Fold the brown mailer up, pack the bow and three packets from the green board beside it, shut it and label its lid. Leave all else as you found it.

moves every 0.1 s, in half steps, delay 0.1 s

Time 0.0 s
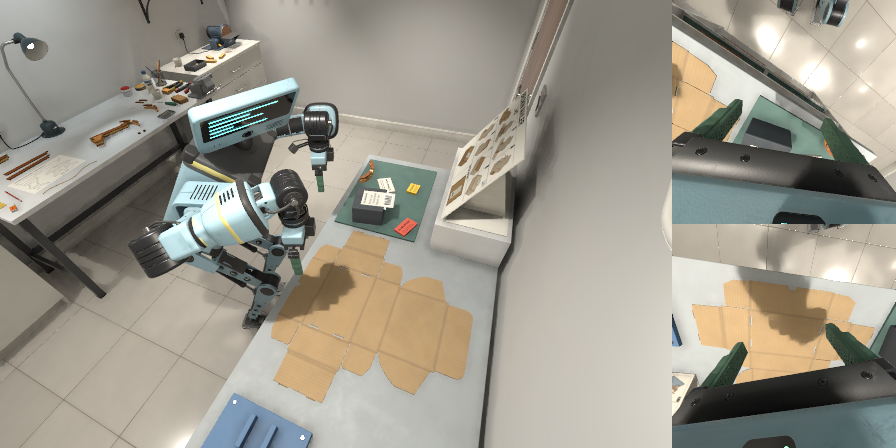C546 R470664383499600500505500600110e399628361 L480673474500600500505500600110e479652544

hold
R500496500 L500496500
R498486500e498486502 L500486500e498488500
R498474500e494470504 L498474500e496476500
R498464500e494458504 L498464500e494464500
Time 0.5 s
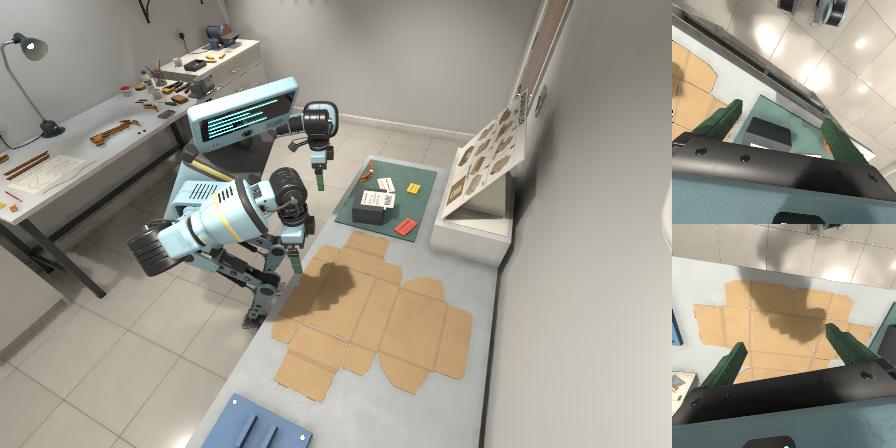C546 R470660383499600500505500600110e398624362 L480669474500600500505500600110e478649543

R500456500e496452506 L500454500e492456498
R500446500500500498500e496448508 L500446500500500498500e490450498
R500450500e496450508 L500452500e492454498
R500456500e496454506 L500456500e492458500
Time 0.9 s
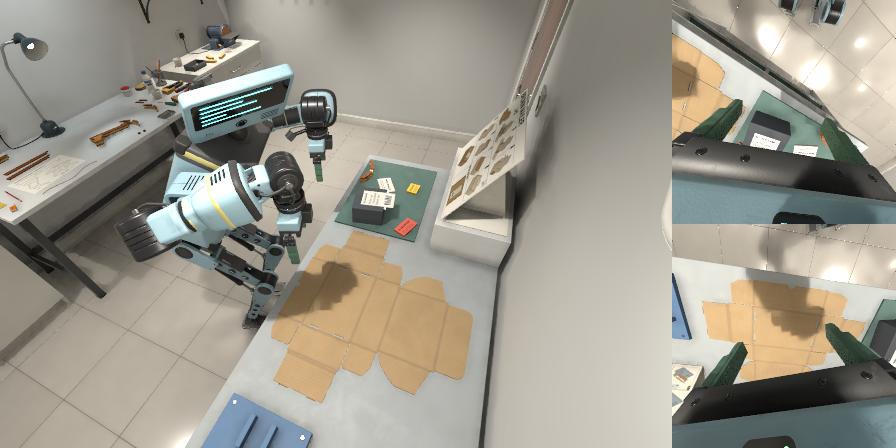C546 R470651383500600500505500600110e398616363 L480660474501600500505500600110e477641543

R500460500e498456504 L500460500e494460500
R500458500e498454504 L500458500e494458500
R500456502e498454504 L500458500e492456500
R500456500e498454504 L500456500e492456500
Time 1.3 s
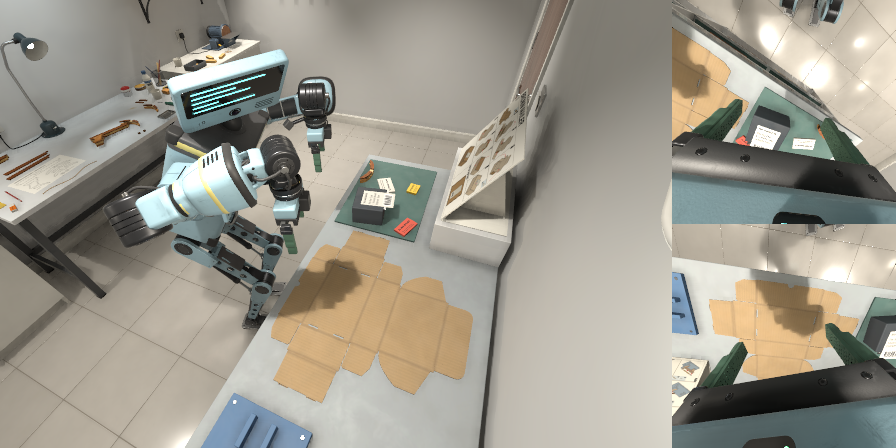C546 R469642383500600500505500600110e397606364 L480651474501600500505500600110e475632543

R500458500e496454504 L500456500e492458500
R500458500e496452504 L500456500e492456500
R500454500e496450506 L498456500e492456500
R500458500e496452504 L498460500e492458500
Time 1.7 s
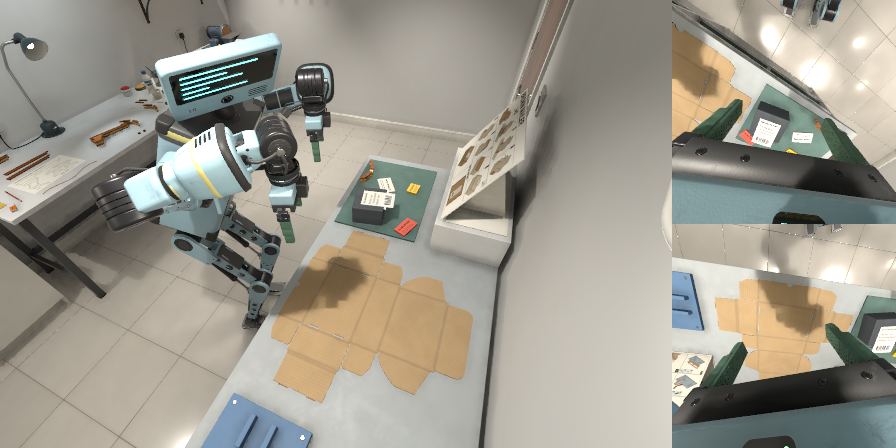C546 R469632383500600500505500600110e397596365 L480641474501600500505500600110e474622543

R500458500e496452504 L500458500e490458500
R500458500e496450504 L500458500e490458500
R500462500e496450504 L500462500e490460500
R502468500e496450504 L502468500e488462500
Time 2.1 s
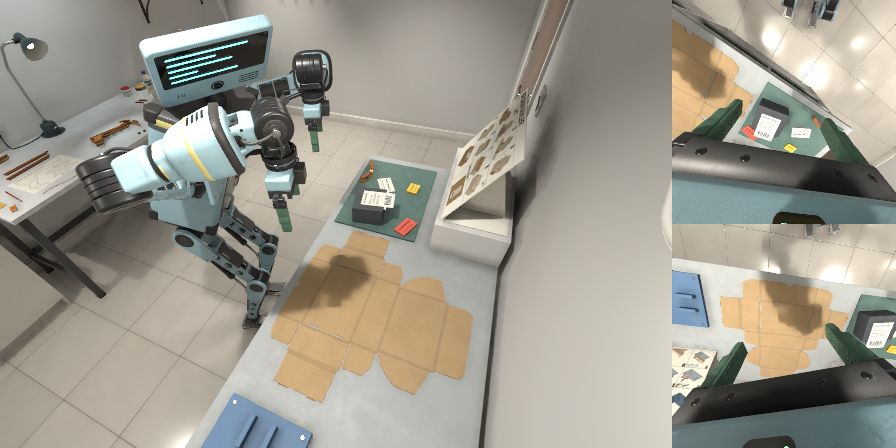C546 R469623383500600500505500600110e396585366 L479632474501600500505500600110e472613543

R504482500e500460502 L502482500e490474502
R504496500500500502500 L504496500500500502500
hold
L502502500
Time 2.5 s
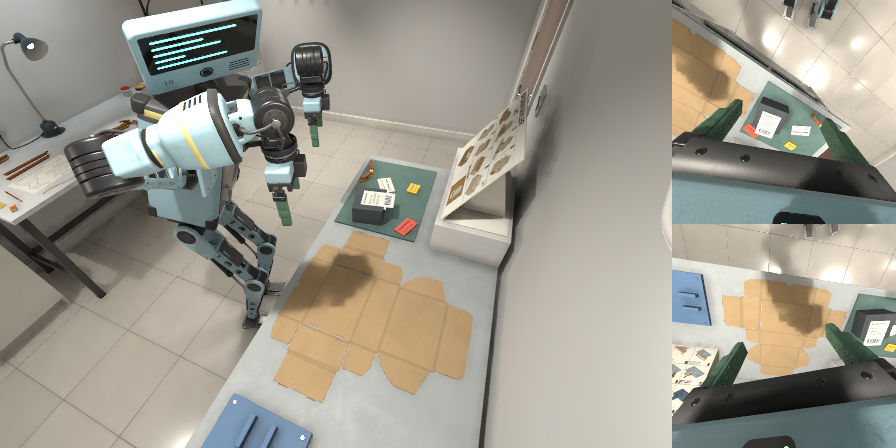C546 R470620383499600500505500600110e396577367 L480629474500600500505500600110e470607543

hold
R498496500
hold
B501499499
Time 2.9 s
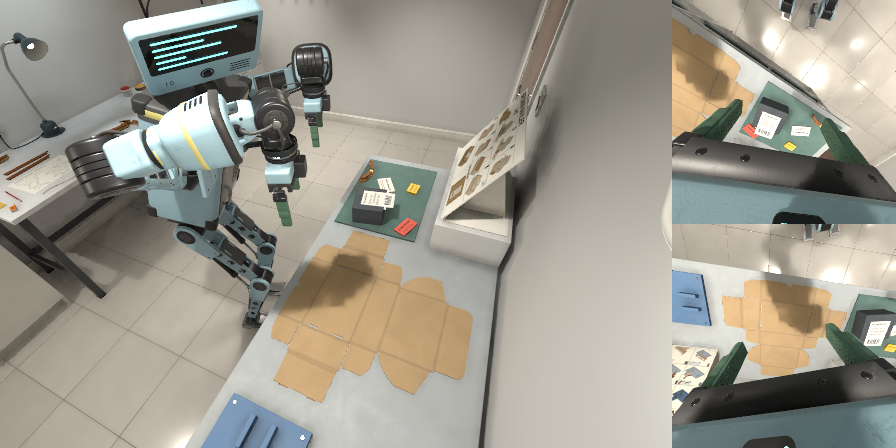C546 R470620383499600500505500600110e396577367 L480629474500600500505500600110e470608543

B502495496
B504490492
B507485489
B509481486
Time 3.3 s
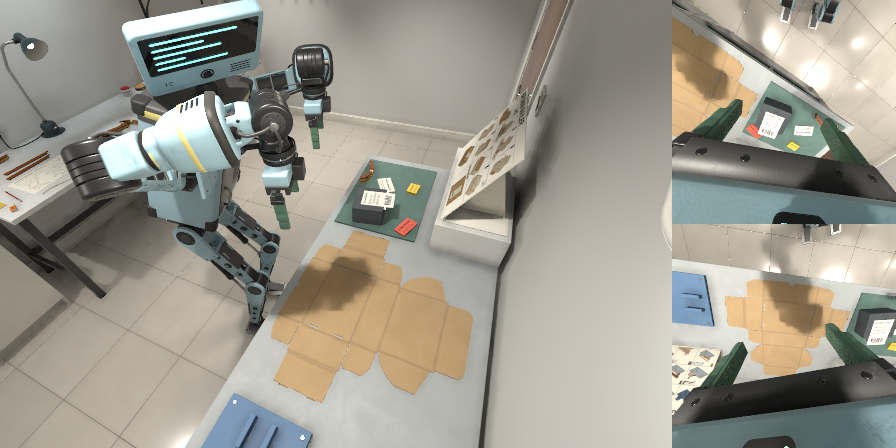C546 R469620379499600500506500600110e395577365 L481629470500600499507501600110e471608540

B510477483
B511474479
B513470477
B514467475
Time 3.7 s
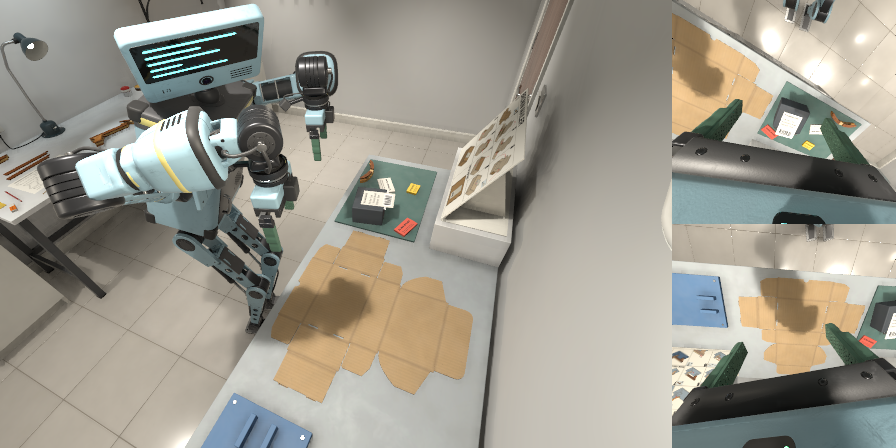C546 R466620361499600500513500599110e391577350 L483629450500600500513500599110e479608520

B515465473
B516464472
B517463471
B517462470
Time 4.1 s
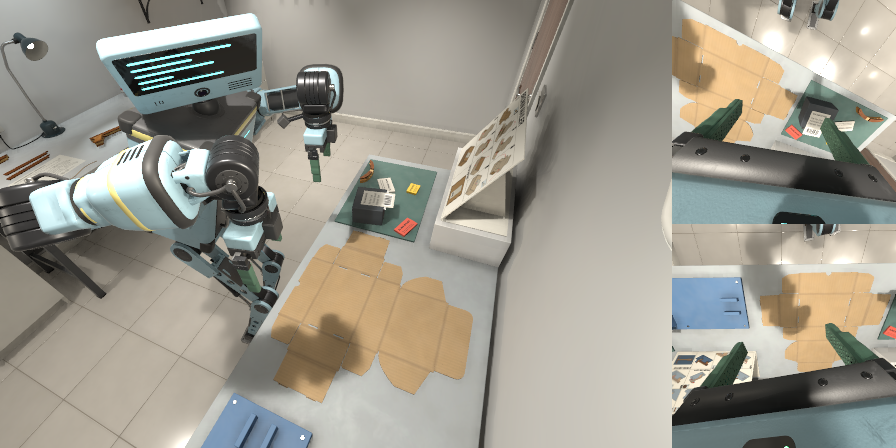C546 R461620340499600500520500598110e386577338 L485629428500600500520500598110e484608502

B516462470
B516462471
B515464472
B515465473
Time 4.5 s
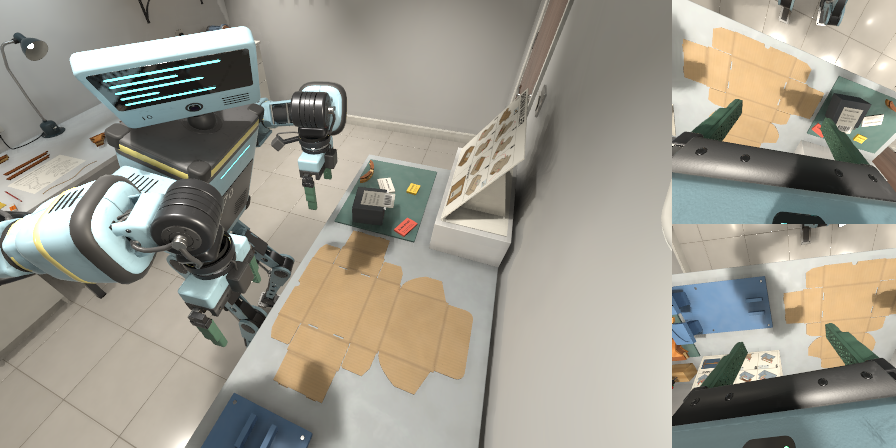C546 R453620316499600500529500596110e378577320 L484629402500600500529500596110e490608475

B514467475
B513471478
B512474480
B510478482
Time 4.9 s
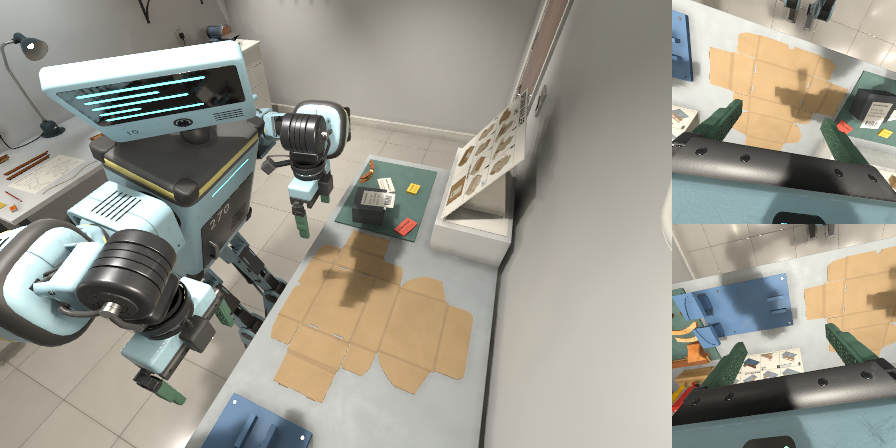C546 R443620295499600501536500593110e368577303 L482629378500600500536500593110e494608447

B508481485
B506486489
B505490493
B503495496
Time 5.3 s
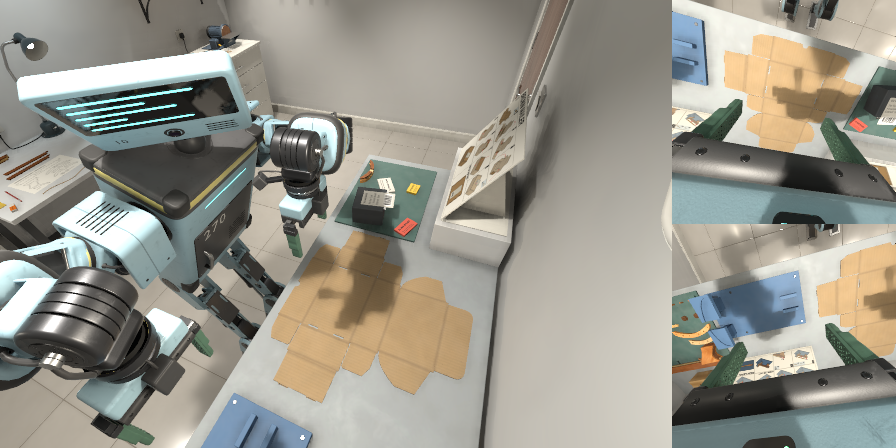C546 R439620286499600501540500592110e364577297 L480629367500600500540500592110e495608436

hold
hold
hold
hold
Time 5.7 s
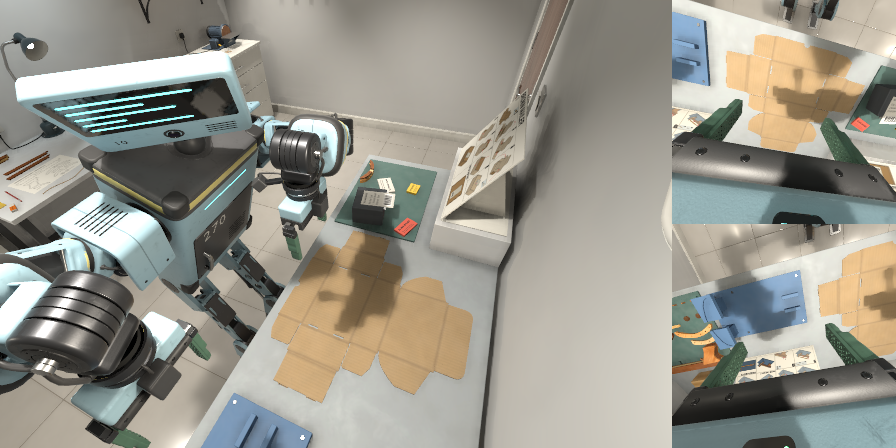C546 R439620286499600500540500592110e364577296 L480629367500600500540500592110e495608435

hold
hold
hold
hold
hold
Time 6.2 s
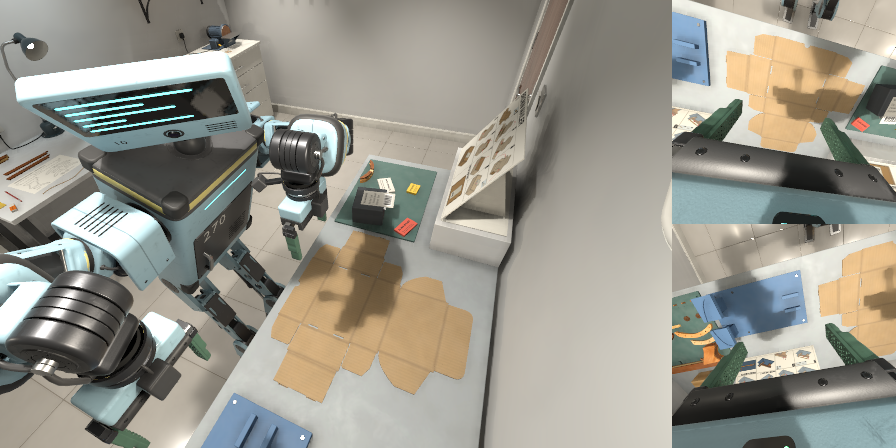C546 R439620286499600500540500592110e364577297 L480629367500600500540500592110e495608435

L502500496498500500500
L504502492496502498500
L506502488492502498500
L508502484488504496500
L512502478486506494500
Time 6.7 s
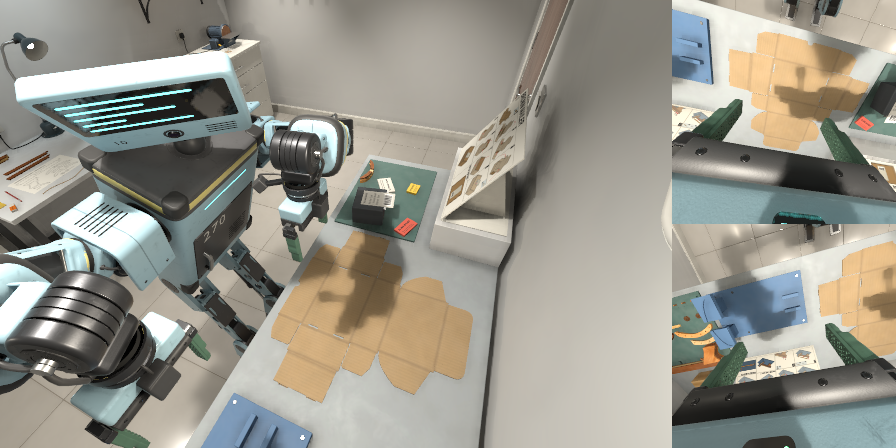C546 R439620286499600500540500592110e364577296 L481629365501600495541504591110e495608436

L516502472484506492500
L520502466480508492500
L522498462476510490500e508504514
L526494458472510486500e508500514
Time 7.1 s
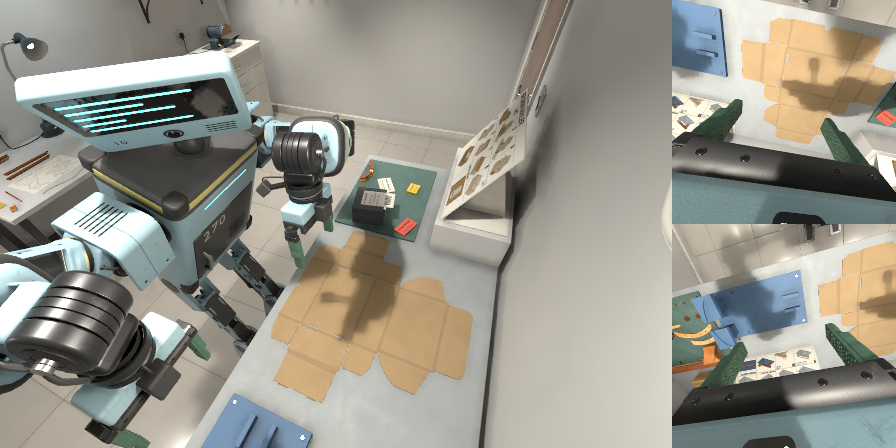C546 R438620286499600500540500592110e364577297 L484630359505599484546512588110e496609436

L528490456470512484500e508504512
L530488452470516482500e508508512
L534482450468518478500e510510514
L536476448466520474500e510508514
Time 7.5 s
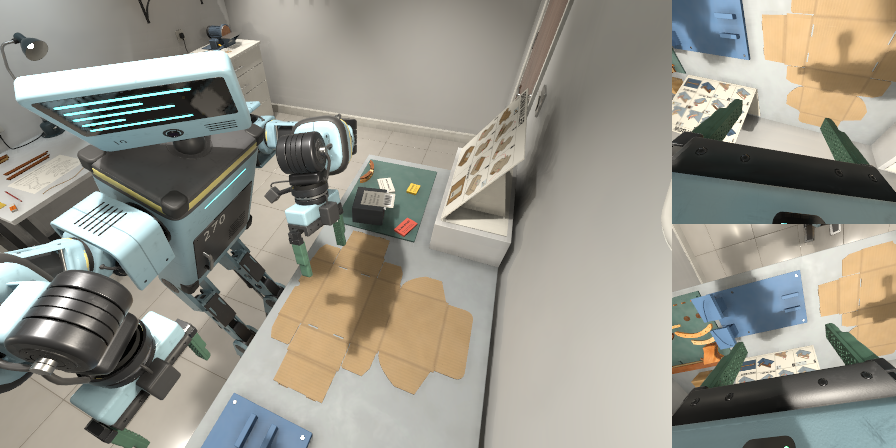C546 R439620286499600500540500592110e364577297 L490628350513592463556524579110e497610439

L534468448464520468500
L534458448462522464500
L532452452462526462500
L528444454462528456500
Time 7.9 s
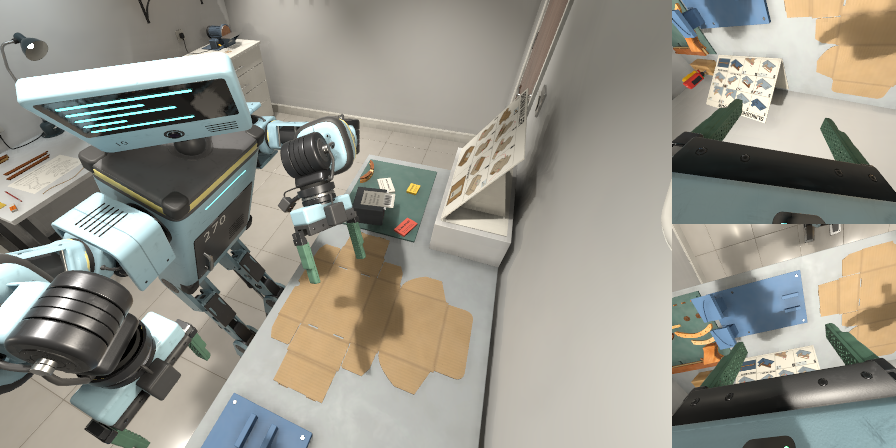C546 R438620286499600500540500592110e364578297 L498620337525571434576528559110e500613443

L522436460462526452500e510506520
L516430466462528446500
L506424472462530442500
L496424480464530436500
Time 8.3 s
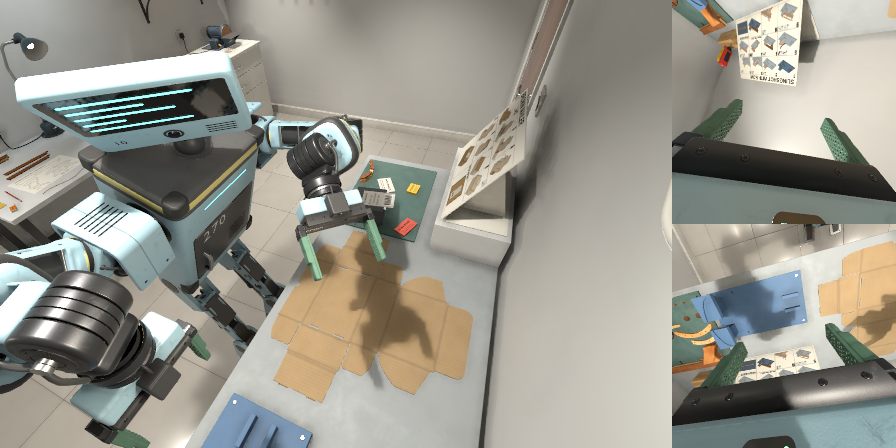C546 R439620286499600500540500592110e364577297 L502607329530543415591513539110e502614446

L484422488464530432500
L472424496464528430500
L458428506466528426500
L444436516466528422500
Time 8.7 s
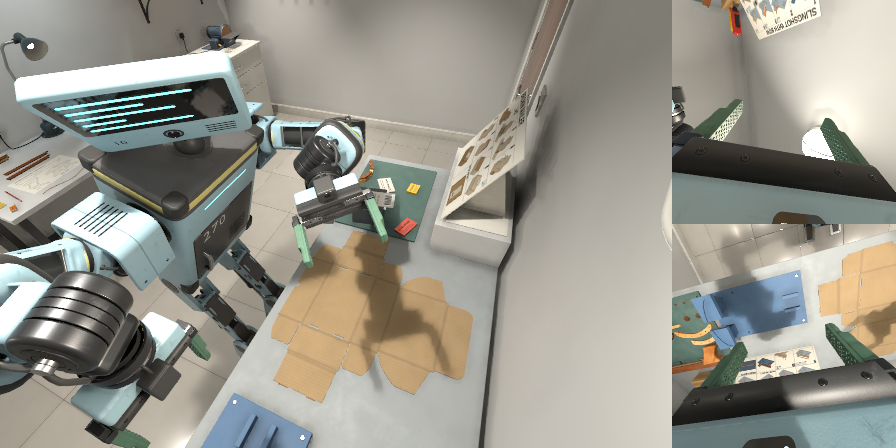C546 R439620286499600500540500592110e364577296 L498589327519501402593467518110e504618451

L434448524466528418500
L428458532468526412500
L422468540468524402500
L416486546470522398500
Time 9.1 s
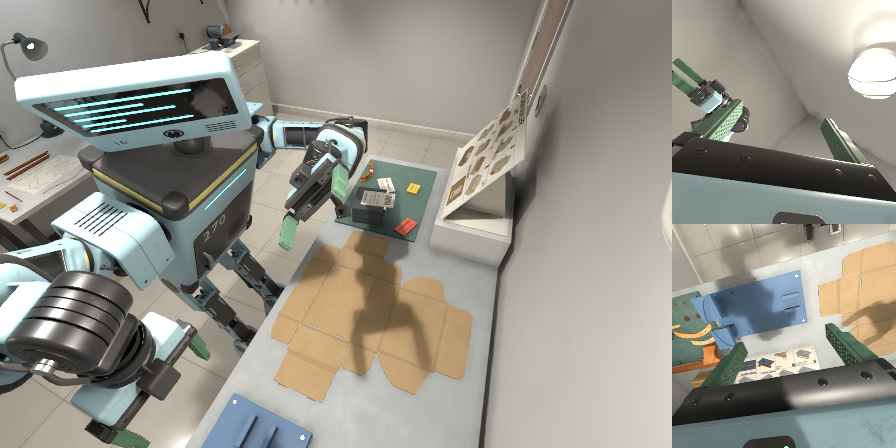C546 R439620286499600500540500592110e364577296 L485579332494475403565426515110e506619456

L414510550470522396500
L414532552472522396500
L422554556474524398500
L430572558476526400500e504500526
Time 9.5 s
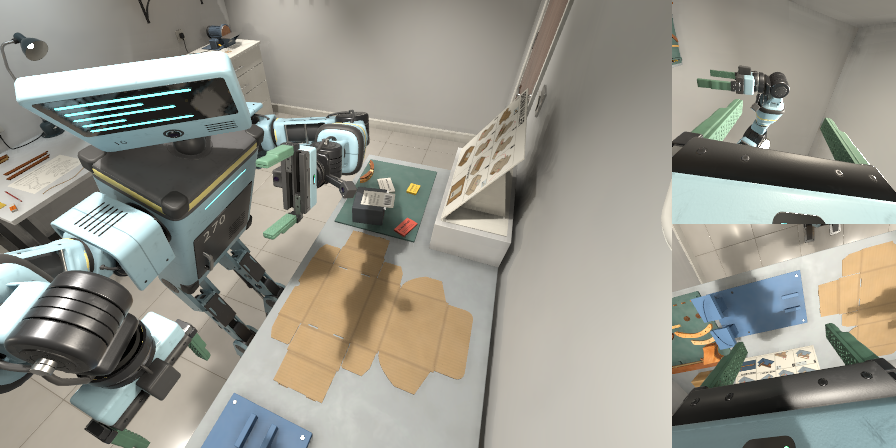C546 R439620286499600500540500592110e364577296 L467580342457473414499405530110e507618462

L442590558478528402500e504504524
L456604560482530404500e504500526
L472612562486532408500e502496524
L490614562490532412500e502496526
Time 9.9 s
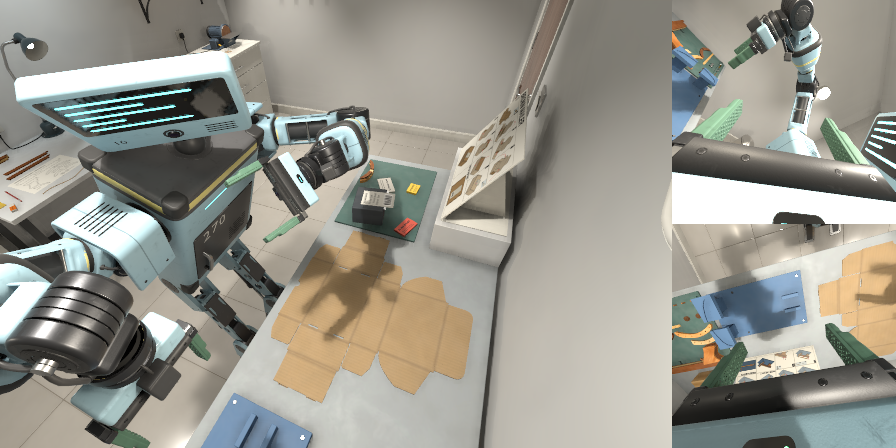C546 R439620286499600500540500592110e364578296 L455599355431502428445434551110e508618469

L506616564492534416500e502498526
L520618564498534420500e502498524
L534608564502534424500e500494522
L544602566504534430500e500496522
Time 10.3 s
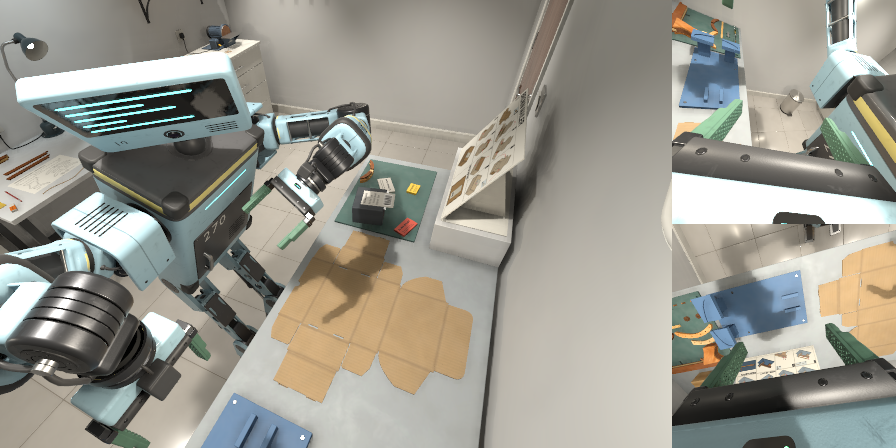C546 R439620286499600500540500592110e364578296 L455624369429543444432479570110e509618474

L554592566506534434500e500498522
L560582566510532440500e500498520
L564570564514530444500e498492516
L564560560516526450500e498494514
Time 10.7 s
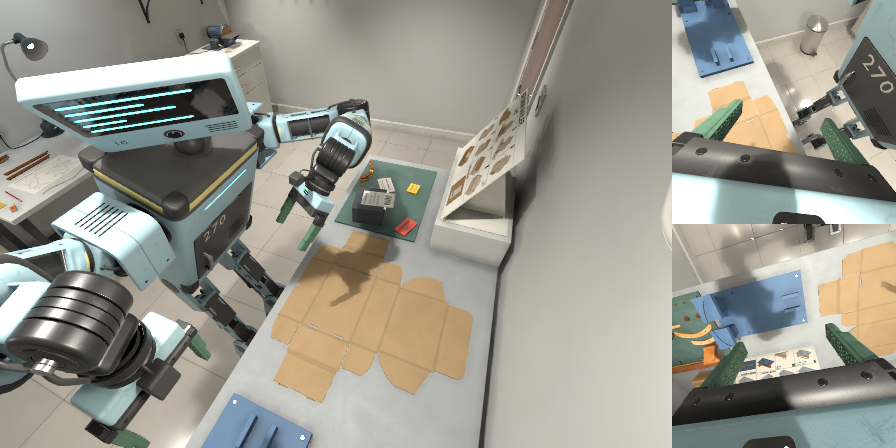C546 R439620286499600500540500592110e364578297 L467644384447576462449507586110e509617479

L564548558516524454500e498494512
L562540556518524460500e500498514
L558530552516520464500e500500514
L552522546516516468500e500500512
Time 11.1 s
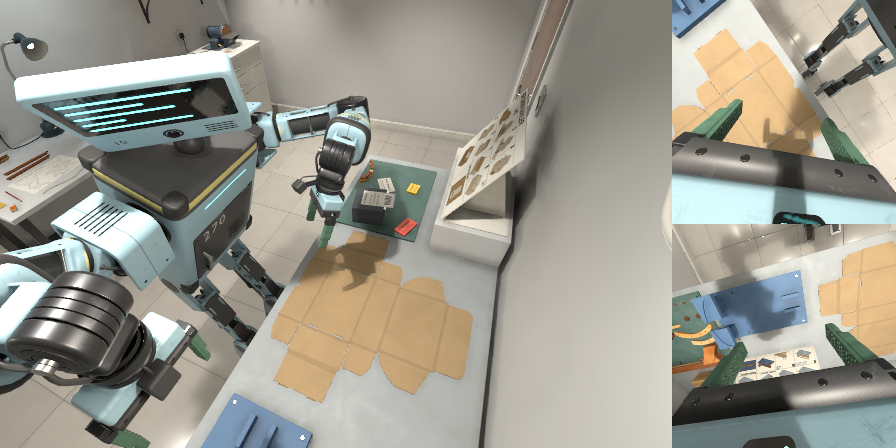C546 R439620286499600500540500592110e364577296 L481656396471594480470511595110e509617483

L546516542516516472500e498494506
L542512536514514476500e498496508
L536508532512510482500e498496506
L528508528512508486500e500500506
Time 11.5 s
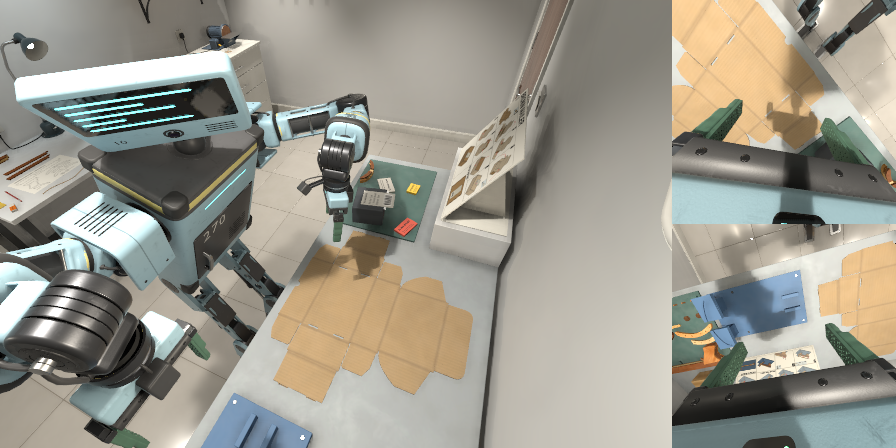C546 R438620286500600500540500592110e364577297 L492659406491599493483506598110e508616486

L522502520508506488500e500500504
L514502514506504492500
L508500508504502496500
hold
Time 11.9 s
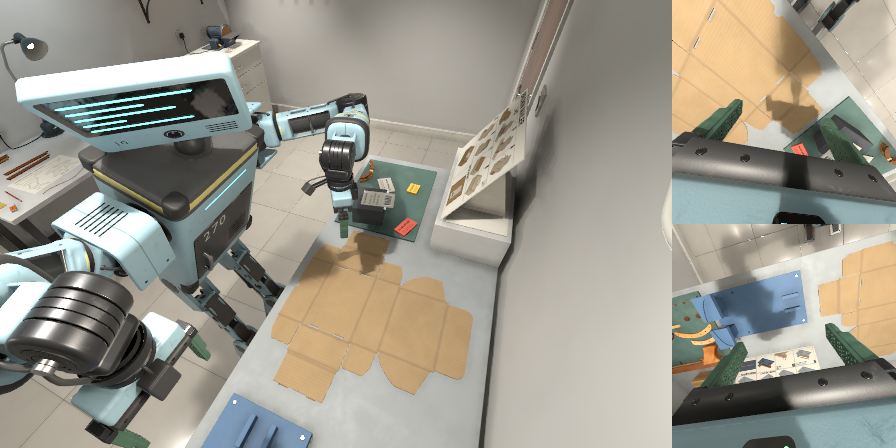C546 R439620286499600500540500592110e364578296 L497660410499600499488501599110e508617487

hold
hold
hold
R500504498
R500508494500502498500
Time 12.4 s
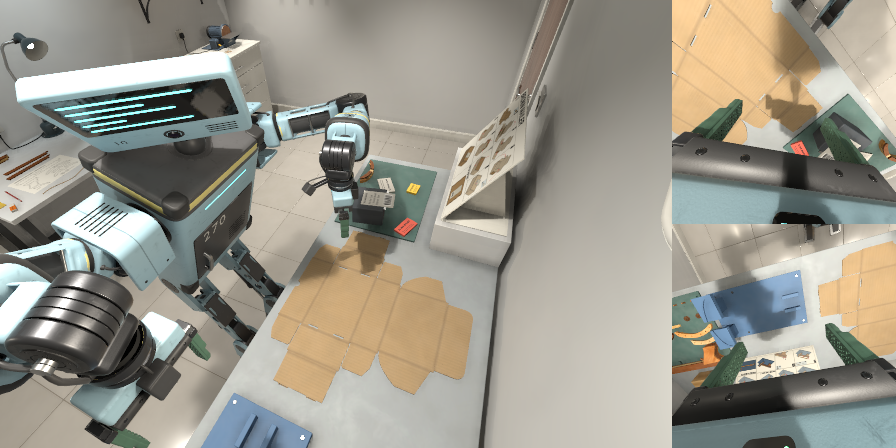C546 R439620285499600500540500592110e364578296 L497660411500600500489500599110e508616487

R498512490500502496500
R498516486498502494500e488506496
R498522482498504494500e486506498
R498528480498506492500e484512494
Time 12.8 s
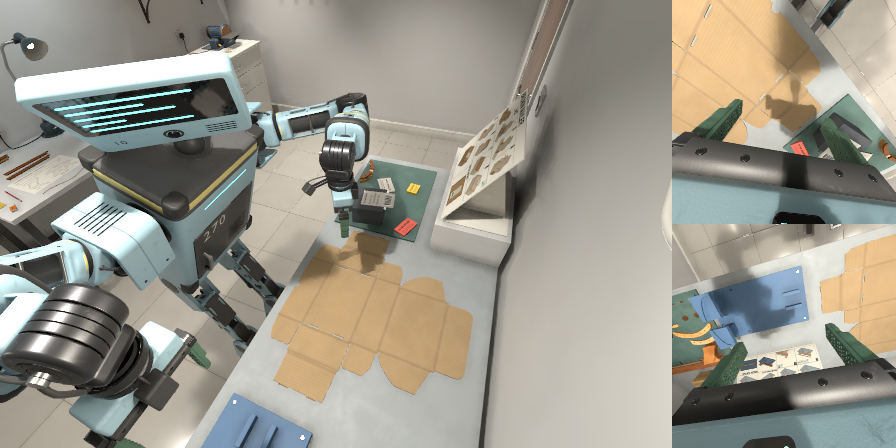C546 R438624283503600499542499591110e361579296 L497660411500600500489500599110e508616487

R500534478498504492500e482520490 L500502500
R500538476498504490500e480522490
R498546474498506488500e476526490
R500548474498506486500e474530490
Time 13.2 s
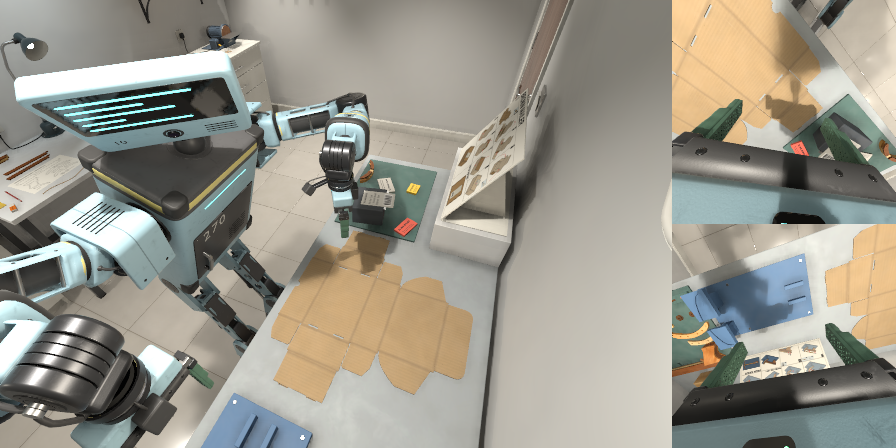C546 R438631278509600498544498590110e358583294 L497661411500600500489500599110e508616487

R502554478498504486500e476534488
R506560480498502486500e476538486
R508564484498500482500e474540486
R512568490500500480500e474546486
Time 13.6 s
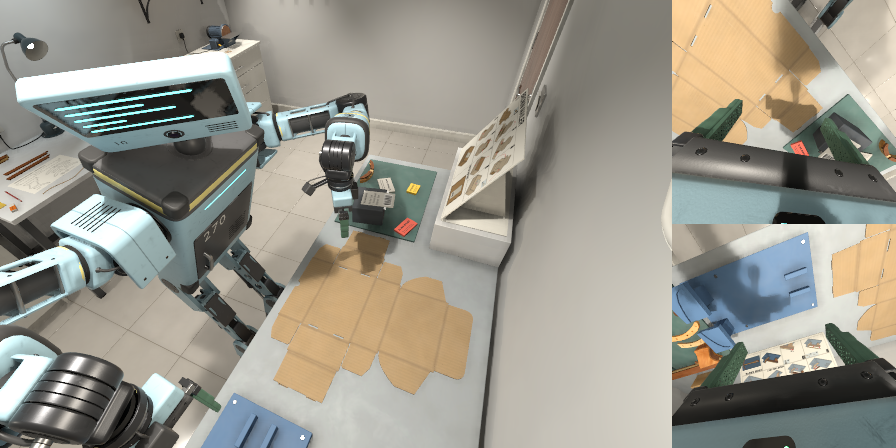C546 R439643274520598497546494589110e353590291 L497660411500600500489500599110e508616487

R516572500500498480500e478550486
R524574508500496478500e480554486
R532568514500492474500e482558486
R544566520498488468500e486564486
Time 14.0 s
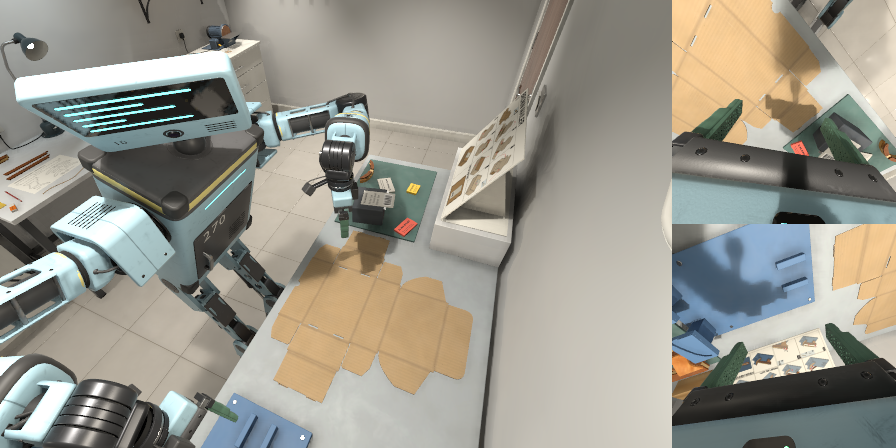C546 R444660275538592498541485590110e347604288 L497660411500600500489500599110e508616487

R558558522494484462500e492570486
R572542526488478458500e498572486
R580522528478472454500e504570488
R582504526468466452500e512566490
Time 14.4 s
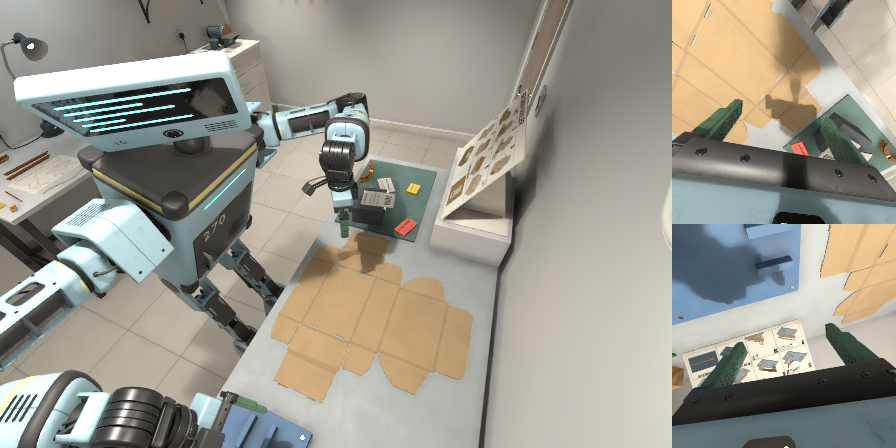C546 R457669280561579499524482595110e346615285 L497660411500600500489500599110e508616487

R578490526458462454500e514558492 Le500500500
R574478528450460456500
R568466530444458456500
R566456538438458456500e526538494
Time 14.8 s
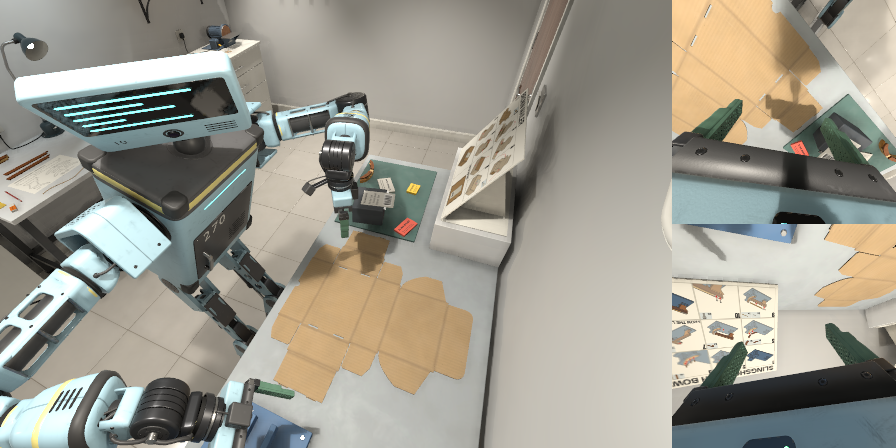C546 R476665288587550500490517598110e351631283 L497661411500600500489500599110e508616487

R566438548434458452500e532534494
R564420562432458446500e536534494
R556408580432456442500e540530494
R544402596434456438500e546530496
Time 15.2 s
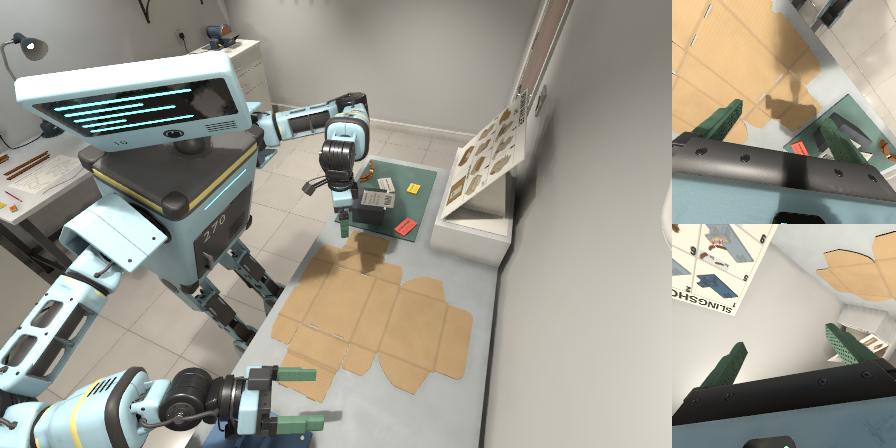C546 R488652299597520511479562575110e356637282 L497661411500600500489500599110e508616487

R530396610432454434500
R514406624430452434500
R496418632430452432500
R480436636432452434500
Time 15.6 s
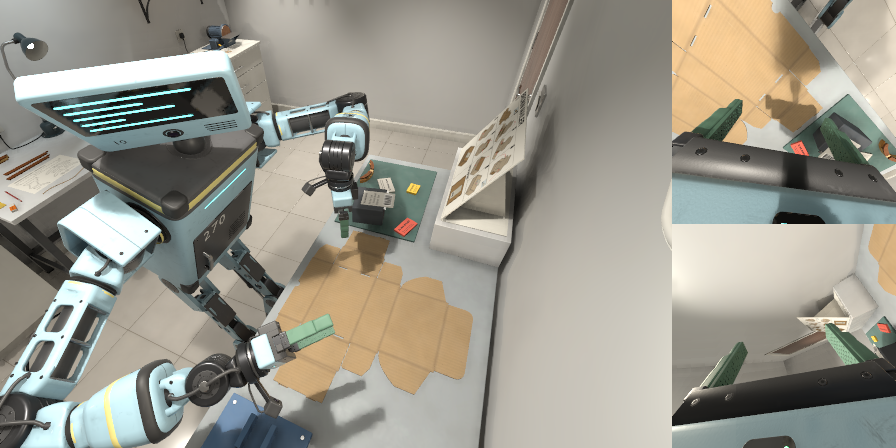C546 R493631324589487543501596528110e367641281 L497661411500600500489500599110e508616487

R464454640432452434500
R454474634432452434500
R448498624434452436500
R442516614432450438500e560484502
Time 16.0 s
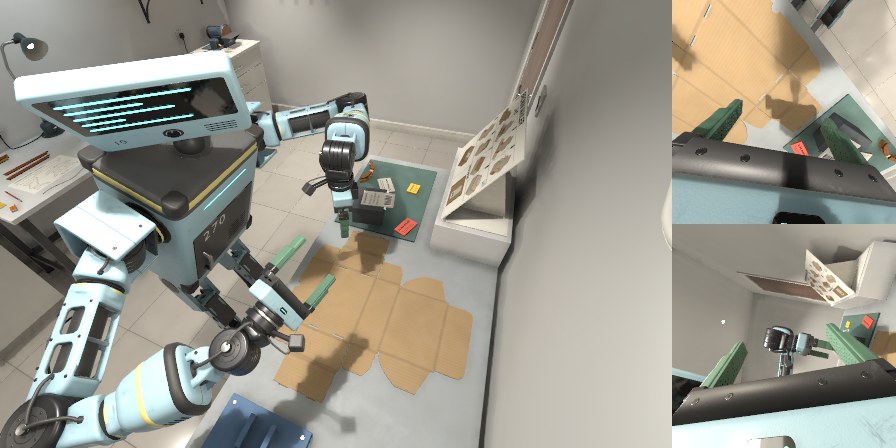C546 R485622353557481580547587487110e380643281 L497661411500600500489500599110e508616487

R442534598434450442500e558472502
R444548580434450444500
R448558562436452446500
R454566546436452450500
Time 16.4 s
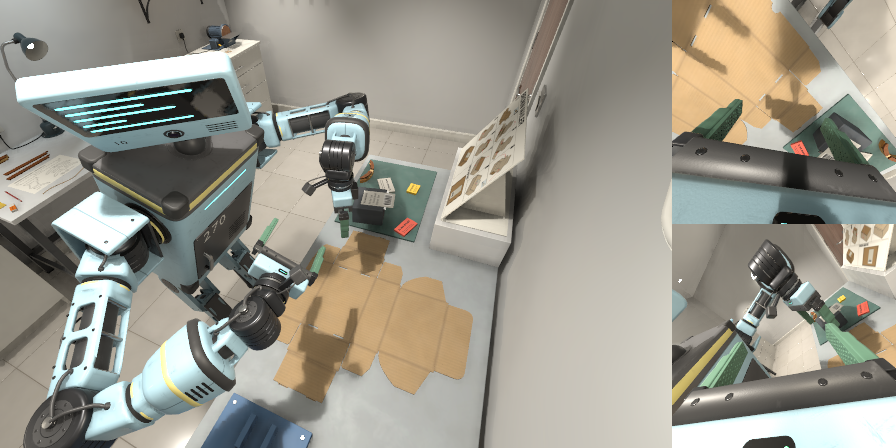C546 R472631373521509597585548478110e392639282 L497661411500600500489500599110e508616487

R462570528438454456500e548468510
R470572510440454458500e546462512
R478568494440456462500
R488564480442458466500
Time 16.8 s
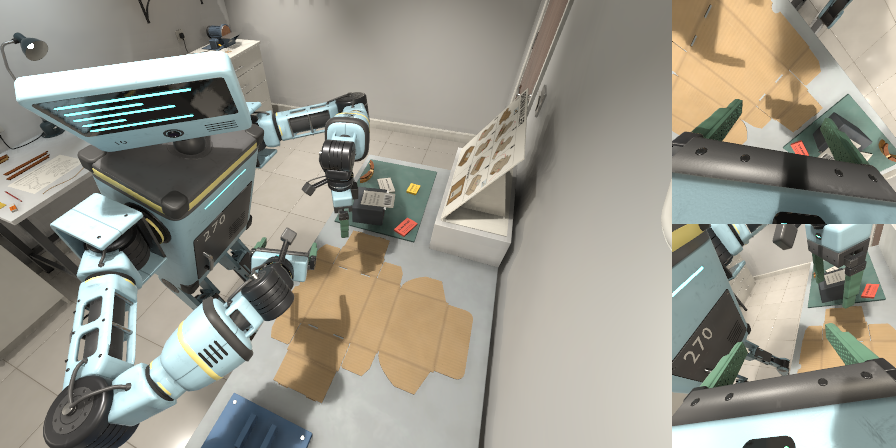C546 R464646377497548587600509498110e403633284 L497660411500600500489500599110e508616487

R496556470444462470500
R502546464446464474500
R508536460450468476500e530460514
R512528456452470480500
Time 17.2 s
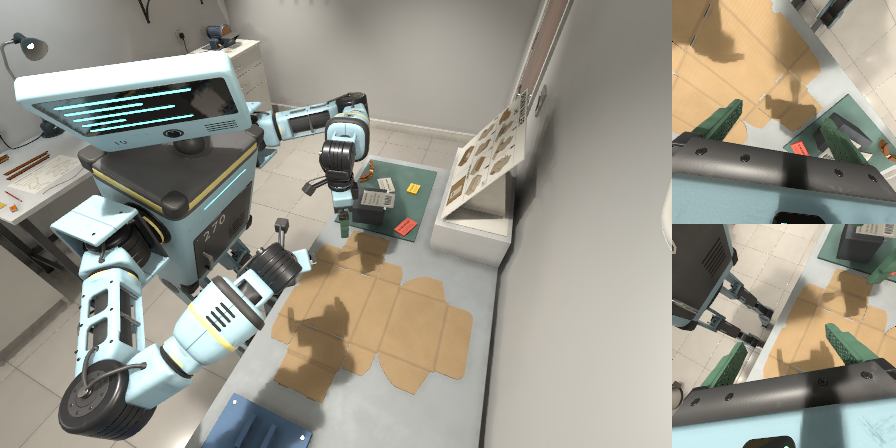C546 R464658369491583555595491529110e412625288 L497661411500600500489500599110e508616487

R512522454454474482500
R514514456458476484500
R514508458462480488500
R516502462466484490500
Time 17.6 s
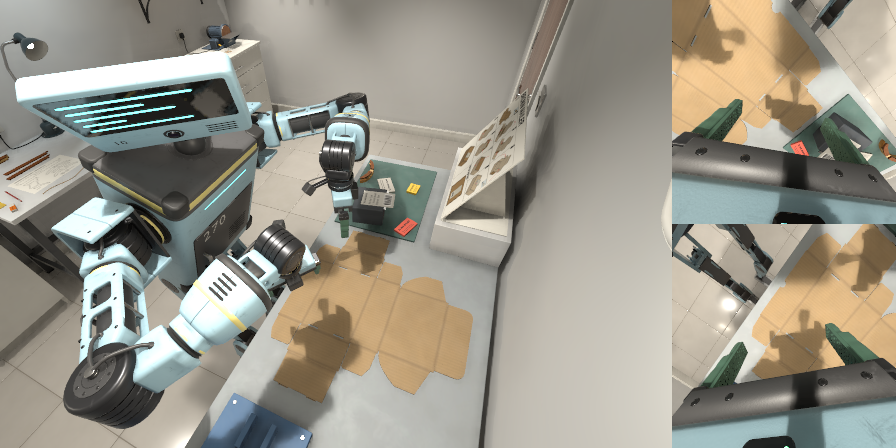C546 R467662361494596528588492547110e416620290 L497661411500600500489500599110e508616487

R516498466470486490500
R512498470476488492500
R510496474480490494500
R508496480484494496500
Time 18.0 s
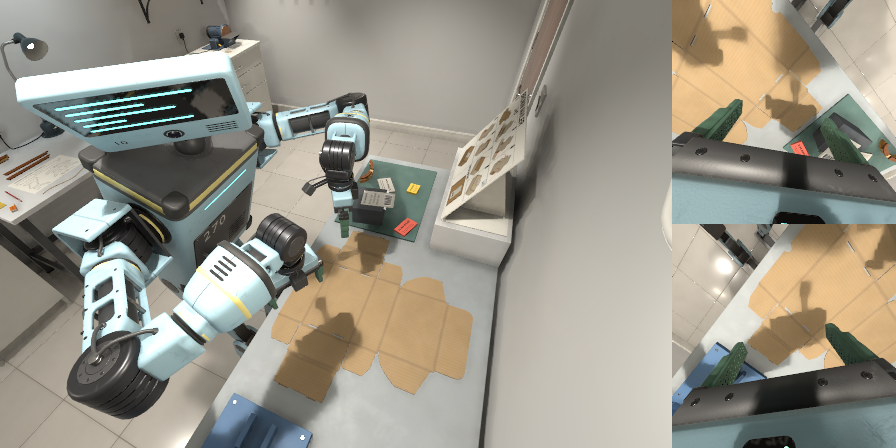C546 R470661353498600508582497557110e419615292 L497661411500600500489500599110e508616487

R506496488488496498500
R504498494
R502498498498500500500
R500500498
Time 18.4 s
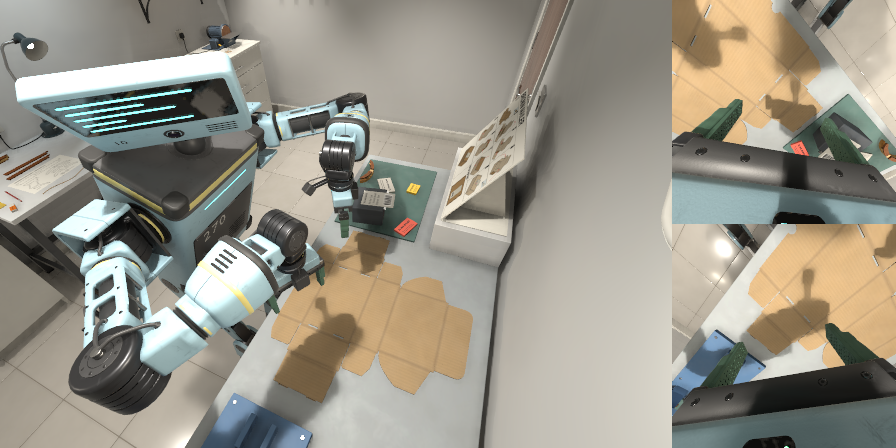C546 R471661351500600500580500559110e420613293 L497661411500600500489500599110e508616487

hold
hold
R514522526496488488460 L530514492496474498460
R530544554490474478460 L562530482492446496460
R540562572488466472460 L584542476490428494460
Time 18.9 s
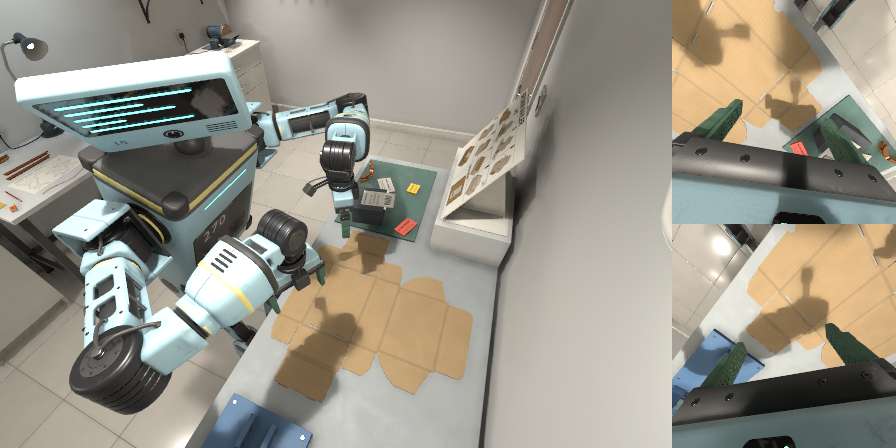C546 R473664354506600498577497564102e424615296 L501662409501600498476502597099e508618487

R546566578488464468460 L594544472488420494460
R546570582488462466460e558524548 L596548470486416494460
R544568580486464466460 L596546470486414492460
R538558572488468468460 L598548472488414492460
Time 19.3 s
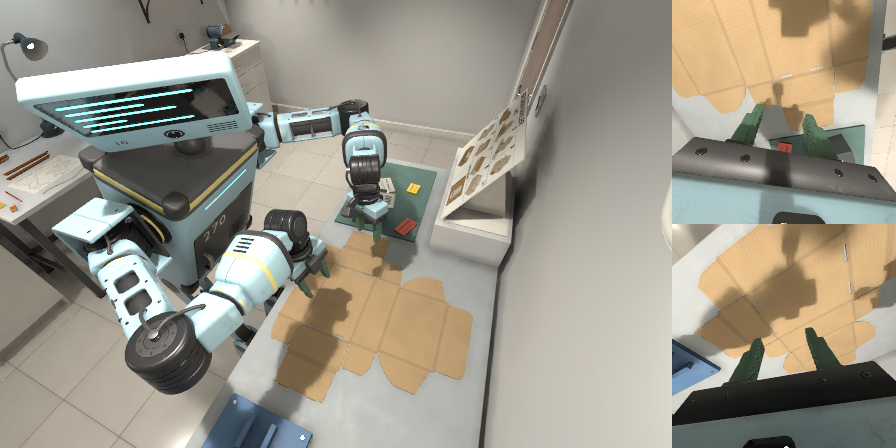C546 R481676369526596494558489581051e433619302 L518671404507600493432510572048e509622485

R530546558492474476463 L596544472488418492466
R518526532496484486500 L584542474488426492500
R506508510 L566532478490442494500
R500500500500498498500 L538518488494466496500
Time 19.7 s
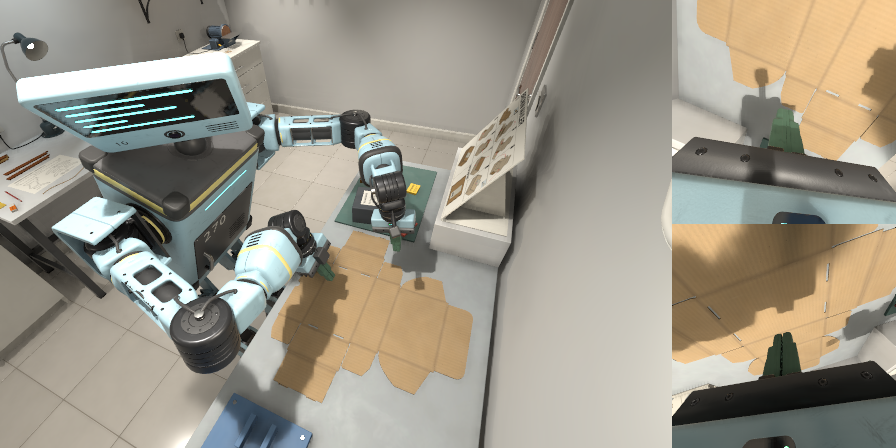C546 R488686381543590495540486591000e441624311 L538681398517598491404518520000e509628478

hold
hold
hold
R500542504 L502506496500500502500
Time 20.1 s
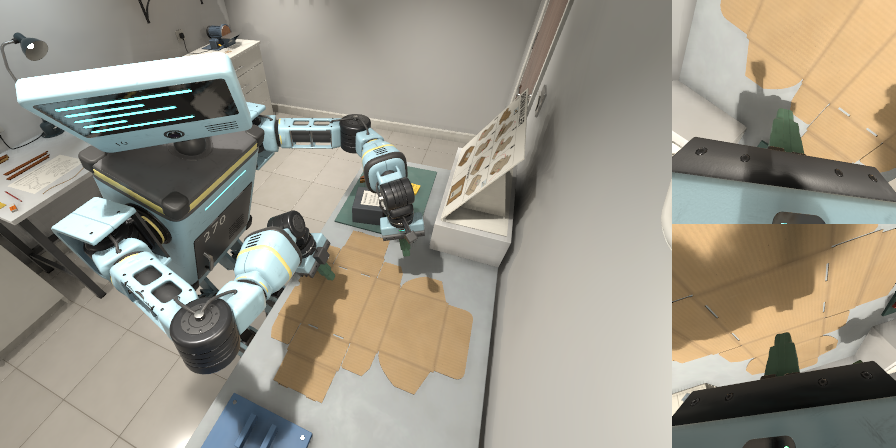C546 R488686381544590495539486591000e441624311 L543683397519598492402520505000e509629475

R500582506 L504512494502500504500
R498598508 L506516494502500504500
R498588506 L508514494502500504500
R498566504 L506514494502500504500
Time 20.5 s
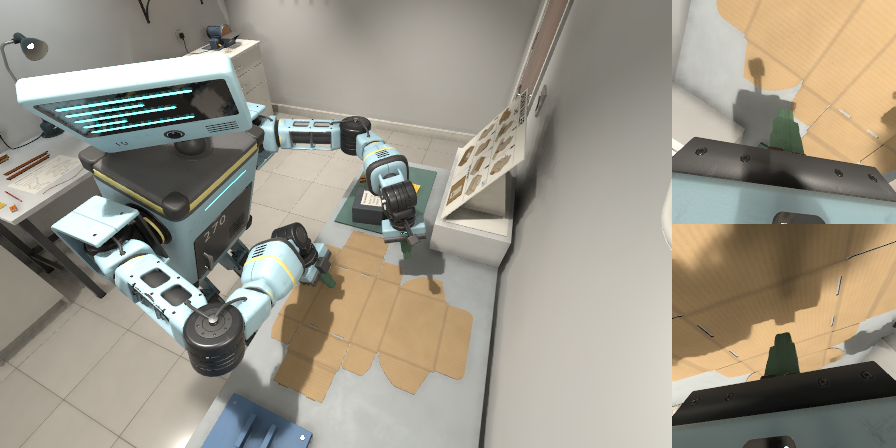C546 R488700383544590495539486591000e442633312 L544685396517598492402518505000e509630474

R500538502 L506516494502500504500
R500520500 L506516494502500504500
R494512502 L506518494502500504500
R468512514 L508516494502500504500
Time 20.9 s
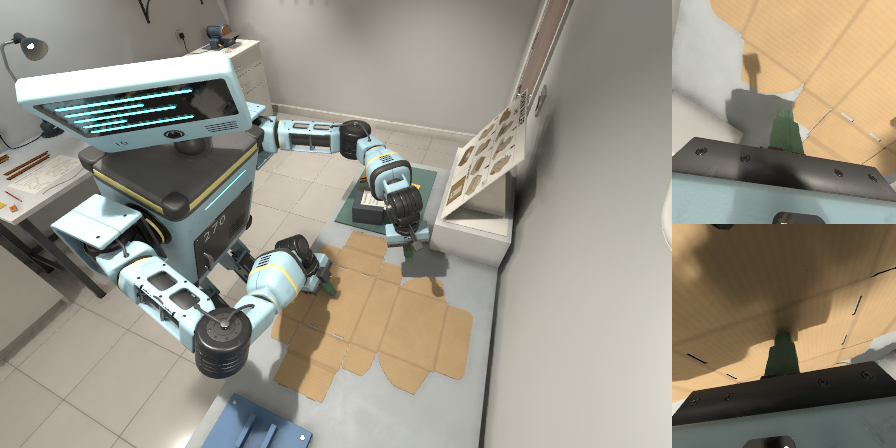C546 R487709383544590495539486591000e442639314 L545688394514599494401515505000e509632470

R434512528 L508518494502500506500
R414512536 L506516494
R414514536 L506514494502500504500
R414514536 L508514494502500504500
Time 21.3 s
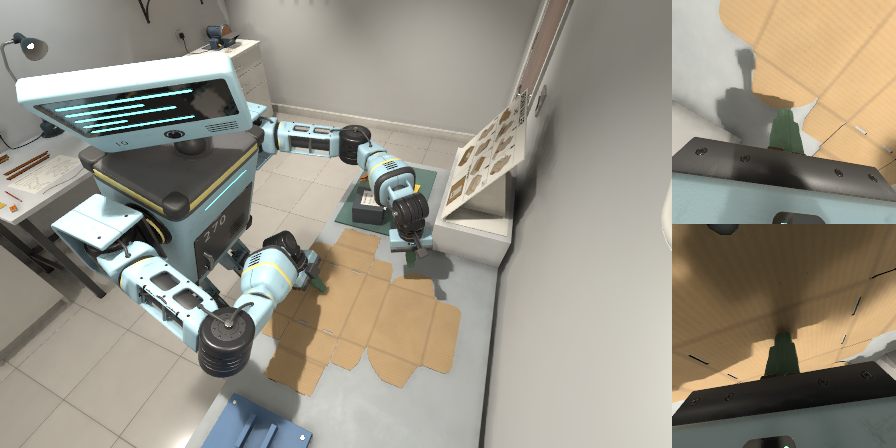C546 R475709389546589495539485591000e444642317 L546692393510599495401511505000e508634465

R414514534 L506514494502500504500
R422514530 L506512496502500504500
R438514526 L504508496
R462514516 L502506496
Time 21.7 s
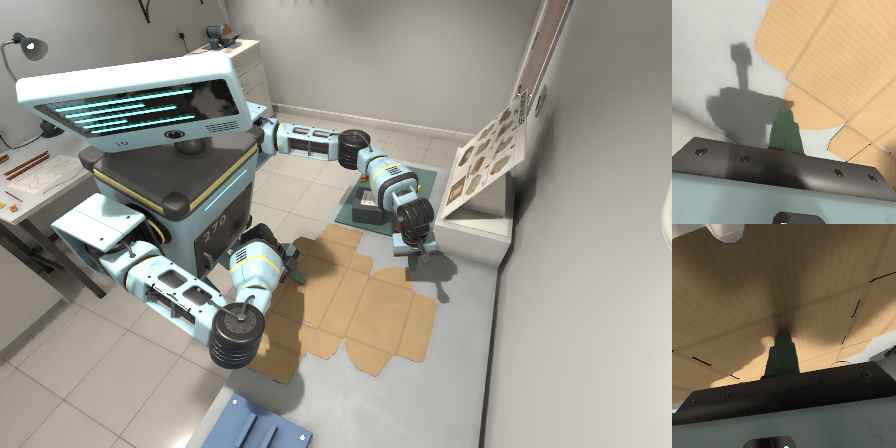C546 R460709395546589495539485591000e446647323 L548695392507600497400507506000e507635461

R480514506500500506500 L502502498
hold
hold
hold
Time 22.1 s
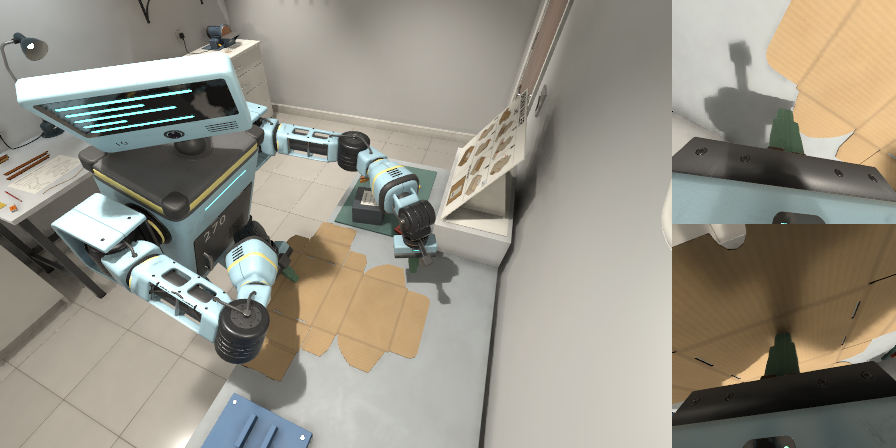C546 R458709396546589495539485591000e447648324 L548696391507600497400507506000e507636461

hold
R496516500 L504532490504514506500
R500518500500498506500 L510566478506530512500
R500520500 L506572480506526512500
R500520500500498504500 L504552492502512504500
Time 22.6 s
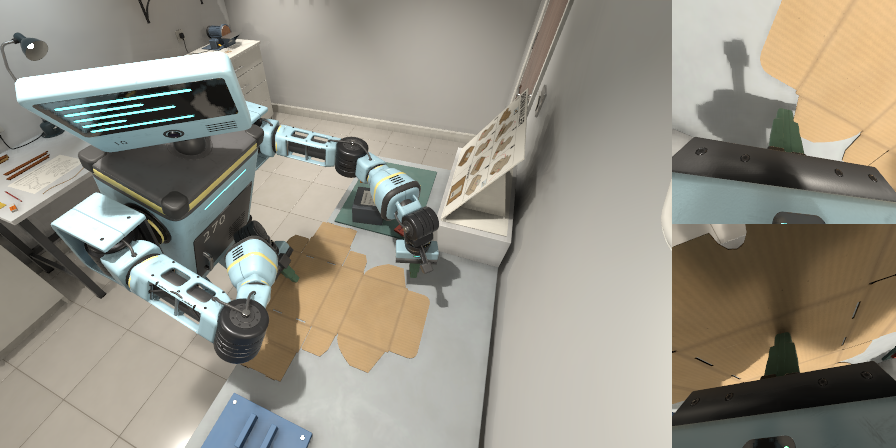C546 R458709396545589495539486591000e447648323 L549703389502600499401502516000e505639454

L498534500
L492522504
L484512504
L478506508
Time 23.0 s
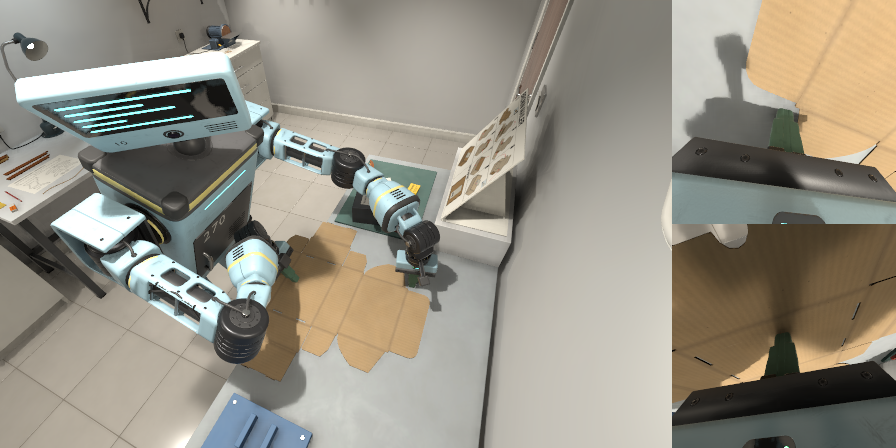C546 R458709396545589495538486591000e447647323 L548711388500600500402500522000e503643450

L478504508
L488502504
L492498500
L492492500
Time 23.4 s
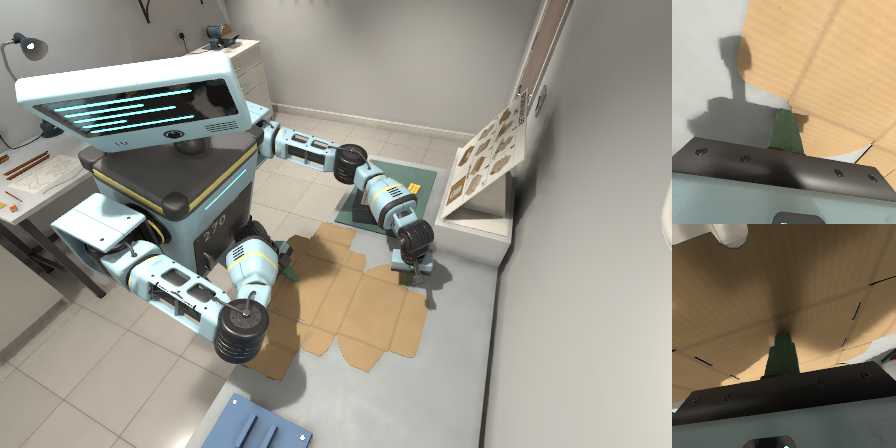C546 R458709396545589495538486592000e447647323 L546711389501600500402502521000e505643455

L492484500502502504500
L492478500502502506500
L490470500502500510500
L488464502504500512500
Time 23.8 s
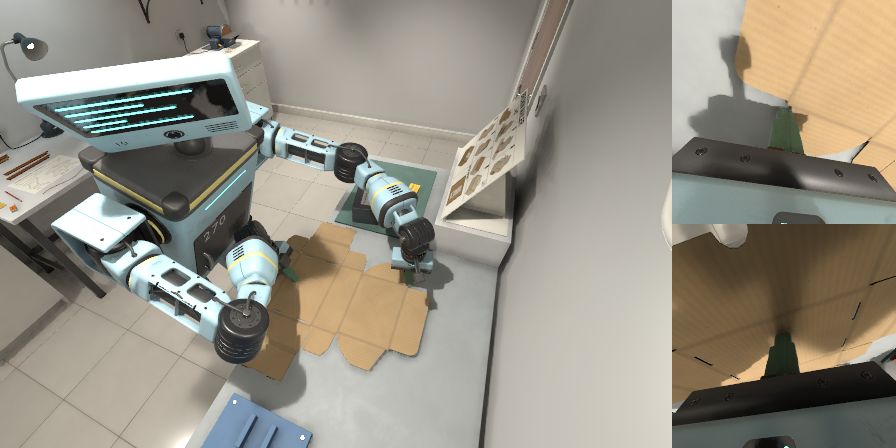C546 R458709396545589495538486592000e447647324 L545708390501600500402501522000e505641455

L482456502506502516500
L478450504508502520500
L470444508510500524500
L460442512510500528500
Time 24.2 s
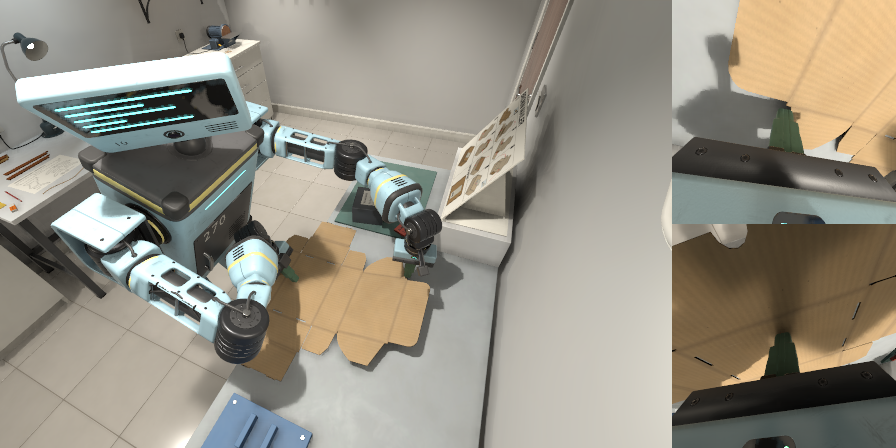C546 R457709396545589495538486592000e447647324 L543697391490599505403489521000e504636451

L448442516508502532500
L440442518506504534500
L436440518498502530500
L434438520488502524500
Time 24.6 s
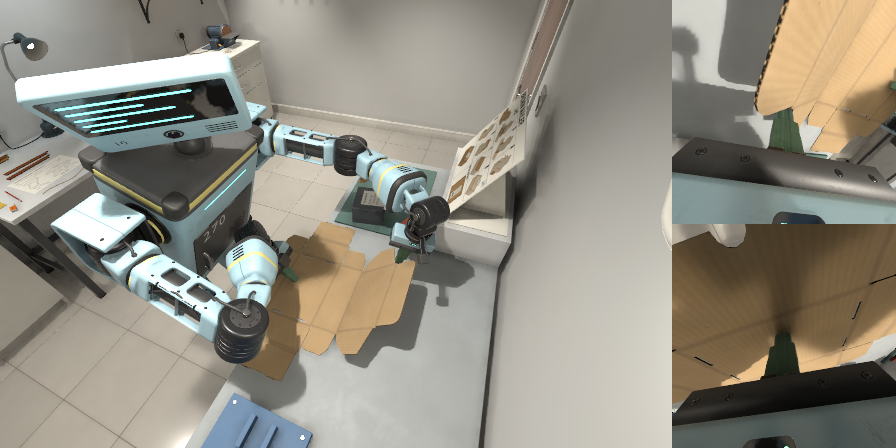C546 R457709396545589495538486592000e447647324 L535686394472596510407471520000e505632452

L434440526482502518500
L434446526480500514500e514494590
L452462518486500510500
L480480508
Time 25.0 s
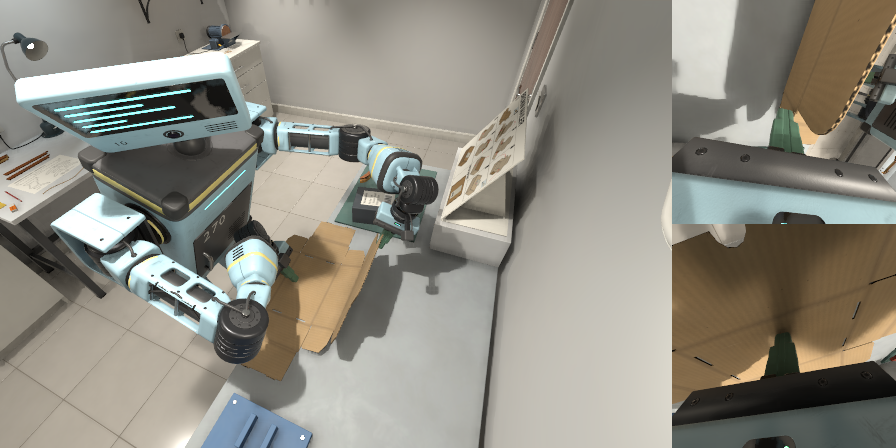C546 R457709396545589495538486592000e447647323 L521673399460592499411462525000e509631469

hold
L502500500500500502500
hold
hold
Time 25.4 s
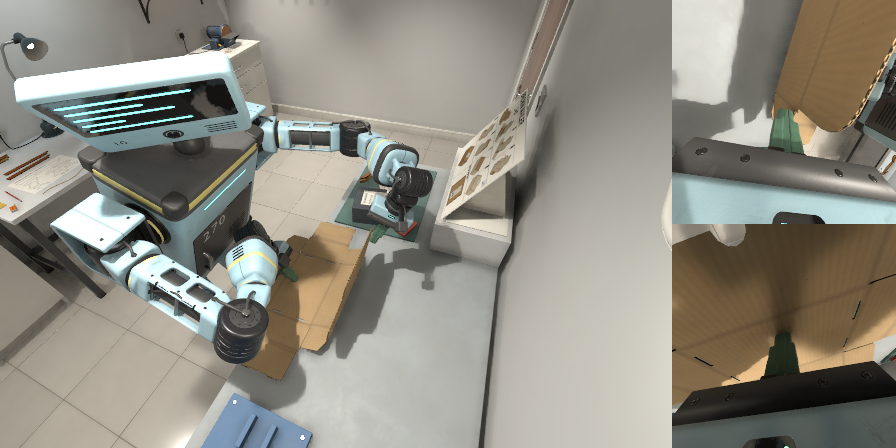C546 R457709396545589495538486592000e447647324 L518671400458591497412461527000e509631472

L484496500492512502500
L460488502482530504500
L438482504480528508500
L424482506488514512500
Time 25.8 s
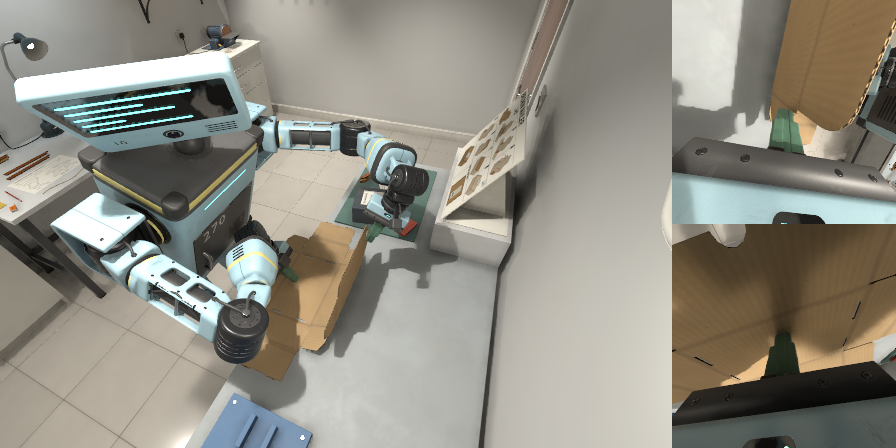C546 R457709396544589495538486592000e447647324 L514670401457590495416462538000e509632474

L416490506494506512500
L418498508500502510500
L430502510504502512500
L442504508506502514500
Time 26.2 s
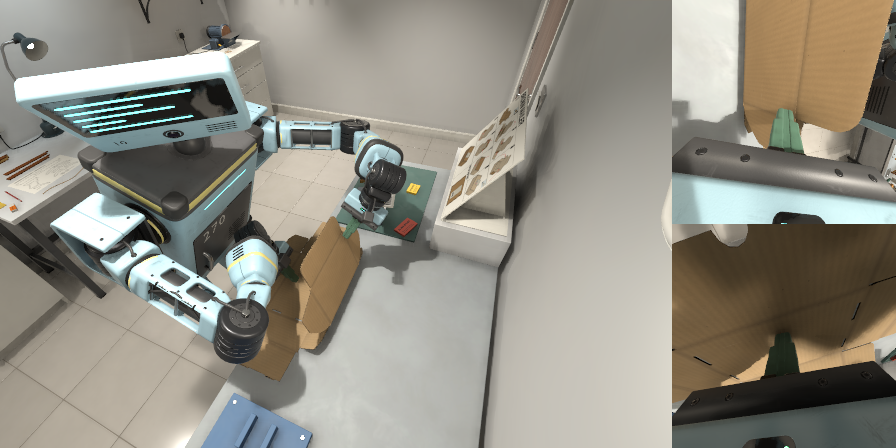C546 R457709396545589495538486592000e447647323 L495667403450586495422457546000e509635481

L464506504504504512500
L486508498504504510500
L522524480506502510500
R502518498502500502500 L560548460508502510500
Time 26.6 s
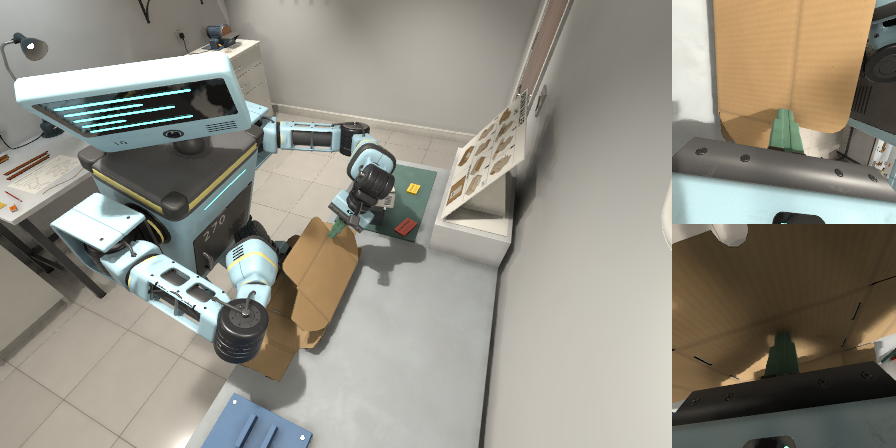C546 R457709396545589495538486592000e447647323 L489668403443582499427450546000e509638478

L578570448510502508500
L578582446510502502500
L570590450510500494500
L560598454510498488500
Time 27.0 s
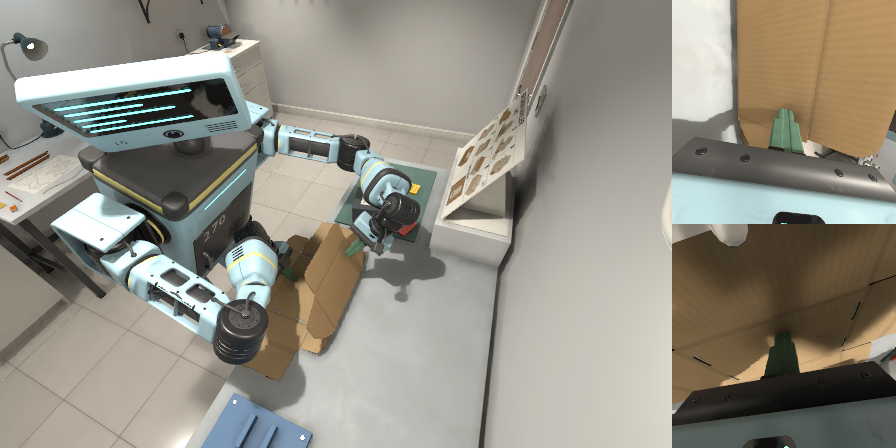C546 R457709396545589496538485591000e446647323 L502680394439579505430443544000e507641463

L542596466510498484500
L526588476510498478500
L514558488506498482500
L508526496
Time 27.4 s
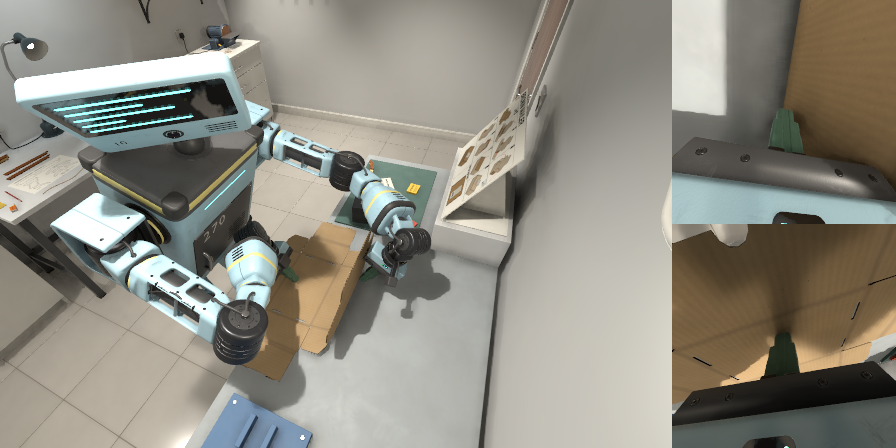C546 R457709396545589496538485591000e446647323 L511701386448585510423449538000e501646446

hold
hold
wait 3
L504502500
hold
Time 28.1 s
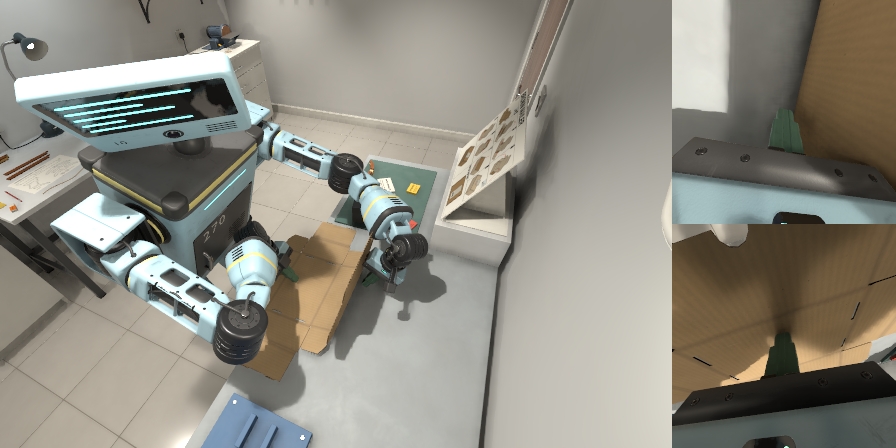C546 R457709396545589496538485591000e446647323 L512703385450586510422450538000e501646446

L502502498
hold
hold
L492524502506500496500
L484544506510500492500
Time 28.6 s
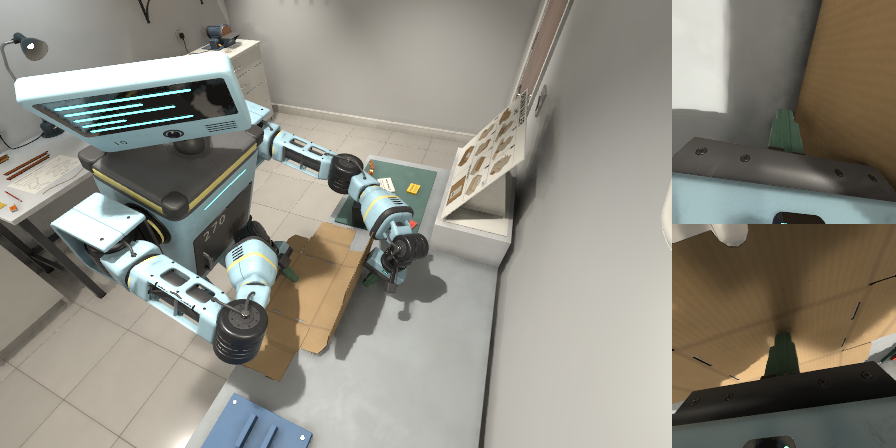C546 R457709396545589496538486591000e446647323 L512703385450586510422450538000e501646446

L474534510
L472508512
L476488512498502506500
L478476510498502514500
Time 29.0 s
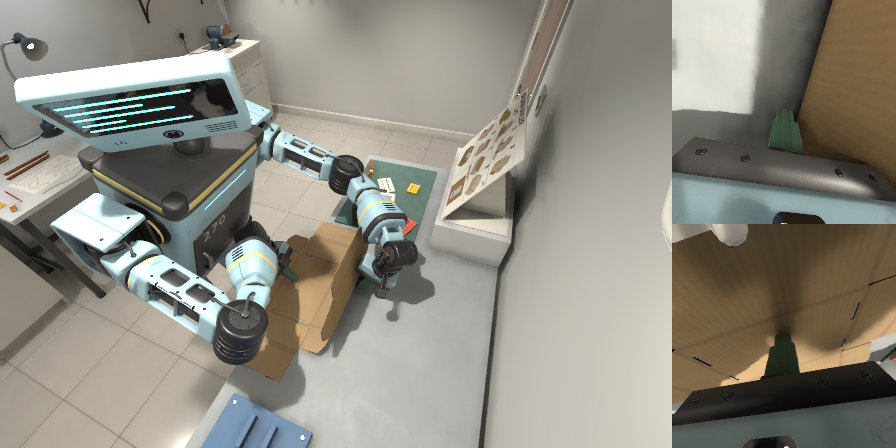C546 R457709396545589496538485591000e446647323 L507708387454587514420452536000e501648449

L476464510496500520500
L468458514494502524500
L460462516492504526500
L454470518494504526500
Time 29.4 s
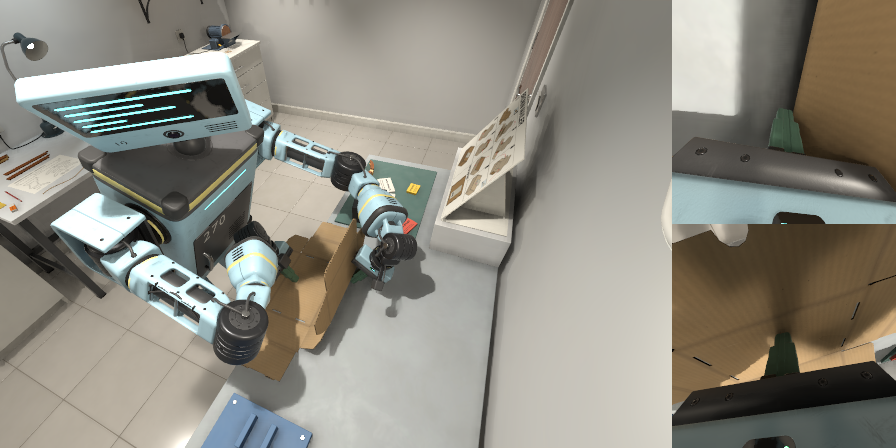C546 R457709396545589496538485591000e446647323 L501700390441580512429442539000e503649455

L450480520496504520500e506508534
L444488522500502512500
L442500524
L442512524
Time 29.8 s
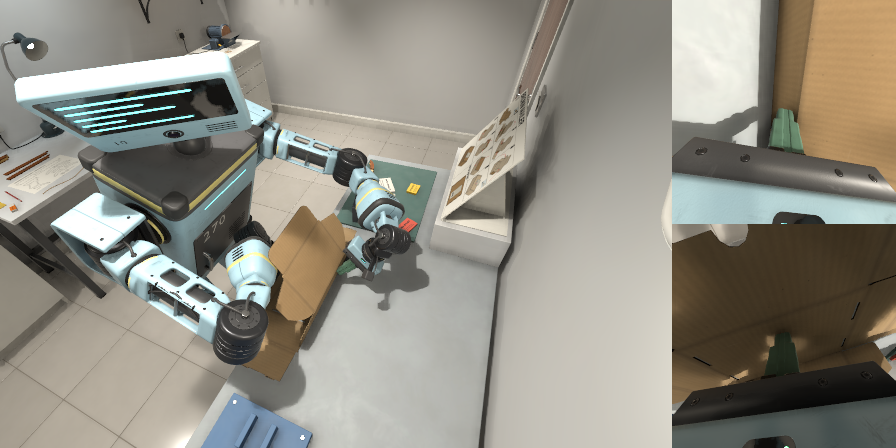C546 R457709396545589496538485591000e446647323 L492696393433574511436436541000e504650461

L446524522
L452534520
L464536514
L476532510
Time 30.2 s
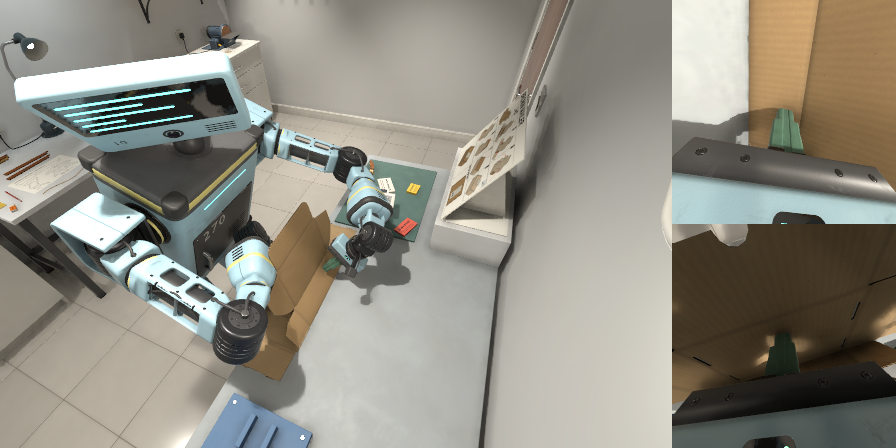C546 R457709396545589496538485591000e446647323 L481699398433573511436435541000e504654468

L486526506
L486526506
L488526504
L490522504
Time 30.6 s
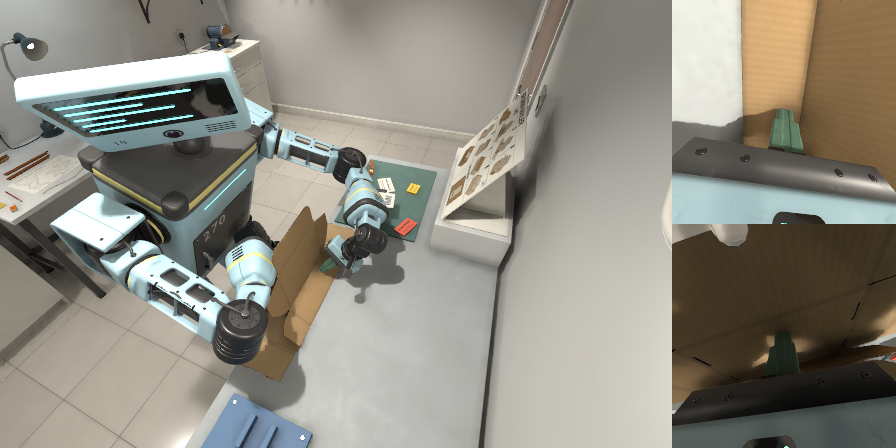C546 R457709396545589496538485591000e446647323 L479701399432573511436435541000e504655469

L496512500
L504500498
L518488492
L530478486
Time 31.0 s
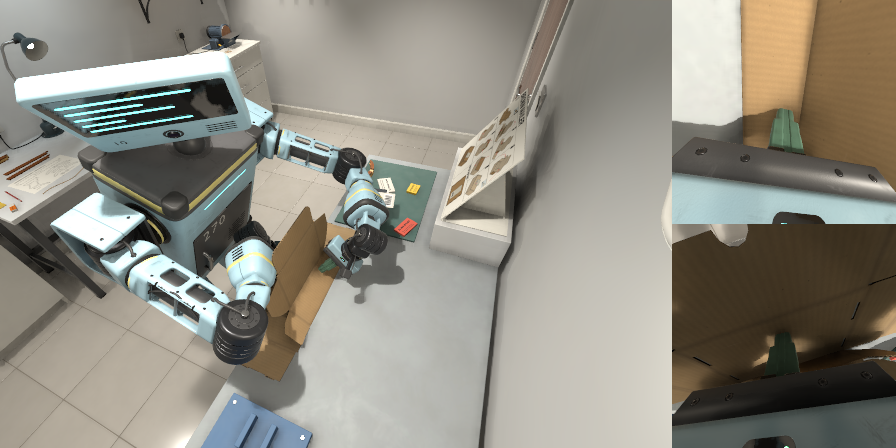C546 R457709396545589496538485591000e446647323 L479701399432573512437434541000e504655468

L540480484
L542484484
L540490484
L538496484
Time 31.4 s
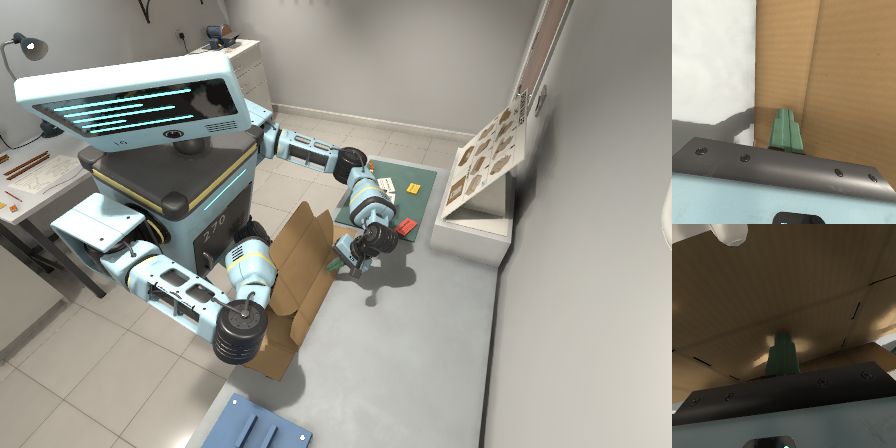C546 R457709396545589496538485591000e446647323 L486697396432573511437434541000e504652465

L536502484
L536506486
L536508492
L540508500498500500500
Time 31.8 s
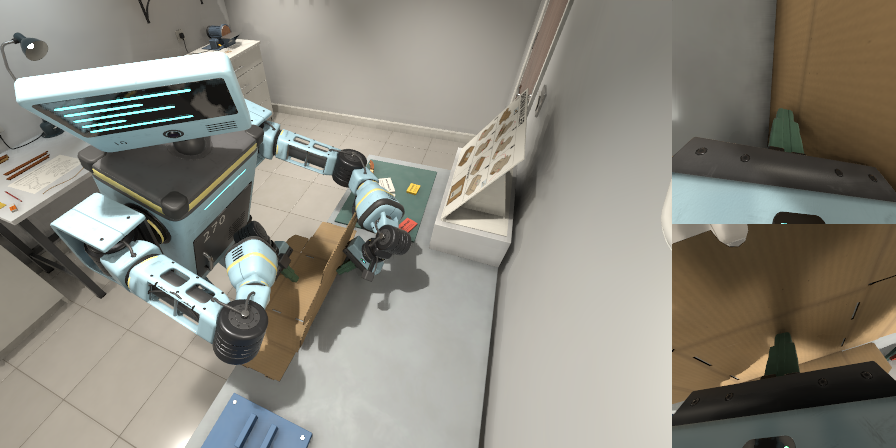C546 R457709396545589496538485591000e446647323 L494696393432573511437434541000e504650459

L548508516492500498500
L552506532482498496500
L552502560472494492500
L546496584464490486500
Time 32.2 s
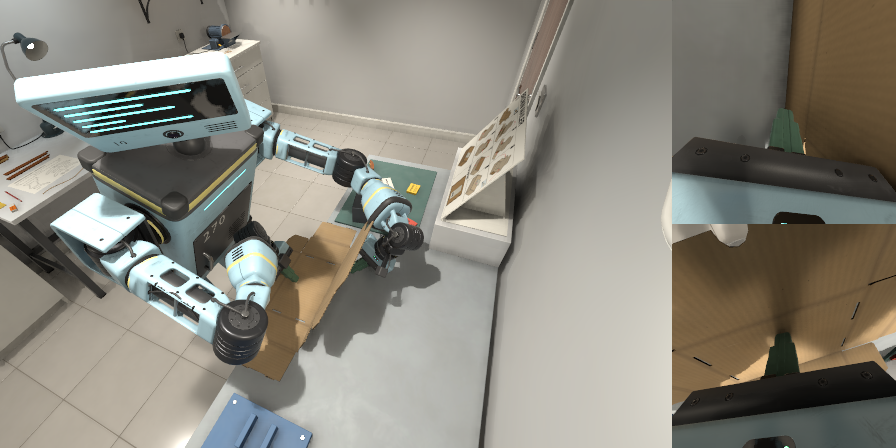C546 R457709396545589496538485591000e446647323 L503697396433574506436438545000e504650461

L544492596460486480500
L538492596460482476500
L528492590458476470500
L518488586458470464500e438486678
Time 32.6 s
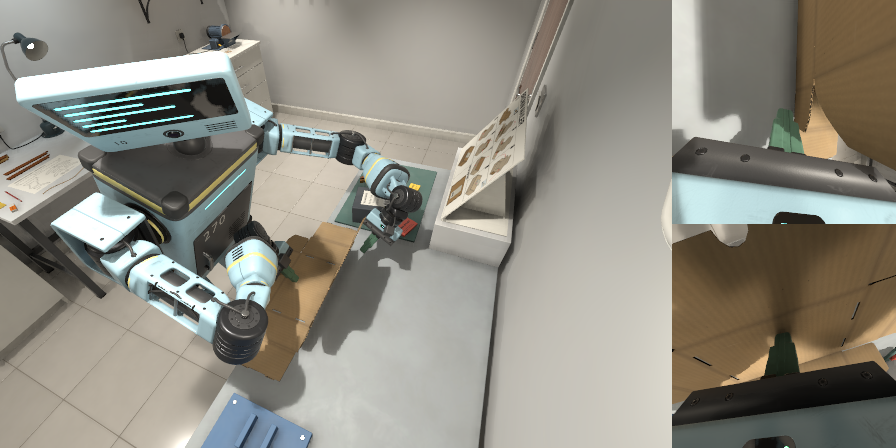C546 R457709396545589496538485591000e446647323 L512696415445580478424462552000e505650494

L510488578462470466500e428478658
L506488562468476472500
L504494534482486484500
L504498512494494494500
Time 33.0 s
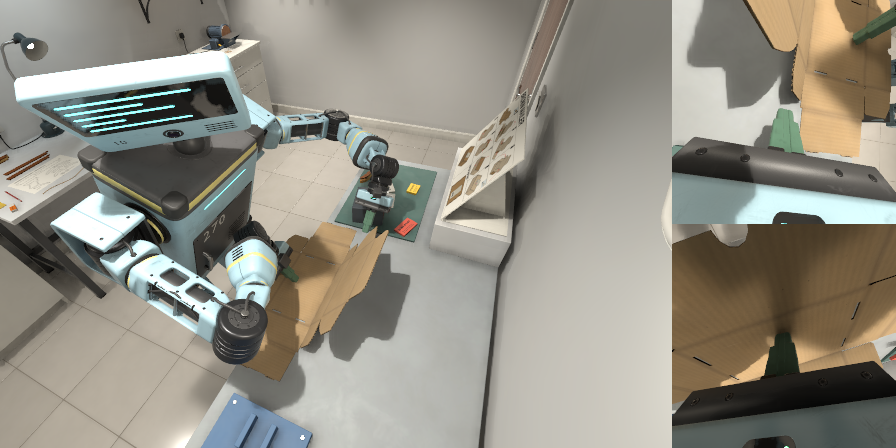C546 R457709396545589496538485591000e446647323 L515694431473580446409497541000e491647527

L502502500
hold
L500500500
R502504498 L488496504
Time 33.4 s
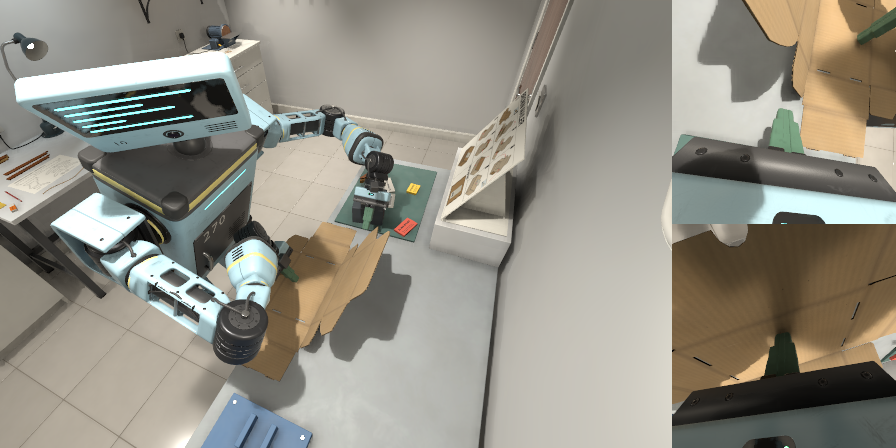C546 R457709396545589496538485591000e446647323 L515693433477579443408500538000e488646530

R502488500500500506500 L476492510502500500500
R492482502506498530500 L466490516504500498500
R480484504514496562500 L460488518506500498500
R472488506520496580500 L458488518506500498500
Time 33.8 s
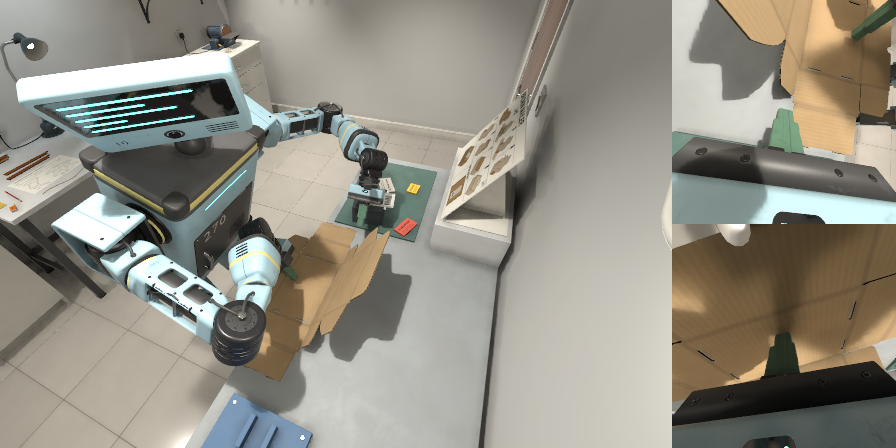C546 R456706397523597500539491592000e445644319 L509691436478581445408500538000e485643535

R472488508522496584500 L458488518506500498500
R476496510520496570500 L456488518
R482508508514496552500 L456488520504502500500
R488522504508498528500 L456488520506502500500
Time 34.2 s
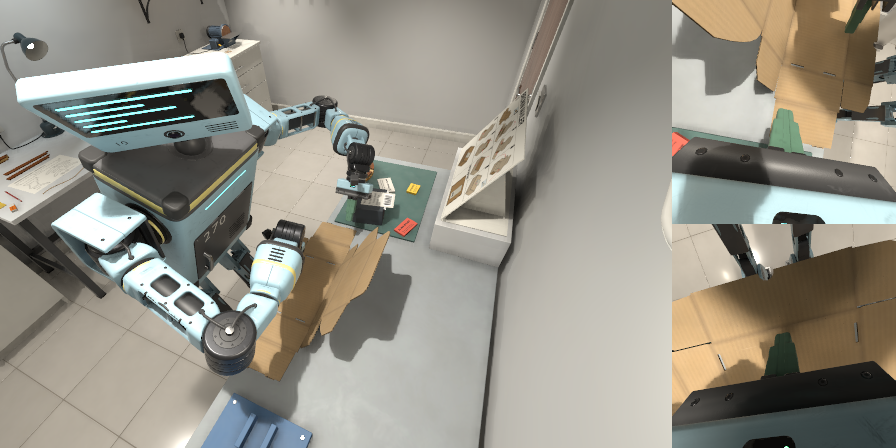C546 R451705398477597512539498592000e443646317 L500688439479583448408500538000e482640539

R496530500 L456486518506500498500
R500526498500500502500 L456486514506500498500
R502516498 L456486510506500498500
R516514490 L456488500508500498500
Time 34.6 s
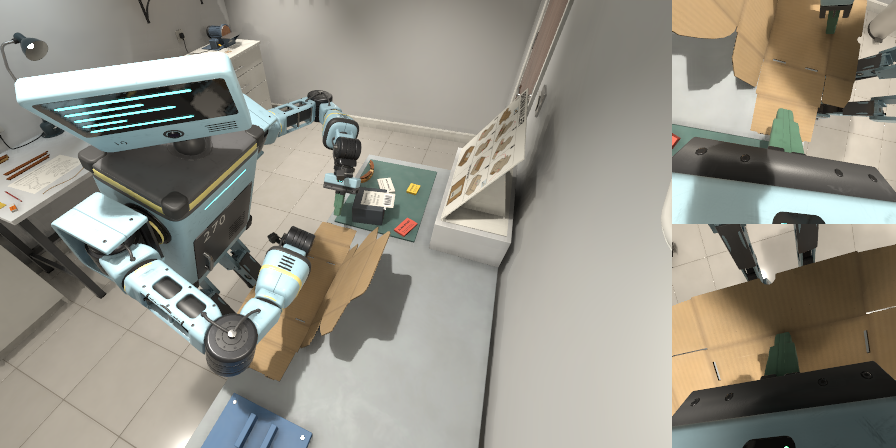C546 R450709398468594514539500592000e442650318 L491685443480585452408500539000e478637543

R538514476 L460490490510500496500
R554514466 L466494476512500496500
R556514462 L472496466514500496500e546516456
R556514462 L478496460514500496500
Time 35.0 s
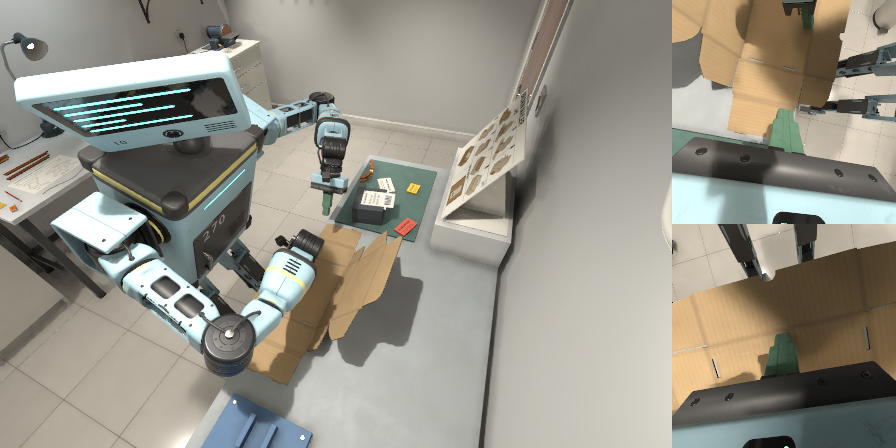C546 R457709394468594514538499592000e442650317 L482683440483589458408500538000e480638541

R556514462 L480498458512502496500
R554514462 L480500458512502496500
R556514460498502498500 L482500458512500496500
R556514460 L486502456512500496500
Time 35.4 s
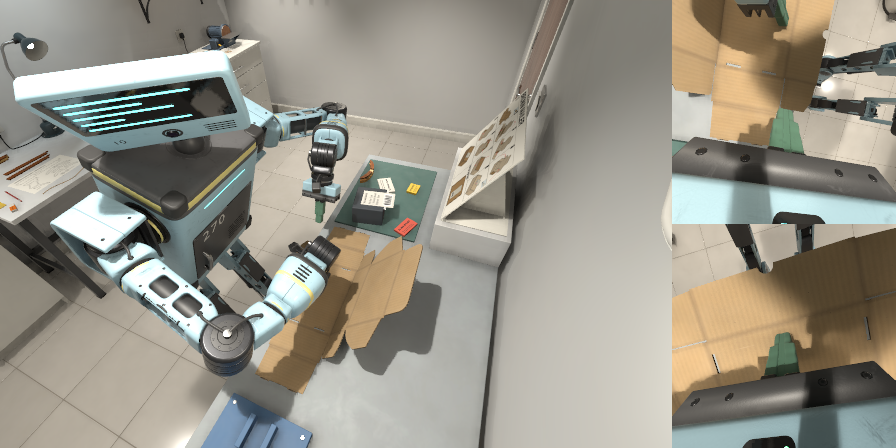C546 R468709388468594514538499592000e442648316 L477682431486593467408500539000e492642528

R554512464 L486504456512500496500
R554512464 L486504456510500496500
R554512462 L486506454510500496500
R548512466 L486508454510500496500e530502418
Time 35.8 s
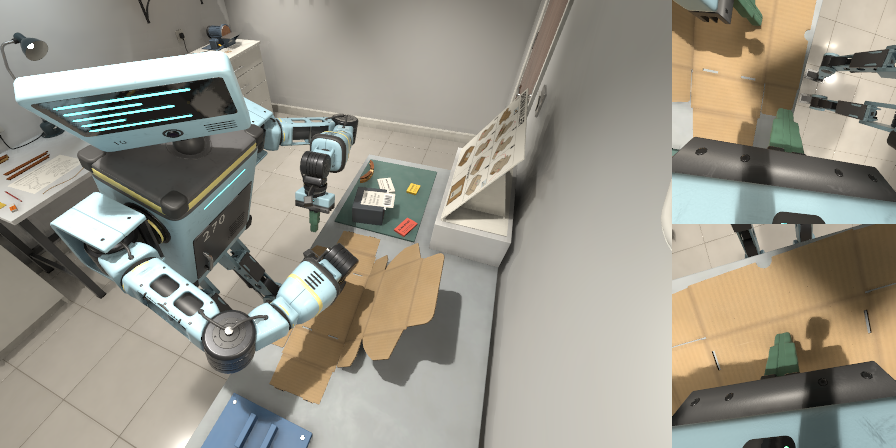C546 R480709380468594514539499592000e443647318 L473683421490597476408500539000e502646506

R540512472e508492508 L488508454510500496500e524498420
R526498480 L488510456510502496500
R516482486498502496500 L490510456510502496500
R530472480516506472500 L488514458510500496500
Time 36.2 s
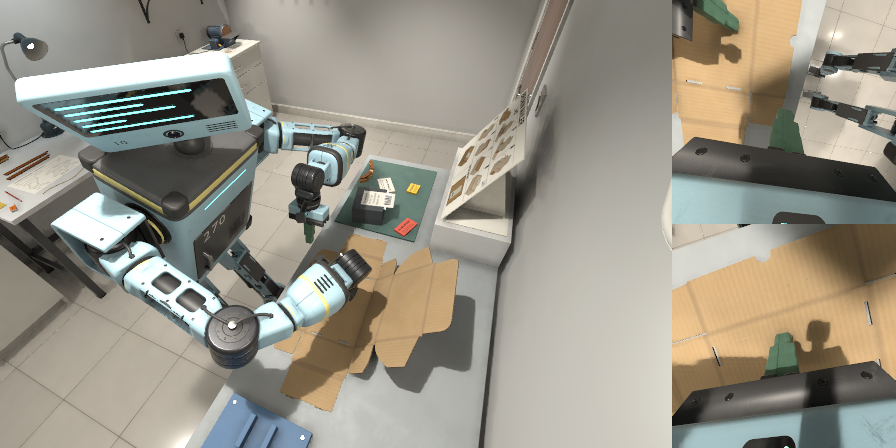C546 R486709376468594514539500592000e445645319 L471685412492598483408500540000e506646493

R558474464536510442500 L486518460510500494500
R568490452544512430500 L484524462512500494500
R566506454542512434500 L486528464512500496500
R544520472528508456500 L488532468510500496500
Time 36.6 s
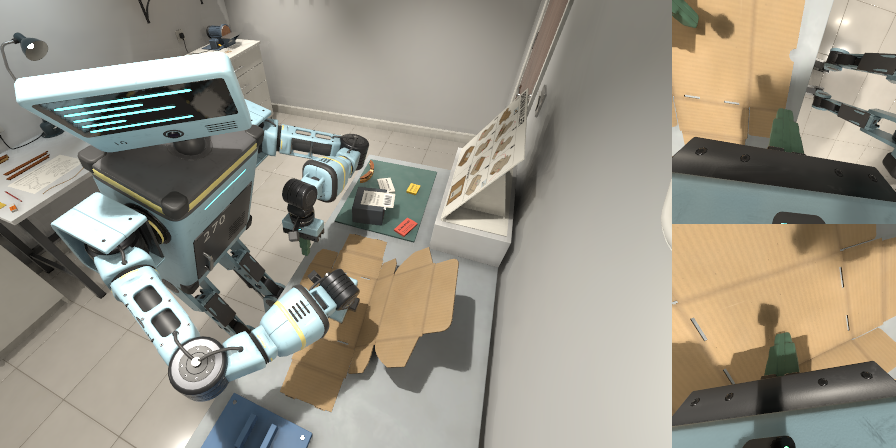C546 R497705369507592539538462584000e433647305 L468689404496600491408500539000e507647478

R518528490 L488532470510500496500
R504526500 L488530474508500496500
R500522500 L490526478508500496500
R500518500 L494516486
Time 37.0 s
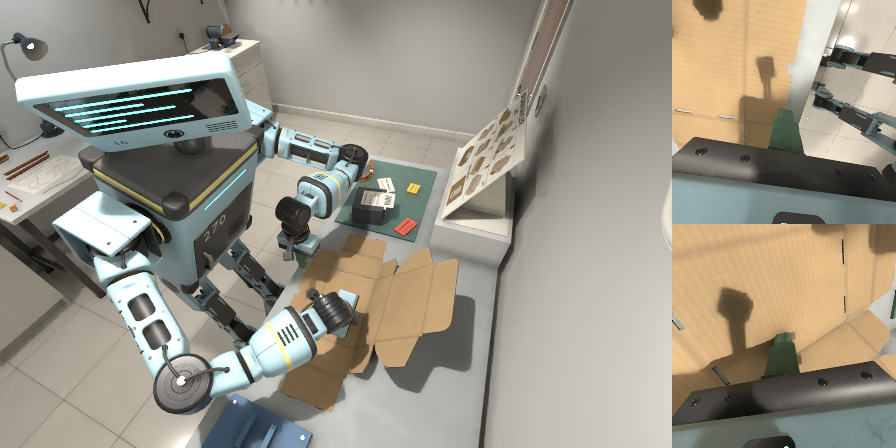C546 R501709367520586546534450580000e425653300 L465696397500600499408500539000e505650464

hold
hold
hold
L490518496500496500500
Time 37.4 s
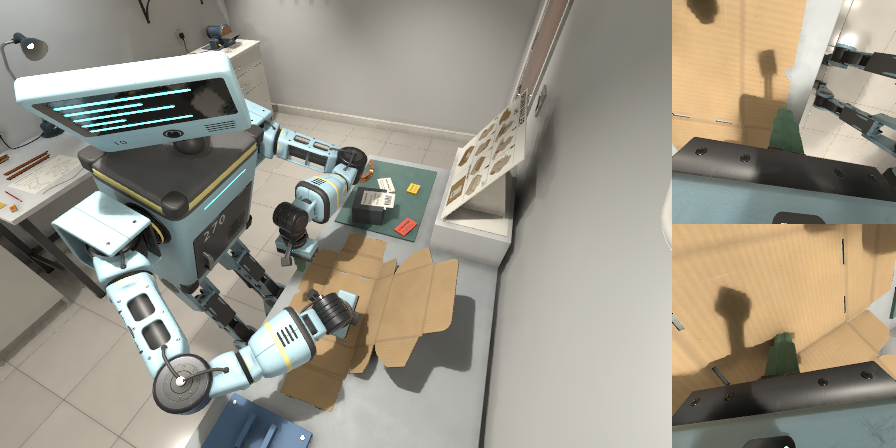C546 R501709367520586546534450579000e425653300 L464697397500600500408500539000e505650463

L478536494500492500500
L470544494500492500500
L472542492500492500500
L484540494
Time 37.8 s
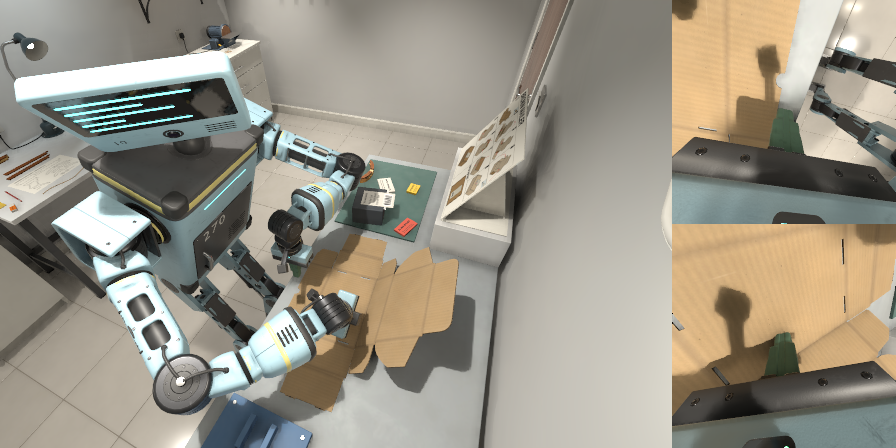C546 R501709367520586546534449579000e425653300 L459706395500600500406500534000e502656459

L498536498
L508528498
L514516496
L516506494
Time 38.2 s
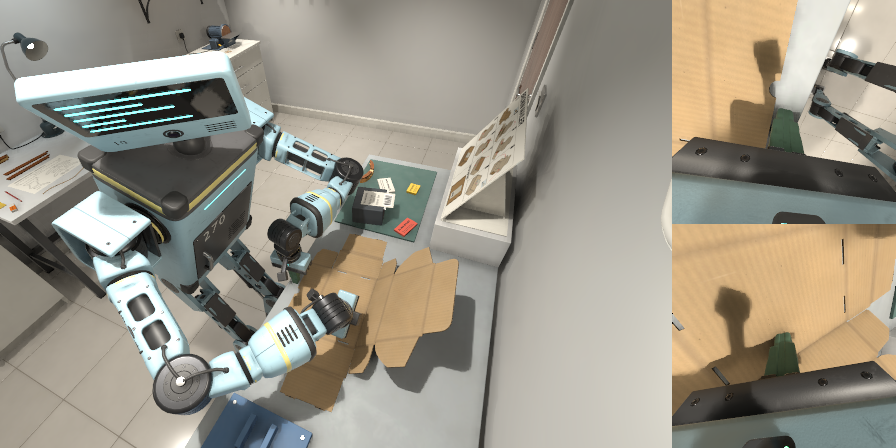C546 R501709367520586546534450579000e425653300 L458711395500600500406500533000e501659460

L524506492
L520504494
L514502496
L512496496
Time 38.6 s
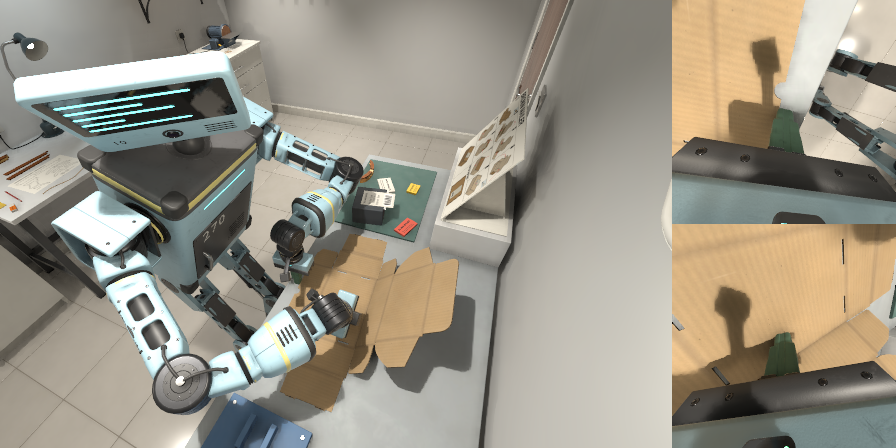C546 R501709367520586546534449579000e425653300 L460711394499600501406499534000e501658460

L512490496
L510480496
L512470496
L516462494
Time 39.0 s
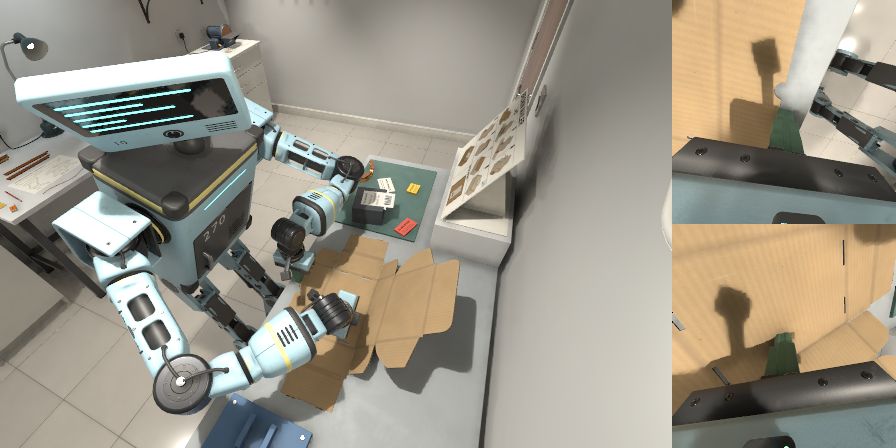C546 R501709366521586546534449579000e425653300 L461708394499600501406499534000e502657460

L520458492496500500500
L528456488480500504500
L536456486462498510500
L546458484448498516500
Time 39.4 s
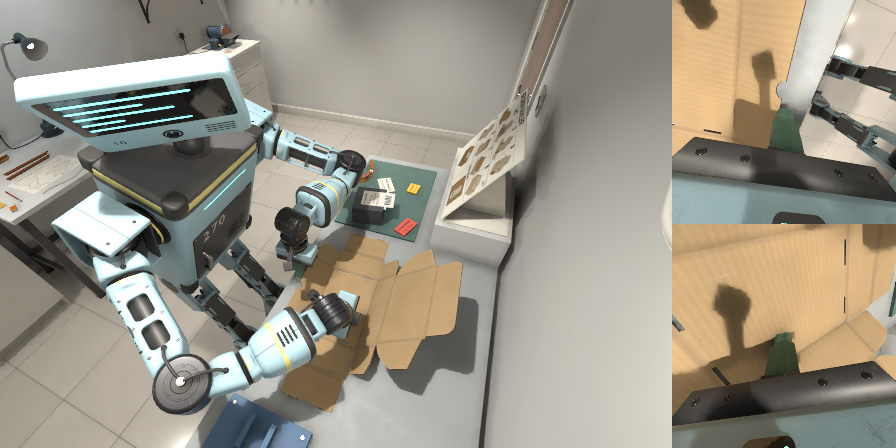C546 R502709366521586546534449579000e425653300 L464700393496600492406499534000e504654463

L550462484440498520500
L556474482442498518500
L560486482450500514500
L564500482470498506500e486510554
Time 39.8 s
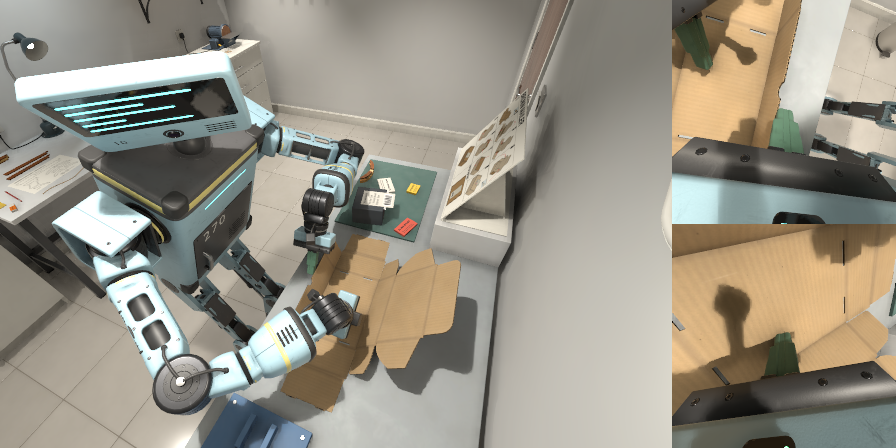C546 R502709366522586546534449579000e424653300 L474693389482587453406499534000e503658487

L564514482e498498514
L560524482
L554534484500500500500
L542538488
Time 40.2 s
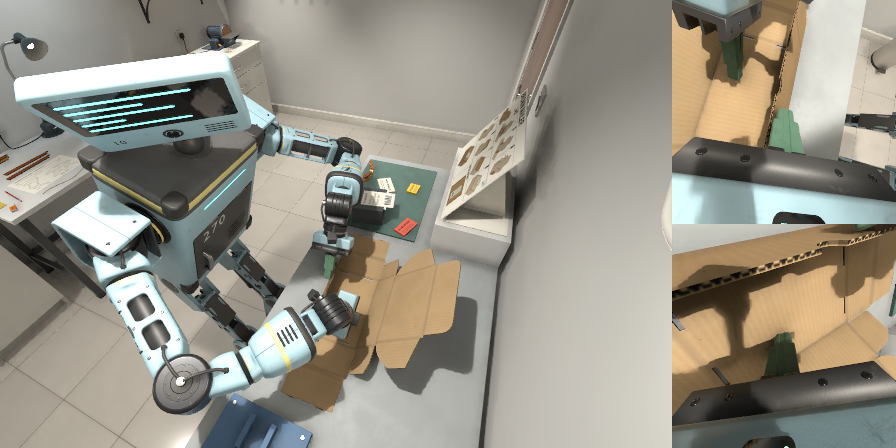C546 R502709366521586546534449579000e424653300 L486696386481582446406500533000e502659493

L532540490
L520534494
L514530496
L512528498
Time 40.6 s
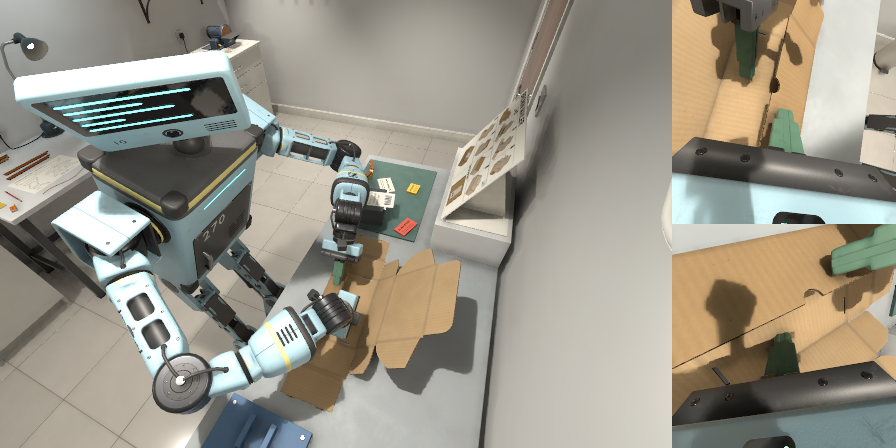C546 R502709366522586546534449579000e425653300 L491701384480581445406500534000e501661491

L504518500
L476488510
L442458524
L420458544500504498500
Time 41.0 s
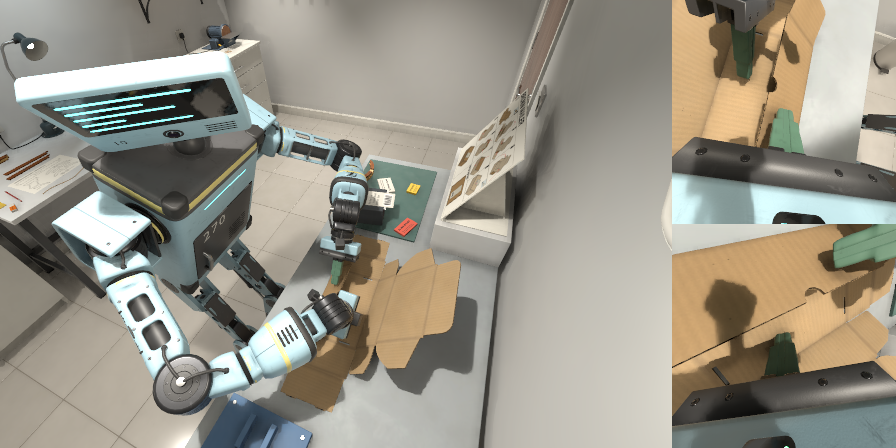C546 R502709366521586546534449579000e424653300 L486697386480582446406500534000e501660493

L418476560496512492500
L438498568486530480500
L464508570476548468500
L482512566472556460500e468478594
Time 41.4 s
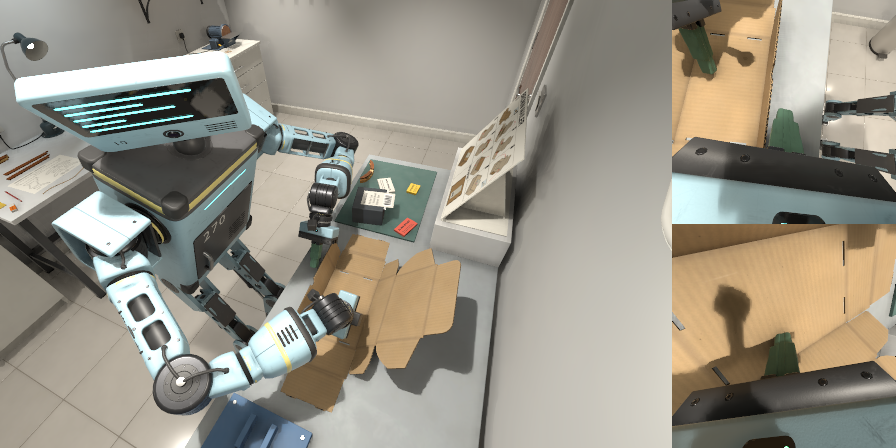C546 R502709366521586546534449579000e425653300 L473695398481580443413513547000e499660503

L492514558472556456500
L498514548472552454500
L504514544470552452500
L506514542470550452500
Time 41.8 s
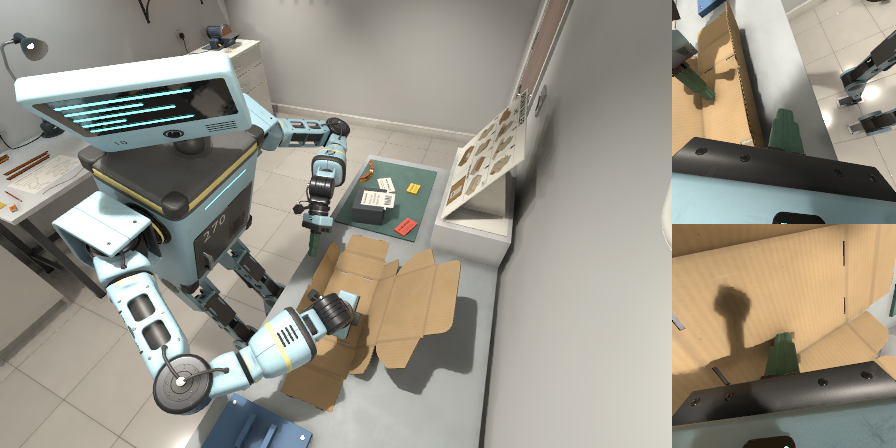C546 R502709366521586546534449579000e425653300 L472698410481572434448550569000e491655522

L506514540472548454500
L506512534476542458500
L506510528480534466500
L506506516488520480500
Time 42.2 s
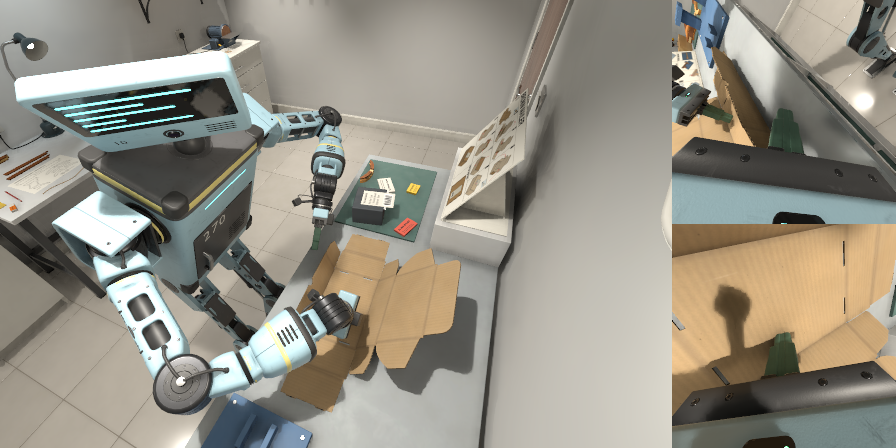C546 R502709366521586546534449579000e425653300 L473700419480564426496575566000e482649536

L502504506496508492500
L500502500
hold
hold
hold
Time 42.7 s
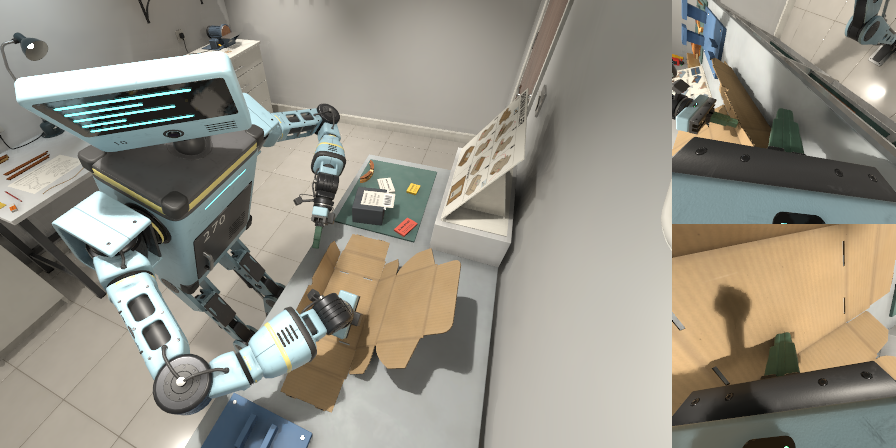C546 R502709366521586546534449579000e425653300 L473701420479563425501577564000e482648536

L538514488500502500500
L576524480500504500500
L584518488
L572506502e512496488
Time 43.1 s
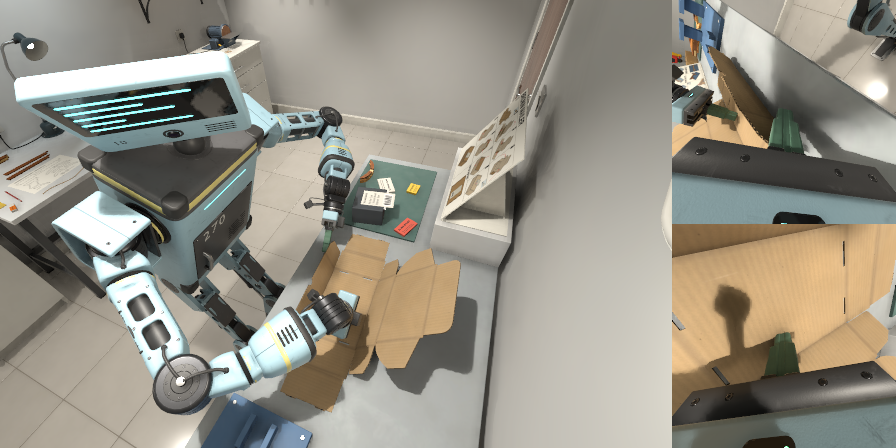C546 R502709366521586546534449579000e424653300 L483704417478563425502577564000e484650533

L568500494e516498482
L566498474e524508468
L554494454e532512456
L538488442
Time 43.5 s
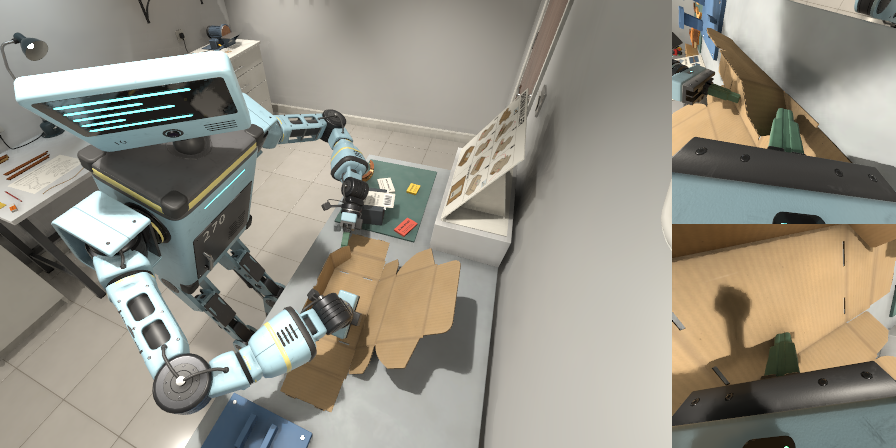C546 R502709366521586546534449579000e425653300 L498703412477563426502577564000e490651526

L514490434
L494498432
L474508440
L464514452
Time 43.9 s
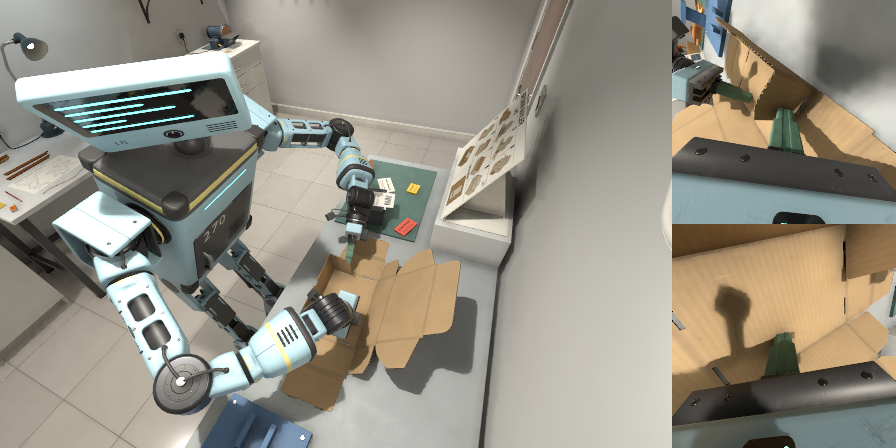C546 R502709366521586546534449579000e425653300 L498703398478563426502577564000e496654514

L456518468
L458520482
L474512490
L496504502
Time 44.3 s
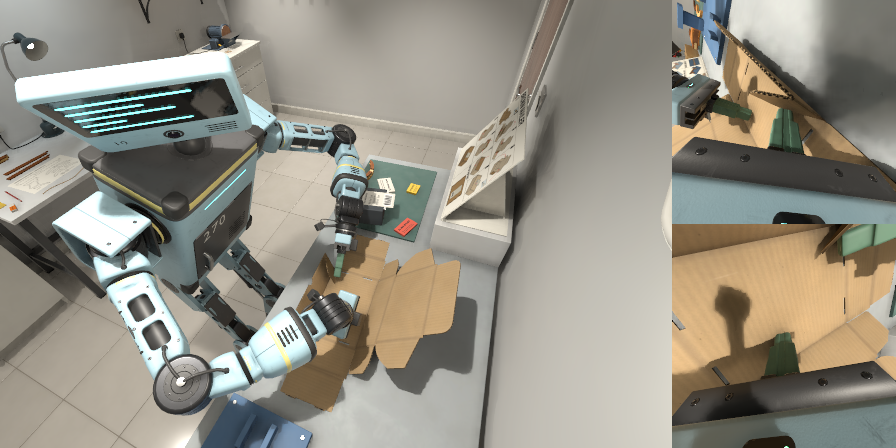C546 R502709366521586546534449579000e425653300 L490706394478563426502577564000e497657511

L536488530
L570476560500498500500
L586476582504492490500e482456562
L584486586510484482500
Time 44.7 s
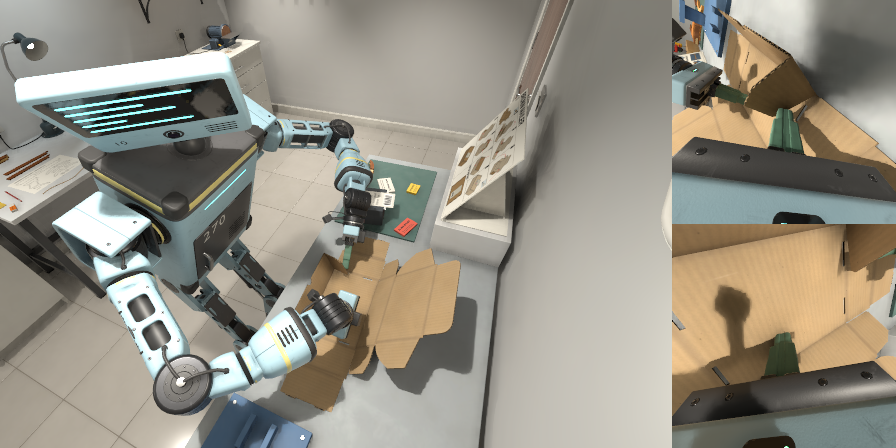C546 R502709366521586546534449579000e425653300 L500703402480563425501576564000e495654516

L594492566510472482500
L608498540508464486500
L620502512502458492500
L622506488494458498500
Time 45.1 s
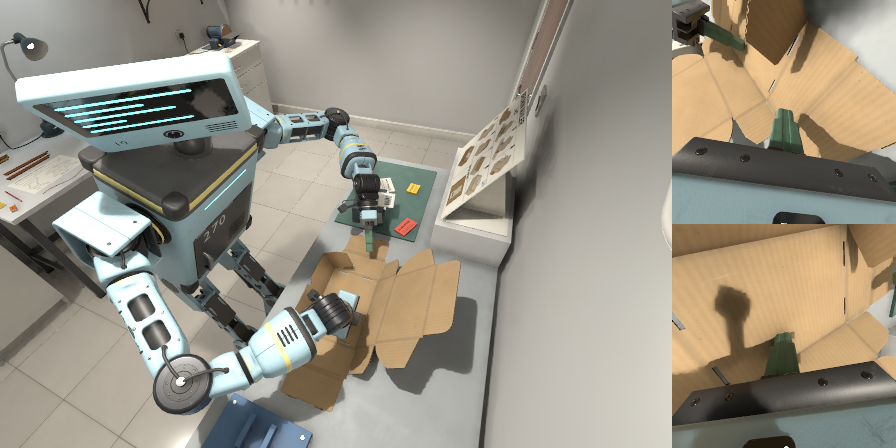C546 R502709366521586546534449579000e425653300 L524701414507569428493572569000e492647524

L614508462488466502500e526518450
L602510446484476502500e528524436
L558512432482496494500e522532438
L504516432484516486500
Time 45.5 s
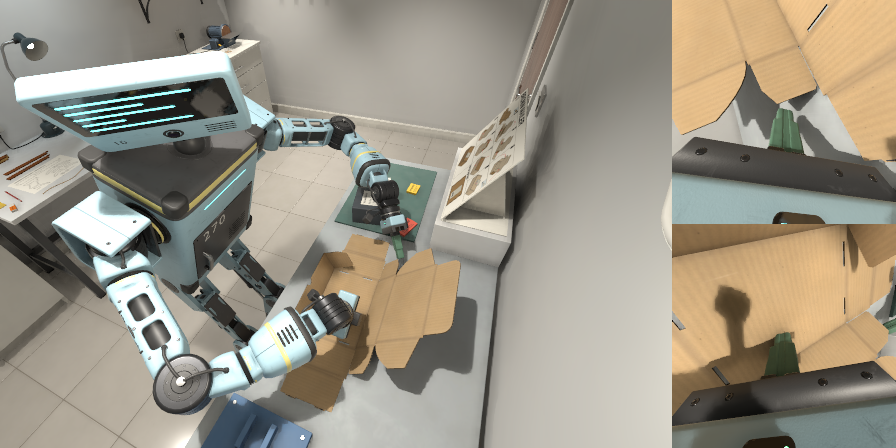C546 R502709366521586546534449579000e425653300 L544703406519562424481578560000e497651516

L456510460492524482500
L430502496500522482500
L422508514504516490500
L442508524502508498500
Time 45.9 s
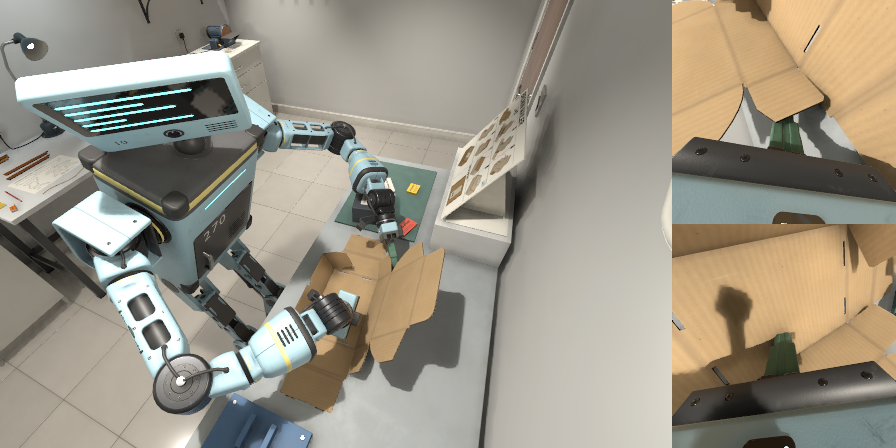C546 R501709366521586546534450580000e424653300 L534704400514557419500582558000e497655513

R496516504500500502500 L452498524502510506500
L446492514504514512500
L448478492506518514500
L454468468506518512500
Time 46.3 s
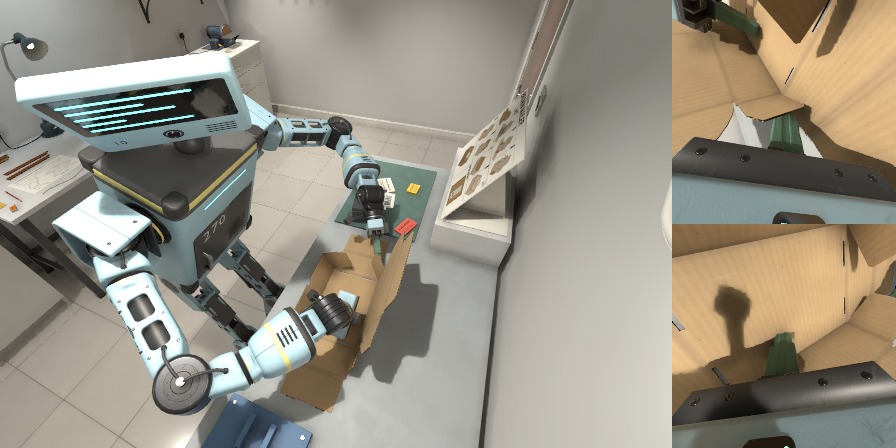C546 R501709366521586546534449579000e424653300 L523703404505559420501580560000e494653519

L458474450504518512500e524494460
L466490442504516512500e526502448
L480510438502510508500e522512442
L494522440
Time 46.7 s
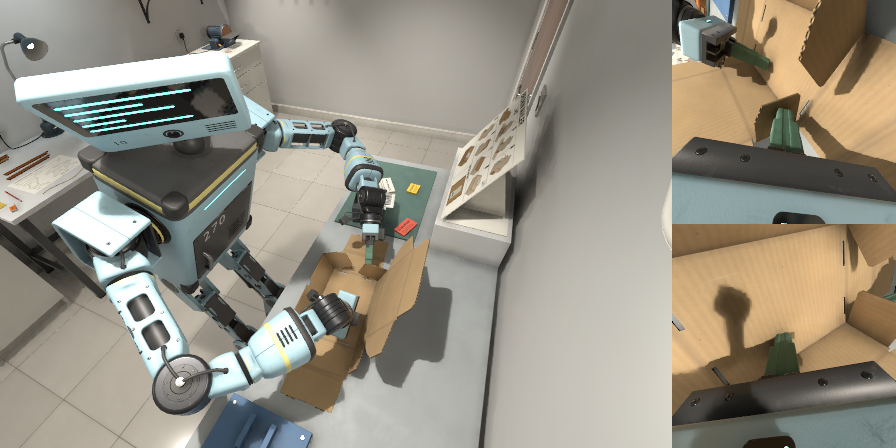C546 R501709366521586546534449579000e424653300 L515699394490562422502578562000e498652512

L506528450
L512530462
L510520480
L504506498
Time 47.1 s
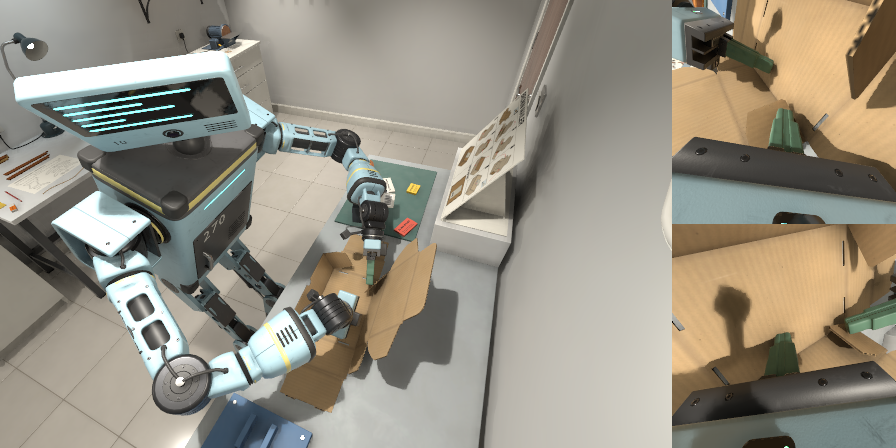C546 R501709366521586546534449579000e424653300 L515704384489562422501578562000e501656501

L498482536
R496510504 L494462568502496500500
R490476502496498504500 L500452578510490504500
R484434500492496506500 L500452568520486512500
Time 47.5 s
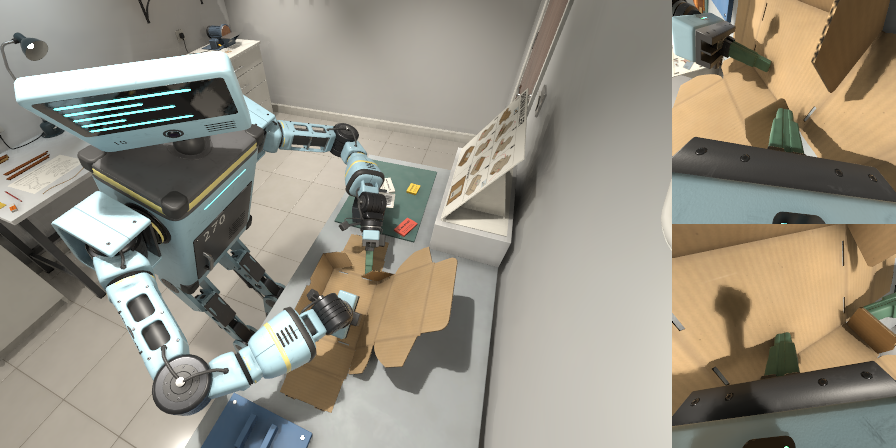C546 R501709366520587546534450580000e424653300 L515699393491563423500577563000e499654508

R486404496492494504500 L492444550534484524500
R484402496492494504500 L484438538546482534500
R486416496494496504500 L482442528544484532500e524440472
R490436496496496502500 L484454522536488526500
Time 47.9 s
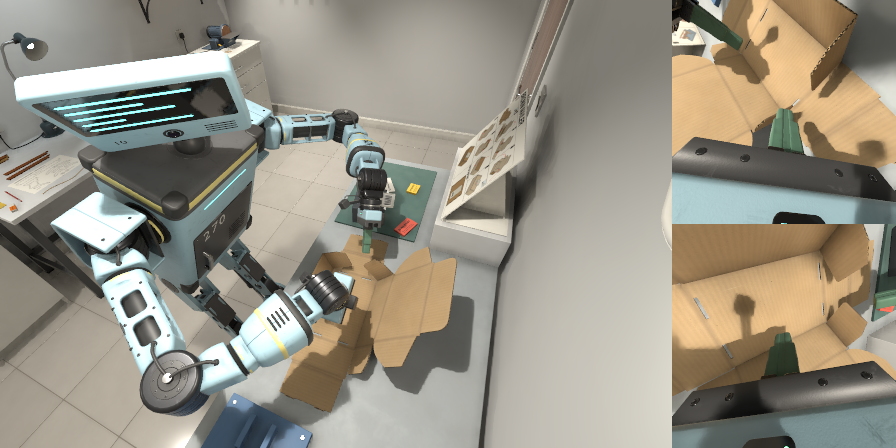C546 R497688365516590541532456584000e426641297 L513685404486581443476553581000e502639511

R494464500498498502500 L492474514522494516500
L498494504508498506500
R500500502
L500500498
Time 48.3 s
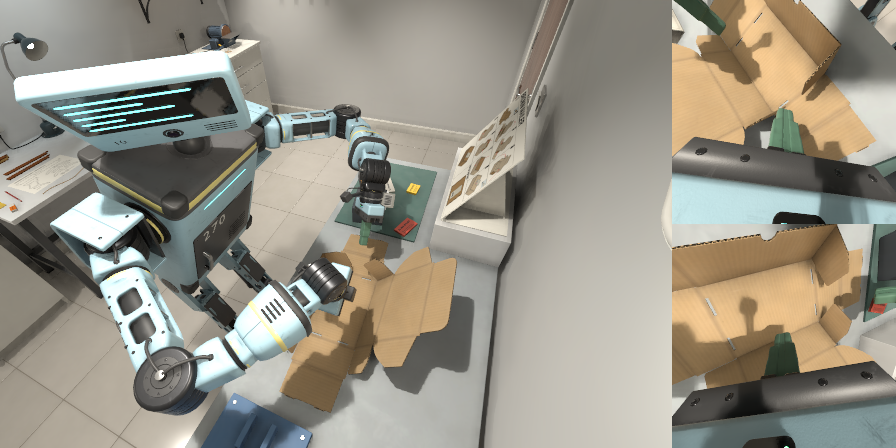C546 R497683365515591540532457585000e426639297 L512682406482585451470543585000e503636509

R496500498 L498500496502496500540
R474500498504502500500 L492500484512480504540
R450498498508506500500 L482500470522460508540
R430498494512508500500e440502460 L476500456530444510540
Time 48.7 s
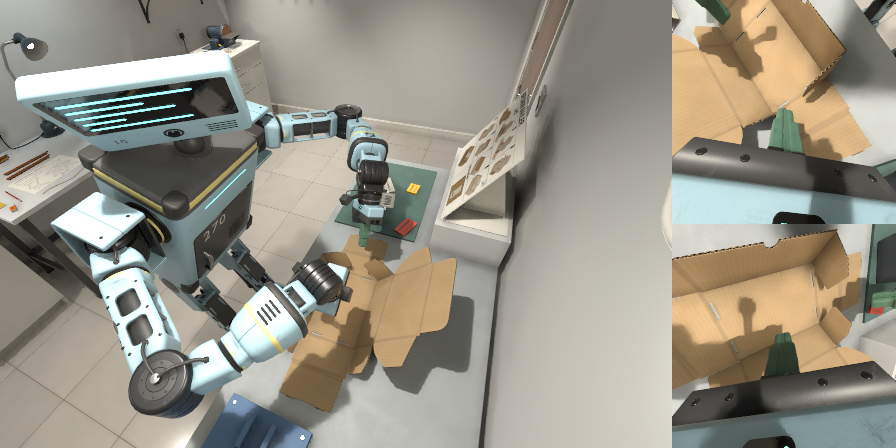C546 R493683365515590541533456584000e424639296 L511682404485587454461538584000e504635507

R420496494514508500500 L474502452536436510540
R418496494514508500500 L474502452538432510540
R420496496514508502500 L478504454538432510540e514464392
R420498496514508502500 L478516460538436510540
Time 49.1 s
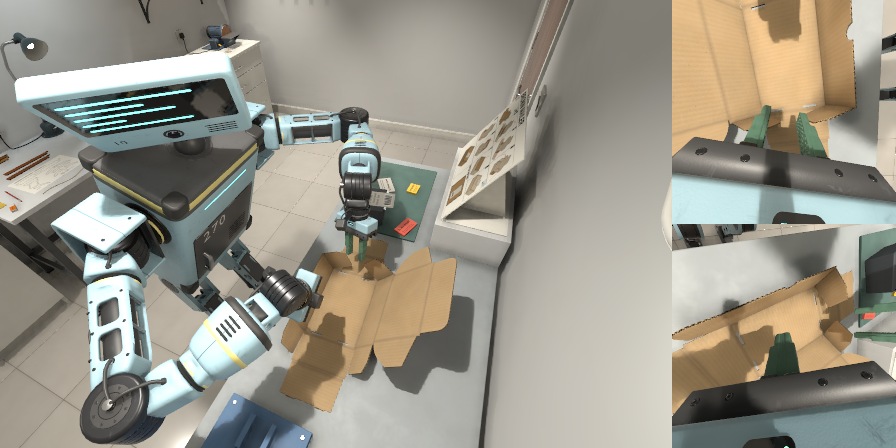C546 R476682364519585549538448577000e409640287 L505682394496596474423513563044e509630489

R418498496514508500500 L480532464534442508540
R420504492516508500500 L484568472526464502535
R426512486520508498500 L490598480516488498500
R438528480526508494500 L494602490510498496500
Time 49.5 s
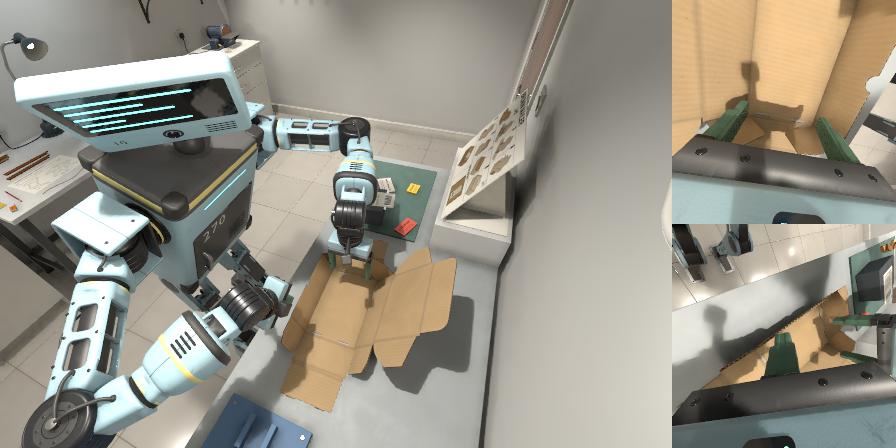C546 R459682363522579557542440567000e390641282 L501693387498600495406500535100e509628468

R450544472528508490500 L498582494506500496500
R464558468524508488500 L500558498504500498500
R476564468518506490500 L498540500
R490562476510502496500 L500526500
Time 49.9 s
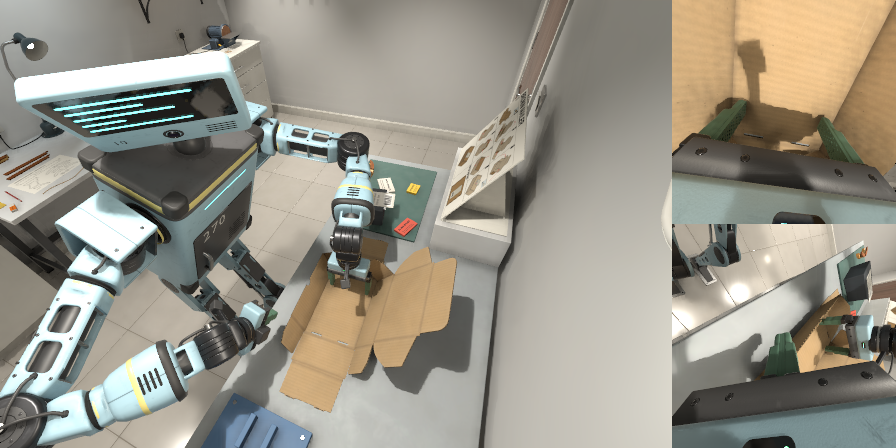C546 R449692357531565569541425552000e367641281 L501709386500600500406500534100e507637462

R500552482 L500518500
R504532490
hold
hold
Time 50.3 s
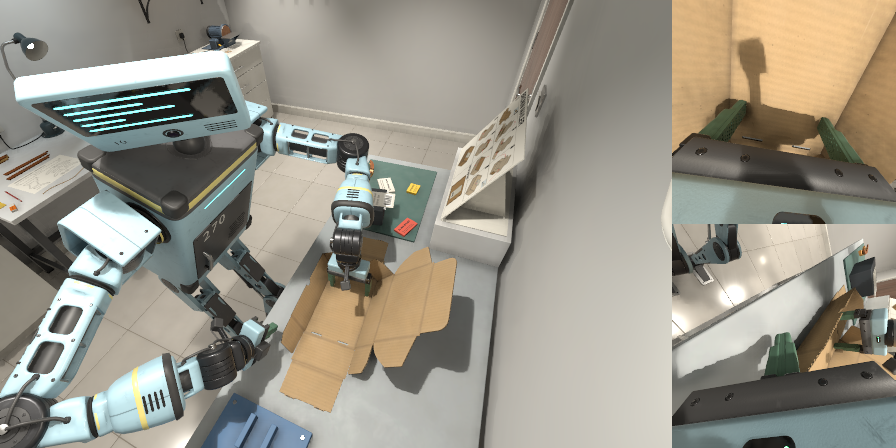C546 R448701354532563571540423550000e364643281 L501710386500600500406500534100e507638461

hold
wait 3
R504500498
hold
hold
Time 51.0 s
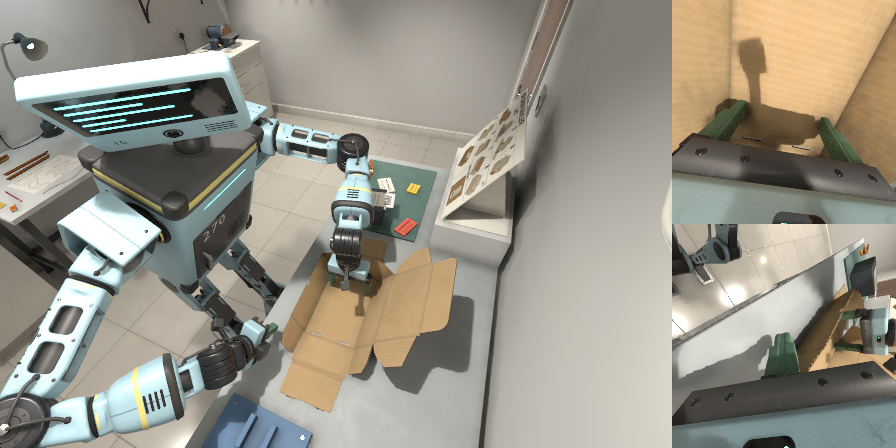C546 R449701354532563571540423550000e365643281 L501710386500600500406500534100e507638461

hold
R532512488
R560522476e548522500
R562516462e544516500
R554504454e534510502
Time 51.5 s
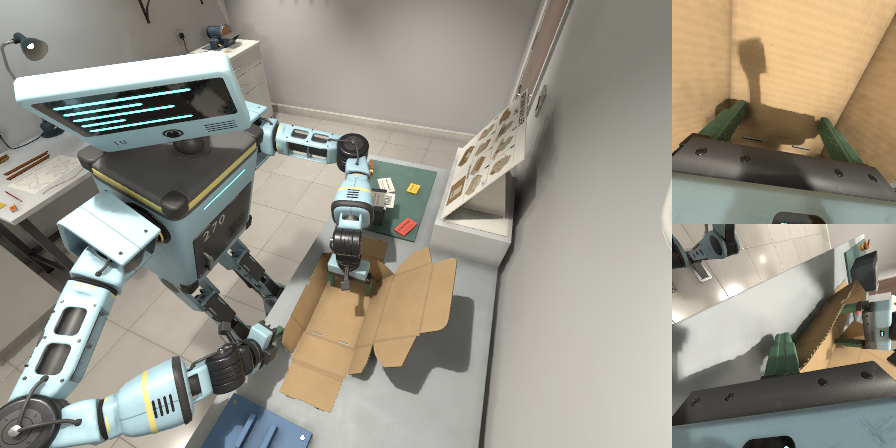C546 R455703351532563571540423550000e370646281 L501710386500600500406500535100e507638461

R556498460e538512504
R564496478e548514504
R568490502
R566482522
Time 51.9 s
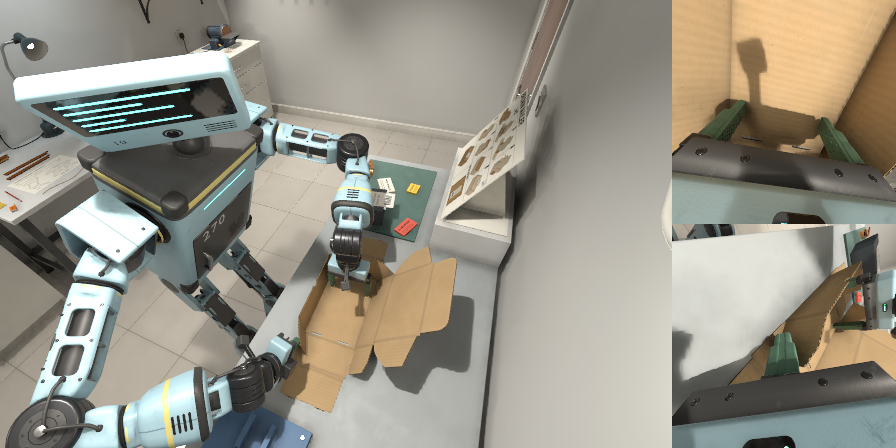C546 R467704344531563571540423550000e378649282 L501710386500600500406500534100e507638461

R556486542
R540498556
R522510560
R506516560
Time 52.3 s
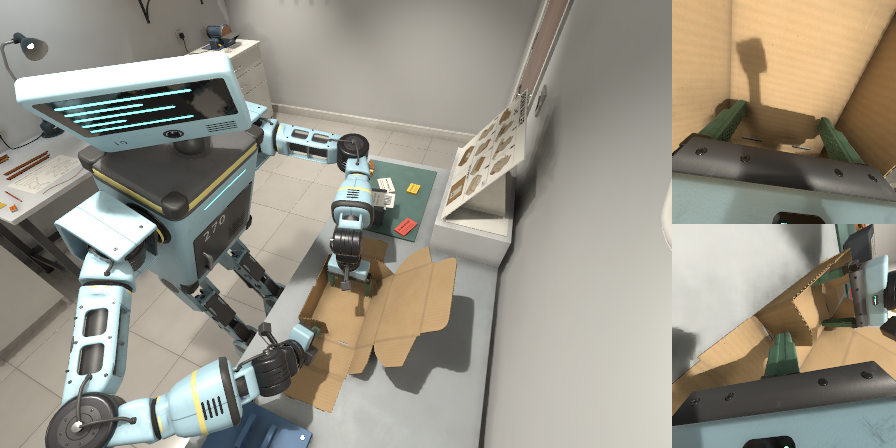C546 R478701352532563571541424550000e390652284 L501710386500600500406500534100e507638461

R490522552
R482522542
R486514524
R496502500e498494498
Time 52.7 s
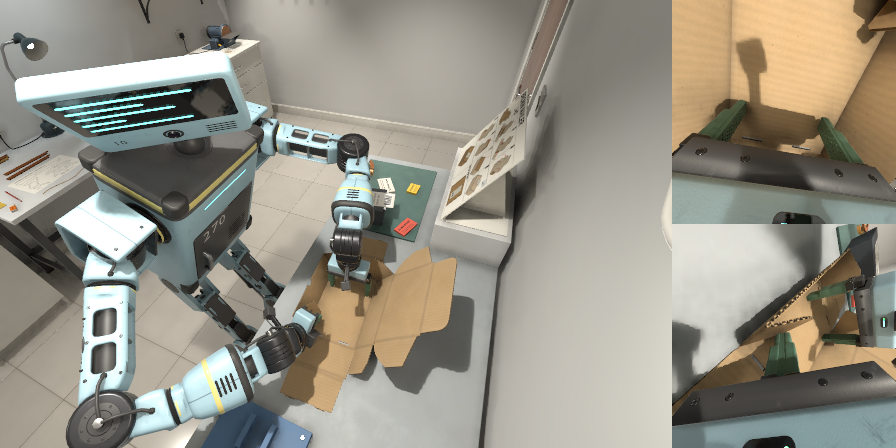C546 R477705363532563571540423550000e394655286 L501710386500600500406500534100e507638461

R508486452e486482492
R516472408498502500500e472476486
R512476384490508496500e458470482
R510488380482516492500e454468484
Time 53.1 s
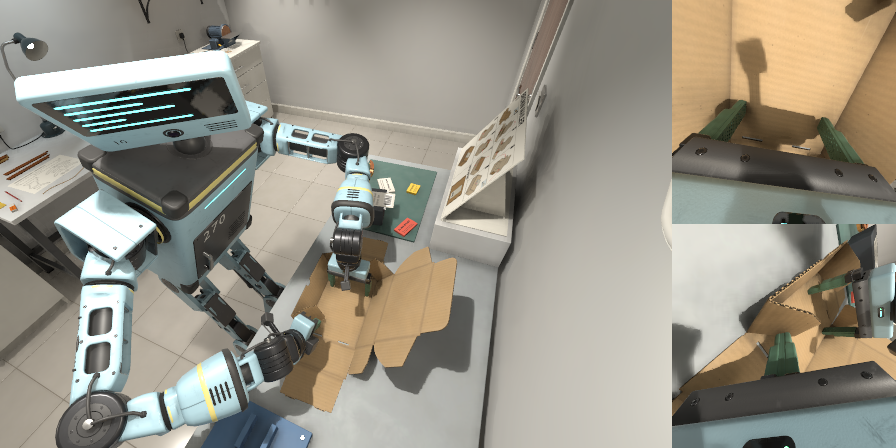C546 R478702352533564569541424551000e388650283 L501710386500600500406500534100e507638461

R530496384480528492500e466472488
R558500396484536494500
R584504414494540496500
R602504430504540496500
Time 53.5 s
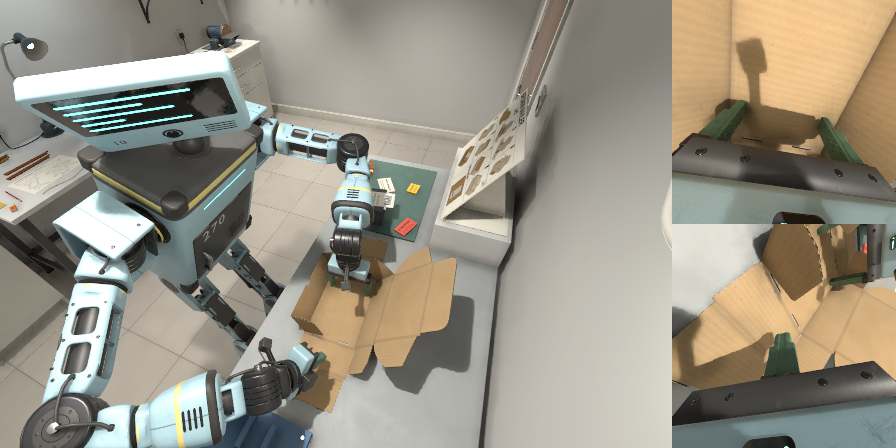C546 R487701328550569552548428550000e386647282 L501710386500600500406500534100e507638461

R610508452512536494500
R612510476514526490500
R586514518510504484500
R552514550502484478500
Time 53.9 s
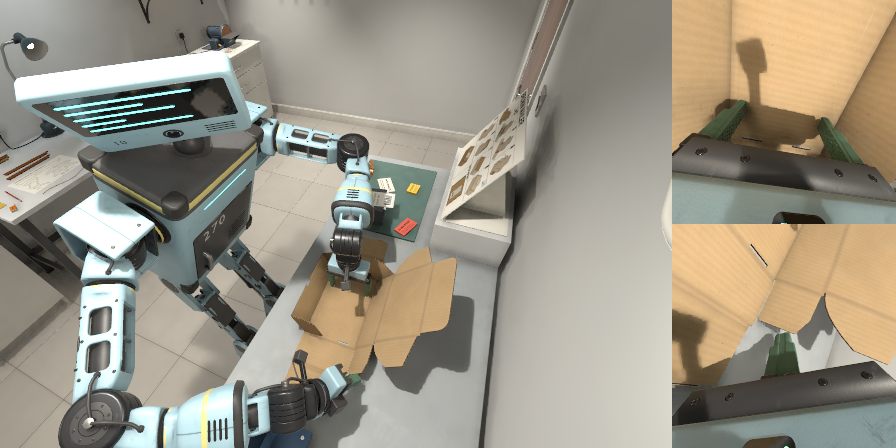C546 R507702320563564545554423534000e397652286 L501710386500600500406500534100e507638461

R494512558492476482500e500518506
R450506554488476488500e468496488
R436506534490484494500
R444502510498494498500
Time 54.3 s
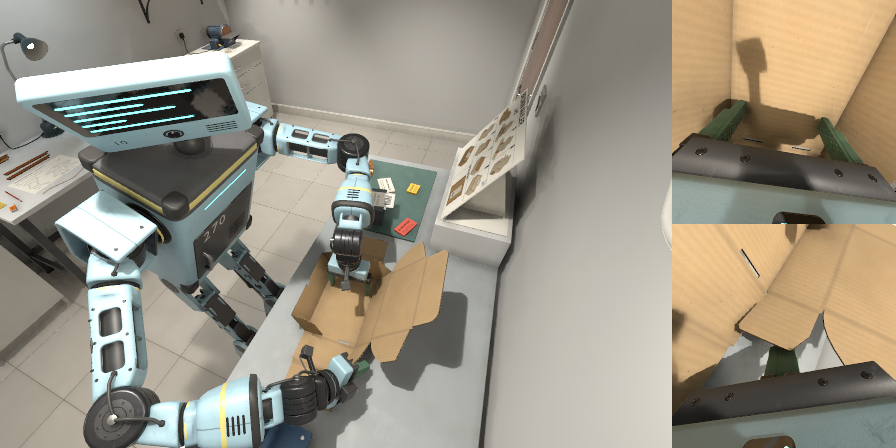C546 R508704330563557552539418543000e398656287 L501710386500600500406500534100e507638461

R448500510502492506500
R450494524504486512500
R466478542506482512500
R484468554506482514500
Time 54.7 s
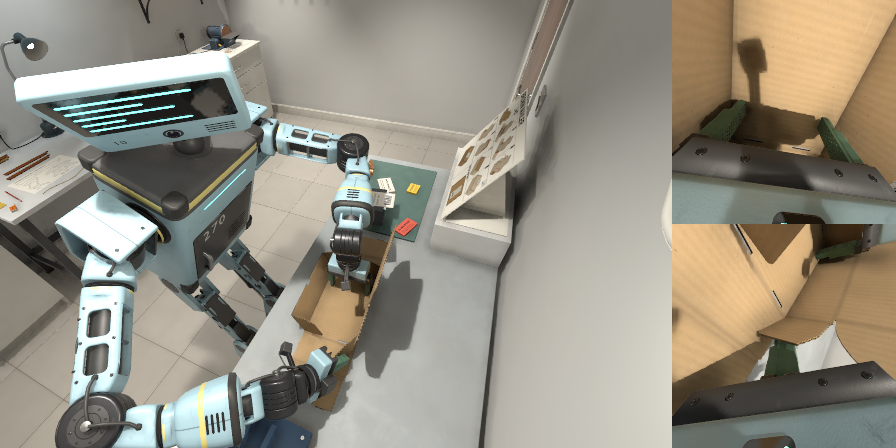C546 R495703334556560557538420546000e390653285 L501710386500600500406500534100e507638461

R502476564506482514500
R512494566504484512500
R524510560
R534520550502496502500e550510520
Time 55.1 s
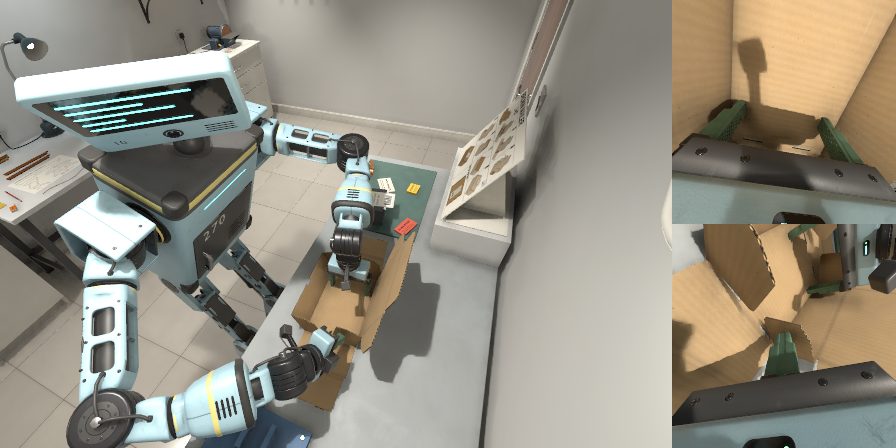C546 R495699348544562565539422548000e400654287 L501710386500600500406500534100e507638461

R538530534
R538530520
R524520510
R504504498
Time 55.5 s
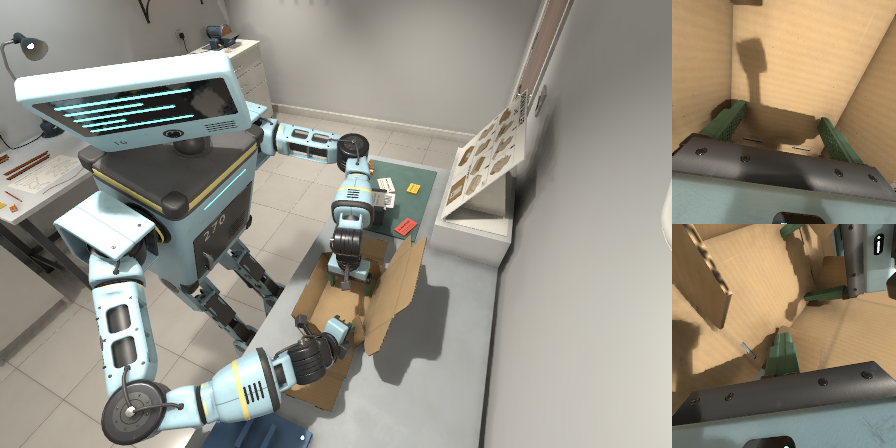C546 R502704354543562566539422548000e407656291 L501710386500600500406500534100e507638461

R472480466498504498500
R442462434496504498500
R430464414486492506500
R428478410474480516500
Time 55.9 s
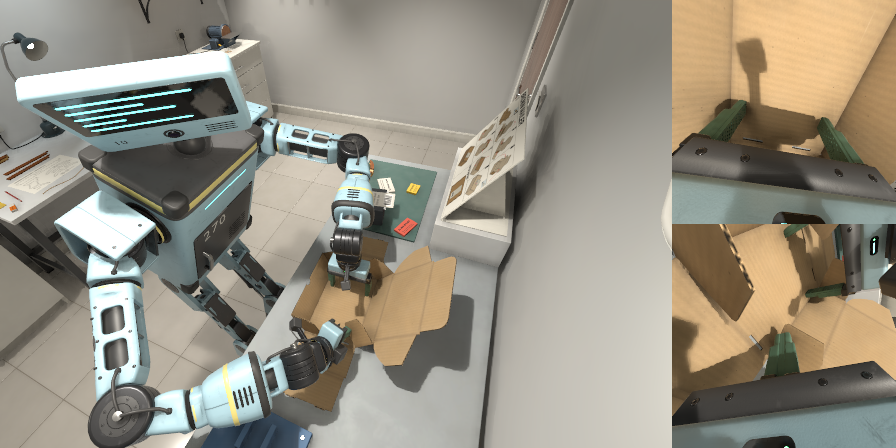C546 R496700348545562564539422549000e399653287 L501710386500600500406500534100e507638461

R430484406464470522500
R428490404456466528500
R434496400442474530500e500446490
R442502398434482528500e504448492
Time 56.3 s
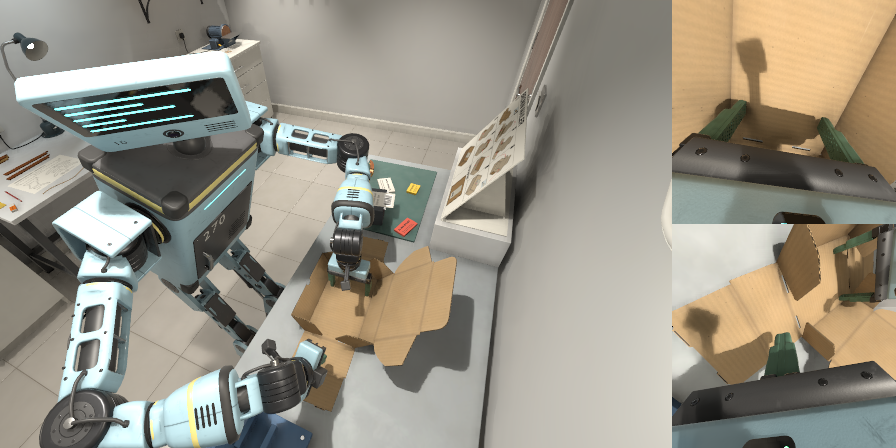C546 R481696328523582552537443573000e393644283 L501710386500600500406500534100e507638461

R454504408436488522500
R464506426448492518500
R480502454468496510500
R496500482488498504500
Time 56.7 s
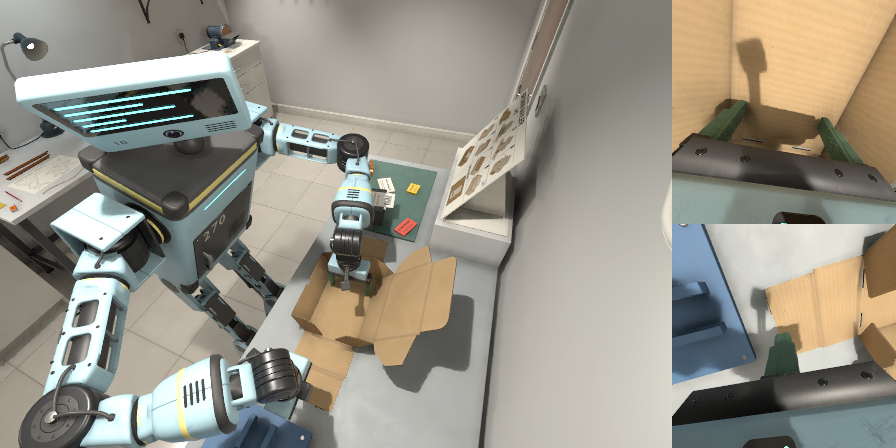C546 R470697309505599513535486593000e393636281 L501710386500600500406500534100e507638461

hold
R502502500
hold
hold
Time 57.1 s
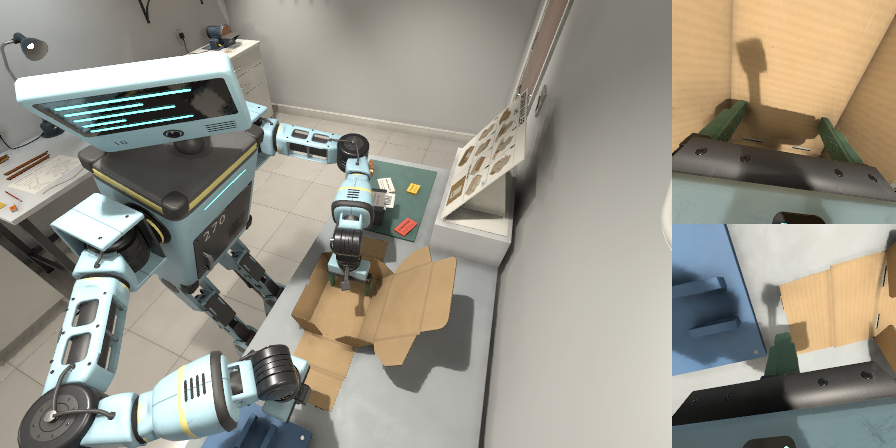C546 R469697307503600508534491593000e393635281 L501710386500600500406500534100e507638461

R500504500
hold
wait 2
R500520496496500502500
R500538492492500504500
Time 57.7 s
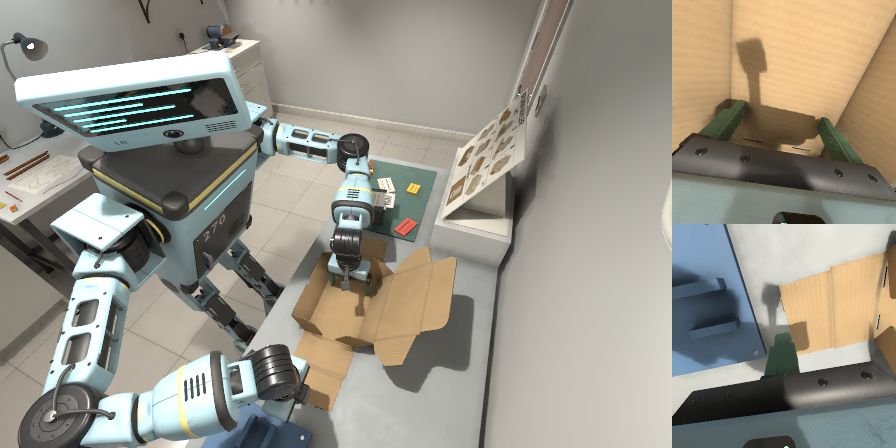C546 R469697307503600508534491593000e393635281 L501710386500600500406500534100e507638461

R500546492490500506500
R502544490490500504500
R502540494492500502500
R502538498
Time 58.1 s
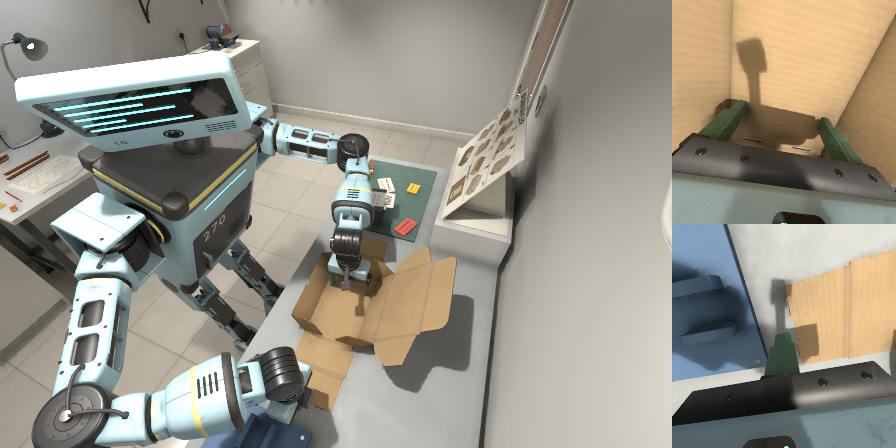C546 R469706306500600501534499594000e396638282 L501710386500600500406500534100e507638461

R504528504
R504518510
R506510516
R508508520
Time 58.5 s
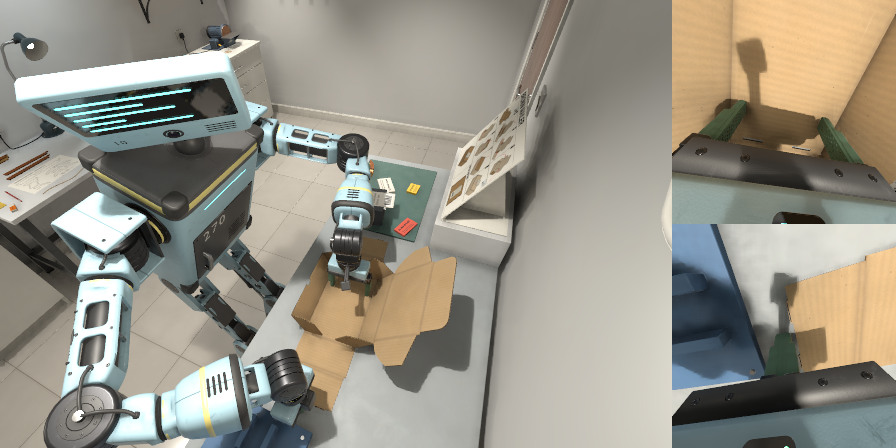C546 R469711306500600499535501594000e397641283 L501710386500600500406500534100e507638461

R508506516
R506504510
R504498506
R504492506
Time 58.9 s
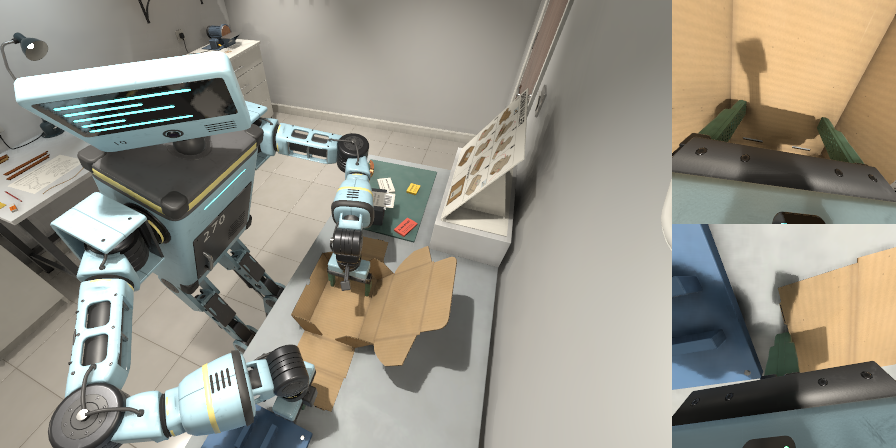C546 R470711308500600499535501594000e398641283 L501710386500600500406500534100e507638461

R504482508
R504474508504498498500
R506468512508498498500
R508462516514500496500
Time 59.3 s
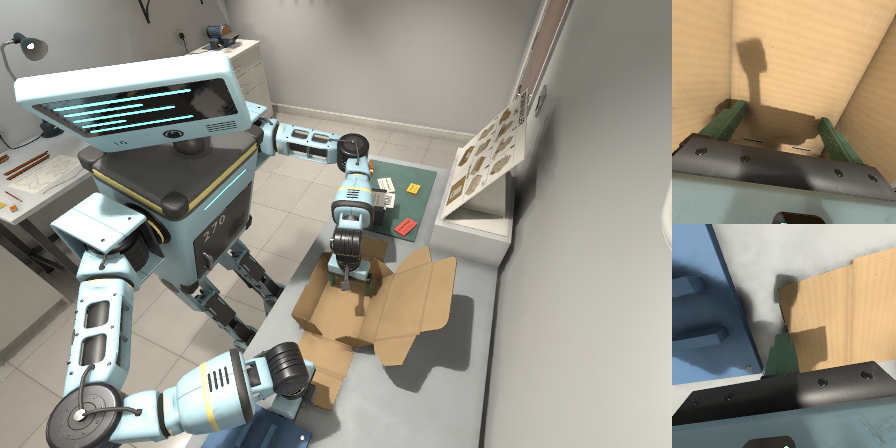C546 R470708308500600499534501594000e398640283 L501710386500600500406500534100e507638461

R510462522526500490500
R512464528536500486500
R512470530540500484500
R514478534540500486500e478500496
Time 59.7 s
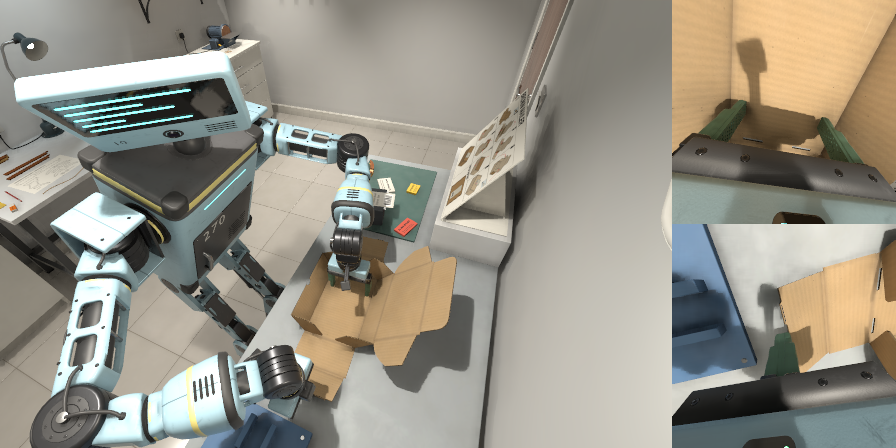C546 R471699312507598519534480592000e392638282 L501710386500600500406500534100e507638461

R514486534538500486500
R514494534536500486500
R514508530534500488500
R514520528532500490500
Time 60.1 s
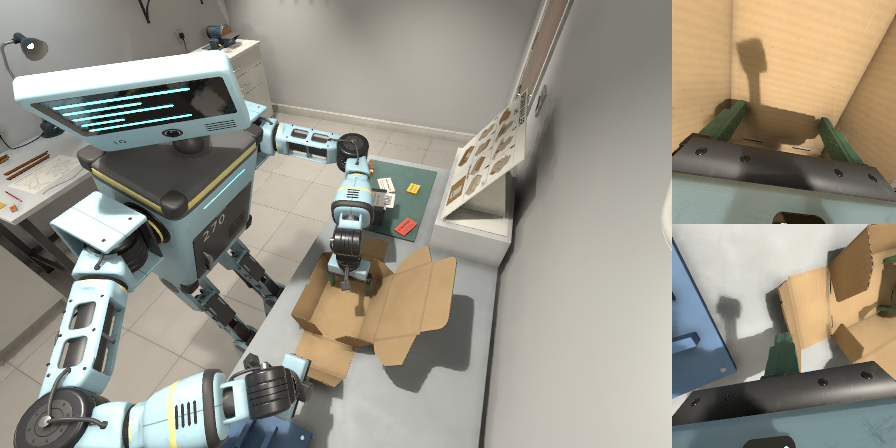C546 R473696319516589543530454583000e389640281 L501710386500600500406500534100e507638461

R512530524520500492500
R508546522504500498500
R506556518482500508500
R506558516464500514500
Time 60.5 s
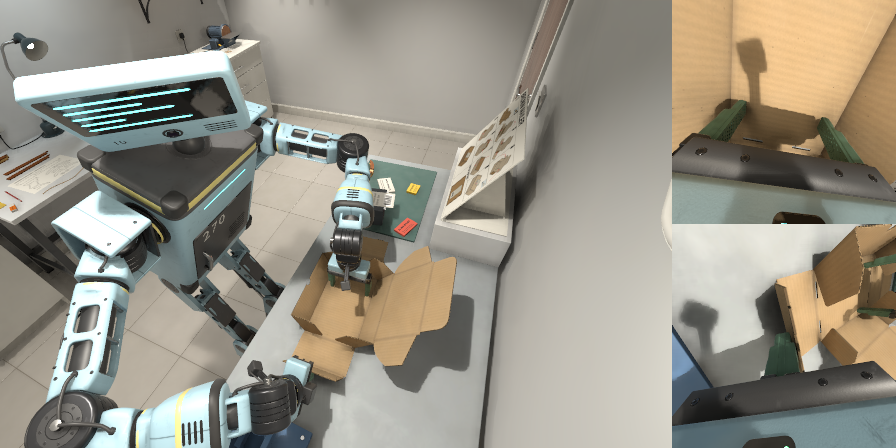C546 R475702323519583553528444578000e389644282 L501710386500600500406500534100e507638461

R510538520468500512500
R512514520480500506500
R508496514500500498500
R508484516518500492500
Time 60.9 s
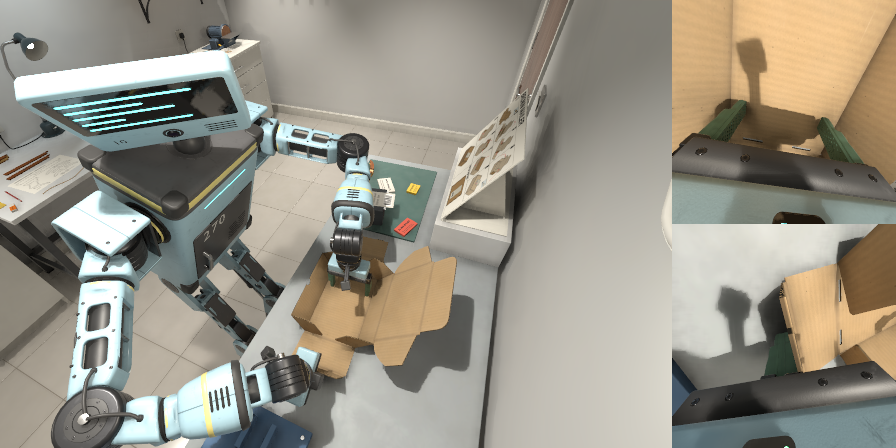C546 R476710326513593535532463587000e397645284 L501710386500600500406500534100e507638461

R508474518530500488500
R510464524532500488500e480500494
R512456530522500490500
R514456534
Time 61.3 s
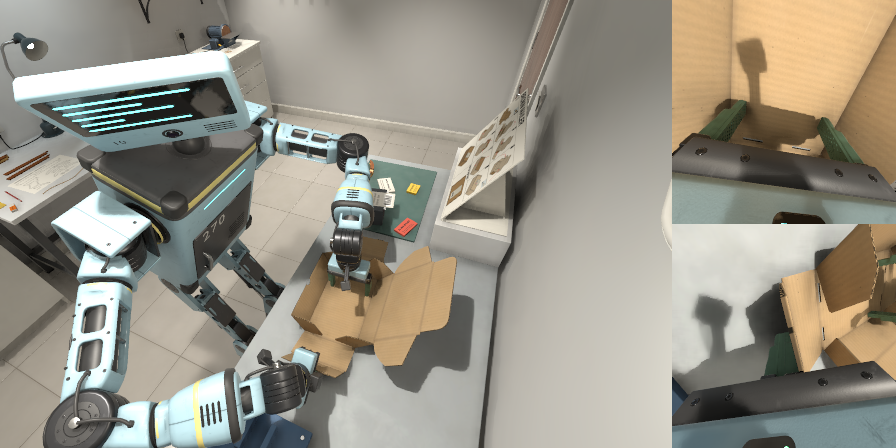C546 R477705328518584551530446579000e393645283 L501710386500600500406500534100e507638461

R512472526
R506490512
hold
hold
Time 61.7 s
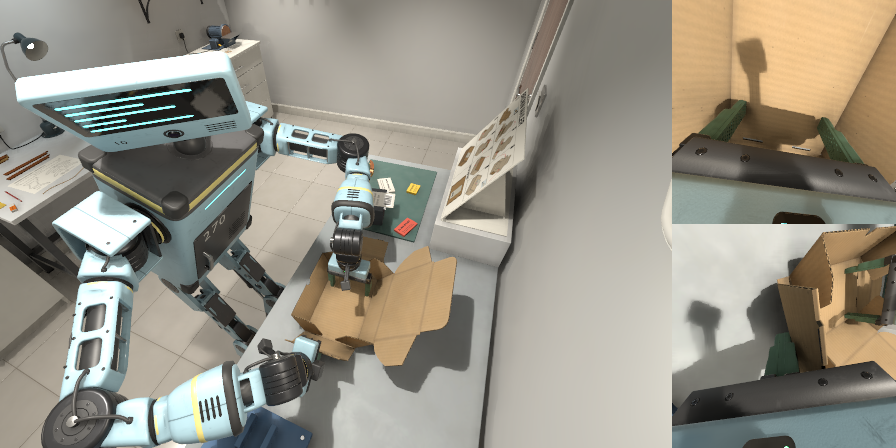C546 R479698333520582554528443577000e394644283 L501710386500600500406500534100e507638461

R502496500500500500530
R502492504
R506484514
R510478524
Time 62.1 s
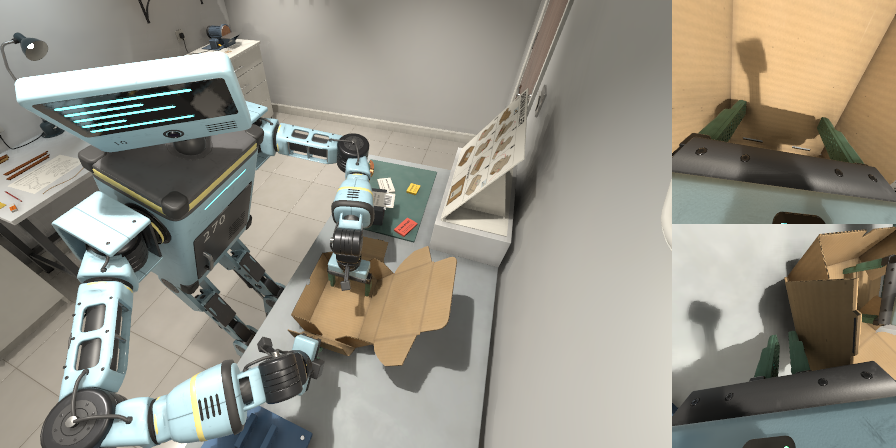C546 R479697335520582554528443577029e394644283 L501710386500600500406500534100e507638461

R514472530
R514470532
R514470534
R514472534
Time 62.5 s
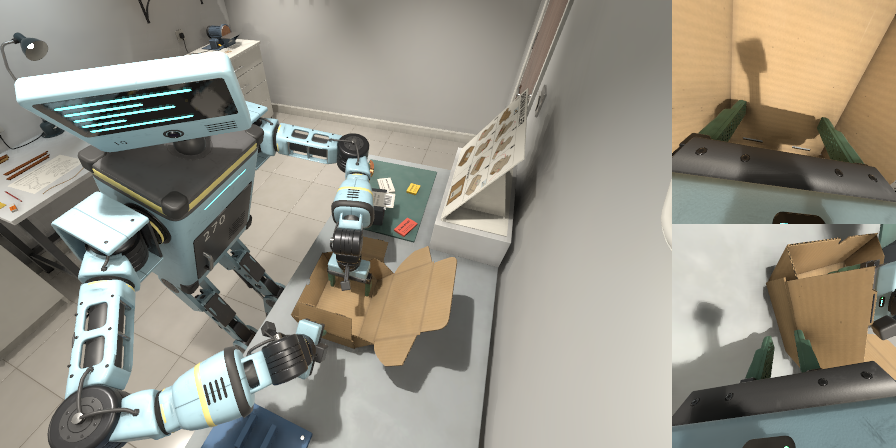C546 R482691340520582554528443577030e398642283 L501710386500600500406500534100e507638461

R516480536
R516490536
R510504524
R504516508
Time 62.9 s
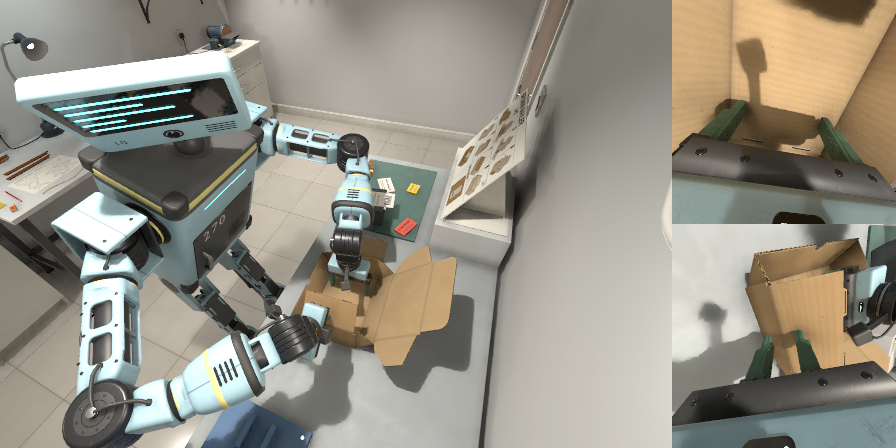C546 R484687348520582554528443577030e403642285 L501710386500600500406500534100e507638461

R502520500
R500520496e500500500
R500518496
R500516494
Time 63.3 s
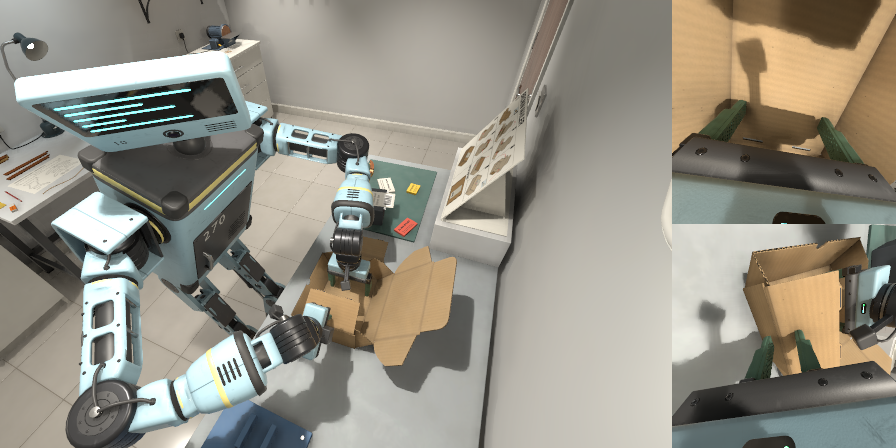C546 R485689348520581554528442577031e403642285 L501710386500600500406500534100e507638461

R500516496
R500514496
hold
hold
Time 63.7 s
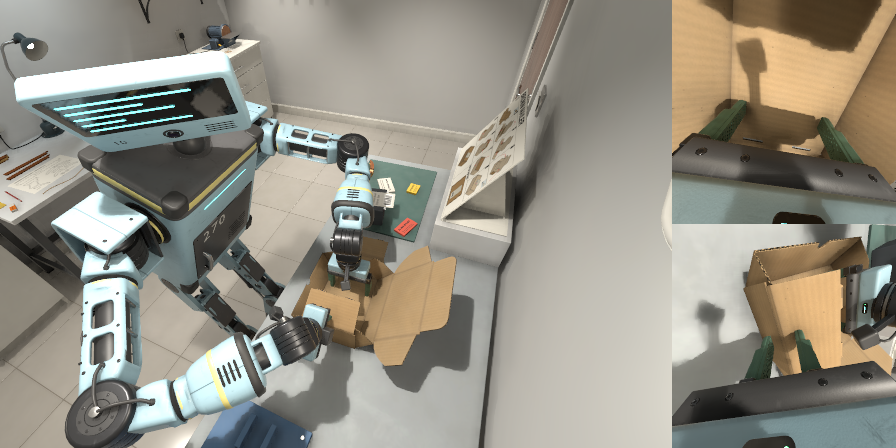C546 R485690348521581555528442576031e403642285 L501710386500600500406500534100e507638461

L500470500500502500507
L502420504e506450512
L516380522498500498500e510428536
L526378548e510430558
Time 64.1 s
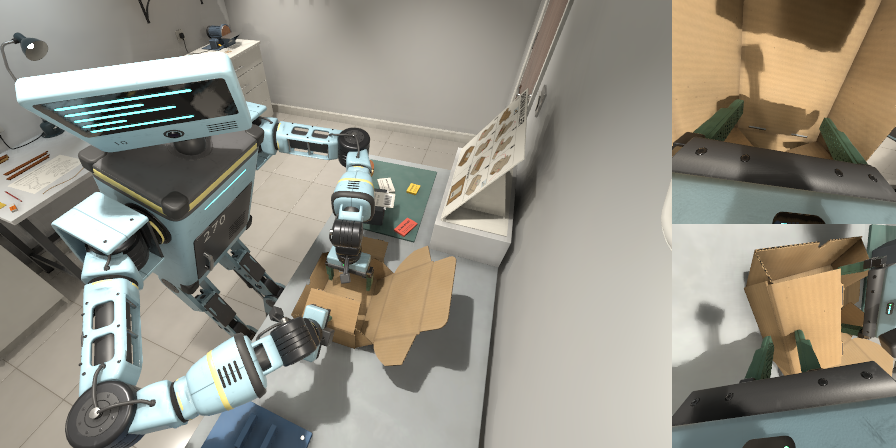C546 R485690348520581555528442576031e403642285 L502695388501600500406501535107e508629465

L532422568
L534468574500500500500
L522508552
L508526518
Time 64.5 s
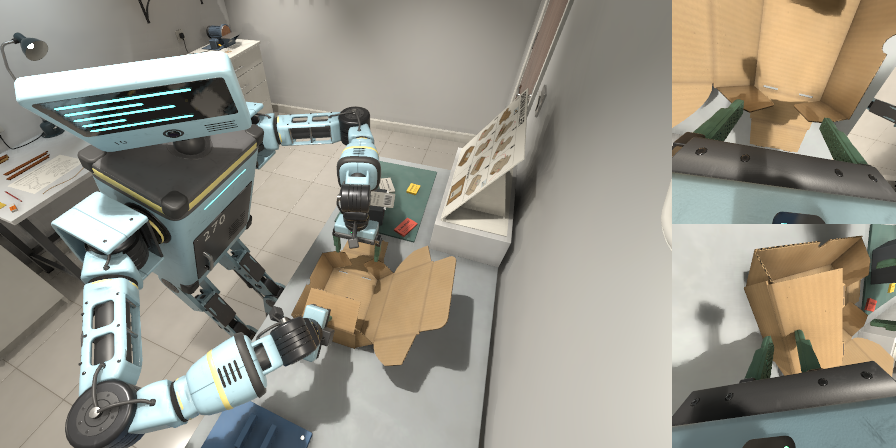C546 R485690348520581555528442576031e403642285 L508685401501600499406501535107e509624477

L500532500
L500522498
L500514500
L500514500
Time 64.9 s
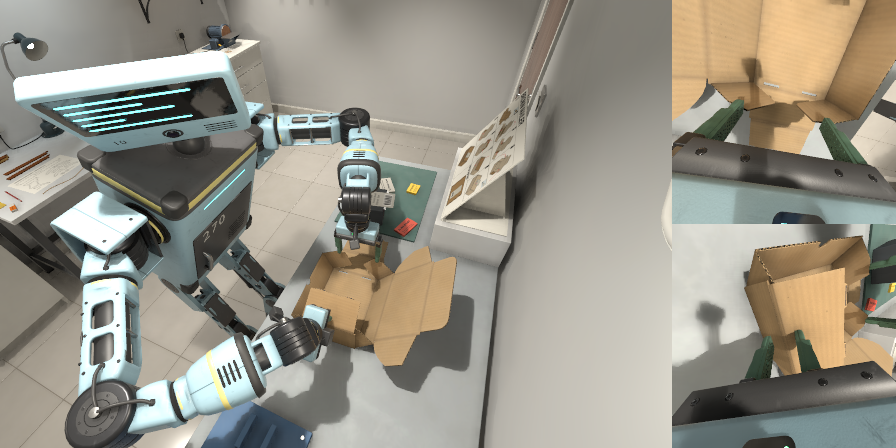C546 R485690348521581554528442576031e403642285 L508689401502600499406502535107e509626479

hold
hold
hold
L494518500500500504460
L492522500500500502460
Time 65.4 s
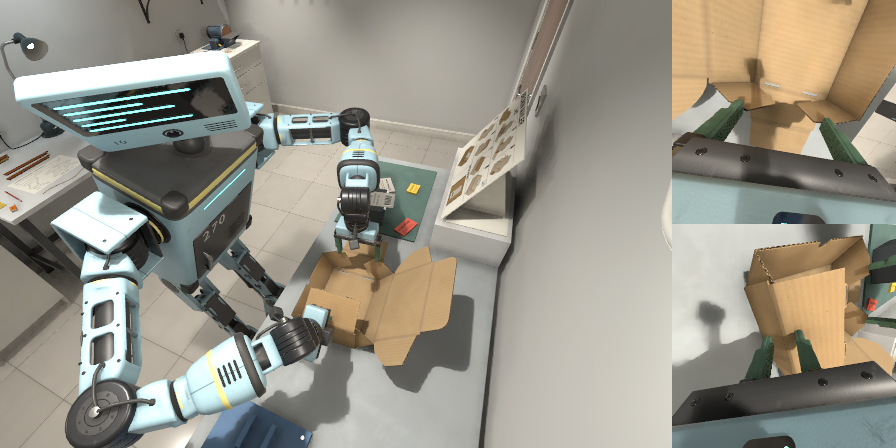C546 R485690348521581554528442576031e403642285 L508689401503600499406503534107e509626479

L492526502502500504460
L494526500502500504473
hold
hold
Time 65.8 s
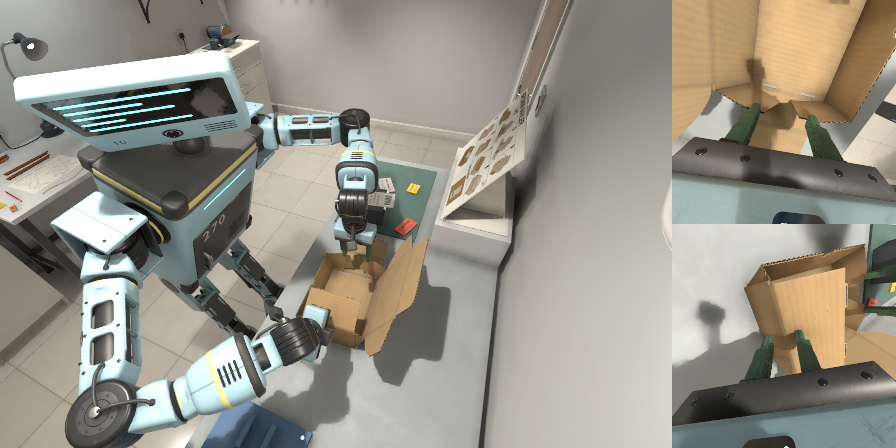C546 R485690348521581554528442576031e403642285 L507691401503600498406503534058e509627479

hold
hold
R502510504496498502505 L496524502504500510465
R504510508494500502500 L492532502506500518500
R506508510492506496500 L496526500506500514500
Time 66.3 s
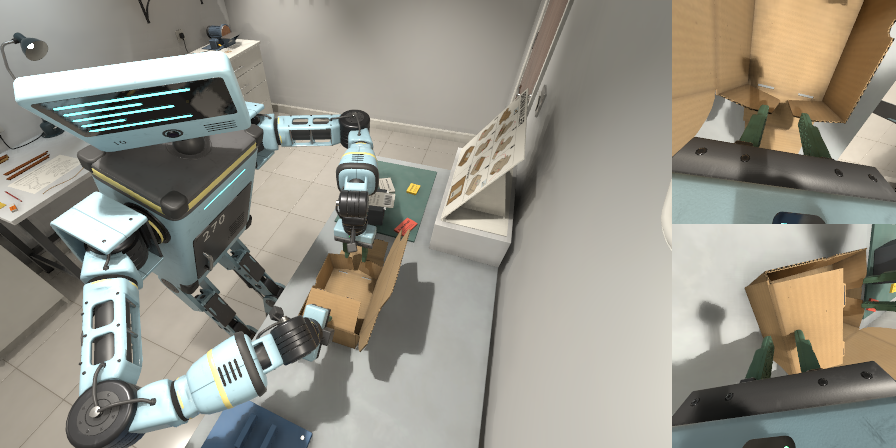C546 R485691348520582553528443577035e403642285 L506692401499600500406500534035e509628479

R508506510488510488500
R508508504484512486500
R510514502480512488500
R512520502472512490500
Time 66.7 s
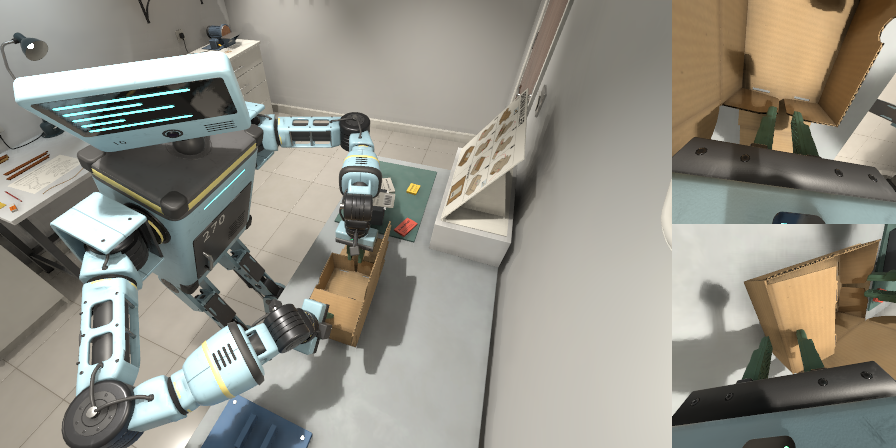C546 R486691349530585544529448580036e403641285 L506693401496600502406495534022e509629477

R512526502464510490500 L500514502
R510532502460510492500
R510536500458510494500
R508540496456506496500
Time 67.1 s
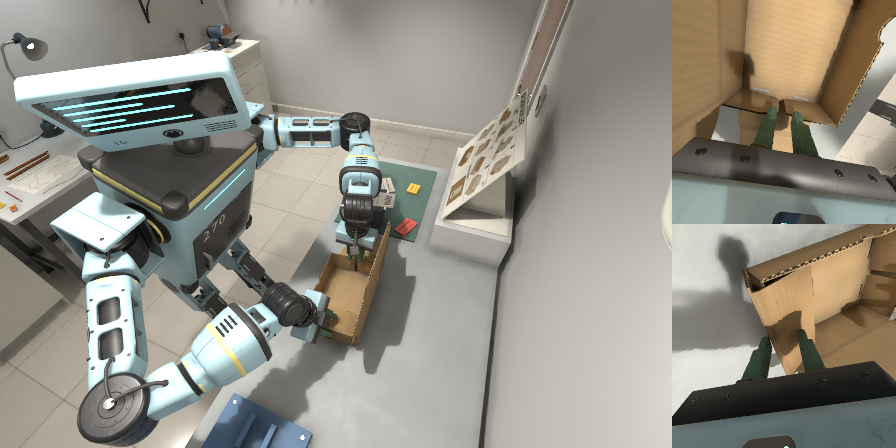C546 R488696351540590516532470590036e410640288 L506693401495600501406495534022e509629478

R506546494456504498500
R504540496460502502500
R500536496466502508500
R500530494480502506500
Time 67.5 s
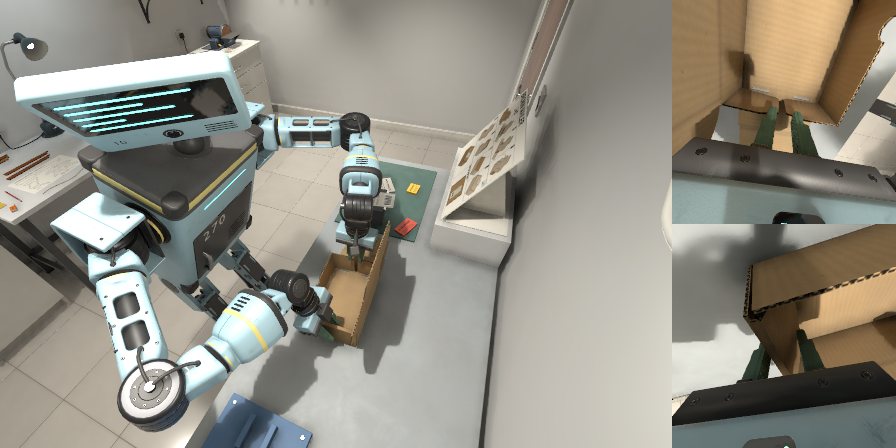C546 R489704350539591489534497594036e421642294 L506693401495600502406495534022e509629478

R498524494
R498514494498500502500
hold
hold
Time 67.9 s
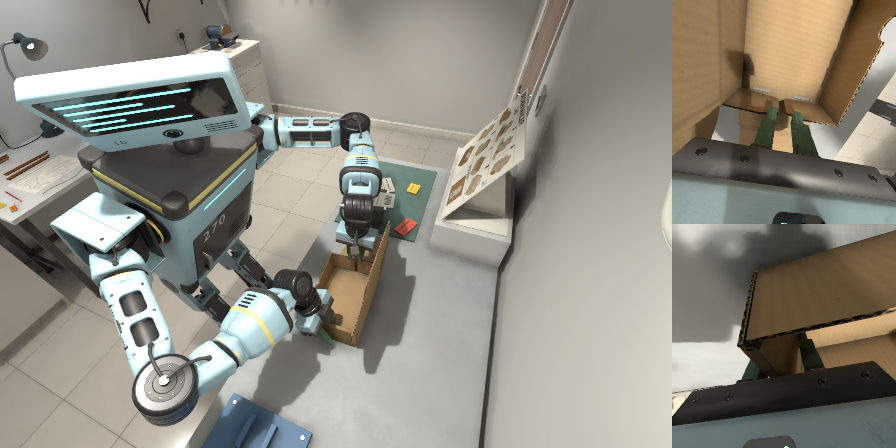C546 R488707349538591486534500594036e422644295 L506693401495600502406495534022e509629478

R498500490500500500464
R496498486
R498496486
R500498492
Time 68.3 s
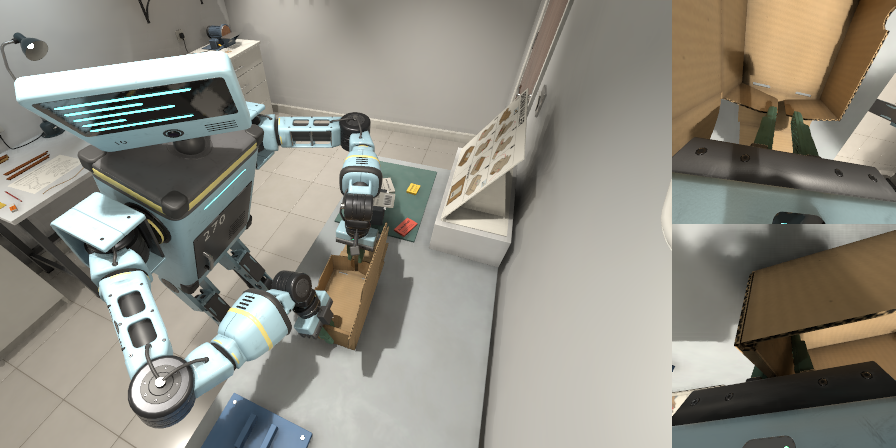C546 R488706347539591486534500594009e420643294 L506693401495600502406495534022e509629478

hold
hold
hold
R502514500500502500505 L494510486
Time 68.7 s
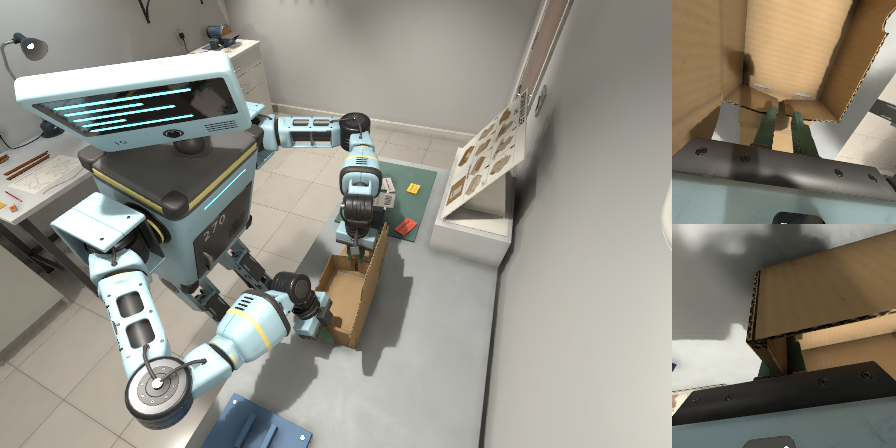C546 R488706347538591486534500594009e420643294 L506694401495600502406495534022e509629478

R502524500 L490502474
R500532500 L492476480
R500542498 L500450498498504500500
R500544498 L512444522492516498500
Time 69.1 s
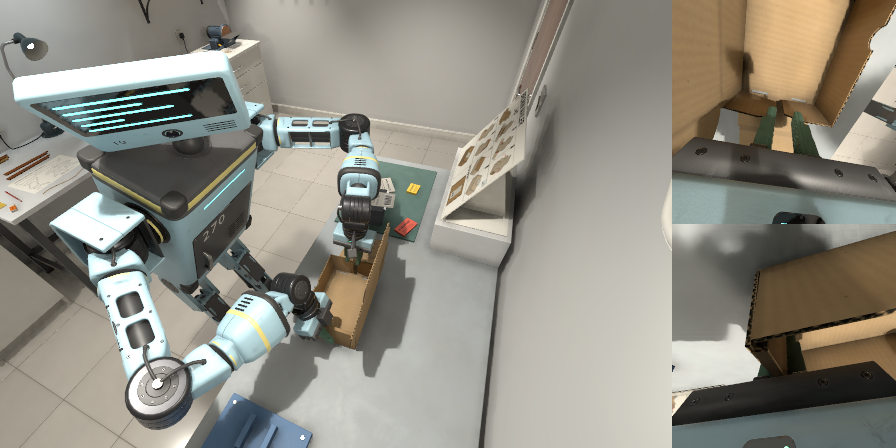C546 R488707347539591486534500594010e420643294 L504690398495600502406495535023e509629474

R500544498 L518460542488530498500
R500542498500502502500 L520472546486534496500
L518482540488530496500e494490564
L514492522492518498500
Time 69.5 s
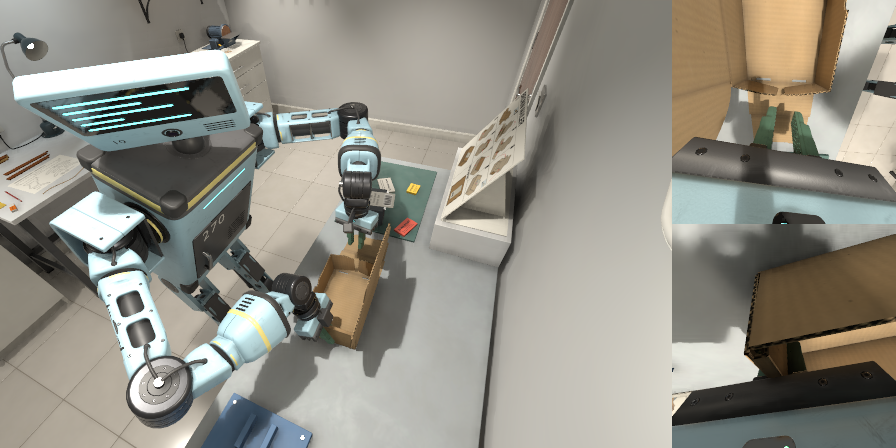C546 R488708347538591486534500594009e420644294 L507681407497600493415501553023e509625486

hold
hold
hold
hold
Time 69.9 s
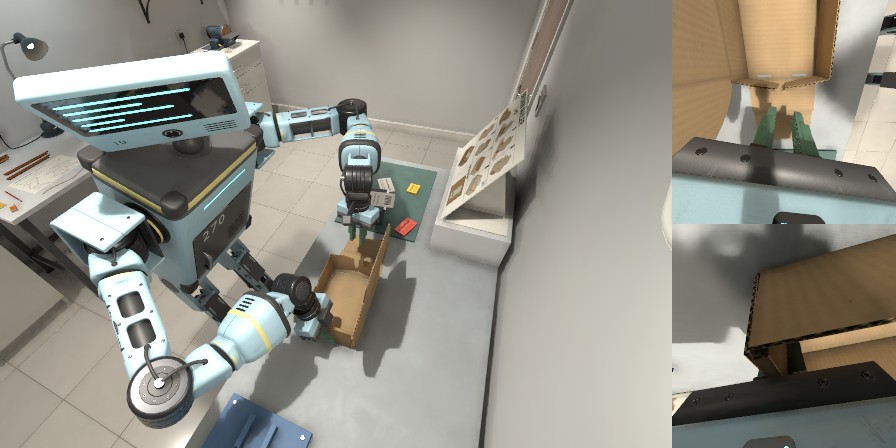C546 R488708347538591486534500594009e420644294 L508681409497600491418503558023e508624491

hold
L506502498
L508502496
hold
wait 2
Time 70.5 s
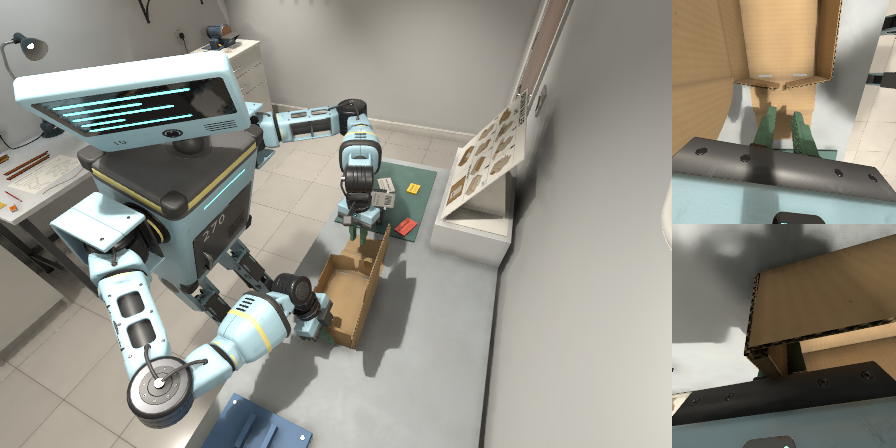C546 R488708347538591486534500594009e420644294 L508681409497600491418503557023e508624491

R500540498500500500514 L508500512500522500477
R500542498500500500503 L514498524500544498500
L516498532498558496500
R502540496498502498500 L516500534498564494500
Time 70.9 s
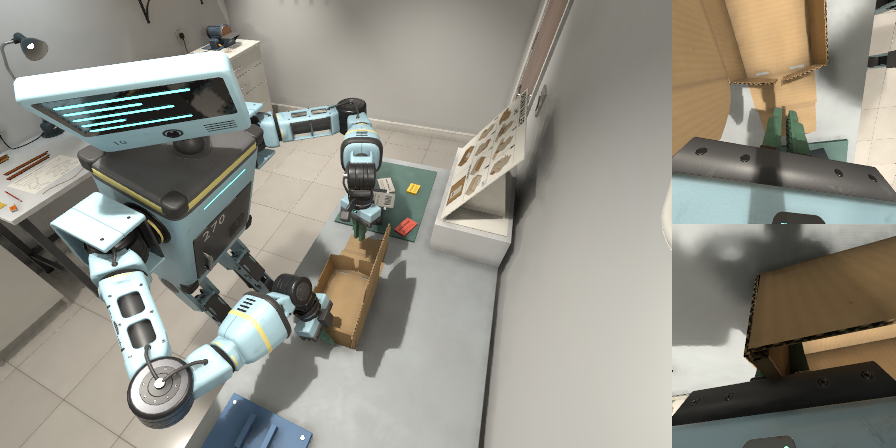C546 R488709348537592487534499594012e420644294 L510680413497600491437505577000e508624495

L516500536498566494500
R504534496 L518498536500566494500
R504510496 L516500532500558496500e492494528
R504486494 L514502526500552496500
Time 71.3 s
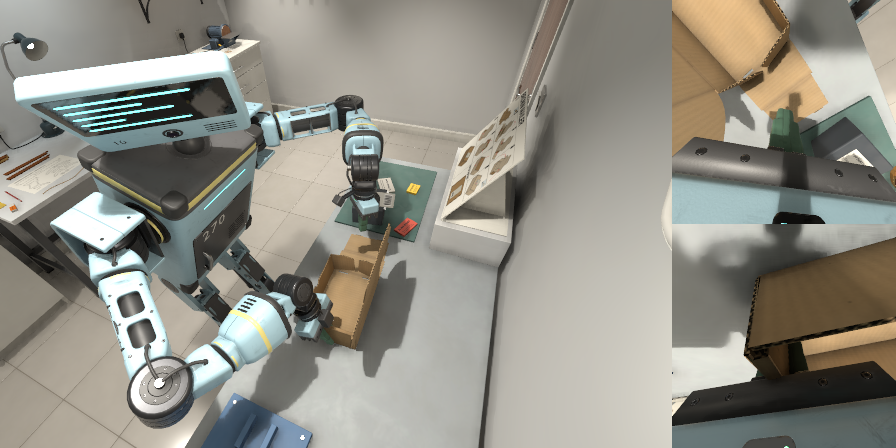C546 R487709348536593488534500594012e420644294 L513680421497600492479507598000e506625502

R498482478e486482488 L512514530498552496500
R488490462 L512530538498554496500
R480498452 L512550538500552496500
R482504454 L510562530500544496500
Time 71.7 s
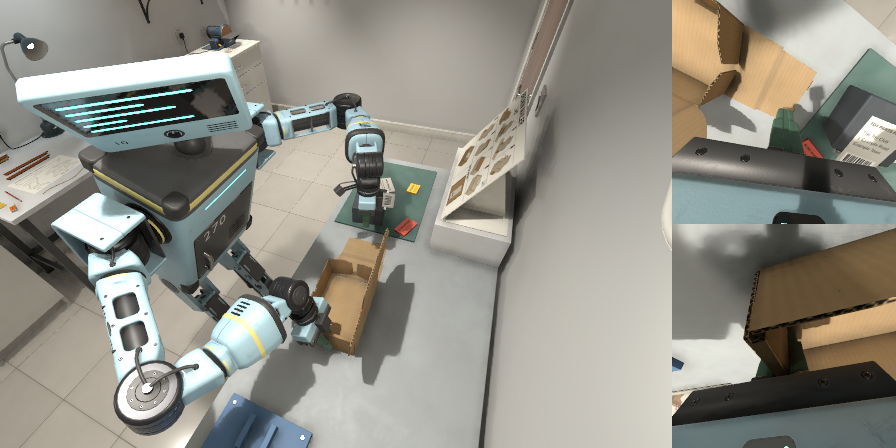C546 R486706342538592486534500594012e417641292 L515684427496600492514509599000e504626508

R490518468 L508566520500530498500
R496532488 L504560512498518498500
R500526500 L502538508
L502514502500502500500
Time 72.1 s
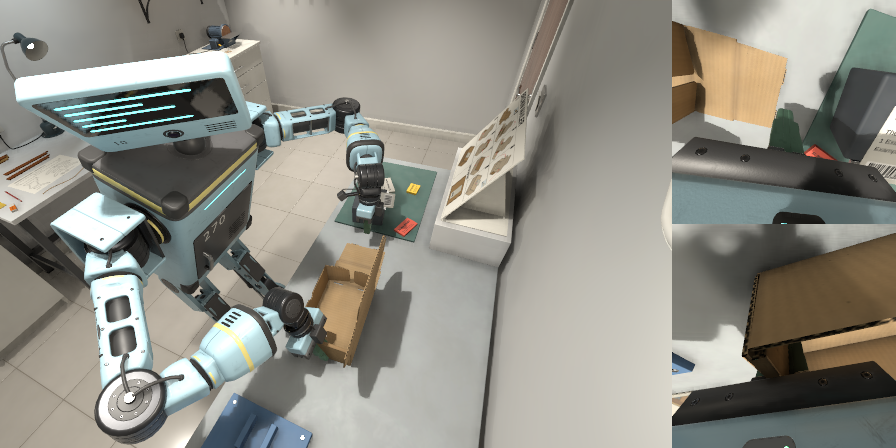C546 R484708337539591486534500594012e411642289 L517696431497600492534509594000e503632511

hold
hold
R500518498
hold
L498502500
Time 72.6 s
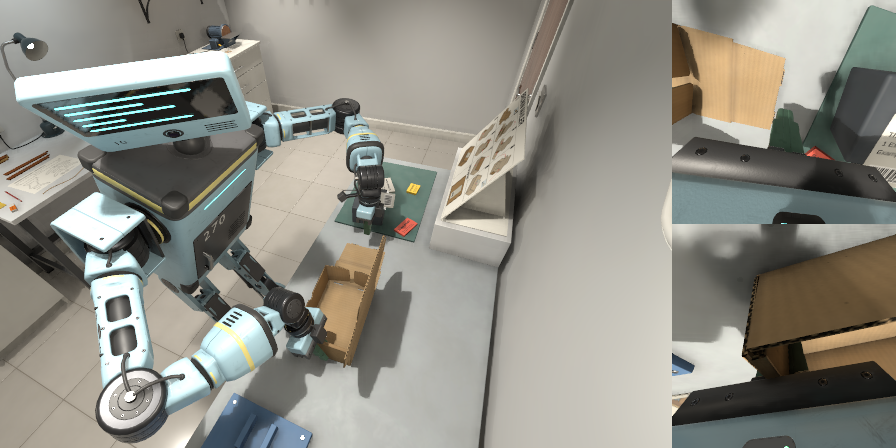C546 R484708337537592487534500594012e412642289 L517697431497600492534509594000e502632511

hold
hold
hold
L500518500506500498500
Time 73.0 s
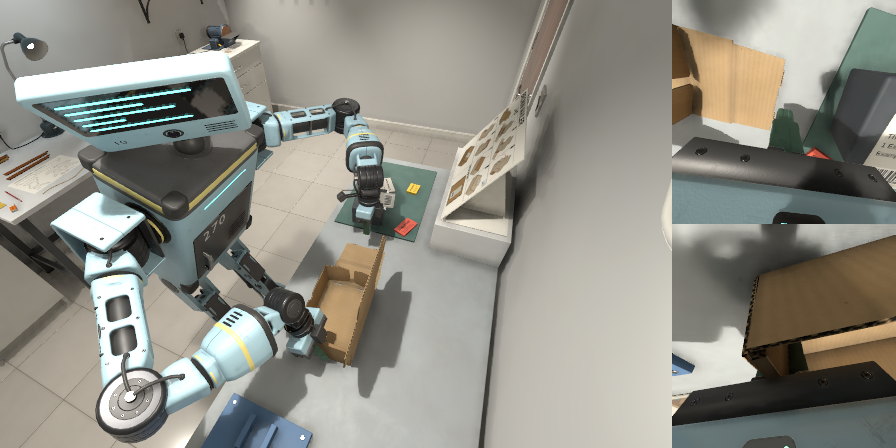C546 R484708337537592487534500594012e412642289 L516697432497600492534509594000e502633511

L502536500510500496500
L502544498510500496500
L502544498510500496500
L502542498
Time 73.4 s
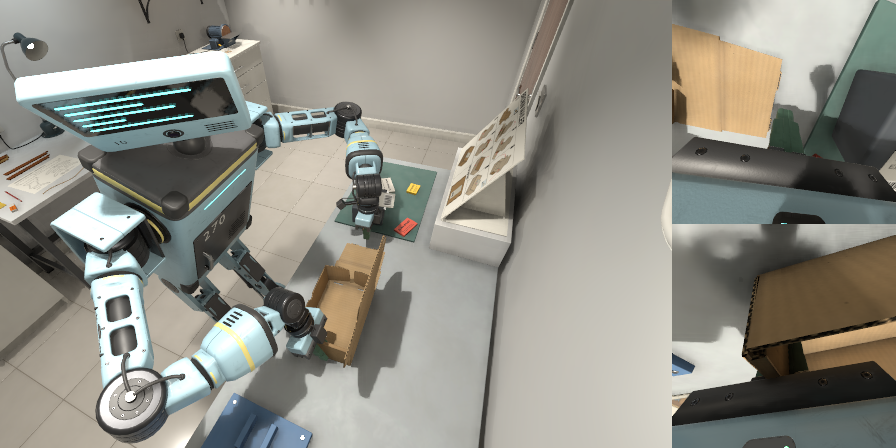C546 R484708337537592487534500594012e412642289 L517705432500600499534501594000e504636507

L500538498e504506486
L500526494e502504492
L498514488
L496508484
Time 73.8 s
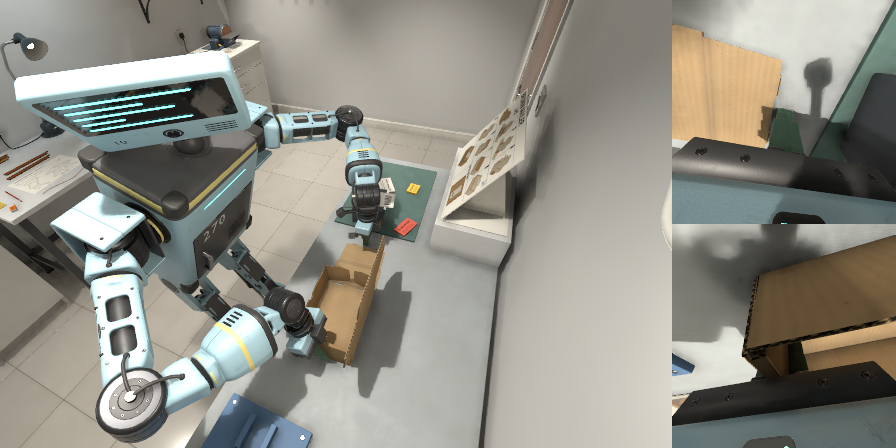C546 R484708337537592487534500594012e412642289 L516711431500600500534500594000e504637505

L494508482
L494506484500500502500
L496502490
L498498492
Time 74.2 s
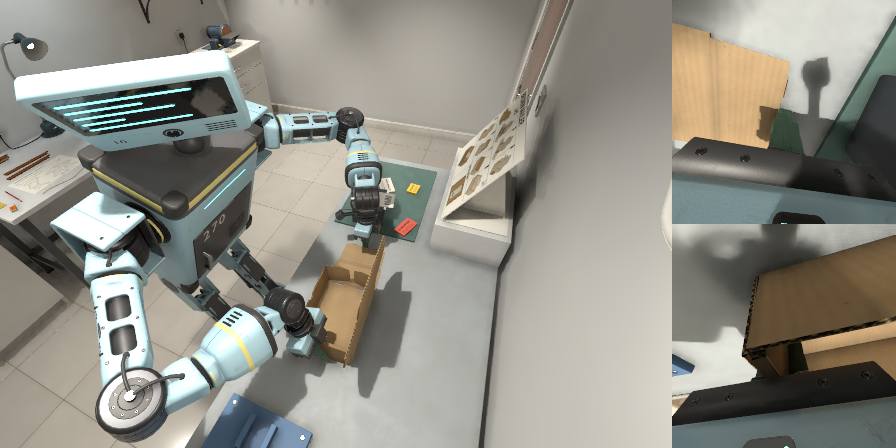C546 R484708337537592487534500594012e412642289 L516711429500600501534499594000e505637503

L498492492
L498482490
L496474490
L496466486492500502500
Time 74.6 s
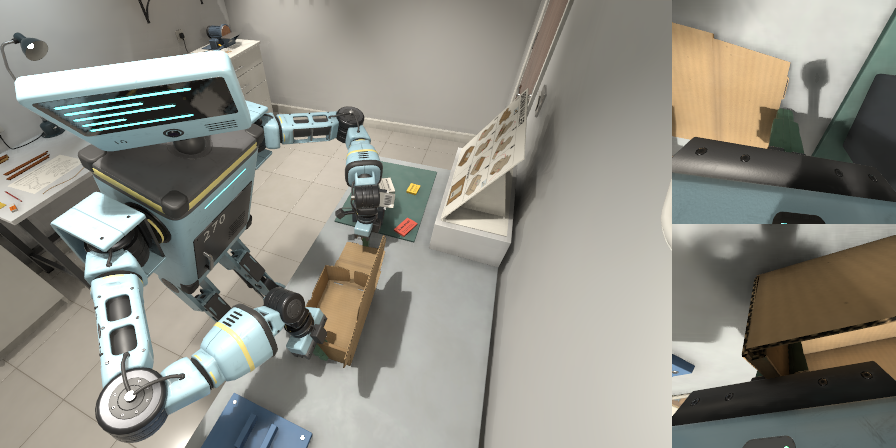C546 R484708337537592487534500594012e411642289 L516708429500600501534499594000e505637503

L494462480486500504500
L492462474474502510500
L490466472464502514500
L488472470460500514500
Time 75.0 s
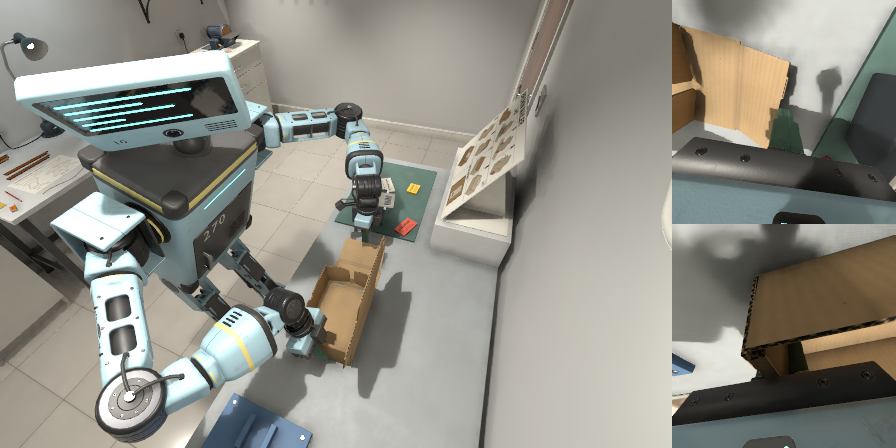C546 R484708337537592487534500594013e411642289 L515700426496599488534513593000e504635507

L488476466460500514500
L486484466462500514500
L488494466464500514500
L488508468466502514500
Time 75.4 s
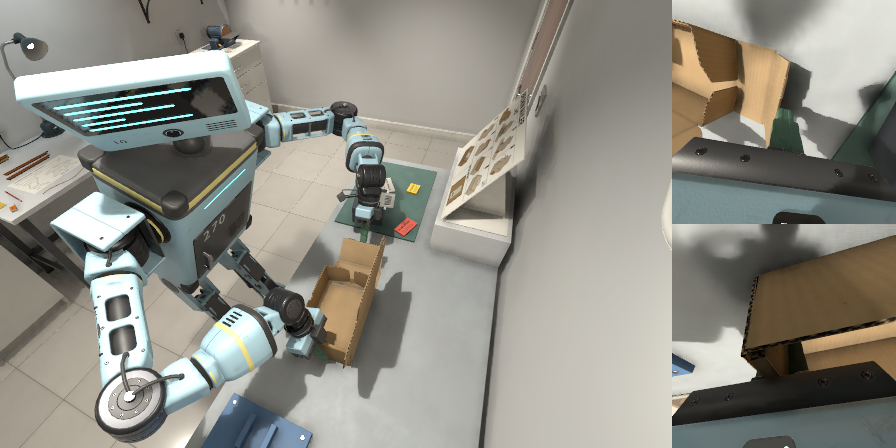C546 R484708337537592487534500594013e411642289 L512696419485590459530544585000e499638516

L492516472468500510500
L492530474480500506500e496520502
L492544476496500502500
L494556478518500494500
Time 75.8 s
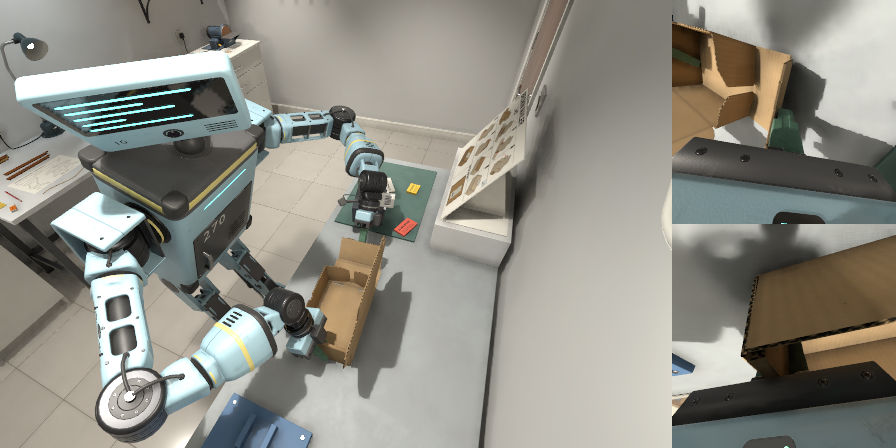C546 R484708337537592487534500594012e411642289 L510700415480582446528557577000e498642518

L496556482536500488500
L494538478534500488500
L496514478520500492500
L498496484498500500500
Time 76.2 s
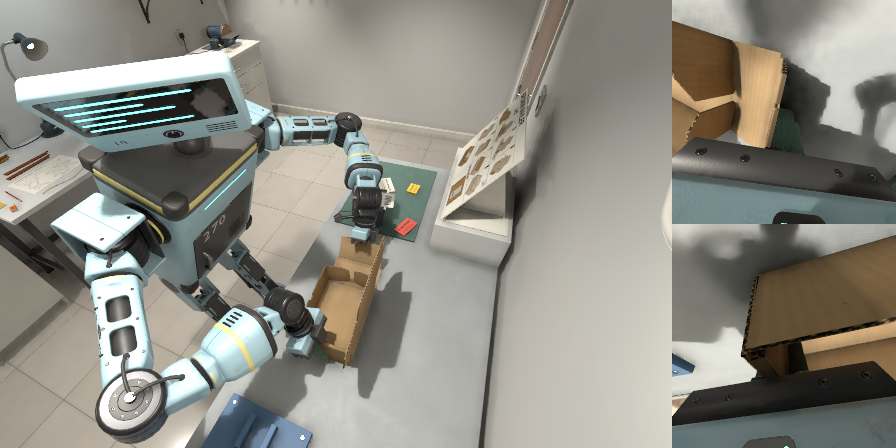C546 R484708337537592486534500594013e412642289 L509710411487593465531537587000e503643505

L496484484480500506500
L492474482470500510500
L492464476468500510500
L490456470478500506500
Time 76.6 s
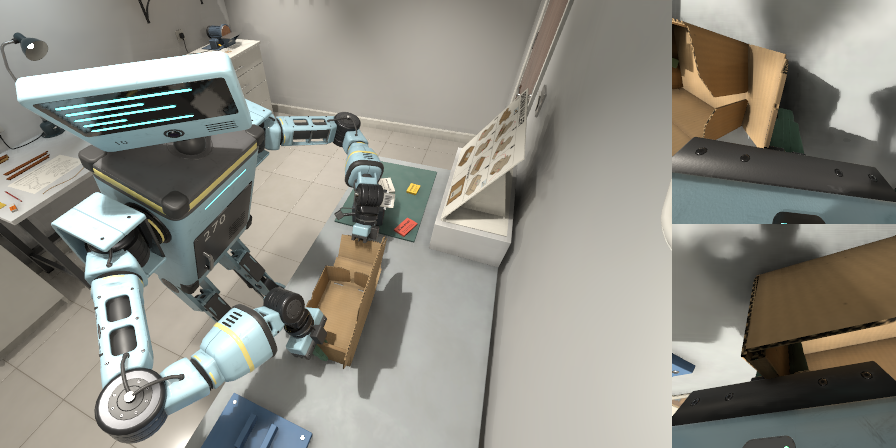C546 R484708337537592487534500594013e411642289 L509705409482586452528552581000e502644509

L488454466
L492470476
hold
L502498498
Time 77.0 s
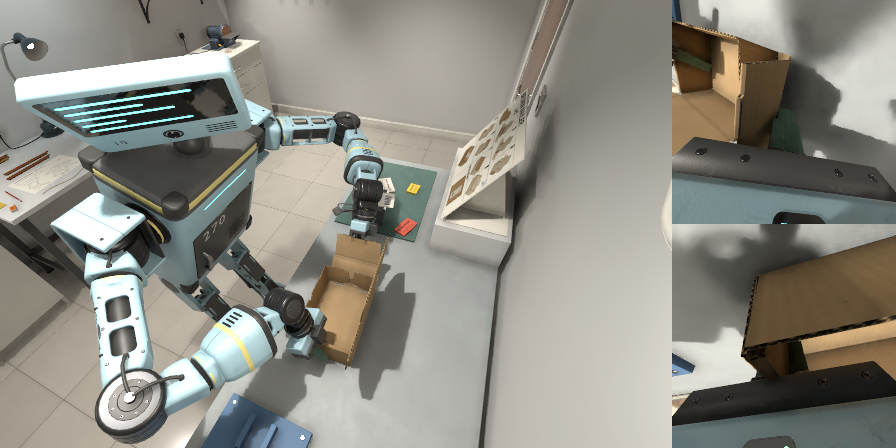C546 R484708337537592487534500594013e411642289 L507698404481582446528557577000e502644509

hold
hold
L502500498
L502498498500500500530
L500496496
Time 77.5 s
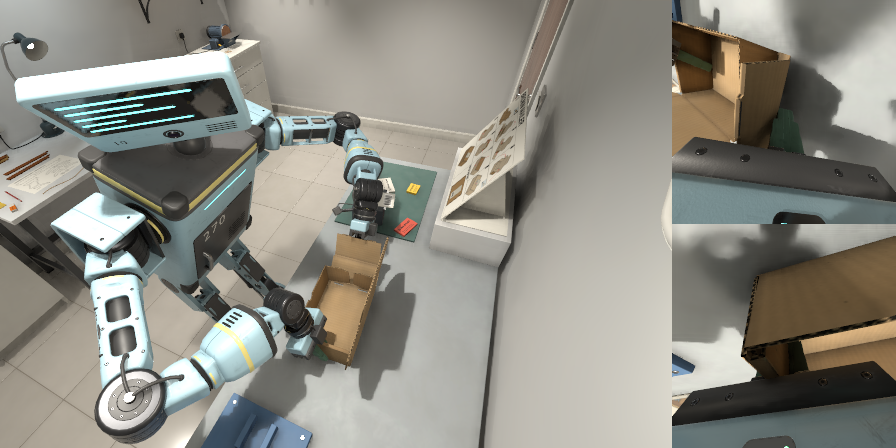C546 R484708337537592487534500594012e411642289 L507698404481582446528557577000e502644509

L498490490
L494482480e508488484
L492476472e512482476
L490472466e512486472
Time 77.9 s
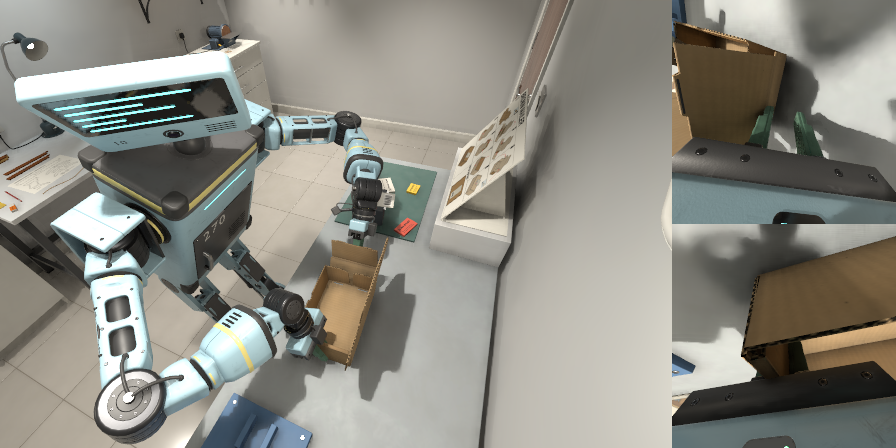C546 R484708337537592487534500594012e411642288 L505695401481582446528557577030e503642507

L490470466
L490466464
L488474462
L488484460
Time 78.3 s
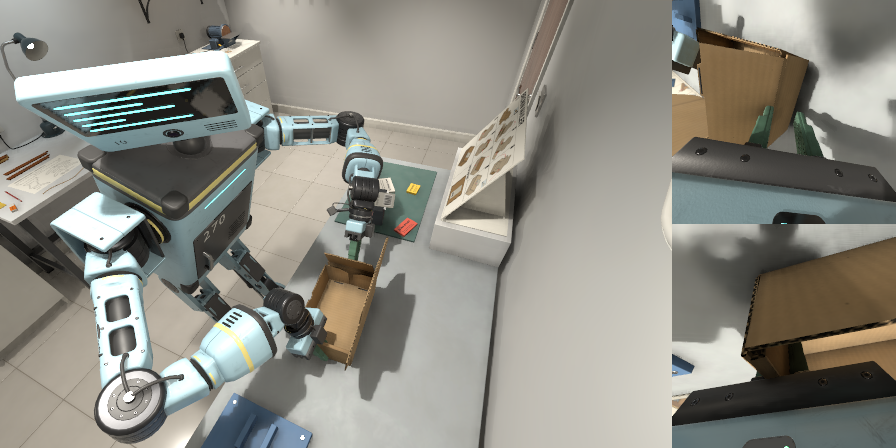C546 R484708337537592487534500594013e411642289 L503688393481582446528557577030e506639500

L490498468
L496510482
L500518494
L502522500
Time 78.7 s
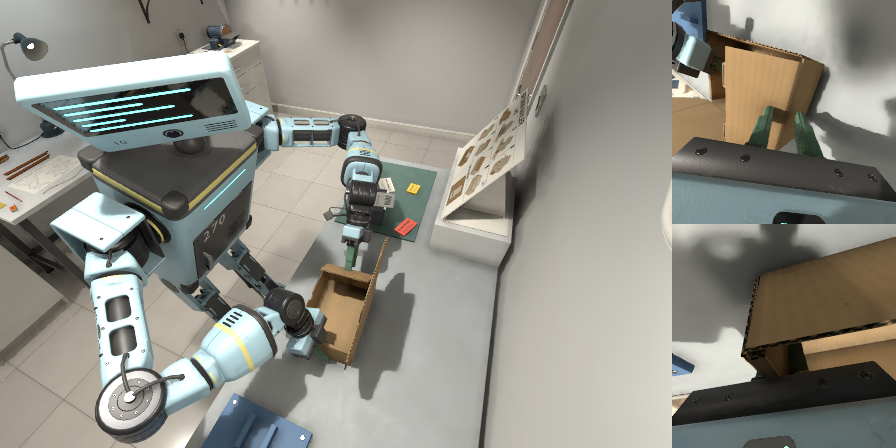C546 R484708337537592487534500594013e411642289 L501688389481582446528557577030e507639496

L502520500
L502520502
L502520502
hold
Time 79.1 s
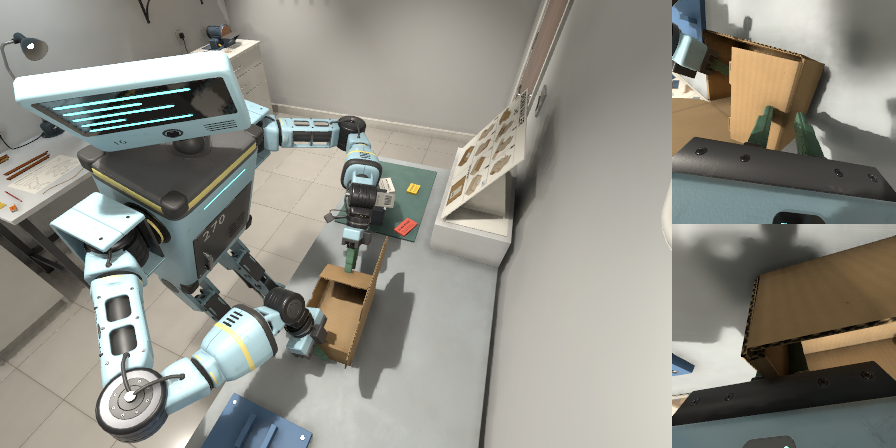C546 R484708337537592487534500594012e412642289 L501690389481581445528558576031e506641496

hold
hold
hold
L500508498506500500504
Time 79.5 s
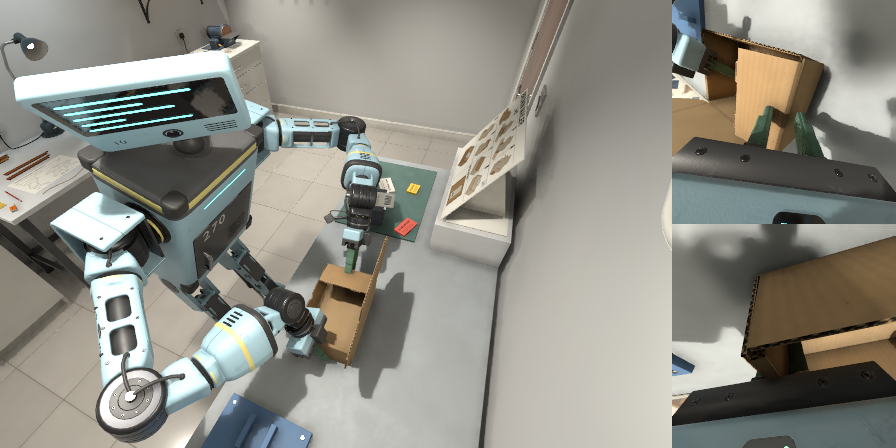C546 R484708337537592487534500594012e412642289 L501691389481581445528558576031e506641496

L500504494506500498500
L500502492504496492500
L502504490502490484500
L504508490504488478500
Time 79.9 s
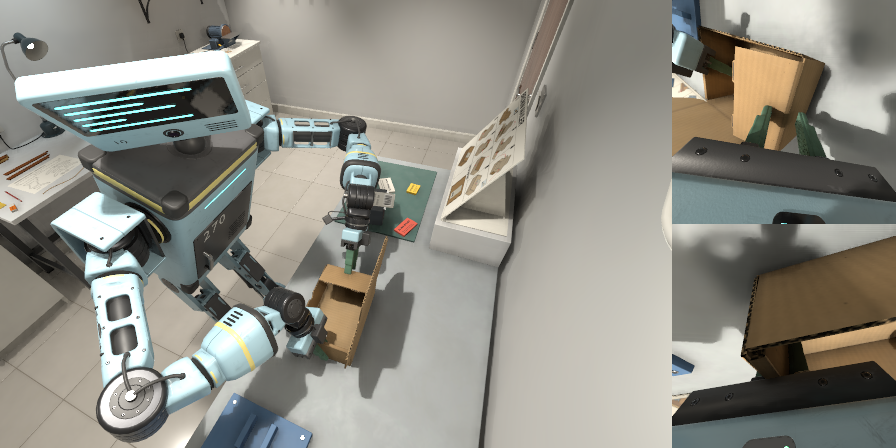C546 R484708337537592486534500594013e412642289 L501690388485583446528556578035e507640495

L506512492508488476500
L508520492514488474500
L508528490520488472500e510484450
L508532490526490468500
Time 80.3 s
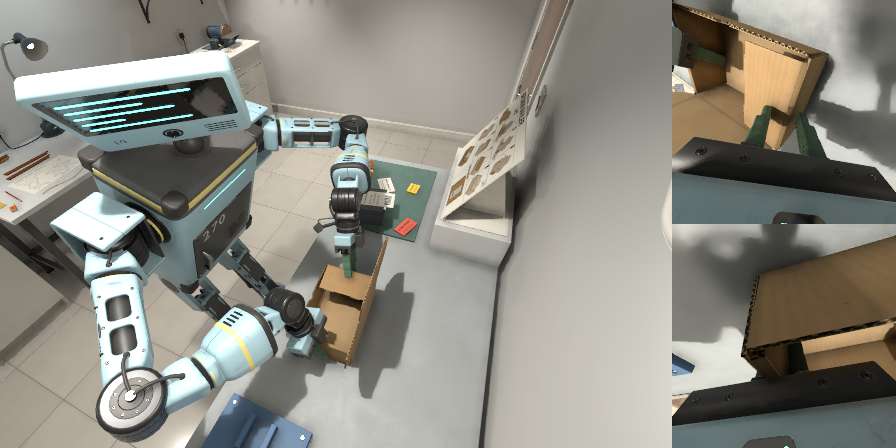C546 R484708337537592486534500594012e412642289 L502692386505587452531545584035e508638491

L508534494530492466500
L508536496530494468500
L508538496530496470500
L504540498532498478500
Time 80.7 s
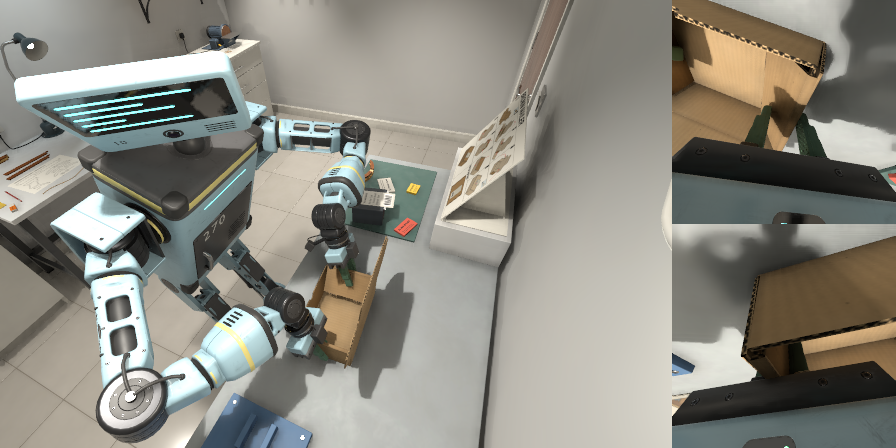C546 R484708337537592486534500594012e412642289 L503699385529591471534519592035e509635476

L502538500530498486500
L504532504518498492500
L504524506
L502514506502500500500
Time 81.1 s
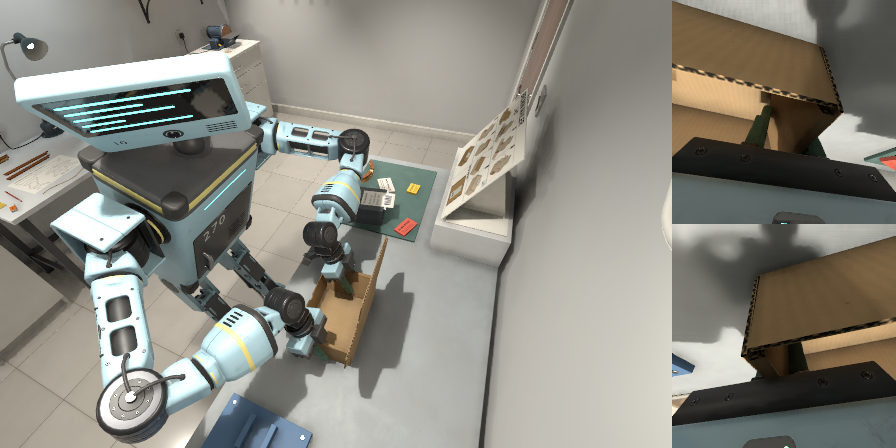C546 R484708337537592486535500594012e412642289 L504705385538591486534501594035e508636464

hold
hold
L504500506500500500465
L506498512
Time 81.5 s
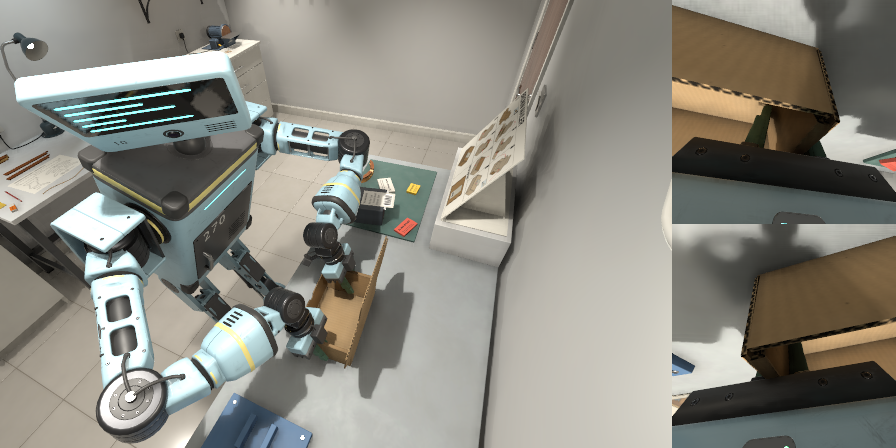C546 R484708337537592486534500594012e412642289 L503706386538591486534500594035e508637464

L510498516502500500500
hold
hold
hold
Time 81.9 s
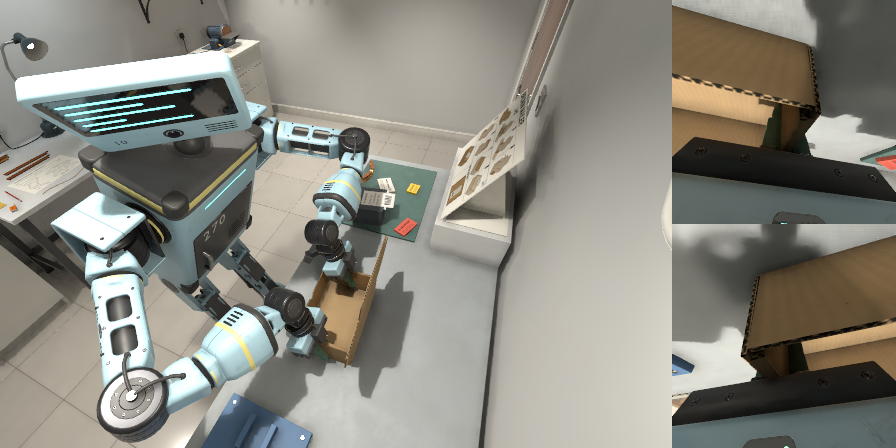C546 R484708337537592486535500594013e412642289 L504706388538591486534500594009e508636466

hold
L502512500500500500505
L502524500
L502534500
L502542500
L502544500
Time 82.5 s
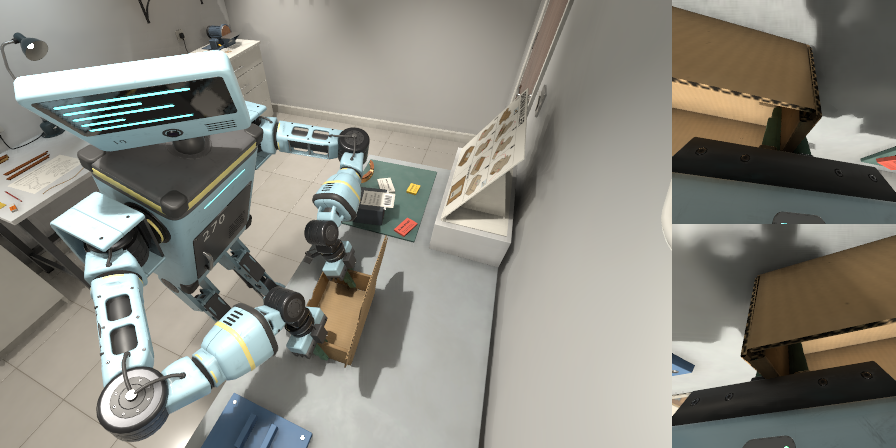C546 R484708337537592486535500594013e412642289 L504706388539591486534500594010e508637466

L502540500
L502540500
hold
hold
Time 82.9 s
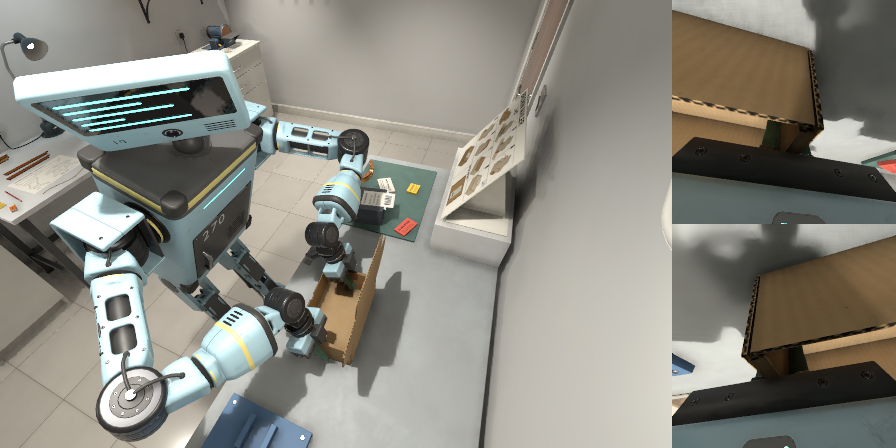C546 R484708337537592486535500594012e412642289 L504708388538592486534500594010e508638466

hold
hold
R502518496498500496512 L504538500500500500515
hold
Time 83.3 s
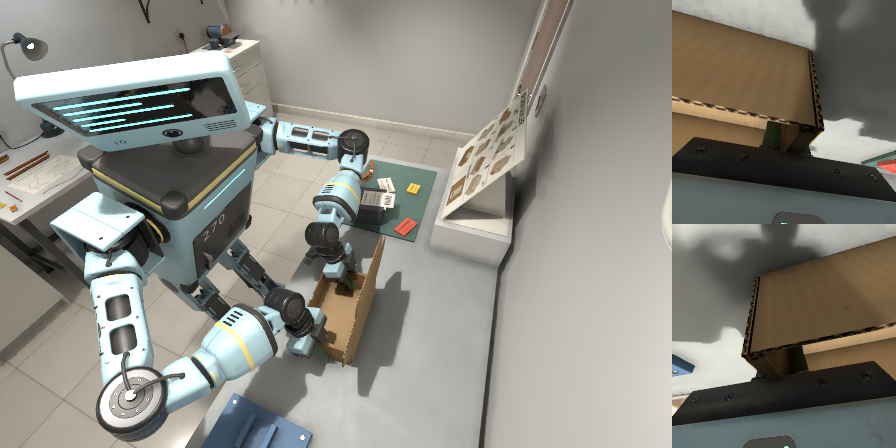C546 R484708337537592486535500594012e412642289 L504708388538592486534500594009e508638466

hold
R500518496
hold
hold
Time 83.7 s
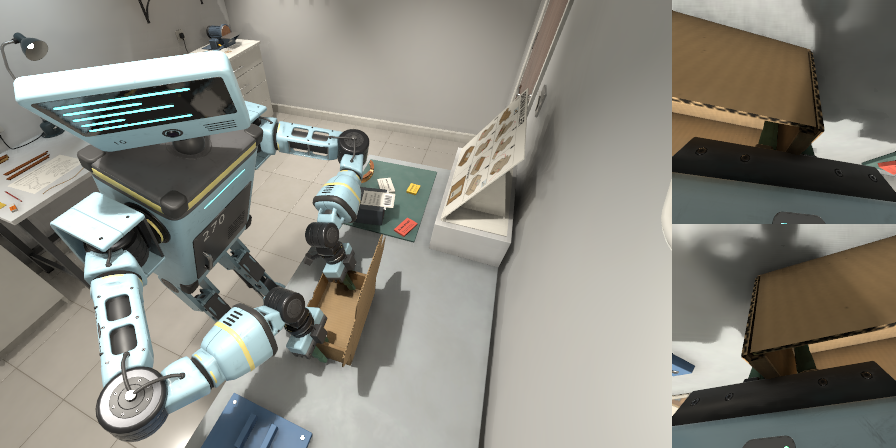C546 R484708337537592486535500594024e412642289 L504708388537592486534500594022e508638466

hold
hold
L508534500
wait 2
R502508498500498498500 L506516498
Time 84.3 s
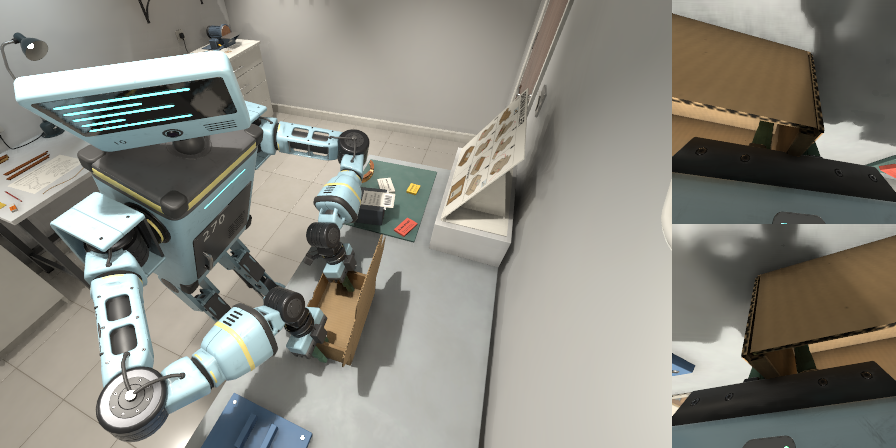C546 R484708337537592486535500594024e412642289 L504709388535593486534501594024e508638466

R502494500 L506492496
R506488508 L508484502
R510492520 L512488516
R510498530 L510498530
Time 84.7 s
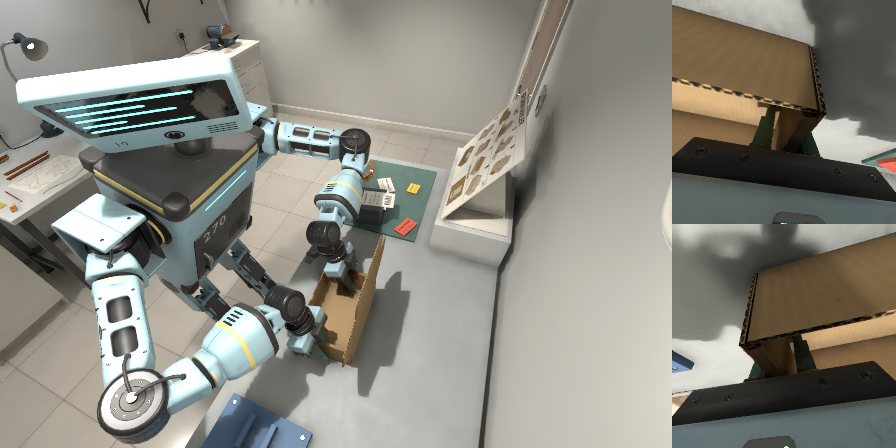C546 R485707339538592487534500594024e413642289 L505706389537592487534500594024e508636468

R510502530 L512502534
R512502530 L512502532
R510504528 L510502532
R508502526 L510502530
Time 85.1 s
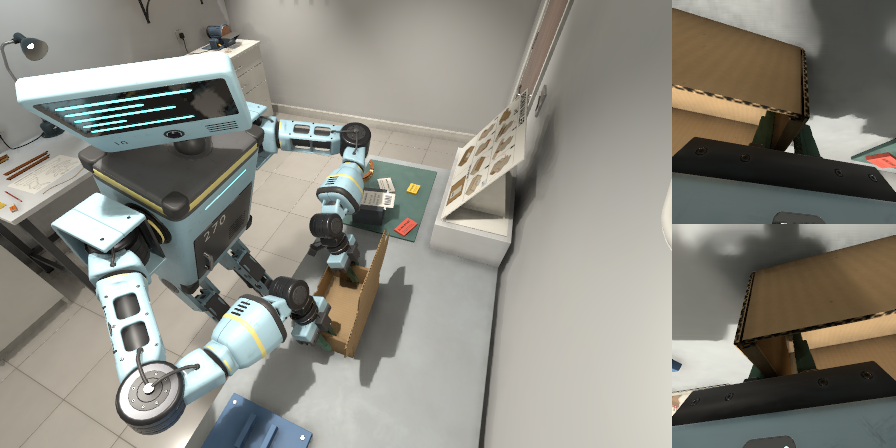C546 R487706345538591486534500594024e417642292 L507706395538591486534500594024e509636473

R506502522 L508502524
R492474518 L492474520
R474436516 L474436516
R464410516 L462410512e502446508
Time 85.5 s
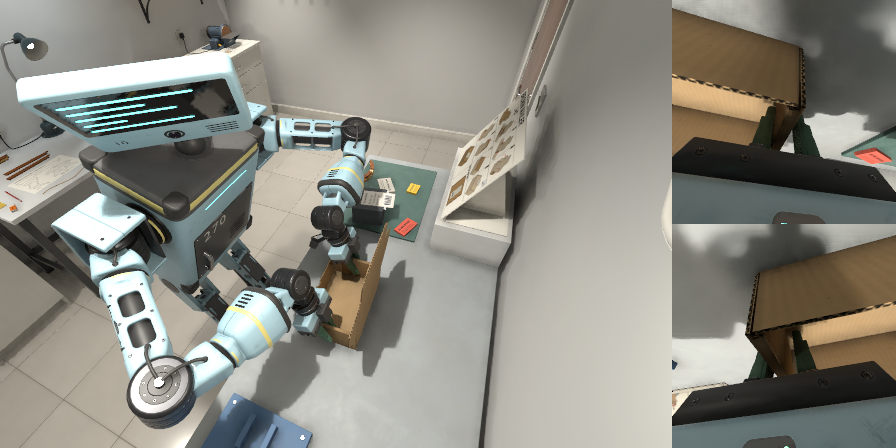C546 R487702349538591486534500594024e421642294 L507702400538591486534500594024e509634479

R458408514 L460408516e500444506
R464418490508512504500 L476420536502490510500e498454532
R472432458518530508500 L498438564502478524500e492468566
R478446430526544512500 L518456586504470534500e486480594
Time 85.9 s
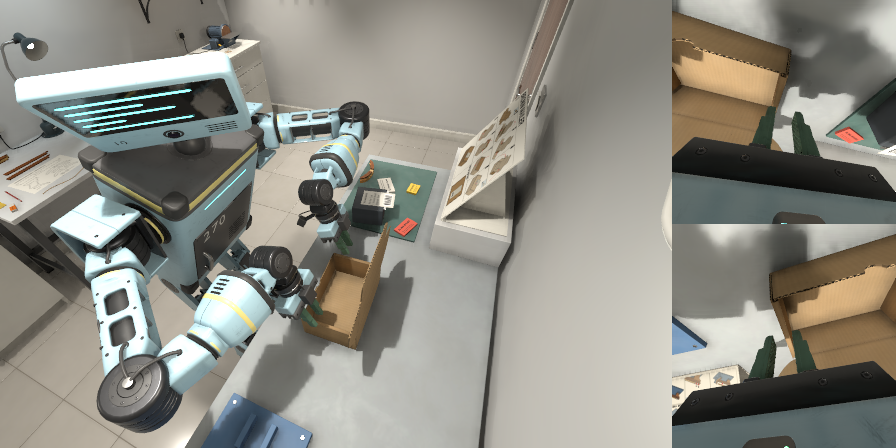C546 R479683348536592488540497592024e418633291 L501683406534593488529501596024e509623483

R482456412532554514500 L530468596504466540500
R484462402536558514500 L524480572502474532500
R486464402536558514500 L512492532502488516500
R488468414530552514500e448486484
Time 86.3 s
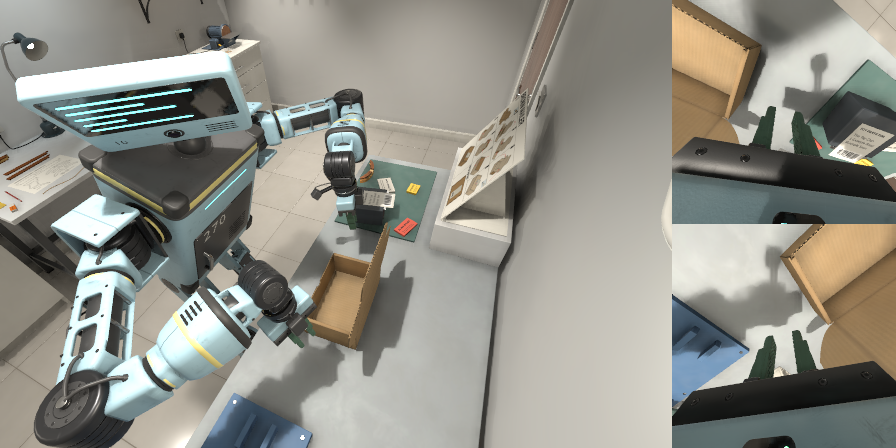C546 R475673329524597498573483566024e402629284 L506677423513599494509504599024e505621502

R490474426526542512500
R494482454516526506500
R496494482506512502500 L500502502
hold
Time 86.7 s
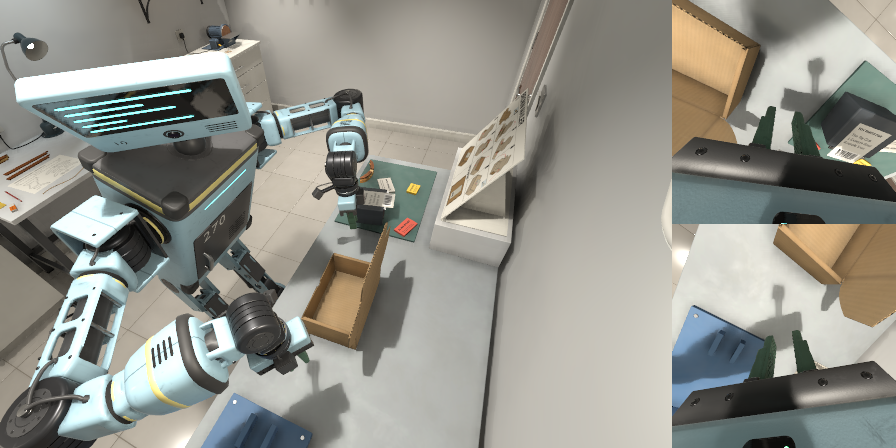C546 R473668316518598509589480541024e393627281 L506677423513599495509503600024e505621503

hold
L508506540500480504519
L516510584500462506500
L522512614498450508500
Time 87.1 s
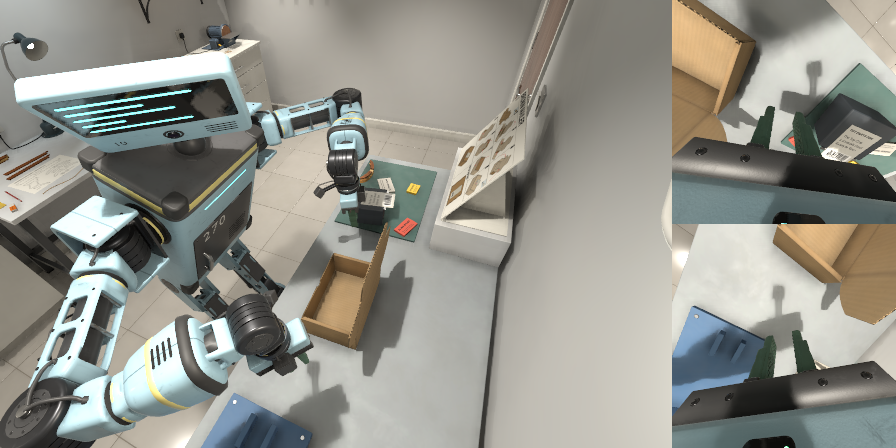C546 R473669316518598509589480541024e393627281 L507677428512599497499503600034e504621506

L524512626498444510500e440510610
L526514630500442510500e432508604
L526514630500442510500e426510594
L526514630500442512500
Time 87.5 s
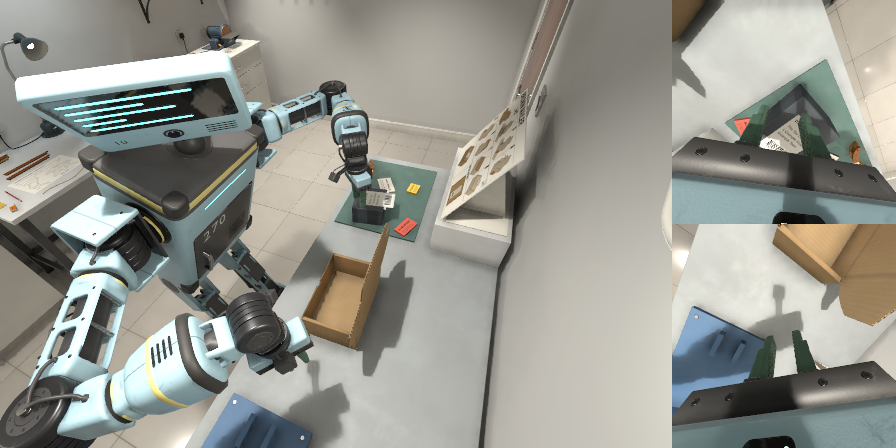C546 R473669316518598509589480541024e393627281 L513681459504600499454503589043e488624534

L526510630500444510500
L526510630502452506500
L526508630502460502500
L526508630502464500500
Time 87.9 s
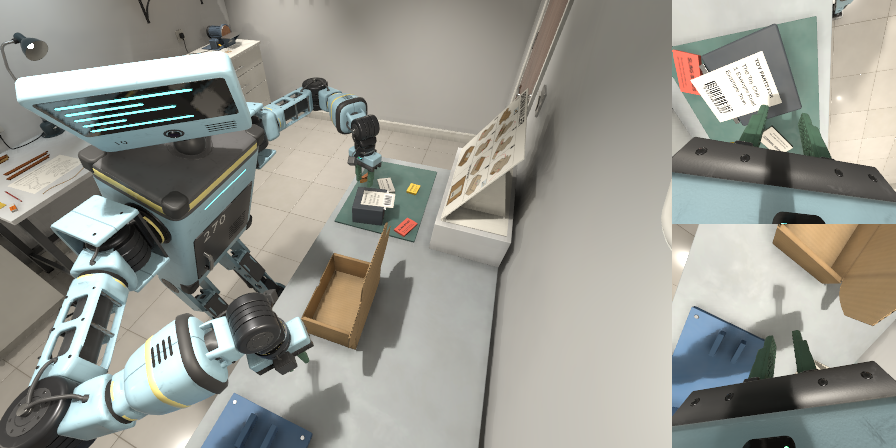C546 R473669316518598508589480541024e393627281 L518682484500600500427500569043e475626545

L526508630500464500500
L526506632500464498500
L526506628502466498500
L522506610502470500500e466504516
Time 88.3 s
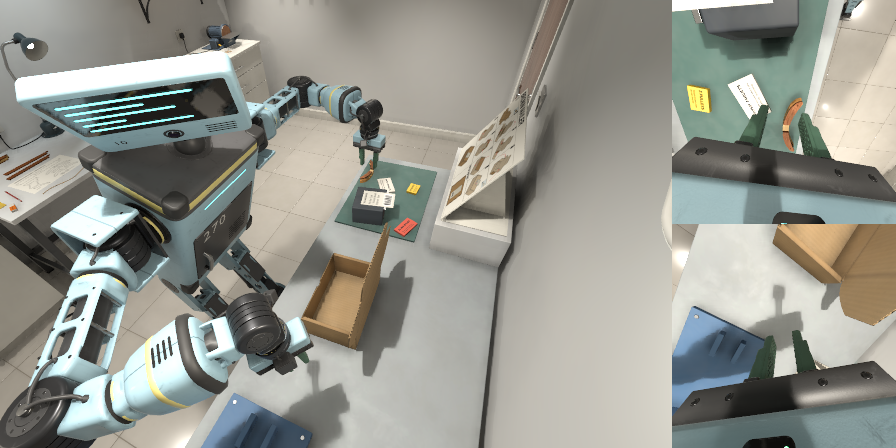C546 R473669316518598508589480541024e393627281 L524684512500600499412500547043e460627554

L516504588502476500500e478506510
L510502548502486500500e490504506
L504500516e498500502
Le500500502
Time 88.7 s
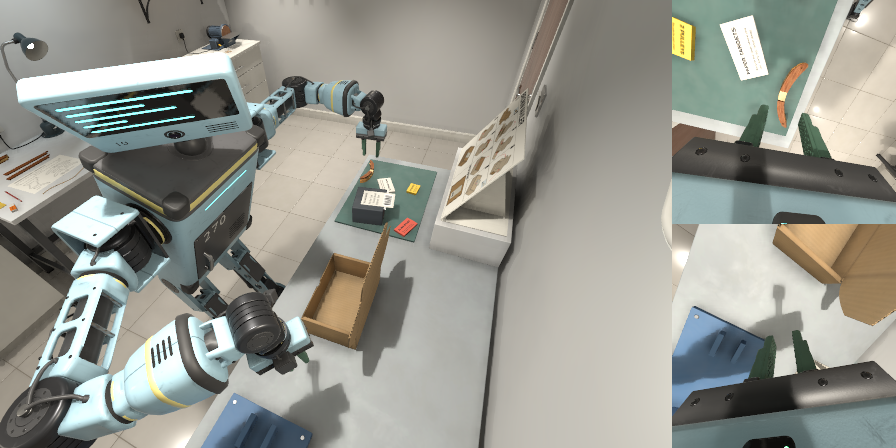C546 R473668316518598508589480541024e393627281 L527684527500600500406500533043e455628556

hold
hold
L504524496500508500500
L508550494500516500500
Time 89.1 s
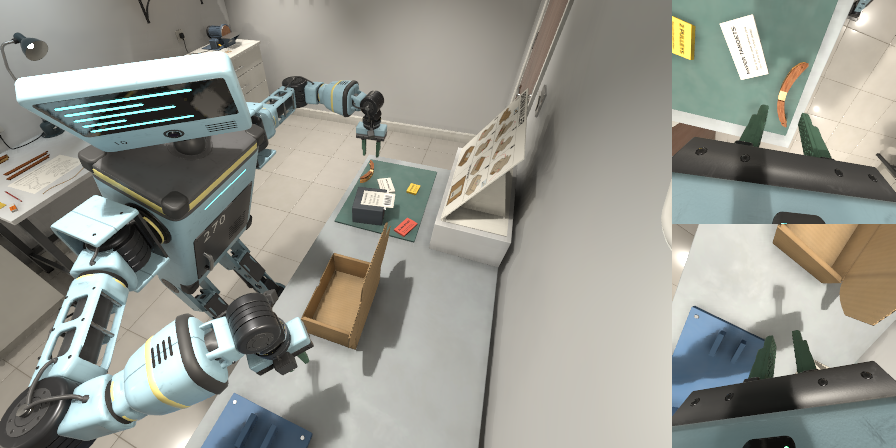C546 R473669316518598508589480541024e393627281 L527686527500600500406500535043e455628556

L506568496500512500500
L502570498
L498564498
L498552500
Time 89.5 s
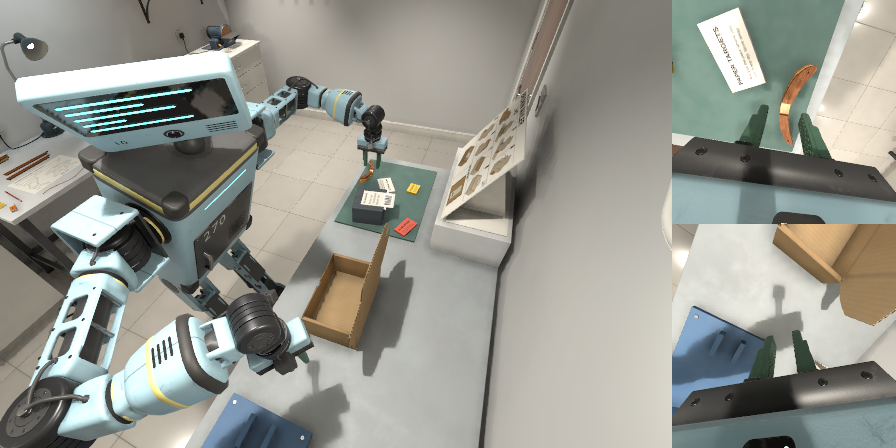C546 R473669316518598508589480541024e393627281 L528701526500600500408500540043e458628555

L500542500
L500530500
L500516500
hold
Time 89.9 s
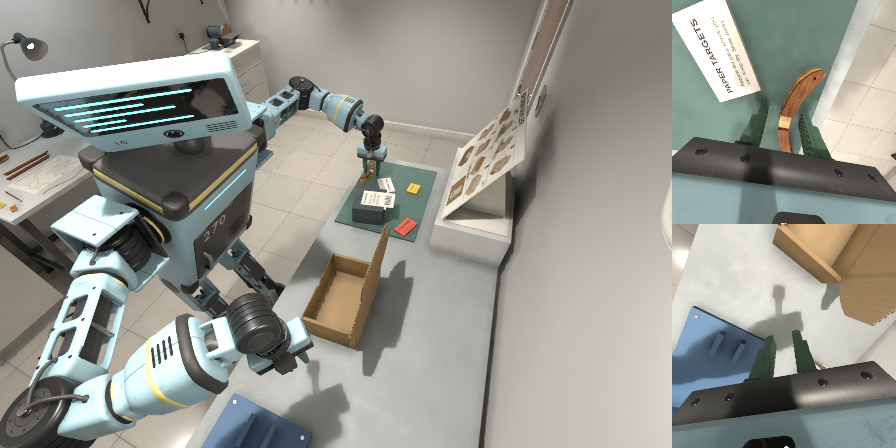C546 R473669316518598508589480541024e393627281 L528707526500600500408500540043e459629555

L500500500
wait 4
L500498502
hold
hold
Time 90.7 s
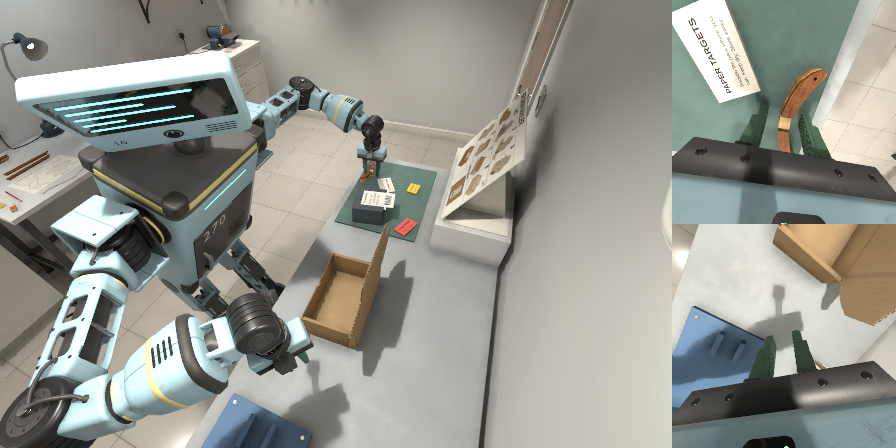C546 R473669316518598508589480541024e393627281 L528707526500600500408500540043e460629555

hold
L500500500500500500463
hold
hold
hold
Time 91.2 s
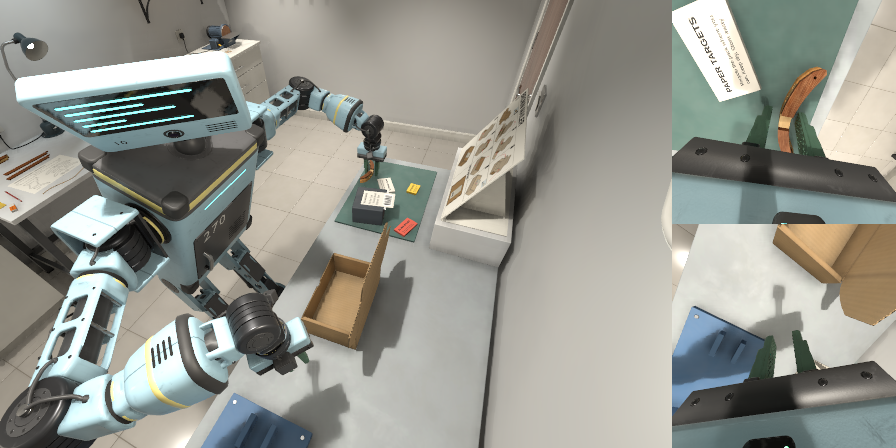C546 R473669316518598508589480541024e393627281 L528707527500600500408500540019e459629555

hold
hold
L500496500
L498490500
L500456500
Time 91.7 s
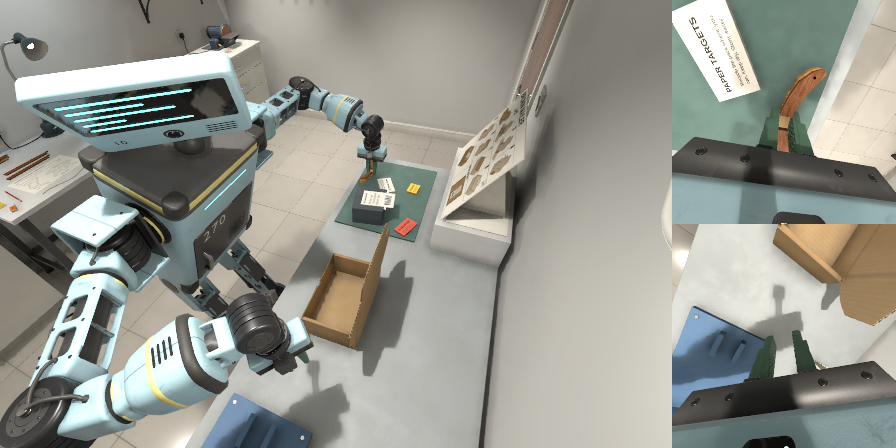C546 R473669316518598508589480541024e393627281 L528707527500600500408500540014e459629555

L500406498
L496382478
R500500500 L490394444
L484430406
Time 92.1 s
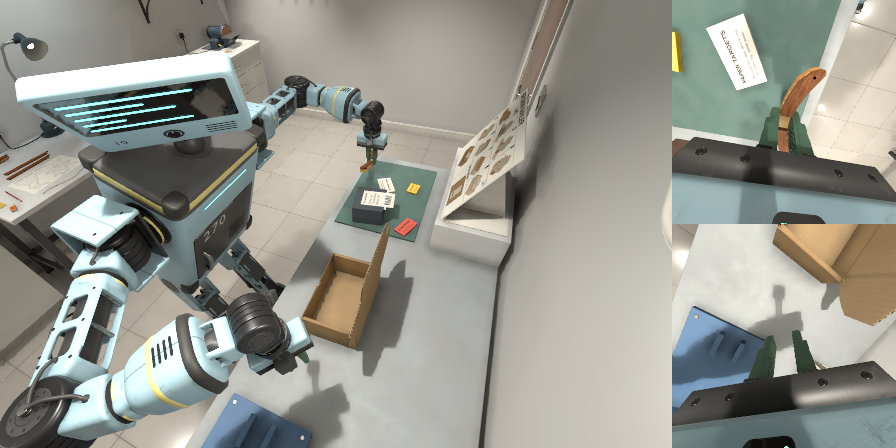C546 R473668316518598508589480541024e393627281 L527687524501600500408501540014e457627556

L478468376500500502500
L476492364498498502500
L474498362
L474498360e576492456
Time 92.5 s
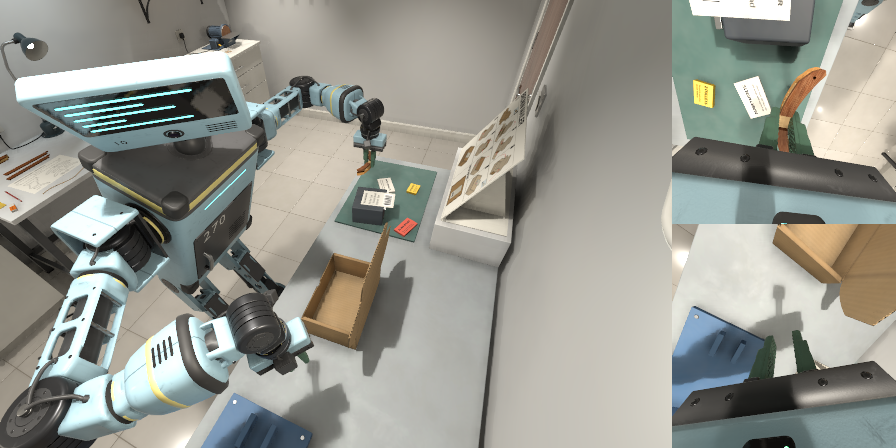C546 R473669316518598508589480541024e393627281 L523681501500600500408500539014e465627552

L474500360500498500500e582488444
L476498360e586486432
L472502362e586490422
L474498364498498500500
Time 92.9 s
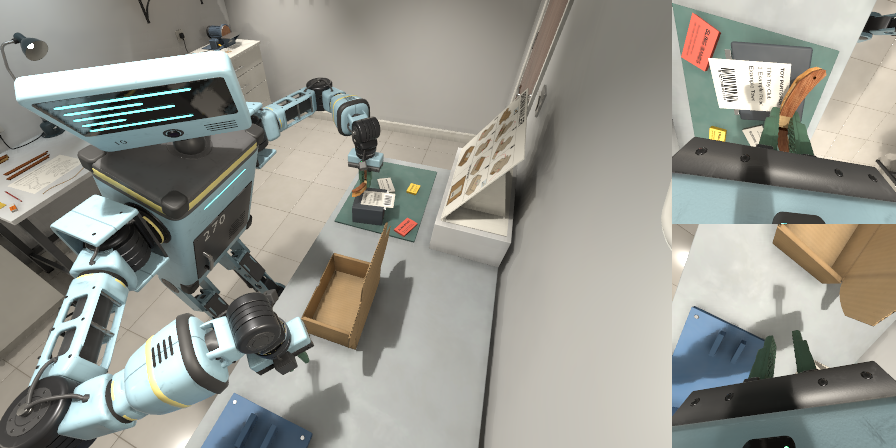C546 R473669316518598508589480541024e393627281 L517681471500600501408500538014e482625540

L474500362
L476498360
L476500360e564492378
L472500362498498500500e552490372
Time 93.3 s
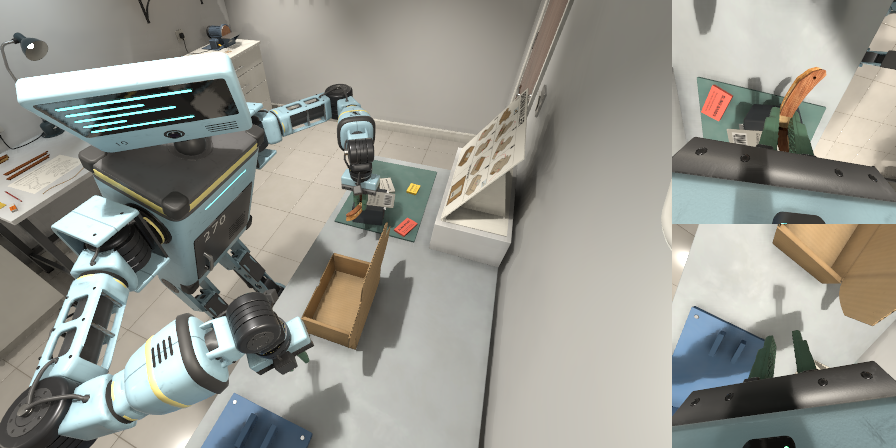C546 R473669316518598508589480541024e393627281 L511681438500600501407500537014e503623511

L466502364e540494370
L460504364e530498366
L456502368e516500366
L452504370e504502368
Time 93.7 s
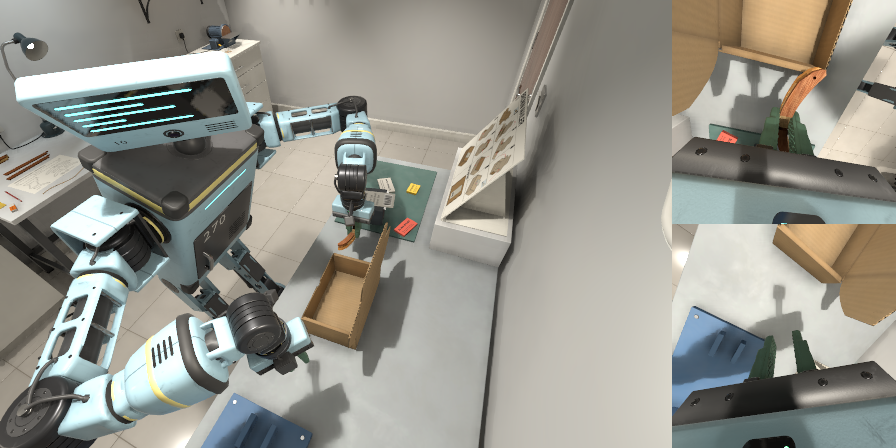C546 R473669316518598508589480541024e393627281 L504681412500600500407500536014e509622489

L450506368498500500500e492504364
L456540390e488522388
L470582424
L486606462498498500500
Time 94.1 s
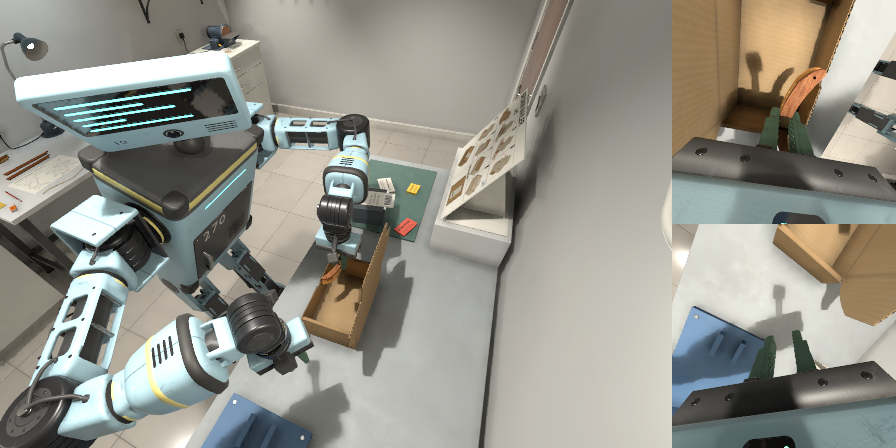C546 R473669316518598508589480541024e393627281 L493685385500600501407500536014e507624461

L496606488
L502578500
L502548502
L502524502
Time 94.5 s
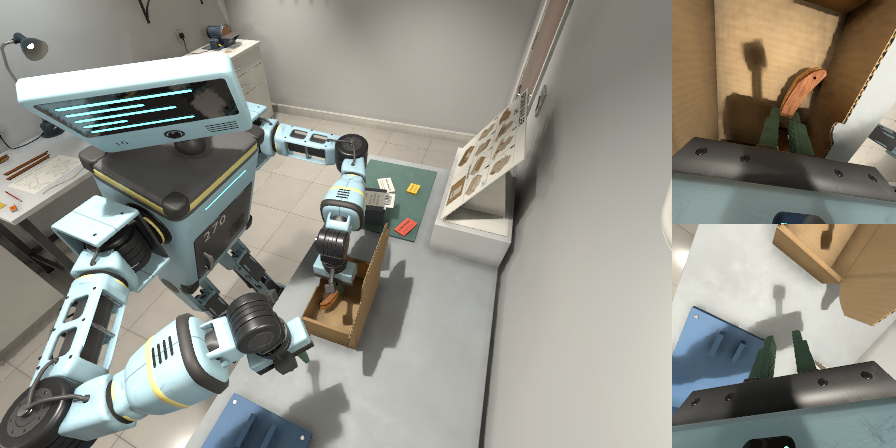C546 R473669316518598508589480541024e393627281 L491706380500600500406500535014e505637455

L502514502
hold
hold
hold
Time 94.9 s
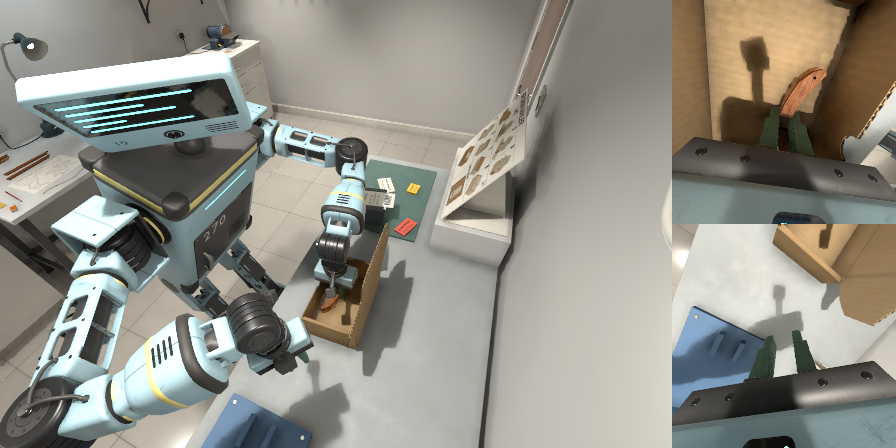C546 R473669316518598508589480541024e393627281 L492709380500600500407500536014e505638455

L500500500500500500514
L500500500500500500513
hold
hold
L500498500
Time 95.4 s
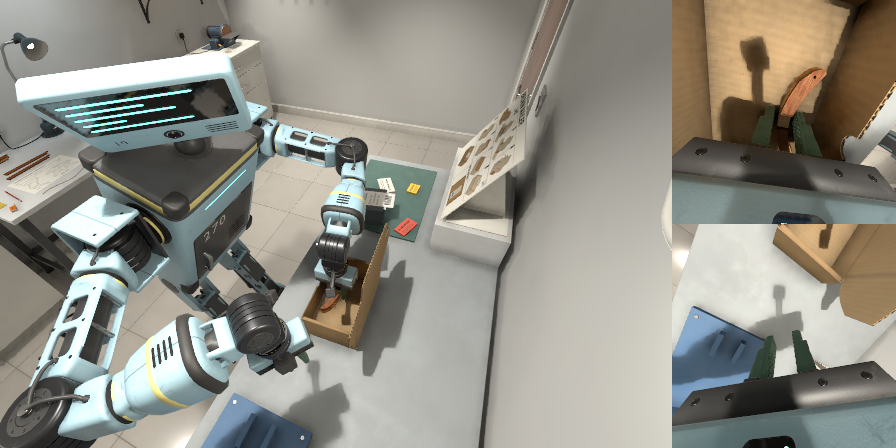C546 R473669316518598508589480541024e393627281 L492709380500600500407500536027e505638455

L500494500
L500462500
L500410500
L508384518
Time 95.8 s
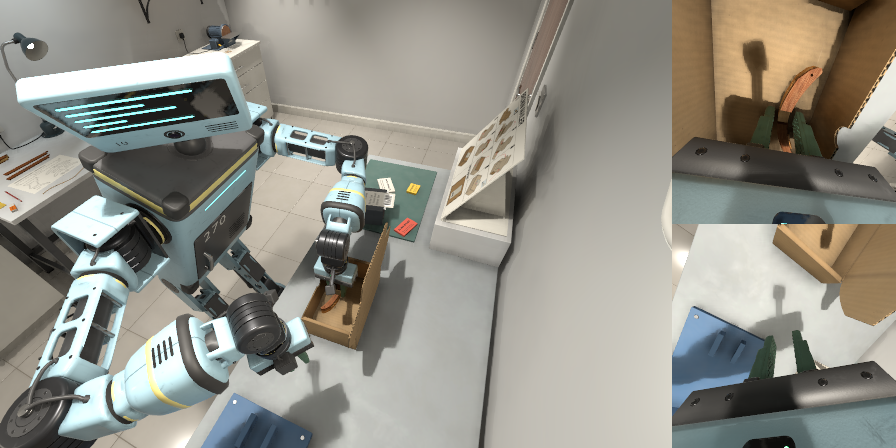C546 R473669316518598508589480541024e393627281 L492703380500600500406500535027e506636455

L520396548502496500500
L534430582502492500500e514456584
L546466608500488500500e512474612
L554488622500486502500e506490626
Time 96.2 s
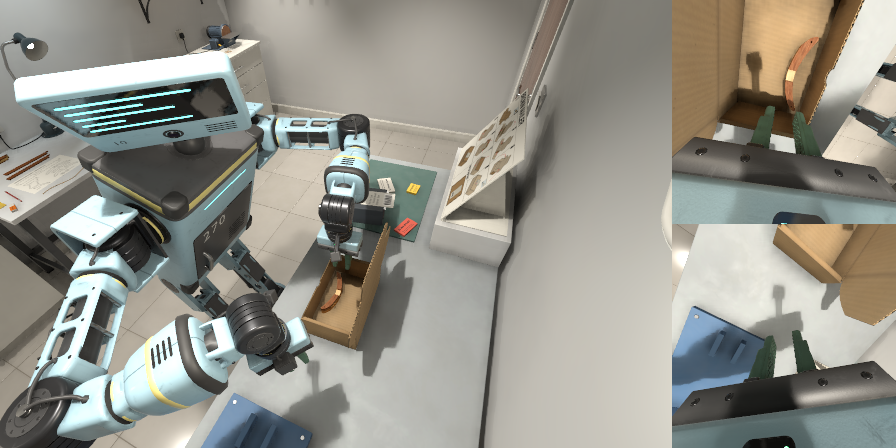C546 R473668316518598508589480541024e393627281 L497683392501600500405501532027e508624466

L552496624502486502500e496500626
L552494624502488500500e486498626
L548498624500488500500e476500620
L546502628502488500500e466504620
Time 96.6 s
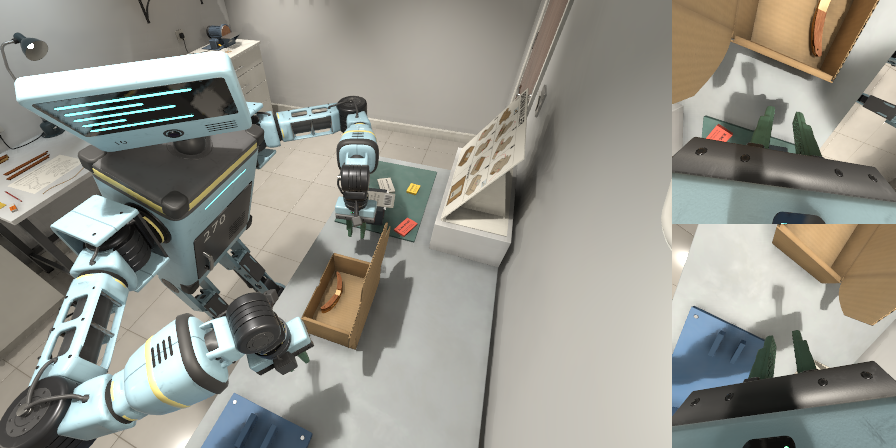C546 R473669316518598509589480541024e393627281 L509682419500600500403500522027e508623493

L546498626502488500500e458502610
L546500626502486500500e450504606
L546502628500486500500e444506598
L546500626500488500500e440504590
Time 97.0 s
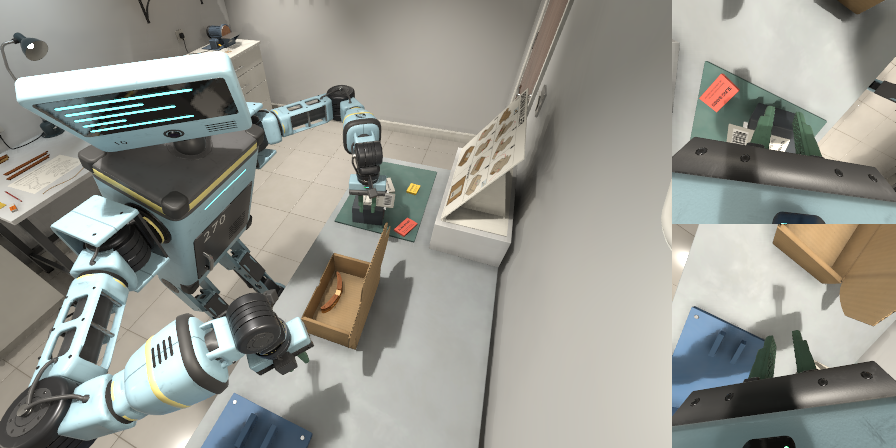C546 R473669316518598508589480541024e393627281 L519682446500600500401500513027e499624518

L544504626502488500500
L546504626502486500500
L546506626502484500500
L546506628500484500500
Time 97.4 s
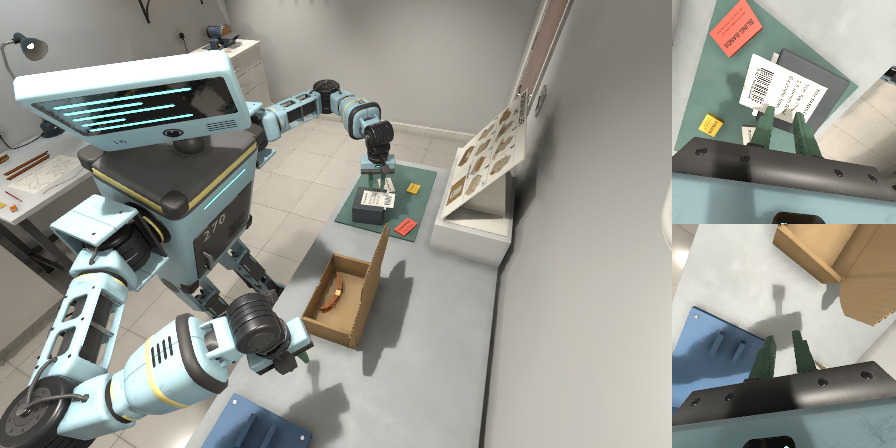C546 R473669316518598508589480541024e393627281 L529683474500600500400500503027e486625536

L544508626500486500500
L542508618502486500500
L536506598502488500500
L524502566500492498500
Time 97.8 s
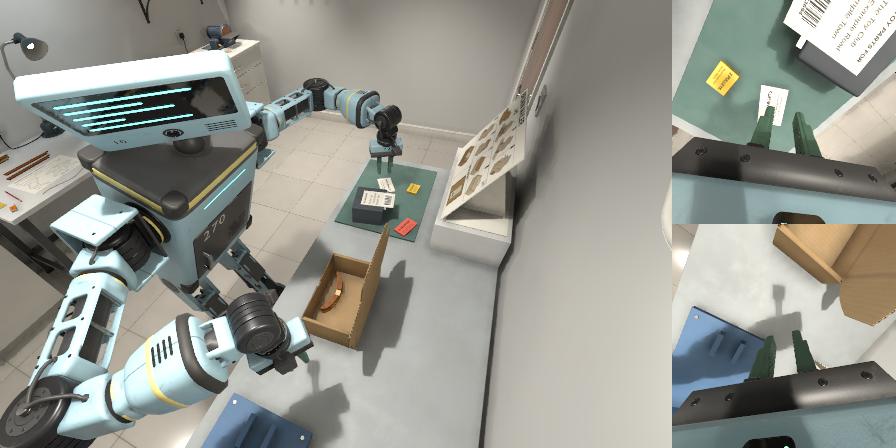C546 R473669316518598508589480541024e393627281 L538684500499600500400499492027e476627545

L510502530
L502500506
L502500498502500500500
hold
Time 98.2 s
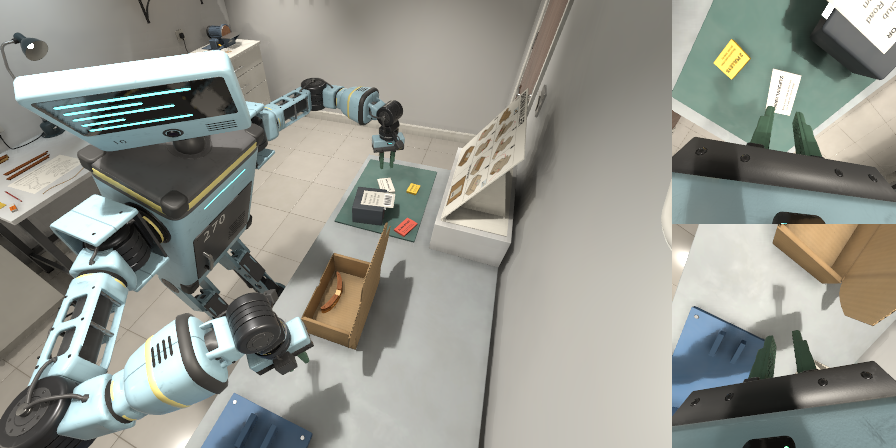C546 R473669316518598508589480541024e393627281 L540684506500600500401500490027e474627546

L500500500
L500514502500500500540
L506536506500500500540
L508558506500502500540
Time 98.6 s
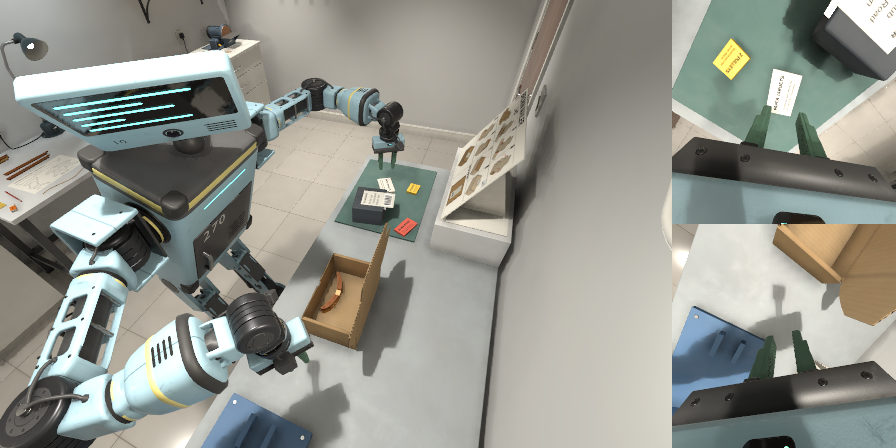C546 R473669316518598508589480541024e393627281 L541687506500600500401500490043e474627546

L504570502500502500534
L500572500
L500562500
L500548500
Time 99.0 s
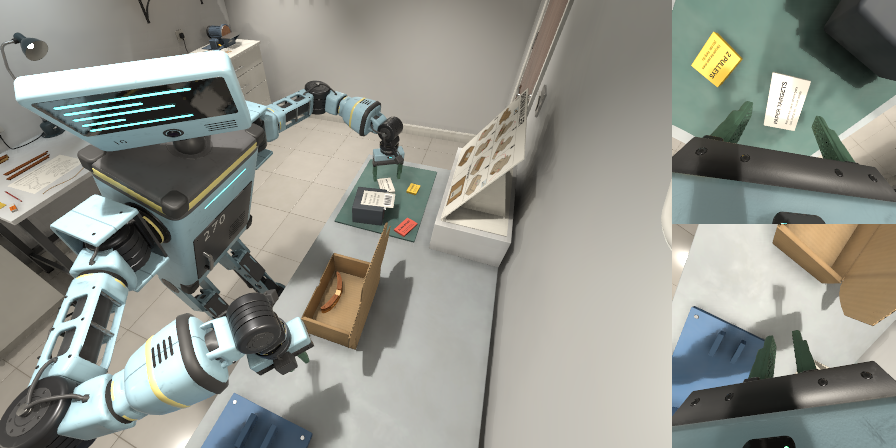C546 R473669316518598508589480541024e393627281 L541703507500600500400500490084e476630545

L500536500e506500496
L500524500
hold
hold
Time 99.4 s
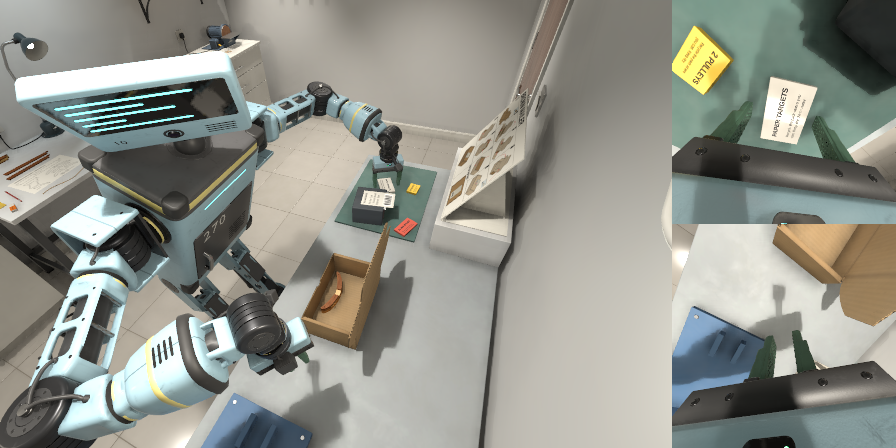C546 R473669316518598508589480541024e393627281 L542708507500600500400500490084e477630544

hold
hold
L500500500500500500460
hold
hold
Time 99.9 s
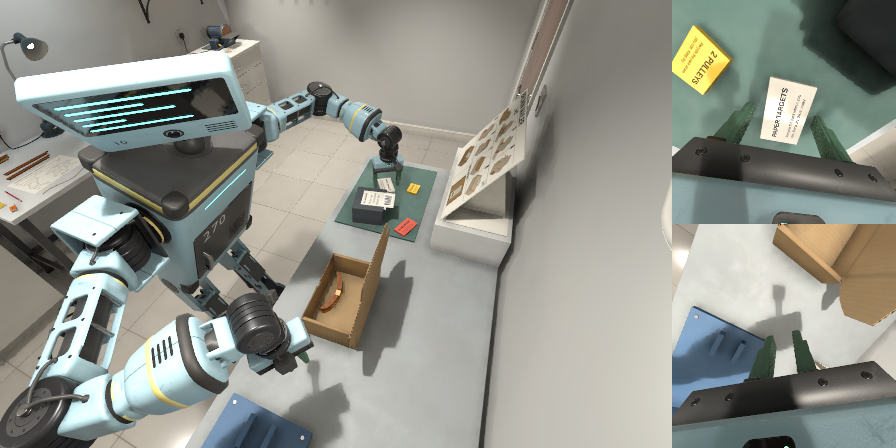C546 R473669316518598508589480541024e393627281 L542708507500600500400500490072e477630544

hold
hold
hold
L500496500
L498488500
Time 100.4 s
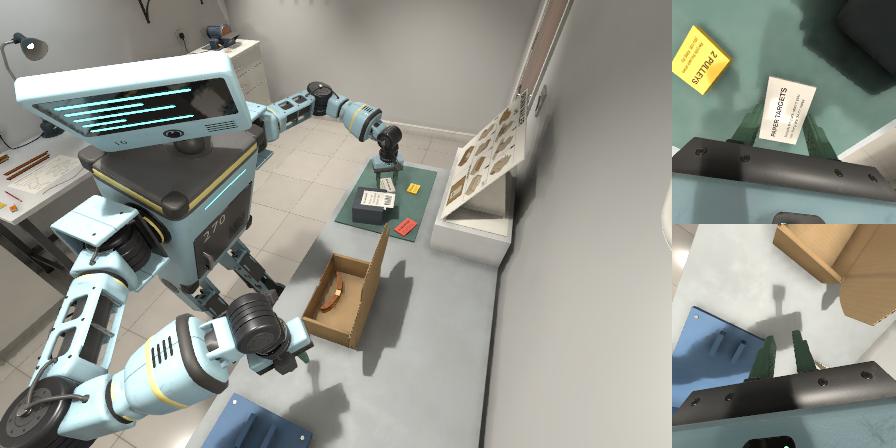C546 R473669316518598508589480541024e393627281 L541708507500600500400500490055e477630544

L498456500
L500410500
L494386484500508500500
L484392456500524500500
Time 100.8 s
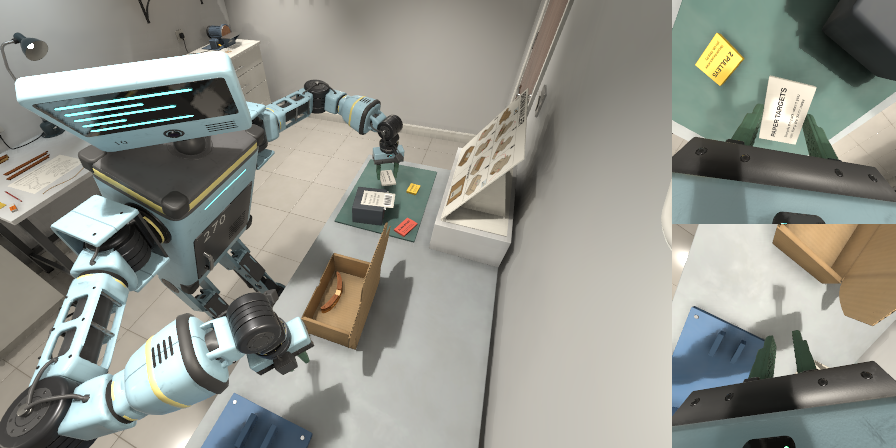C546 R473669316518598508589480541024e393627281 L541695506500600500400500491055e475629545

L472422424500544500500
L462462394502562502500
L454490380502570502500e540490468
L452498376500572502500e546488460
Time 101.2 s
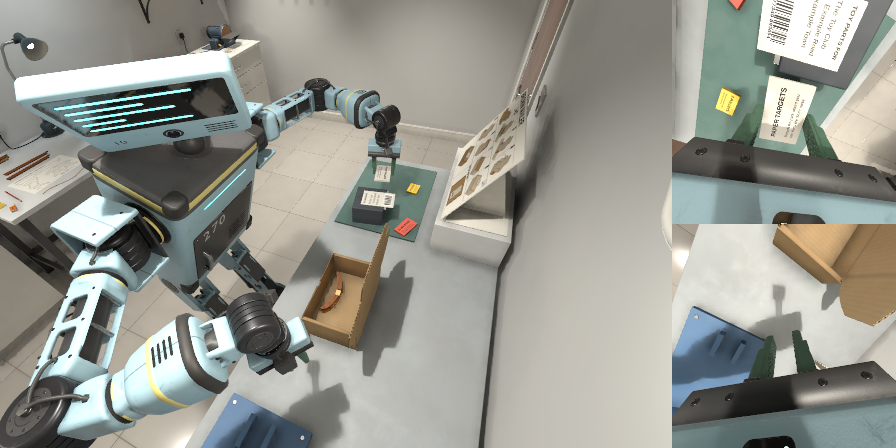C546 R473669316518598508589480541024e393627281 L534681488500600501404500527055e478626544

L454498376498570500500e550490452
L454500378498570500500e554494444
L452498374498570500500
L452500376500568500500
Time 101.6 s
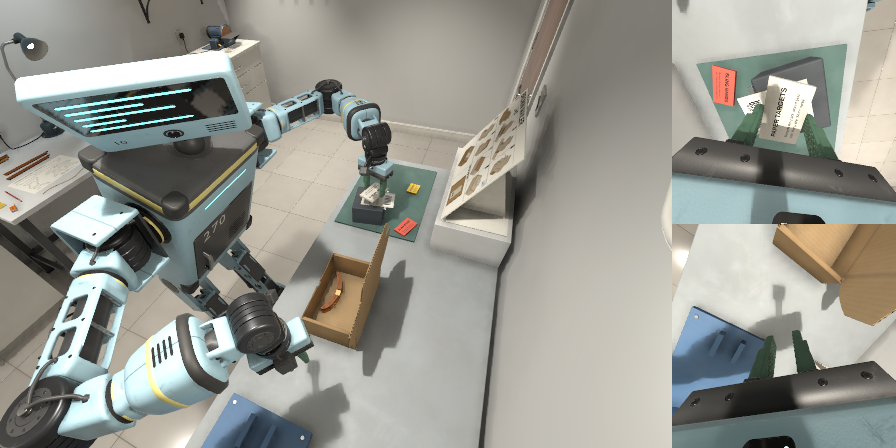C546 R473669316518598508589480541024e393627281 L524681462500600500431500572055e489624533

L454500376500568500500
L454502376500568502500e554492404
L456500376498568502500e548490396
L456498376498568500500
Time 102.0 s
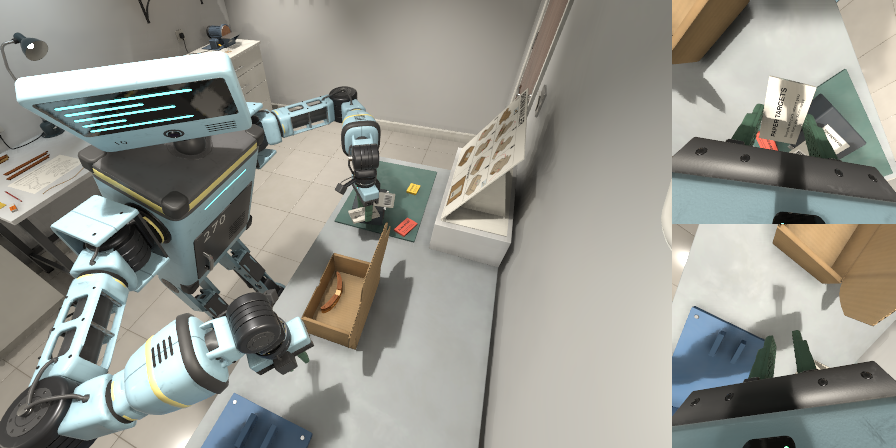C546 R473668316518598508589480541024e393627281 L513680432500600500482500598055e503622508

L460502374500558500500
L468500372500538500500
L474502370498522500500
L476504370498518498500e504498372
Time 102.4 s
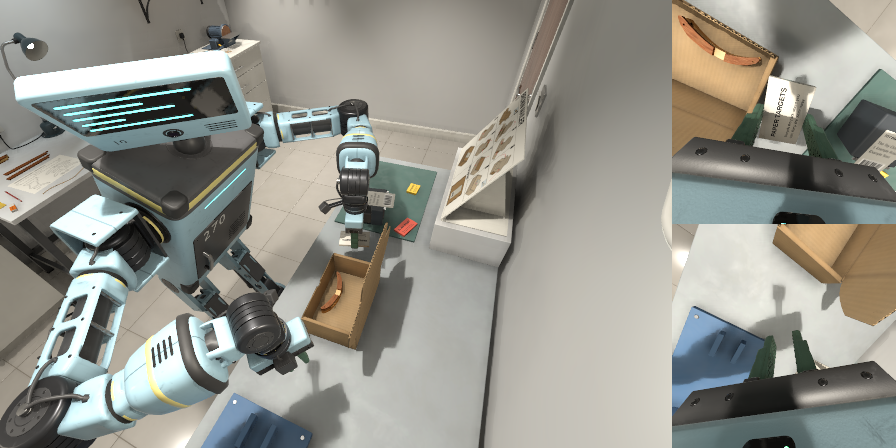C546 R473669316518598508589480541024e393627281 L505681408499600501512499599055e509623488

L478502370498518498500e494496370
L480502370498518500500e482500372
L480506370498518500500
L480512372498520498500
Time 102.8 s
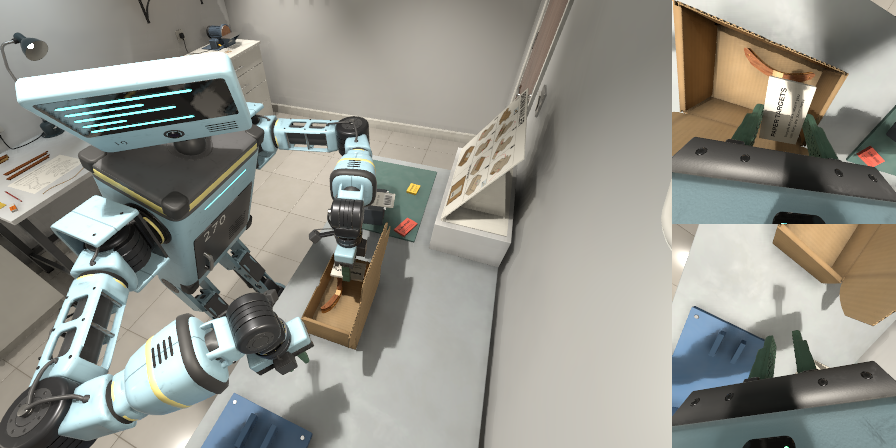C546 R473668316518598508589480541024e393627281 L500682379499600500526500596055e507623460

L484542396500516498500
L490584434500508498500
L498608470
L504602492
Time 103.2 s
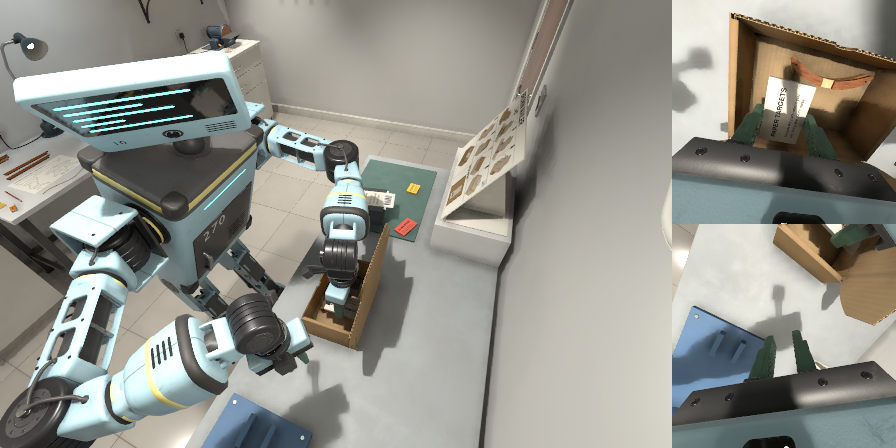C546 R473669316518598508589480541024e393627281 L496694360500600501536499593055e499629438

L504576502
L502548502
L502522500
L502512502
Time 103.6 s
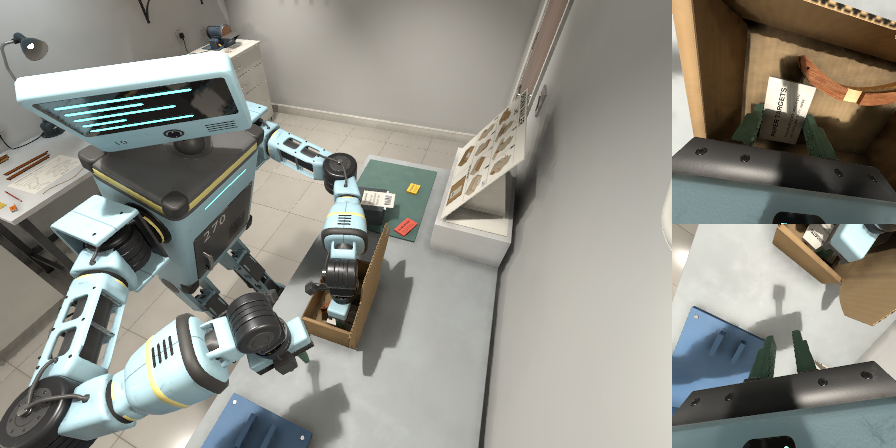C546 R473669316518598508589480541024e393627281 L497708359500600500536500593055e497638436

hold
L502502502
L500500500
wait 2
L500500500500500500514
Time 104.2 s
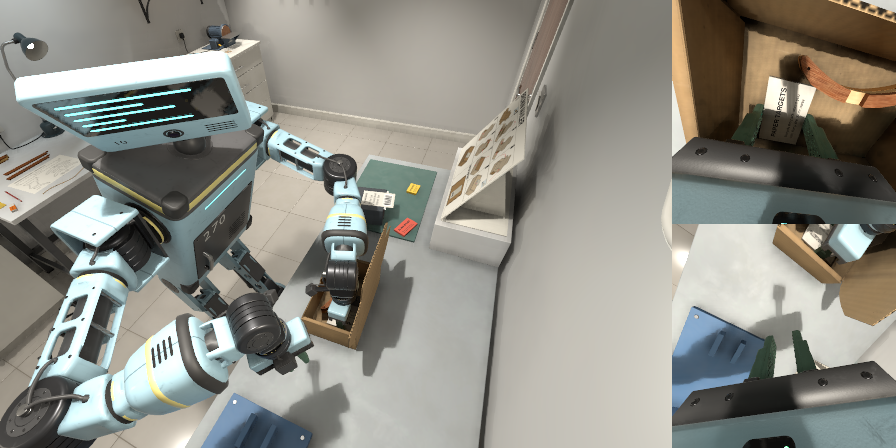C546 R473669316518598508589480541024e393627281 L497709360500600500535500594055e497639436

L500500500500500500513
hold
hold
L500498500
L500494500
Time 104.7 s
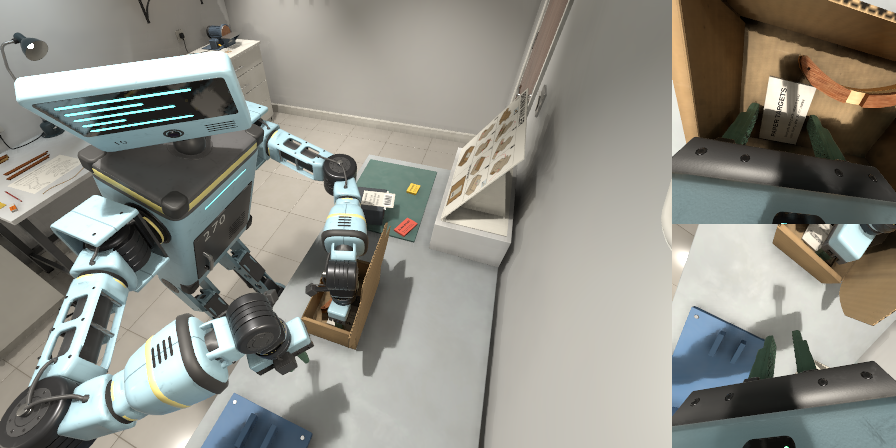C546 R473669316518598508589480541024e393627281 L497709360500600500535500594068e497639436

L500460500
L500406500
L504382520
L510394556500504500500
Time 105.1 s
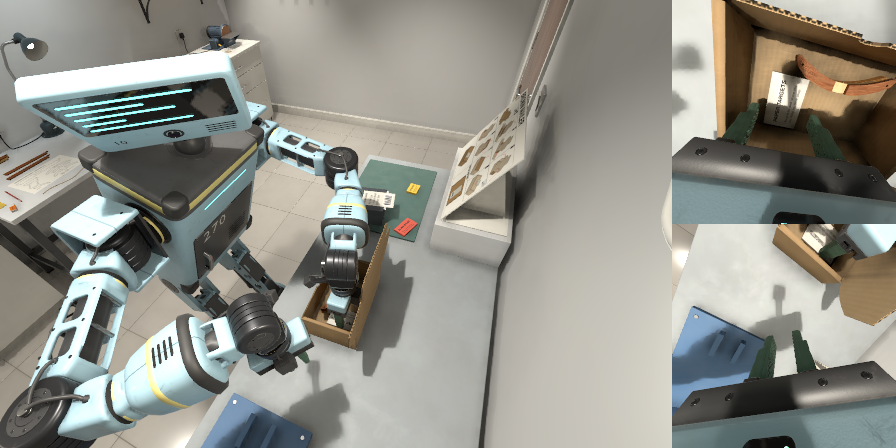C546 R473669316518598508589480541024e393627281 L497696360501600500535500594068e498634436

L518430594500506502500
L524466620500508502500
L528490636500508502500
L526498640500508502500e524492638
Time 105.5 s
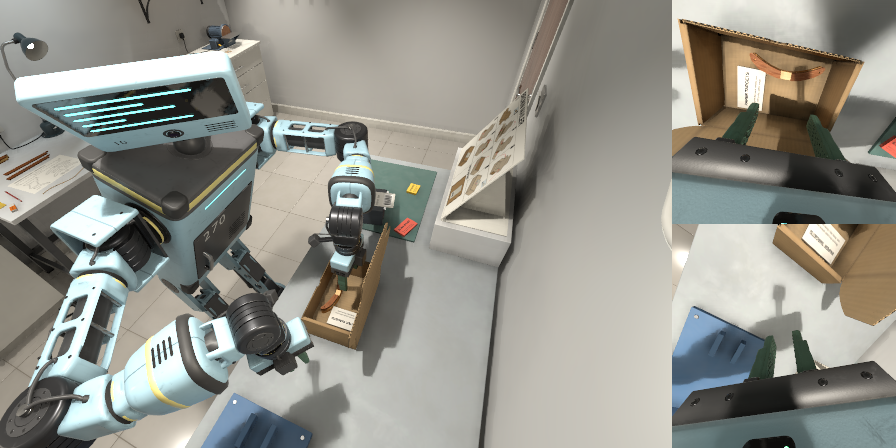C546 R473669316518598509589480541024e393627281 L501683381500600499540500592068e506625455

L528498640502508500500
L528498640502508500500
L544498630502510502500
L570500620502514502500
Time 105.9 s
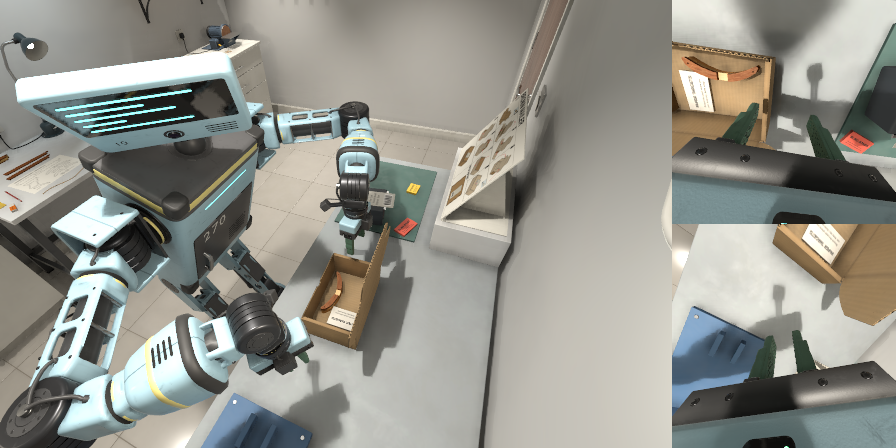C546 R473668316518598508589480541024e393627281 L510682414500600499546501589068e508624492

L592502602502518500500e478500588
L608504588500520498500e480498564
L616506580496520492500
L616512578486522480500
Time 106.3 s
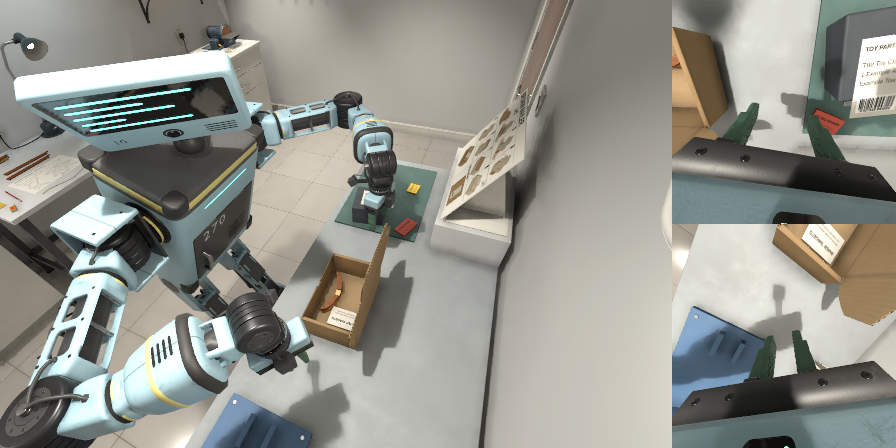C546 R473669316518598508589480541024e393627281 L529682432501600498557501582068e505624505

L608510572480522474500
L592510562482518476500
L564506540488512482500
L530504518494506490500
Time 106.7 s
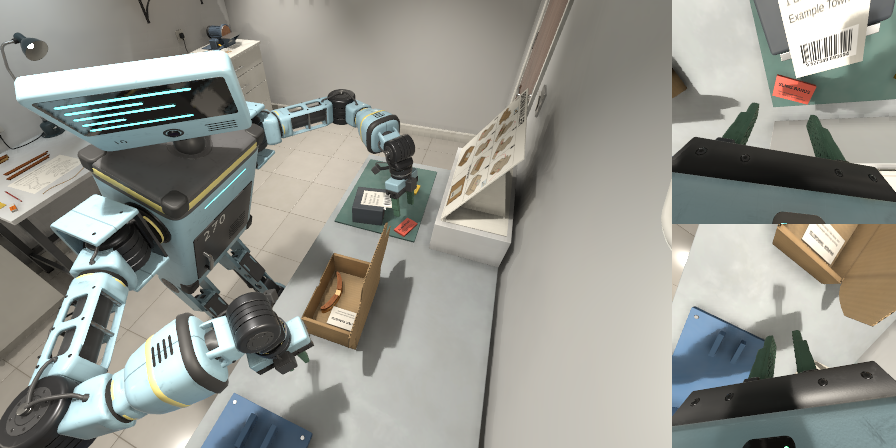C546 R473669317518598508589480541024e393627281 L551684447516597484569501572068e498628519

hold
hold
hold
hold
L500524496500502500540
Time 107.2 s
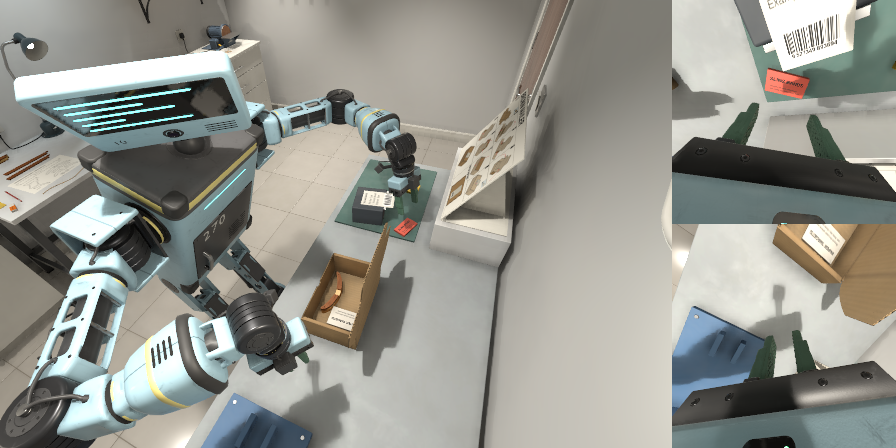C546 R473669316518598508589480541024e393627281 L552685447517597483570500572068e498628520

L500550494500504500500
L500568496
L500568500e504518492
L500564500
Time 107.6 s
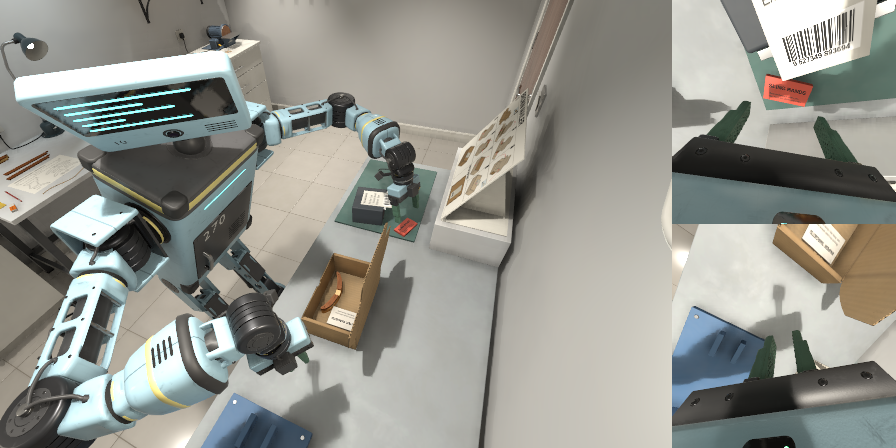C546 R473669316518598508589480541024e393627281 L552694446517597483571500571096e499631519

L500554500
L500542500
L500530500
L500516500
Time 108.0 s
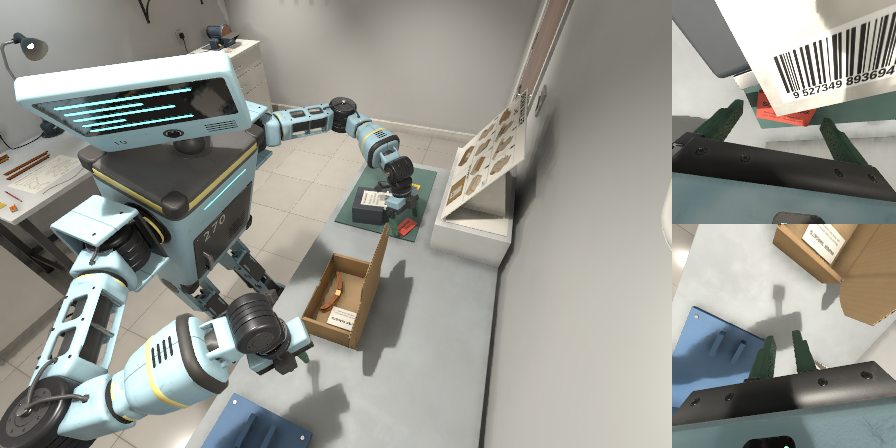C546 R473669316518598508589480541024e393627281 L552705446517597483571500571108e499635518

hold
hold
hold
L500498500500500500460
L500496500
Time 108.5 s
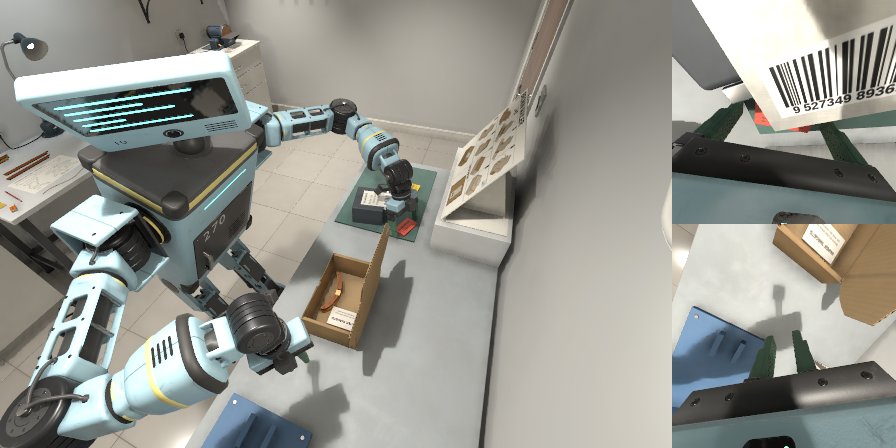C546 R473669316518598508589480541024e393627281 L552708446517597483571500571108e499636517

L500490500
L498478500
L496434498
L486392490
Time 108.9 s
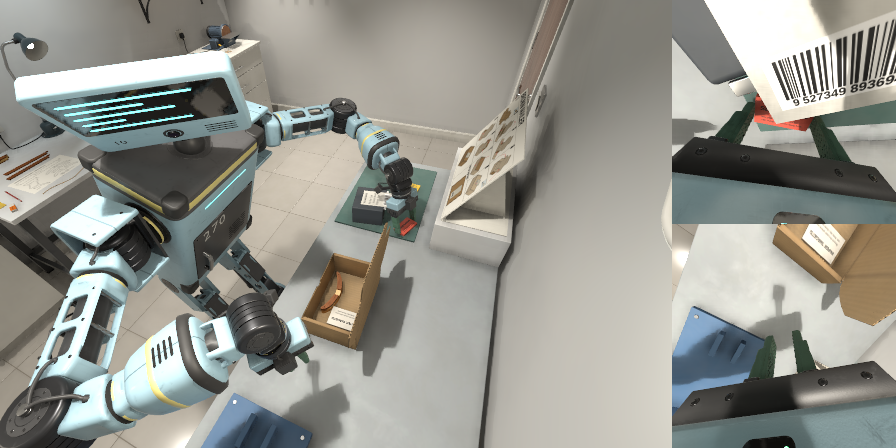C546 R473669316518598508589480541024e393627281 L552705446517597483571500571077e499635518

L452394470500490502500
L416426448500478502500
L394454434500474500500e510474482
L388472430500474502500
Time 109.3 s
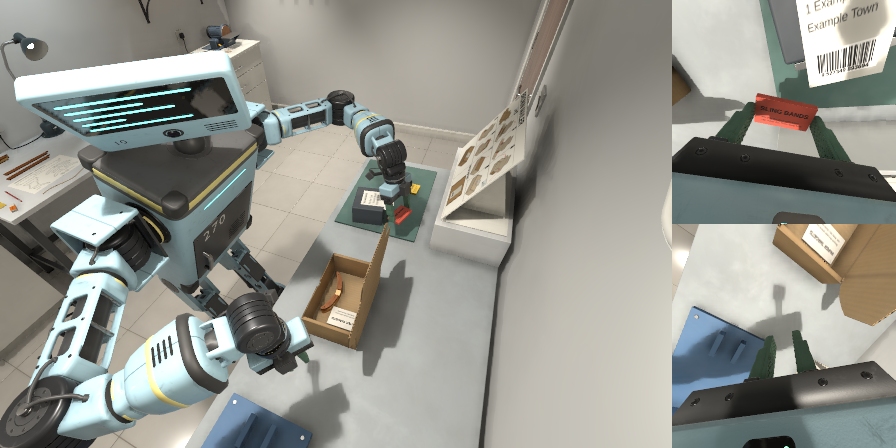C546 R473669316518598508589480541024e393627281 L542685440518597484565500576077e499628519

L382484426500472502500
L386494424500474502500
L398498412500478502500
L416498398500482502500e536492384
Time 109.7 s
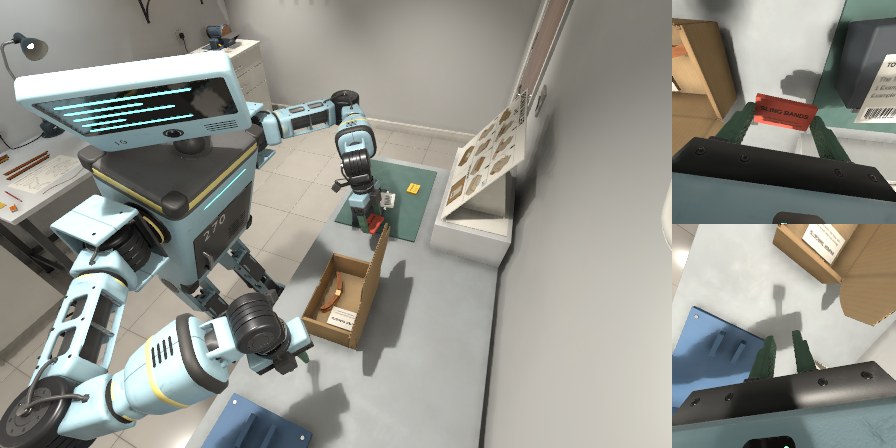C546 R473669316518598508589480541024e393627281 L515681423522597489547500588077e505625504

L444500380500488500500e530490366
L466502370500492500500e516496354
L476502364500494500500
L478504366498496500500
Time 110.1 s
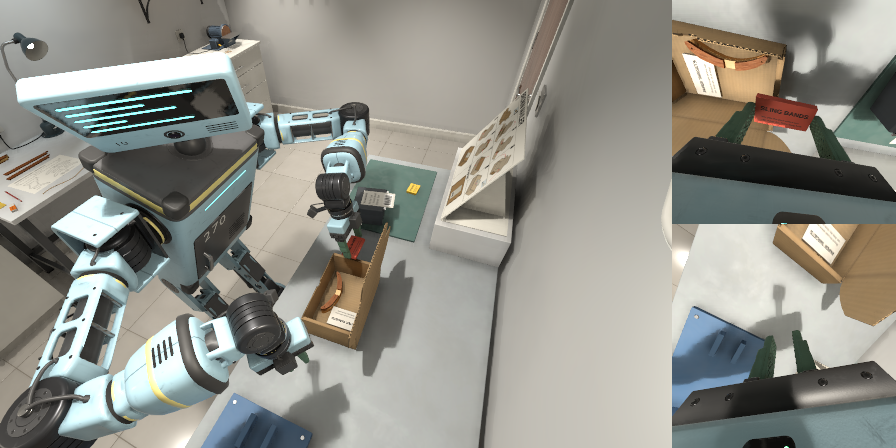C546 R473668316518598508589480541024e393627281 L504681400522597491540499592077e509624481

L478508364498496500500
L480512370498496500500
L484548396
L490588430
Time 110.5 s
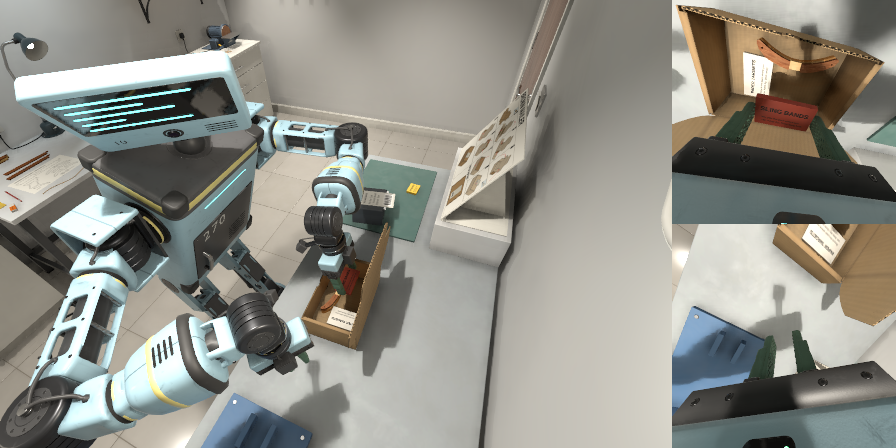C546 R473669316518598508589480541024e393627281 L499682371522597492536499593077e505625451

L496602466498500500500
L502590490
L504564502
L502536502
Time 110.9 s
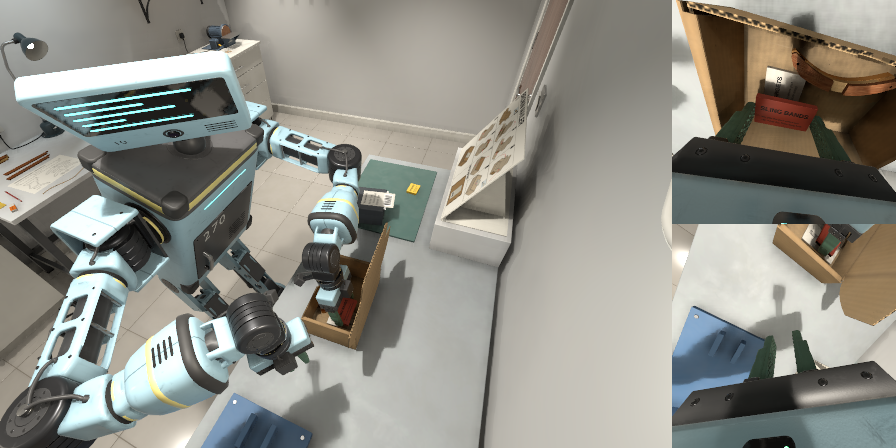C546 R473669316518598508589480541024e393627281 L497701362522597492536500593077e500636441

L500516500
L500510502
hold
L502502502
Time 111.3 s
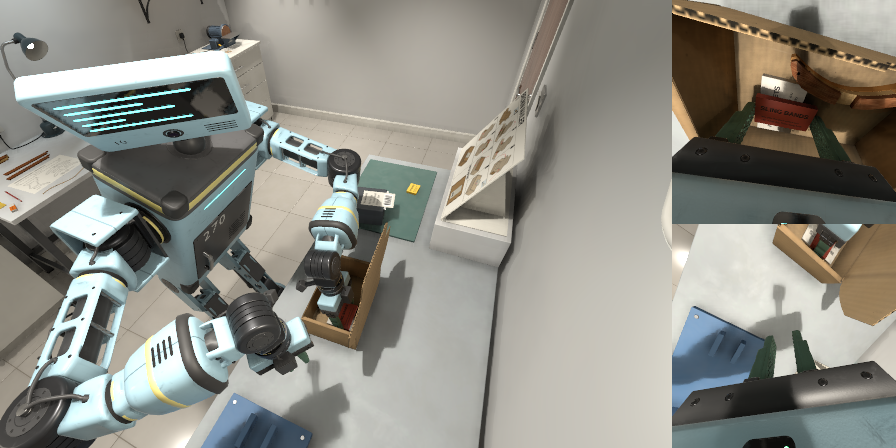C546 R473669316518598508589480541024e393627281 L497706362522597491536500593077e500639442

hold
hold
L502502500500500500514
L500502500500500500513
hold
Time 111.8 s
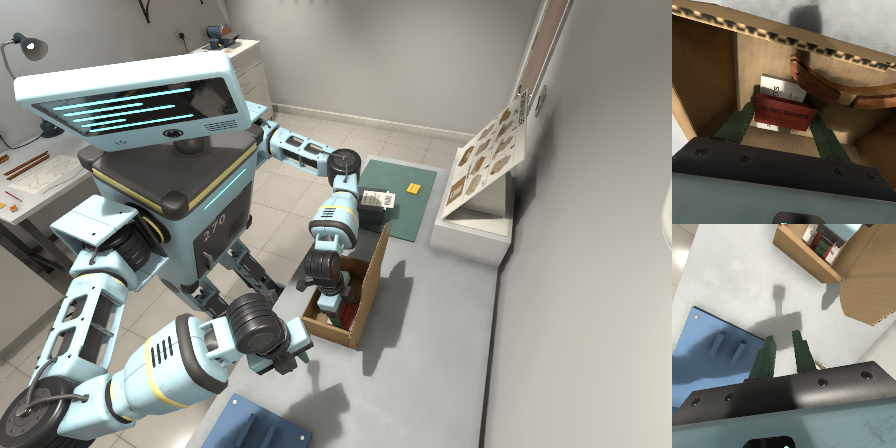C546 R473669316518598508589480541024e393627281 L497706362523597491536500593086e500639442

L500500500
L500498500
L500492500
L500460500
L502408502
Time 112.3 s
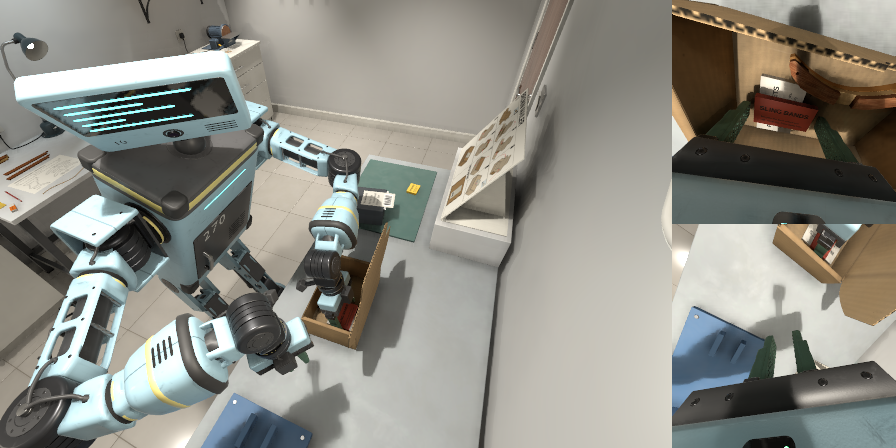C546 R473669316518598508589480541024e393627281 L497705362522597491536500593090e500637442

L506388526502494504500
L512408568502484508500
L520444604502476514500
L526476626502472516500
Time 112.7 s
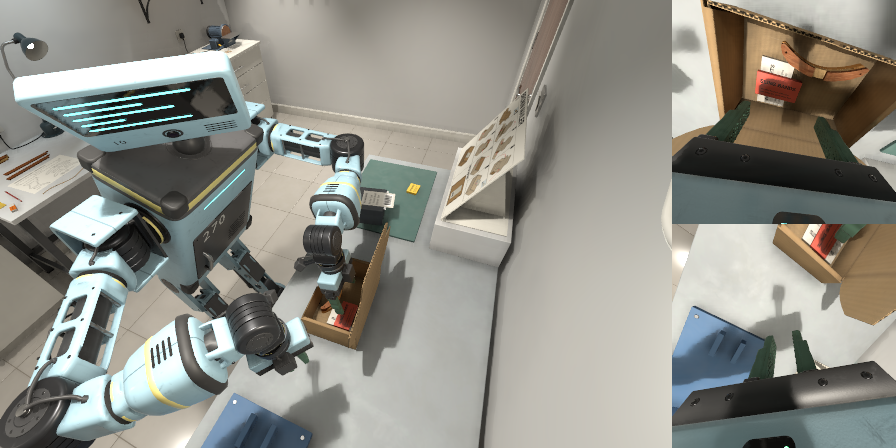C546 R473669316518598509589480541024e393627281 L498686368520598493531501595090e504628448

L528492636504472518500
L526498638504472518500
L526498638504470518500
L530498640504468518500e492498632
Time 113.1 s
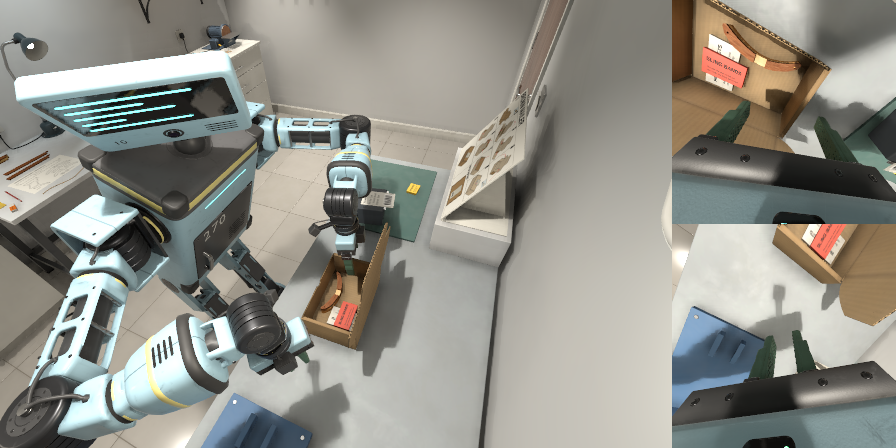C546 R473669316518598508589480541024e393627281 L504682396510599497511502599090e509628475

L540498632504468514500e482496624
L556500626502466508500e474498616
L570502622502462504500
L578502618502462502500
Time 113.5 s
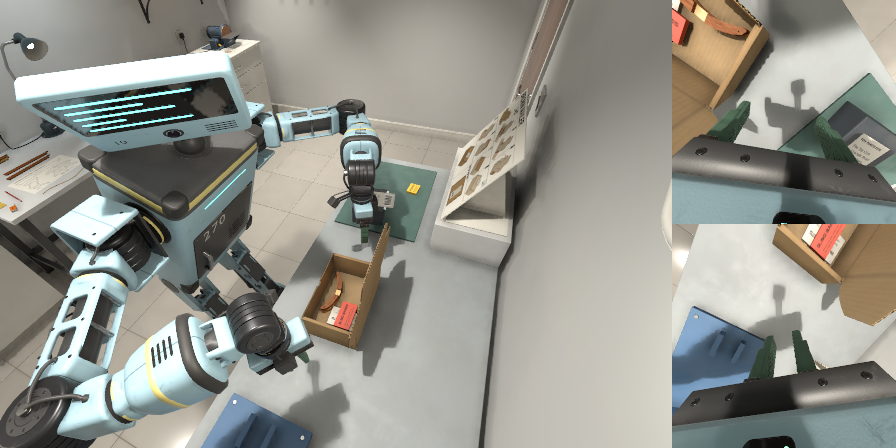C546 R473669316518598508589480541024e393627281 L514682424501600500487500599090e506627502

L580498614500462500500
L580500612500462500500
L582502614502462500500
L582504614502460500500e472494544
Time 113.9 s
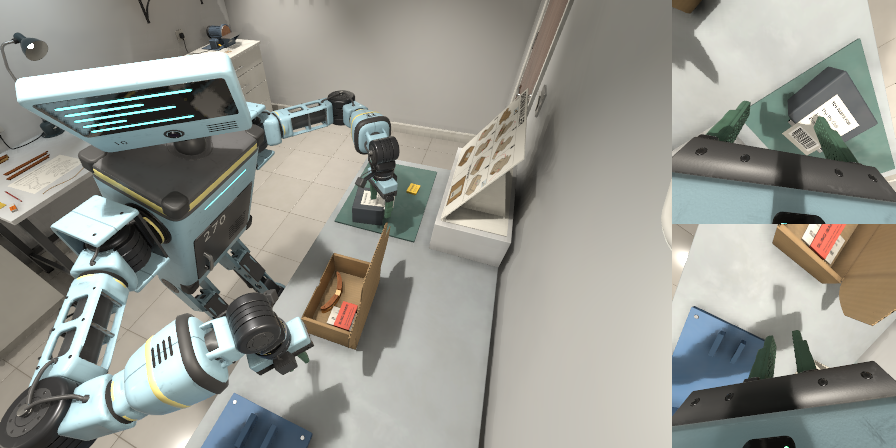C546 R473668316518598508589480541024e393627281 L531682449500600499459500591090e498628520

L580504612500458498500
L580506612500458498500
L578508610502458500500
L582508614502456500500
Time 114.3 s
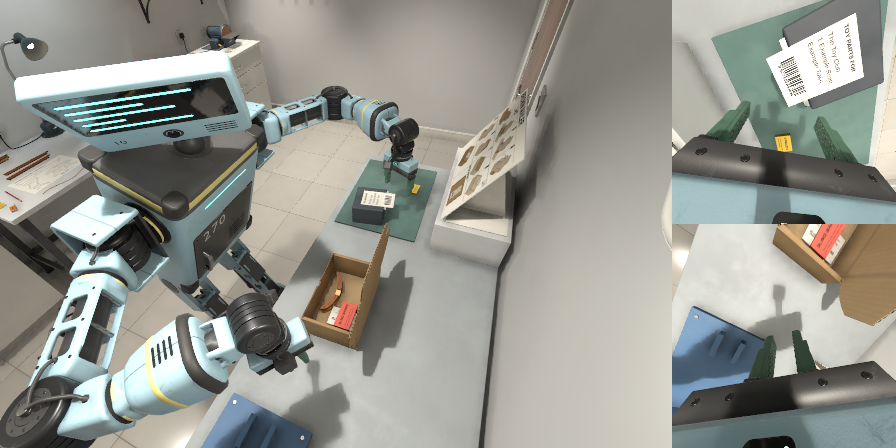C546 R473669316518598508589480541024e393627281 L548683473500600499434500575090e493628528

L574506602502460498500
L564506588502464498500
L542504558500476498500
L520502526
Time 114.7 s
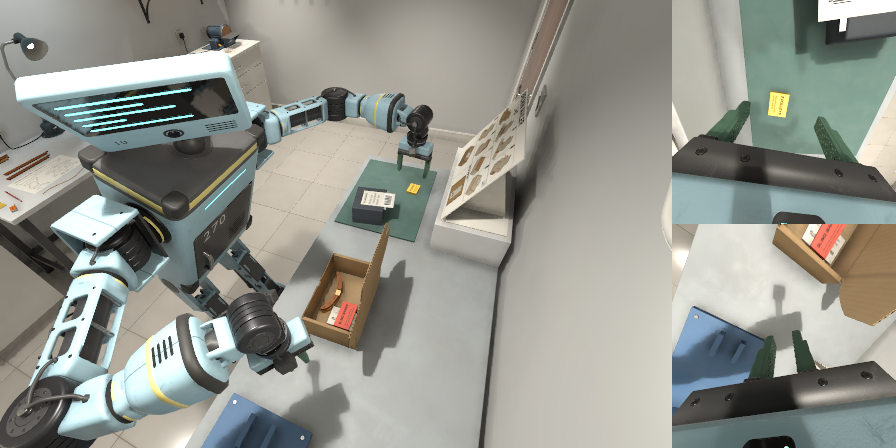C546 R473669316518598508589480541024e393627281 L564684496499600500414500551090e494629527

hold
hold
L500500498502500500500
hold
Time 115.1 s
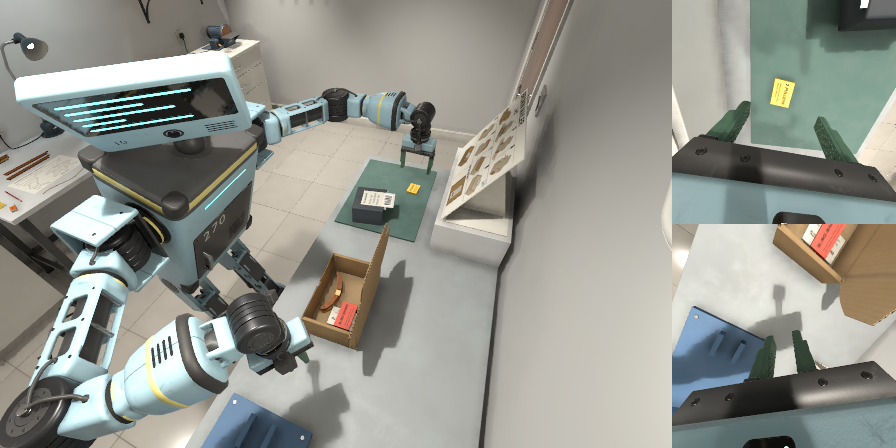C546 R473669316518598508589480541024e393627281 L567684499500600500412500547090e494629526

hold
L504524498500500500478
L508550498500498500500
L506570498e506516490
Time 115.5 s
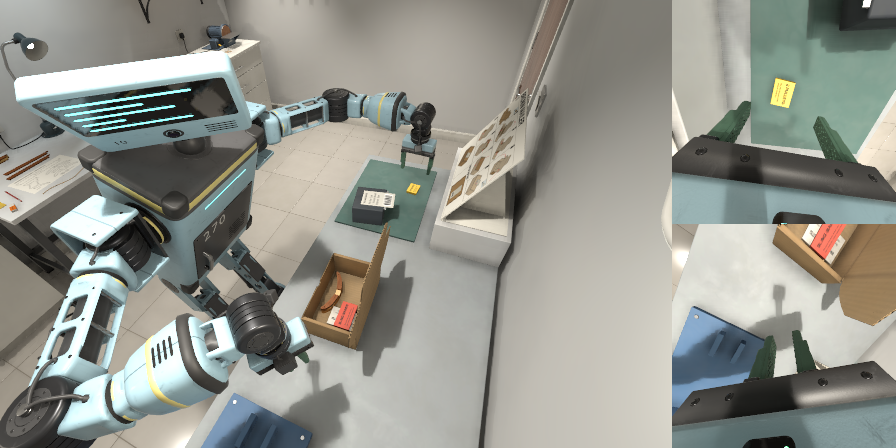C546 R473668316518598508589480541024e393627281 L567686499500600500412500547082e494629526

L504574500
L502564502
L500554500
L500542498
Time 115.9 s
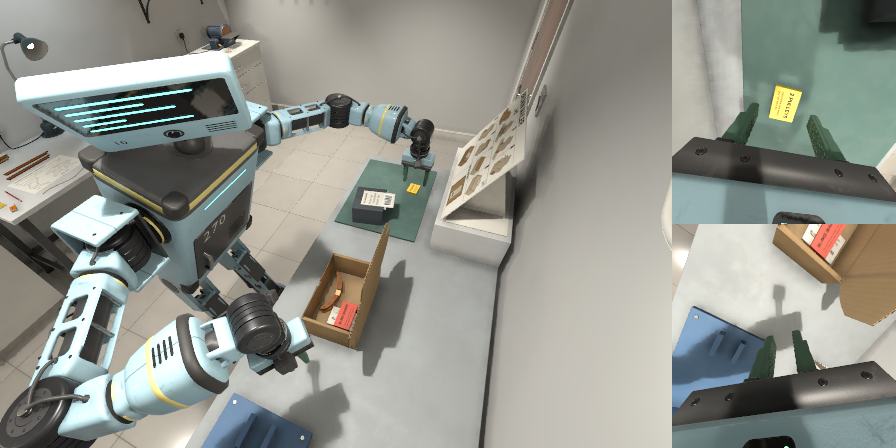C546 R473669316518598508589480541024e393627281 L568701499500600500411499546068e496634523

L498532500
L500516502
hold
hold
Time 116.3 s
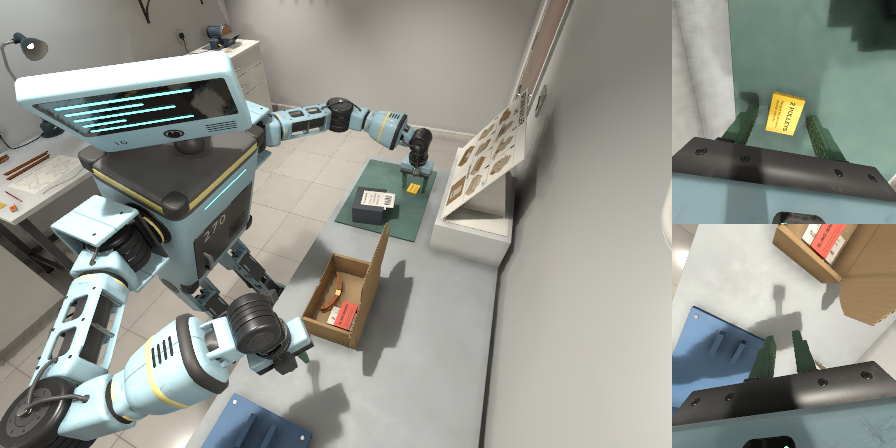C546 R473669316518598508589480541024e393627281 L568708499500600500411500547068e496637522

hold
L500500500500500500460
hold
hold
hold
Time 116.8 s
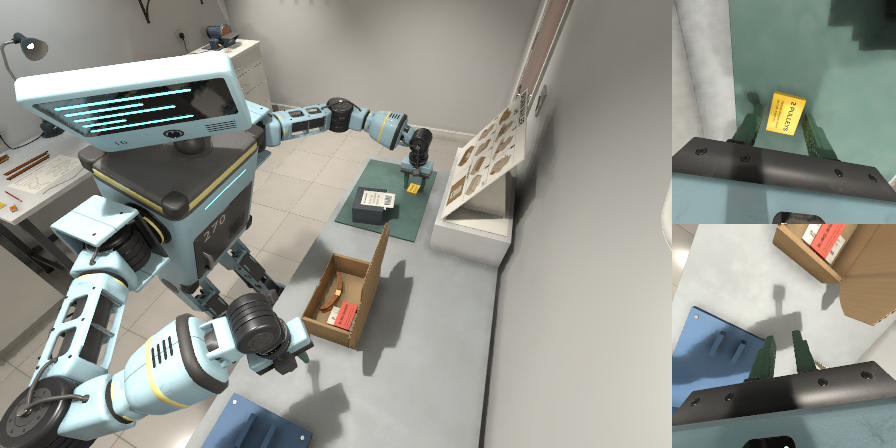C546 R473669316518598508589480541024e393627281 L568708499500600500411500547047e496637522

hold
hold
L498494498
L498488498
L498456496
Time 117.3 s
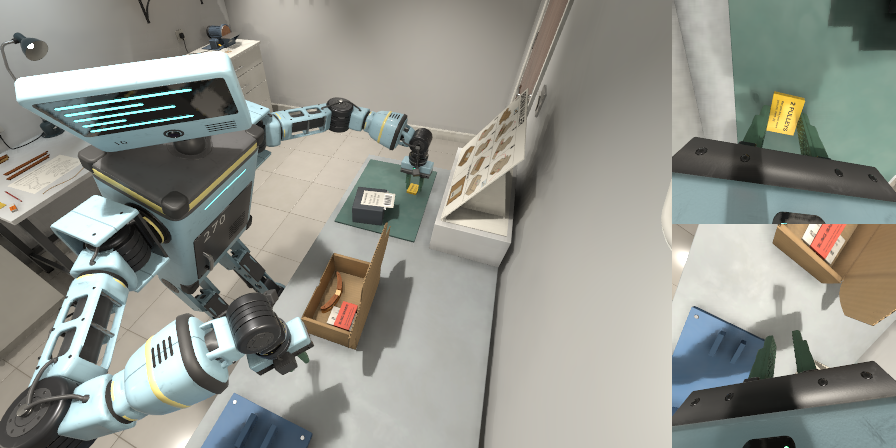C546 R473669316518598508589480541024e393627281 L568708499500600500412500547038e496636523

L496408492
L476392468500512500500
L446420430500532500500
L426454402500548502500
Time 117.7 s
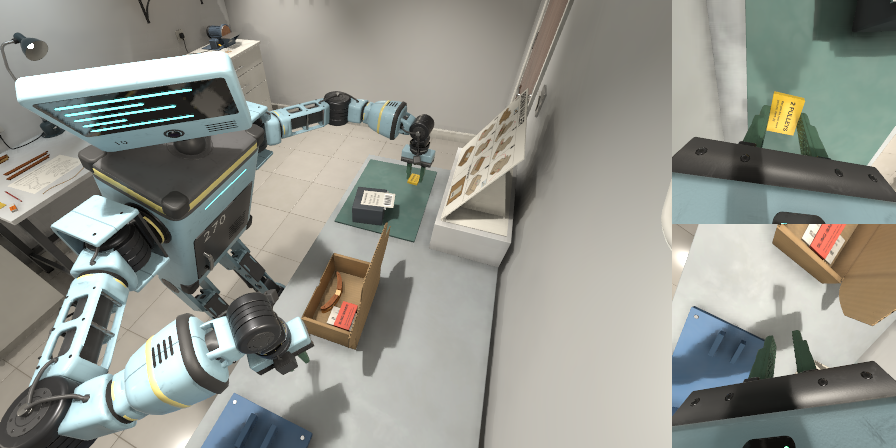C546 R473669316518598508589480541024e393627281 L564689494501600500415501552038e493630527

L420470392500552502500
L416476386500552502500e504488494
L416482388500550502500e512488484
L414486384498550502500e520492472
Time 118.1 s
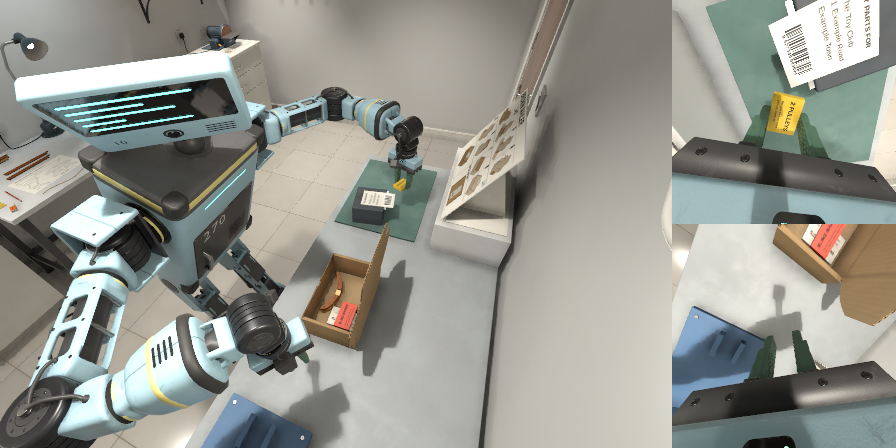C546 R473668316518598508589480541024e393627281 L547683471501600501440500580038e494627527

L414496386500550502500
L416496386500550502500
L414500386500550502500
L416498388498548502500
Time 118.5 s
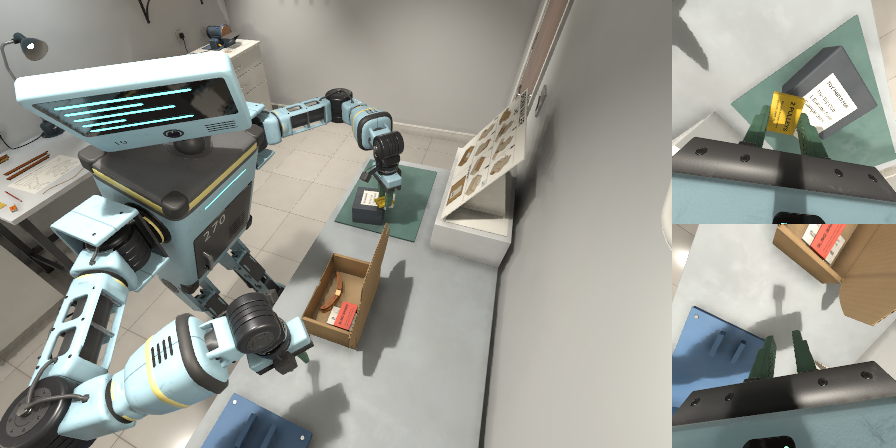C546 R473669316518598508589480541024e393627281 L531681449500600501469499595038e498627520

L416498388498548500500e536494418
L420498384500546500500
L432498380500540500500
L448500372498532502500
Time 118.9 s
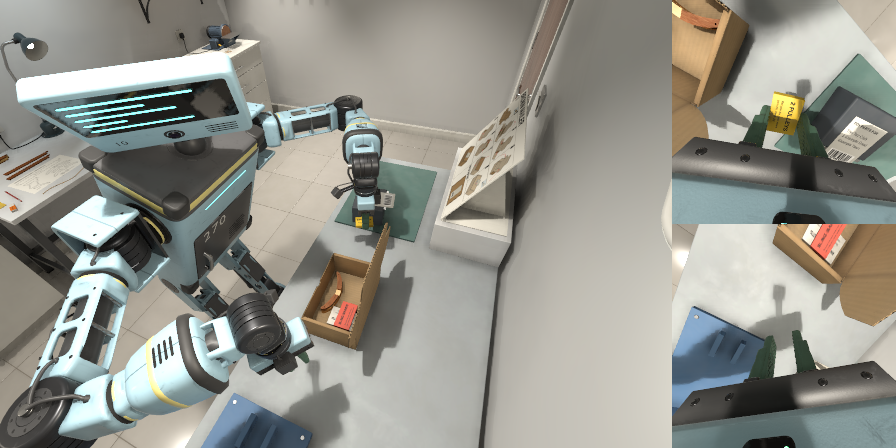C546 R473669316518598508589480541024e393627281 L513681425501600501504499600038e506627502

L464504366498522502500
L474504364500516500500e504498364
L476502362500514500500e490494360
L476502360498514498500
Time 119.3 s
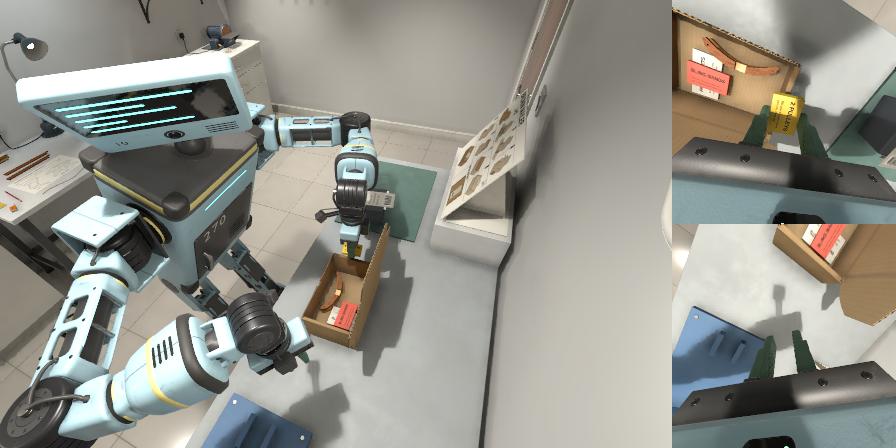C546 R473669316518598508589480541024e393627281 L503681397500600501523499597038e509627474

L478504362498514498500
L482526378498512500500
L486560400498510500500
L492588436498506498500
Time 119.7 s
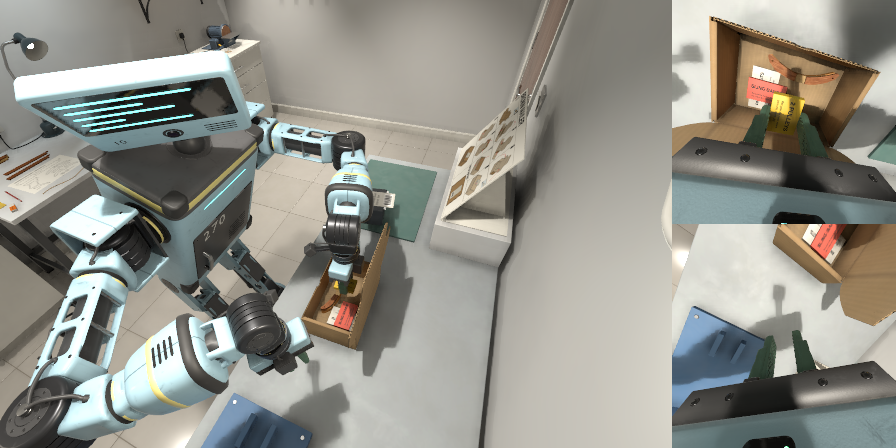C546 R473669316518598508589480541024e393627281 L498683368499600501533499594038e502628445

L498594474
L502578496
L504550504
L502526502
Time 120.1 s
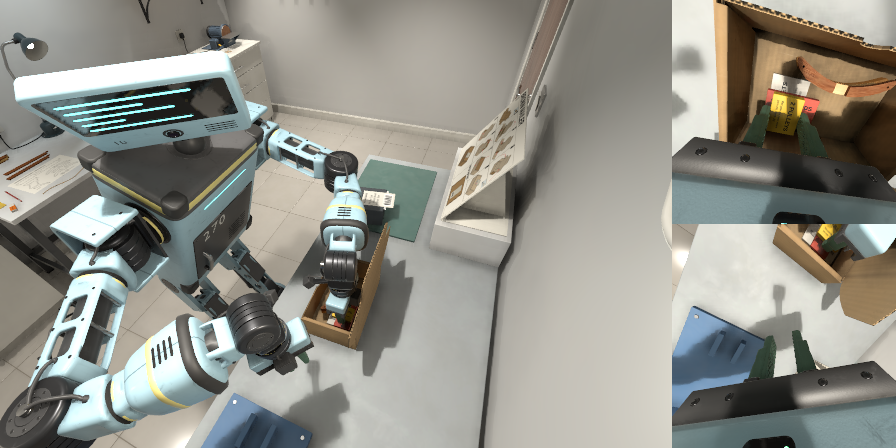C546 R473669316518598508589480541024e393627281 L496701359500600500536500593038e497638436

L504512500
L502506500
hold
hold
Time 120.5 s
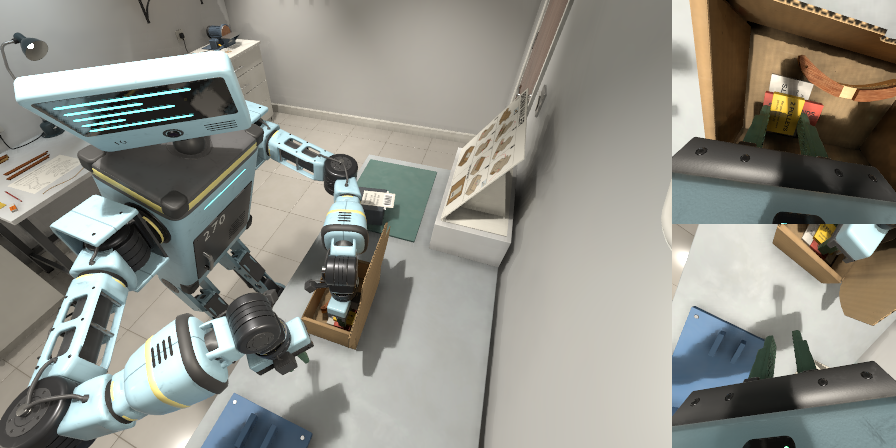C546 R473669316518598508589480541024e393627281 L497705359500600500536500593038e497640436

hold
R500500500500500500518 L500500500500500500514
L500500500500500500513
hold
hold
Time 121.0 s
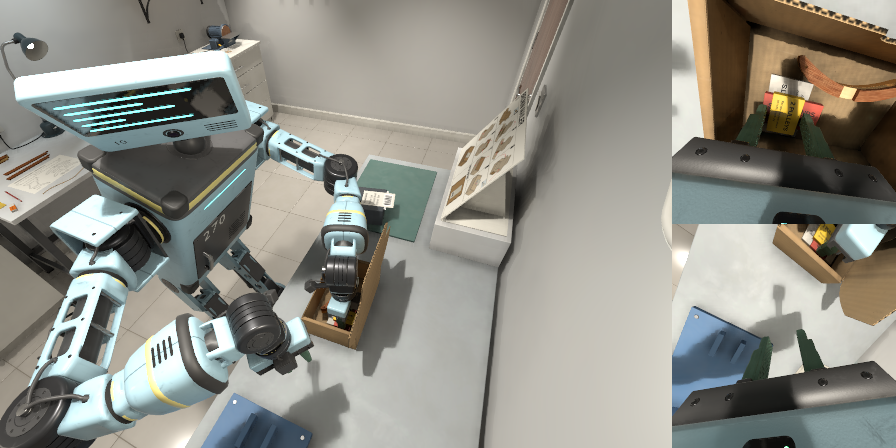C546 R473669316518598508589480541042e393627281 L497705360500600500536500593051e497640437

L500498500
L500492500
L500462502
L500414502
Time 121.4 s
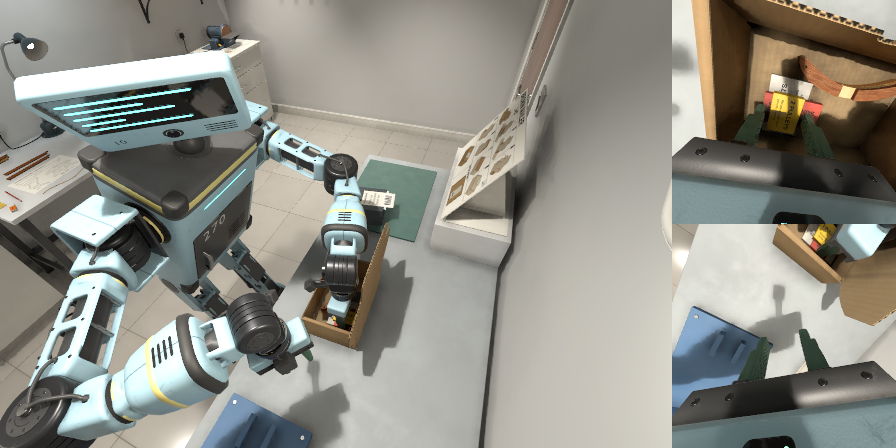C546 R473669316518598508589480541042e393627281 L497702360500600500535500593051e497638437

L504390524498490500500
L508400562496470500500
R508494504502508502500 L512428596494452502500
R522480510506526504500 L514450614492442502500
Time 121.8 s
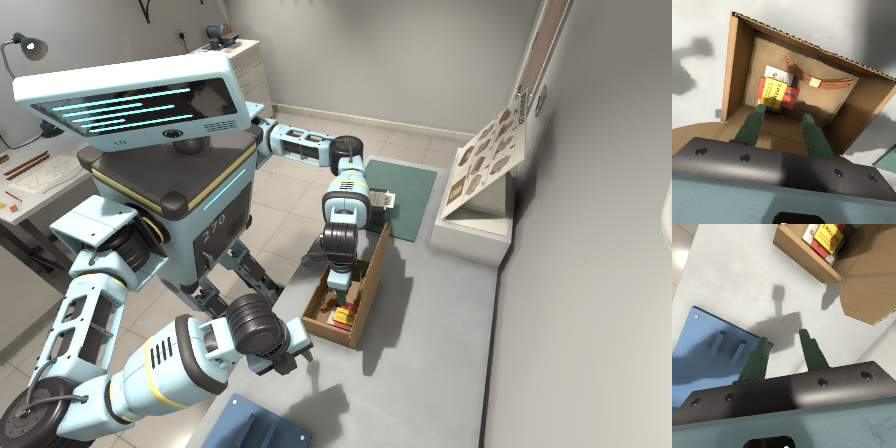C546 R474668316518598509590480539042e394627281 L498681371501600497516503599051e504628450

R532470512508538504500 L514462624490440502500
R534468512508542502500 L514464626490438500500
R534468512510542502500 L522460620490434502500e508480638
R534468512510542504500 L534454610490432504500
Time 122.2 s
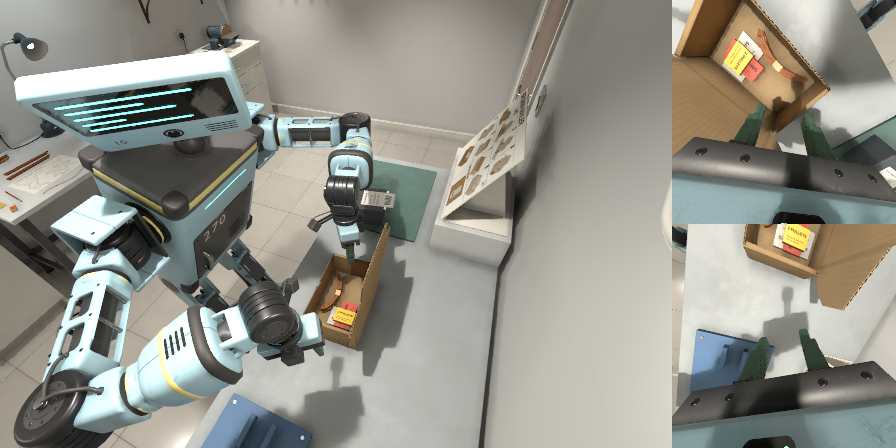C546 R480662319518598509597481513042e399625283 L501674394504599490477510597051e509626473

R536472512510542504500 L556446592488428508500
R540474510510540504500 L578436574486424510500
R546484508510536512500e550482524 L590440550488424514500
R556492508512530524500 L592448526492428520500
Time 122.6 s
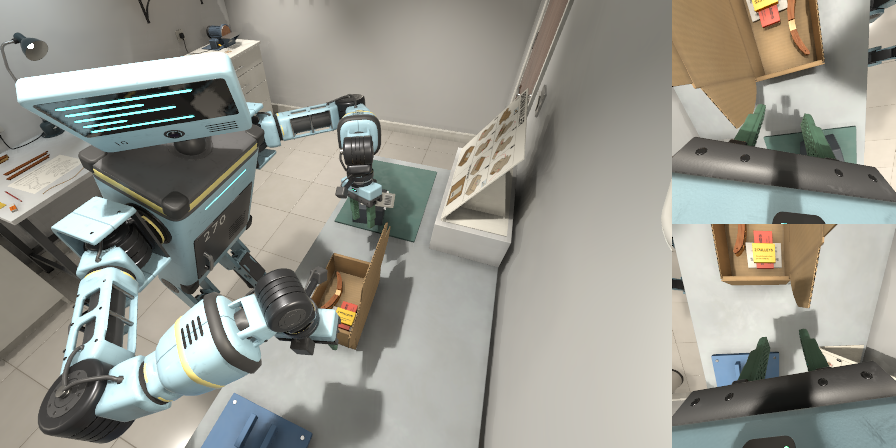C546 R488657321517598511597485482042e407623285 L515661412505598483430516569051e507621496

R558498506512524528500 L586466498500438526500
R550506504510518526500 L572492468508454534500
R534504502506512516500 L544504460510474528500
L516504476506490514500
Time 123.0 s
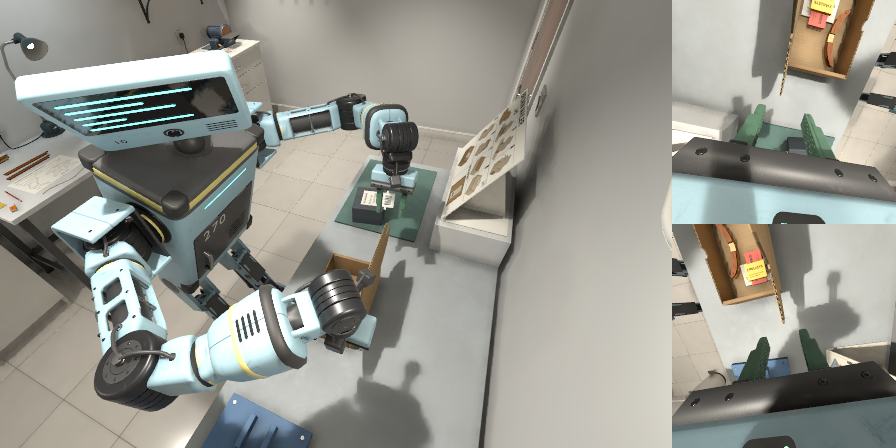C546 R500657322500598518593506464042e426620296 L532656409489598485406495534051e508619487

hold
L498500502500500498500
hold
hold
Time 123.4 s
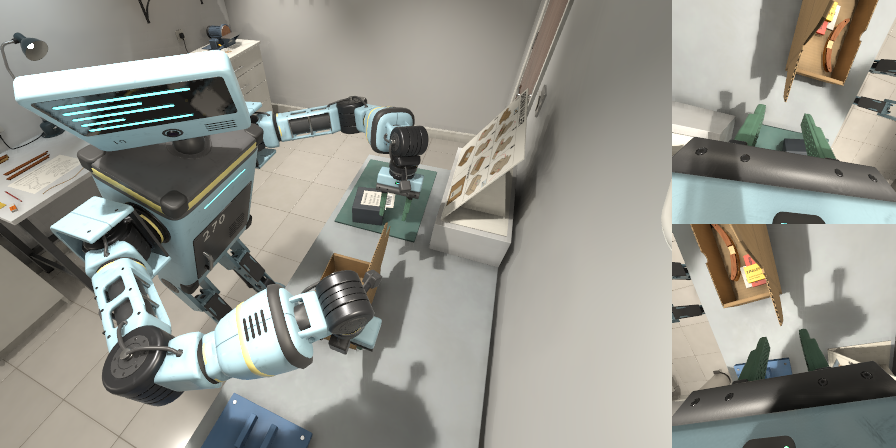C546 R500656323500598518593506464042e426620296 L532656408488598486406493533051e509619485

R502500498
hold
R500498500 L500502500
hold
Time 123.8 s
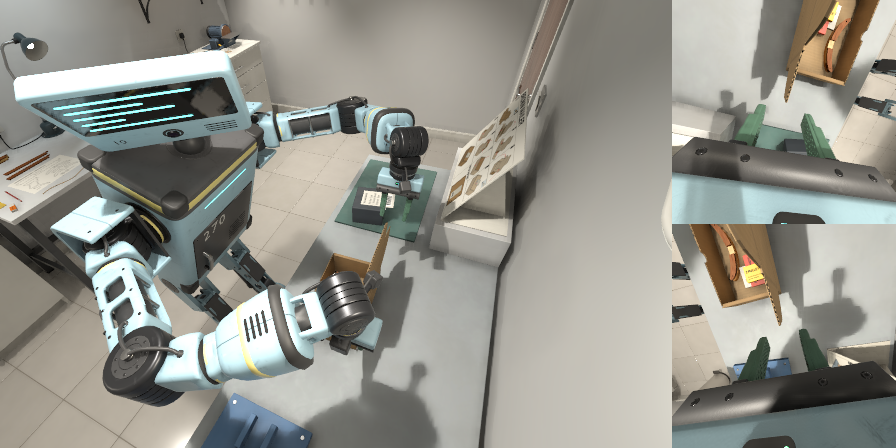C546 R500656322500598518593506464042e426620296 L532656408488598486406494533051e509619486

hold
hold
R502518516502502500500 L492516486500500500491
R504536532 L486534472
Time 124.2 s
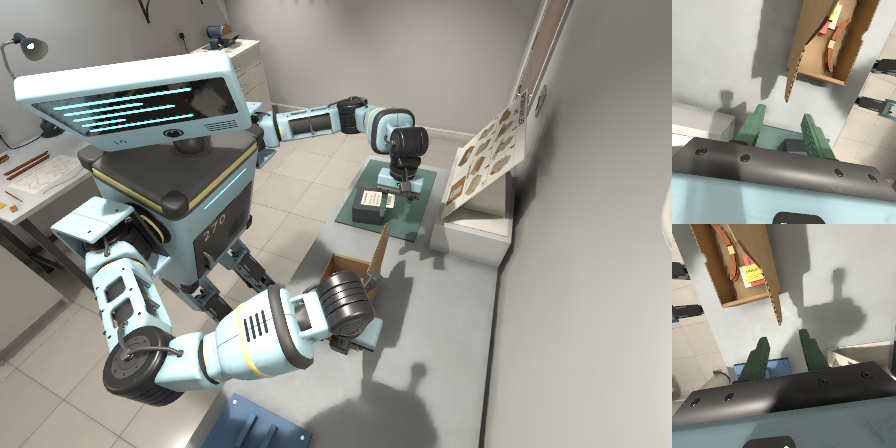C546 R500657323500598518593506464042e426620296 L532657408489598486406494533048e509619486

R508546538500502502500 L484546464
R510542534 L486544466
R506528522 L490528480
R502510508
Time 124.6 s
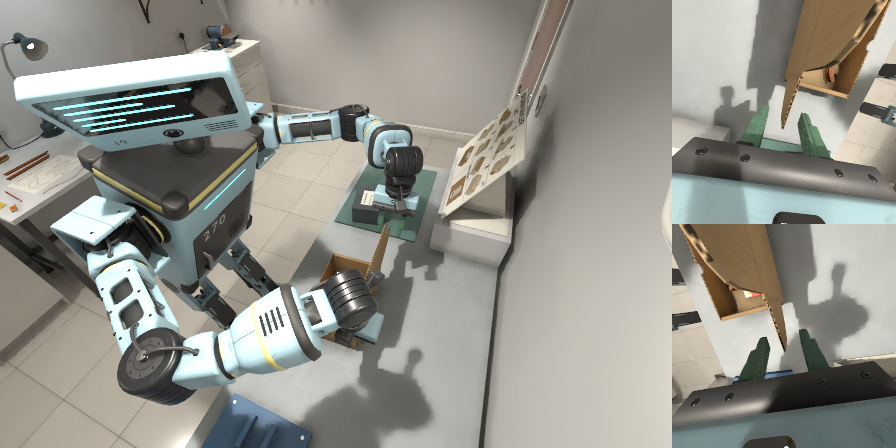C546 R502666330500598518593507463042e428624298 L529666401488598486406493533042e509623481

hold
hold
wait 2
R500498500 L500498502
hold
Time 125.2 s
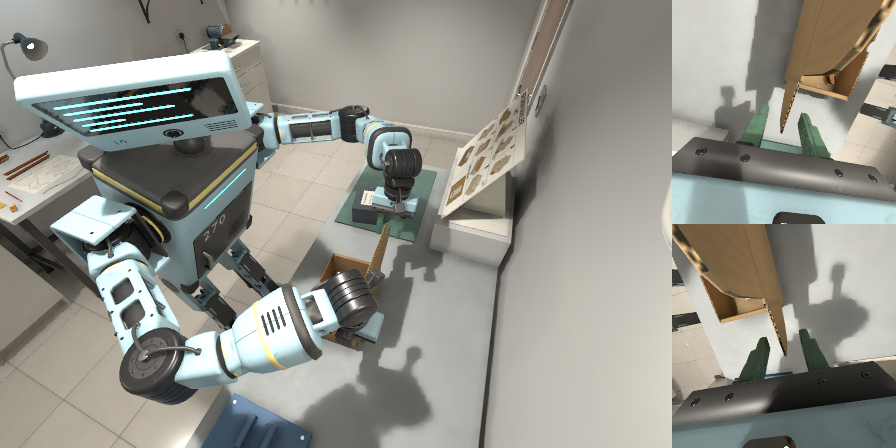C546 R502666331500598518593507463042e428624298 L529666401488598486406494533042e509623481

hold
hold
R500500500500500500460 L500500500500500500460
R500500502500500500460 L500500500500500500460
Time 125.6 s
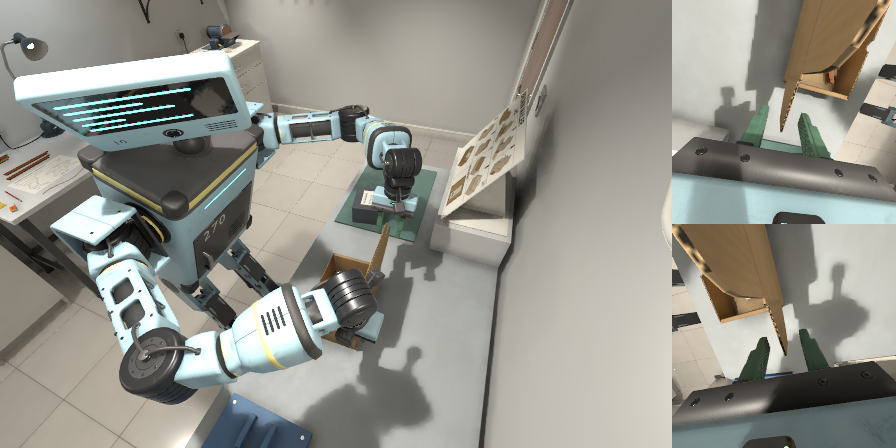C546 R502666331500598518593507463038e428624298 L529666401488598486406494533042e509623481

R500500502500500500462 L500500500500500500460
R500500500
L500500500500500500460
hold
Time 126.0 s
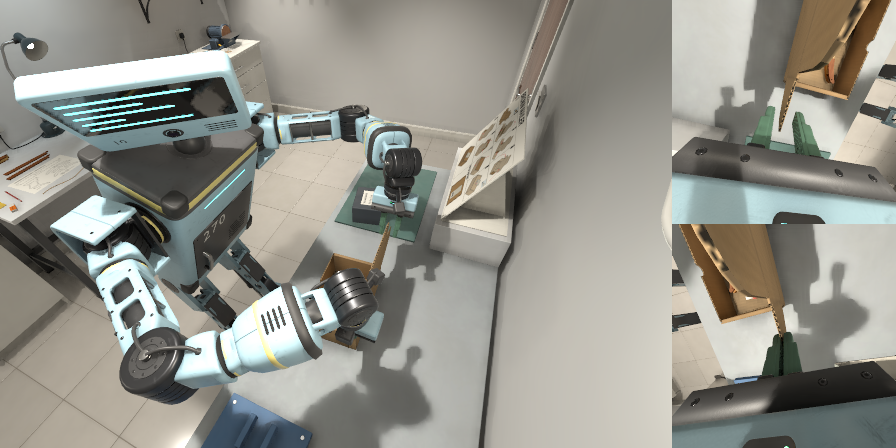C546 R502666331500598518593507463002e428624298 L529666401488598486406494533019e509623481

hold
hold
R498500500500502500500
R496500502500510498500 L496500502500492500500
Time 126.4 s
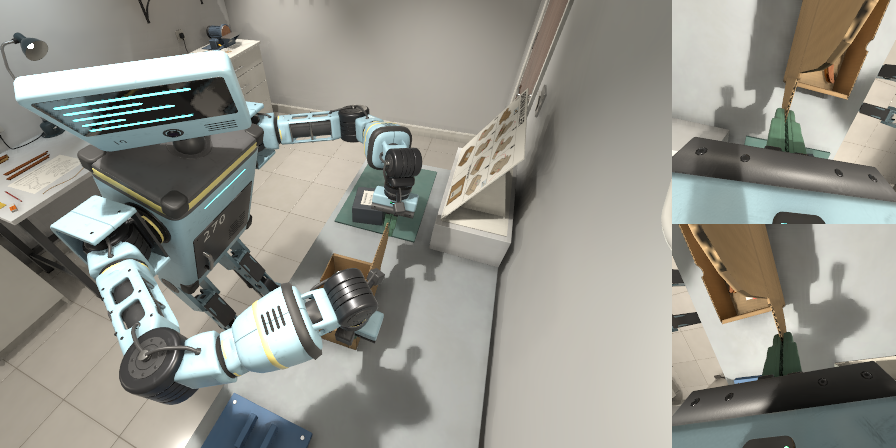C546 R502666331500598518593507463002e428624298 L529666401488598486406493533002e509623481

R490500504498522498500 L492500502500478498500
R482500510496544498500 L480500504500456496500
R474500516496566496500 L470500504500434494500e498486530
R472500524496580496500e470490478 L462500500500420494500
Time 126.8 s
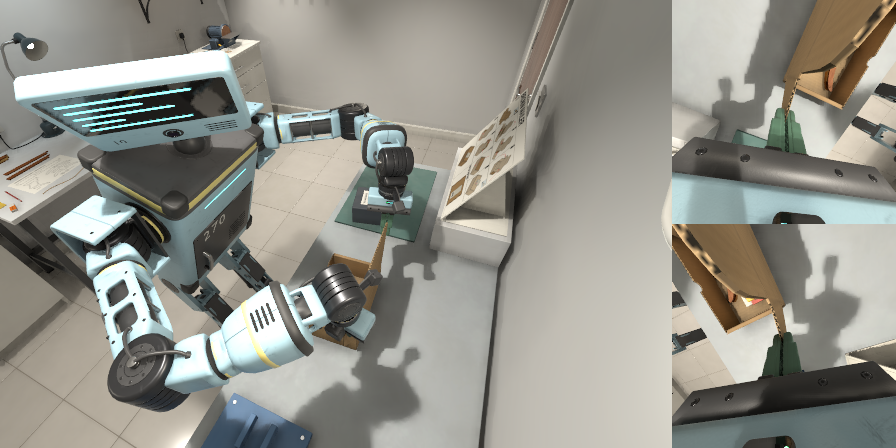C546 R499666332506599515581504441002e425624296 L526666402494599484401496510002e509623484

R476500528496584496500 L462502496500416494500
R484502530498588498500 L468502488500412496500
R492502532500590500500 L474502480500410500500
R500500530500588502500 L480502474500412500500
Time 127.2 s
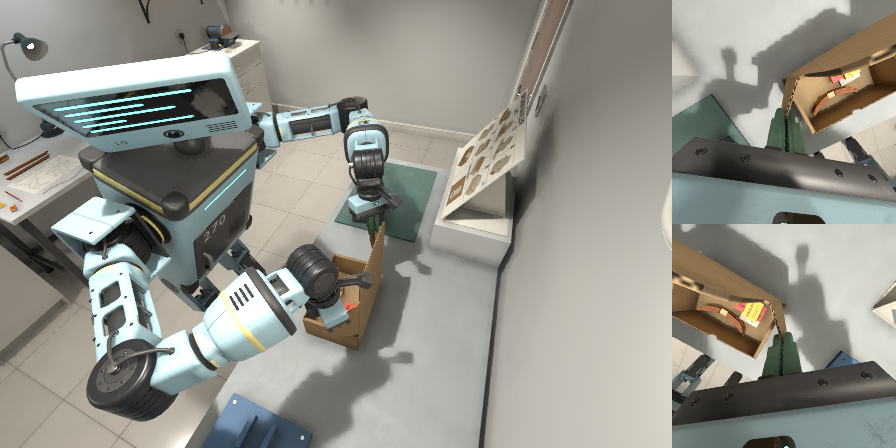C546 R494666339517598506531500405002e421622292 L518666400509599485414500449002e509620486

R506500530500588502500 L484502472500412500500
R512500528500580500500 L492502472500420500500
R514502522500570500500 L496502474498430500500
R506504516500552492500 L494506482496448494500
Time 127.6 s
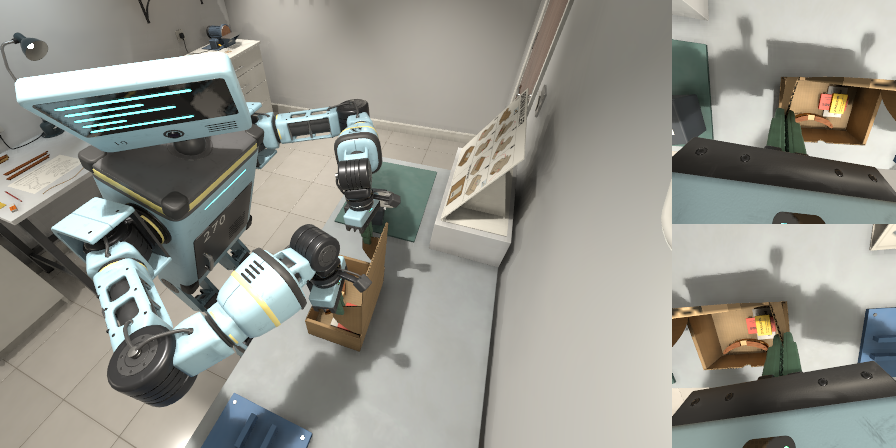C546 R496666345517598495471500404002e427621297 L515666394516598493458500409002e509617477

R494510512496532482500e496494498 L490510494492468484500e498490494
R482520508490516470500 L480520504488484470500
R474528506484508460500 L474526512484492460500
R470536506480504452500 L472536514482496452500
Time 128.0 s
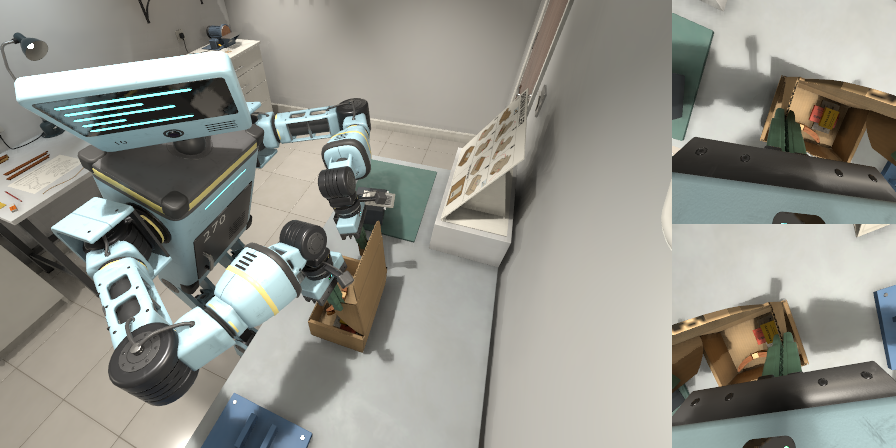C546 R494668348533593485453502412002e427620297 L511668393534593490477498403002e508616474

R470542504480502450500 L472540514480498450500
R474542504482502452500 L474540514482498454500
R476538502484502458500 L478536512484498460500
R482530500488504468500 L484528508486498468500
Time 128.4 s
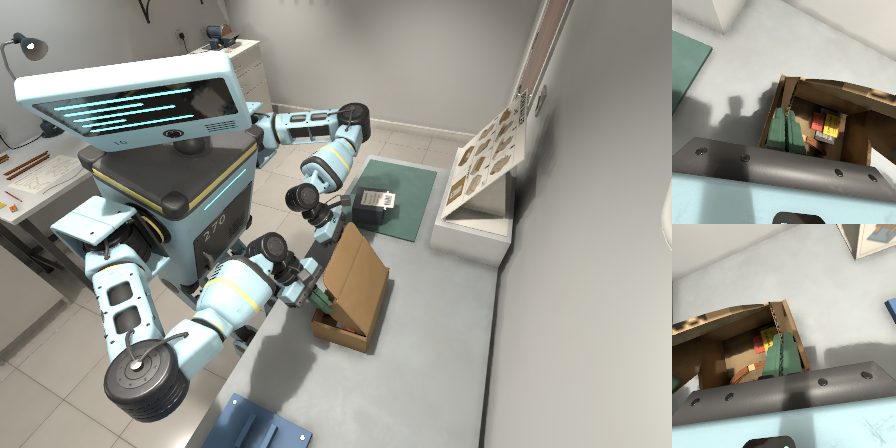C546 R488676351563573475455508411002e423627294 L506676395565573478475493403002e509620473

R488522500492504478500 L490520506490498478500e500518480
R494514498496502488500 L496510506494498490500
R498508496498502496500
hold
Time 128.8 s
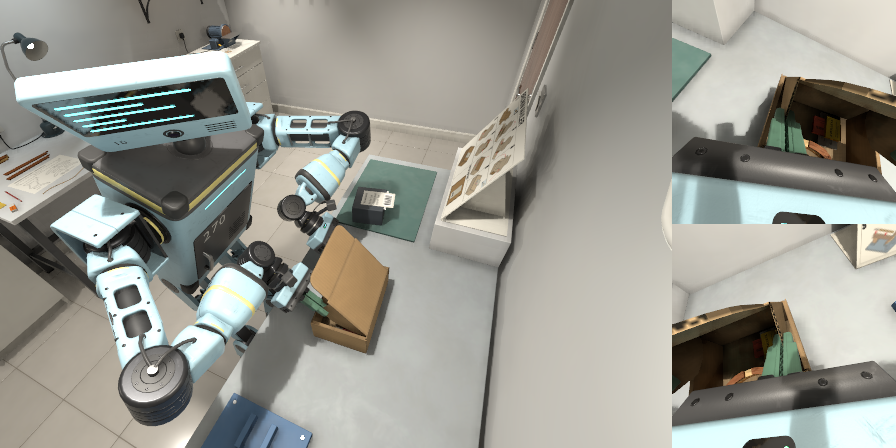C546 R486680351573562472457510410002e423633294 L504680396574562474474491404002e509624468

hold
R508504492500502500538
R510500492498500502500
R484480500498498506500e498476496 L500500502
R456458504498494514500
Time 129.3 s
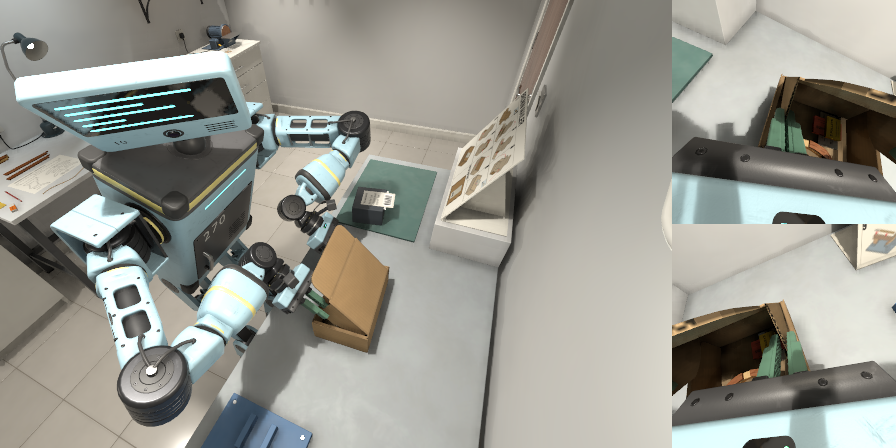C546 R487680350573562471457509410018e422633294 L504680396574562475475491404002e509624468

R452456458504494530500
R464468410516498544500
R474468400532500548500e380480448
R482460422546500546500e404508464
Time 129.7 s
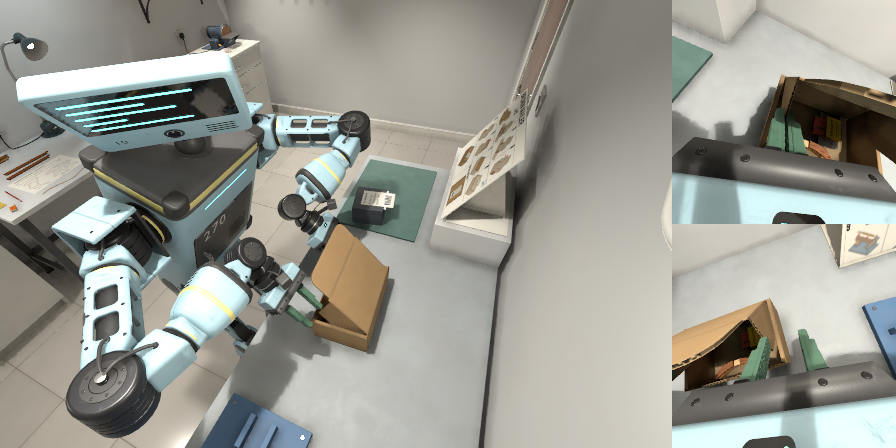C546 R479672342560577476458504409040e410624286 L504680396574562474475491404002e509624469

R490466458570502534500
R498476488592506524500
R504476502600510518500
R506476506600512516500
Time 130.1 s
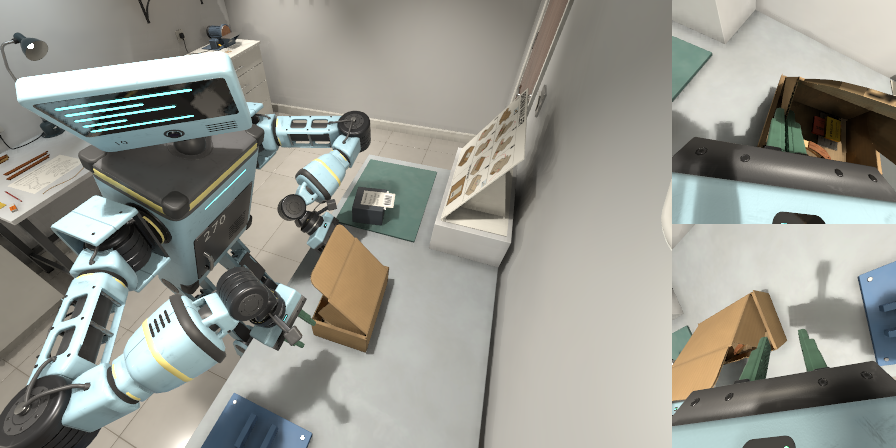C546 R477665331536591518453535419040e391627281 L504680396574562475475491404002e509624469

R504478510602512516500
R504480516602512516500
R504478532602512518500
R506478552600510518500
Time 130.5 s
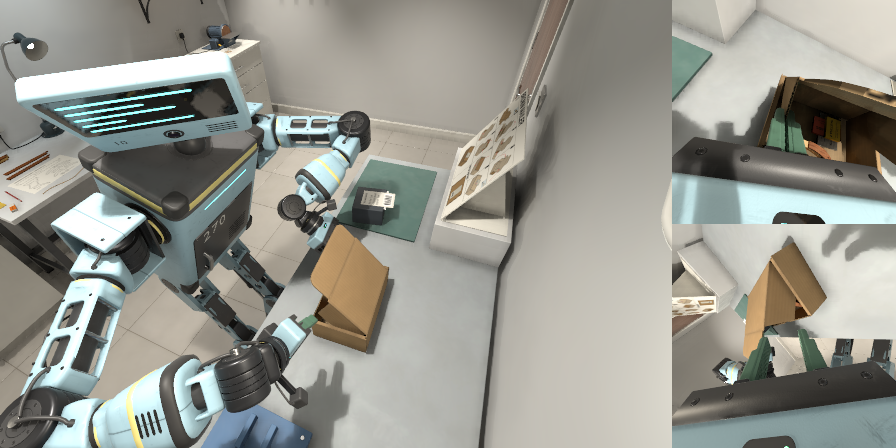C546 R478660334531552579438575475040e384639280 L504680396574562475475491404002e509624469

R510482570590510516500
R514488580574508512500
R520494584544504508500e526542514
R522500580
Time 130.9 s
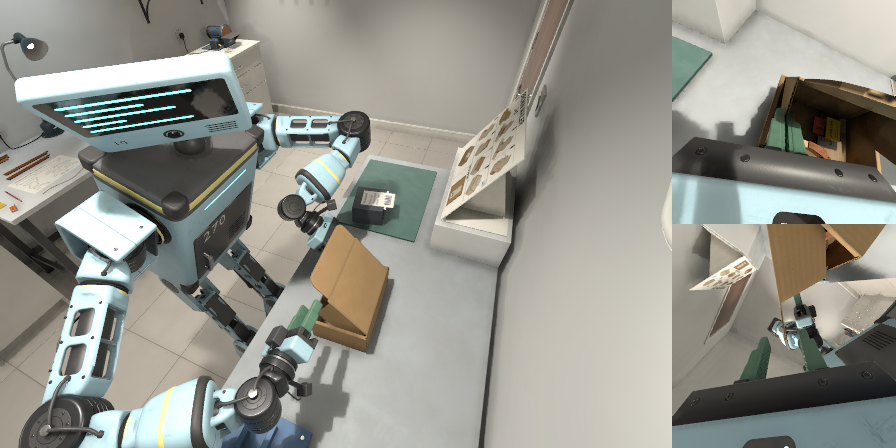C546 R480656348534502594431568524040e386651283 L504680396574562475475491404002e509624469

R514498550
R504502520
hold
hold
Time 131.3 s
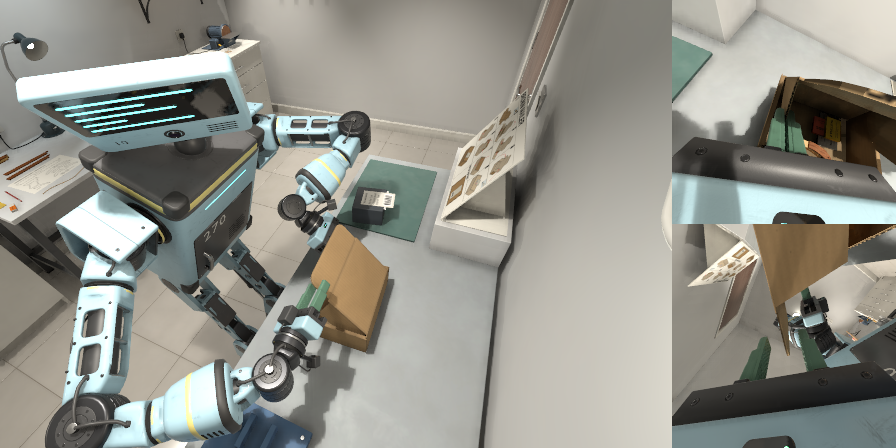C546 R483656357534500594430567526040e389652284 L504680396574562475475491404002e509624469

R498500504498500496469 L500500500498500500538
R498500506 L496496502500502500500
R498500504 L478476512506504504500
R498500502500498498500 L466456528510504510500
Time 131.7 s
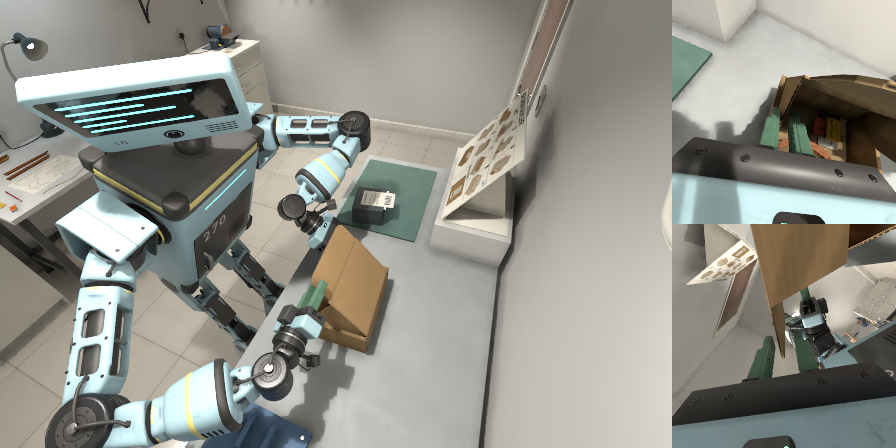C546 R483656357534500594431568525020e389652284 L503680396574562474474491404020e509624469

L494458562514504524500e500458582
L536472592516502540500e492462650
L564476594514504554500
L576478572508510560500
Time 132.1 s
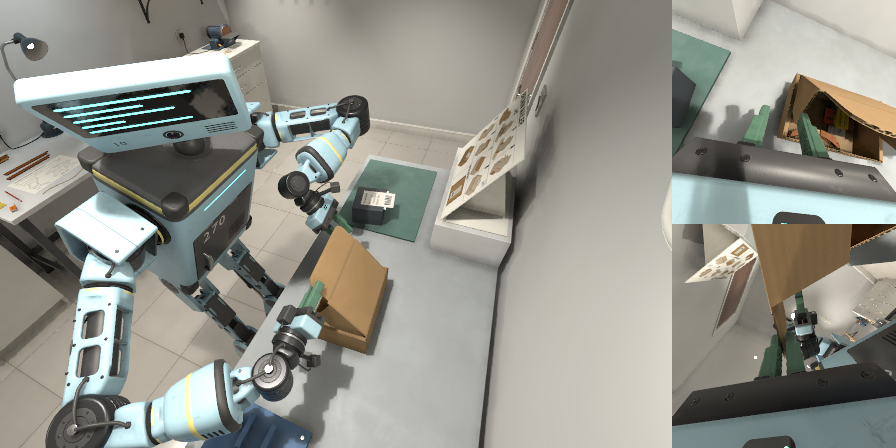C546 R482656357534500594432569525008e389652284 L503672408561576480473496404040e508616486

L588490526496518558500
L596508482484522552500
L588522446488518544500
L570530418500512536500
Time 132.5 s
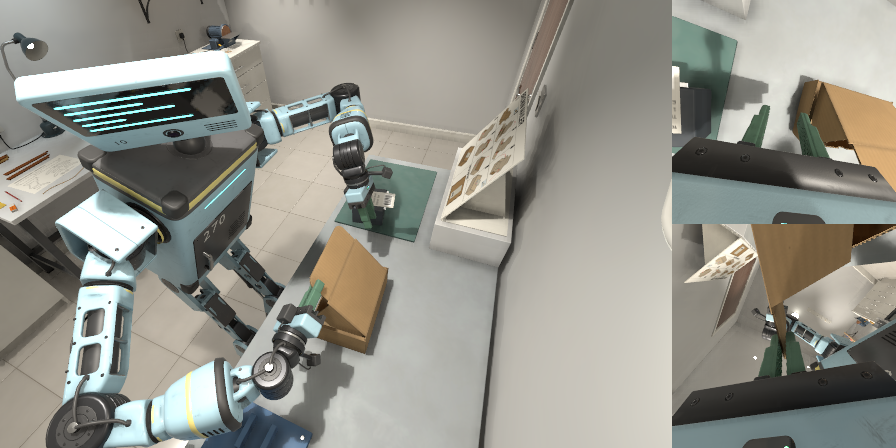C546 R482656358534500594432569525008e389652284 L521670415522594474466482408040e504619507

L544532398508506528500
L530534392512504522500
L518538392514504518500
L508542398512502516500
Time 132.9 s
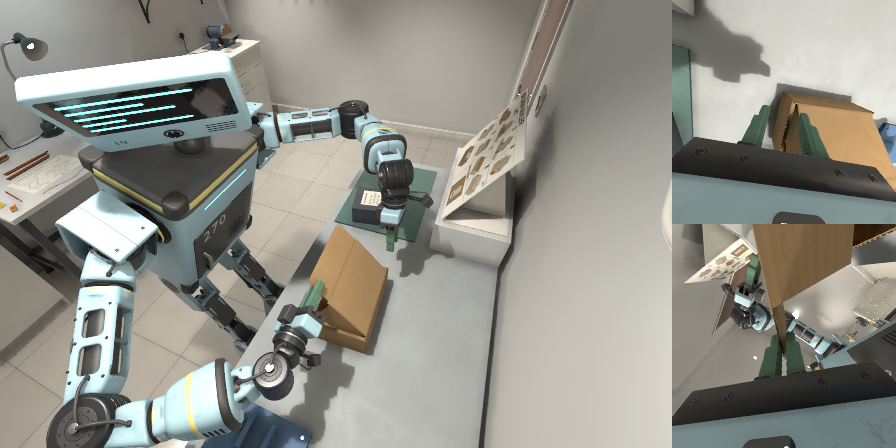C546 R483656357534500594432569525008e389652284 L533676395497597476466476409040e509623482

L494548400510502512500
L474560400
L458570408502500500500
L462572432
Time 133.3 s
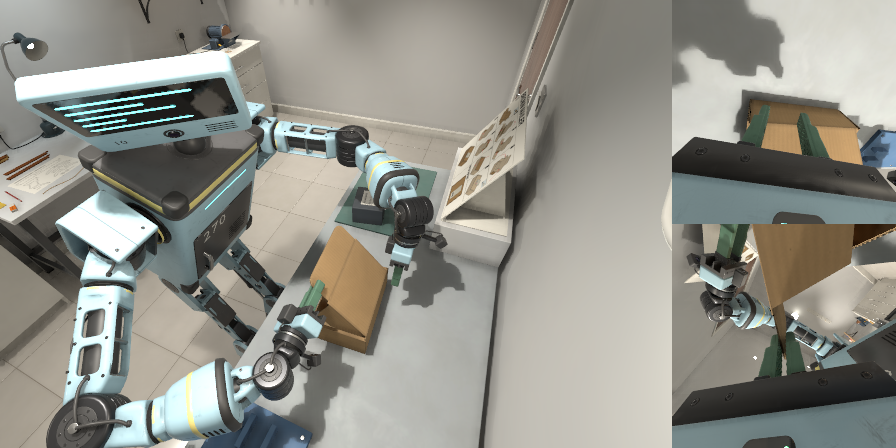C546 R483656357534500594432569524008e389652284 L532687374487598482466479408040e506629454

L472562458
L486532482
hold
L500500500
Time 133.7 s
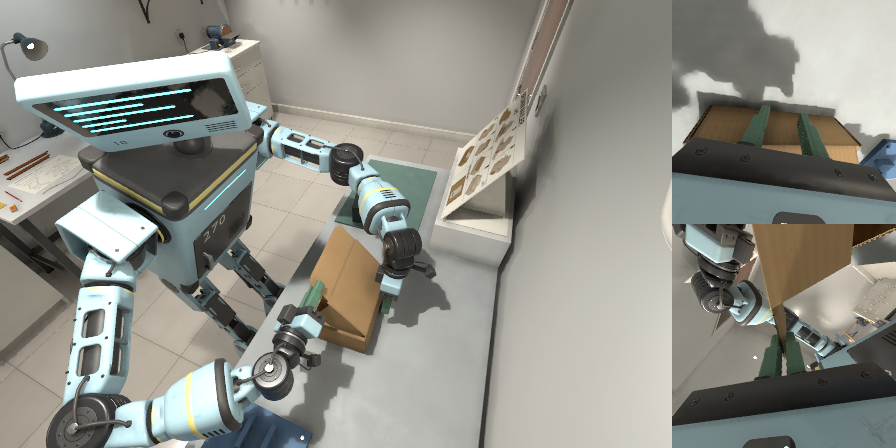C546 R483656357534500594432569525008e389652284 L526698364488598482467479408040e502636444

hold
R498502500496500492500 L494502500500500500540
R492504498488502470500 L480506500500502500540
R488510498480502448500 L474508500500502500540
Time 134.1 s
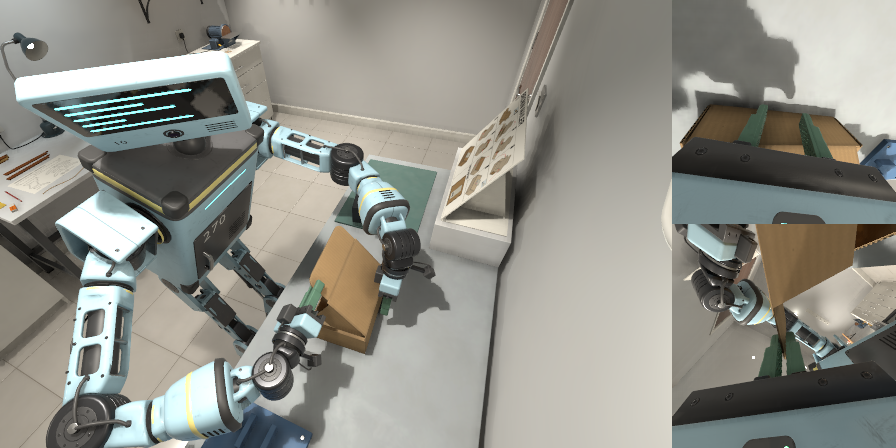C546 R482656357534500594436573523008e389652284 L525699364488598482467479408053e502636444

R486516500474500432500 L484506500500500500530
R486522504470500420500 Le502492498
R488530504468500412500
R492534504466500408500
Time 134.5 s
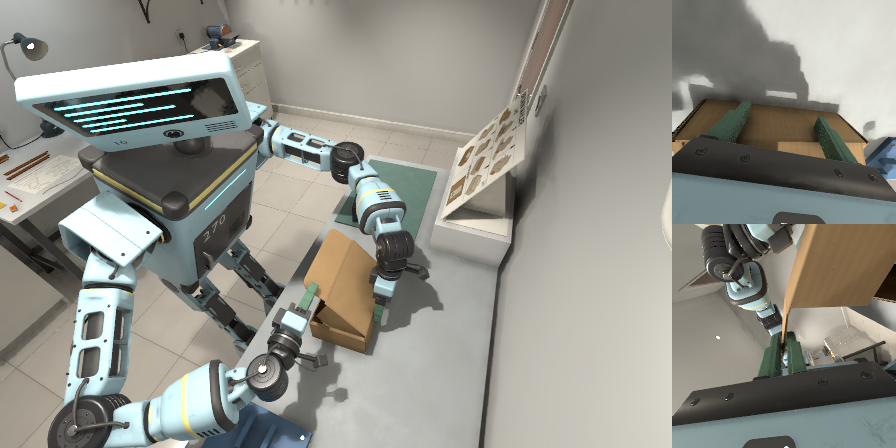C546 R479660358535500594482598507010e386657285 L522700364488598482466479408090e502636446

R498536500466500410497 L498500500
R504536498466500412507
R510536496466500414500
R512532496468500418500
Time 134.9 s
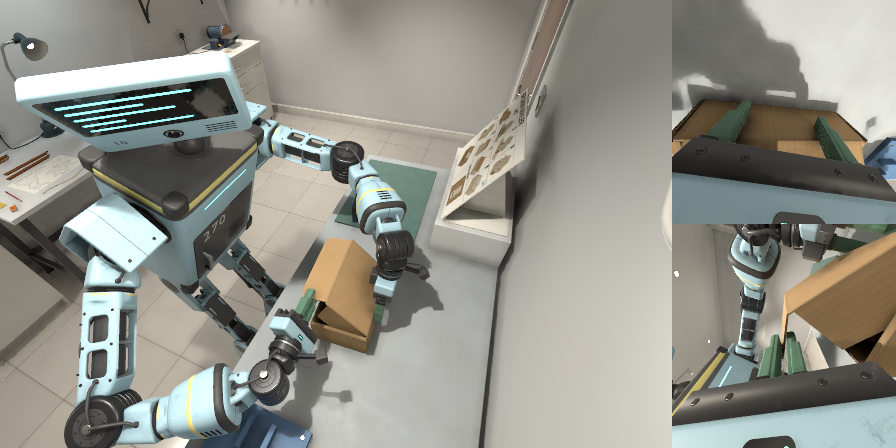C546 R479668358534500594553582481009e384668291 L522700364488598482467479408090e502635446

R516528494472500426500e510530520
R516522494476502438500
R514514496484502456500
R510508498490500472500
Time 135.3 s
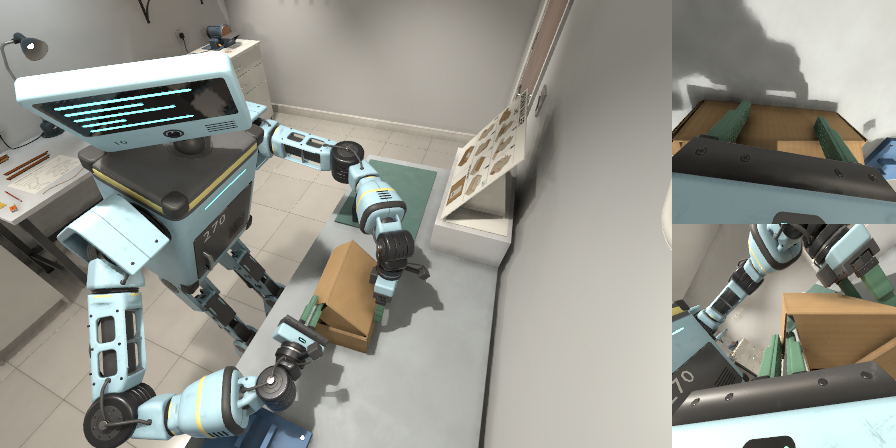C546 R482672357534500594582549470009e386673294 L522700364488598482467479408090e502635446

R506504498494500486500
R500500500504502512490
R494492502518502552500
R488484504530502582504
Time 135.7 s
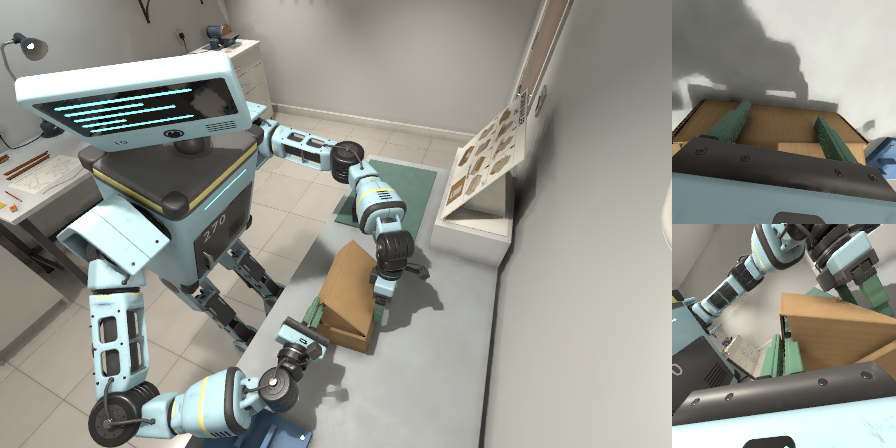C546 R482673357534500594581550471003e387675295 L522700364488598482467479408090e502635446

R486476504534502592500
R488478504534500590500
R492478504528500576500
R494482502520500556500
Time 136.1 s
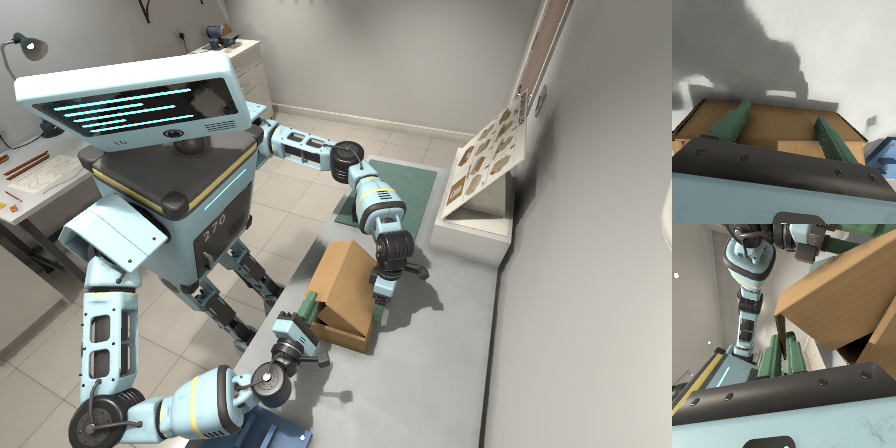C546 R479668358534500594532594489009e385667290 L522700364488598482466479408090e502635446

R496490500510500528500
R498498500
R500500500500500500500
hold
R496502500490502508540
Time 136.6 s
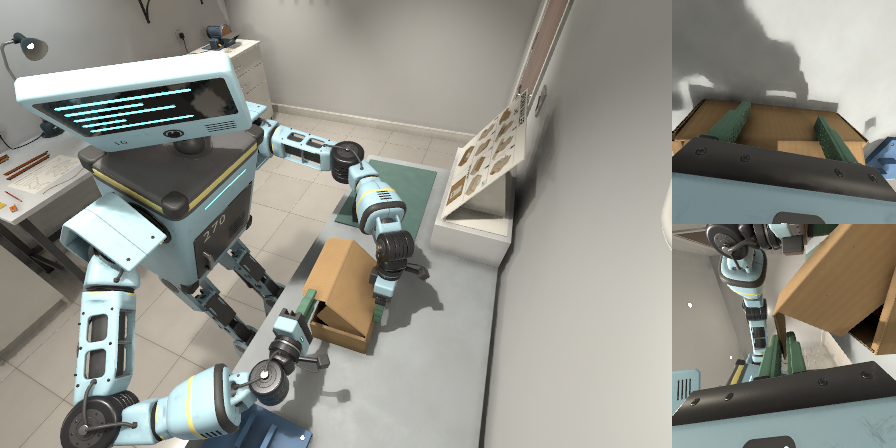C546 R479666358534500594513599495009e384664288 L522700364488598482466479408090e502635446

R488506500466502530540 L498500500
R482508496446504546540 L496500500
R482510490432504544540
R484510488424502536540
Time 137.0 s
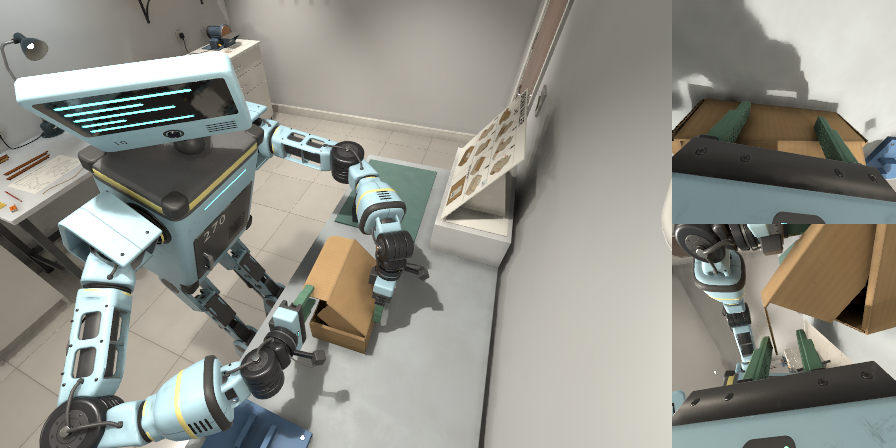C546 R476668358532534588490594467049e386647282 L521700364488598482466479408090e502635446

R490506486418496530529e566414496
R494500480410486526500
R502492474406470520500
R510484474408454512500
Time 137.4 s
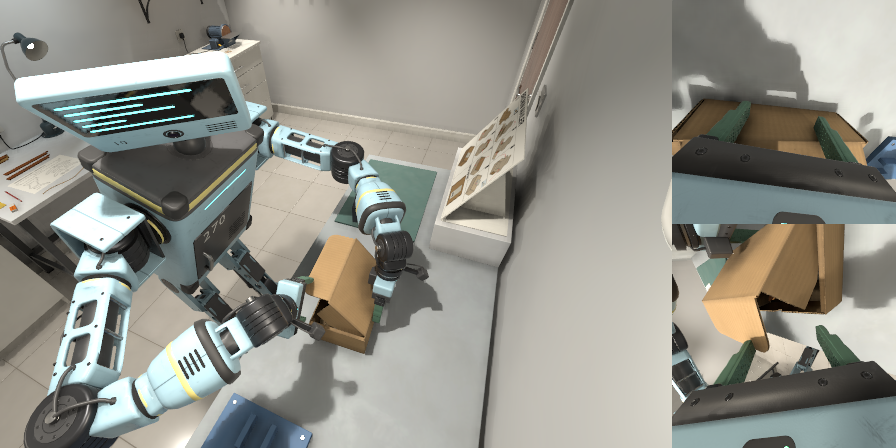C546 R474669354515585551480553417086e404630284 L521700364488598482466479408090e502635446

R518480482418434502500
R528482494436414494500e588444554
R534488510456400492500
R536494524476394496500
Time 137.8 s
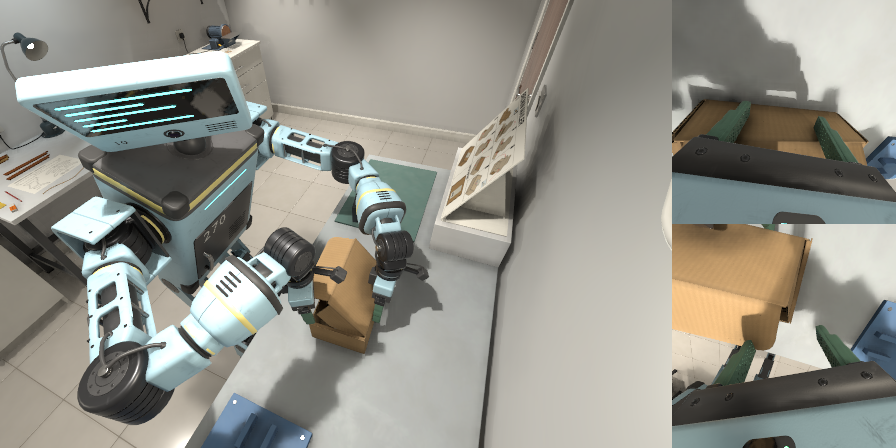C546 R478665350504600506520505402086e420620292 L521700364488598482466479408090e502635446

R534500536490396500500
R534498548494400500500
R530500556496420498500
R524500560498450500500
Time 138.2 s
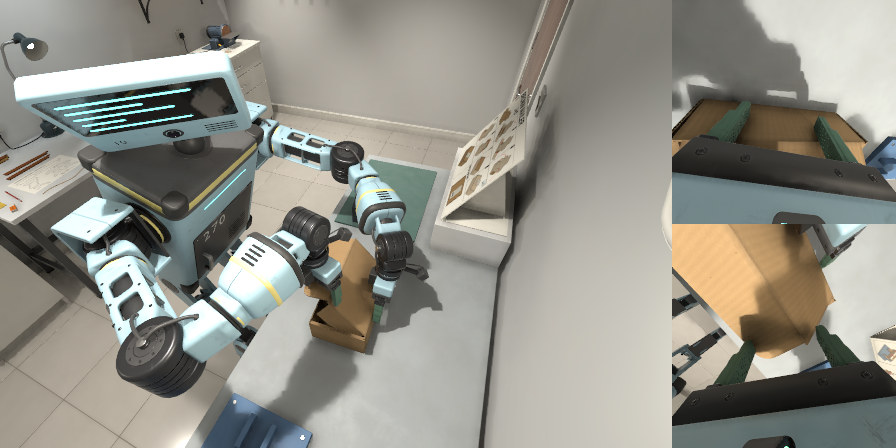C546 R485664357506600497583494444086e431619301 L521700364488598482466479408090e502635446

R516506544498476500500 L500500500500500502500
R506516520 L498500500496502508500
R502526504 L496500500496502508500
R502530498 L498500502498500504500
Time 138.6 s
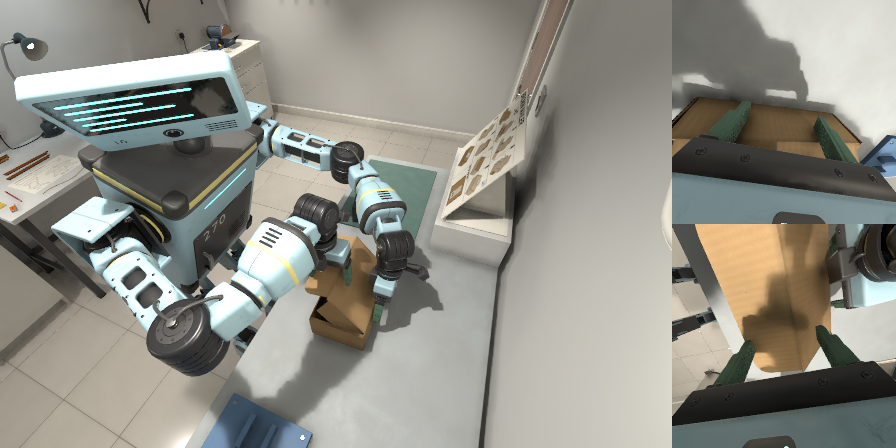C546 R489666366506600497594493466086e437619307 L521700364485597481466477409090e502636446

R506532496
R508532496e500510498 L500500500
R512532496
R514532494
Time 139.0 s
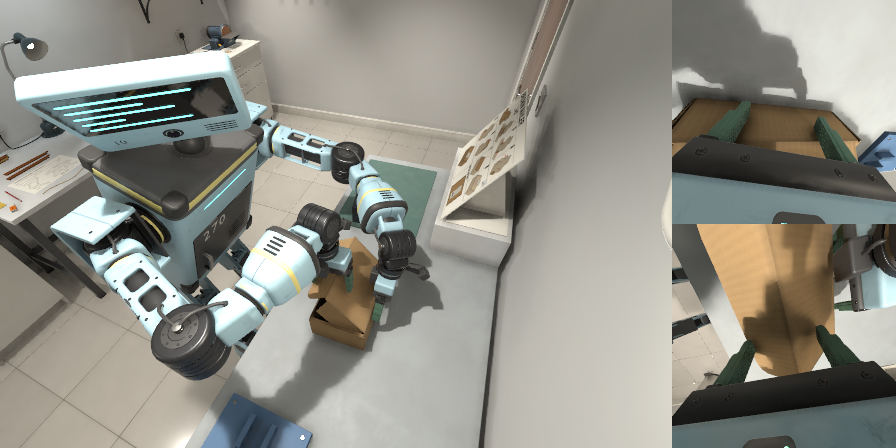C546 R490672366506600497594493466086e437622307 L521700364484597480467476409090e503636446

R514532494
R514532494
R514530496
R512526496
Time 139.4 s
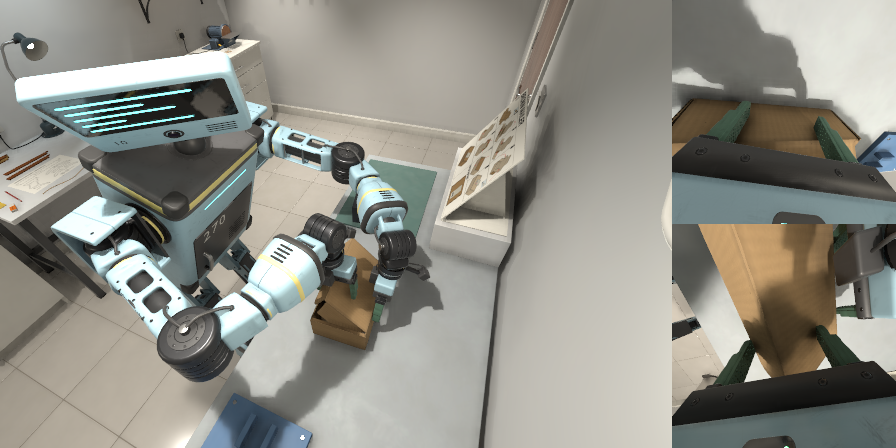C546 R492679365506600498594493466086e438626307 L521700364484597480467476409090e503636446

R508522496
R502520498500500498500
R500520500
R498520500500500498497
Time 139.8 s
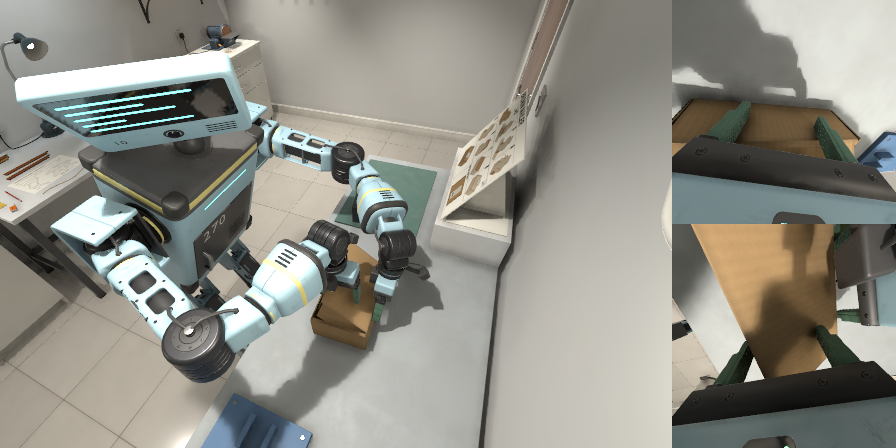C546 R494683364507600497594492466086e438628307 L521700364484597480467476409090e503636446

R496520500500500500508
R494522502
R494522502
R494518502502500504514
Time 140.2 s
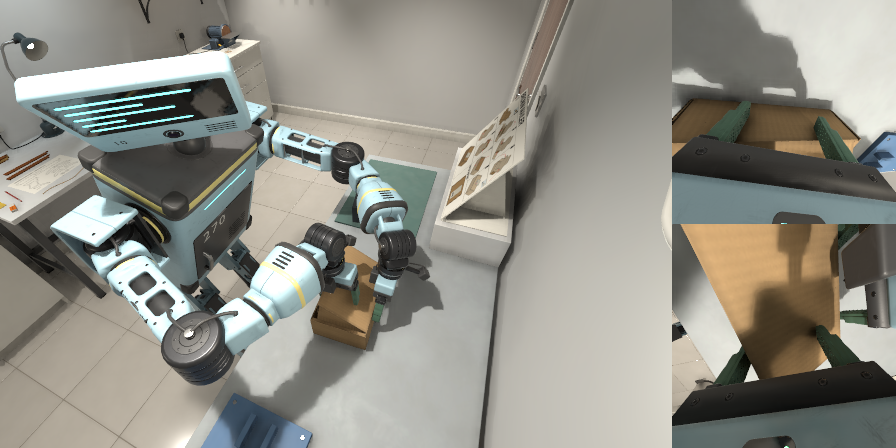C546 R493685364510599497593490466085e438629307 L521700364484597480467476409090e503636446

R496514500
R498506500502500504487
R498506500
hold
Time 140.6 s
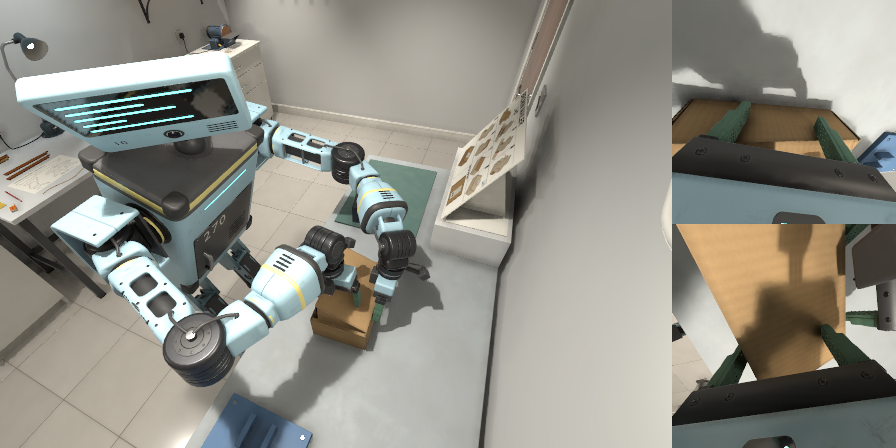C546 R493687365509600497594491466096e438630307 L521700364484597480467476409090e503636446

hold
hold
hold
R486504504502500506500
R476504508502500508500
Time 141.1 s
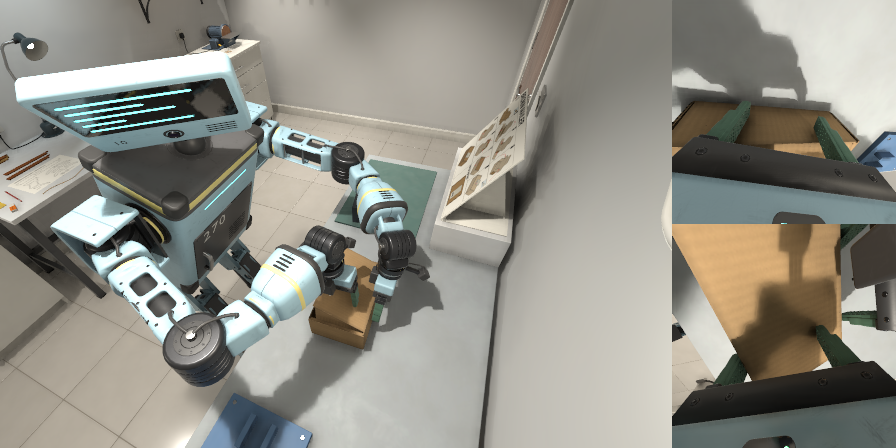C546 R493687365509600497594491466086e438630307 L521700364484597480467476409090e503636446

R474506510504500510500
R478510508504500512500
R484512504
hold
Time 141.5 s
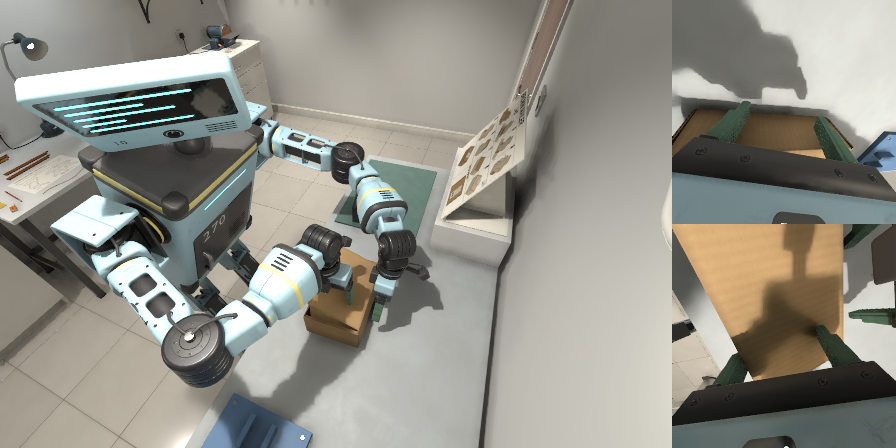C546 R489687366505600498594494466087e437630306 L521700364484597480467476409090e503636446

R492512502
hold
R492510502504500508523
R482506506
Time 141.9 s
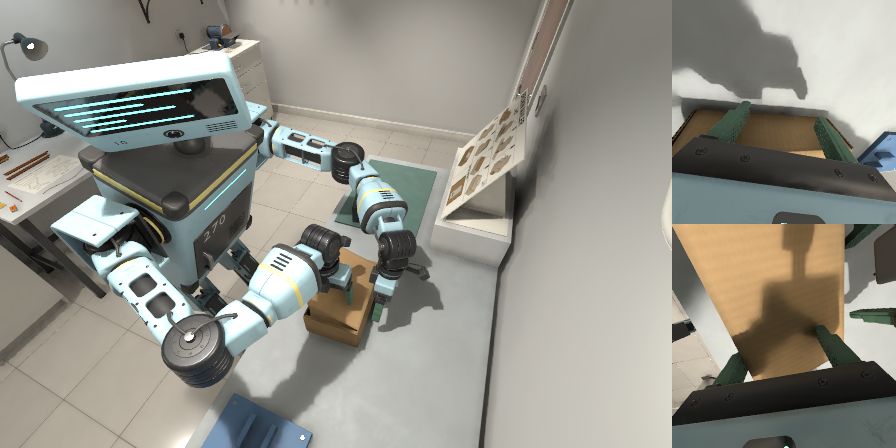C546 R489687366506600498594494466088e437630306 L521700364484597480467476409090e503636446

R478502508
R484500504502500508500
R492502502504500508500
hold
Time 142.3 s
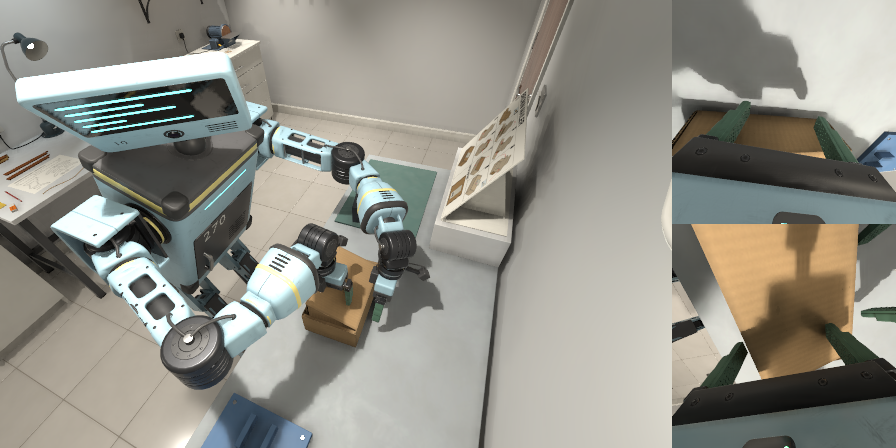C546 R486687367502600499594497466110e437631306 L521700364484597480467476409090e503636446

R496504502
R496504502500500504500
hold
hold
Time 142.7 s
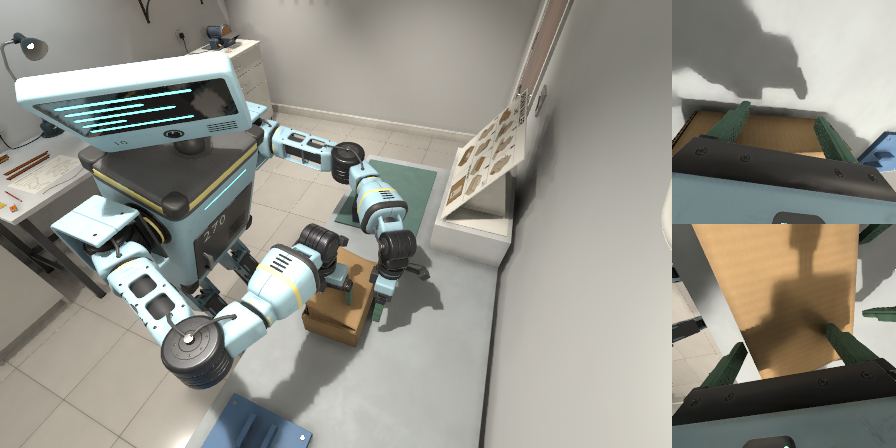C546 R485687367501600499594499465110e437631306 L521700364484597480467476409090e503636446

R496512500
R496520500 L502496506
R496522500 L516470534
R498520500 L534442564500502500500
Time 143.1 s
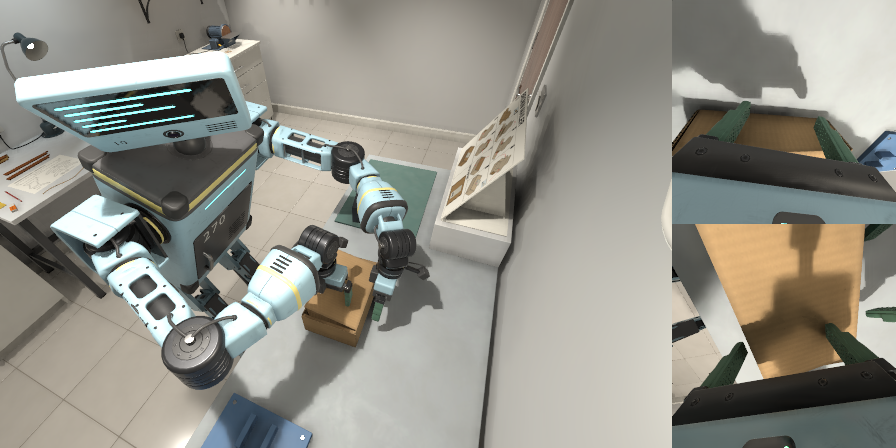C546 R485689367501600500594499466110e437631306 L521699365484597480466476409090e503636447

R500518500 L538430582
R500514500 L534434586
R500510500 L530442576
R500510500 L522454560
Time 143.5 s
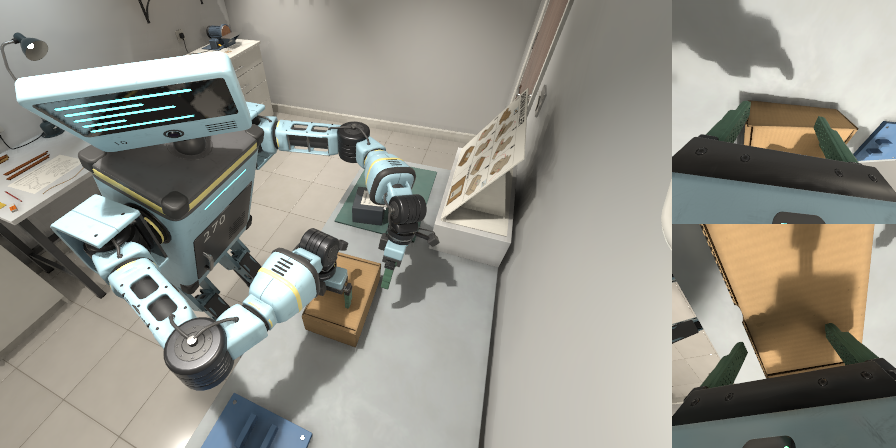C546 R485691368501600500594499465110e437633306 L530683384484597480466476409090e508627466

L512476532
L506494510
L502500500
hold
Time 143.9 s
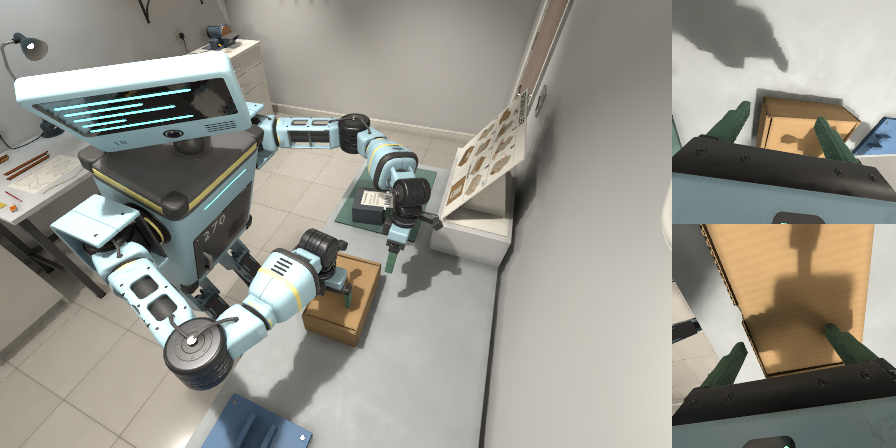C546 R485692368502600499594498465110e437633306 L531680388484597480466476409090e509626470

L500498504500504500460
R500504498 L496492524500530496460
R498502494 L492484548500560492460
R488502472 L490476566500580488460
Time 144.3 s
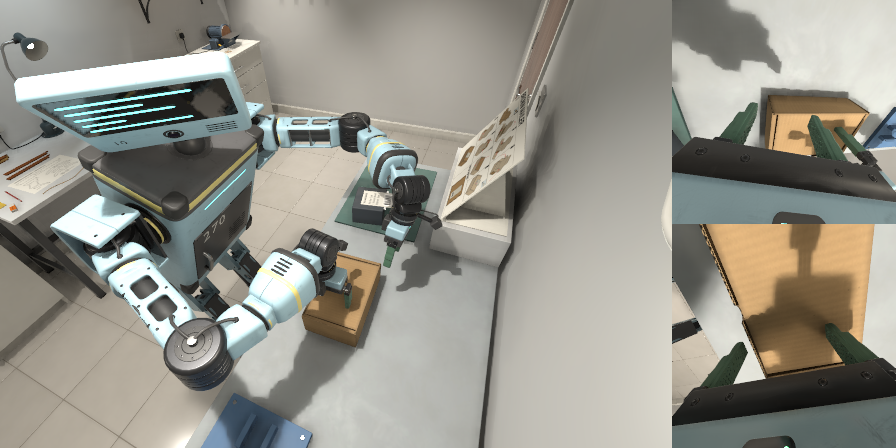C546 R485691367501600500594498466110e437633306 L530678392483597483451477416064e509625471

R478502448 L486472574500590488473
R474502436 L486474578502596488500
R476496436e454490460 L490478578502598488500
R492462448502502502500e466474470 L496484574504596500500
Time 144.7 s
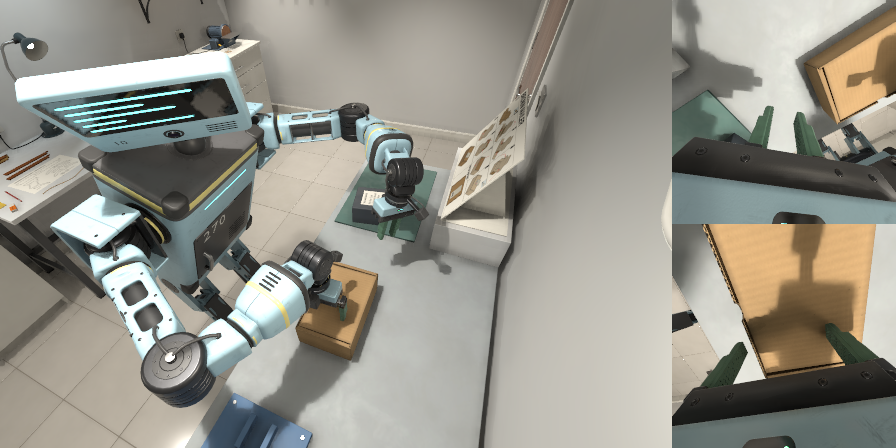C546 R480691355501600500594499466110e428632298 L528672410485599496405484474030e509622485

R512424456504502500500e476462480 L500490570508596514500
R530424442508502498500e474468480 L504498566510594522500
R542444424512502496500 L508500564510594524500e498476494
R540462422512502496500 L508504564512594524500e496448488
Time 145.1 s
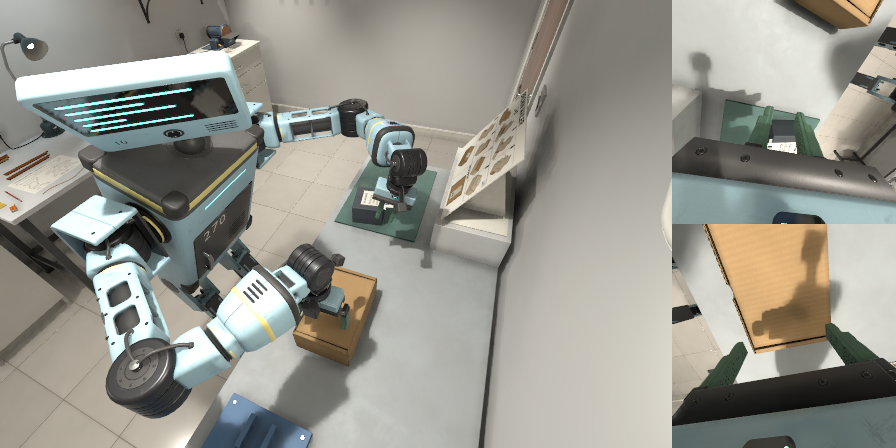C546 R486677343502600506593500464110e422626293 L529671425476596516413471541030e509620486

R534466436508500496500 L510498564512596522500e492434488
R518482466504500498500 L512504566518594520500e492444482
L516510566526592516500e494460478
L520512562532590512500e494466476
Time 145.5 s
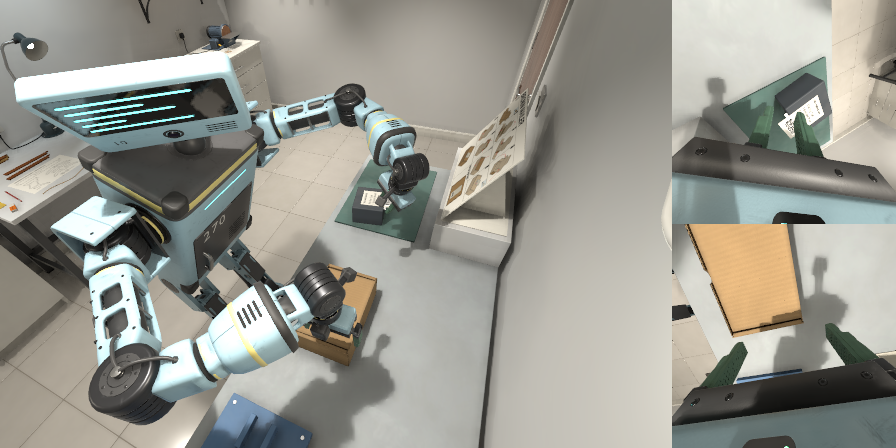C546 R490673334504599510593500464110e420625292 L531671438481589541457455578030e507610484

L520514556534588508500e494474488
L518512548532578506500e496484496
L514512538528562504500
L510506522516536502500
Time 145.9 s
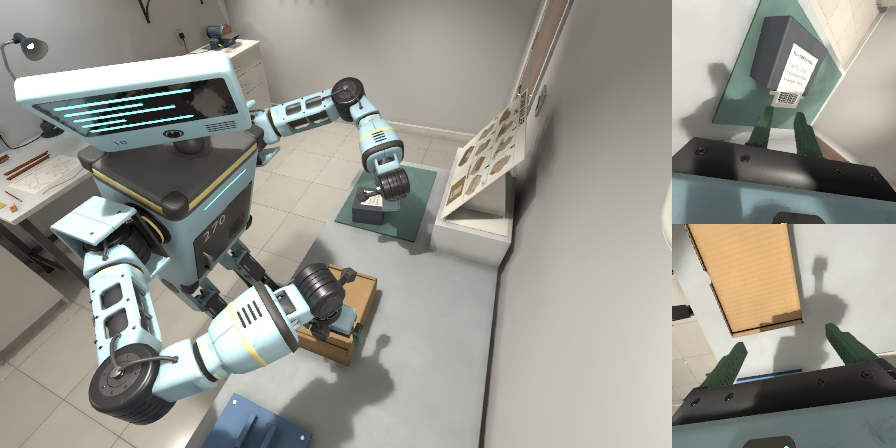C546 R490673334504599510593500464110e420625292 L535674449509576564508435576030e506605482

hold
hold
L500500500500500500500
R500500500500500500460 L500504500504500500500
R500500500500500500460 L502520502526502494500
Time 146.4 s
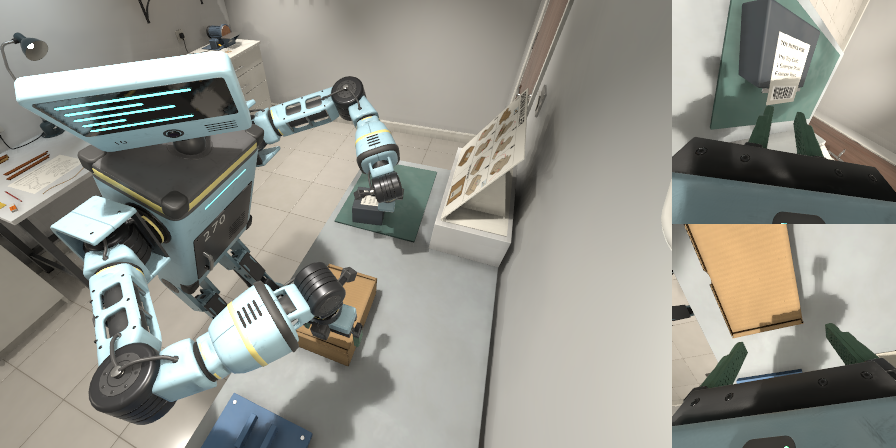C546 R490673334504599510593500464110e420625292 L536674451515573567516432571030e506604482

R500500500500500500460 L506540502552502488500
R500502498500500500460 L508554502568502484500
R502502498500500500460 L510556502574504484500e490582368
R500500500500500500460 L510546516558504486500e486568402
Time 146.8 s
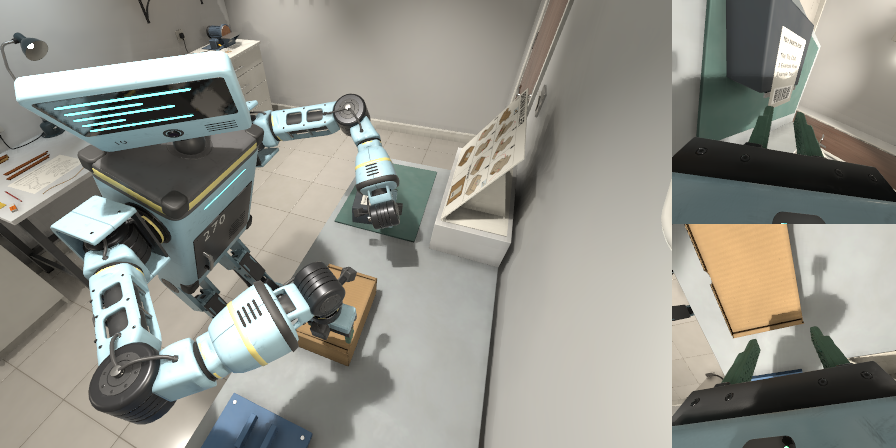C546 R490673334504599509593500464057e420625292 L537683451521540589510408539030e506618458

R500498500500500500463 L510532530534504490500e492544456
L510518536514502496500
R500500502 L506510530504500500500
L506502524
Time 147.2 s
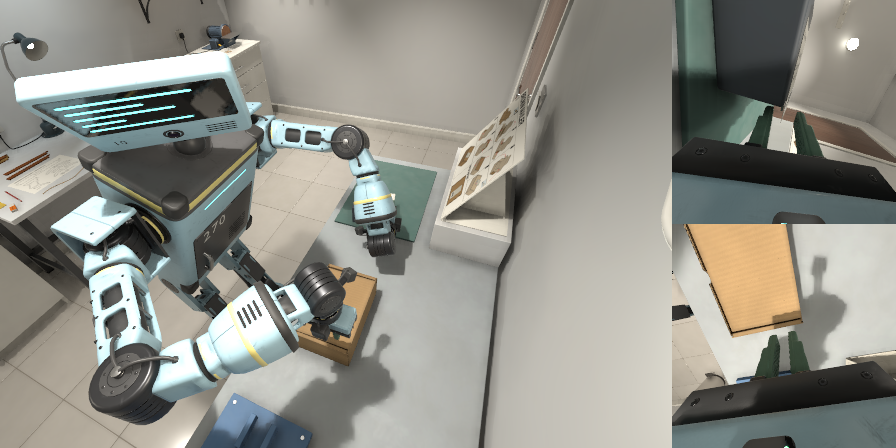C546 R490673334504599509593500464013e420625292 L539689457524517595504401517030e506624454

L506500520
L504500514
hold
hold
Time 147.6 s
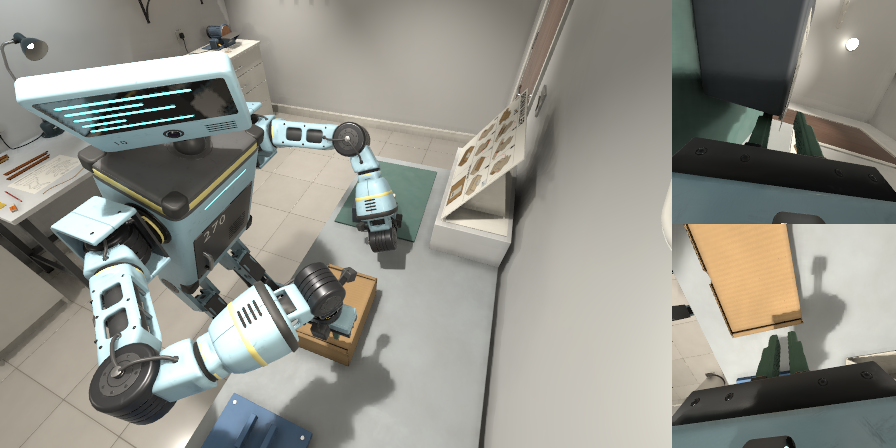C546 R490673334504599509593500464013e420625292 L540690461524517595504402517030e506623456

L500500500
L500500500500500500470
hold
hold
hold
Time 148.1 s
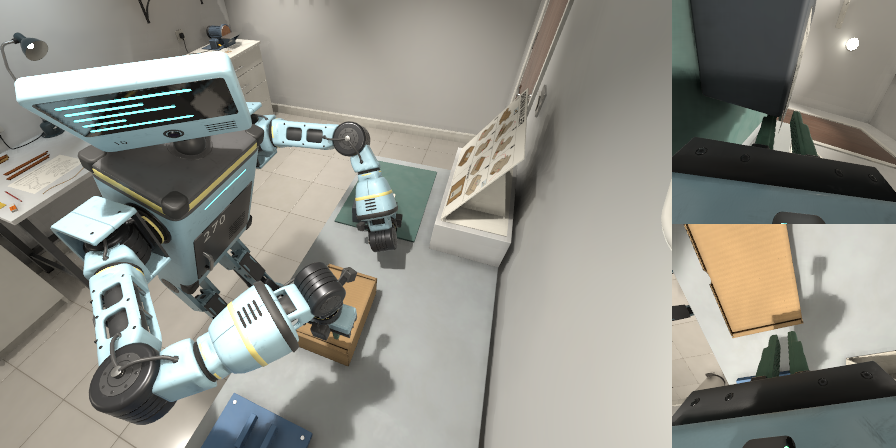C546 R490673334504599509593500464013e420625292 L540690461524518595504402517013e506623456

hold
L500496500
L500486498
L492454484492490498500
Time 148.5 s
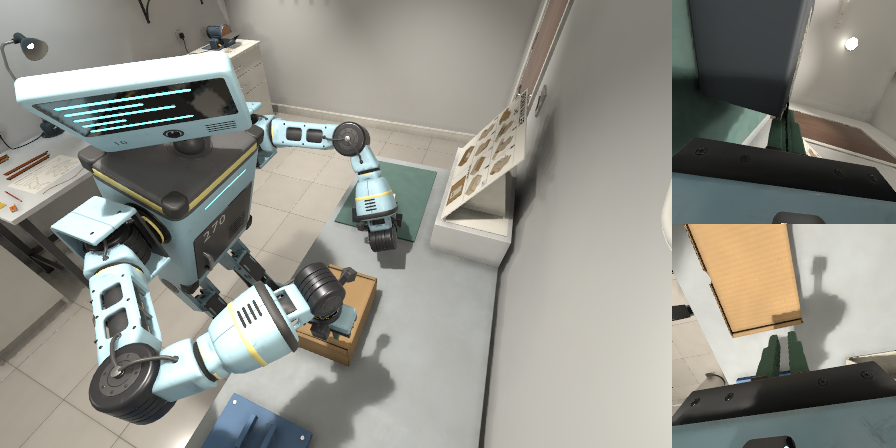C546 R490673334504599509593500464013e420625292 L540689461524517596504401516000e506623456

L484422464482478496500e490432490
L472416446470458494500e480418478
L460432430460440492500e478436472
L454444422454432490500e480448482
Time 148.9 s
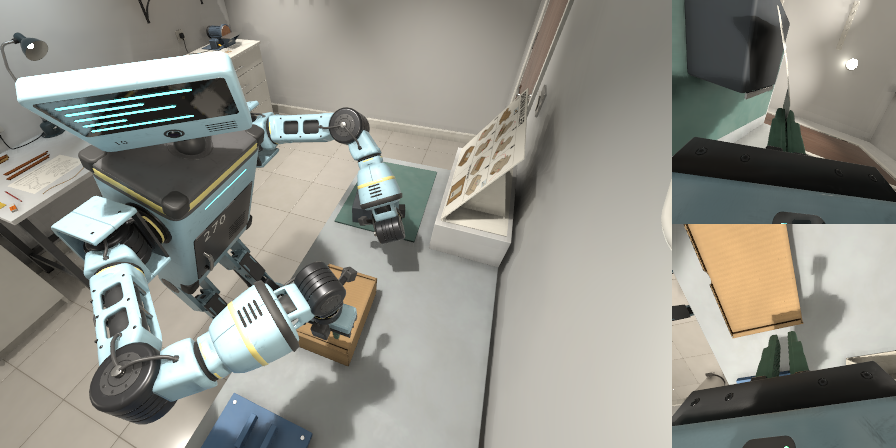C546 R490673334504599509593500464013e420625292 L537676454509529595498404529000e504611454

L454446420452430490500e484452498
L454452420452432490500e492460514
L454456420454430490500
L452466416468424492500e506492530
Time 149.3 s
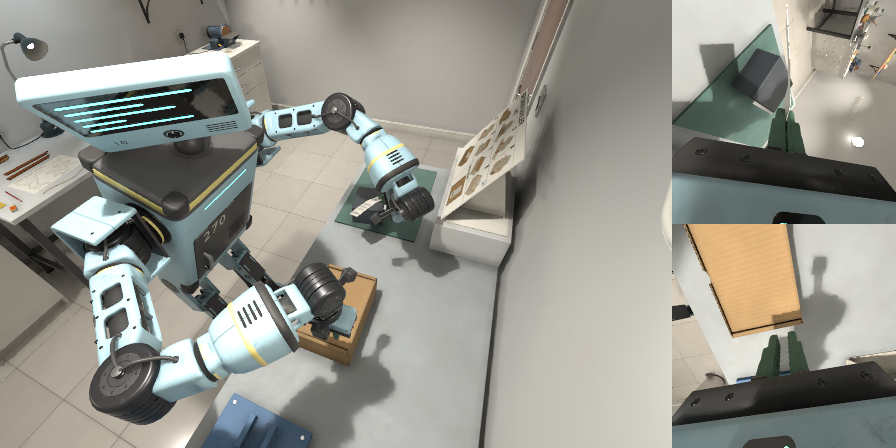C546 R490673334504599509593500464013e420625292 L527664437469560574471420553000e501600453

L448480412486418496500e510514512
L446494408498414500500e510522510
L446500408500414502500e512518524
L446502408500414502500e512510538
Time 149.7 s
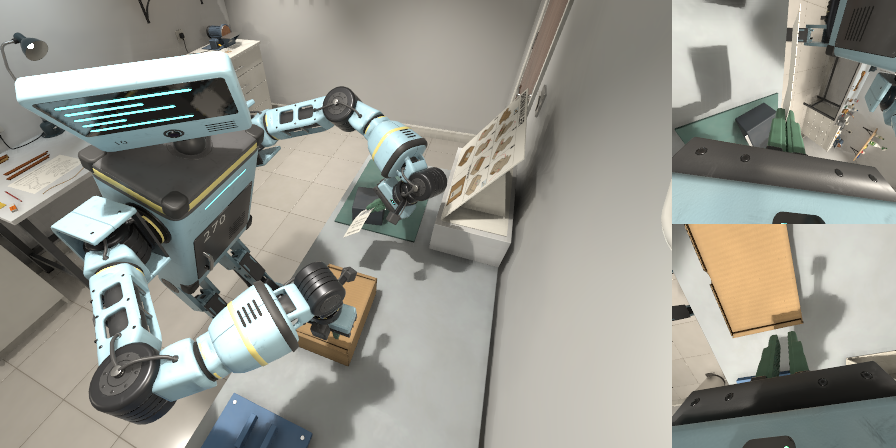C546 R490673334504599509593500464013e420625292 L516659418440571536439430537000e502601457

L446500408500414502500e512504550
L444502408500414504500
L448510410500416508500
L452516414498420522500
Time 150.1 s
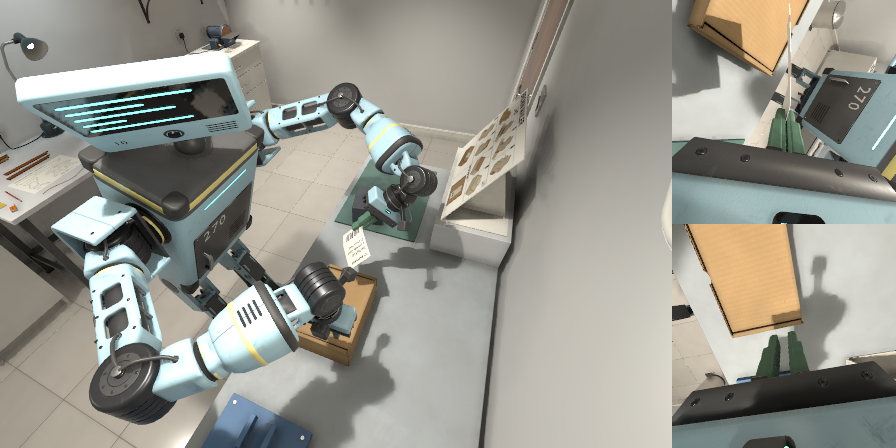C546 R490673334504599509593500464013e420625292 L504659399429570495430429495000e504601466

L456520426492426538500e514532546
L458526430488428548500e516548548
L460528430488430550500
L460532432490430550500
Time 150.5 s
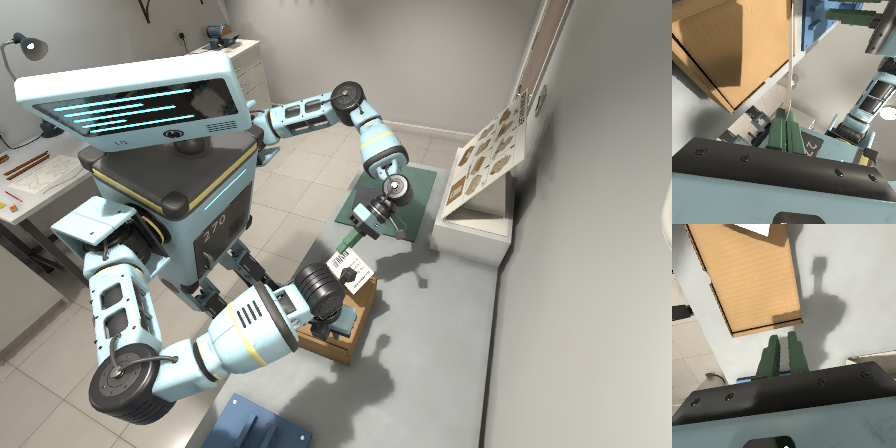C546 R490673334504599509593500464013e420625292 L493663380430548447467413464000e507609477

L460532430488430550500
L464528440490438544500
L470524452492448536500
L484516472496466520500
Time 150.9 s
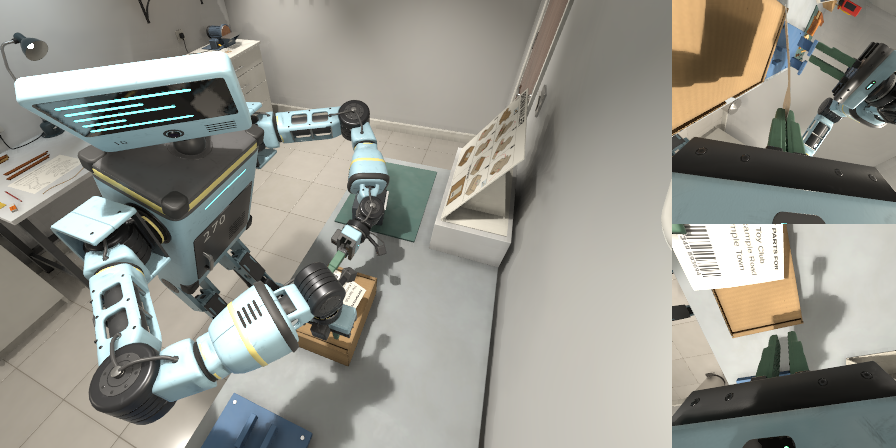C546 R490673334504599509593500464013e420625292 L485669367447524418511407465000e509624483

L494510490
L498502500498496502500
hold
L500502500
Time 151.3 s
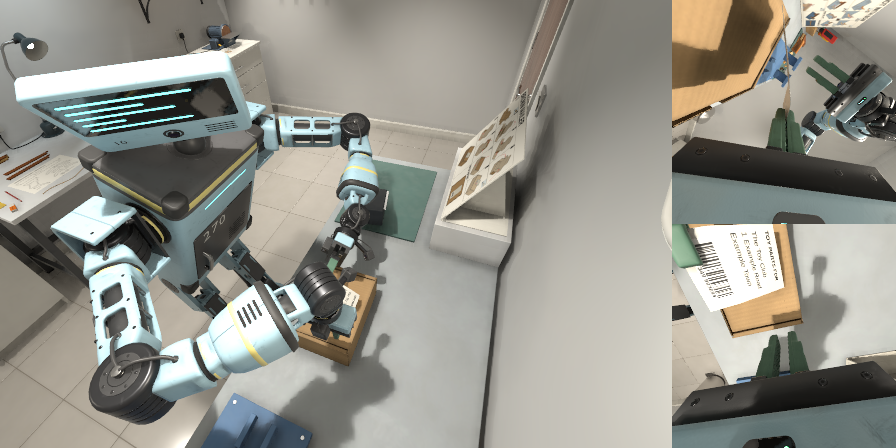C546 R490673334504599509593500464013e420625292 L483670363458518411524408470000e509635485

R500502502502500500500
R512508522510500496500 L504516498500506500500
R530518550522500492500 L508534498500514500500
R542528574532500488500 L508536498500512500500
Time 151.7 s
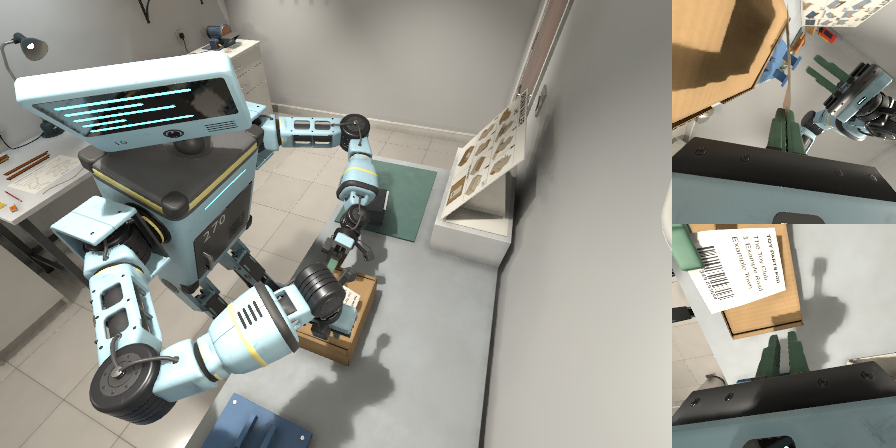C546 R492674337506599515593500464013e421627293 L483673363456518412523408469000e509635483

R546534580536502486500 L504524500
R534542572526502488500 L498512500
R520546554
R508544534
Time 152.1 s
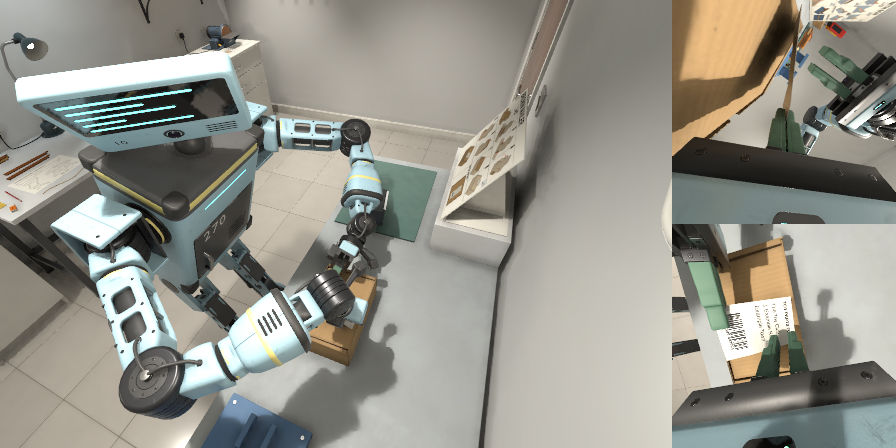C546 R500681352513593534593500463013e424635295 L484677363452518414522408469000e509637482

R504538512 L504500498
R500532500 L506500498
R500526498 L504500498
R500518498
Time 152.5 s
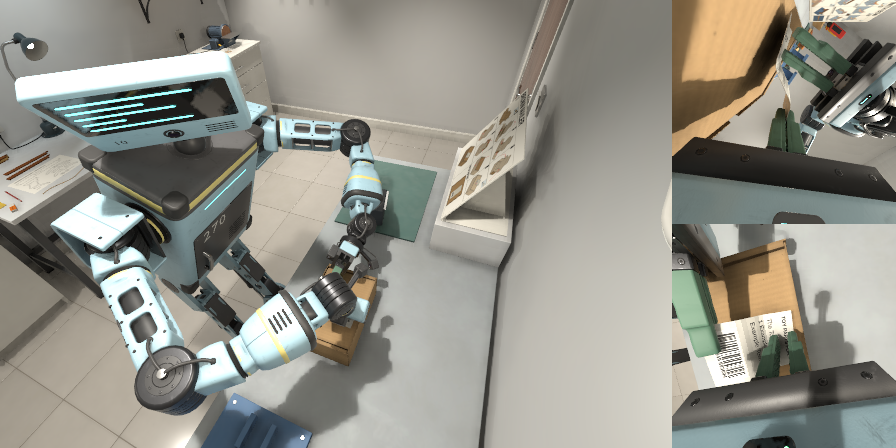C546 R501689356514593535593500463013e426639297 L485677363453518414522408469000e509637481

hold
hold
L500494500500502500516
hold
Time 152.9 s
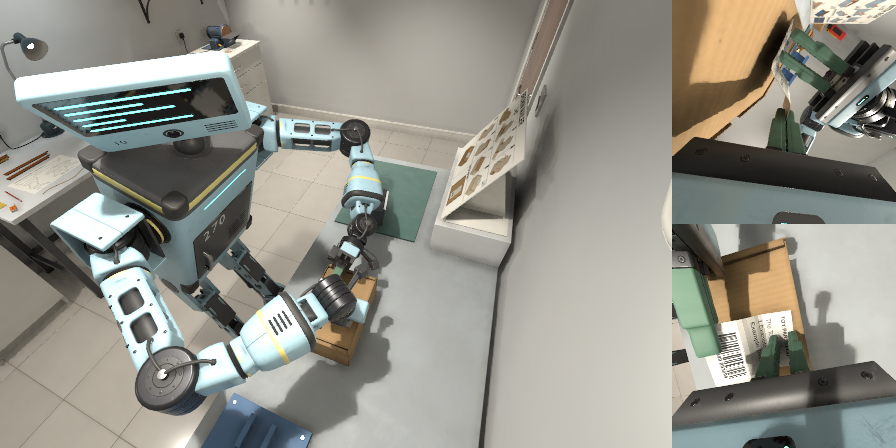C546 R501689356514592535593500463013e426639297 L485678362453518414522408468000e509637481

L498494500498500500500
hold
hold
hold
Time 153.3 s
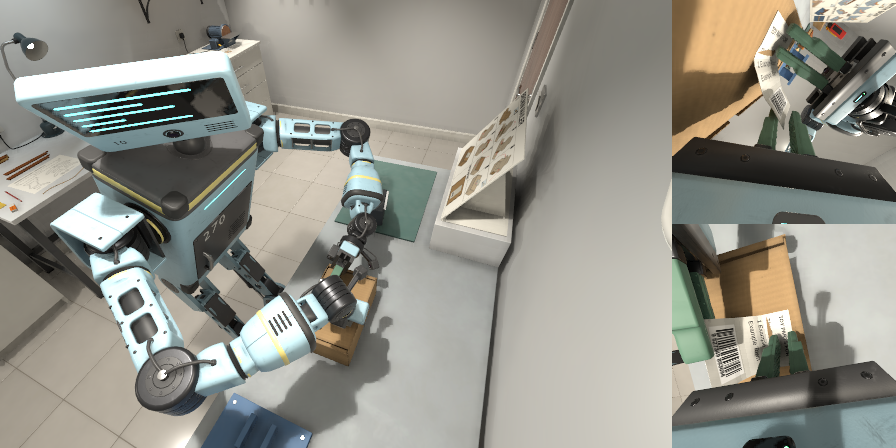C546 R501690356514593535593500463013e426640297 L485677363453518414522408468016e509637481

L504498504
L510496516
L520490538
L536478570e496464560
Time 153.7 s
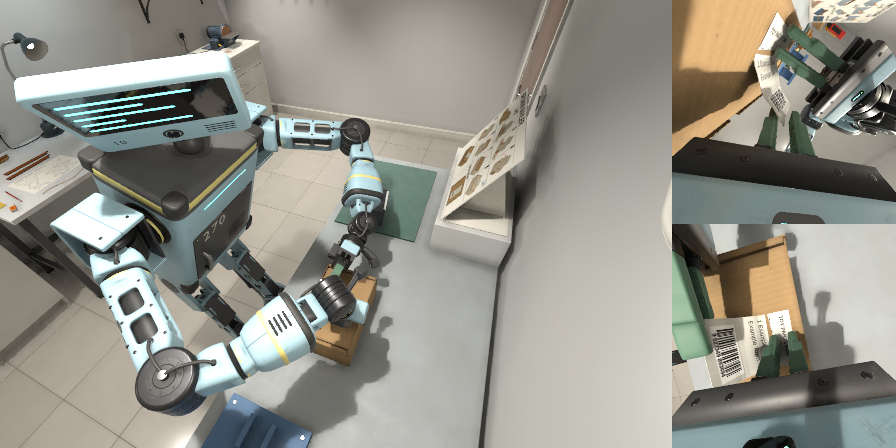C546 R501690356514593535593499463013e426640297 L486677364453518414522408468016e509636483

R500502498 L546464596
R500490498 L546452604
R486482508490500506500 L540450598
R454486530464498516500 L532454584
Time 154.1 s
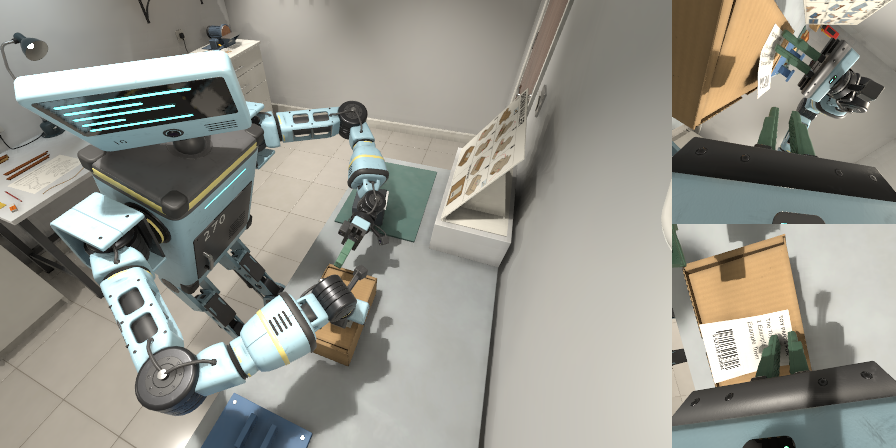C546 R501689356514593534593500463013e427638298 L496668385453518414522408468016e505625504

R440504538450500520500 L522468562
R462518522466500512500 L512484534
R488522504 L504496508
R498516496
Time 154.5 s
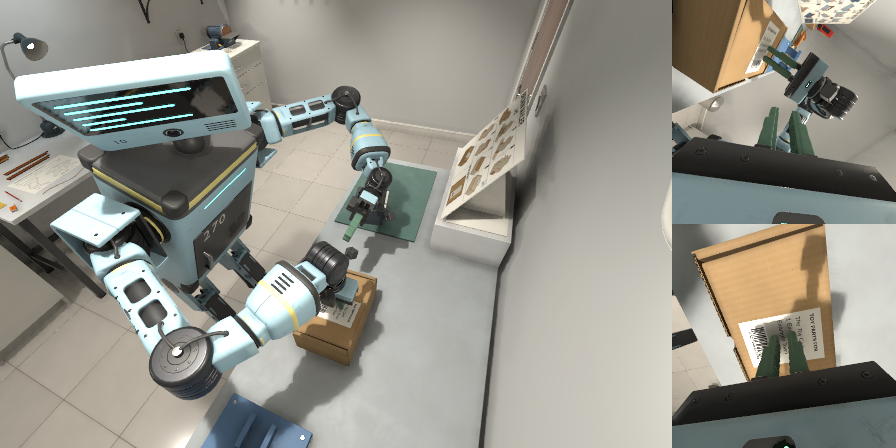C546 R492690362504599509593500463013e433634302 L500662396453518414522408468016e503622511

R500498498e502492500
R500486500
R488478506
R456484518
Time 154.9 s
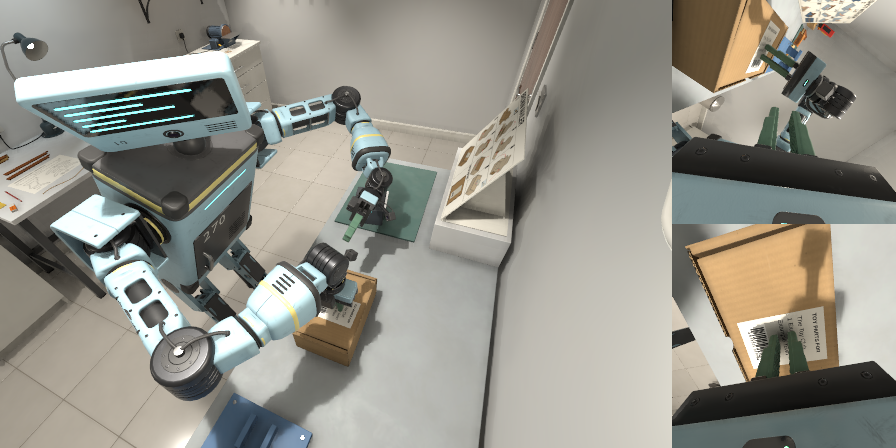C546 R492690361504599510593500464013e433632302 L500663396453518414522408468016e503623511

R440502524
R460518516
R490522504
R502514500
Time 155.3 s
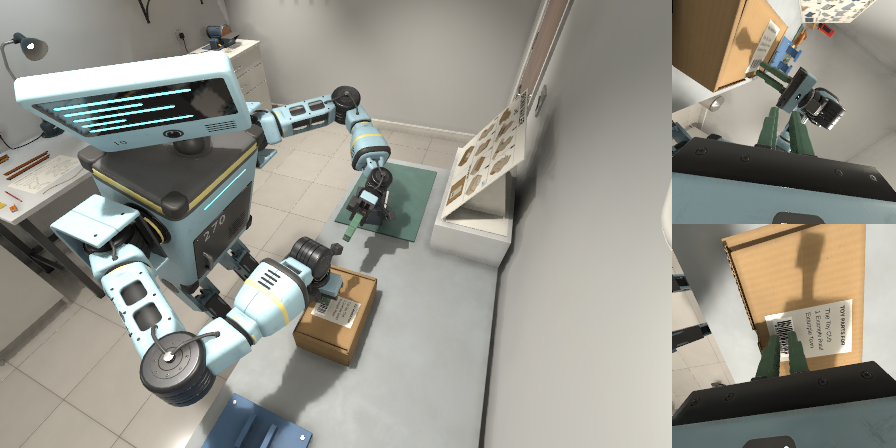C546 R482690365504599510593499464013e430633300 L500662396453518414522408468016e503622511

R500500500
R498484500
R500476500
hold
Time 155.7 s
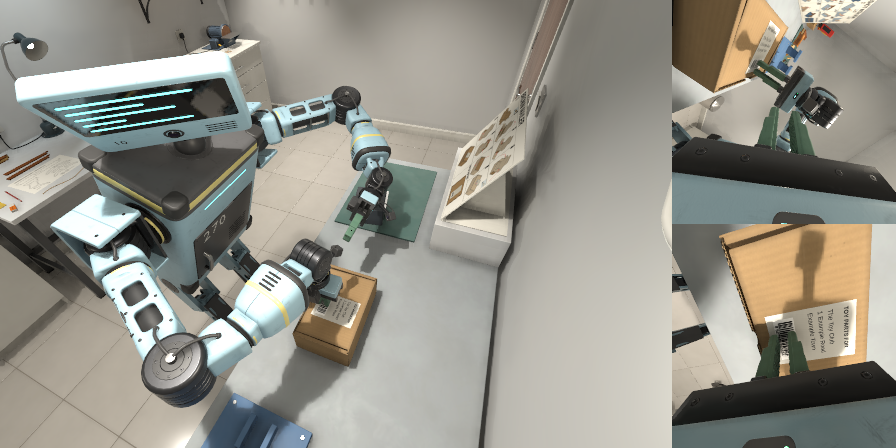C546 R482689365504599510593500464013e430632300 L500662396453518414522408468016e503622511

hold
R500500500
hold
R498488490500500500540 L500498504500500500540e500492498
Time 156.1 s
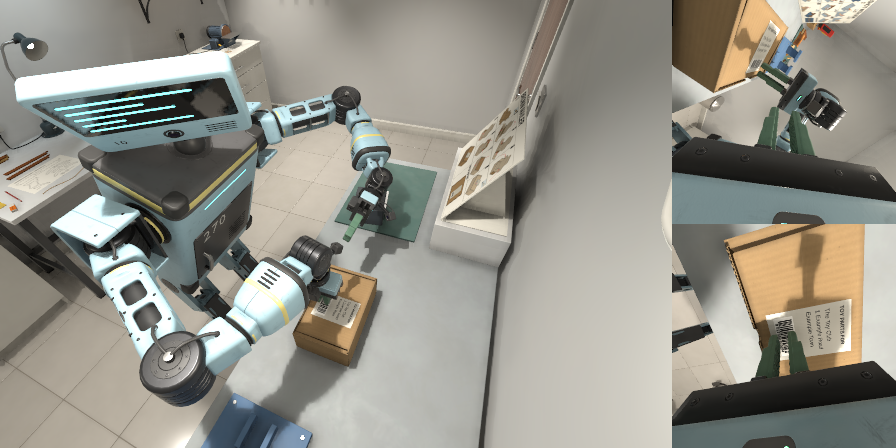C546 R483688365504599510593500464013e430632300 L500663396453518414522408468016e503622511

R496462464500500500540 L502494514500500500540
R494436436500500500540 L504490524500500500540
R490424414500500500540 L506488530500500500540
R486424400500500500529 L506488532500500500529
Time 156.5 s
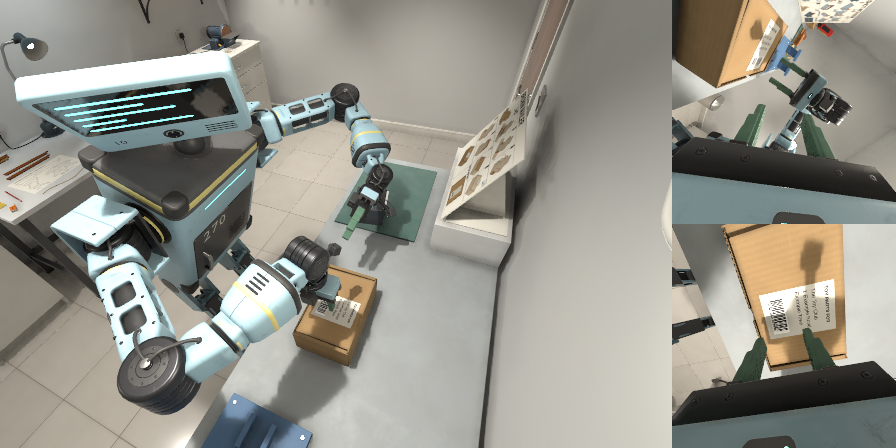C546 R482678355504599510593500464059e426628296 L501661399453518414523408468058e502621513

R482436388e430468458 L506486534
R480450390 L504488532
R482460404 L504488528
R488472430 L504492520
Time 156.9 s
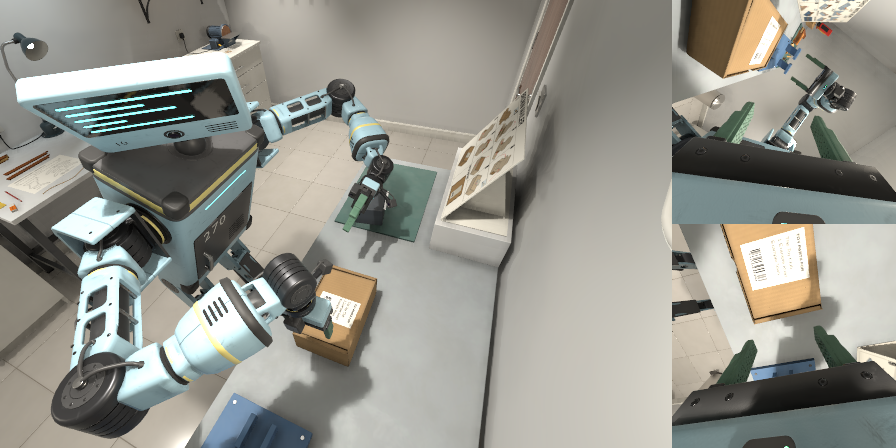C546 R478665332504599510593500463081e411622287 L502658406453518414522408468080e498620519

R494486464
hold
R500500500500500500500 L500500500
hold
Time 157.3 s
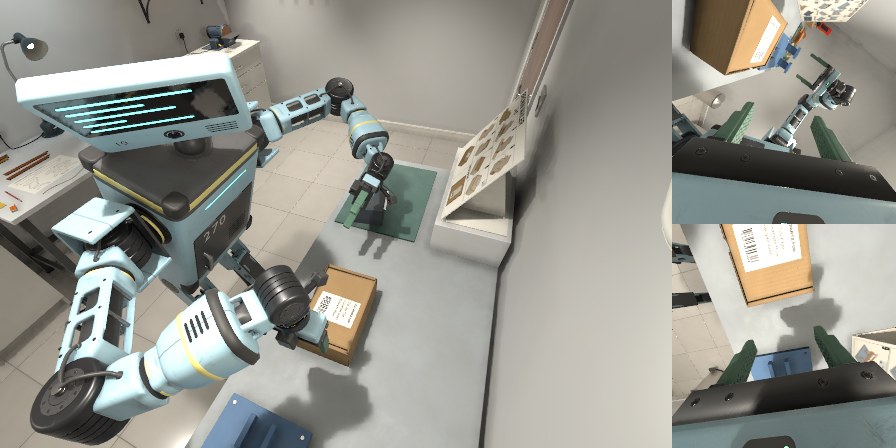C546 R477663325504599510593500463081e406621285 L502658408453518414523408468080e497619521

hold
hold
hold
hold
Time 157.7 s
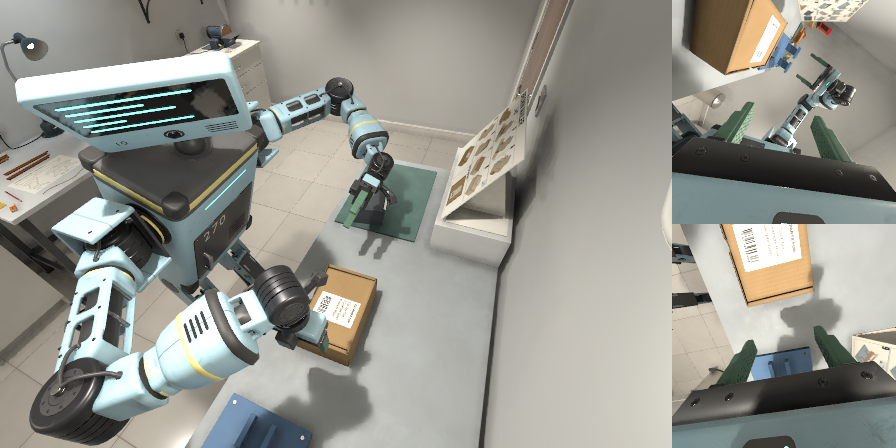C546 R477663325504599510593500463081e406621285 L502658408453518414523408468080e497619521

hold
hold
hold
hold
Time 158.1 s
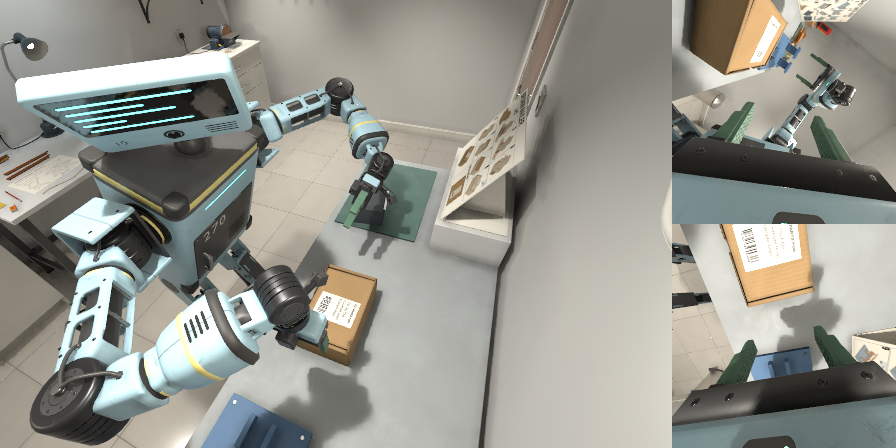C546 R477663325504599510593500463081e406621285 L502658408453518414522408468080e497619521

done
